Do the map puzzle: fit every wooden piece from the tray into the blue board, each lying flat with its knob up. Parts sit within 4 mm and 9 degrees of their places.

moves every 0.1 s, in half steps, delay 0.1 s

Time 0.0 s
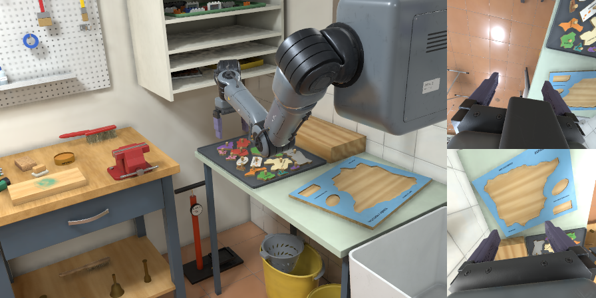C523 R619635639500600500414500449094e680538610 L497636611500600500586500551094e524608530

hold
B502500501
B508501502
B515503504
B523504506
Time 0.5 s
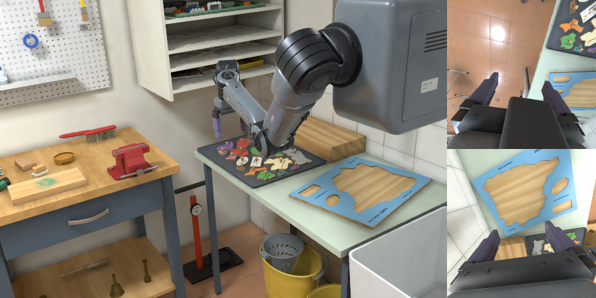C523 R617635641500600500414500449094e679538612 L495637612500600500586500551094e523608531

B531505507
B538507509
B544508511
B549509513
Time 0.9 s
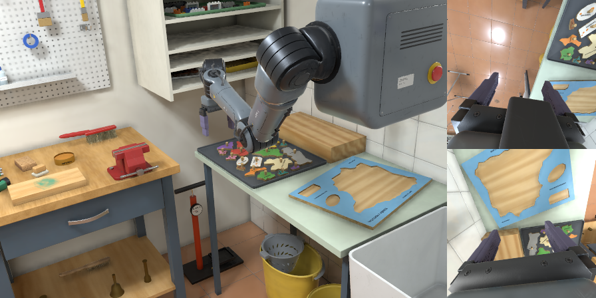C523 R604635653500600500415500447094e668538623 L483636621500600500585500553094e514608540

B554509514
B559510515
B563511515
B566512516
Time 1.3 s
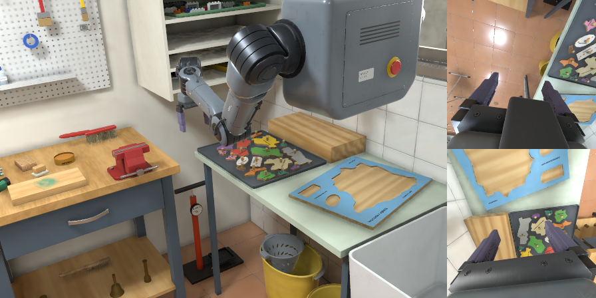C523 R580635672500600500418500443094e646538644 L461636635500600500582500557094e496608554

B568513517
B569513518
B569513518
B569512517
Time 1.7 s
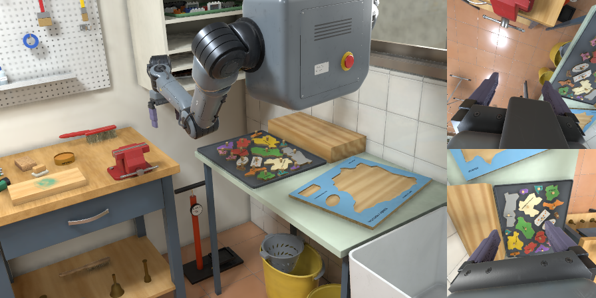C523 R551635694500600500421500439094e619538670 L433636651500600500579500561094e473608572

B568512516
B565512516
B562511516
B559511515
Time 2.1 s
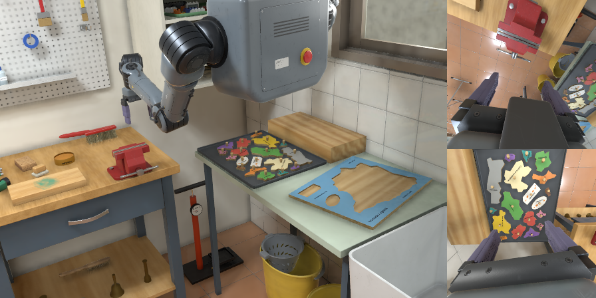C523 R521635714500600500424500435094e589538693 L406636665500600500576500565094e450608588

B555510514
B549509512
B543507511
B536506509
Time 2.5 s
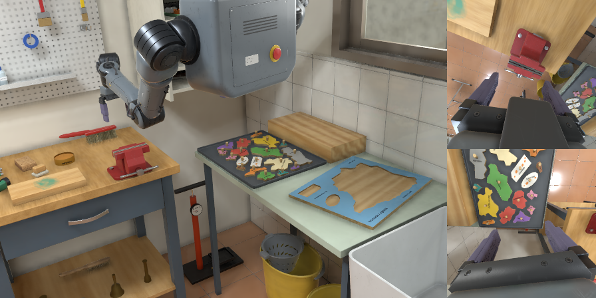C523 R496635729500600500427500432094e565538712 L383636675500600500573500568094e429608601

B530505508
B523504506
B515503504
B507501502
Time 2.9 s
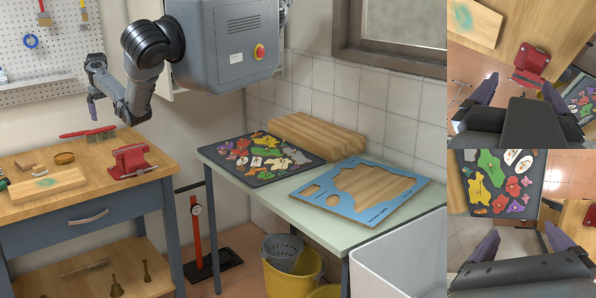C523 R483635736500600500428500430094e550538722 L371636680500600500572500570094e418608607

hold
hold
hold
hold
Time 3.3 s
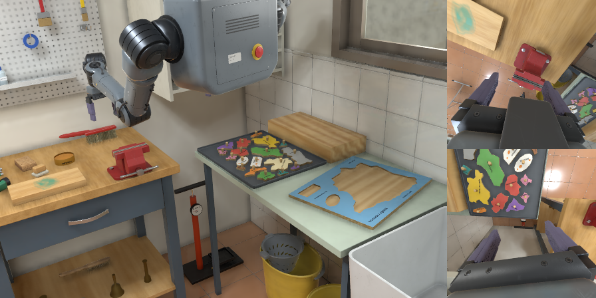C523 R482635737500600500428500430094e549538723 L371636680500600500572500570094e416608608

hold
R500502500 L500502500
R500512500e500512500 L500512500e500512500
R500528500e500528500 L500528500e500528500
R502542500e500540500 L500542498e500540500
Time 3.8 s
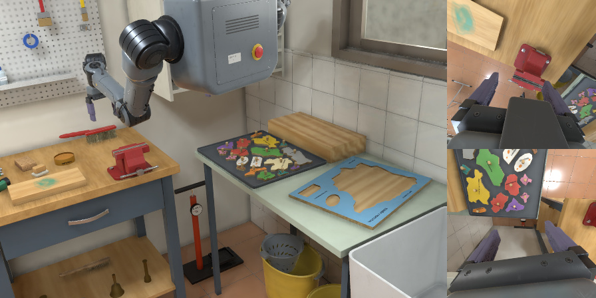C523 R482636737500600500428500430094e548539723 L371637680500600500572500570094e416609608

R500546500e500544500 L500546500e500544498
R498544500e500544500 L500544500e500542500
R498534500e502538500 L500534500e500538502
R500516500e502520500 L500516500e500522502
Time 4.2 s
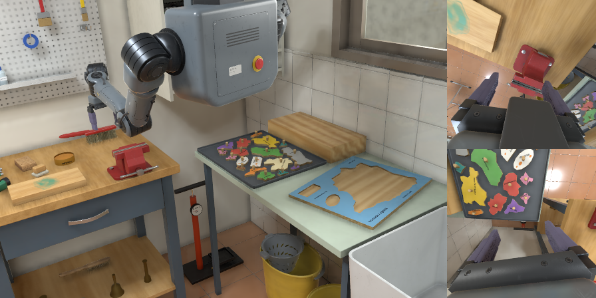C523 R482646737500600500428500430094e548548723 L371647680500600500572500570094e416618608

hold
L500498502
hold
hold
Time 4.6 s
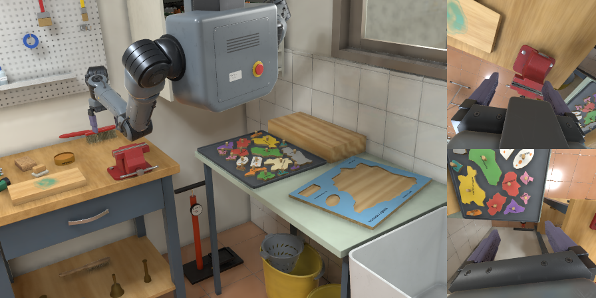C523 R482648737500600500428500430094e549551723 L371649680500600500572500570094e416621608

R506542506500502500460
R515592511500506500460
R525660516500510500460e475564510
R534704522500512500500e458588507
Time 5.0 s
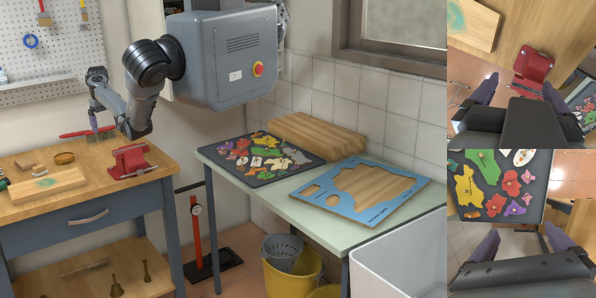C523 R484658738500600500427500432094e547555724 L371649680500600500572500570094e416621608

R529672518502510500500e468588500
R521608513502506502460e482566497
R509550509502504502460e496532496
R504516504502502502470
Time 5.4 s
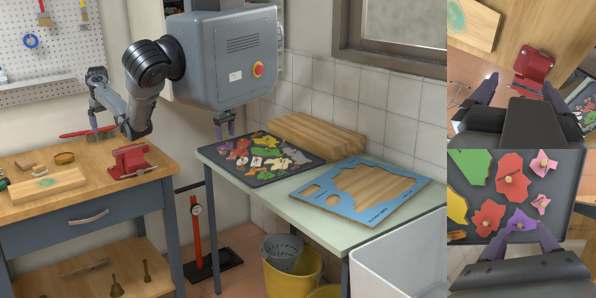C523 R489692741501600499422500437055e540572724 L371649680500600500572500570094e416621608

hold
hold
hold
hold
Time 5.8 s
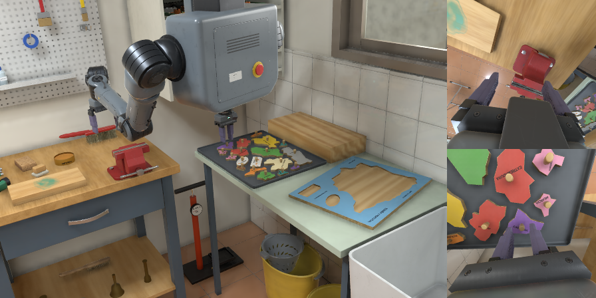C523 R490694742500600500422500438027e540573724 L371649680500600500572500570094e416621608

hold
R498514500
R498528500
R498528500
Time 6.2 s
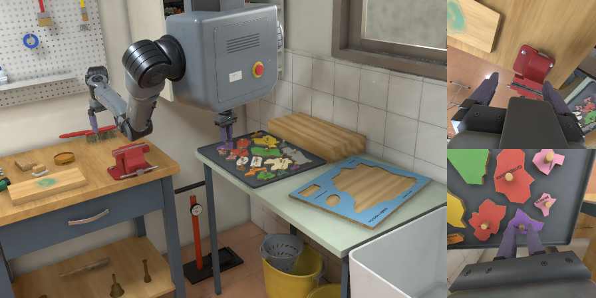C523 R490696742500600500422500438025e540574724 L371649680500600500572500570094e416621608

R500520500
R500510500
R500504500
hold
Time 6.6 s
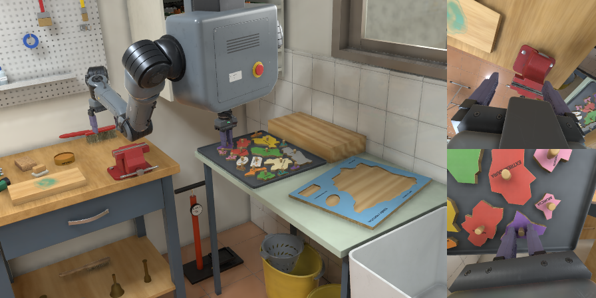C523 R490700742500600500422500438025e538576724 L371649680500600500572500570094e416621608

hold
R500500500500500500476
hold
hold
hold
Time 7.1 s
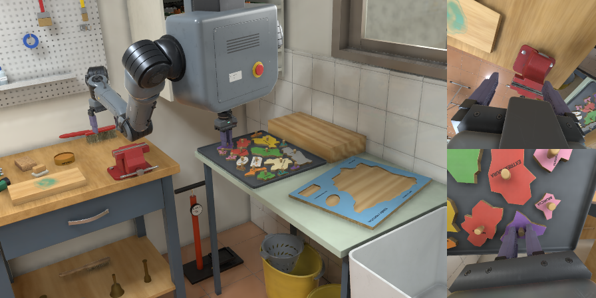C523 R490700742500600500422500438014e538577724 L371649680500600500572500570094e416621608

hold
hold
R500498500
R500488500
R500476500
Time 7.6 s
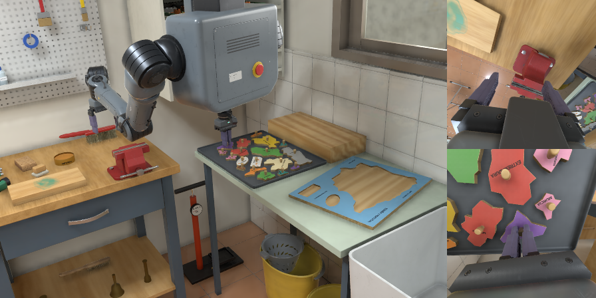C523 R490700742500600500422500438011e538576724 L371649680500600500572500570094e416621608

R500464500
R502456498
R507460491
R517470479500498498500e526478498
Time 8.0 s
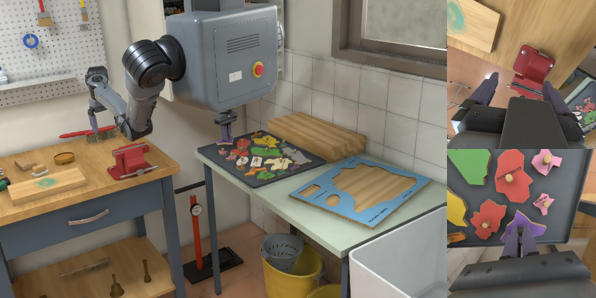C523 R490692742500600500422500438011e542573724 L371649680500600500572500570094e416621608

R533480458498494498500e538480495
R546486437498492500500e561490488
R564494417500490500500e581502478
R574498407500490500500
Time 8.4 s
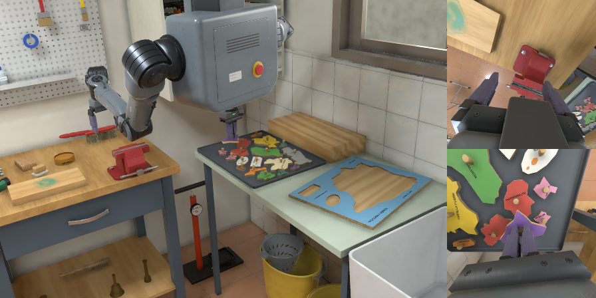C523 R498687731500600500425500434011e551569722 L371649680500600500572500570094e416621608

R575500401500490500500
R575500401500488500500
R577502398498488500500
R577500400498488500500
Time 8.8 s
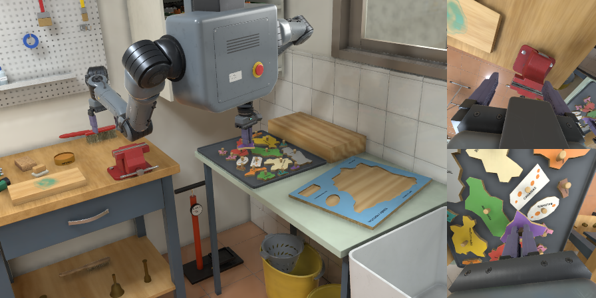C523 R515687709500600500431501428011e569569715 L371649680500600500572500570094e416621608

R577500400500488500500
R577500400500488500500
R575500401498490500500
R575500401498490500500e555476452
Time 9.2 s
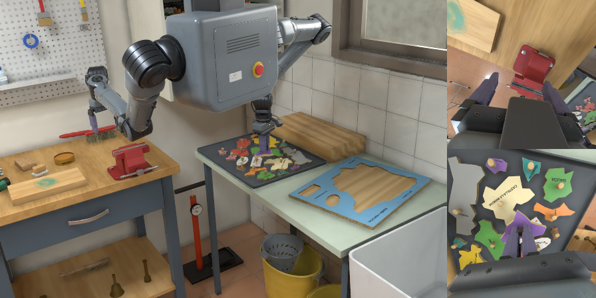C523 R532687687500600500437500422011e585568705 L371649680500600500572500570094e416621608

R577500400500488500500e543470459
R577502400500488500500
R577502400500488502500
R573500403500488502500
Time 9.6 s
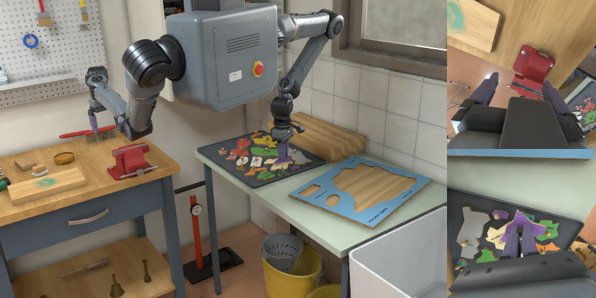C523 R549687665500600500444500417011e595562696 L371649680500600500572500570094e416621608

R570498409500490500500
R566498417500490500500
R566500417500490502500
R568500415502490502500
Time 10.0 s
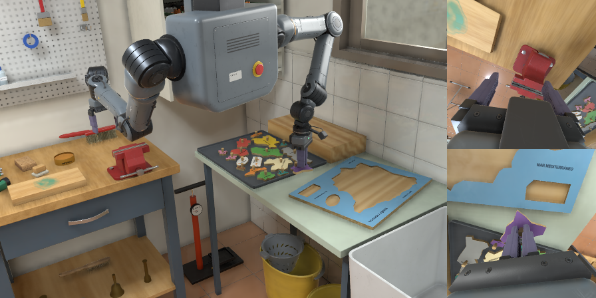C523 R564687645500600499451499413011e594565696 L371649680500600500572500570094e416621608

R568500411502490500500
R572500405502490500500
R574500405502490500500
R572500407500490500500e517580425
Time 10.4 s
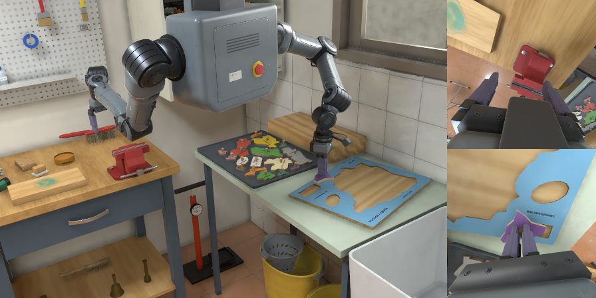C523 R580687624500600499458499409011e589588695 L371649680500600500572500570094e416621608

R570500409500490500500e538544413
R574500407500490498500e548520406
R572500409500490498500e546508407
R561504422500490500500e536500419
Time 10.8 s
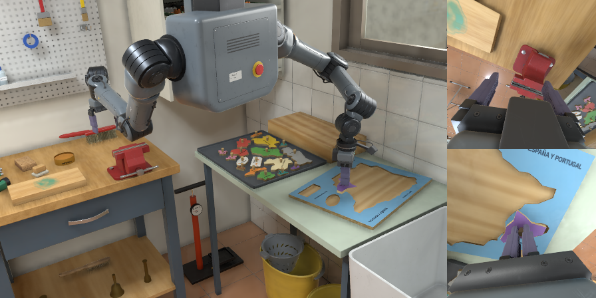C523 R596687604500600500466500406011e596600677 L371649680500600500572500570094e416621608

R546510441500494500500e526498438
R531516462500496498500e517496459
R519522479e512494475
R507528491e507494485
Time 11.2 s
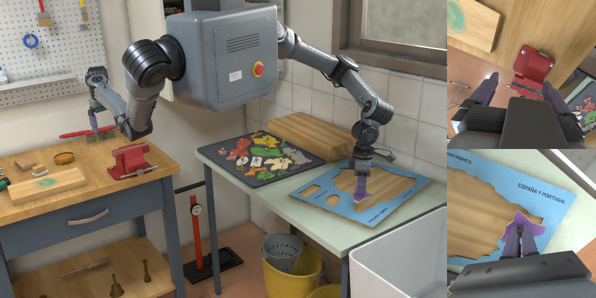C523 R605690593500600500470500405011e602600663 L371649680500600500572500570094e416621608

R502530498498500500500e503496492
R498522500
R500512500
hold
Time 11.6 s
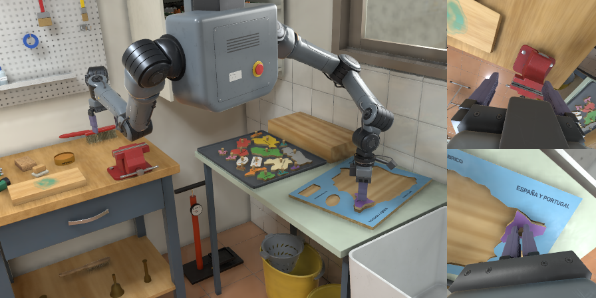C523 R605696592500600500470500405011e603599660 L371649680500600500572500570094e416621608

hold
R500500500
R500502502
R500506502500498500500
R500510502
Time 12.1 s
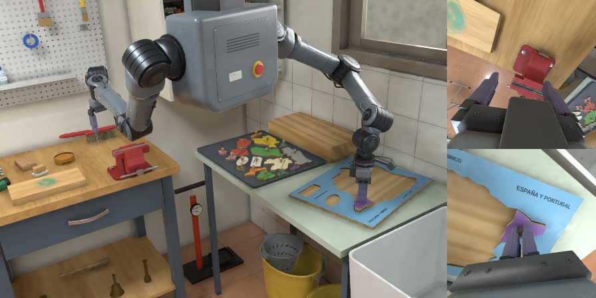C523 R605696592500600500470500405011e602599660 L371649680500600500572500570094e416621608

R500510502
R498510498500498500500
R496510496500496500500
R496508496
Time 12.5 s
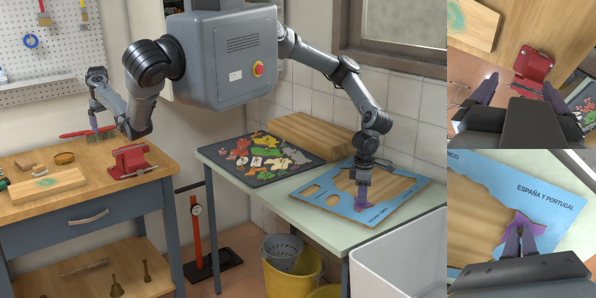C523 R605699592500600500472500404011e602600660 L371649680500600500572500570094e416621608

hold
hold
R500502500500500500513
hold
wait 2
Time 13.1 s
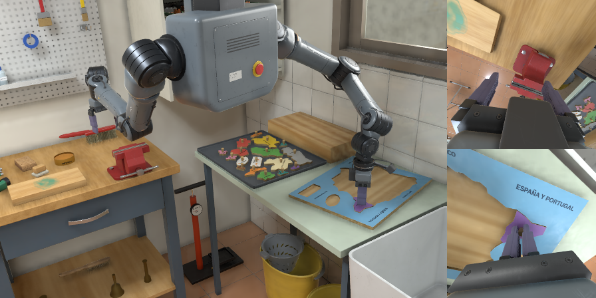C523 R605699592500600500473500404011e602601660 L371649680500600500572500570094e416621608

hold
hold
R500490500
R500474500
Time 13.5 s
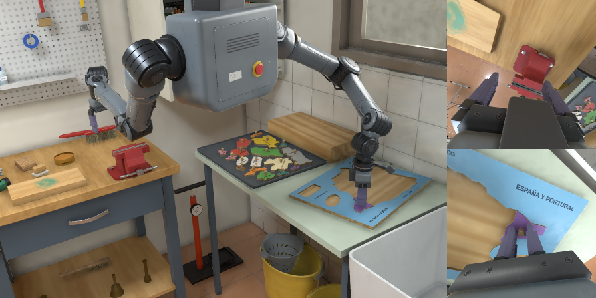C523 R605700592500600500473500404024e602601660 L371649680500600500572500570094e416621608

R496464504
R489464511500502500500
R474472524500504500500
R455478539500508500500
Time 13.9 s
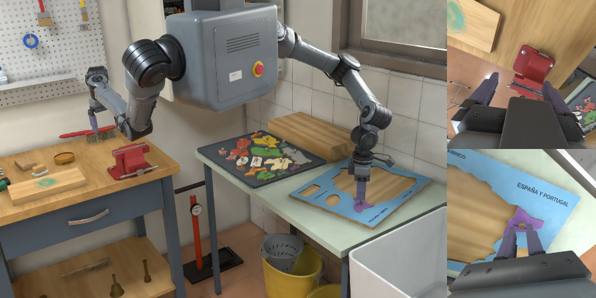C523 R603693593500600500472500404024e603598662 L371649680500600500572500570094e416621608

R436486559502512500500
R421492572502516500500
R411496578500518502500
R408498583500516502500
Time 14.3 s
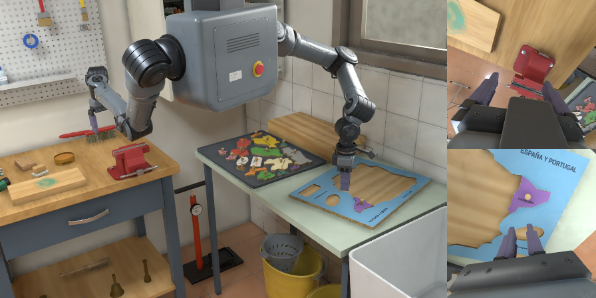C523 R590689605501600500464501407024e602593672 L371649680500600500572500570094e416621608

R408500583500516500500
R407502581500518500500
R410502583500518502500
R410500583500516502500
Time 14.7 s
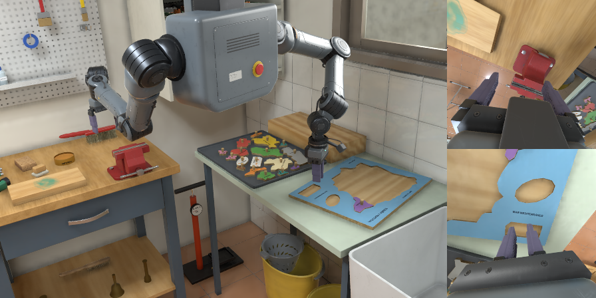C523 R570689623501600500452500412024e598586684 L371649680500600500572500570094e416621608

R411502578500516500500
R415504574500516500500
R421506570498516500500
R426510565498514500500
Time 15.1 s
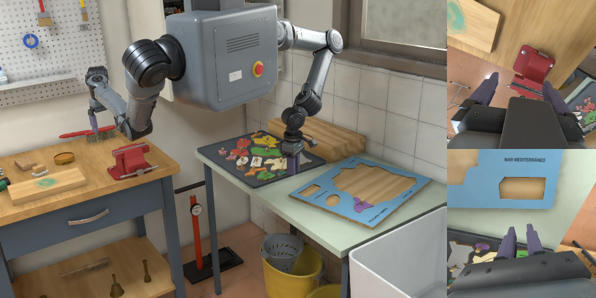C523 R550690640500600500442500419024e593580694 L371649680500600500572500570094e416621608

R430512563500512500500
R438514556500512500500
R445514550498512500500e471528518
R459512539498508498500
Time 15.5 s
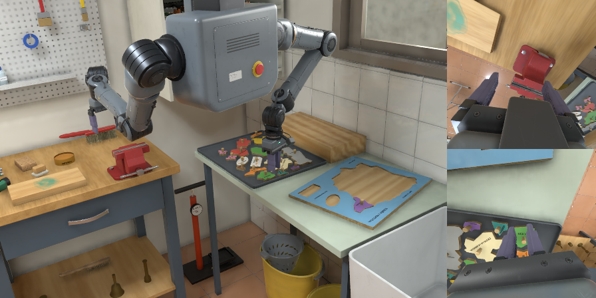C523 R534692654499600501434500425024e589580699 L371649680500600500572500570094e416621608

R474510526500506498500
R489506511
hold
hold
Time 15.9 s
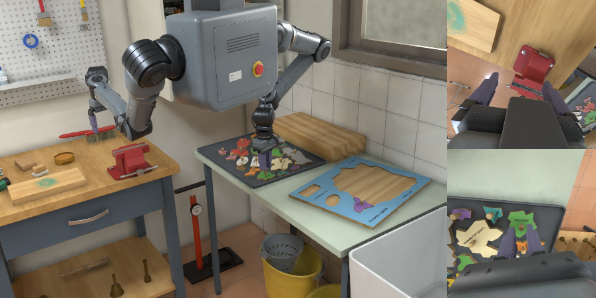C523 R528694661500600500430500428024e584585701 L371649680500600500572500570094e416621608

hold
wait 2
R500500498
R500502498
hold
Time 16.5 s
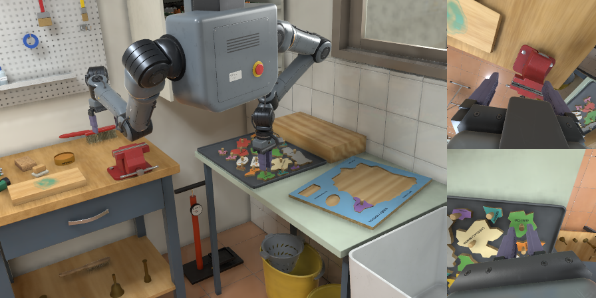C523 R528694660500600500430500428024e584585701 L371649680500600500572500570094e416621608

hold
R500502500
R500514500
R500526500
R500526500
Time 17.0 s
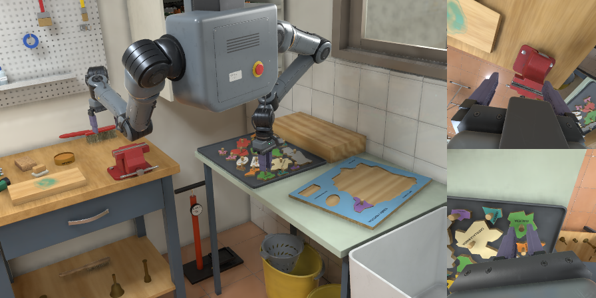C523 R528696661500600500430500429024e584586700 L371649680500600500572500570094e416621608

R500520500
R500510500
R500504500
hold
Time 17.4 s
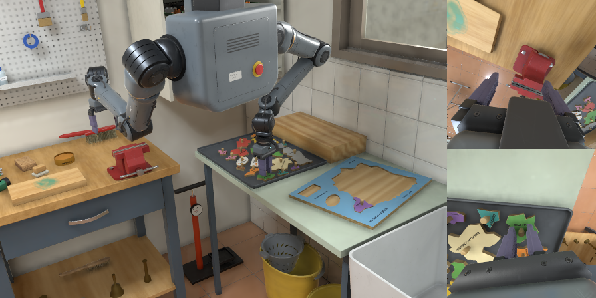C523 R528700660500600500430500428024e584589700 L371649680500600500572500570094e416621608

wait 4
R500498502
hold
hold
hold
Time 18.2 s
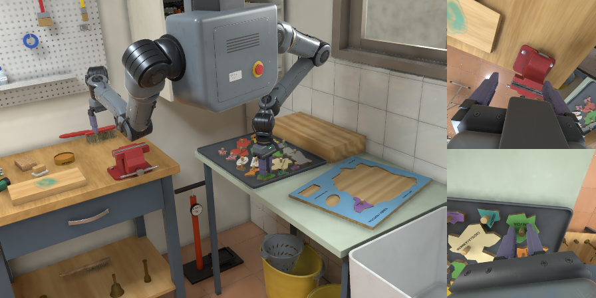C523 R528700661500600500430500428024e584588700 L371649680500600500572500570094e416621608

R500500500500500500476
hold
hold
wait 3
R500494500
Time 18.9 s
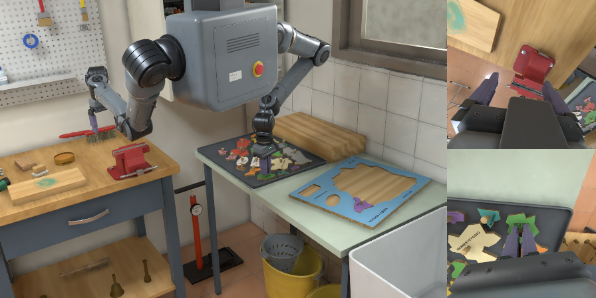C523 R528700661500600500430500428011e584588700 L371649680500600500572500570094e416621608

R500482500
R500468500
R500458500
R504458500500496500500
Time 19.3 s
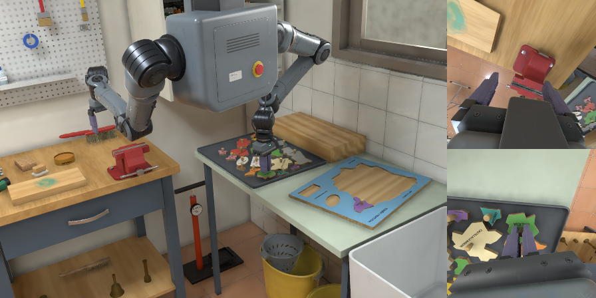C523 R528696661500600500430500428011e584586700 L371649680500600500572500570094e416621608

R514466497500490500500
R534476494500478500500
R553482488498462500500
R571488483498450500500
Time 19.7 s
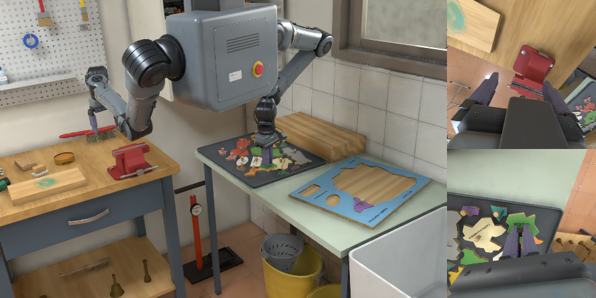C523 R531689660500600500437500422011e587578701 L371649680500600500572500570094e416621608

R581494482500442500500
R585498484500438502500
R593500481500432502500
R601500479502426500500
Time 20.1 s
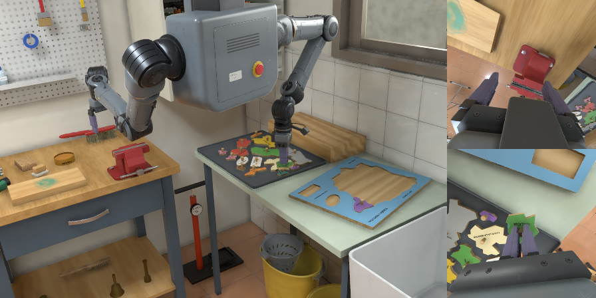C523 R548687656500600499474499404011e591565700 L371649680500600500572500570094e416621608

R603500479502424500500
R601500479500424500500
R603500481500426500500
R603500479500426500500
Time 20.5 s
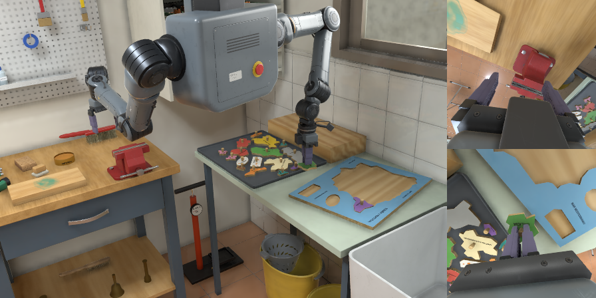C523 R571687651500600500529500404011e592560699 L371649680500600500572500570094e416621608

R603500477500426500500
R601500477500426500500
R603498479500424500500
R603500477500424500500
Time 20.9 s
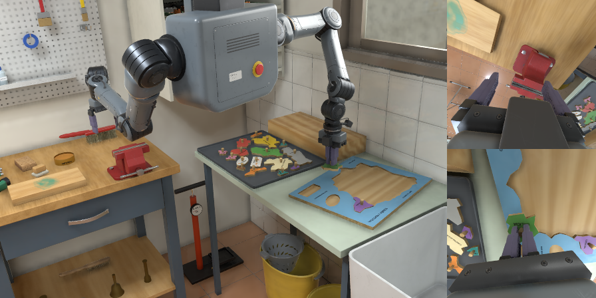C523 R593687647500600500576500435011e593562698 L371649680500600500572500570094e416621608

R603500477500426500500
R601500477500426500500
R603500479500426498500
R603500479500426498500
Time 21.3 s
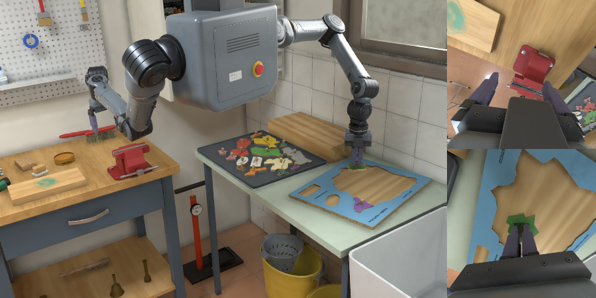C523 R616687642500600500599500486011e596568694 L371649680500600500572500570094e416621608

R603500479500426500500
R603500477500428500500
R601500477502428500500e518556447
R595502479502432500500
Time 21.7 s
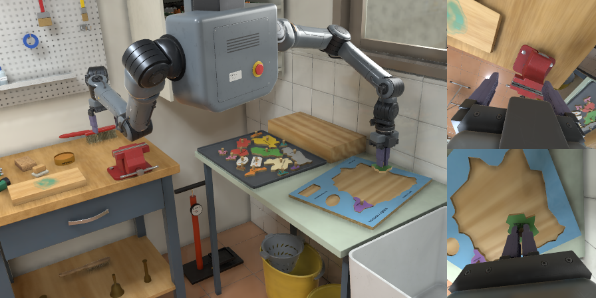C523 R639687637500600499591500541011e600578685 L371649680500600500572500570094e416621608

R577506485500442500500
R563510488500456498500
R542518495502470498500
R524524496502482498500
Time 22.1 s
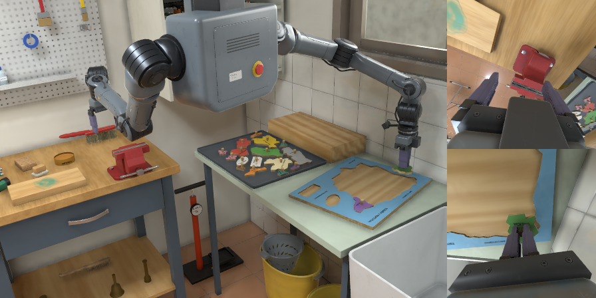C523 R656688633500600500565501576011e604587673 L371649680500600500572500570094e416621608

R510530499
R504530500
R500522500
R500514500
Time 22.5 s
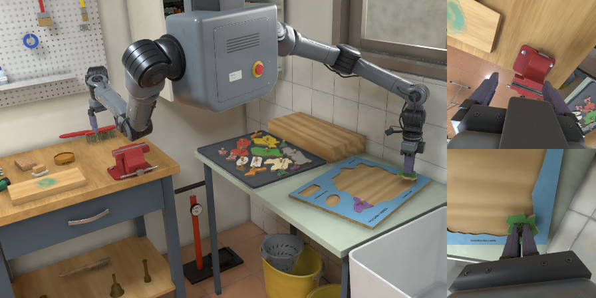C523 R660694632500600500558499581011e604591667 L371649680500600500572500570094e416621608

hold
hold
hold
R500502500
R500508500498498500500
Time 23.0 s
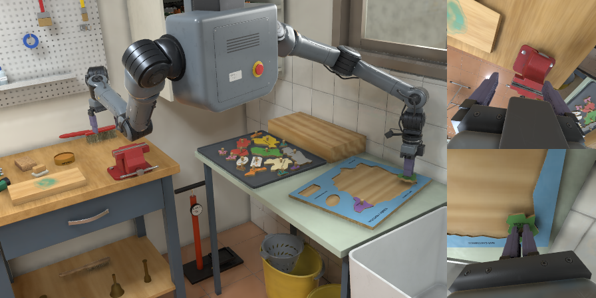C523 R660696632501600500559499581011e604592666 L371649680500600500572500570094e416621608

R500512500
R500512500
R500510498
R502510498502498502500
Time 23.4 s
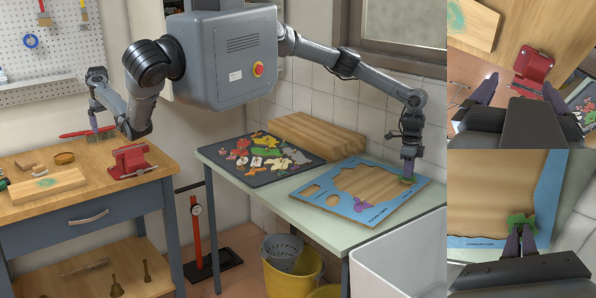C523 R660698632501600499558500582011e604593666 L371649680500600500572500570094e416621608

R504508500
hold
hold
R500502500500500498513
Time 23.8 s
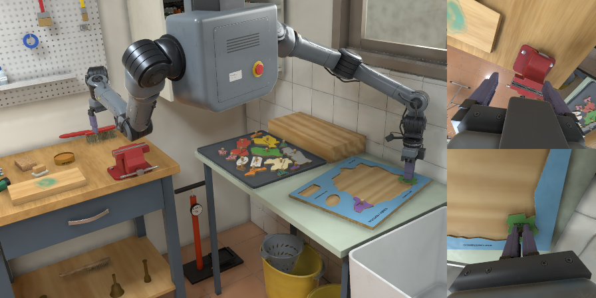C523 R660699632500600500557500582011e604594663 L371649680500600500572500570094e416621608

hold
hold
hold
hold
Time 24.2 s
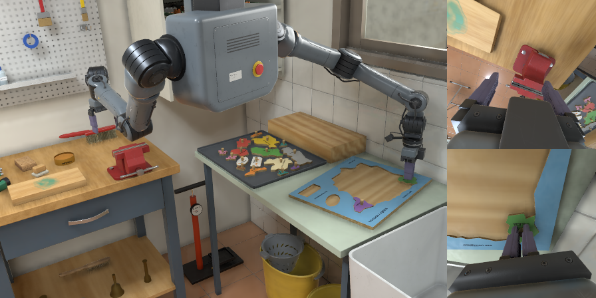C523 R660699632500600500557500582011e604594664 L371649680500600500572500570094e416621608

hold
R500496500
R500482500
R498466500
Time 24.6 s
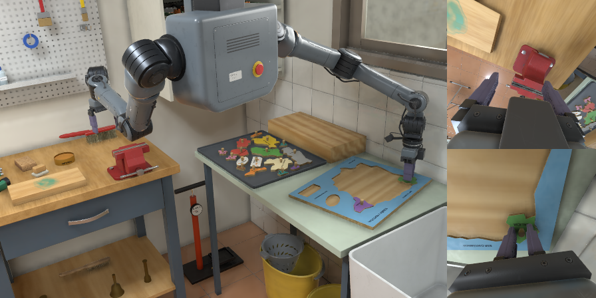C523 R660699632500600500557500582024e604594664 L371649680500600500572500570094e416621608

R488462503500502500500
R474468508500508502500
R449476516500516502500
R425482521498522500500
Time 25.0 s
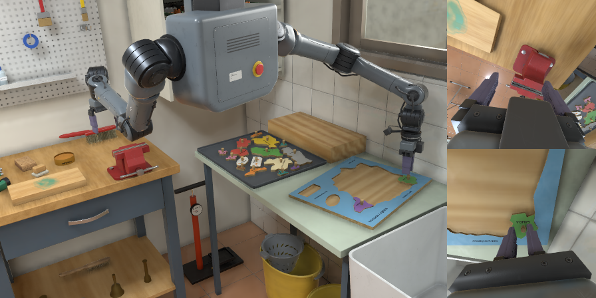C523 R657692633500600500559500581024e604589670 L371649680500600500572500570094e416621608

R404488533500528500500
R390494540500532500500
R389498544498534502500
R389500550498536502500
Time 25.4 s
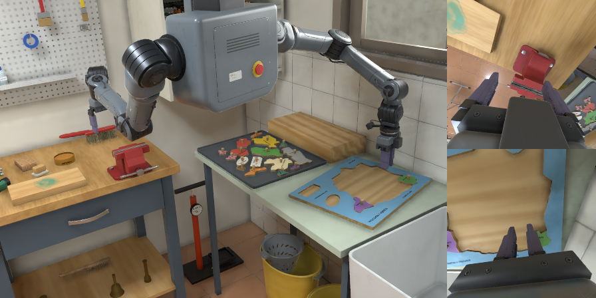C523 R638689640501600500574499567024e599578687 L371649680500600500572500570094e416621608

R395500553500536500500
R398502557500536500500
R402502563500536502500
R407500569500534502500
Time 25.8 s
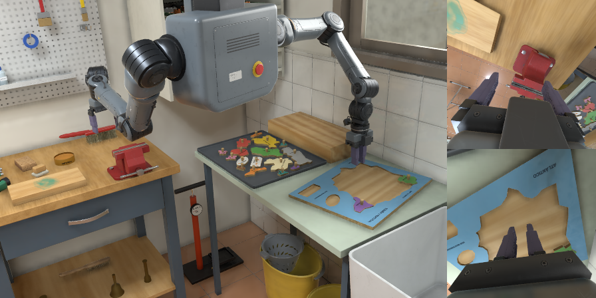C523 R614689651501600500590499544024e594564696 L371649680500600500572500570094e416621608

R411500572498534500500
R415500578498536500500
R420500584500536500500
R422500586500534500500e498462496
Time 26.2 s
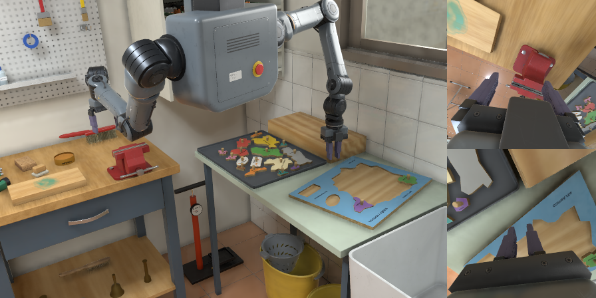C523 R594689667500600500598500519024e590551700 L371649680500600500572500570094e416621608

R424504590500534500500
R428508595500536500500
R435512599500536500500
R441514598500534500500
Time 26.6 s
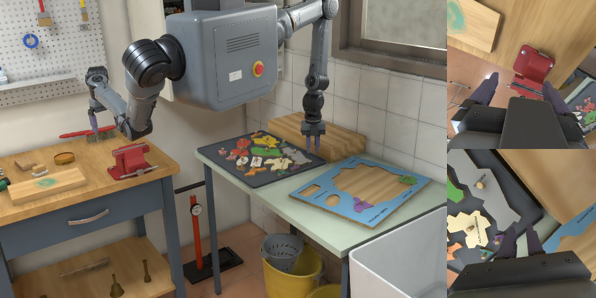C523 R578690687500600500600500492024e590546699 L371649680500600500572500570094e416621608

R452514584500528500500
R465514569500522500500
R477512546500514500500
R486508527500508500500
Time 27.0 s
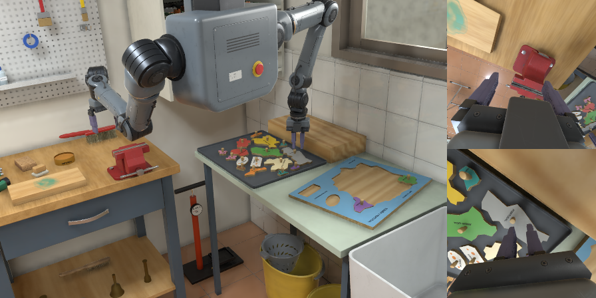C523 R567693706500600500596500471024e590551700 L371649680500600500572500570094e416621608

R495504512
hold
hold
hold
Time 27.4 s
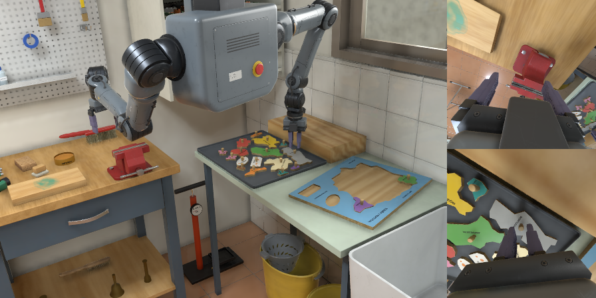C523 R565694710500600500595500467024e590554701 L371649680500600500572500570094e416621608

hold
R500516500
R498530500
R498530498
R500522498
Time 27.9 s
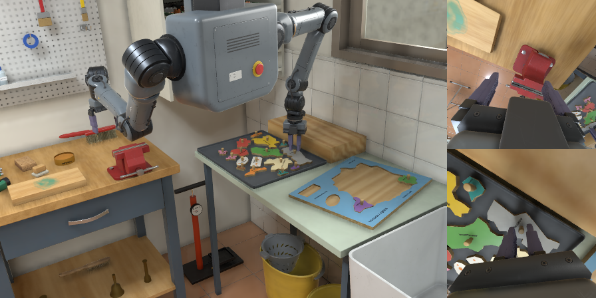C523 R564698710500600500595500467024e590557701 L371649680500600500572500570094e416621608

R502512500
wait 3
R500500500500500500476
hold
hold
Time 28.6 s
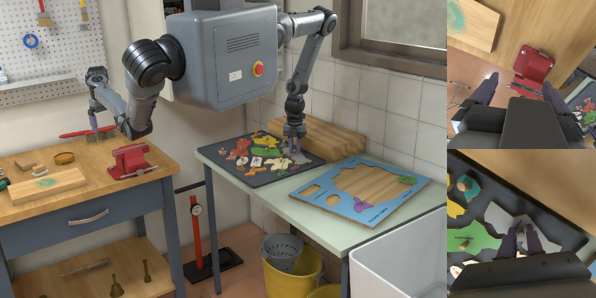C523 R565701710500600500595500467024e590560701 L371649680500600500572500570094e416621608

hold
hold
hold
R500492500
R500480500
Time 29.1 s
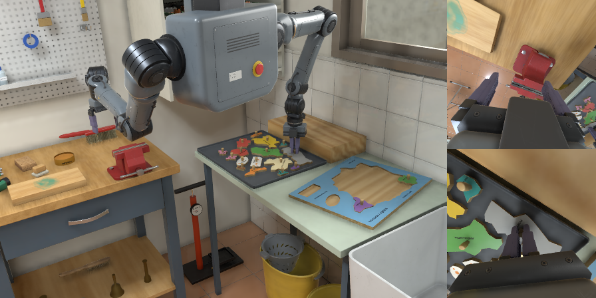C523 R565701710500600500595500467011e590560701 L371649680500600500572500570094e416621608

R500468502
R500458502
R504452494
R509446481
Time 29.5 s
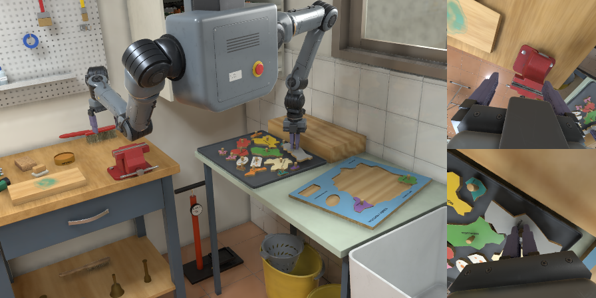C523 R565694710500600500595500467011e590554701 L371649680500600500572500570094e416621608

R521448462500496500500
R536452439500492500500
R550460418498492500500
R566466405498490500500
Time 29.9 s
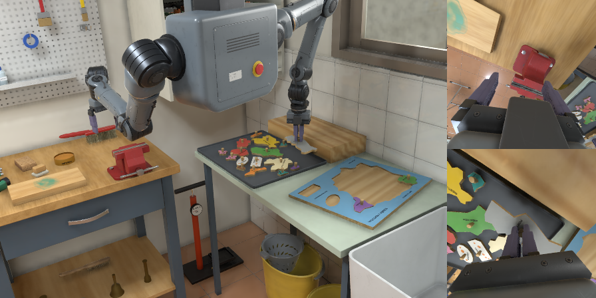C523 R569683702500600500595500470011e589540698 L371649680500600500572500570094e416621608

R578474404500488500500
R586480410500488500500
R592486415500488500500e506502494
R599494425500488500500
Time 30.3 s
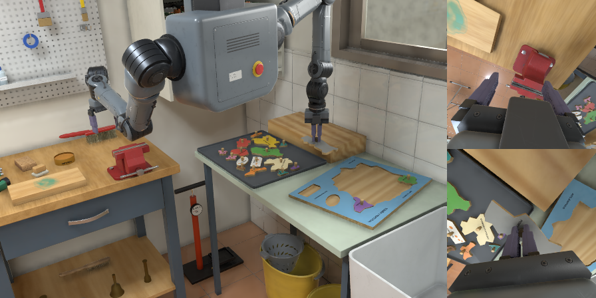C523 R585677681500600500598500478011e588533697 L371649680500600500572500570094e416621608

R604502435500488500500
R608508444500488500500
R613516452500488500500
R617524460500488500500
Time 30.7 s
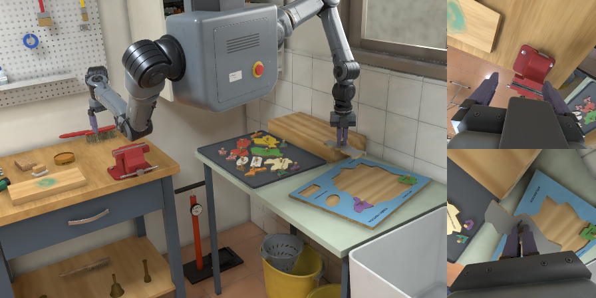C523 R608677667500600500599500487011e591540697 L371649680500600500572500570094e416621608

R610530470500488498500
R591536482500492498500
R567544489500494500500
R544550495
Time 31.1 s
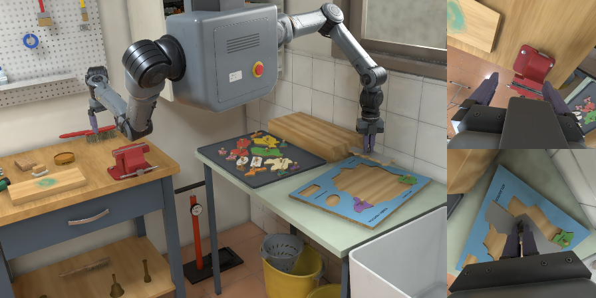C523 R632683660500600499600500496011e594560696 L371649680500600500572500570094e416621608

R524550498502498498500
R508542501e507534485
R502530500
R502516500
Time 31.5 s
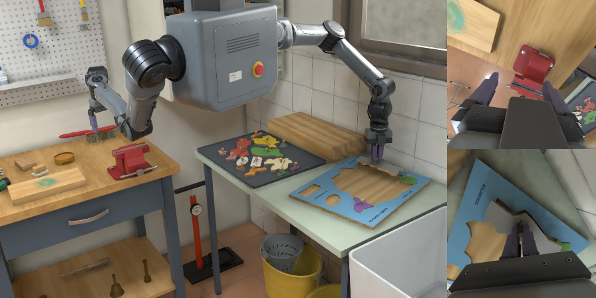C523 R638694659500600500600500498011e596573693 L371649680500600500572500570094e416621608

R498510502
hold
hold
hold
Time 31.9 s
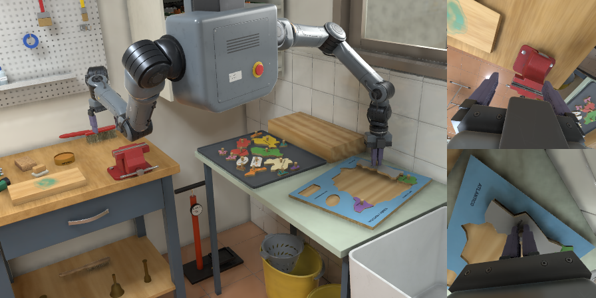C523 R638696659500600500600500498011e596575692 L371649680500600500572500570094e416621608

R500502500
R500508502
R498510502
R498510500
R500510500
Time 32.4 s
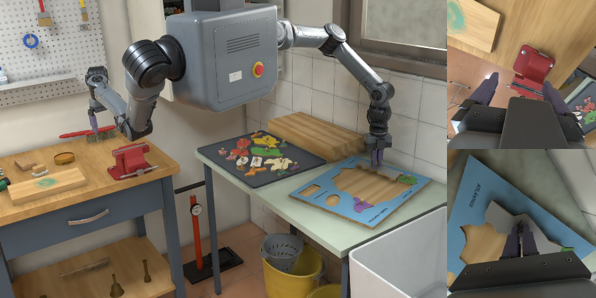C523 R638698659500600500600500498011e596576692 L371649680500600500572500570094e416621608

R502512500
R502508502500502500500
hold
hold
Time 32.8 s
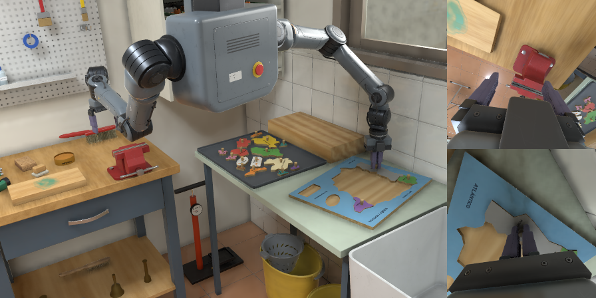C523 R638700659500600500600500497011e596578691 L371649680500600500572500570094e416621608

R502500500500500500513
hold
hold
hold
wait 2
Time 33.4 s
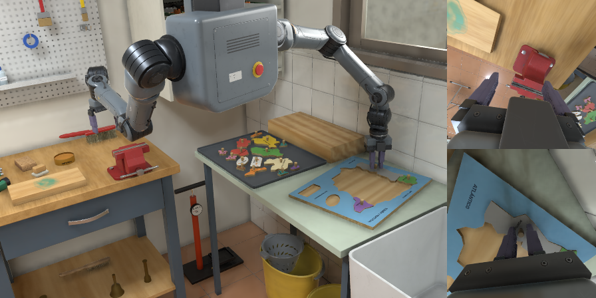C523 R638700659500600500600500497024e596578691 L371649680500600500572500570094e416621608

R498500500
R498484500
R498464500
R490458503500498500500
R474466504500496500500
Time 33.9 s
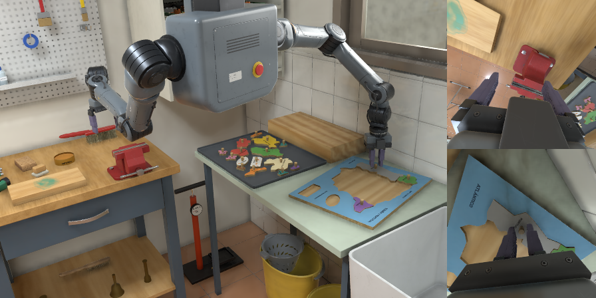C523 R638696659500600500600500497024e596574692 L371649680500600500572500570094e416621608

R448476508500492500500
R424482509500490500500
R399488513500486500500
R381494514500482500500
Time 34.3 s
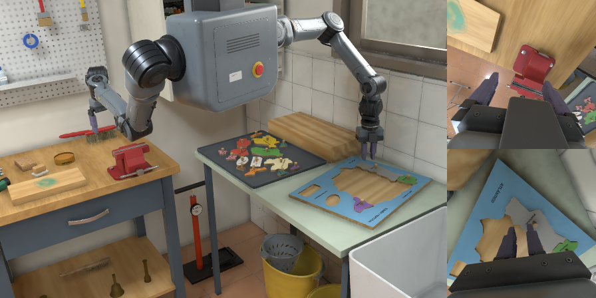C523 R627690661501600500600499502024e594564696 L371649680500600500572500570094e416621608

R373498515498482502500
R371500515498482502500
R373500515500482500500
R373500515500482500500
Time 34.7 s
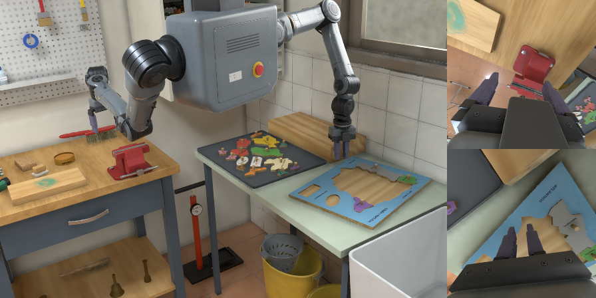C523 R600689664500600500599500516024e592553699 L371649680500600500572500570094e416621608

R373500515500482500500
R373500517500482500500
R373502515498482502500
R373502515498482502500
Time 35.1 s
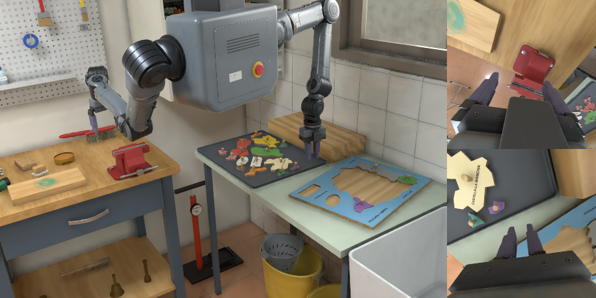C523 R572689667501600500596499530024e591552699 L371649680500600500572500570094e416621608

R373504515500482500500
R373506515500482500500
R373510515500484500500
R381514514500484500500
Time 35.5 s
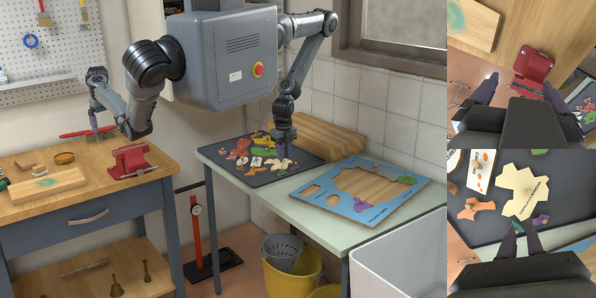C523 R544690671500600500591500543024e590563701 L371649680500600500572500570094e416621608

R399516513500484498500e451600519
R420516510500488498500e449582516
R444512508500492500500
R470510500498494500500
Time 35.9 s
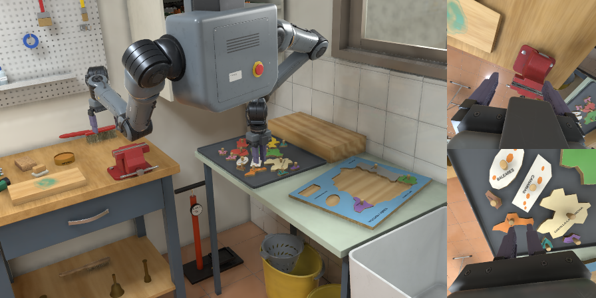C523 R521693674500600501585500552024e581584704 L371649680500600500572500570094e416621608

R488504501
R496500500
hold
hold
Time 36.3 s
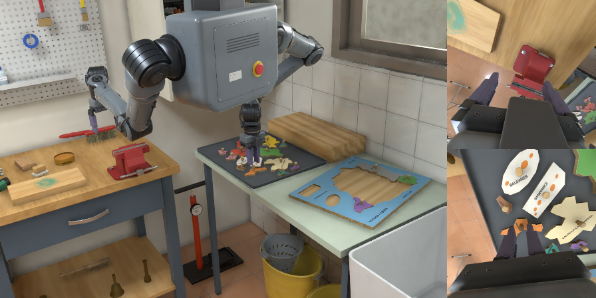C523 R517694674500600500584500554024e578589705 L371649680500600500572500570094e416621608

hold
hold
R502502500
R502502498
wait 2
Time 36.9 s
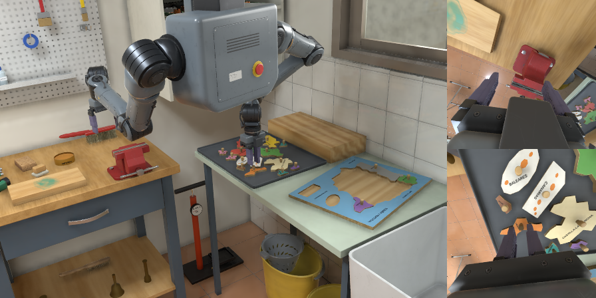C523 R517694674500600500584500554024e578589705 L371649680500600500572500570094e416621608

hold
R498516502
R498530502
R498530500
R500522500
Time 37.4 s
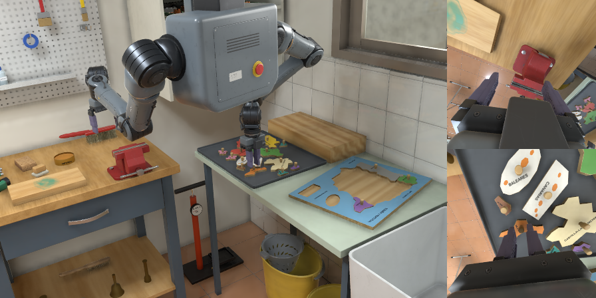C523 R517698674500600500584500554024e577590704 L371649680500600500572500570094e416621608

hold
hold
hold
hold
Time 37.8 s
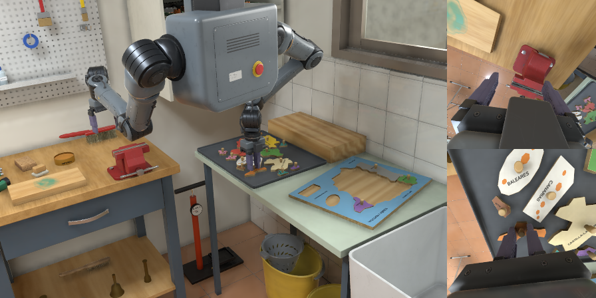C523 R517700674500600500584500554024e577592704 L371649680500600500572500570094e416621608

hold
R498500502
hold
R498500500
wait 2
R500500500500500500476
hold
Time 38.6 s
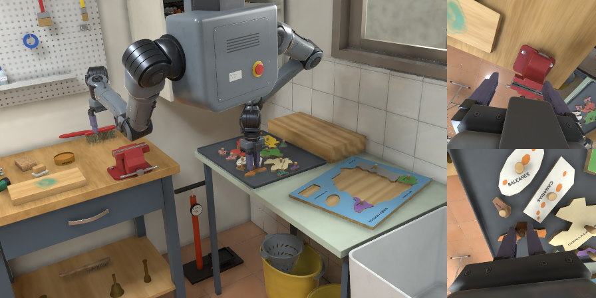C523 R516700674500600500584500554024e577592704 L371649680500600500572500570094e416621608

hold
hold
hold
hold
R500498500
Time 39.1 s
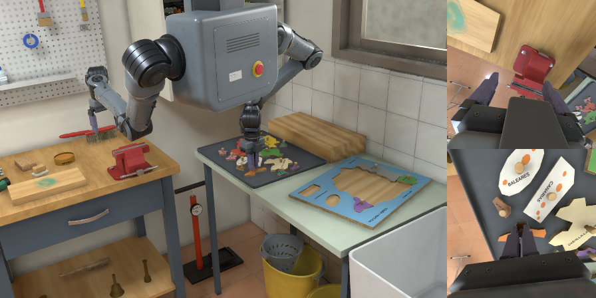C523 R516700674500600500584500554011e577592704 L371649680500600500572500570094e416621608

R500488500
R500474500
R500462502
R502456500
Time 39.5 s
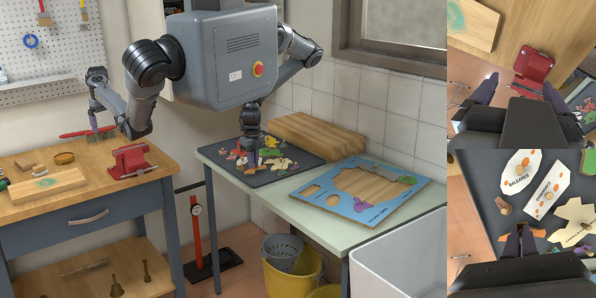C523 R516696674500600500584501554011e577591704 L371649680500600500572500570094e416621608

R510460493500506498500
R521470485500512498500
R542480473500524500500
R565486459500534500500
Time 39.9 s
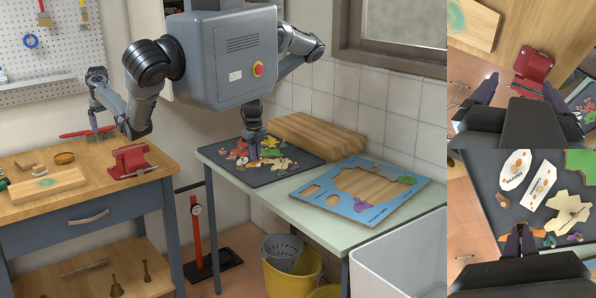C523 R520689672500600500588500548011e579586705 L371649680500600500572500570094e416621608

R583492448500544500500
R592498439500550500500
R594500439500552502500
R594498439500552502500
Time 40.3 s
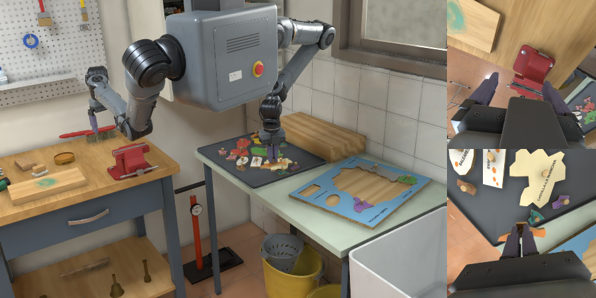C523 R538687660501600500599499516011e588573701 L371649680500600500572500570094e416621608

R596498441500552500500
R598500439502554500500
R600500439502556500500
R602500439502556500500
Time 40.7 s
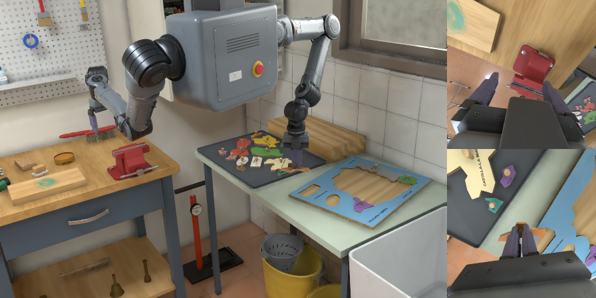C523 R560687646501600499597499476011e592567698 L371649680500600500572500570094e416621608

R602500439502556500500
R602500437502556500500
R600500437502554500500
R596500437500554500500
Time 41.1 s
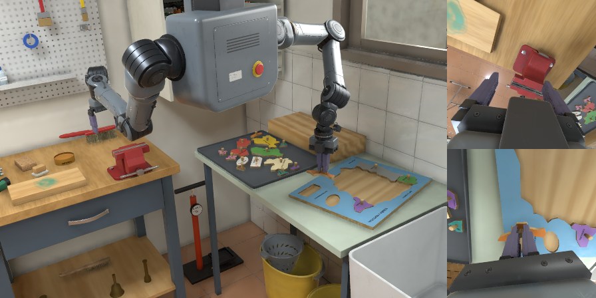C523 R583687632500600500578500438011e595573693 L371649680500600500572500570094e416621608

R584504446500548500500e514540465
R569510457500538500500e510538469
R548516471500526500500e506532476
R531520480500516498500
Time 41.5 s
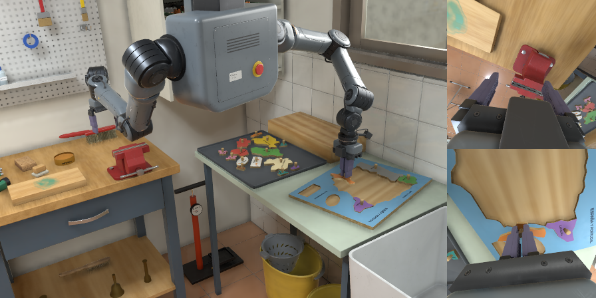C523 R600688621500600500554500416011e599581686 L371649680500600500572500570094e416621608

R515526491500508498500
R504532498
R498528500
R498518500
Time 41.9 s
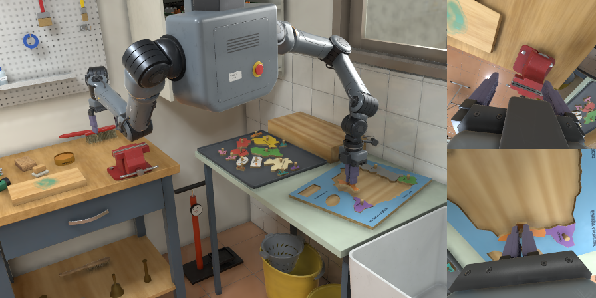C523 R603694619500600500549500413011e599586683 L371649680500600500572500570094e416621608

hold
hold
R500500500
R500504500
R500508500
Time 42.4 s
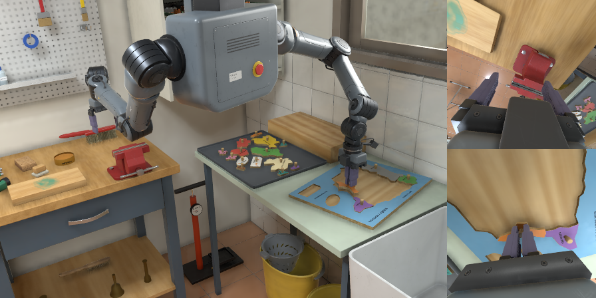C523 R603696620500600500549500413011e599587683 L371649680500600500572500570094e416621608

R498512500500502500500
R498512500
R498510500
R498510500
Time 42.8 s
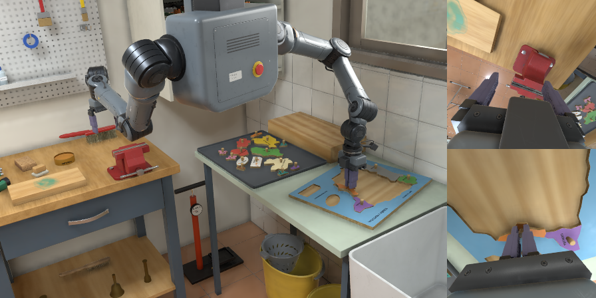C523 R602698620500600500548500412011e599588682 L371649680500600500572500570094e416621608

R498510498500498500500
hold
hold
R500500500
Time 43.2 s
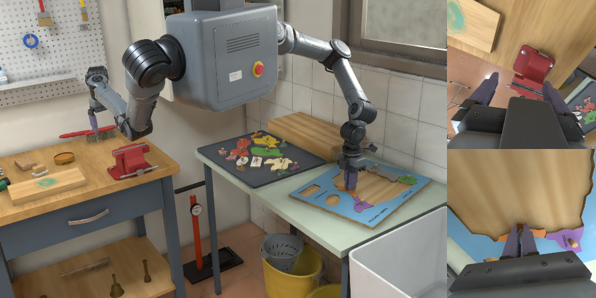C523 R602700619500600500549500413011e599589682 L371649680500600500572500570094e416621608

hold
hold
hold
hold
R500500500500500500513
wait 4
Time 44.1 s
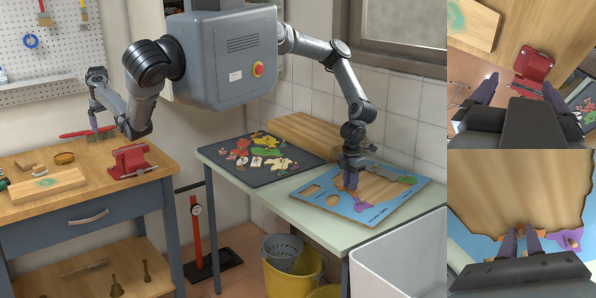C523 R602700619500600500549500413024e599589682 L371649680500600500572500570094e416621608

hold
R500490500
R500472498
R498462504
R489464515
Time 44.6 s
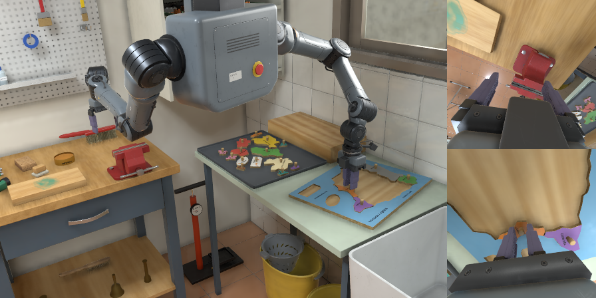C523 R602697619500600500549500413024e599588682 L371649680500600500572500570094e416621608

R476472532
R462478553
R447486576
R436492593
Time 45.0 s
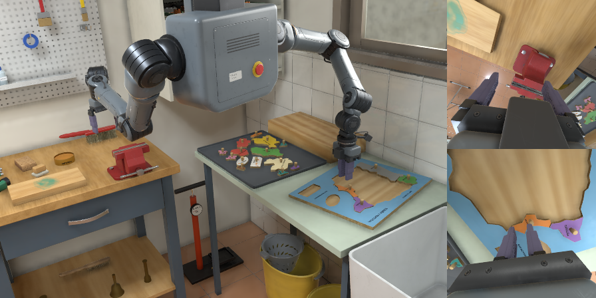C523 R597690626500600500549500413024e598579688 L371649680500600500572500570094e416621608

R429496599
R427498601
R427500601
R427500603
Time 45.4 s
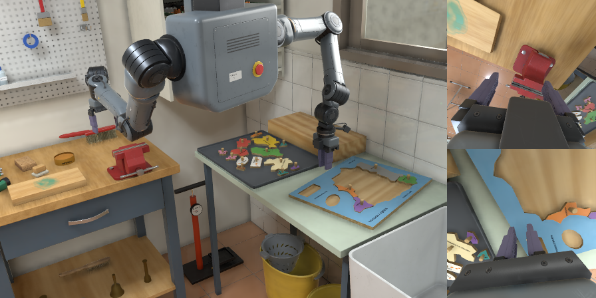C523 R582689647500600500549500413024e593563698 L371649680500600500572500570094e416621608

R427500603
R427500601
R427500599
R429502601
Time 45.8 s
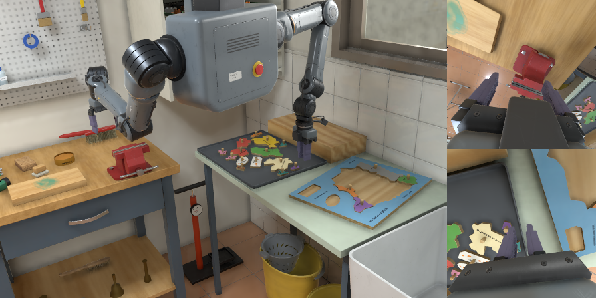C523 R566689670500600500549500413024e590552700 L371649680500600500572500570094e416621608

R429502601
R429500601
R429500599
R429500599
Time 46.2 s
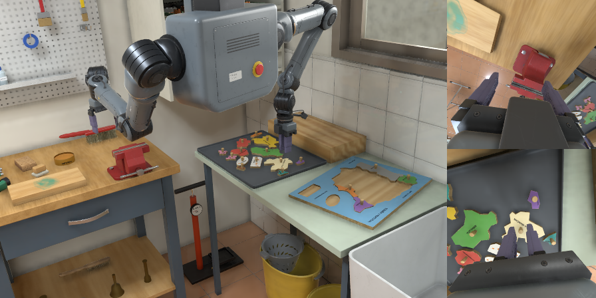C523 R550689693500600500549500413024e589555701 L371649680500600500572500570094e416621608

R427500601
R427502601
R427504601
R427506601
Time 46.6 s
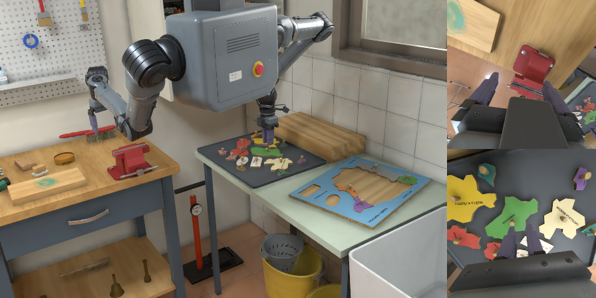C523 R534689715500600500549500413024e586568704 L371649680500600500572500570094e416621608

R429508601e444576524
R429512599
R436514589
R449516572
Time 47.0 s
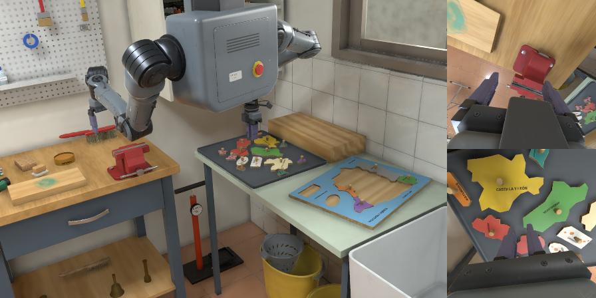C523 R518691738500600499549500413024e574585709 L371649680500600500572500570094e416621608

R464514553
R476510534
R489508517
R496504506
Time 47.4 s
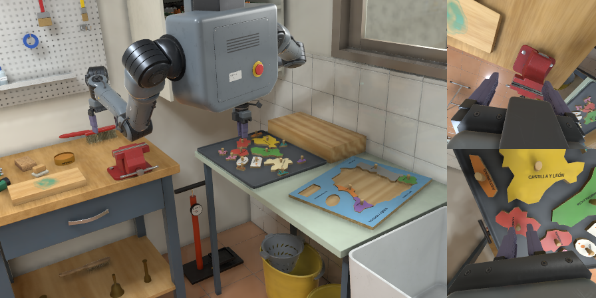C523 R509694750500600499549499413024e563593712 L371649680500600500572500570094e416621608

hold
hold
hold
R500516500
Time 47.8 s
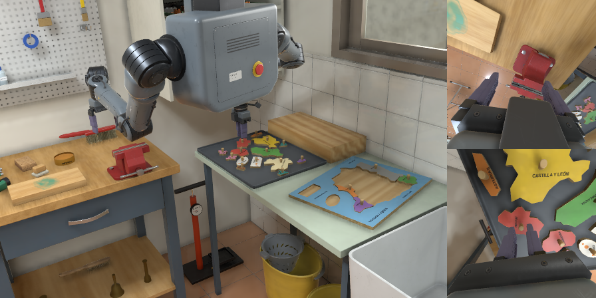C523 R508694751500600500549500413024e562594712 L371649680500600500572500570094e416621608

R500530500
R500530500
R502522500
R500512500
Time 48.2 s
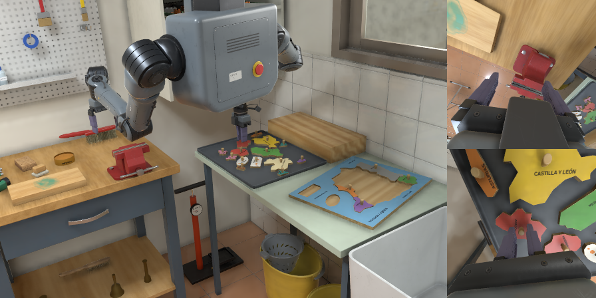C523 R508699751500600500549500413024e560596711 L371649680500600500572500570094e416621608

hold
hold
hold
R502500500500500500476
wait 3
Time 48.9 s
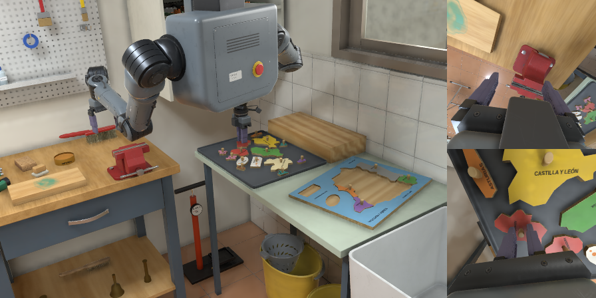C523 R509701751500600500549500413024e560597711 L371649680500600500572500570094e416621608

hold
hold
R498492500
R498480500
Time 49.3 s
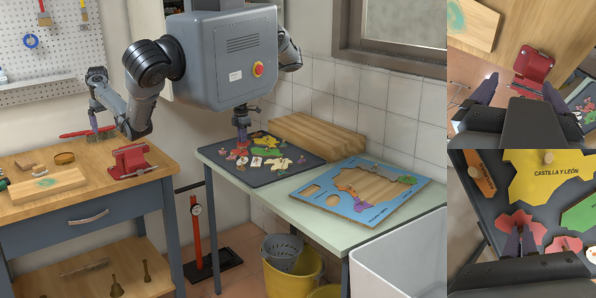C523 R508701751500600500549500413011e560597711 L371649680500600500572500570094e416621608

R500468502
R502458502
R506458494
R509466485
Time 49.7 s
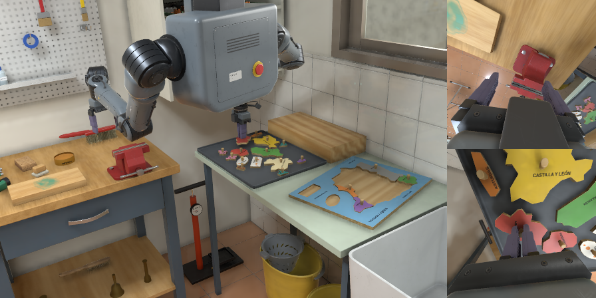C523 R509694751500600500549500413011e562594712 L371649680500600500572500570094e416621608

R524476466500498500500
R540484445500494500500
R557490426500492500500
R568494409498490500500
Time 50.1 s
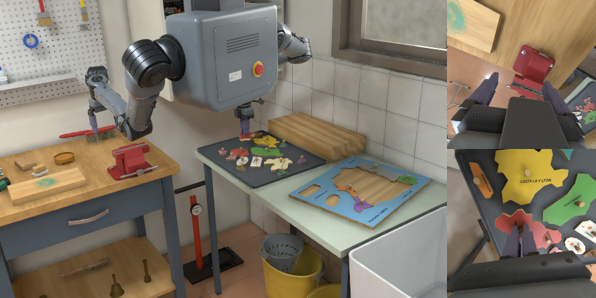C523 R514688743500600500551500414011e570587710 L371649680500600500572500570094e416621608

R573498397498490500500
R575500395500490500500
R575500395500490502500
R577500394498490502500
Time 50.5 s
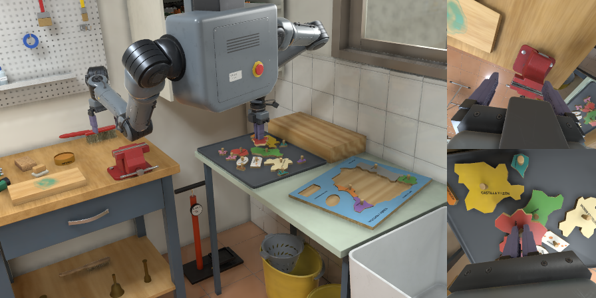C523 R529687722501600501557500418011e584572705 L371649680500600500572500570094e416621608

R577500396498490500500
R575500397500488500500
R575500395500488500500
R575498397500490500500
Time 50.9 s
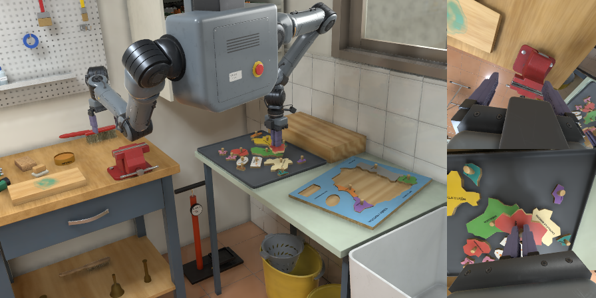C523 R546687699500600500564500423011e589556702 L371649680500600500572500570094e416621608

R575498397500490500500
R575500397500490500500e507490491
R575500397500490502500
R573500397500490502500
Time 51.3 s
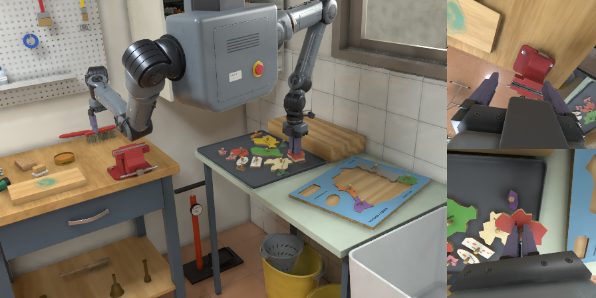C523 R563687676501600500570499428011e590549700 L371649680500600500572500570094e416621608

R575500395500490500500
R575500397500490500500
R575500397500490500500
R575500397500490500500
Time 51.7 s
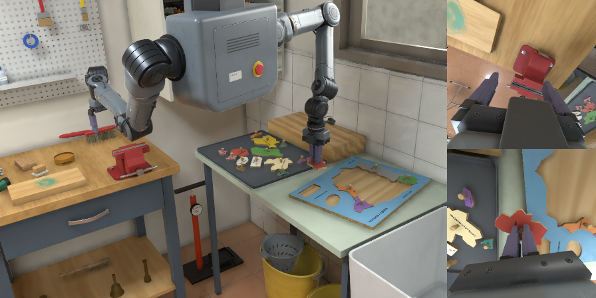C523 R579687653500600499575499434011e592557699 L371649680500600500572500570094e416621608

R575500397502490500500
R573500397502490500500
R573502399500490500500
R573502401500490500500
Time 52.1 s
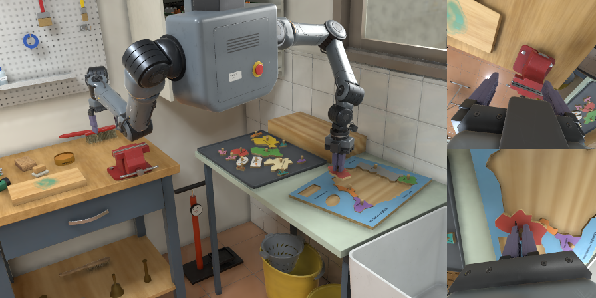C523 R596687630500600500580500440011e597575691 L371649680500600500572500570094e416621608

R566502409500490500500
R553506424500492500500
R538514447
R524520468502498500500
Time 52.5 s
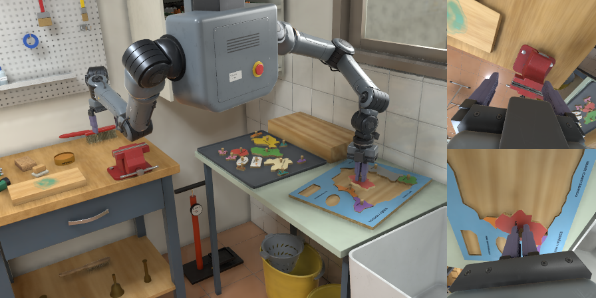C523 R610688610500600499584500446011e601589677 L371649680500600500572500570094e416621608

R513526483
R504530494500498498500
R500528500
R500520502
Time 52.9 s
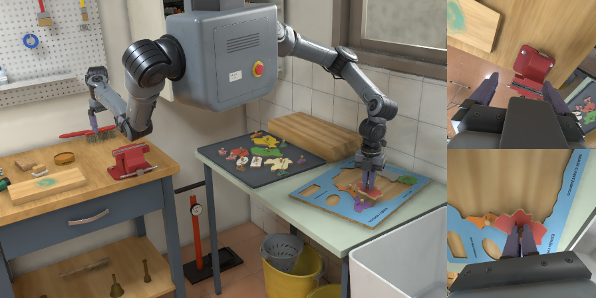C523 R614693605500600500585500447011e602594670 L371649680500600500572500570094e416621608

R500510500
R500504500
hold
hold
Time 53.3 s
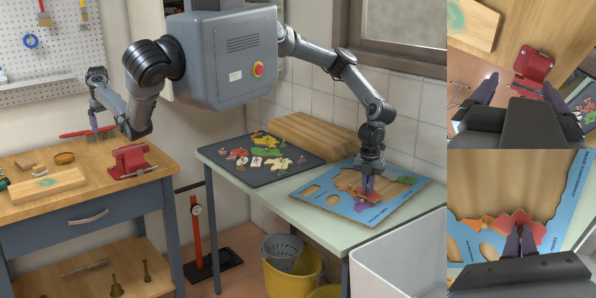C523 R614696605500600500585500447011e602595670 L371649680500600500572500570094e416621608

hold
R498504502
R498508502
R498512500
R500512500
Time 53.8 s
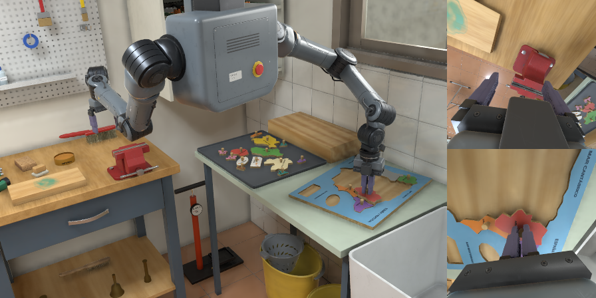C523 R613697605500600500585500447011e601595670 L371649680500600500572500570094e416621608

R498510500
R498510498
R498508498
hold
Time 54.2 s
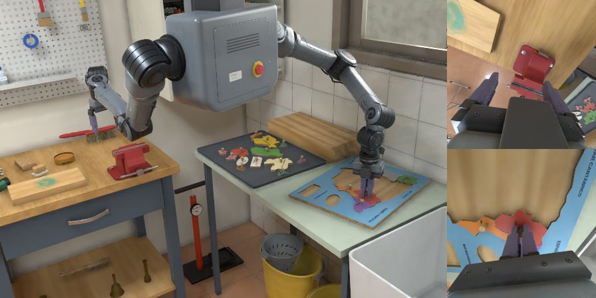C523 R613700605500600500585500447011e601596669 L371649680500600500572500570094e416621608

hold
R498502500500500500513
hold
hold
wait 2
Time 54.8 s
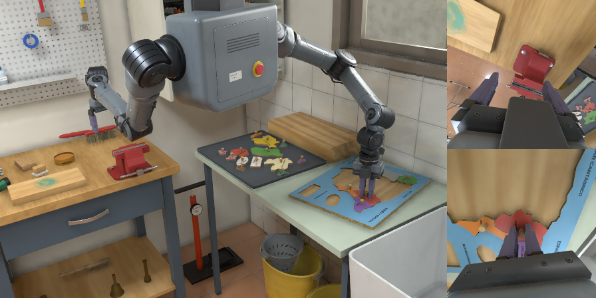C523 R613700605500600500585500447024e601597669 L371649680500600500572500570094e416621608

hold
R502494500e496504504
R502478500
R498462502
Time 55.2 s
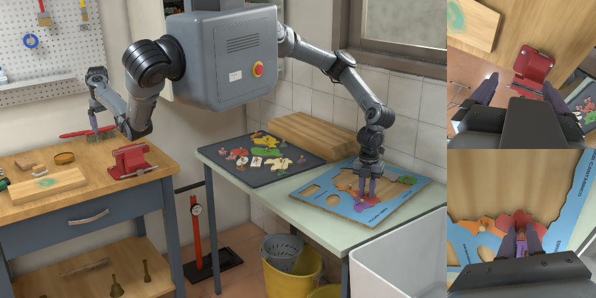C523 R613699605500600500585500447024e601597670 L371649680500600500572500570094e416621608

R495460510500496500500
R488468527500492500500
R473476550500486500500
R463482573500480500500
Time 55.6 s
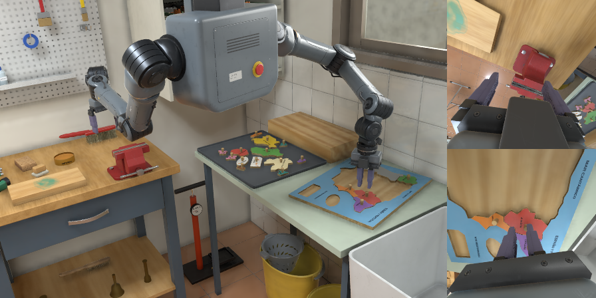C523 R611691609501600500587499451024e601592674 L371649680500600500572500570094e416621608

R453490596500476502500
R445496608500472502500
R444498612500470500500
R444500610498470500500
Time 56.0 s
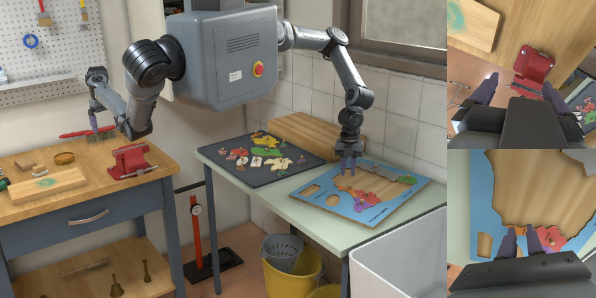C523 R600689630500600500595500469024e597579689 L371649680500600500572500570094e416621608

R444500610498470500500
R442500612500470500500
R442500612500468500500
R444500612500468500500
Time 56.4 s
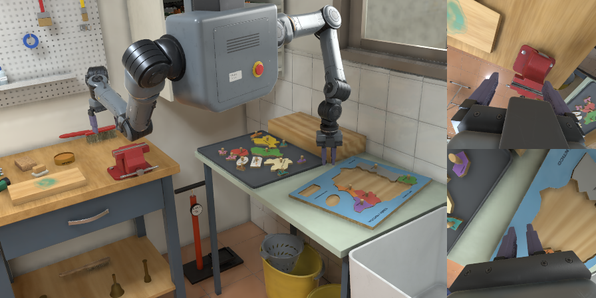C523 R587689655500600500600500492024e592560698 L371649680500600500572500570094e416621608

R444500612500470500500
R444500612498470500500
R444500610498470500500
R444500612500470500500
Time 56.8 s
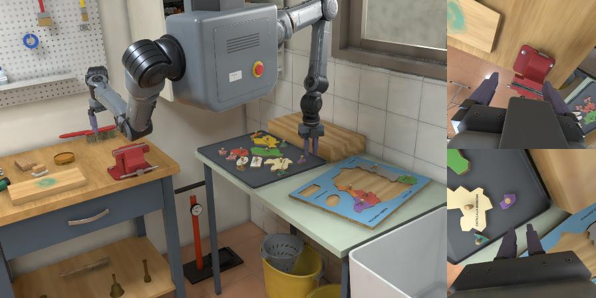C523 R574689680500600500599500516024e590548700 L371649680500600500572500570094e416621608

R444500610500470500500
R444500610500470500500
R444502610500470500500
R444502612500470500500
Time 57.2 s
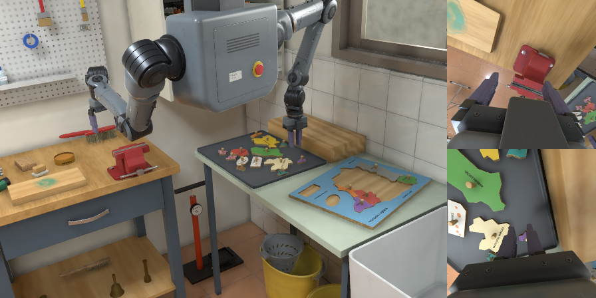C523 R562689705500600500592500538024e589548701 L371649680500600500572500570094e416621608

R444500612500470500500
R444500612500470498500
R444500610500470498500
R442502610500468500500
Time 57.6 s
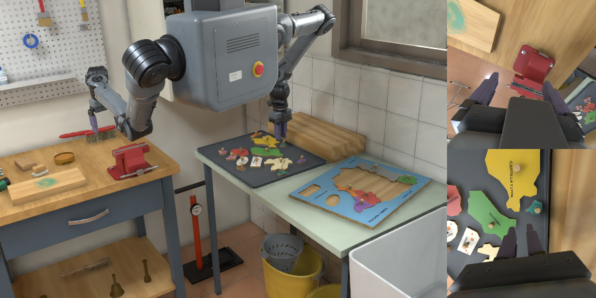C523 R549689730500600500581500558024e588559703 L371649680500600500572500570094e416621608

R442504612500468500500
R444508612500470500500e442594526
R446512610500470498500
R447514606502472498500
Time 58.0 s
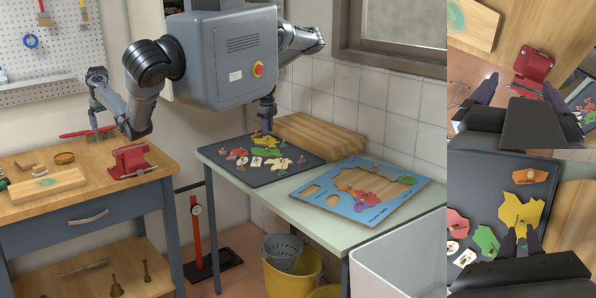C523 R537690754499600499565501576024e580579707 L371649680500600500572500570094e416621608

R454516585502476500500
R467516566502480500500
R481514545502488498500
R490508527502494498500
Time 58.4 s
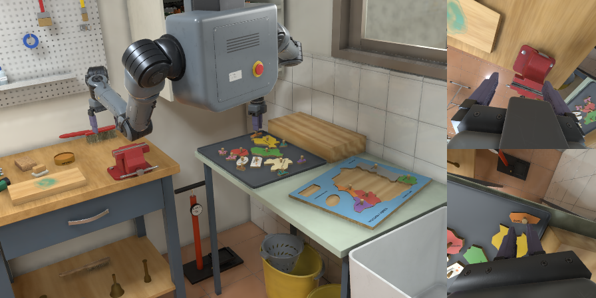C523 R528694771499600500552501586024e561592713 L371649680500600500572500570094e416621608

R497504512
R500500504500498500500
hold
hold
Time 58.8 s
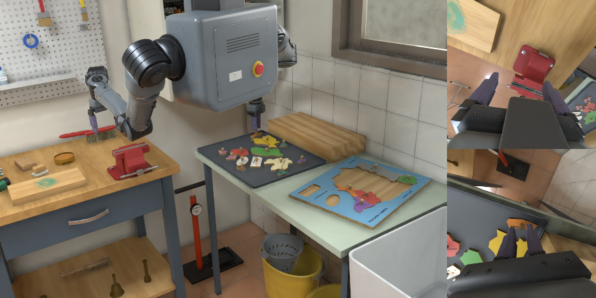C523 R527694774500600500550500587024e555593715 L371649680500600500572500570094e416621608

R500516502
R500532502
R498532500
R500520500
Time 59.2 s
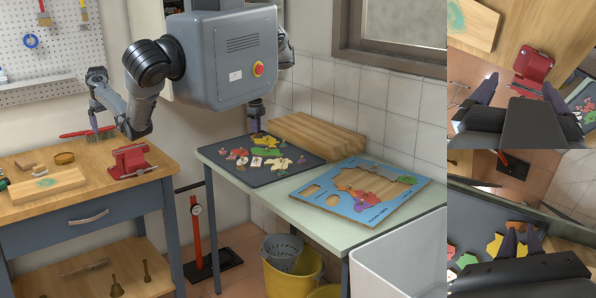C523 R527699774500600499550501587024e553595715 L371649680500600500572500570094e416621608

R500510500
hold
hold
hold
R500500502500500500476
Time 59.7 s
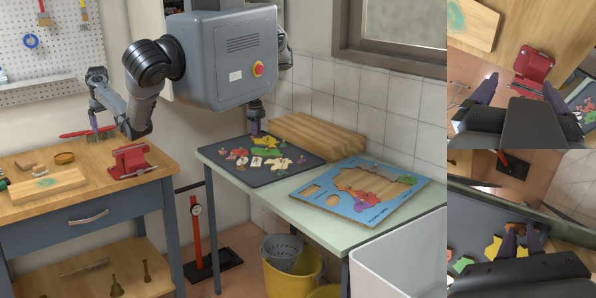C523 R527701774500600500550500587024e551596715 L371649680500600500572500570094e416621608

hold
hold
hold
hold
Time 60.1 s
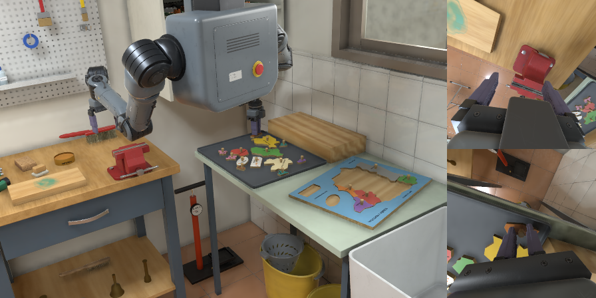C523 R527701774500600500550500587023e551596715 L371649680500600500572500570094e416621608

hold
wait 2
R500498500
R500486500
R500474500
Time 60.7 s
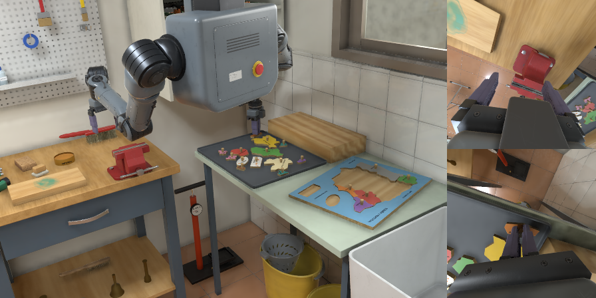C523 R526700774500600500550500587011e551596715 L371649680500600500572500570094e416621608

R502462500
R502456498500502500500
R507462489500506500500
R514472477500512500500
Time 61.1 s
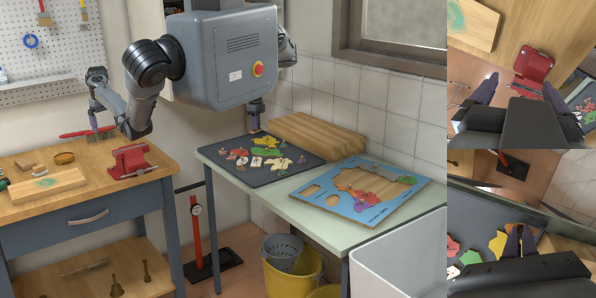C523 R527693774500600500550500586011e556592715 L371649680500600500572500570094e416621608

R527480454500522500500
R539486433500534500500
R554492414500544500500
R563498401500552500500
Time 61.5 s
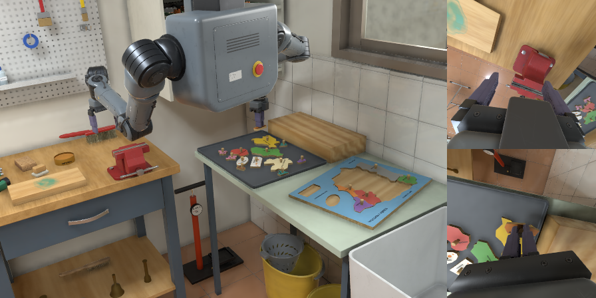C523 R532688765500600501564499577011e570586711 L371649680500600500572500570094e416621608

R567500393498554502500
R567498393498554502500
R569498395500554502500
R569500397500556502500
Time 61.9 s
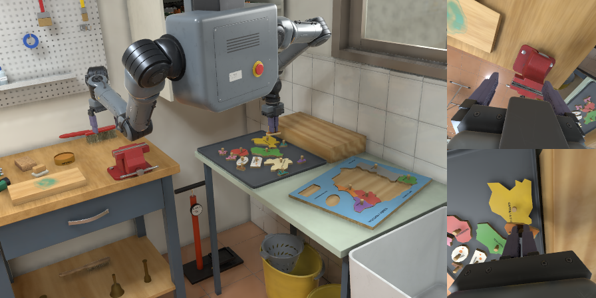C523 R547687742501600500589499546011e586568704 L371649680500600500572500570094e416621608

R571500397498556500500
R571500399498556500500
R573500401500556500500e505448486
R575500403500554500500e505460486
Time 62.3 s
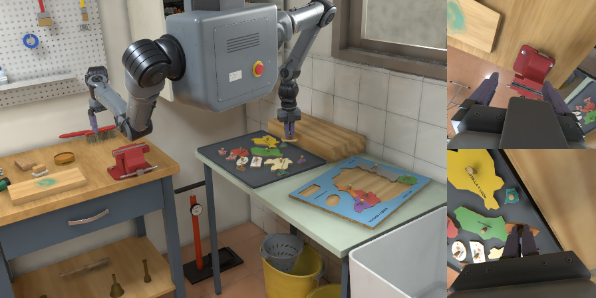C523 R562687719500600500600500505011e588549701 L371649680500600500572500570094e416621608

R575500401500554502500
R575500403500554500500
R576500405500554500500
R578500404500554500500
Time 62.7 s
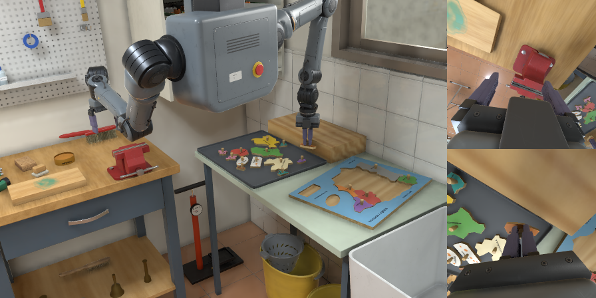C523 R579687697500600500593500464011e589542699 L371649680500600500572500570094e416621608

R580500404500554500500
R580500406500554500500
R582500406500554500500
R582500408502554500500
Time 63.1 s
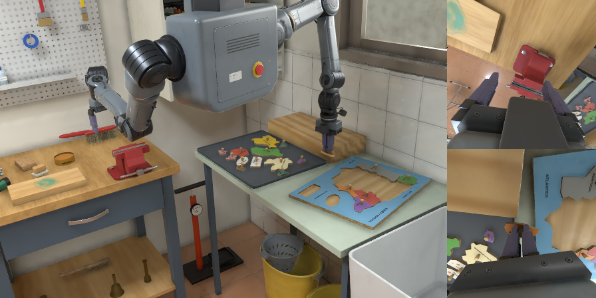C523 R596687676500600499571500429011e590545698 L371649680500600500572500570094e416621608

R584500408502554500500
R584500408500554500500
R584502410500554500500
R584502412500554500500
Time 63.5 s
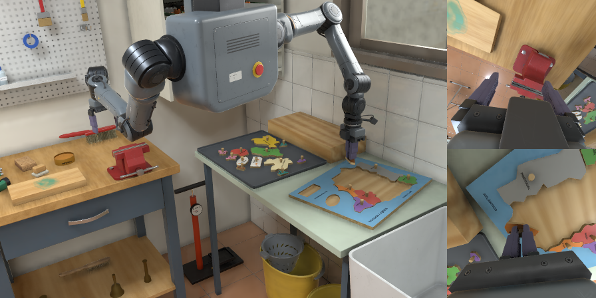C523 R615687656500600500536500407011e593559697 L371649680500600500572500570094e416621608

R586500412500554500500
R588500412502554498500
R586500414502554498500
R582502418500552500500e534556411
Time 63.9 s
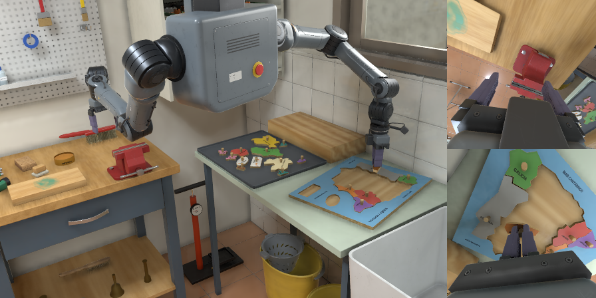C523 R634687636500600500496500400011e598579688 L371649680500600500572500570094e416621608

R571506431500544500500e532530416
R558508446500534498500e525524426
R538516467502524498500
R521524483502514500500
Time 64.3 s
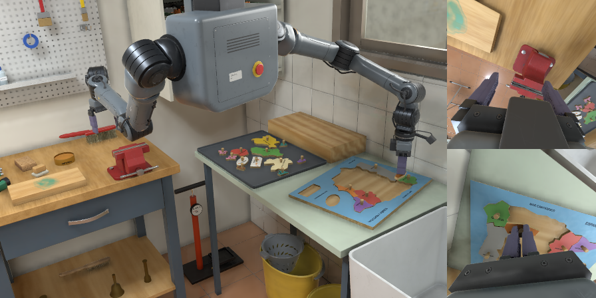C523 R650688621500600499463499407011e604589670 L371649680500600500572500570094e416621608

R509530491500506500500
R504530498
R500524502
R500516502
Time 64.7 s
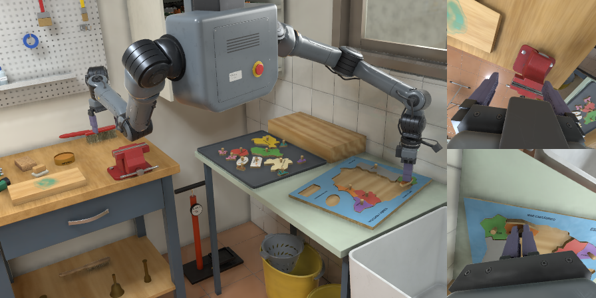C523 R653694618500600500457500410011e605592663 L371649680500600500572500570094e416621608

hold
hold
hold
R500500500
R498506500
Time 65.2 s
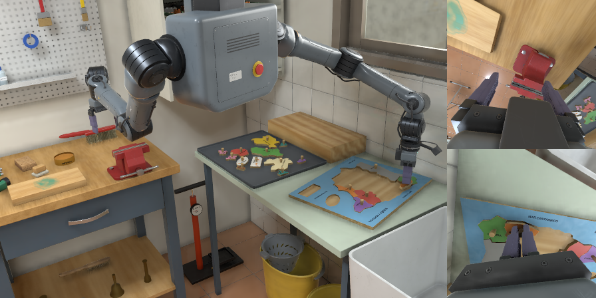C523 R653696618500600500457500410011e605593662 L371649680500600500572500570094e416621608

R498510500
R498510500
R500510500
R502512500
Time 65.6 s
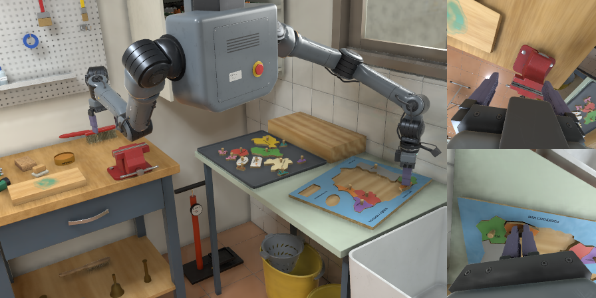C523 R652698618500600500457500410011e605594662 L371649680500600500572500570094e416621608

R504510500
R504506500500498498500
hold
R500502502500500500500
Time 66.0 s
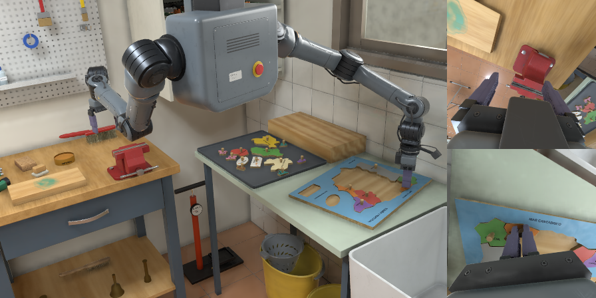C523 R653700618500600500457500410011e605595661 L371649680500600500572500570094e416621608

hold
R500502500500500500514
hold
hold
hold
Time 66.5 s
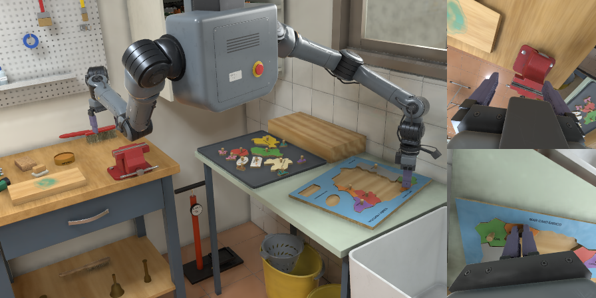C523 R653700618500600500458500409011e605595661 L371649680500600500572500570094e416621608

hold
hold
hold
R500486500
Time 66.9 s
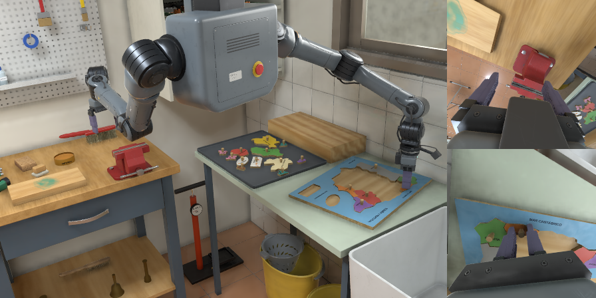C523 R653700618500600500458500409025e605595661 L371649680500600500572500570094e416621608

R500466500
R494458504
R483464511
R461474523500502502500
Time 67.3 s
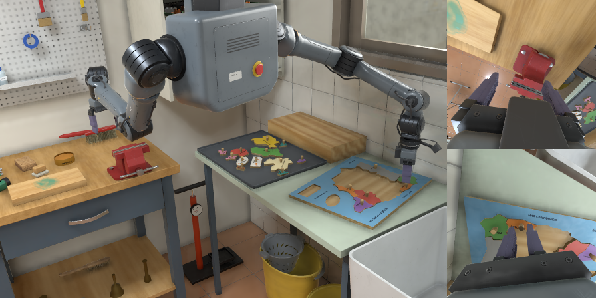C523 R652693619501600500458500409025e605592664 L371649680500600500572500570094e416621608

R438480536
R417486550500504500500
R398492559
R388496564500504500500
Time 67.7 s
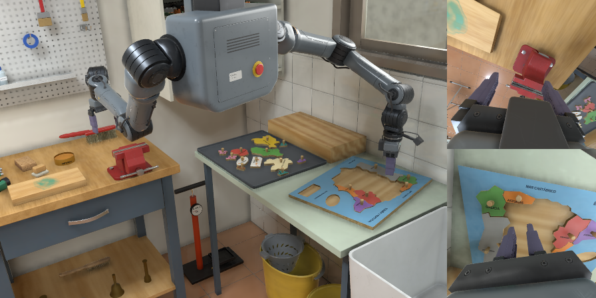C523 R637689628501600500456501410025e602584678 L371649680500600500572500570094e416621608

R384500566498504502500
R386500564498504502500
R386500564500504500500
R386502564500504500500
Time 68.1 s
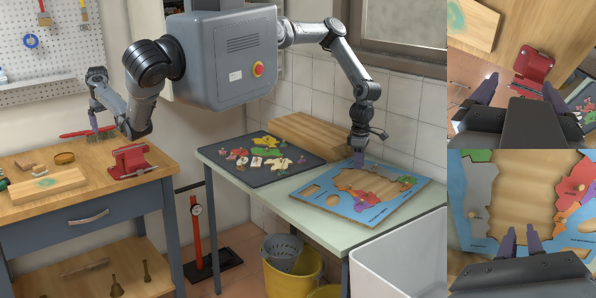C523 R612689642500600500453500412025e596570693 L371649680500600500572500570094e416621608

R384502566500504502500
R386500566500506502500
R388500566498506500500
R386500566498504500500e492464505
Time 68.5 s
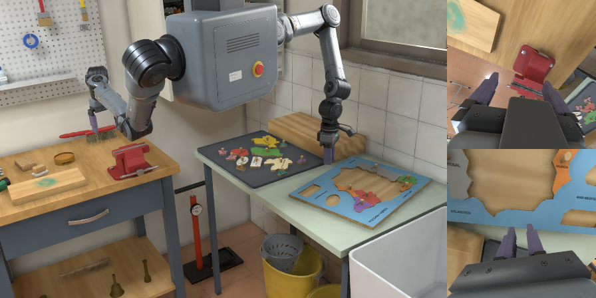C523 R587689657500600500450500414025e592558699 L371649680500600500572500570094e416621608

R386500566500504500500
R386502566500504500500
R388502564500504500500
R388500564500504500500
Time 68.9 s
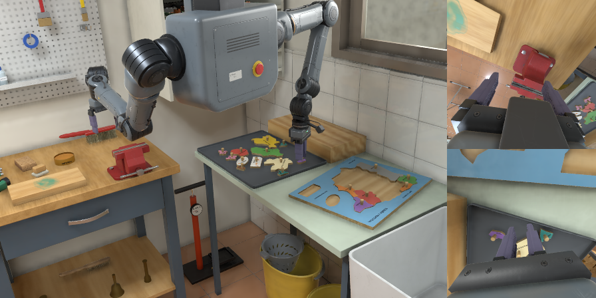C523 R561689671500600500447500415025e590553700 L371649680500600500572500570094e416621608

R388500564498504500500
R388500564498504500500
R388500566
R390504566500504498500
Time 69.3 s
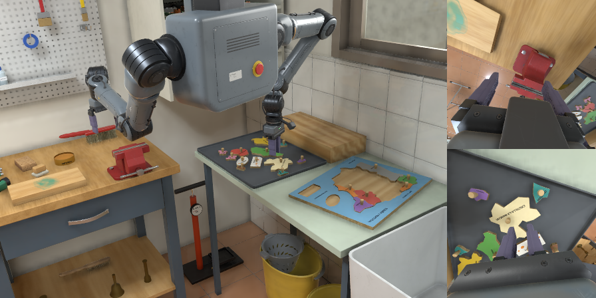C523 R537689686499600500445500417025e589563702 L371649680500600500572500570094e416621608

R388506564500504498500
R388510562500504500500
R392514562500504500500
R404516555e423574521
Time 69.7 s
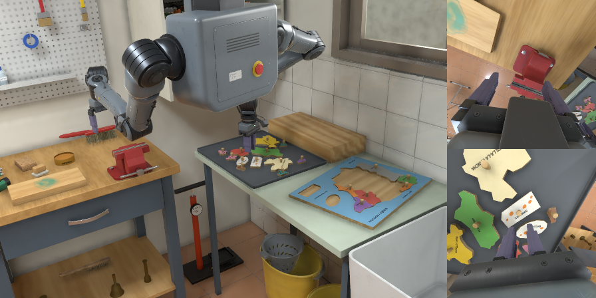C523 R512691700499600500442500419025e580583705 L371649680500600500572500570094e416621608

R421516546500502498500
R446512534
R467510518
R485506509
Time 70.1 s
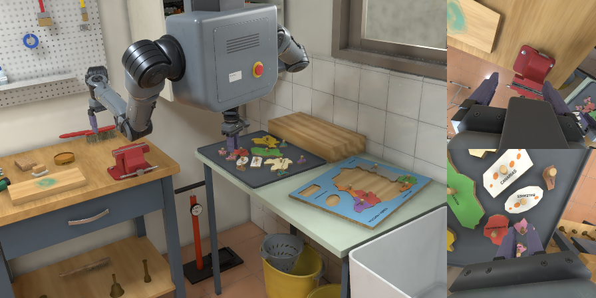C523 R496694709500600499441500419025e565596709 L371649680500600500572500570094e416621608

R494502504
hold
R500500500
hold
R500510498
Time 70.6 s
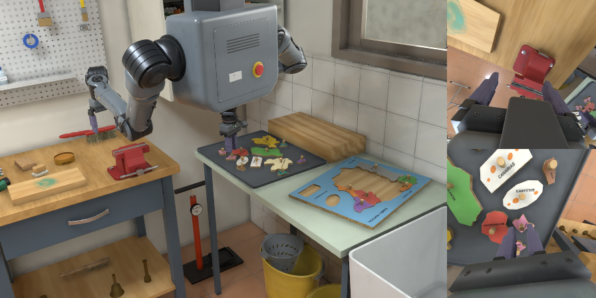C523 R495694710500600500441500419025e563598709 L371649680500600500572500570094e416621608

R500526500500502500500
R500530500
R500524498
R500516500
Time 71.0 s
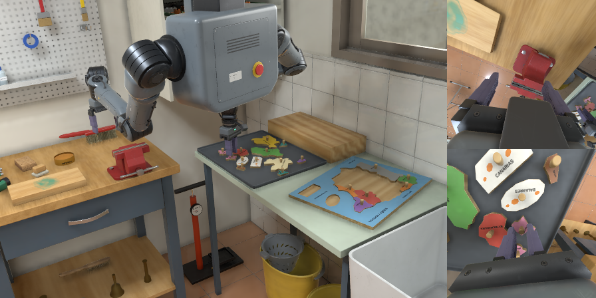C523 R495698710500600500440500420025e562600709 L371649680500600500572500570094e416621608

hold
hold
R500500500500500500475
hold
hold
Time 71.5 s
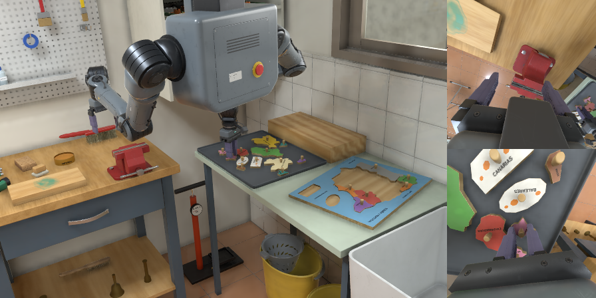C523 R495700710500600500440500420025e562601708 L371649680500600500572500570094e416621608

hold
hold
R500492500
R500480500
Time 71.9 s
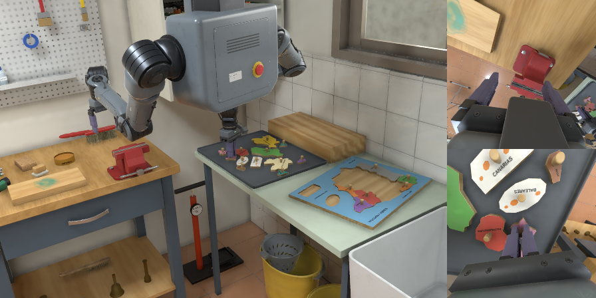C523 R495701710500600500440500420011e562601708 L371649680500600500572500570094e416621608

R500466500
R500456500
R504458496
R513466489500504500500
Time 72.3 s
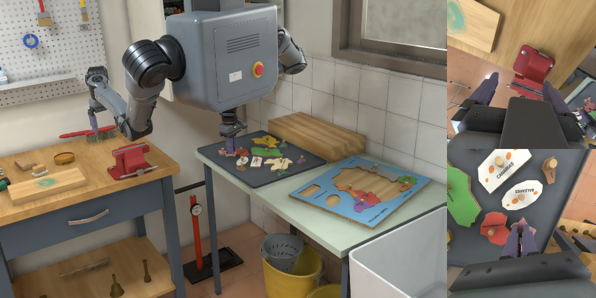C523 R495694710500600500440500420011e563598709 L371649680500600500572500570094e416621608

R532476474500508500500
R553484458500514500500
R572492441500518500500
R587496430500522500500
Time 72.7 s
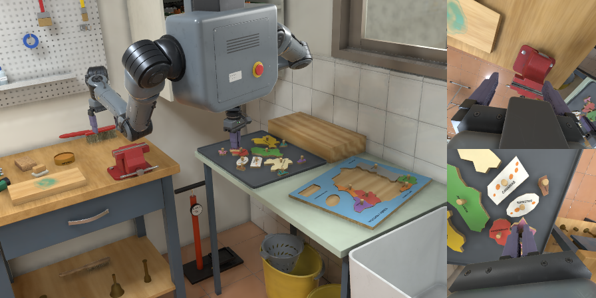C523 R502688705500600500435500424011e570592708 L371649680500600500572500570094e416621608

R595498423500524500500
R595500421498524500500
R595500421498524502500
R595500421500524502500
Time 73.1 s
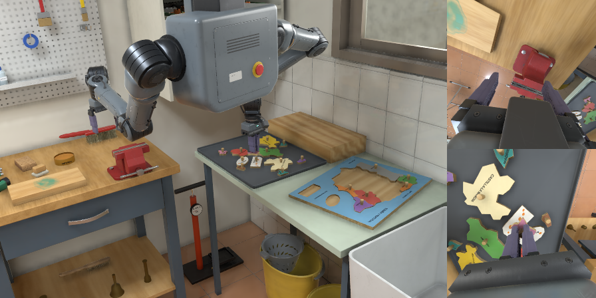C523 R522687688501600500423500436011e583578704 L371649680500600500572500570094e416621608

R595500423500524500500
R593500421500526500500
R593500421500526502500
R595500423500524502500
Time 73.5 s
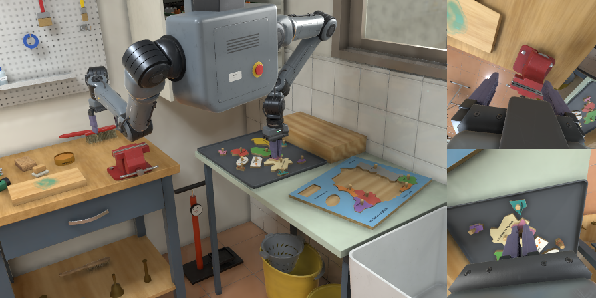C523 R542687671501600500412500452011e589563701 L371649680500600500572500570094e416621608

R593498425500524500500
R593498425502526500500
R595500425502526502500
R595502425502524502500
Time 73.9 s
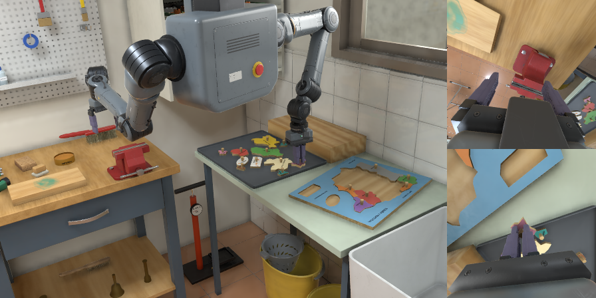C523 R563687654501600499405500469011e591560700 L371649680500600500572500570094e416621608

R595500425500524500500
R593500423500526500500
R593500423502526500500
R593500423502524500500
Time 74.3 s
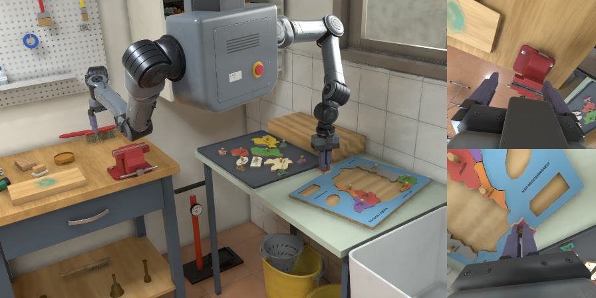C523 R585687637500600499401500487011e595570694 L371649680500600500572500570094e416621608

R595500423500524500500
R595500423500524498500e520554446
R593500423500524498500
R591502425500524500500
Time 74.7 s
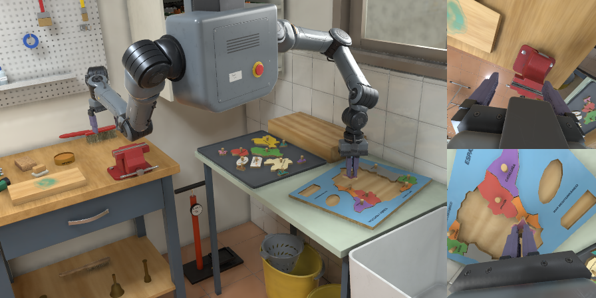C523 R606687619500600500400500506011e600581684 L371649680500600500572500570094e416621608

R583504432500522500500
R566508445500518498500
R546514463500512498500
R529520478502508500500
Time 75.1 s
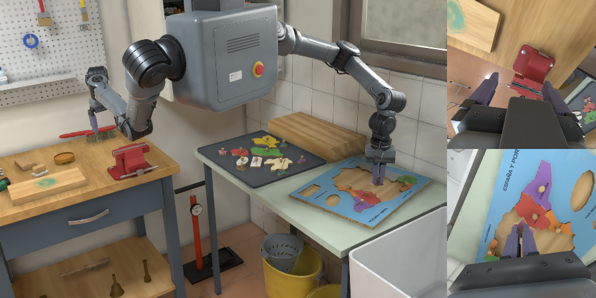C523 R624688605500600500402500522011e605589669 L371649680500600500572500570094e416621608

R515528489
R506532496
R500528500
R500518502
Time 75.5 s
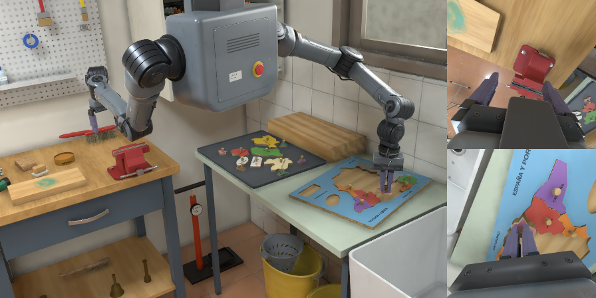C523 R628694601500600500403499526011e605593663 L371649680500600500572500570094e416621608

R500508500
hold
hold
R500502500
R498506500
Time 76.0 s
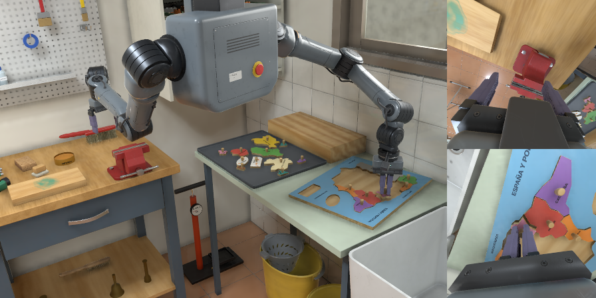C523 R628696601500600500403500526011e605594663 L371649680500600500572500570094e416621608

R498510500
R498512500500502500500e494510502
R500510500
R498510500
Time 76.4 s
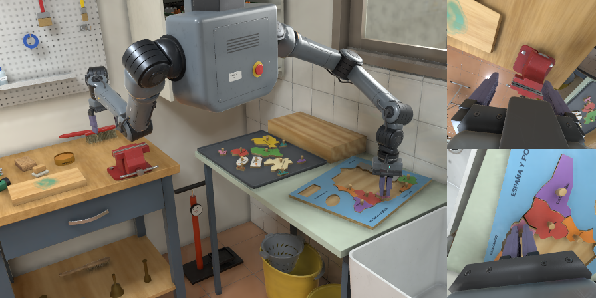C523 R627698601500600500403500526011e604595662 L371649680500600500572500570094e416621608

R498510498498498500500
R498508498
R500504500500498500500
hold
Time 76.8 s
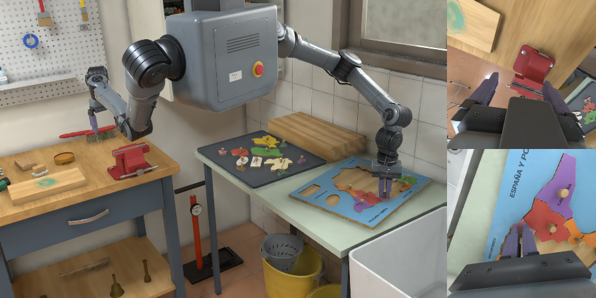C523 R627700601500600500403500526011e604596662 L371649680500600500572500570094e416621608

R500502500
R500500500
hold
hold
hold
hold
R500500500500500500513
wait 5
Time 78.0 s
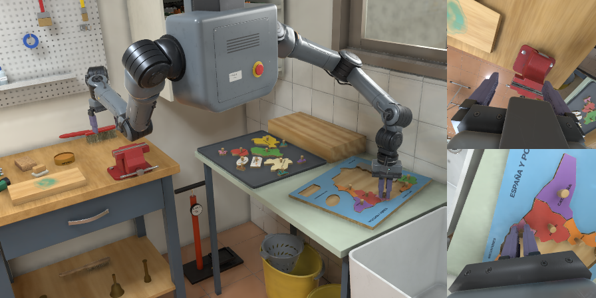C523 R627700601500600500403500525020e604596662 L371649680500600500572500570094e416621608

R500492500
R500474500
R498460504
R493462517500498500500
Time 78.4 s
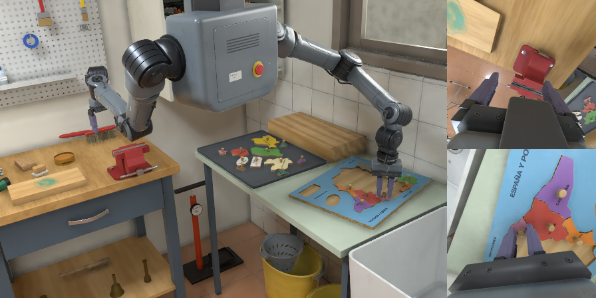C523 R627697601500600500403500525024e604595663 L371649680500600500572500570094e416621608

R482470533500492500500
R468478558500486500500
R458486583500482500500
R447492604500480500500
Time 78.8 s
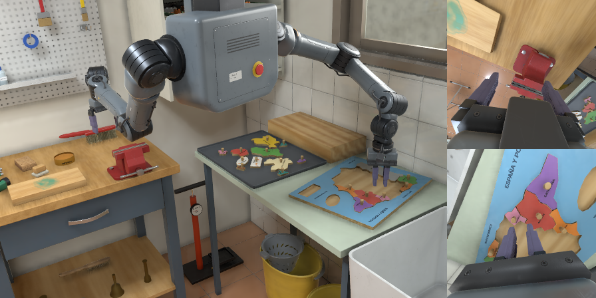C523 R623690609500600500402500519024e604589672 L371649680500600500572500570094e416621608

R442496614500478500500
R440498616500476500500
R440500616500476502500
R440500616500476502500
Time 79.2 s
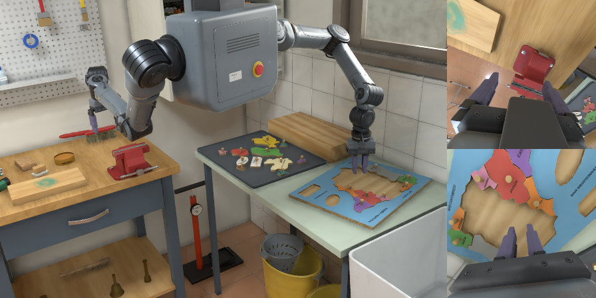C523 R611689633501600500400501503024e598574690 L371649680500600500572500570094e416621608

R440500616500476500500
R438502617500474500500
R440500616498474500500
R440500616498476500500
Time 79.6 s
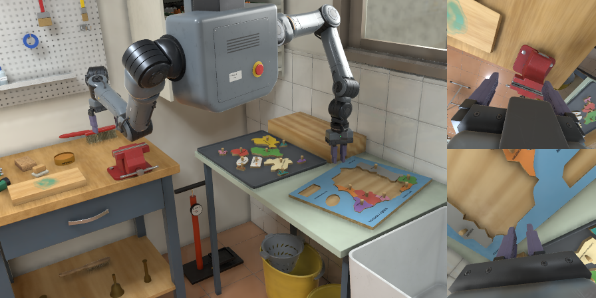C523 R597689658500600501401500484024e591557700 L371649680500600500572500570094e416621608

R440500616500476500500
R440500614500476500500e492460501
R442500616500476500500
R442500616500476500500
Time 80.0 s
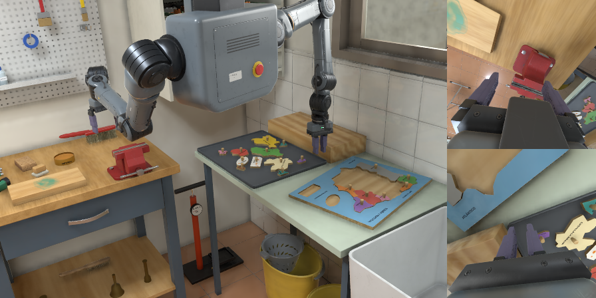C523 R584689684500600500406500465024e587546702 L371649680500600500572500570094e416621608

R440502614500476500500
R440506614500476500500
R440510614500476498500
R442512614500476498500
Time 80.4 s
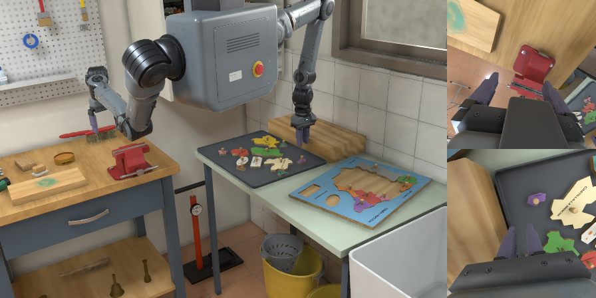C523 R571690710500600500414500449024e587546702 L371649680500600500572500570094e416621608

R447514604500478500500
R456516583500482500500
R468516560500486500500
R479512540500492500500
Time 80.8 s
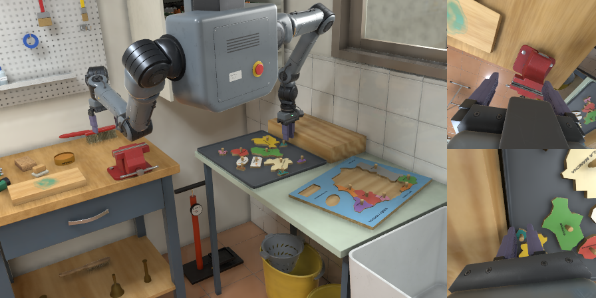C523 R559693732500600500424500435024e588560703 L371649680500600500572500570094e416621608

R489506521500496498500
R497502508
hold
hold
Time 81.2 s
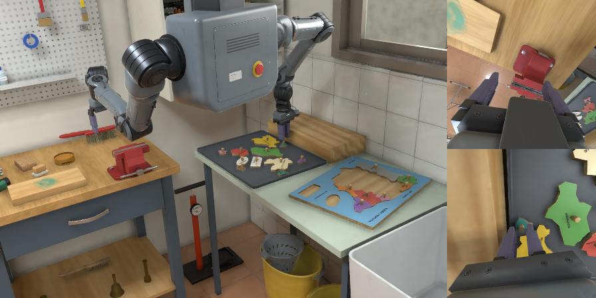C523 R556694738500600500427500432024e587566703 L371649680500600500572500570094e416621608

R500516500
R500530500
R498532498
R498522500
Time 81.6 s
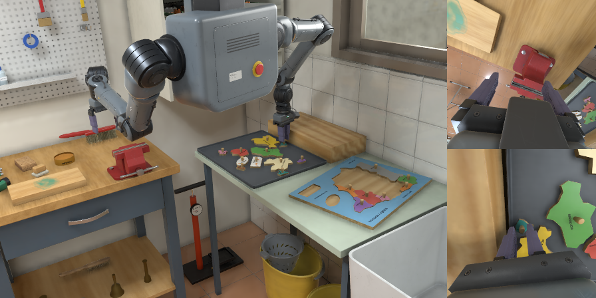C523 R556697738501600500427500432024e587569703 L371649680500600500572500570094e416621608

R500510502
hold
R502500500
hold
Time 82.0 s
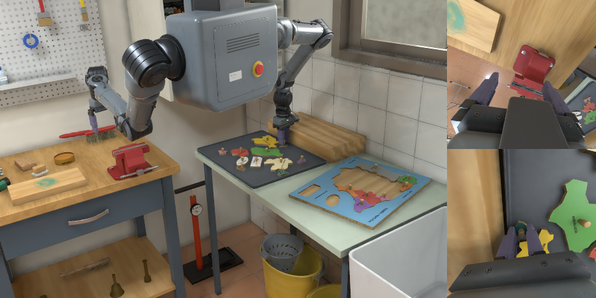C523 R556700738500600500427500432024e586572703 L371649680500600500572500570094e416621608

R500500500500500500476
hold
hold
hold
hold
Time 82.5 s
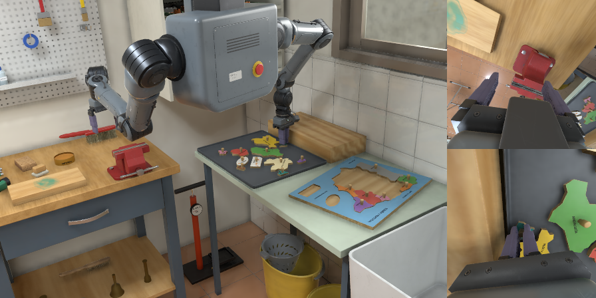C523 R556700738500600500427500432012e586572703 L371649680500600500572500570094e416621608

hold
R500498500
R500488500
R500474500
R500462500
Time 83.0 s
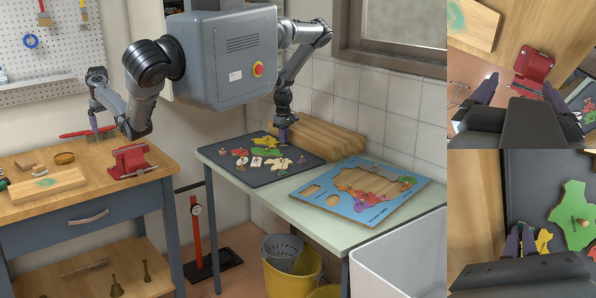C523 R556699738501600500426500432011e587571703 L371649680500600500572500570094e416621608

R502456498
R505460490
R512470477500496502500
R527480456500494502500
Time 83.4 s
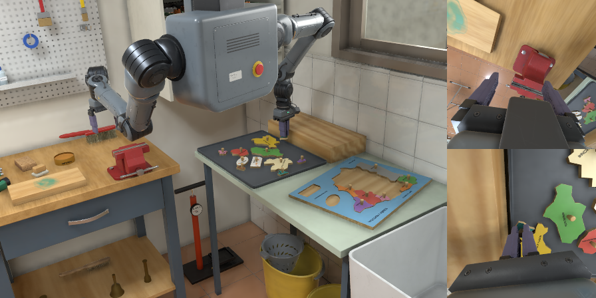C523 R557690737500600500427500432011e587562703 L371649680500600500572500570094e416621608

R540486435500492500500
R550492416500490500500
R557498402498488500500
R561500396498488500500
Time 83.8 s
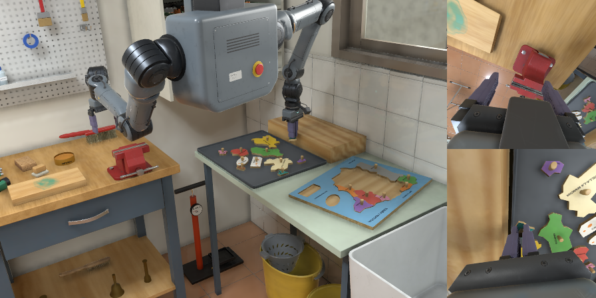C523 R566687721500600500432500427011e587549703 L371649680500600500572500570094e416621608

R563500395500486500500
R563498395500486500500
R561500396500488500500
R561500398500488500500
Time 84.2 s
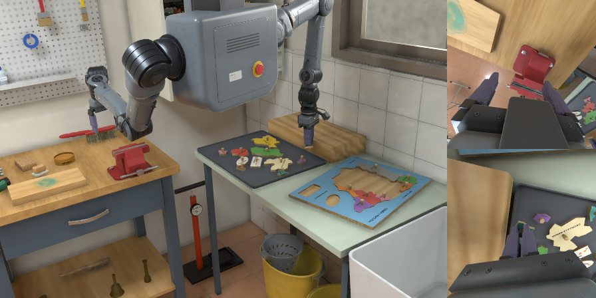C523 R580687698500600500439500420011e586542702 L371649680500600500572500570094e416621608

R561500396500488502500
R561500398500486502500
R561500398500486500500
R561500398500488500500
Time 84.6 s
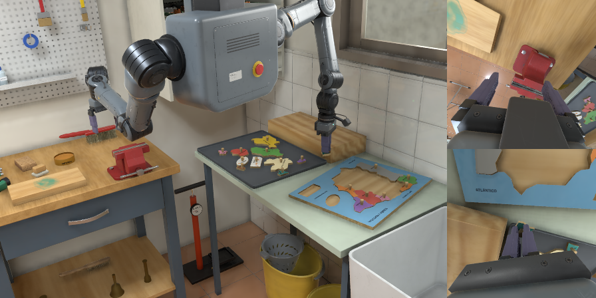C523 R593687675500600500448500415011e587546702 L371649680500600500572500570094e416621608

R561500396500488500500
R561500398500488500500
R559502398502488500500
R561502396502486500500
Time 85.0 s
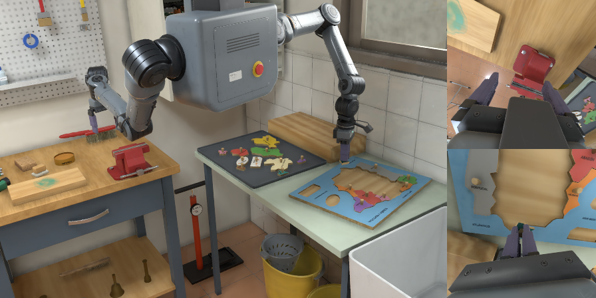C523 R607687652500600500456500410011e592558699 L371649680500600500572500570094e416621608

R561500396500486500500
R561500398500488500500
R561500398500488500500
R561500396500488498500
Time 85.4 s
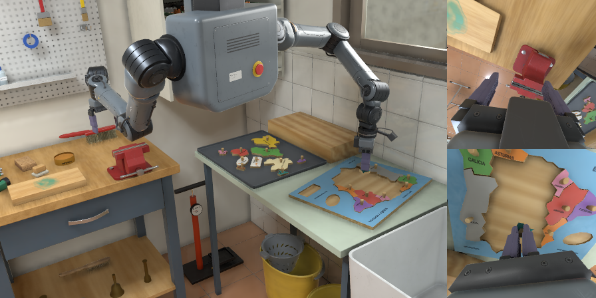C523 R620687629500600500465500406011e598575689 L371649680500600500572500570094e416621608

R557500402500488498500
R548506418500490500500
R538510437500492500500
R525518458
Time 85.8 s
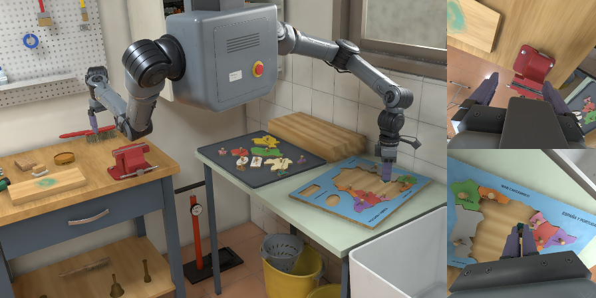C523 R632688609500600500473500404011e604587672 L371649680500600500572500570094e416621608

R514524475500496500500
R505528490
R502530496500500498500
R500524500
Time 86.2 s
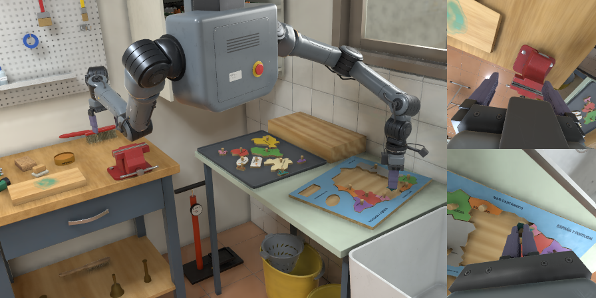C523 R635693604500600500475500403011e605592664 L371649680500600500572500570094e416621608

R500516502
hold
hold
hold
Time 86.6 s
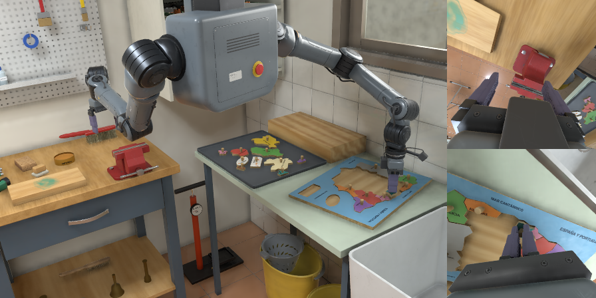C523 R635696605500600500475500403011e605593663 L371649680500600500572500570094e416621608

R500502500
R500508500e496510498
R498510500500502500500
R498510500
R500510500
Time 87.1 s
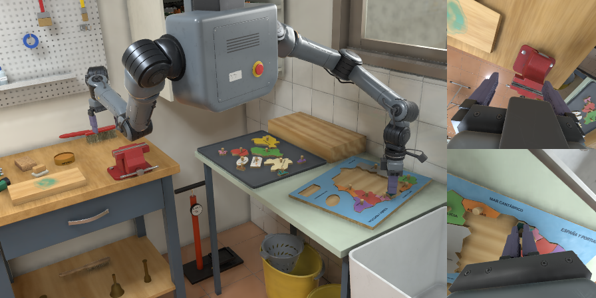C523 R635698605500600500474500403011e604595663 L371649680500600500572500570094e416621608

R500512498
R500508496
R500504498
hold
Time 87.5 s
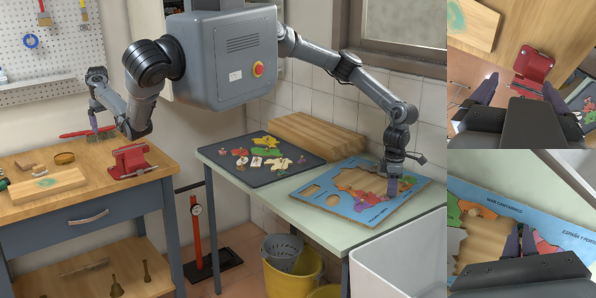C523 R635700604500600500474500403011e604596662 L371649680500600500572500570094e416621608

hold
R500500500500500500513
hold
hold
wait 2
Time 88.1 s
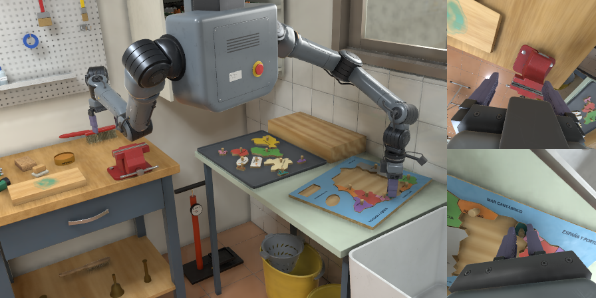C523 R635700604500600500474500403024e604596662 L371649680500600500572500570094e416621608

hold
R500492500
R500474500
R496462502
R487462509500496500500
R467470518500492500500
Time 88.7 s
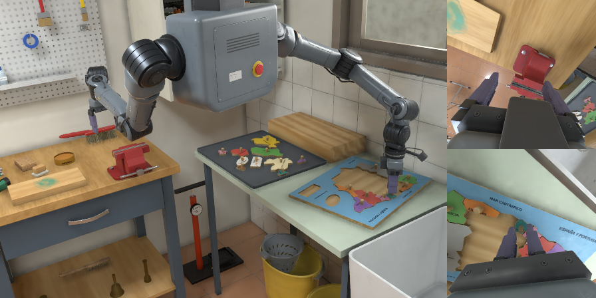C523 R634695605500600500474500403024e605593664 L371649680500600500572500570094e416621608

R444478534500486502500
R421486548500480502500
R404492557500474500500
R392496564500470500500
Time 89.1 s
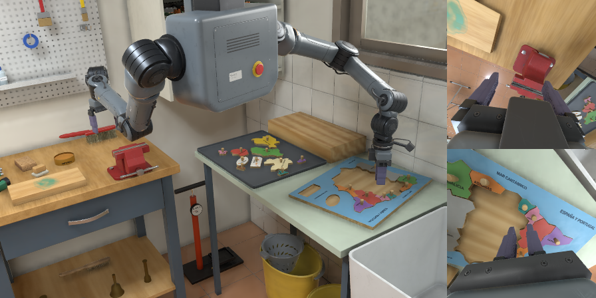C523 R623690611500600500484500401024e603588674 L371649680500600500572500570094e416621608

R388500566500470500500
R390500564500472502500
R390500564500472502500
R392500564500470500500
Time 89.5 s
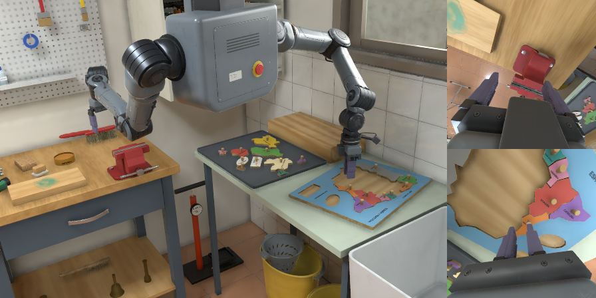C523 R599689626500600500507500400024e598579688 L371649680500600500572500570094e416621608

R390502564500470500500
R390502566498470502500
R390500566498472502500
R390500566500472500500
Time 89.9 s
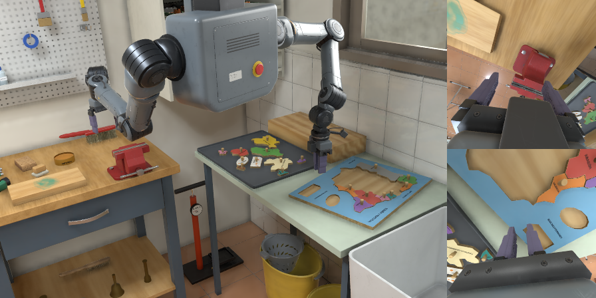C523 R575689640500600500529500404024e594570695 L371649680500600500572500570094e416621608

R388502564500470500500
R390502562500470500500
R392500562498472500500
R396500559498472500500
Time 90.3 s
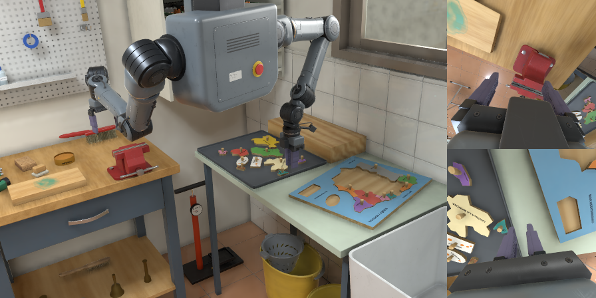C523 R550689654500600500550500413024e591568699 L371649680500600500572500570094e416621608

R398504561500472500500
R398508561500472498500e457580521
R398512561500472498500e438584526
R404514561500472498500e433578523
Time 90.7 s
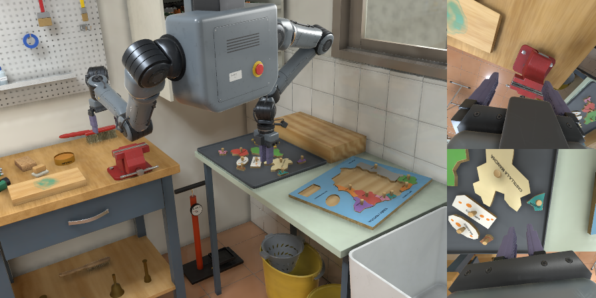C523 R527690668499600500567501425024e585580702 L371649680500600500572500570094e416621608

R419516548500476498500
R438516534500482498500
R459512523500488498500
R479508514500494500500
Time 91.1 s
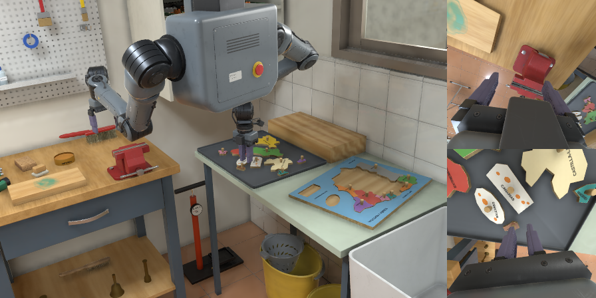C523 R508693679500600500579500438024e572594706 L371649680500600500572500570094e416621608

R492504507
hold
hold
R500514500
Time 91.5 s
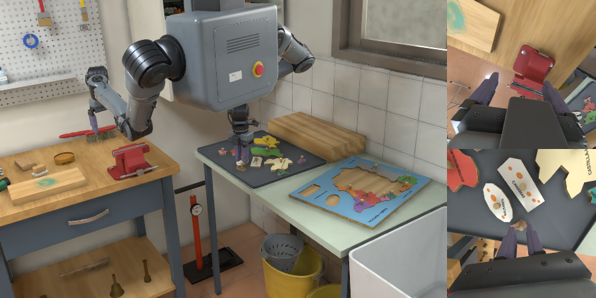C523 R505694681500600500580500440024e570596707 L371649680500600500572500570094e416621608

R500530500
R500530498
R500520500
R500510502
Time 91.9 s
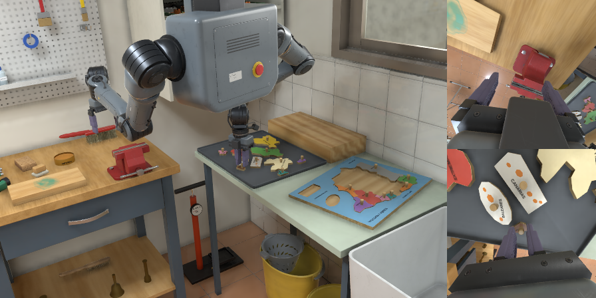C523 R505699681500600500580500440024e569598706 L371649680500600500572500570094e416621608

R500504500
hold
hold
R500500500500498500476
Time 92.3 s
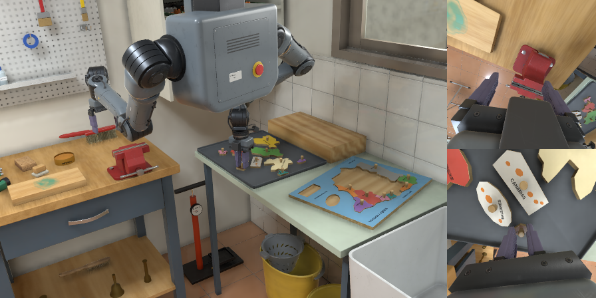C523 R505700681500600500580500440024e569598705 L371649680500600500572500570094e416621608

hold
hold
hold
hold
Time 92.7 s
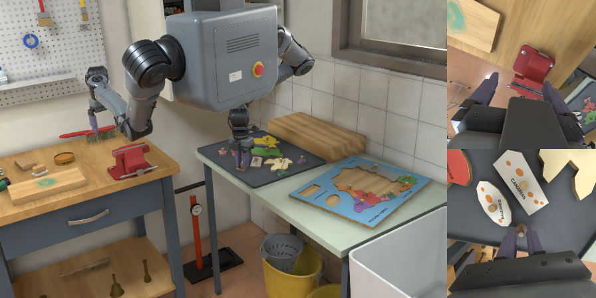C523 R505700681500600500581500441024e569598705 L371649680500600500572500570094e416621608

hold
R500498500
R500486500
R500474500
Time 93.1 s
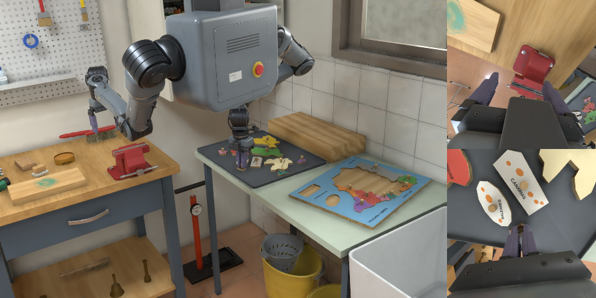C523 R505700681500600500581500441011e569598705 L371649680500600500572500570094e416621608

R500462502
R502458500
R510462495500498500500
R523470486500496500500
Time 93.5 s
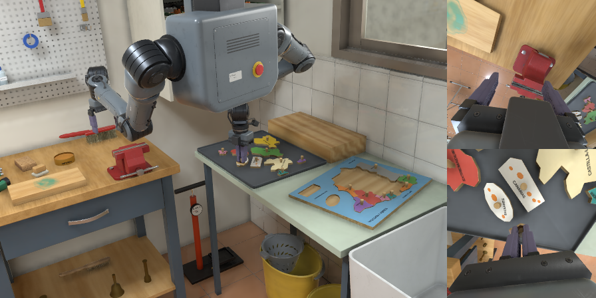C523 R505693681500600500581500441011e570595707 L371649680500600500572500570094e416621608

R546478475500490498500
R567486461498484498500
R585494450498478500500
R600498441500476502500
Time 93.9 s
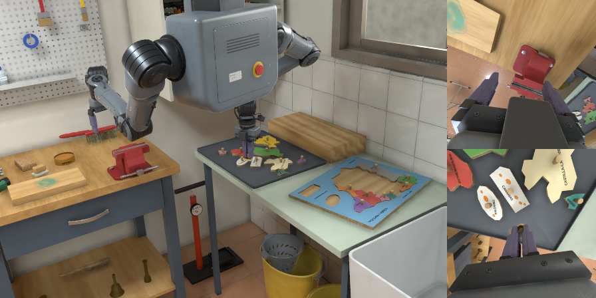C523 R515688676501600500585500447011e577588706 L371649680500600500572500570094e416621608

R604498439500476502500
R602498441500476500500
R600500443500476500500
R598500443500476502500
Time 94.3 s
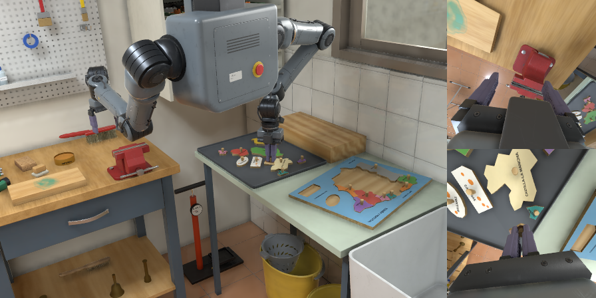C523 R537687662501600500593499464011e589571701 L371649680500600500572500570094e416621608

R602500445500474502500
R606500444502474502500
R604500443502474502500
R604500443502474500500
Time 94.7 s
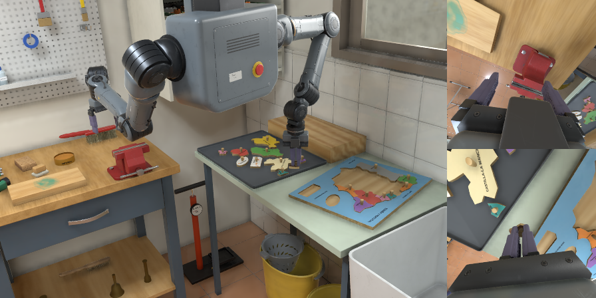C523 R560687649500600499598500482011e592565698 L371649680500600500572500570094e416621608

R604500443500474500500
R604500441500474500500
R604500441502474500500
R604500439502474500500
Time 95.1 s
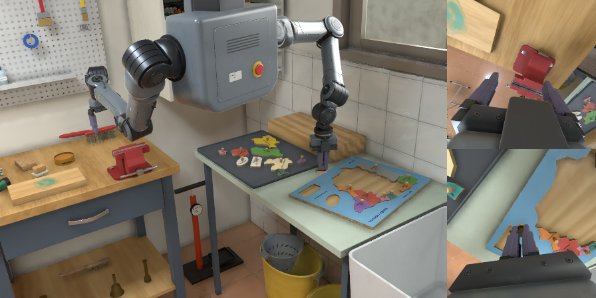C523 R583687636500600499600500502011e595570695 L371649680500600500572500570094e416621608

R606500438500474500500
R606500440500474500500e515550459
R604500441500476500500
R598502443500476500500
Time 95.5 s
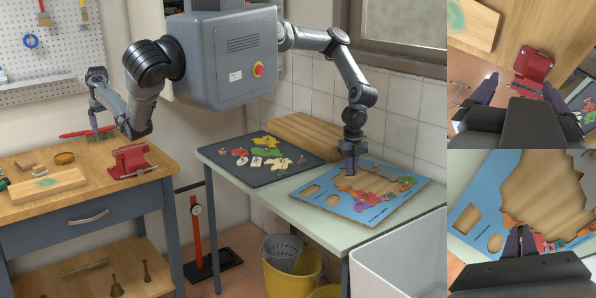C523 R607687623500600500598500521011e599580686 L371649680500600500572500570094e416621608

R587504450500478498500
R569510461500484498500
R548516473500488498500e513516459
R529522484
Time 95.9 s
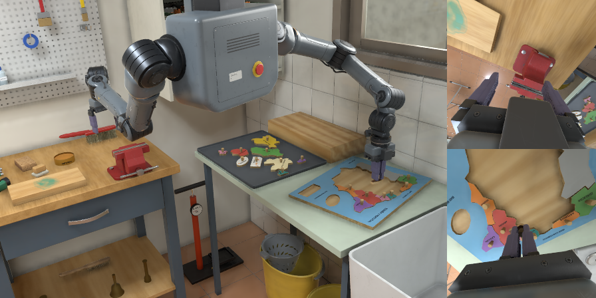C523 R626688612500600500593501537011e602589675 L371649680500600500572500570094e416621608

R515526491500496498500
R504530498500498500500
R500526500
R500518502
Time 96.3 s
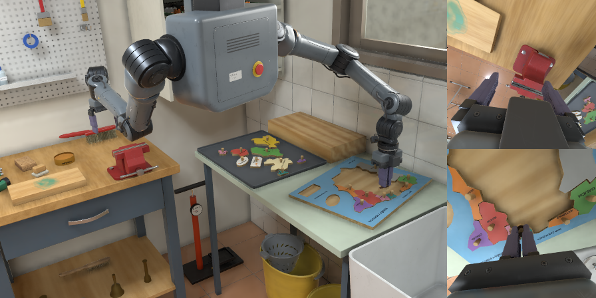C523 R630694609500600500592500540011e603592670 L371649680500600500572500570094e416621608

R500508502
hold
hold
R498502500
R498506500
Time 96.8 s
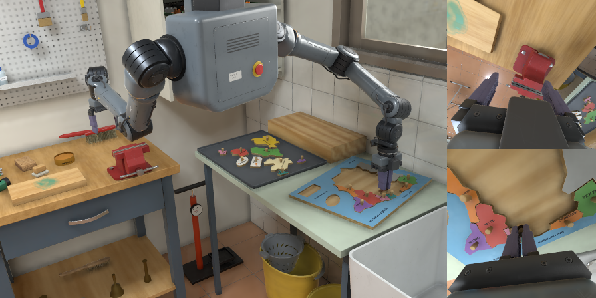C523 R630696610500600500592500540011e603593669 L371649680500600500572500570094e416621608

R496510502
R498510502
R500510500
R500510498
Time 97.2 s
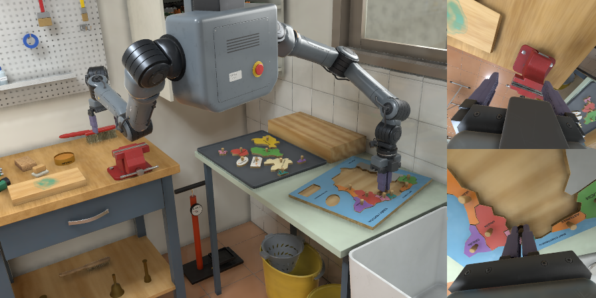C523 R629698610500600500592500540011e603593669 L371649680500600500572500570094e416621608

R500510498
R500506500
R500502500500498500500
hold
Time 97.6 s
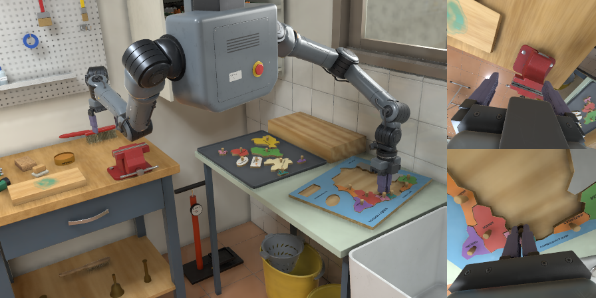C523 R629700610500600500592500540011e603594668 L371649680500600500572500570094e416621608

hold
R500500500500500500513
hold
hold
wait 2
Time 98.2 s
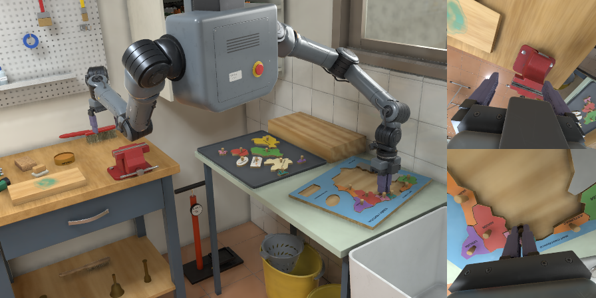C523 R629700610500600500591500541013e603594668 L371649680500600500572500570094e416621608

hold
R500490500
R500472500
R498462504500502500500
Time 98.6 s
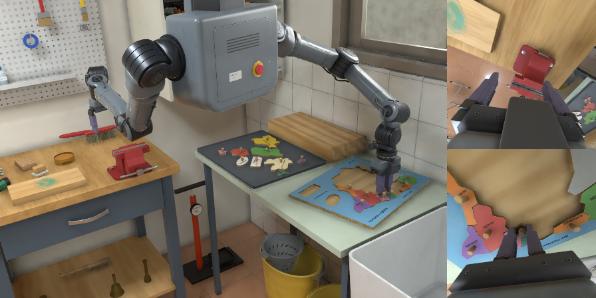C523 R629699609500600500591500541024e603594668 L371649680500600500572500570094e416621608

R489464513500504500500
R474472530500506500500
R457478549500510500500
R441486568500514500500
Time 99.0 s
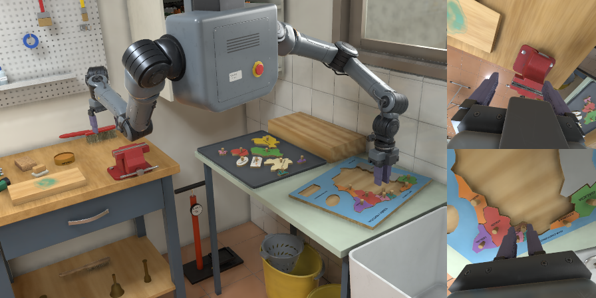C523 R627691613500600500592500538024e603589674 L371649680500600500572500570094e416621608

R428492583500518500500
R420496590500518500500
R418498592500520502500
R418500594500520502500
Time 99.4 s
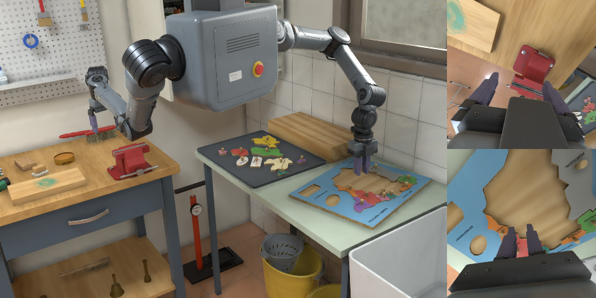C523 R612689630501600500596499527024e598576689 L371649680500600500572500570094e416621608

R420502592500520500500
R420502592500520500500
R420500592500520500500
R420500594500518500500
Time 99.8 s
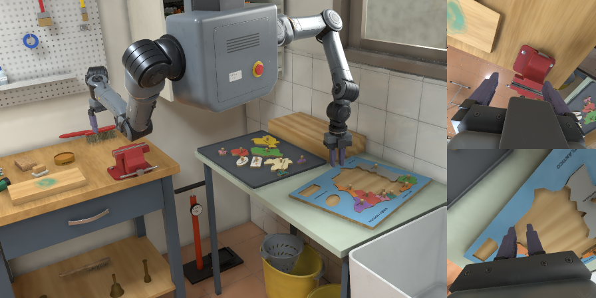C523 R594689650500600500599500511024e593561698 L371649680500600500572500570094e416621608

R418500594500518500500
R418500592500520500500
R420500592500520500500
R420500592498520500500
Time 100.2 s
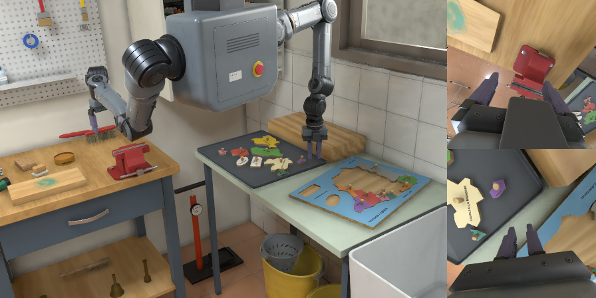C523 R576689671500600500600500497024e589550701 L371649680500600500572500570094e416621608

R420500592498520500500
R420502592500520500500
R420506590500520500500
R422510590500520500500
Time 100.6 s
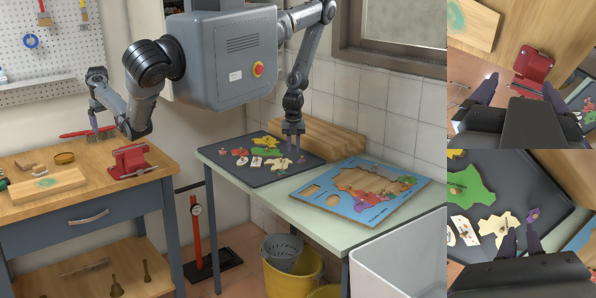C523 R558689691500600500598500482024e589550701 L371649680500600500572500570094e416621608

R422514588500518500500
R429516579500516500500
R442516564500514500500
R459512547500510498500
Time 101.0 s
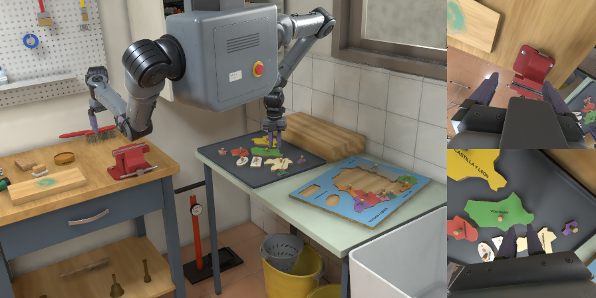C523 R541692710500600500595500468024e588564703 L371649680500600500572500570094e416621608

R474510530500506498500
R487506515500504500500
R496502504
hold
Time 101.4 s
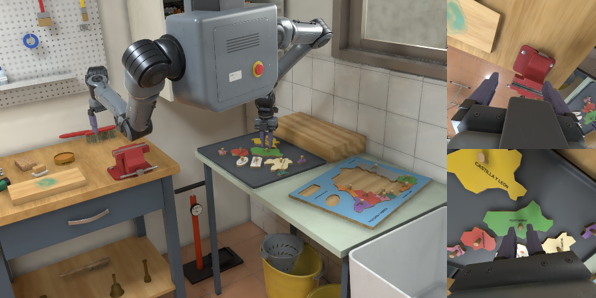C523 R535694718500600500593500463024e586572704 L371649680500600500572500570094e416621608

hold
R500516502
R500532502
R500532500
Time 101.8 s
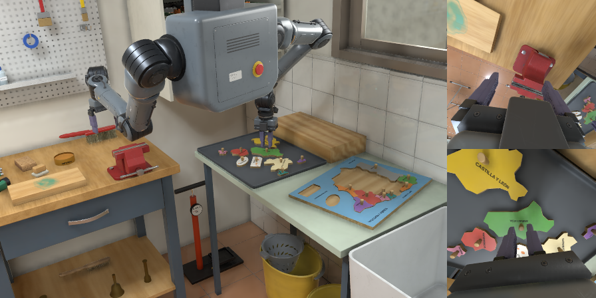C523 R534695718500600500593500463024e585573704 L371649680500600500572500570094e416621608

R500522498
R500510500
hold
hold
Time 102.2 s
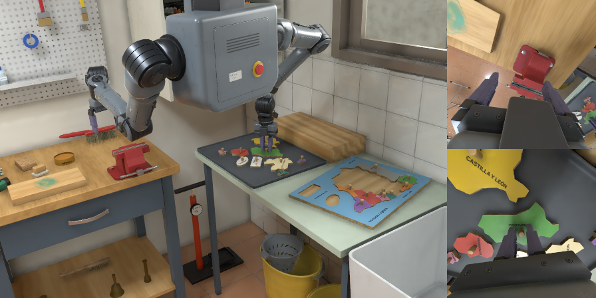C523 R534700718500600500593500463024e584577703 L371649680500600500572500570094e416621608

hold
R500500500
R500500500500500500476
hold
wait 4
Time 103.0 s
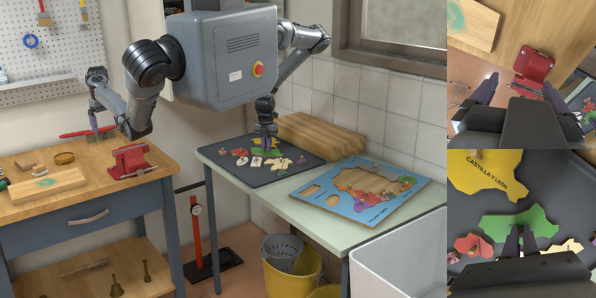C523 R534700718500600500593500463012e584577703 L371649680500600500572500570094e416621608

R500494500
R500482500
R500468502
R500456500
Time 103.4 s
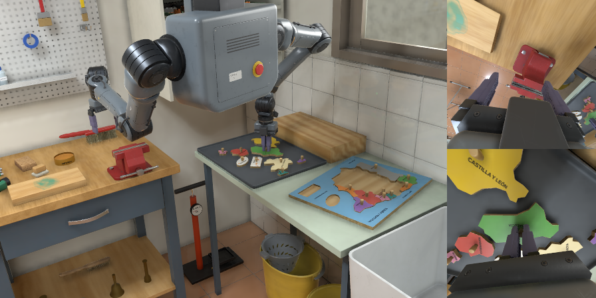C523 R534699718500600500593500462011e585576704 L371649680500600500572500570094e416621608

R506456494500496500500
R509464485500492500500
R522476466500486500500
R536484445500476500500
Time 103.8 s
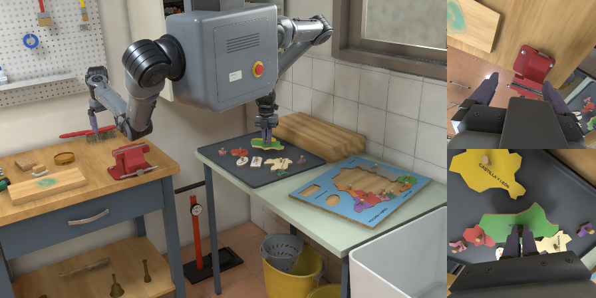C523 R535690717500600500594500465011e587567704 L371649680500600500572500570094e416621608

R553488428500468500500
R566494415498460500500
R574498407498454500500e509446487
R578500406500454500500
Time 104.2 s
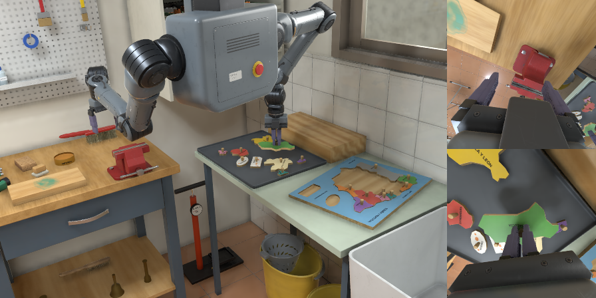C523 R546687702500600500599500488011e588555702 L371649680500600500572500570094e416621608

R582500412500454502500
R586498416500454500500
R589498420500454500500
R589500424500454500500
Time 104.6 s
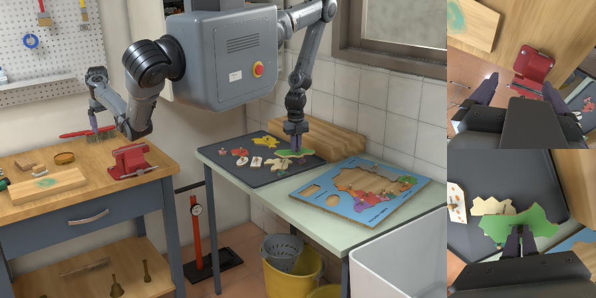C523 R564687682500600500597500523011e589547700 L371649680500600500572500570094e416621608

R593500427500452502500
R597500431500452502500
R600500435500454500500
R600500439500454500500
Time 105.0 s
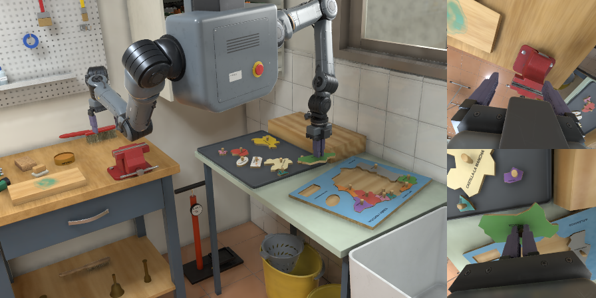C523 R585687666500600500583500556011e589550701 L371649680500600500572500570094e416621608

R593502447500458500500
R577508459500466500500
R556514472502476500500
R535520484502486500500
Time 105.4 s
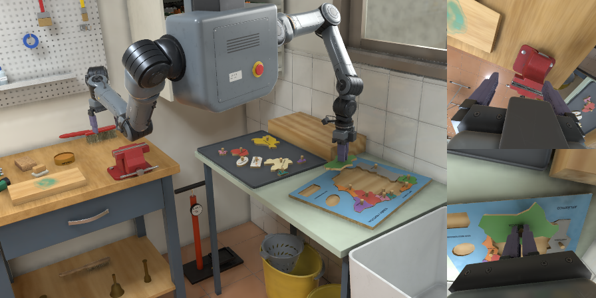C523 R605688654500600499562501578011e592559698 L371649680500600500572500570094e416621608

R519526491500492498500
R506532498
R500528500
R500518500
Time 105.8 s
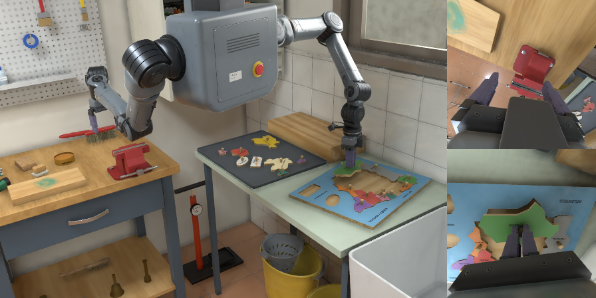C523 R610693651500600500556500583011e594566696 L371649680500600500572500570094e416621608

R500510500
hold
hold
hold
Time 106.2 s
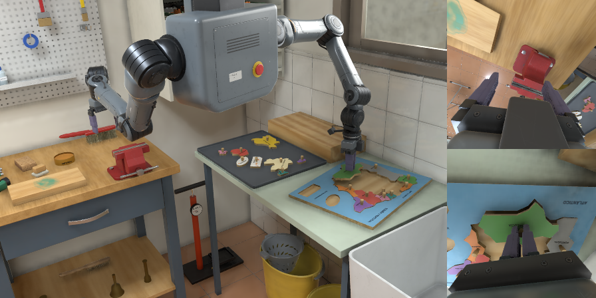C523 R610696651500600500556500583011e594568695 L371649680500600500572500570094e416621608

R498500500
R496502502
R496506502500498500500
R500506502
R500506500
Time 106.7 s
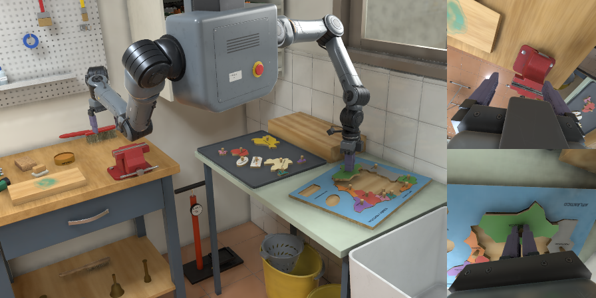C523 R609697652500600500556500583011e594568695 L371649680500600500572500570094e416621608

R500508500
R500510500
R498510502500502500500
R498508504
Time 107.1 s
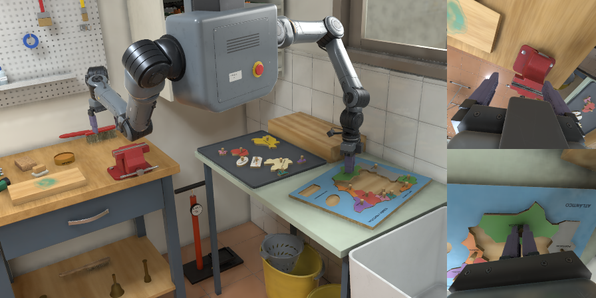C523 R610699652500600500556500583011e595569695 L371649680500600500572500570094e416621608

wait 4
R500502502
R500502504
hold
hold
R500500500
hold
hold
hold
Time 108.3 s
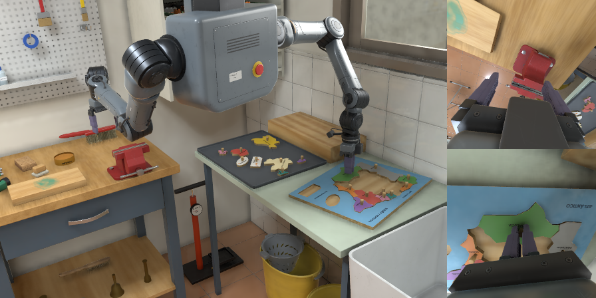C523 R609700652500600500556500583011e595570695 L371649680500600500572500570094e416621608

R500500502500500500513
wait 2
R500500500
R500496498
R500480500
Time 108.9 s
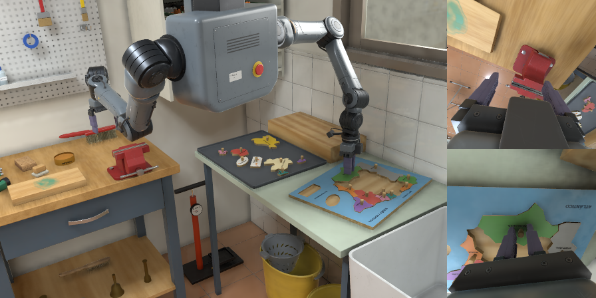C523 R609700653500600500556500583024e595570695 L371649680500600500572500570094e416621608

R498464504
R493462511
R483468517
R466476532
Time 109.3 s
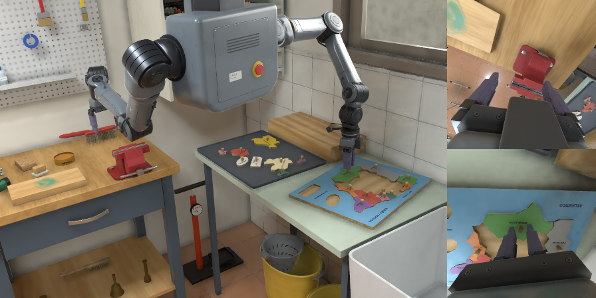C523 R609694653501600500556500583024e594564697 L371649680500600500572500570094e416621608

R449482550
R434490563
R427496571
R423502576
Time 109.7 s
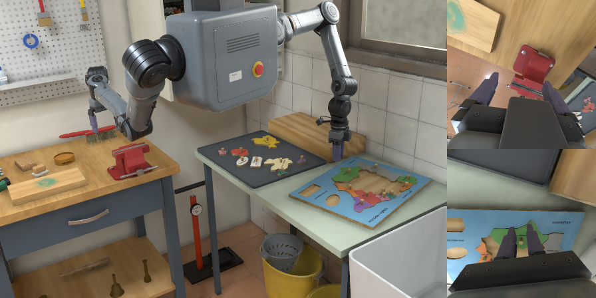C523 R598689663500600500556500583024e590554700 L371649680500600500572500570094e416621608

R423506576
R425512573
R429514569
R440516558
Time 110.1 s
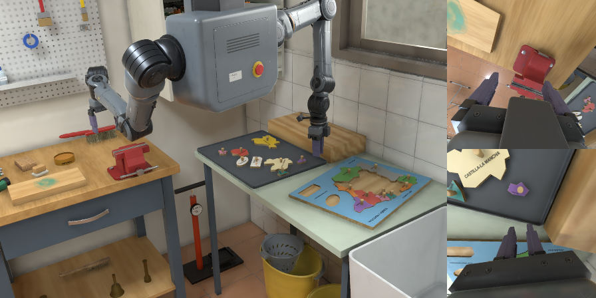C523 R582691680500600500556500583024e588548701 L371649680500600500572500570094e416621608

R453514545
R468512530
R481508519
hold
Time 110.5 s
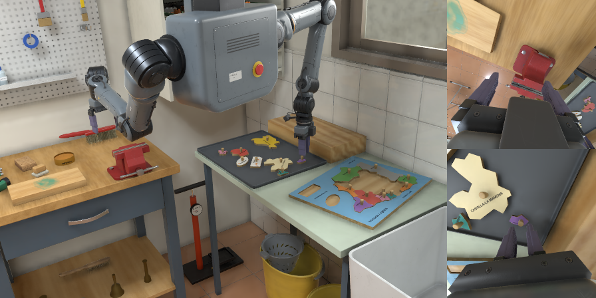C523 R571694690501600500556500583024e589551701 L371649680500600500572500570094e416621608

hold
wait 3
R500500498
hold
hold
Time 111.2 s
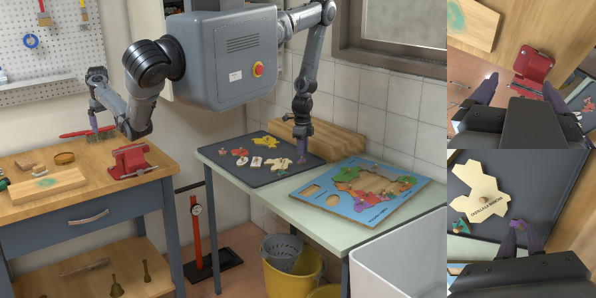C523 R570694691501600500556500583024e589551701 L371649680500600500572500570094e416621608

R500504498
R500516498
R498528500
R498530500
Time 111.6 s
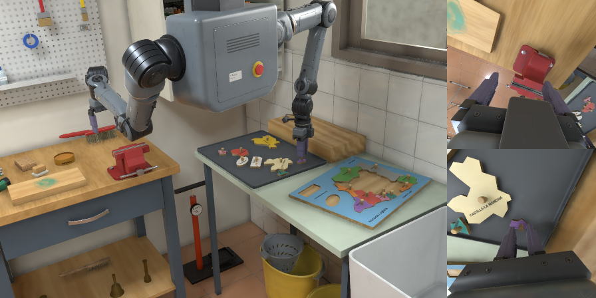C523 R570697691500600500556500583024e589553701 L371649680500600500572500570094e416621608

R500522500
R500510502
hold
R500500500
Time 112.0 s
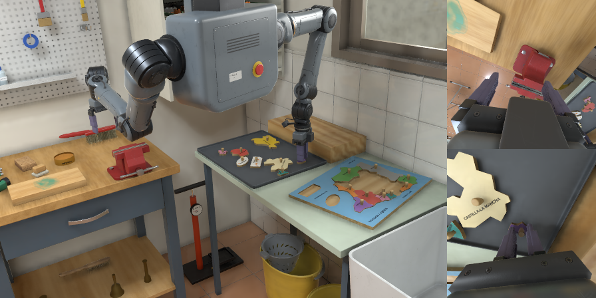C523 R570700691501600500556500583024e589558701 L371649680500600500572500570094e416621608

hold
R500500500500500500476
hold
hold
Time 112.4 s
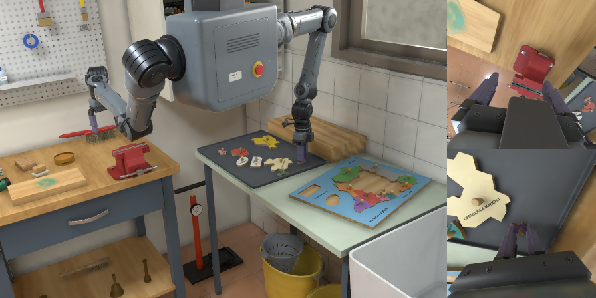C523 R570700691500600500556500583024e589558701 L371649680500600500572500570094e416621608

hold
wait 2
R500498500
R500488500
R500474500
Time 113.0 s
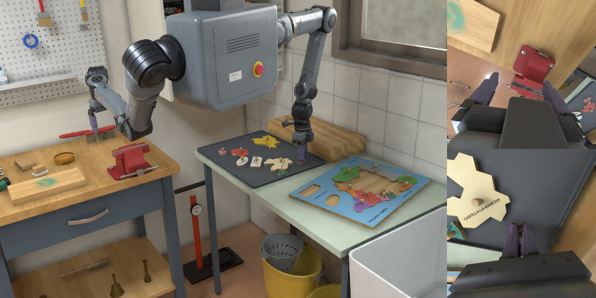C523 R570700691500600500556500583011e589558701 L371649680500600500572500570094e416621608

R500462500
R502456498
R509462491
R521470479500498500500
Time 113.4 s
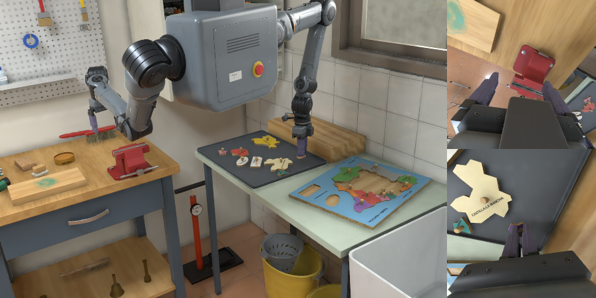C523 R570693691500600500556500583011e588550702 L371649680500600500572500570094e416621608

R537478459500494502500
R554486442500494502500
R571492423500492500500
R582498410500490500500
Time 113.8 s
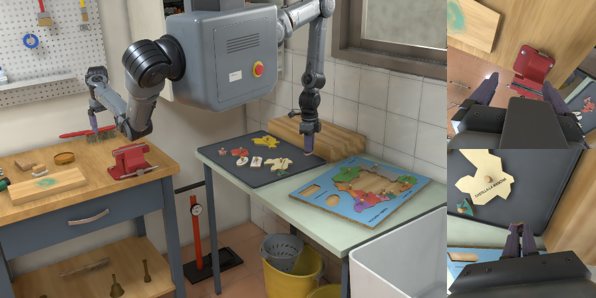C523 R578688682500600500554500584011e587545701 L371649680500600500572500570094e416621608

R588500404500490500500
R590500404500490500500
R588500404500490500500
R586500404500490500500
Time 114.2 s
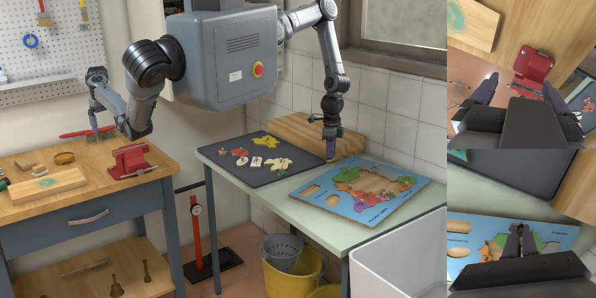C523 R596687662500600500547500588011e590553700 L371649680500600500572500570094e416621608

R586500406502490500500
R586500406502490500500
R586500406500490500500
R588500406500490500500
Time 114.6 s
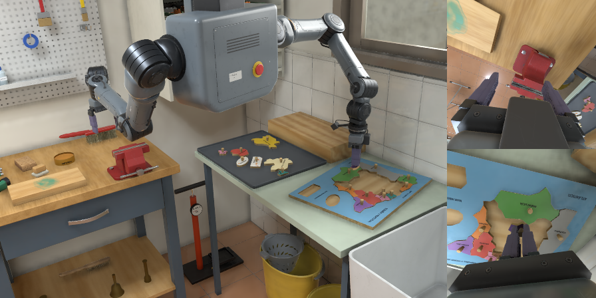C523 R615687641500600500540500592011e596569694 L371649680500600500572500570094e416621608

R586500406500490498500
R580502410500490498500e526568420
R569506425502492500500
R554510442502494500500
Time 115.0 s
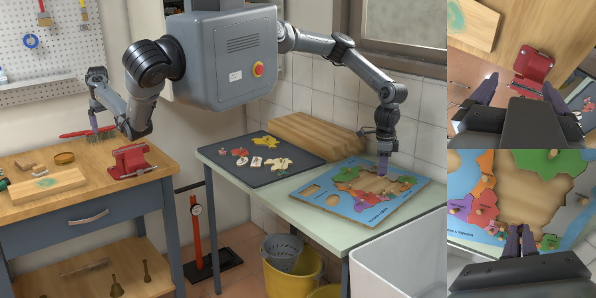C523 R634687620500600499533501594011e602585678 L371649680500600500572500570094e416621608

R537516461500496498500
R521524479
R509530491
R504530498
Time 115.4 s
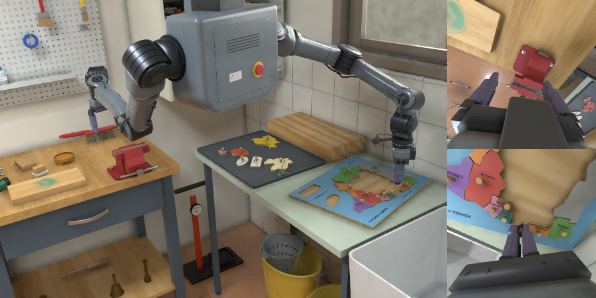C523 R643691611500600500530500595011e605591666 L371649680500600500572500570094e416621608

R500524500500498500500
R498514500
R500506500
hold
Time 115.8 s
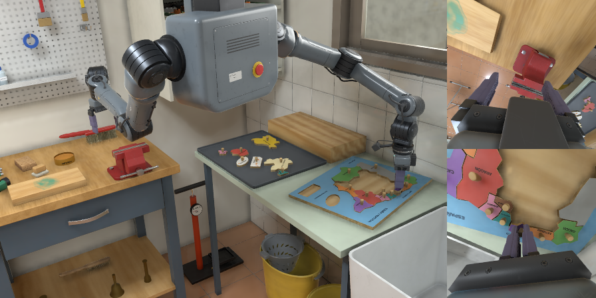C523 R643696611500600500529500596011e605594664 L371649680500600500572500570094e416621608

hold
hold
R498502500
R496504502
R496506502500502500500
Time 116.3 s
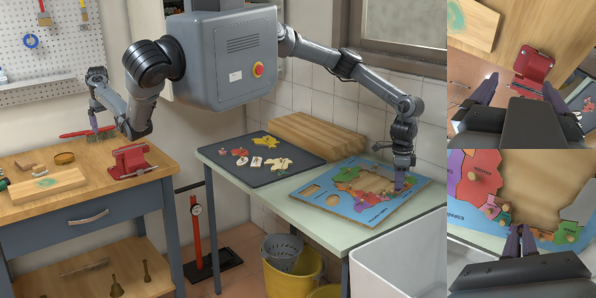C523 R643696611500600500529500596011e605594664 L371649680500600500572500570094e416621608

R498506502
R500506500
R500508500
R500510498
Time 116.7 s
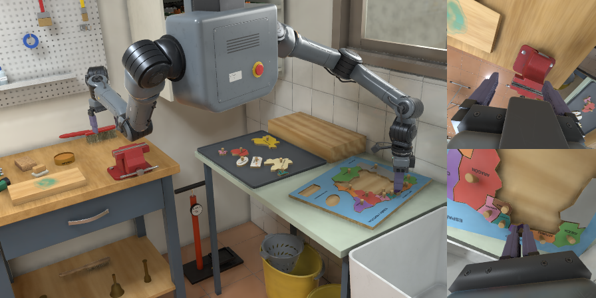C523 R643698611500600500530500595011e604594664 L371649680500600500572500570094e416621608

R500512498500504500500
R502510498500506500500
R502504498
hold
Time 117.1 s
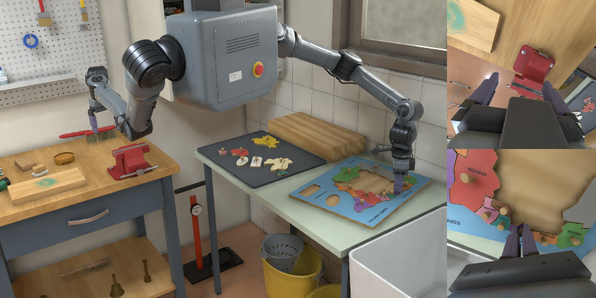C523 R643700611500600500532500595011e604595662 L371649680500600500572500570094e416621608

hold
R500500500500500500513
hold
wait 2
R500498500
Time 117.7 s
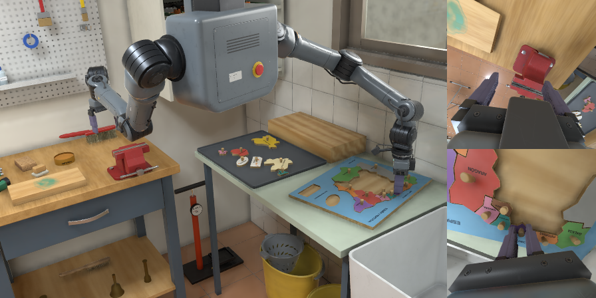C523 R643700610500600500532500595024e604595662 L371649680500600500572500570094e416621608

R500482500
R498464502
R490460507500498500500
R477466516500496500500
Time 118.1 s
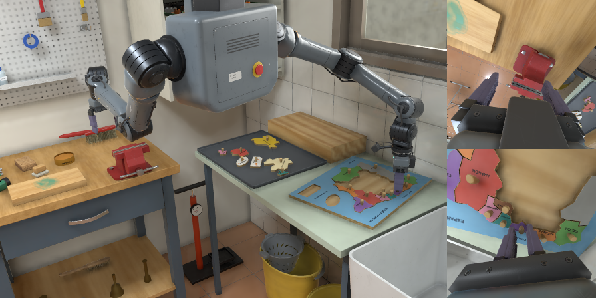C523 R642696611500600500532500595024e605593664 L371649680500600500572500570094e416621608

R456476531500492500500
R435482549500490500500
R414490564500486500500
R401496571500484500500
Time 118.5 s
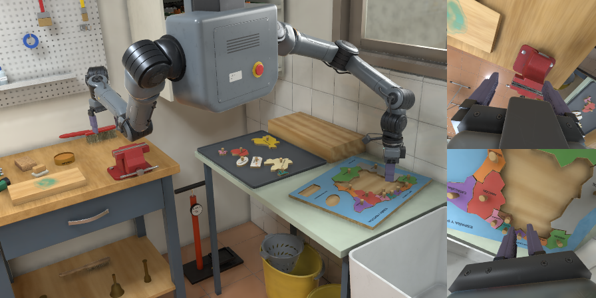C523 R633690617501600500527500596024e603587675 L371649680500600500572500570094e416621608

R395498575498484502500
R395500575498484502500
R395500575500482500500
R395500573500482500500
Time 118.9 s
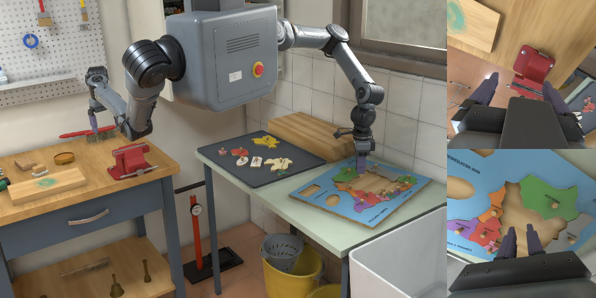C523 R611689634500600500515500599024e597574691 L371649680500600500572500570094e416621608

R395500575500484502500
R395500577500484502500
R397500575498482500500
R395502575498482500500
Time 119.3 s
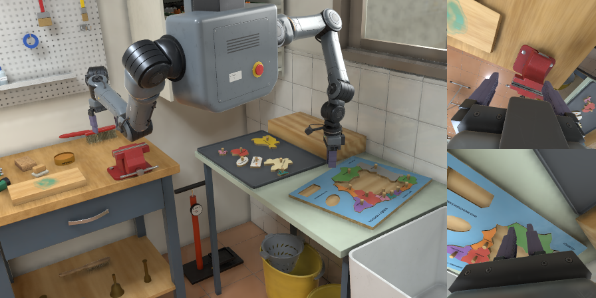C523 R588689650500600501502499600024e592561698 L371649680500600500572500570094e416621608

R395500575500484500500
R395500573500484500500
R397500573498482500500
R397500575498482500500
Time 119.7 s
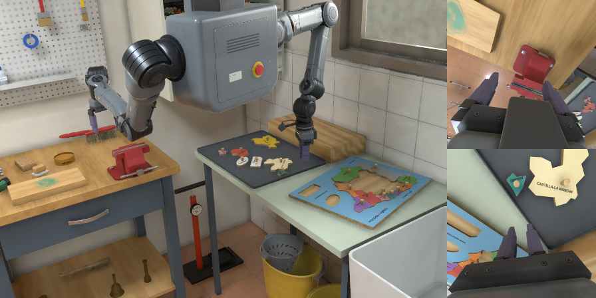C523 R564689667500600500489500599024e590554700 L371649680500600500572500570094e416621608

R397500575500484500500
R397502575500484500500
R397502573500482500500
R397500575500482498500
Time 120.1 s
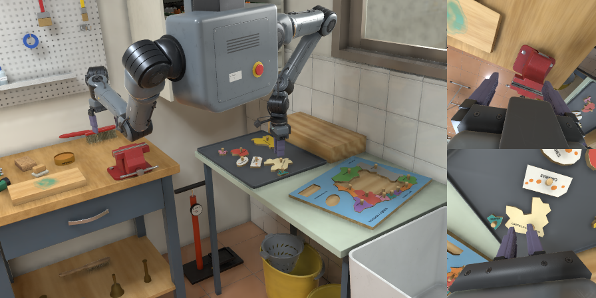C523 R541689684500600500476500597024e589561702 L371649680500600500572500570094e416621608

R397500573500482498500e461586519
R397502575500482498500
R395504575500482500500
R397508573500482500500
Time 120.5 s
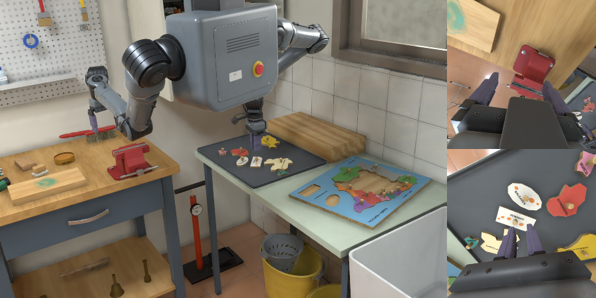C523 R518689701500600500463500593024e581579706 L371649680500600500572500570094e416621608

R399512573500484500500
R401514571500484500500
R416514560500486498500
R435514547500490498500
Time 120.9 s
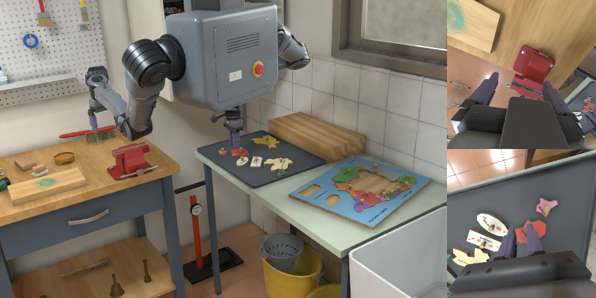C523 R496692717500600500451500587024e564595710 L371649680500600500572500570094e416621608

R458512531502492500500
R477508518
R491504509500498500500
R496502502
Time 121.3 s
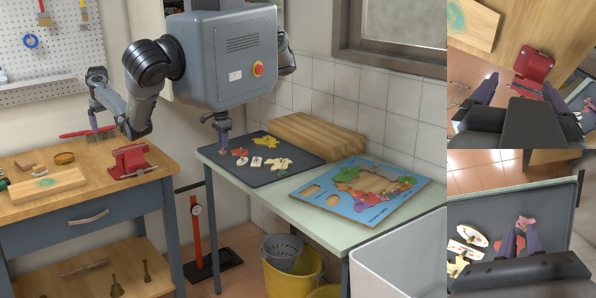C523 R485694724500600500446500584024e553600712 L371649680500600500572500570094e416621608

hold
hold
R500516502
R498528502
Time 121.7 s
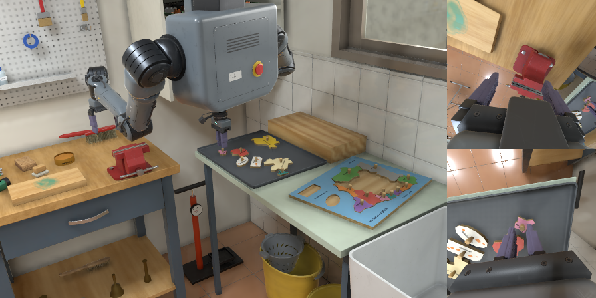C523 R485694725500600499446501584024e552601712 L371649680500600500572500570094e416621608

R500528500
R500522500
hold
hold
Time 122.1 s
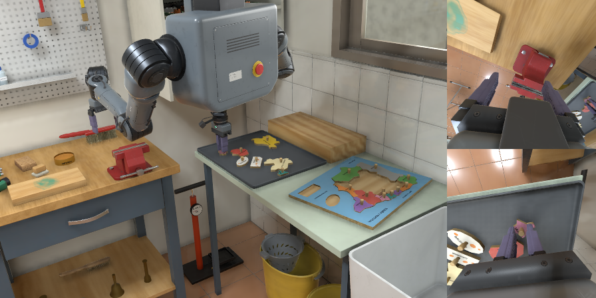C523 R485700725500600499446501584024e551603711 L371649680500600500572500570094e416621608

R500500500
hold
R500500500500500500476
hold
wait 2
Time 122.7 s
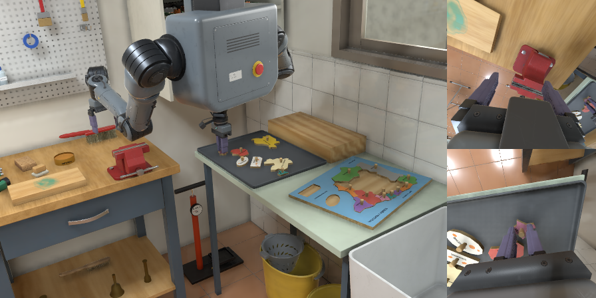C523 R485700725500600500446501584024e551603711 L371649680500600500572500570094e416621608

hold
hold
R500498500
R500488500
R500476500
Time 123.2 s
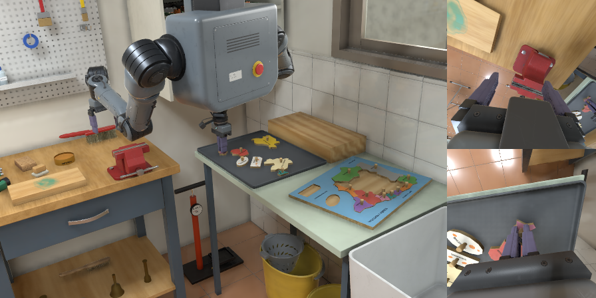C523 R485700725500600500446501584011e551603711 L371649680500600500572500570094e416621608

R500462502
R502456500500502500500e509474513
R510460493500508500500e513466515
R519470485500516500500
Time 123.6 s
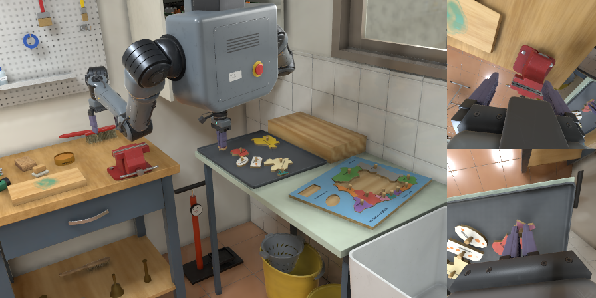C523 R485693725500600500446500584011e552599713 L371649680500600500572500570094e416621608

R536480469500530500500
R553486454500546500500
R572494441500560500500
R582498434500570500500
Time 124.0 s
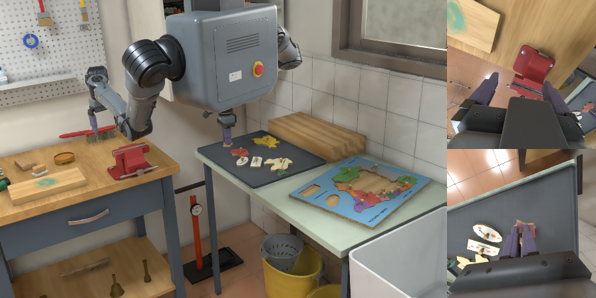C523 R492688718500600500467500594011e561594712 L371649680500600500572500570094e416621608

R587500428498576500500
R587500428498576500500
R585500430500576500500
R585500430500576500500
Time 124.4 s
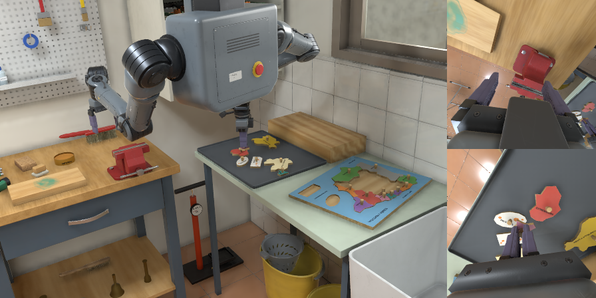C523 R511687703500600500521500598011e577584707 L371649680500600500572500570094e416621608

R585500428500574500500
R587500428500574500500
R587500428500576500500
R585500430500576500500
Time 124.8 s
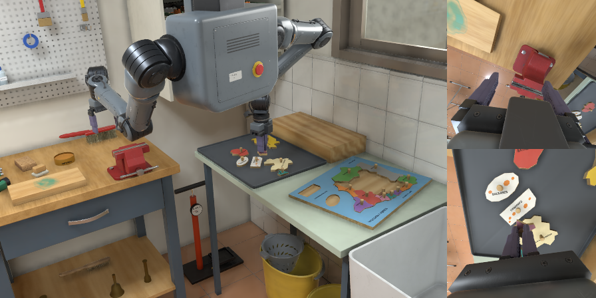C523 R530687687501600500571500570011e587570703 L371649680500600500572500570094e416621608

R585500430500574502500
R585500428500574502500
R585498430500576500500
R583498430500576500500
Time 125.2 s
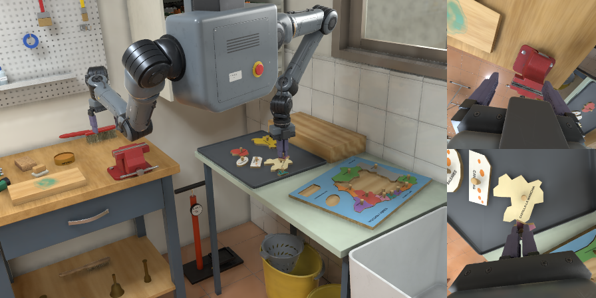C523 R549687671500600500598500521011e590557701 L371649680500600500572500570094e416621608

R583500430502574500500
R585500430502574500500
R585500430502574502500
R585502432502574500500
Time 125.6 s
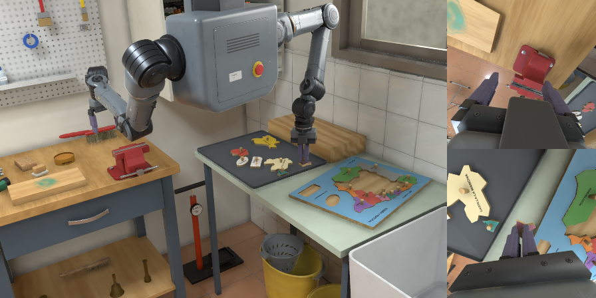C523 R568687656501600499593499464011e591557700 L371649680500600500572500570094e416621608

R583502432500574500500
R580502434500570500500
R568504443502560500500
R553510456502546500500
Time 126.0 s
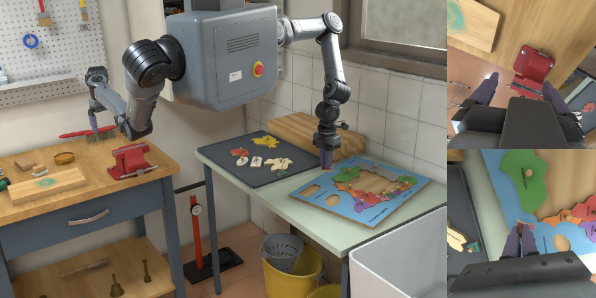C523 R586687641500600499560500420011e594566696 L371649680500600500572500570094e416621608

R534518470500530500500
R519524483500518498500
R508528493500510498500
R502530498
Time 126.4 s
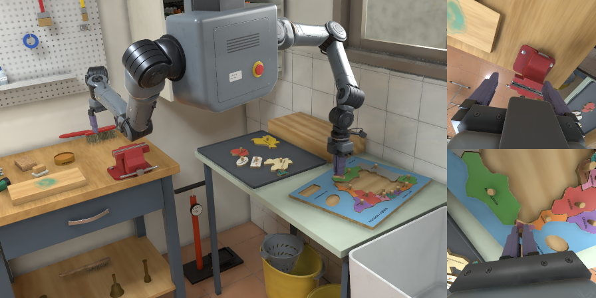C523 R595691633500600500537500407011e596575692 L371649680500600500572500570094e416621608

R500524500
R500514502
R500506502
hold
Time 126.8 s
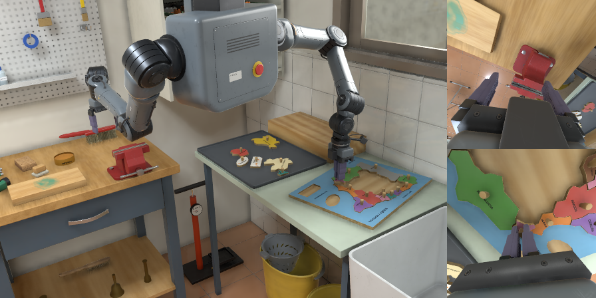C523 R595696633501600500536500407011e596578690 L371649680500600500572500570094e416621608

hold
R500502500
R498504500
R498508502500498502500
R500510502
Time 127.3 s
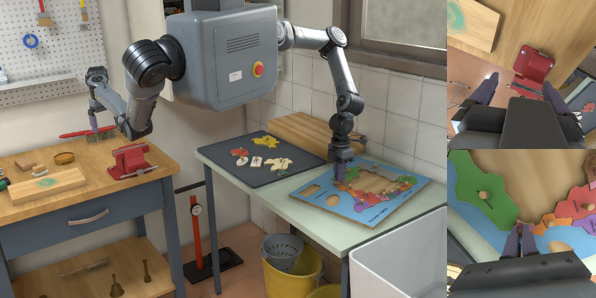C523 R595697633501600500536500407011e596578690 L371649680500600500572500570094e416621608

R500512500
R500512500
R498510500500502498500
hold
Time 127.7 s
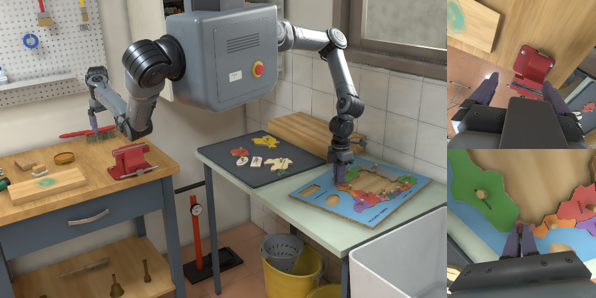C523 R595699633500600500536500407011e596580690 L371649680500600500572500570094e416621608

hold
hold
R500502500500500502513
hold
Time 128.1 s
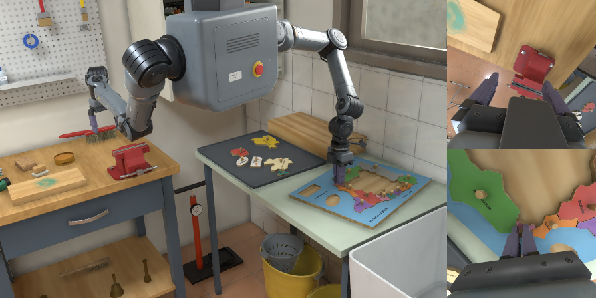C523 R595700633500600500536500407011e596580690 L371649680500600500572500570094e416621608

hold
hold
R500500500
hold
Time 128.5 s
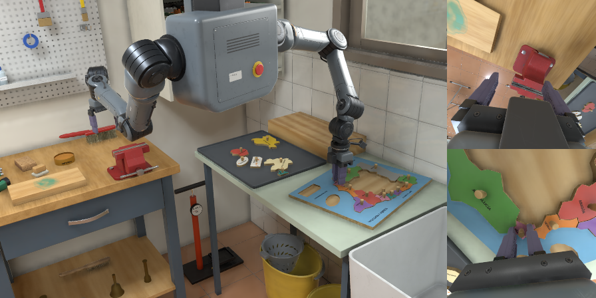C523 R595700633500600500536500407024e596580690 L371649680500600500572500570094e416621608

R500490500
R500472500
R498462506
R493464517
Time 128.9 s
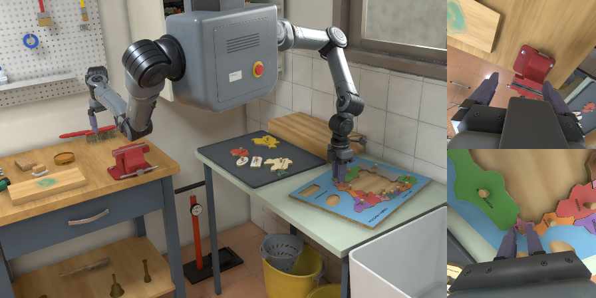C523 R595696633500600500536500407024e596578690 L371649680500600500572500570094e416621608

R482472535500498500500
R472480558500496500500
R462486581500494500500
R453492600500492500500
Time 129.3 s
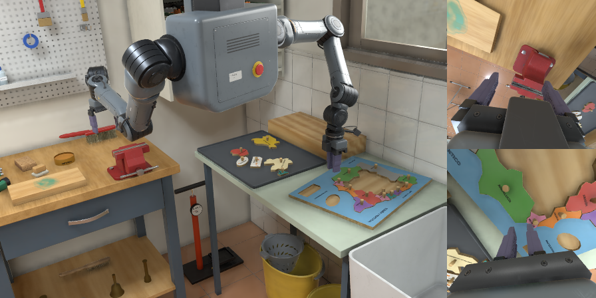C523 R590690643500600500538500407024e595569695 L371649680500600500572500570094e416621608

R448496610498492500500
R446498612498492500500
R448500610500492500500
R447500608500492500500
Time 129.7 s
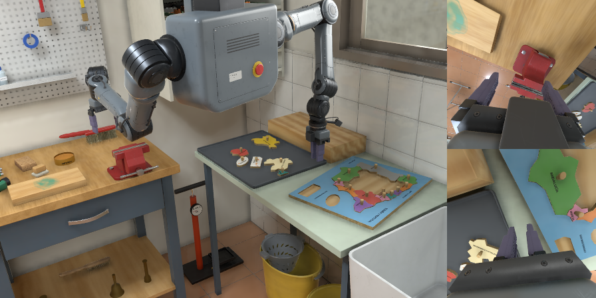C523 R579689667500600500543500410024e590553700 L371649680500600500572500570094e416621608

R448500610500492500500
R448500612500492500500e502488496
R448500612500492500500
R446500610500492500500
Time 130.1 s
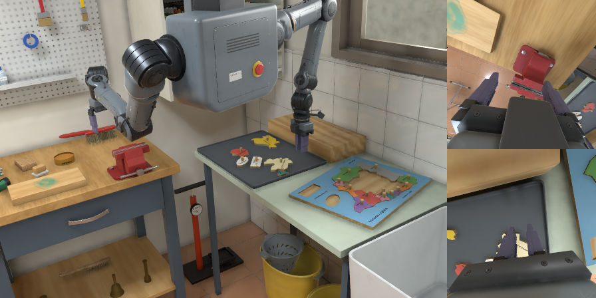C523 R567689692500600500549500413024e589547700 L371649680500600500572500570094e416621608

R446500610498492500500
R448500610498492500500
R448502610500492498500
R448506610500492498500
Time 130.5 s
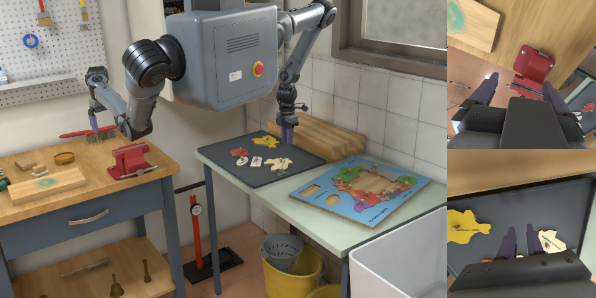C523 R555689716500600500554500416024e589552701 L371649680500600500572500570094e416621608

R447510608500492500500
R449514606502492500500
R455516595502492500500
R461516579500494500500
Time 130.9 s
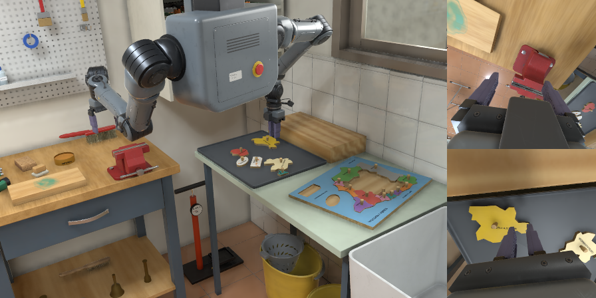C523 R544692740500600500559500419024e586569704 L371649680500600500572500570094e416621608

R472514558500496498500
R482510535
R491506519502498500500
hold
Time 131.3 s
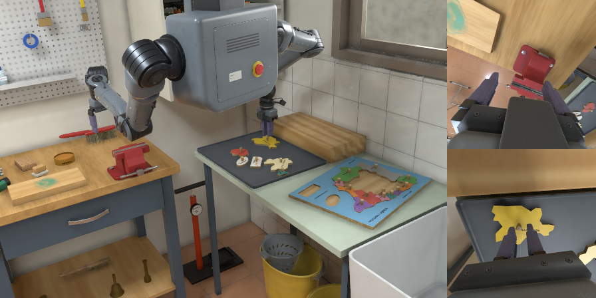C523 R538694751500600500561500421024e579582706 L371649680500600500572500570094e416621608

hold
hold
R500516500
R498530500
R498530498
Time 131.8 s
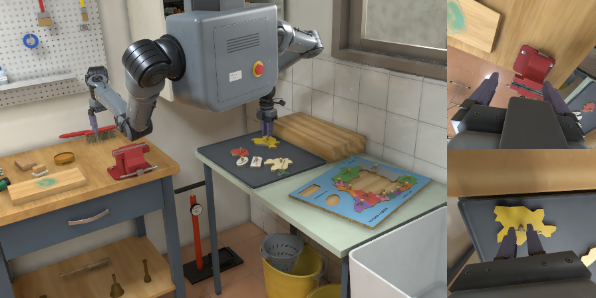C523 R538695752500600500561500421024e578583707 L371649680500600500572500570094e416621608

R500522500
hold
R498504500
R498500500
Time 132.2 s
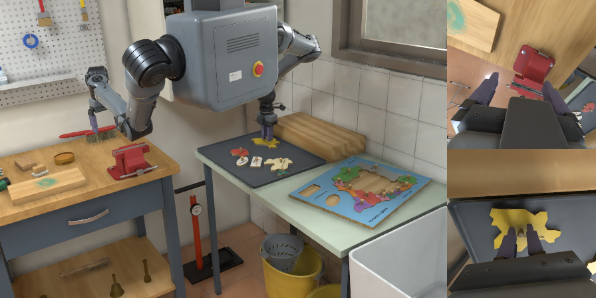C523 R538700752500600500561500421024e577587706 L371649680500600500572500570094e416621608

hold
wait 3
R500500502
hold
hold
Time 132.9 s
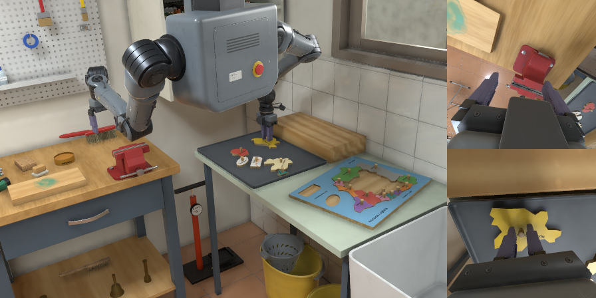C523 R538700752500600500561500421024e576587706 L371649680500600500572500570094e416621608

hold
R500500500500500500476
hold
hold
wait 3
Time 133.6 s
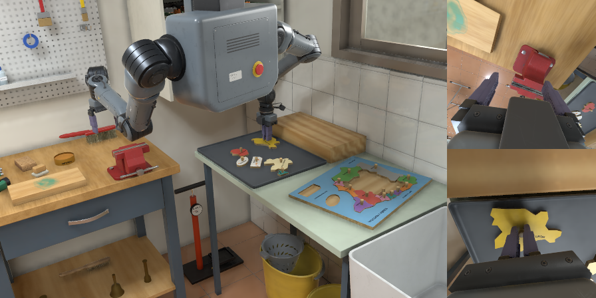C523 R538700752500600500561500421012e576587706 L371649680500600500572500570094e416621608

R500492500
R500482500
R500468500
R500456500
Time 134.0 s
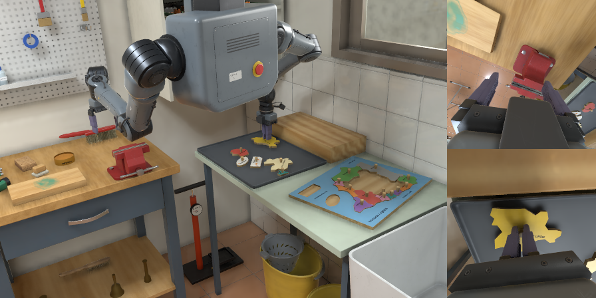C523 R538699752500600500561500421011e577586706 L371649680500600500572500570094e416621608

R504456494
R507466481498504500500
R513476459498510500500
R521482434500514500500
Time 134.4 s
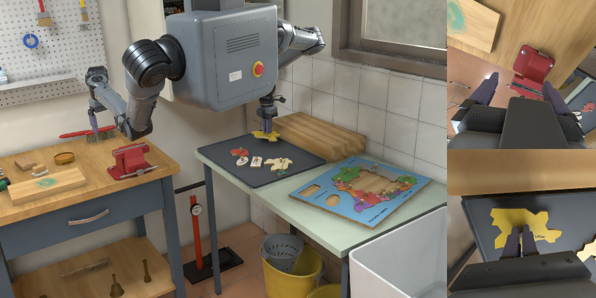C523 R539690750500600500560500420011e581578706 L371649680500600500572500570094e416621608

R534488409500518500500
R542494391500524500500
R550498382500526500500
R554500382498526502500
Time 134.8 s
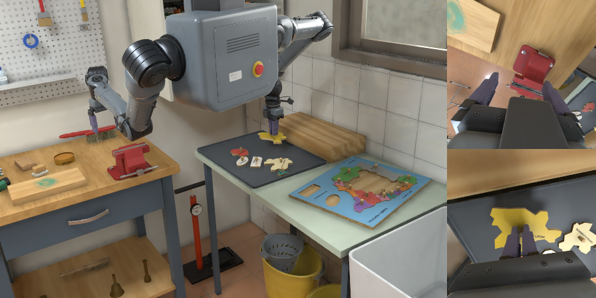C523 R546687731501600500549500413011e587563703 L371649680500600500572500570094e416621608

R558500384498526502500
R562500385500526500500e505452488
R564500389500528500500
R565500391500528500500
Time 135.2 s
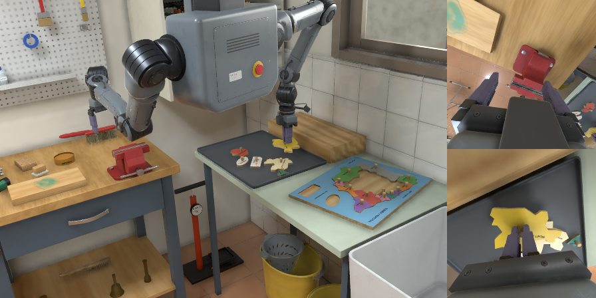C523 R558687705500600500530500405011e589549701 L371649680500600500572500570094e416621608

R571498395500526500500
R573500397500526500500
R575500401500526500500
R577500402500526502500
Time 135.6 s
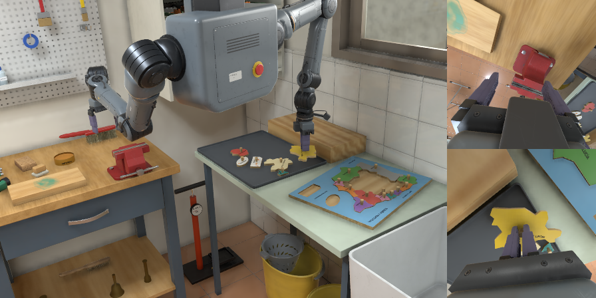C523 R573687682501600500510500400011e589545700 L371649680500600500572500570094e416621608

R582500406500526500500
R586500406500526500500
R588500410500528500500
R592500411500528500500
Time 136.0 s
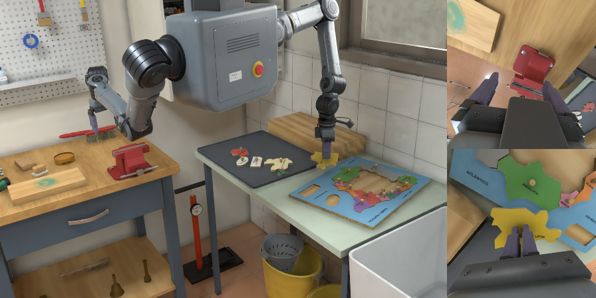C523 R591687661500600500489500401011e591552699 L371649680500600500572500570094e416621608

R594500415500526500500
R598500417502526500500
R599500419502526500500
R601500423500526500500
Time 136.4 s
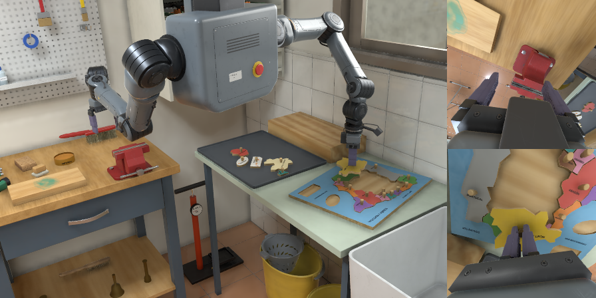C523 R613687642500600500469500405011e595568694 L371649680500600500572500570094e416621608

R594502433500524500500
R576506447500518498500
R555514462500514498500
R537520477500510498500
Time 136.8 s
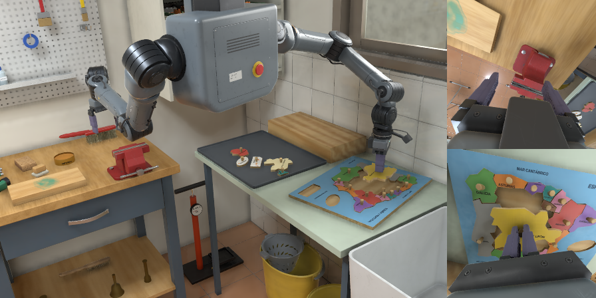C523 R632688627500600500453500412011e600583682 L371649680500600500572500570094e416621608

R519526491
R508530497e497526486
R500528500
R498520500500500500500
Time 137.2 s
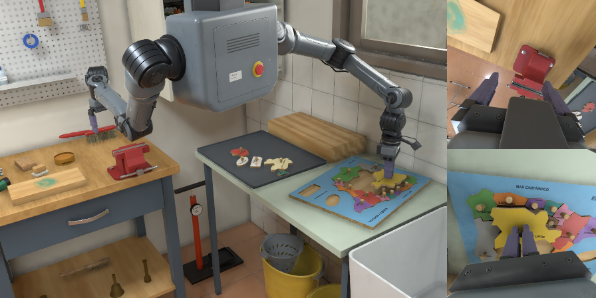C523 R638693623500600500449500414011e601589677 L371649680500600500572500570094e416621608

R502510500
hold
R500500500
hold
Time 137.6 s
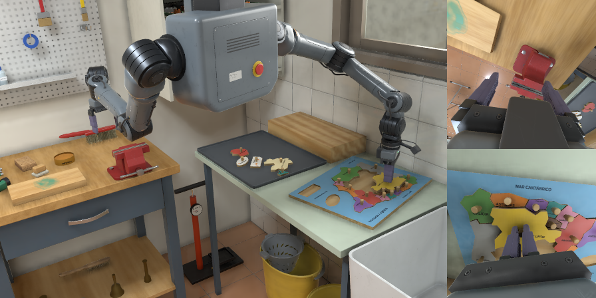C523 R638696623500600500449500414011e601590676 L371649680500600500572500570094e416621608

hold
R500502502
R500506502
R498510500
R498512500
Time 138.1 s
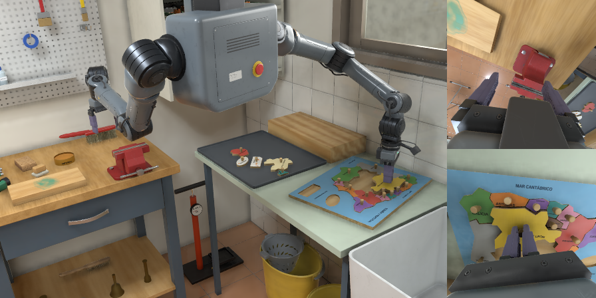C523 R638697624500600500449500414011e601590676 L371649680500600500572500570094e416621608

R500512500
R502510500
R502508498
hold
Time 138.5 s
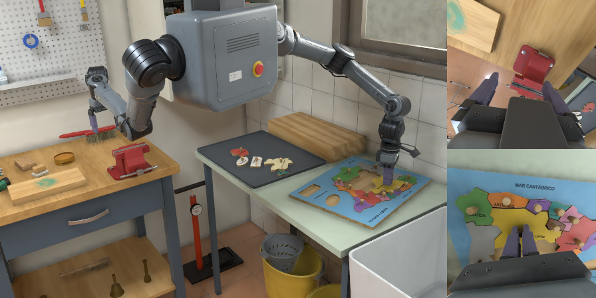C523 R638700624500600500449500414011e601592675 L371649680500600500572500570094e416621608

hold
R500502500500500500513
hold
hold
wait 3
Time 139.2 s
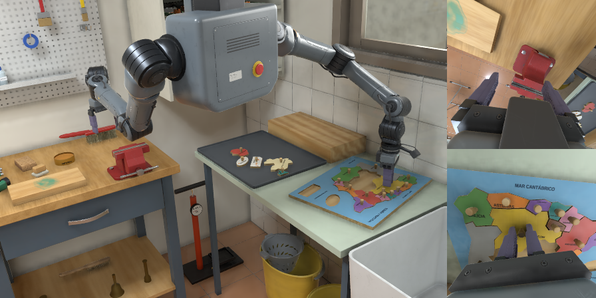C523 R638700623500600500449500414024e601592675 L371649680500600500572500570094e416621608

hold
R500486500
R500466500
R496458504
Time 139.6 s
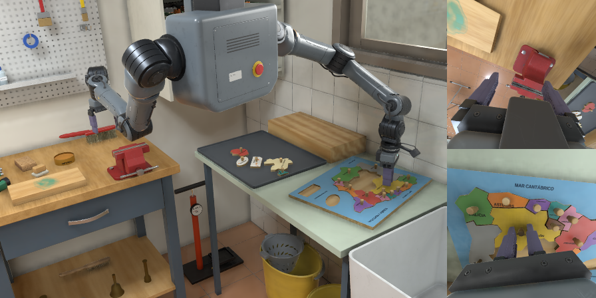C523 R638698623500600500449500414024e601592675 L371649680500600500572500570094e416621608

R485464513
R464474525500502502500
R445480538
R428488553500502500500
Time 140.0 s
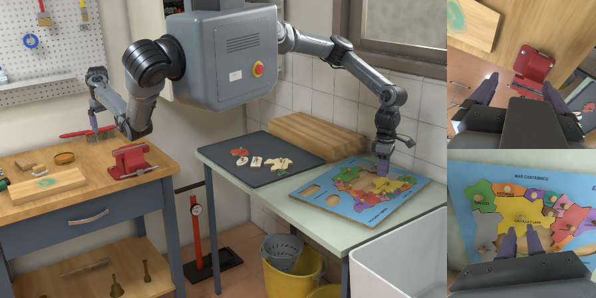C523 R632690627500600500448500414024e600585681 L371649680500600500572500570094e416621608

R414494564500504500500
R406498567
R404500567500502500500
R405500569500504500500
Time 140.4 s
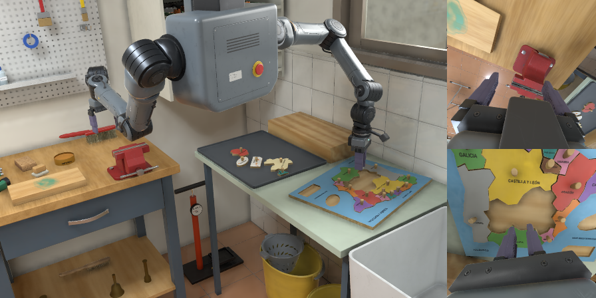C523 R613689641500600500447500415024e596572693 L371649680500600500572500570094e416621608

R405500569
R405500569
R405500569500502500500
R405500569500504500500
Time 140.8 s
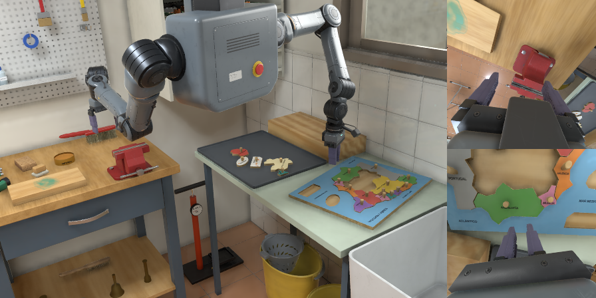C523 R592689656501600500445500416024e592558698 L371649680500600500572500570094e416621608

R404500567500504502500
R404502567498504502500
R407506569498504500500
R407510569
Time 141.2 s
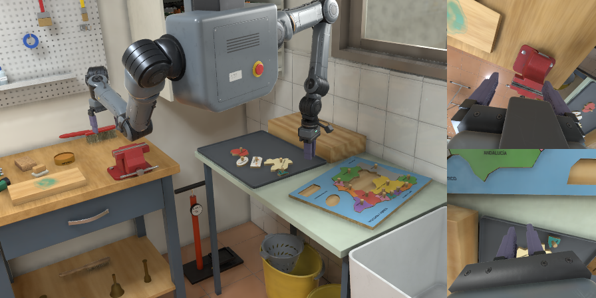C523 R571689671500600500443500418024e590551700 L371649680500600500572500570094e416621608

R408514565500502500500
R420516556500502500500
R435516547500502500500
R456514531
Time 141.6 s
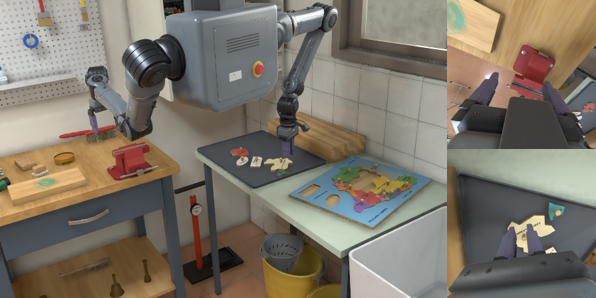C523 R552692685500600500441500419024e590556701 L371649680500600500572500570094e416621608

R473510518
R487504509
hold
hold
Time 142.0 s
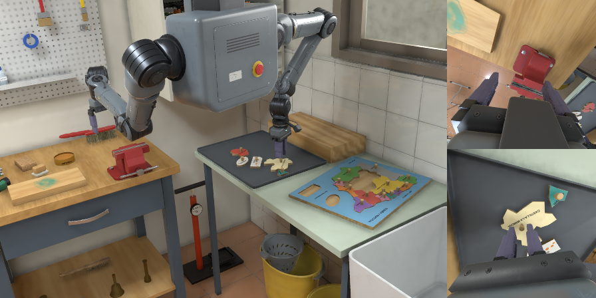C523 R547694689500600500441500419024e589561701 L371649680500600500572500570094e416621608

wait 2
R500518500
R500532500
R498530498
R500522500
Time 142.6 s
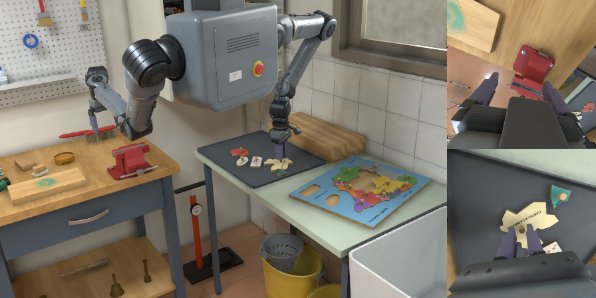C523 R547698689500600500441500419024e589565701 L371649680500600500572500570094e416621608

R500512502
hold
hold
hold
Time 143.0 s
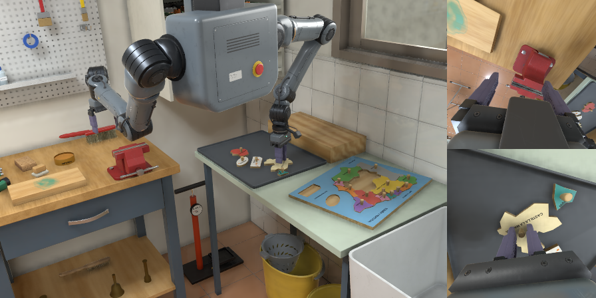C523 R547701689500600500441500419024e589568701 L371649680500600500572500570094e416621608

R500500500500502500476
hold
hold
hold
hold
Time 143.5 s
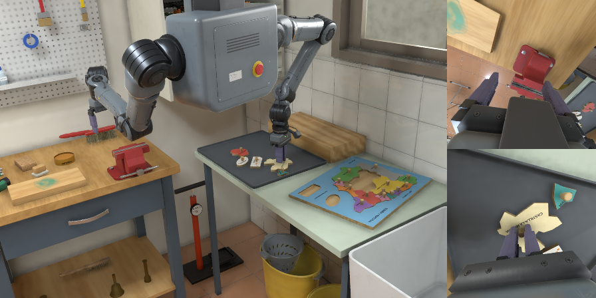C523 R547701689500600500440500420012e589568701 L371649680500600500572500570094e416621608

hold
R500492500
R500480500
R500468500
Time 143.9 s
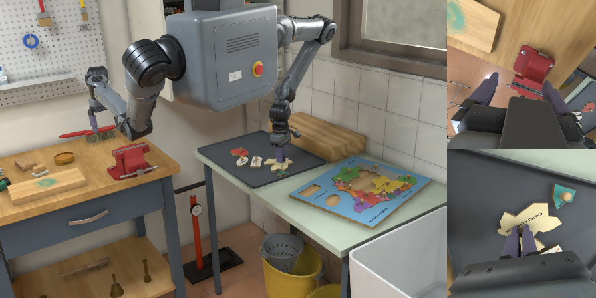C523 R547700689500600500440500420011e589567701 L371649680500600500572500570094e416621608

R500458502
R504458498500496500500
R509466491500488500500
R521476481500478500500
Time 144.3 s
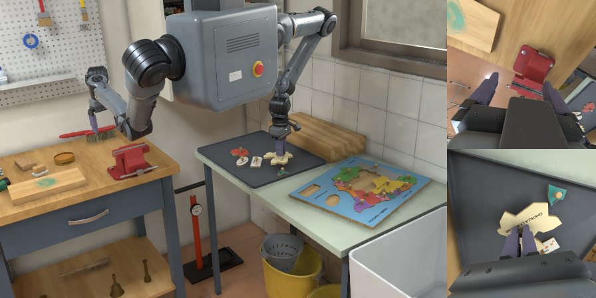C523 R547692689500600500441500419011e589559701 L371649680500600500572500570094e416621608

R532482472500464500500
R543488461500448500500e505470492
R553494450500436500500
R558498444500430500500
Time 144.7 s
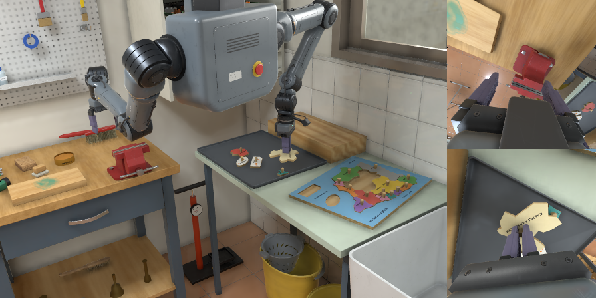C523 R554688683500600500465500406011e590552700 L371649680500600500572500570094e416621608

R560500444500428500500
R560500446500428500500
R560500444500428500500
R560500444500428500500
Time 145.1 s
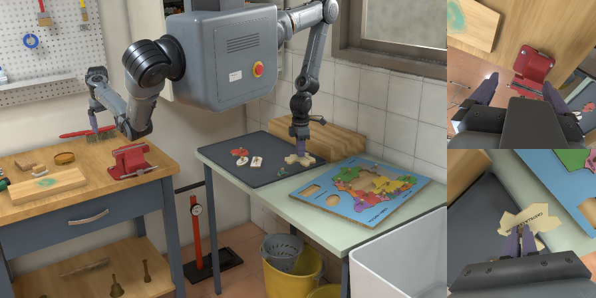C523 R566687670500600500518500402011e590550700 L371649680500600500572500570094e416621608

R560500444500428500500
R560498444500428500500
R558498444500428500500
R560500444500426500500
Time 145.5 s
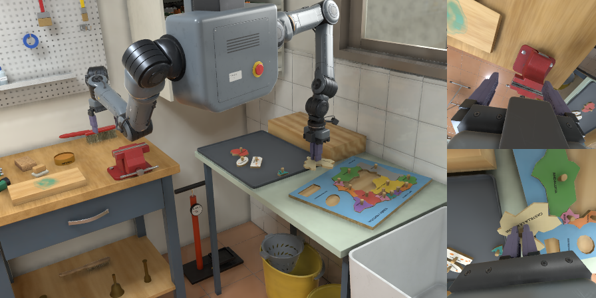C523 R580687658500600500566500425011e591554700 L371649680500600500572500570094e416621608

R560500444500426500500
R558500444500428500500
R558500444500428500500
R560500446500428500500
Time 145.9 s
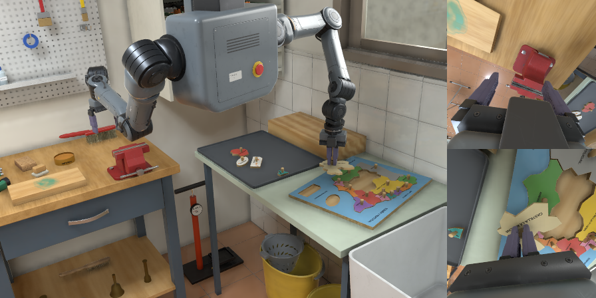C523 R593687646500600500596500471011e593562697 L371649680500600500572500570094e416621608

R558500446500430500500
R553504450500436498500
R541508459500448498500
R530514472500462500500
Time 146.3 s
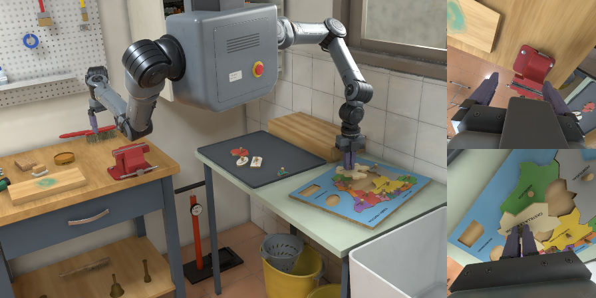C523 R605688634500600500598500522011e596572692 L371649680500600500572500570094e416621608

R521518483500476500500
R509524491500488500500
R502532498
R500530500
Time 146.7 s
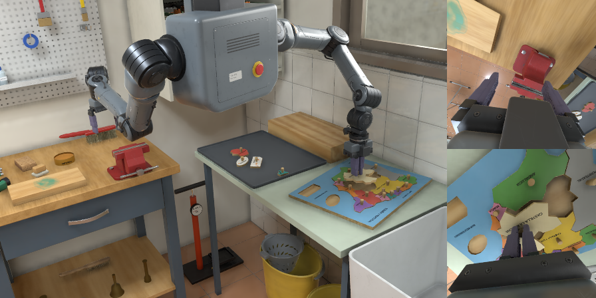C523 R610692629500600500591500542011e598578688 L371649680500600500572500570094e416621608

R500518500
R500508500
hold
hold
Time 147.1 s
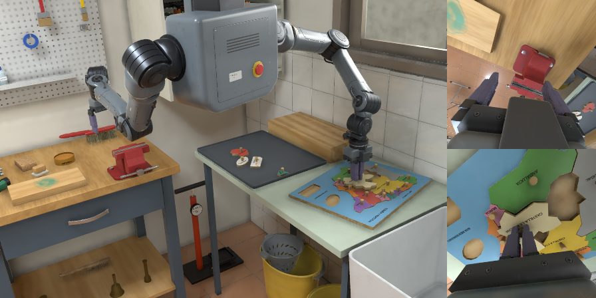C523 R610696629500600500591500542011e598581687 L371649680500600500572500570094e416621608

R500500500500498500500
hold
hold
R500502500
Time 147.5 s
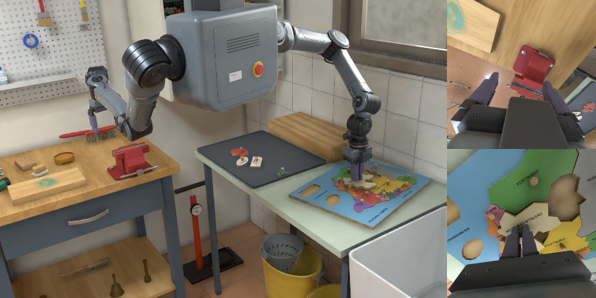C523 R610696629500600500591500542011e598581687 L371649680500600500572500570094e416621608

R500506500500502500500
R500510500
R500512500
R500512500
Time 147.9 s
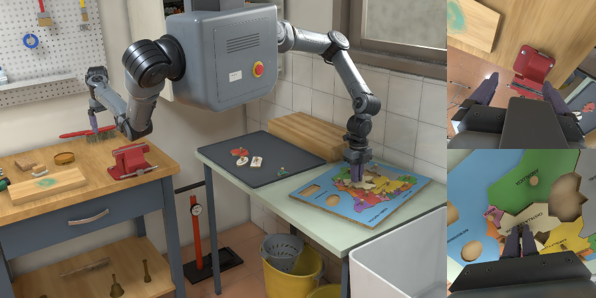C523 R610698629500600500591500542011e598582687 L371649680500600500572500570094e416621608

R498510500
R498508500500502500500
hold
R500502500
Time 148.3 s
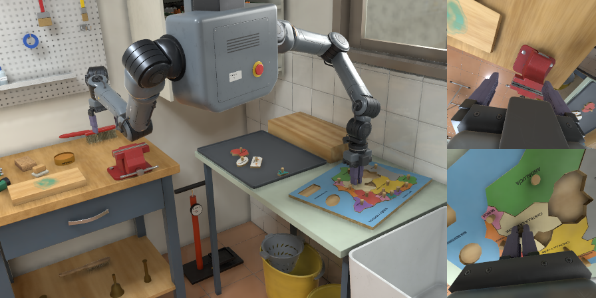C523 R610700629500600500591500541011e598583686 L371649680500600500572500570094e416621608

hold
hold
R500500500
hold
hold
hold
R500500500500500500513
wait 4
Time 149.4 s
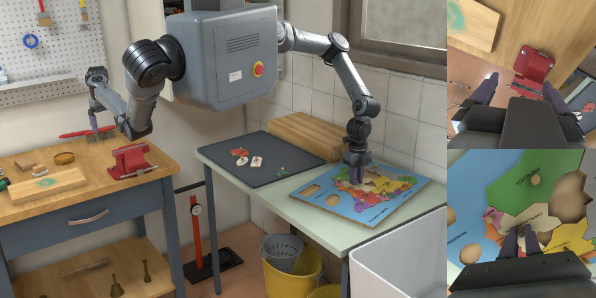C523 R610700629500600500591500541024e598583686 L371649680500600500572500570094e416621608

hold
R500496500
R500480500
R500464500
R493462509500498500500
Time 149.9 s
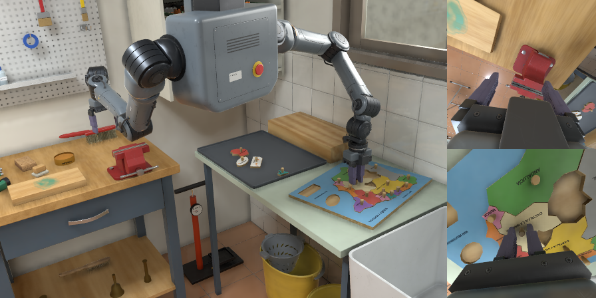C523 R610698629500600500591500541024e598582687 L371649680500600500572500570094e416621608

R481468517500494500500
R462476535500490500500
R445482550500486500500
R426488565500482500500
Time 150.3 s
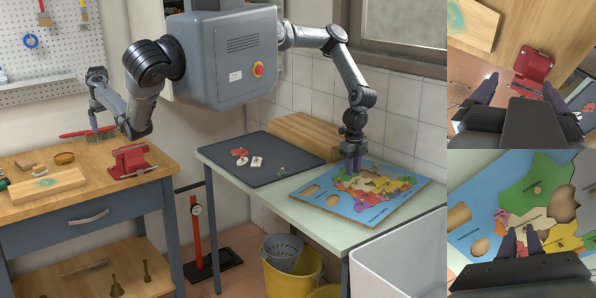C523 R606691633500600500589500545024e597575691 L371649680500600500572500570094e416621608

R415494576500480500500
R411498580500478502500
R411500580500478502500
R411500580500478500500
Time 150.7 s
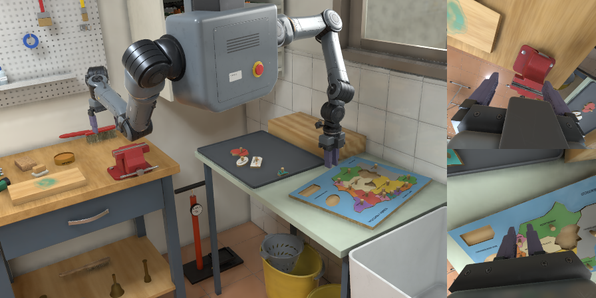C523 R588689649500600500582500558024e593562698 L371649680500600500572500570094e416621608

R411500580500478500500
R411500580500478500500
R411500580498478500500
R411500580498478500500
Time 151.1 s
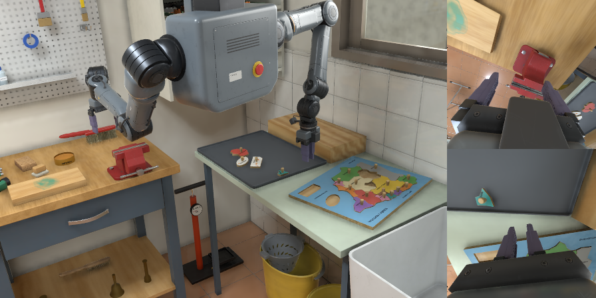C523 R568689667500600500571500571024e590553700 L371649680500600500572500570094e416621608

R413500578500478500500
R413502578500478500500
R413502578500478498500
R411500578500478498500
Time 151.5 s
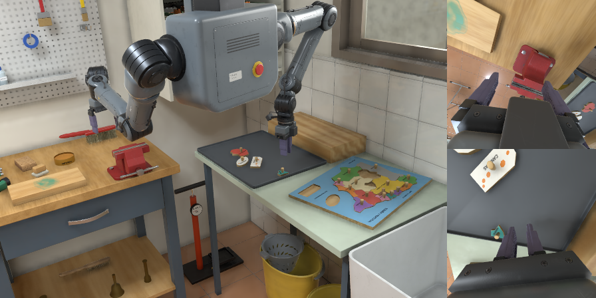C523 R549689685499600500558500582024e589556701 L371649680500600500572500570094e416621608

R411500580500478500500
R413504580500478500500
R413508578500478498500
R413512576500478498500
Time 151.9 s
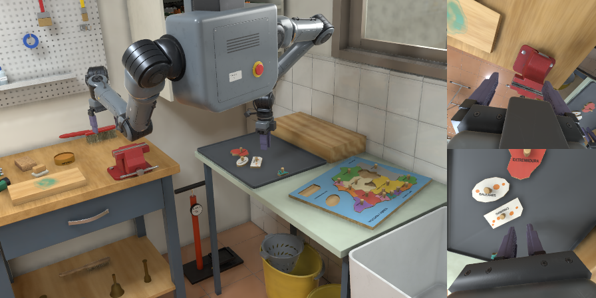C523 R529690702500600500544500590024e586570703 L371649680500600500572500570094e416621608

R417514574500480500500e447576518
R430516563500482500500e445560518
R445514550500486500500e453546513
R464512533500490500500e465532508
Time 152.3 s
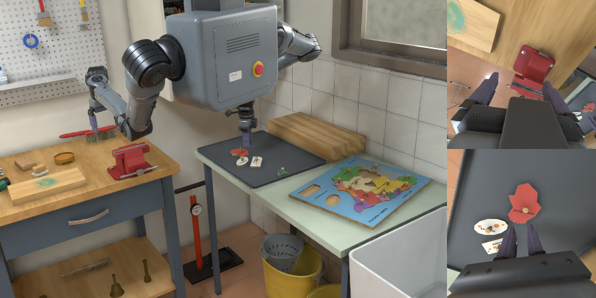C523 R511692718500600500529500596024e575587707 L371649680500600500572500570094e416621608

R479508519e478516506
R493504509500498500500
hold
hold
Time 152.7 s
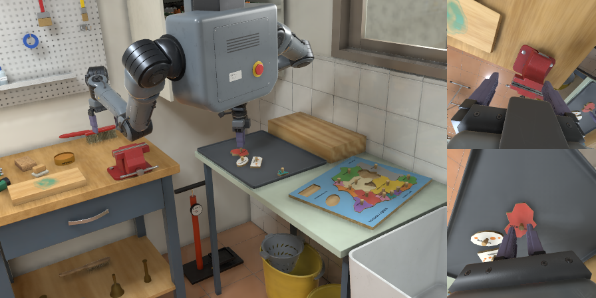C523 R506694723500600500525501597024e570592709 L371649680500600500572500570094e416621608

hold
hold
R498516500
R498530500
R498530498
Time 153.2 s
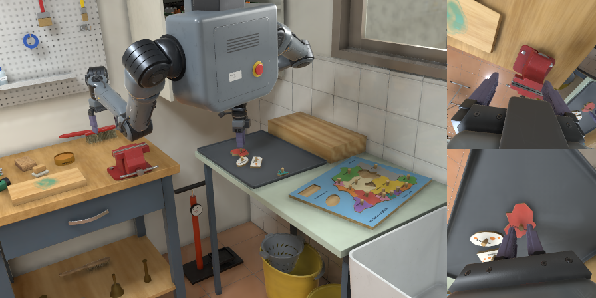C523 R506695724500600500525500597024e570592708 L371649680500600500572500570094e416621608

R500522500
R500512500
R500504500
hold
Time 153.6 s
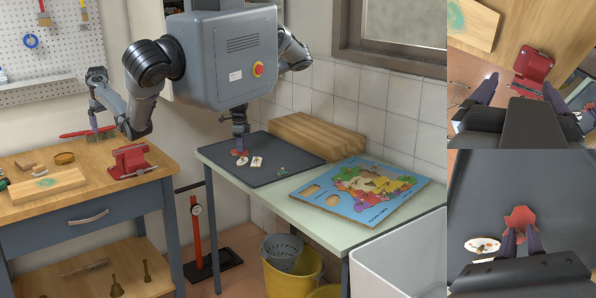C523 R506700723500600499525501597024e568595708 L371649680500600500572500570094e416621608

hold
R500500500500500500476
hold
hold
hold
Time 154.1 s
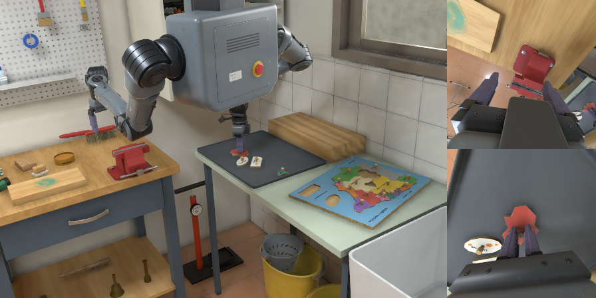C523 R506701723500600500525501597012e568595708 L371649680500600500572500570094e416621608

hold
hold
R500496500
R500486500
R500474502
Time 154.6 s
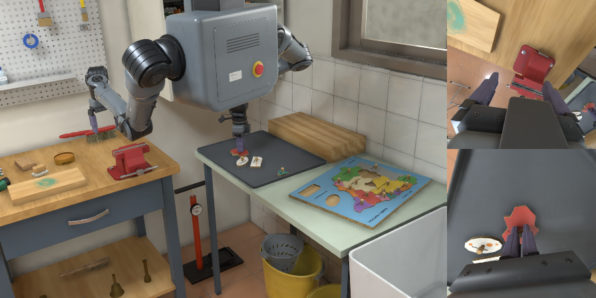C523 R506700723500600500525501597011e568595708 L371649680500600500572500570094e416621608

R500464502
R502458500
R508462493500506500500
R519470487500516498500
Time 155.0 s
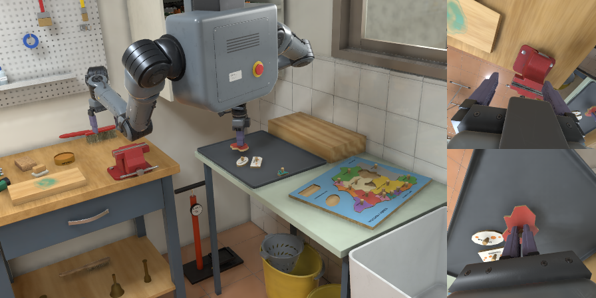C523 R506692723500600500525500597011e570591709 L371649680500600500572500570094e416621608

R540478475500532498500
R560486464500544500500
R579492452500558502500
R590496444500568500500
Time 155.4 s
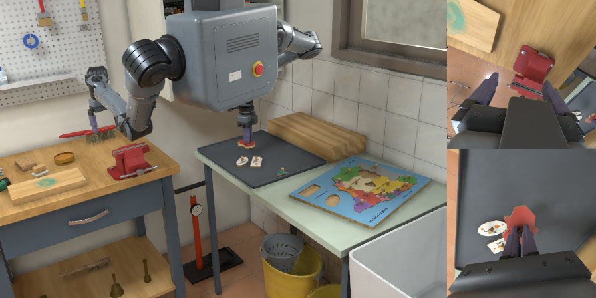C523 R516688717500600500550500586011e577583707 L371649680500600500572500570094e416621608

R594500441500572500500
R592500441500574500500
R594500441500574500500
R594500441500572500500
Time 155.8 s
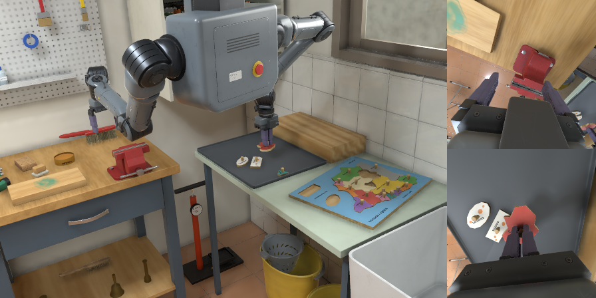C523 R536687704501600500588499547011e587565703 L371649680500600500572500570094e416621608

R594500441500572502500
R594498441500572502500
R594498443500574500500
R592500443500574500500
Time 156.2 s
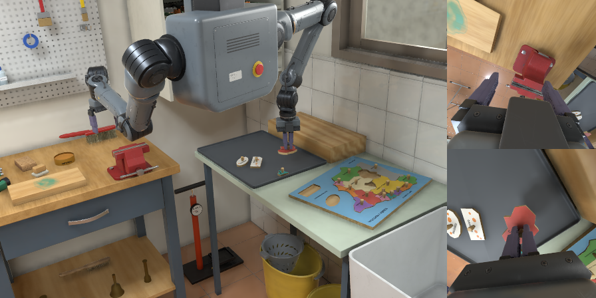C523 R558687691500600500600500493011e589550701 L371649680500600500572500570094e416621608

R594500441500572500500
R594500441500572500500
R594500441500572500500
R592500441502572500500
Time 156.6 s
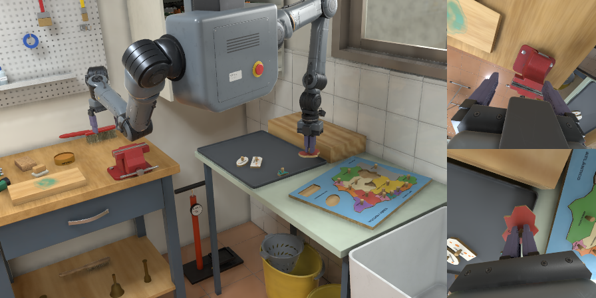C523 R578687678500600500581500441011e589545700 L371649680500600500572500570094e416621608

R592500441502572500500
R594500441500572500500
R594500443500572500500
R592500443500572500500
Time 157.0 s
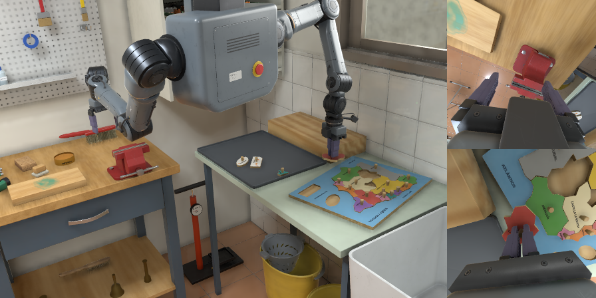C523 R599687665500600500538500407011e591550699 L371649680500600500572500570094e416621608

R592500441500572500500
R588502444500568498500
R573506453500558498500
R558510464502546500500
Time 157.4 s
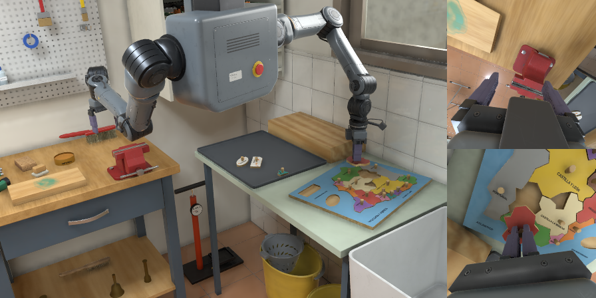C523 R619688653500600499486500401011e594561697 L371649680500600500572500570094e416621608

R539516477502530500500
R523522486500518500500
R510530495500510500500
R504532498
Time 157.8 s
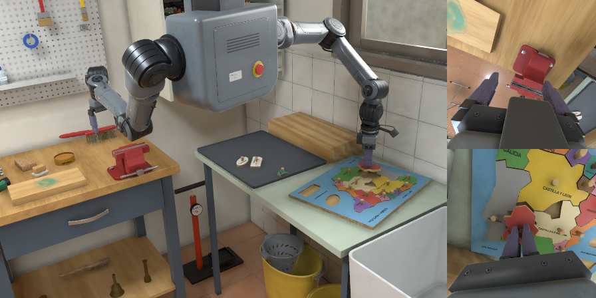C523 R626692648500600500466500406011e596571693 L371649680500600500572500570094e416621608

R500524500
R498514500
R500506502
hold
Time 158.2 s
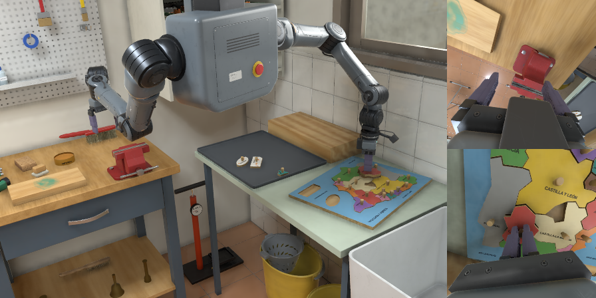C523 R626696648500600500465500406011e596575692 L371649680500600500572500570094e416621608

R500500500
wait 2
R500504498
R498510498
R498512498
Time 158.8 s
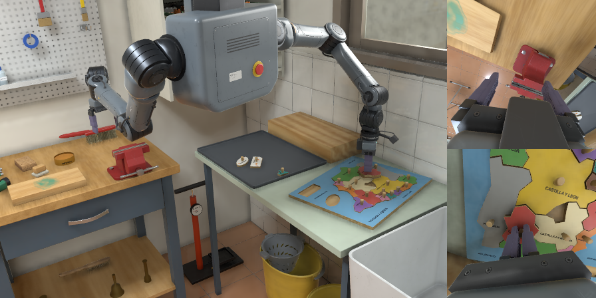C523 R626697648500600500465500406011e596575692 L371649680500600500572500570094e416621608

R500510500
R502510500
R500510500
R500508500
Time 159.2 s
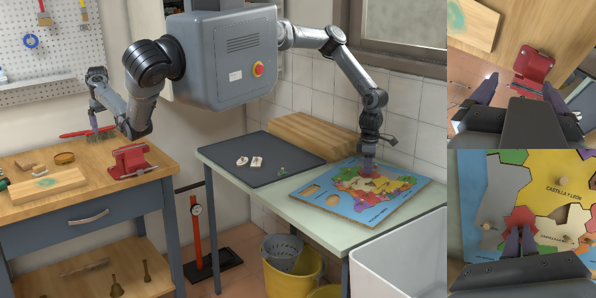C523 R626699648500600500465500406011e596577691 L371649680500600500572500570094e416621608

hold
hold
R500502500500500500513
hold
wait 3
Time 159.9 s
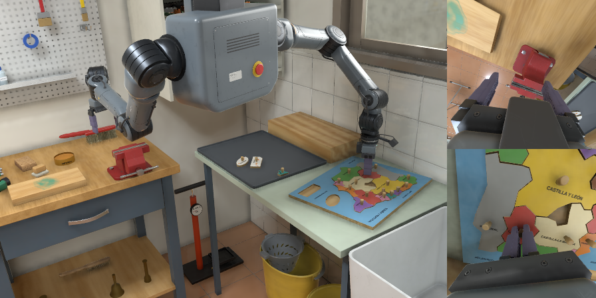C523 R626700648500600500465500406015e596578691 L371649680500600500572500570094e416621608

hold
R500492500
R500472500
R496460500500498500500
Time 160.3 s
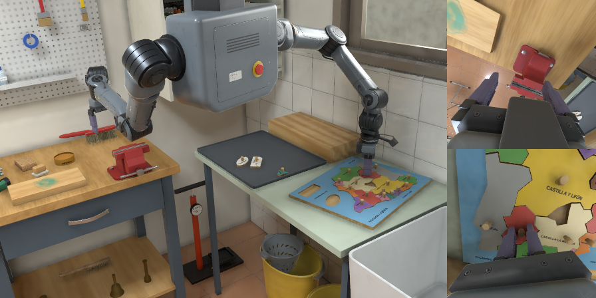C523 R626699648500600500465500406024e596578691 L371649680500600500572500570094e416621608

R488460505500492500500
R470470506500484500500
R447478510500472500500
R425484515500460500500
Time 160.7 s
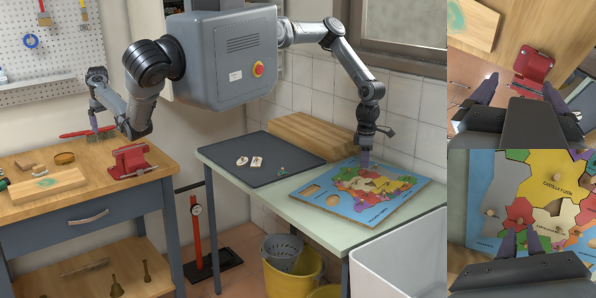C523 R622691649500600500474500403024e595570694 L371649680500600500572500570094e416621608

R405490521498450500500
R393496523498442500500
R389500524500440500500
R389500522500442500500
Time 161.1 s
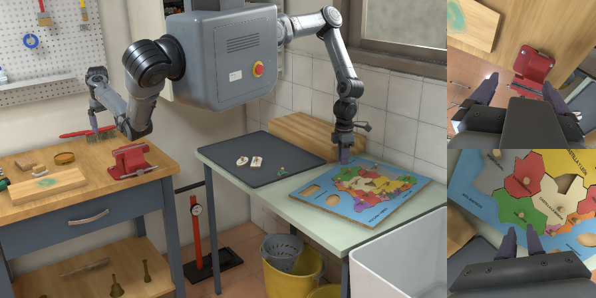C523 R600689653501600500513500401024e593560698 L371649680500600500572500570094e416621608

R389500522500442502500e498480500 Le498500500
R391502524500440502500
R391504524500440500500
R391508522498442500500
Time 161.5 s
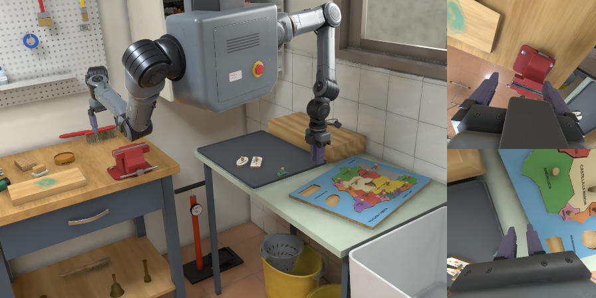C523 R576689658500600500555500417024e592556698 L371649680500600500572500570094e416621608

R391512522498444500500
R401516521500448500500
R417516518500456500500
R439514512500466500500
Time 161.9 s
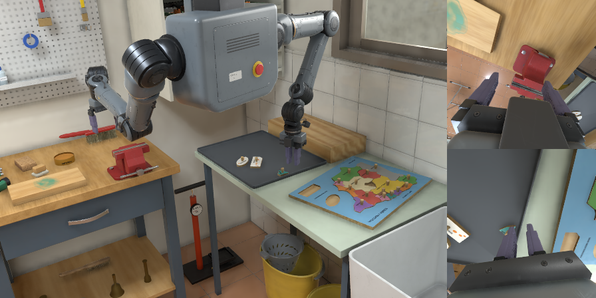C523 R554692663500600500584500446024e591562699 L371649680500600500572500570094e416621608

R461510509500478500500
R478506506500488500500
hold
hold
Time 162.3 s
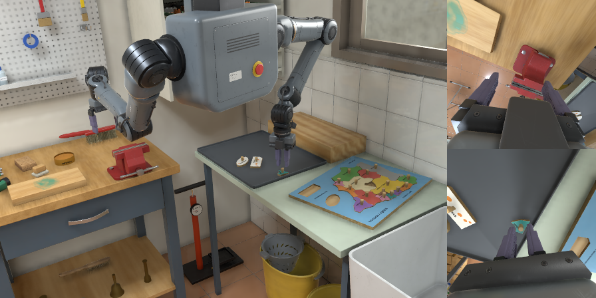C523 R546694665500600500591500459024e590569700 L371649680500600500572500570094e416621608

R502502498
hold
R500506498
R500520498
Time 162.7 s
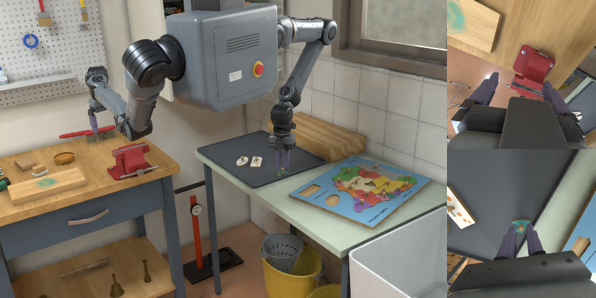C523 R546694665500600500591500459024e590569700 L371649680500600500572500570094e416621608

R498530498
R498528498
R500520500
hold
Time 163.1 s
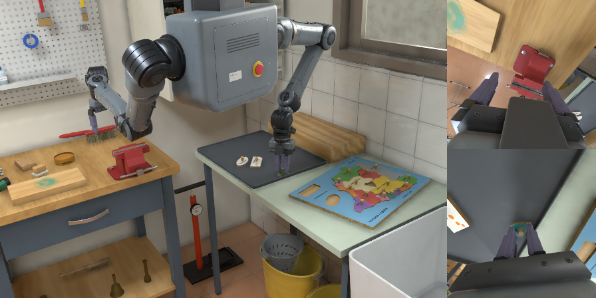C523 R545700664500600500591500459024e589574700 L371649680500600500572500570094e416621608

hold
hold
R500500500500500500476
hold
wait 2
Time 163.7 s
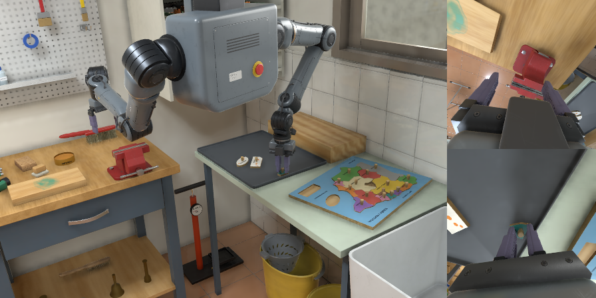C523 R546701664500600500591500459024e589575700 L371649680500600500572500570094e416621608

hold
hold
R500494502
R500484502
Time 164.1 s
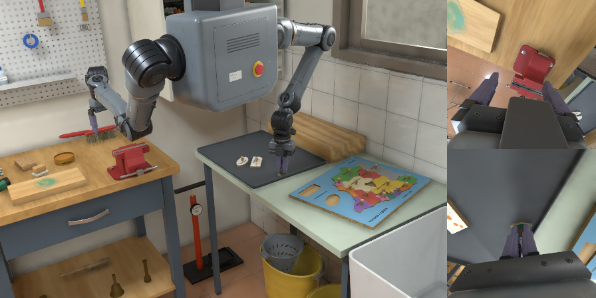C523 R546700664500600500591500459011e589575700 L371649680500600500572500570094e416621608

R500472500
R500460500
R504456498500502500500
R514464493500504500500
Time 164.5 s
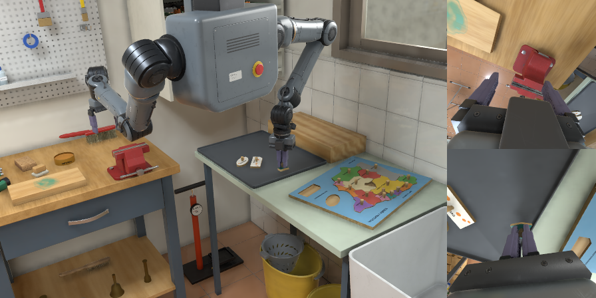C523 R546693664500600500591500459011e590570700 L371649680500600500572500570094e416621608

R529474486500510500500
R550482474500518500500
R574488465500526500500
R593494457500532500500
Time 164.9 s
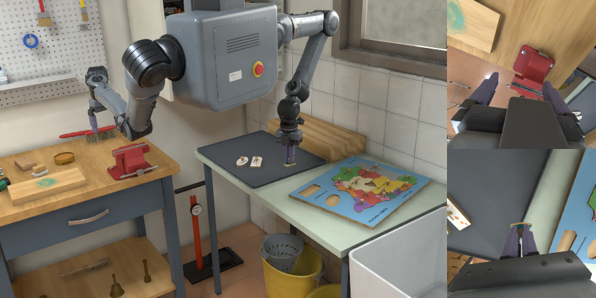C523 R554688660500600500586500449011e591561700 L371649680500600500572500570094e416621608

R605498453500536500500
R607498450500538500500
R607498448502538500500
R607500448502536500500
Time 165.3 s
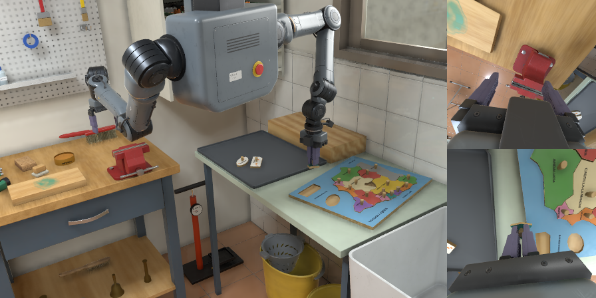C523 R577687650500600499569499428011e592559698 L371649680500600500572500570094e416621608

R607500450500536500500
R607500450500538500500
R605500451500538500500
R603500451500536500500
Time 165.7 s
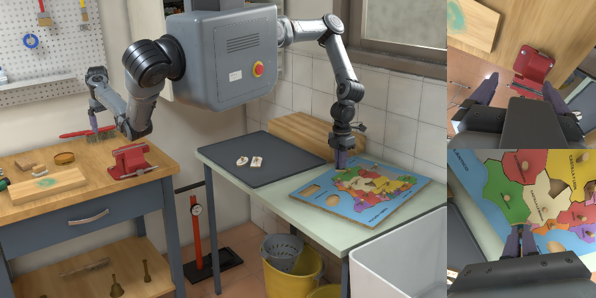C523 R600687638500600500546500411011e595567695 L371649680500600500572500570094e416621608

R595502455502532498500
R580508462502528498500
R560514472500522500500
R539518483500514500500
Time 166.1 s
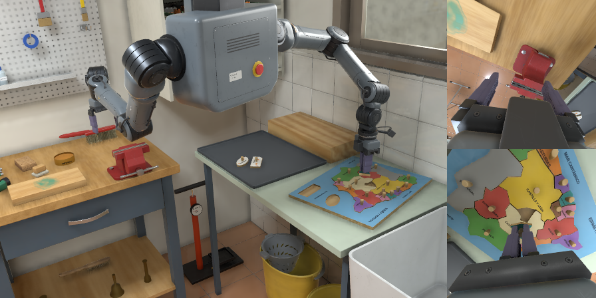C523 R620688629500600500524500403011e598578688 L371649680500600500572500570094e416621608

R521524490
R508530495500502500500
R502530500
R500522502
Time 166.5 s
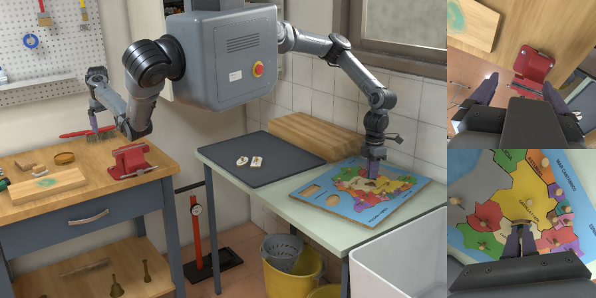C523 R624694627499600500519500402011e599584684 L371649680500600500572500570094e416621608

R500512500
hold
hold
hold
R498504500
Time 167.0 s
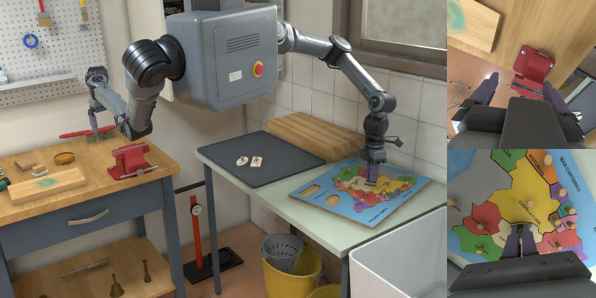C523 R624696627500600500520500402011e599585683 L371649680500600500572500570094e416621608

R498508500
R498512500
R500512500
R500510500
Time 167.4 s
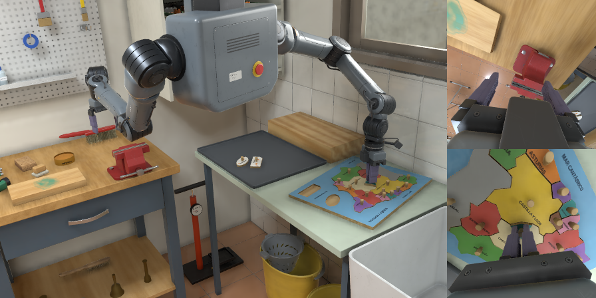C523 R624698627500600500520500402011e599586683 L371649680500600500572500570094e416621608

R500510500
R500508500
hold
hold
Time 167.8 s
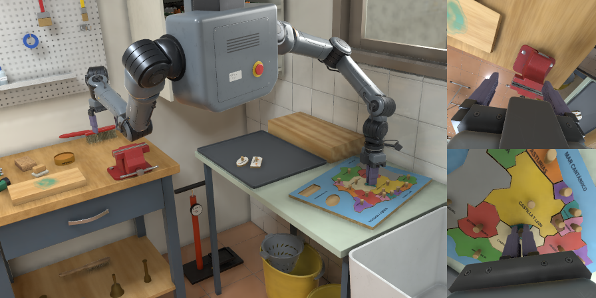C523 R624700627500600500520500402011e599587682 L371649680500600500572500570094e416621608

R500500498500500498513
hold
R498502500500500500500
hold
R500492500
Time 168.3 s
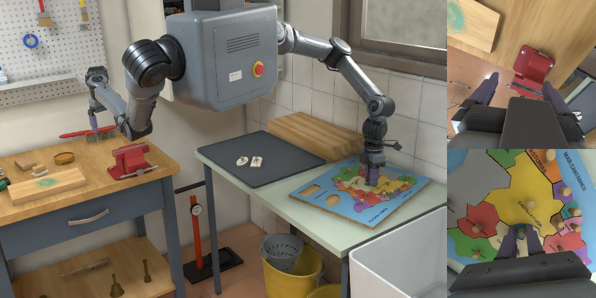C523 R624700627500600500520500402024e599587682 L371649680500600500572500570094e416621608

R502472500
R498460502500498500500
R487462509500492500500
R469470518500482500500
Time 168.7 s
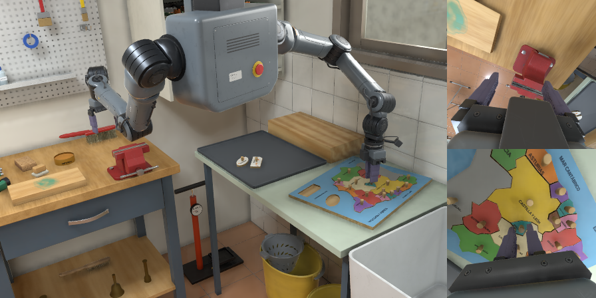C523 R623695627500600500520500402024e599584684 L371649680500600500572500570094e416621608

R446478532500468500500
R425484545500456500500
R406490559500446502500
R392496566500438502500
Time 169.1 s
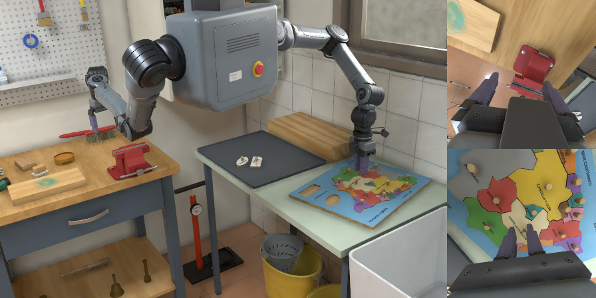C523 R612690634501600500542500409024e597575691 L371649680500600500572500570094e416621608

R390500566500434500500
R390500566498434500500
R390500566498436500500
R390500568500436500500
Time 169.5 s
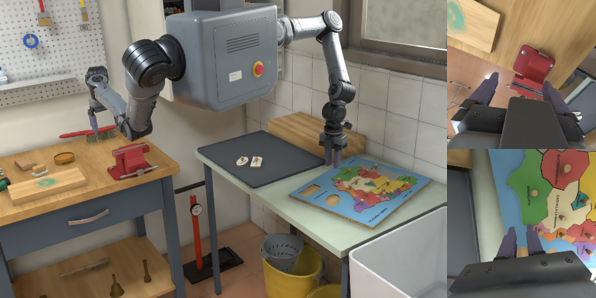C523 R588689648500600500580500439024e593562698 L371649680500600500572500570094e416621608

R388500566500434500500
R390500566498434500500
R390502566498436500500
R390502566500436500500
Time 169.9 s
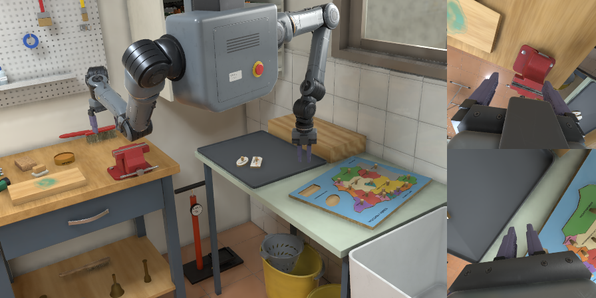C523 R564689663500600500599500485024e591556700 L371649680500600500572500570094e416621608

R390500564500436500500
R392500566498436500500
R392504568498436500500
R392510566500436500500
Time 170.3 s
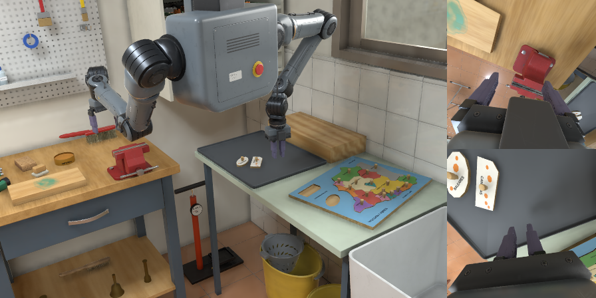C523 R539689678500600500594500534024e589564701 L371649680500600500572500570094e416621608

R392514564500436498500e448594524
R402514557500440498500
R419514550500452500500
R442514536500464500500
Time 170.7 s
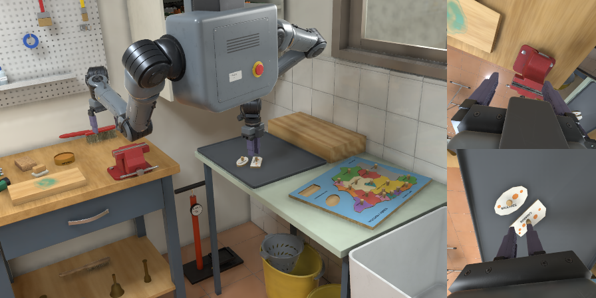C523 R516692692500600500568500573024e579583706 L371649680500600500572500570094e416621608

R461512523500476500500
R479508512500486500500
R492504505
hold
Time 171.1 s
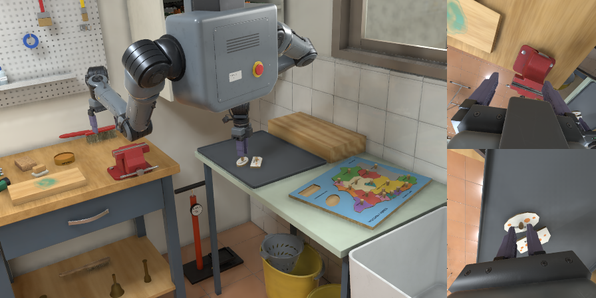C523 R506694698500600500552500586024e572590708 L371649680500600500572500570094e416621608

R500500500
hold
R500506500
R500520500
R498528500
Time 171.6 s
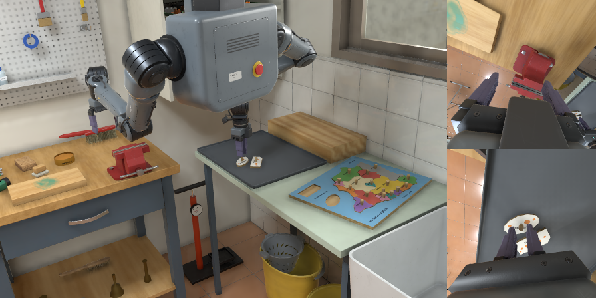C523 R506695698500600500552500586024e572591708 L371649680500600500572500570094e416621608

R498526500
R500518500
hold
R500502500
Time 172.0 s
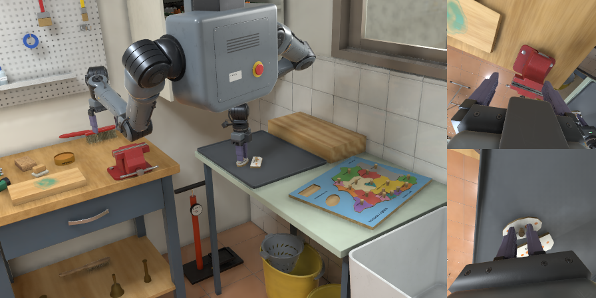C523 R506700698500600500552500586024e571594707 L371649680500600500572500570094e416621608

hold
R500500500
R502500500500500500476
hold
R500500500
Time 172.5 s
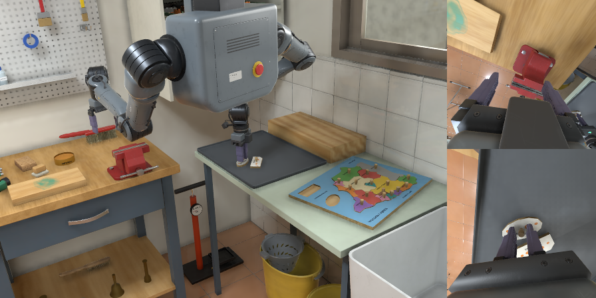C523 R506700698500600500552500586024e571594707 L371649680500600500572500570094e416621608

hold
hold
hold
R500496500
R500484500
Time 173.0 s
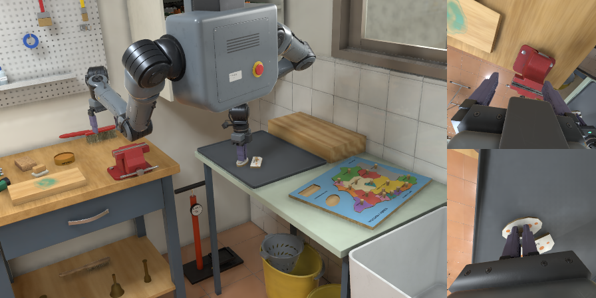C523 R506700698500600500552500586011e571594707 L371649680500600500572500570094e416621608

R500470500
R500458500
R502456498500502498500
R507464491500510498500
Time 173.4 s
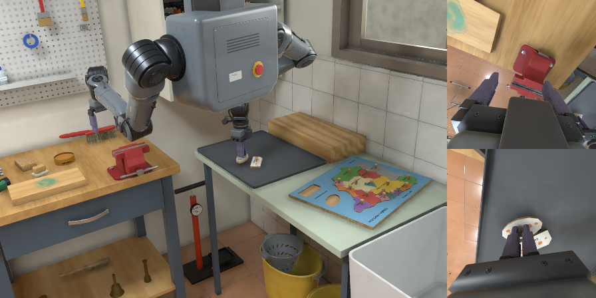C523 R506694698500600500552500586011e572591708 L371649680500600500572500570094e416621608

R515474481500520500500
R530482464500534500500
R543488449500548500500
R554494436500562500500
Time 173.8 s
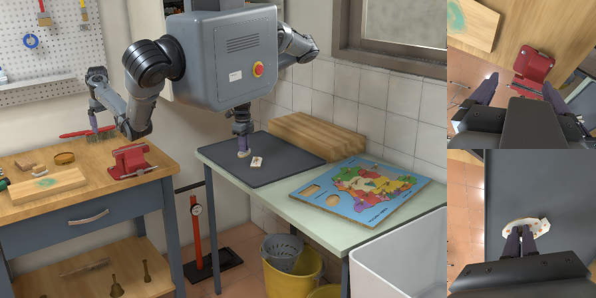C523 R510688694500600500564500577011e575587708 L371649680500600500572500570094e416621608

R557498428500568500500
R559500426500570500500
R561500426500572500500
R561500428500572500500
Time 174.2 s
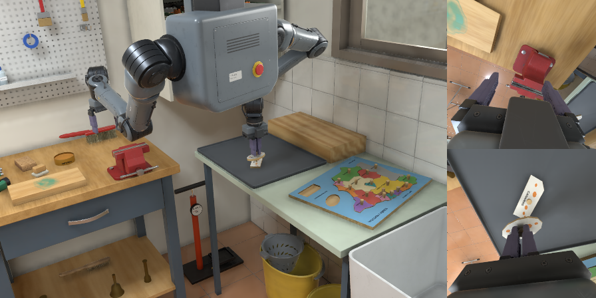C523 R522687678500600500593500537011e583580704 L371649680500600500572500570094e416621608

R559500426498572500500
R559500426498572502500
R559500426500572502500
R559500426500572500500
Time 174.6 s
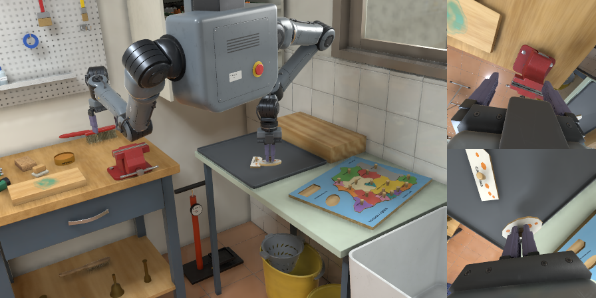C523 R535687662500600499598500482011e588573701 L371649680500600500572500570094e416621608

R559500426500572500500
R559500428502572500500
R559500430502572500500
R559500430502572500500
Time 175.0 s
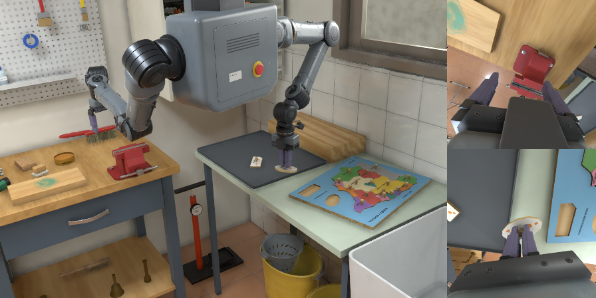C523 R548687645500600499575499433011e592573697 L371649680500600500572500570094e416621608

R559500430502572500500
R559500430502572500500
R559500430502572500500e517546455
R559500428502572500500e515546453
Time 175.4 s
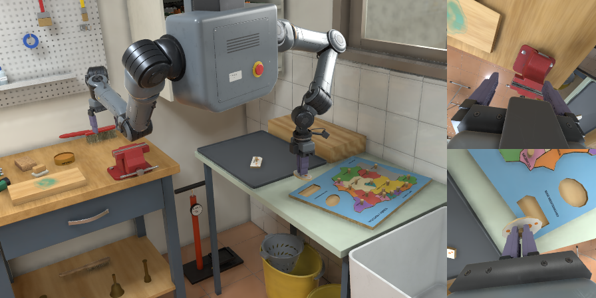C523 R562687629500600499529499404011e596582689 L371649680500600500572500570094e416621608

R557500428500570500500
R557500428500570500500
R554502436500564500500
R544506447500554498500
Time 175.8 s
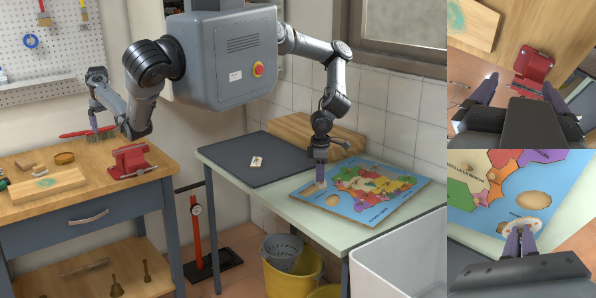C523 R575687613500600500475500403011e600591678 L371649680500600500572500570094e416621608

R533512460500540498500
R520520473500526500500
R511524485500514500500
R506530496500506500500
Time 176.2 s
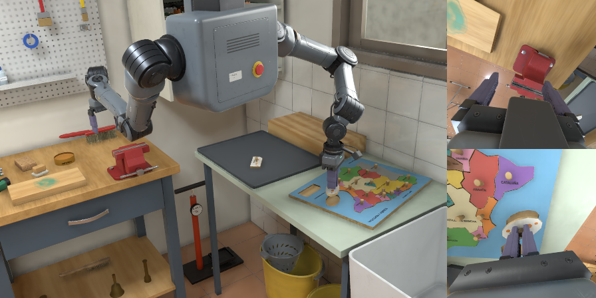C523 R582690604500600500446500416011e602594670 L371649680500600500572500570094e416621608

R500530500
R500522502
R500512500
hold
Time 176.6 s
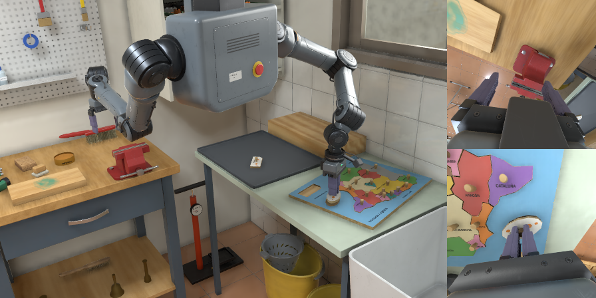C523 R583696603500600500443500418011e601597669 L371649680500600500572500570094e416621608

hold
hold
R498502500
R496508500
R496510500
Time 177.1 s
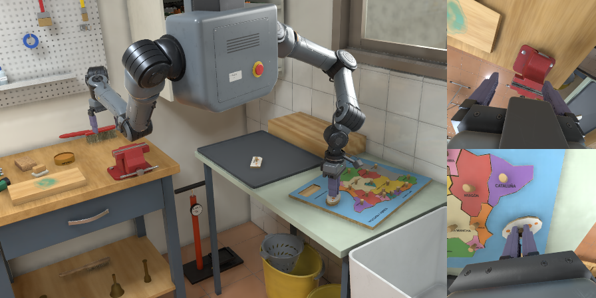C523 R583696603500600500444500417011e601597669 L371649680500600500572500570094e416621608

R498510500
R500510502
R500512502
R500508500
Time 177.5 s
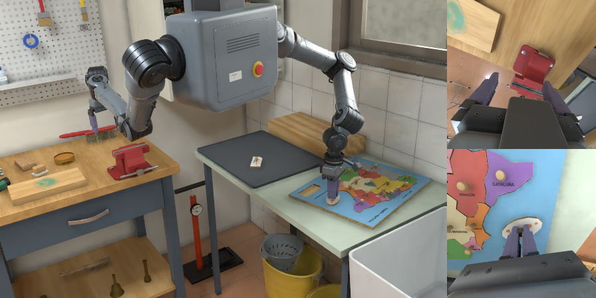C523 R582699603500600500443500417011e601598669 L371649680500600500572500570094e416621608

hold
hold
R500500500500500500513
hold
hold
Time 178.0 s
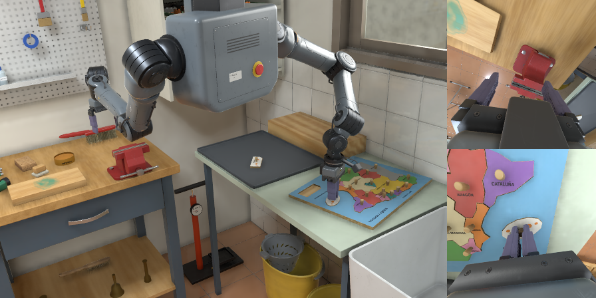C523 R582700603500600500444500417011e601598668 L371649680500600500572500570094e416621608

hold
hold
R500486500
R500468502
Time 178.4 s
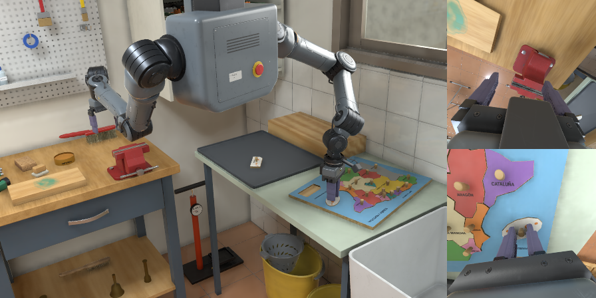C523 R582700603500600500444500417024e601598668 L371649680500600500572500570094e416621608

R497462508
R489466517500498500500
R475474538500494500500
R458480561500490500500
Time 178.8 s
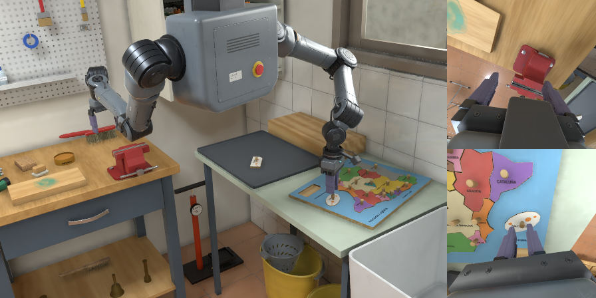C523 R581692605500600500444500417024e602595671 L371649680500600500572500570094e416621608

R444488584500486500500
R433494599500484500500
R427496607500484500500
R427498607500484502500
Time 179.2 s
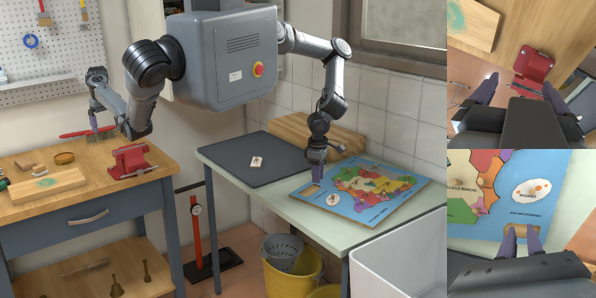C523 R570689622501600500452500412024e598586684 L371649680500600500572500570094e416621608

R427500605500484502500
R429502603500484500500
R431502603498484500500
R433500601498482500500
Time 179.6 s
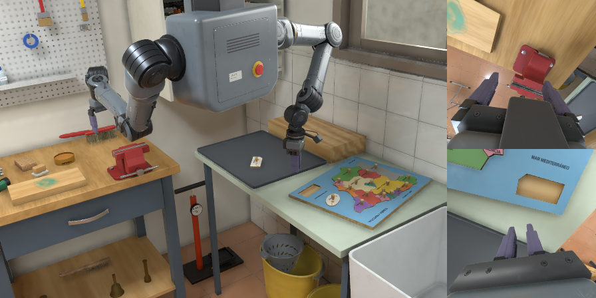C523 R553689646500600501463500407024e593573696 L371649680500600500572500570094e416621608

R433500603498482500500
R431506605500482498500
R431510605500484498500
R431512603498484498500
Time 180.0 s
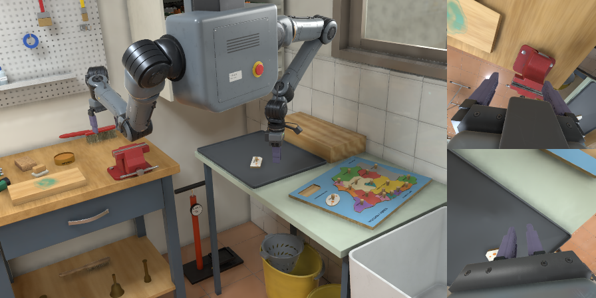C523 R538690669499600500476500403024e589569701 L371649680500600500572500570094e416621608

R440514592498484498500
R451516576500486498500
R464514553500490500500e477528512
R476510532500494500500e483518509
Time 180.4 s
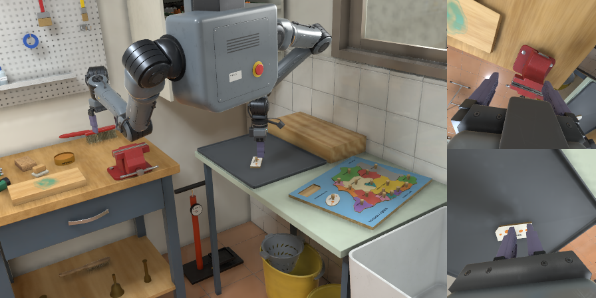C523 R525693690500600500487500401024e584578703 L371649680500600500572500570094e416621608

R489506519
R498504504
hold
hold
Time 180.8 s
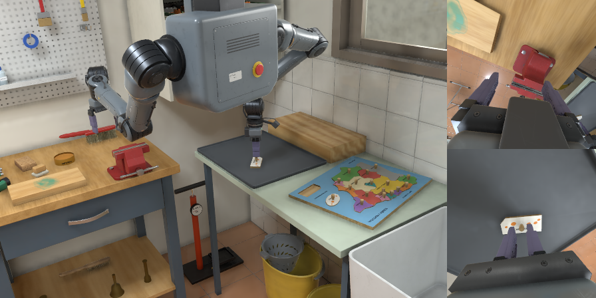C523 R521694694500600500490500401024e582581705 L371649680500600500572500570094e416621608

R498516500
R498530500
R498530498
R502522500
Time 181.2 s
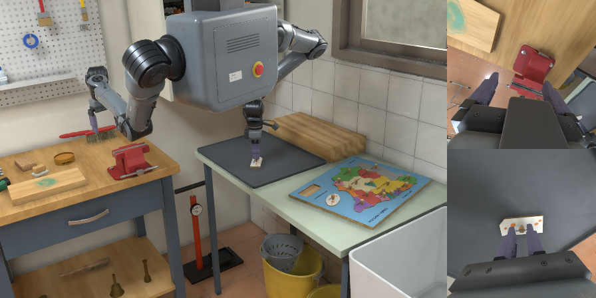C523 R521697694500600500490500401024e581583704 L371649680500600500572500570094e416621608

R500512500
hold
hold
hold
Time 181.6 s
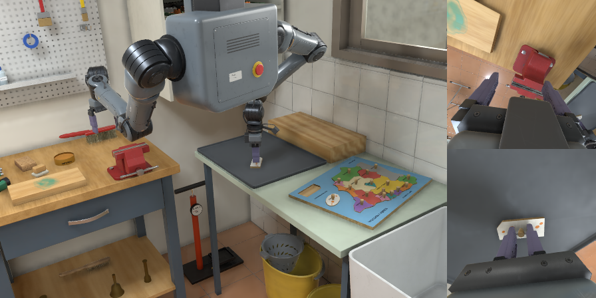C523 R521700694500600500490500401024e581585704 L371649680500600500572500570094e416621608

R502500500500500500476
hold
R500500500
hold
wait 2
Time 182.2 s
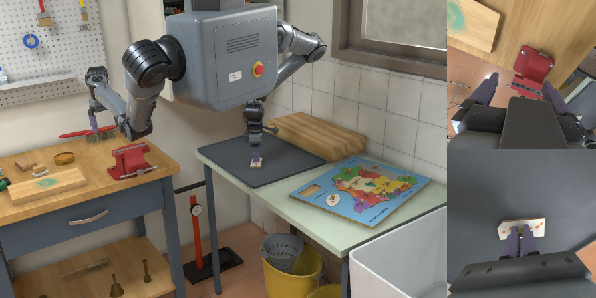C523 R521701694500600500490500401011e581585704 L371649680500600500572500570094e416621608

hold
hold
R500492500
R500482500
R500468502
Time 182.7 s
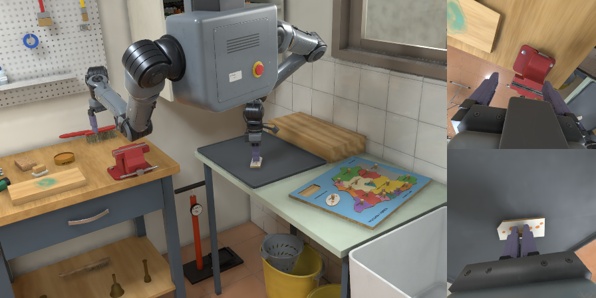C523 R521699694500600500490500401011e581585704 L371649680500600500572500570094e416621608

R500458500
R504458496
R509466485500502500500
R520474469500508500500
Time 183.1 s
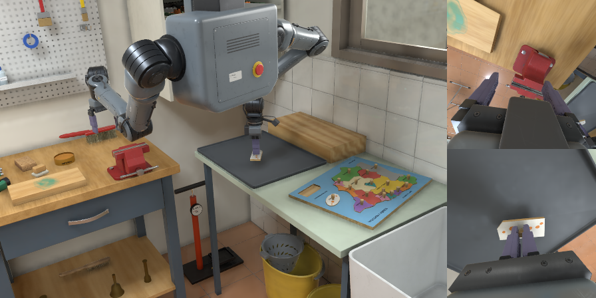C523 R521691694500600500489500401011e582579705 L371649680500600500572500570094e416621608

R533482450500514500500
R545490431500518500500
R556496414500520500500
R561498403500522500500
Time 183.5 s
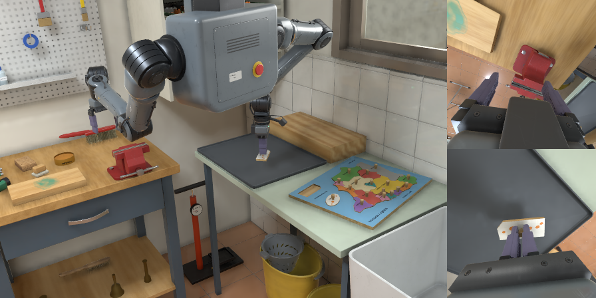C523 R529687681500600500478500402011e586573703 L371649680500600500572500570094e416621608

R561500401500524500500
R561500403498524502500
R561500403498524502500
R562500405500524500500
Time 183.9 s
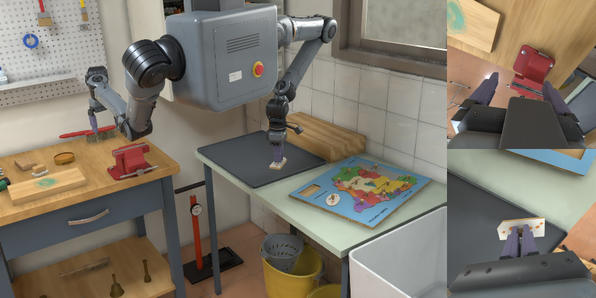C523 R543687660500600499461499408011e590567701 L371649680500600500572500570094e416621608

R560500406500524500500
R560500406502526500500
R560500408502526500500
R554502418502522500500
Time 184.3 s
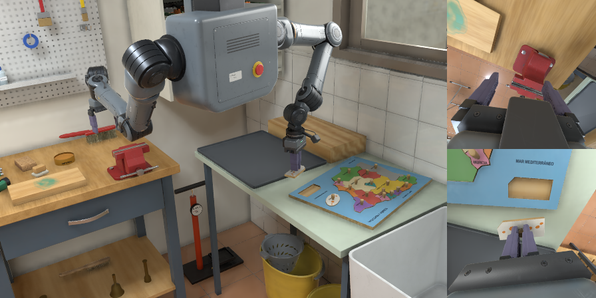C523 R557687638500600499445499417011e593574695 L371649680500600500572500570094e416621608

R546506435502516500500
R531514454502512500500
R518522471502510500500
R509526485
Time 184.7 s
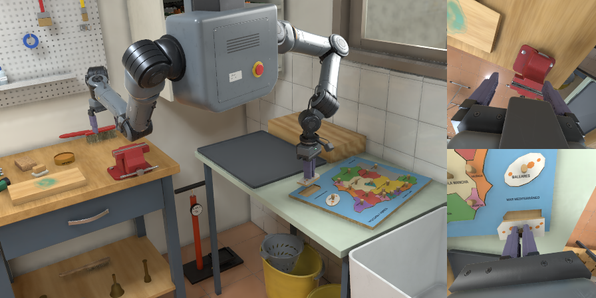C523 R566689625500600500436500423011e597585686 L371649680500600500572500570094e416621608

R504530496
R500528502
R498520502
R498510500
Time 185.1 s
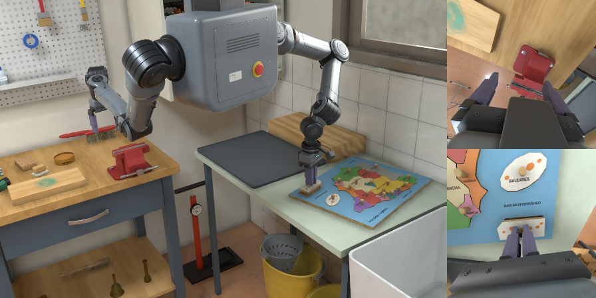C523 R567695624500600500435501424011e597589683 L371649680500600500572500570094e416621608

hold
R500500500
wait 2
R500502500
R500506500500502500500
R498510500
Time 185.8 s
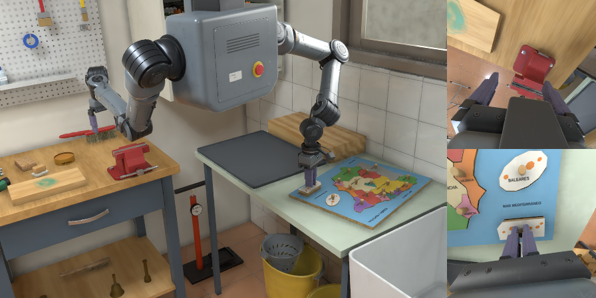C523 R566696624500600500435500424011e597590683 L371649680500600500572500570094e416621608

R498512500
R500512500
R500510500e494508504
R500508500
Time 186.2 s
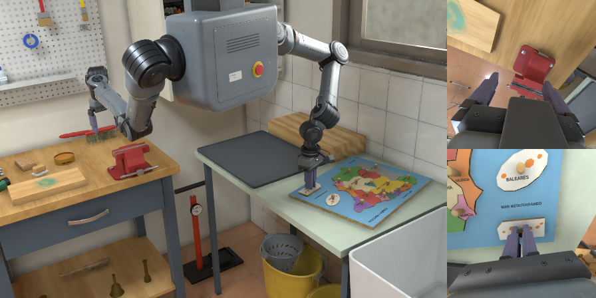C523 R566699624500600500434500425011e597591683 L371649680500600500572500570094e416621608

hold
R500502500
hold
hold
R500500500
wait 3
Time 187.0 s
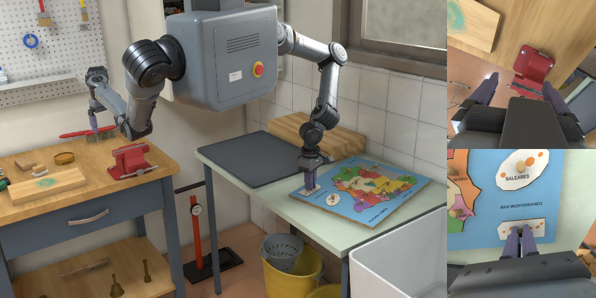C523 R566700624500600500434500425011e596592683 L371649680500600500572500570094e416621608

R500500500500500500513
hold
hold
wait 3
R500496500
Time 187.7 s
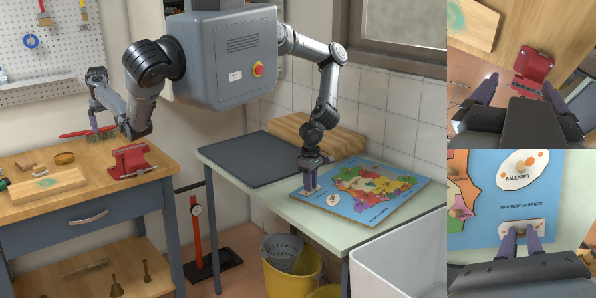C523 R566700624500600500434500425024e596592683 L371649680500600500572500570094e416621608

R500480500
R502466500
R506470504
R513478507
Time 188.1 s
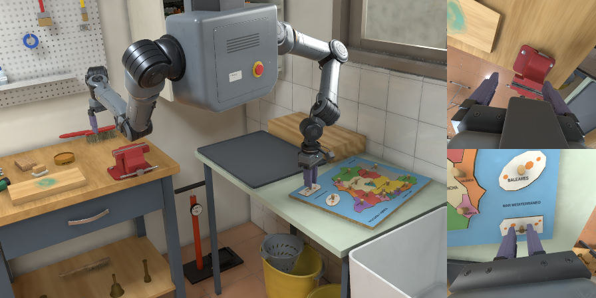C523 R566695624500600500434500425024e597590684 L371649680500600500572500570094e416621608

R523470512
R533456520
R542444527
R546440527
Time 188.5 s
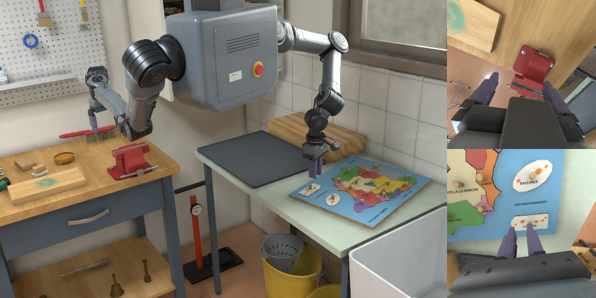C523 R572687627500600500434500425024e597582687 L371649680500600500572500570094e416621608

R540448523
R531460518
R521474513
R513484507
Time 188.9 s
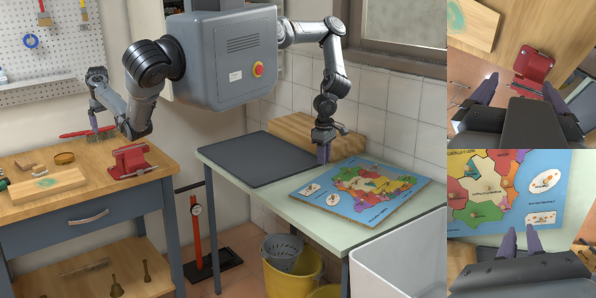C523 R580676632500600500434500425024e596569694 L371649680500600500572500570094e416621608

hold
R502498500
R500500500
hold
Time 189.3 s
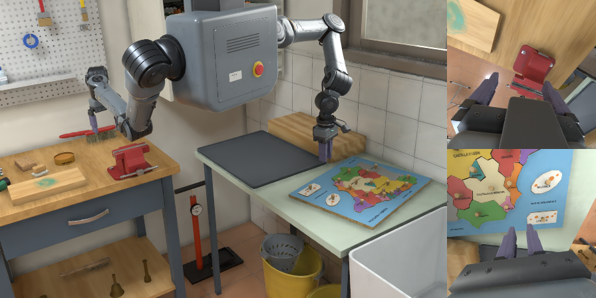C523 R581675633500600500434500425024e595567695 L371649680500600500572500570094e416621608

hold
hold
hold
hold
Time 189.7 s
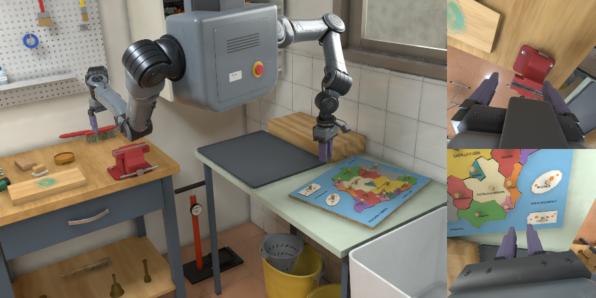C523 R581675633500600500434500425024e595567695 L371649680500600500572500570094e416621608

hold
hold
hold
hold
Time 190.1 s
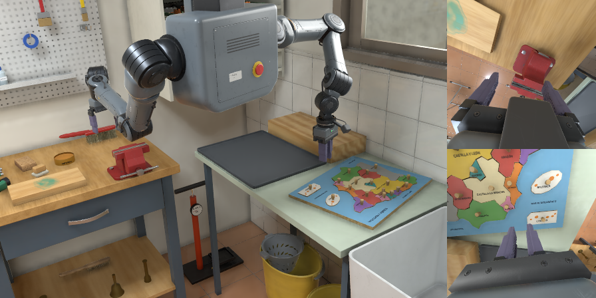C523 R581675633500600500434500425024e595567695 L371649680500600500572500570094e416621608

done
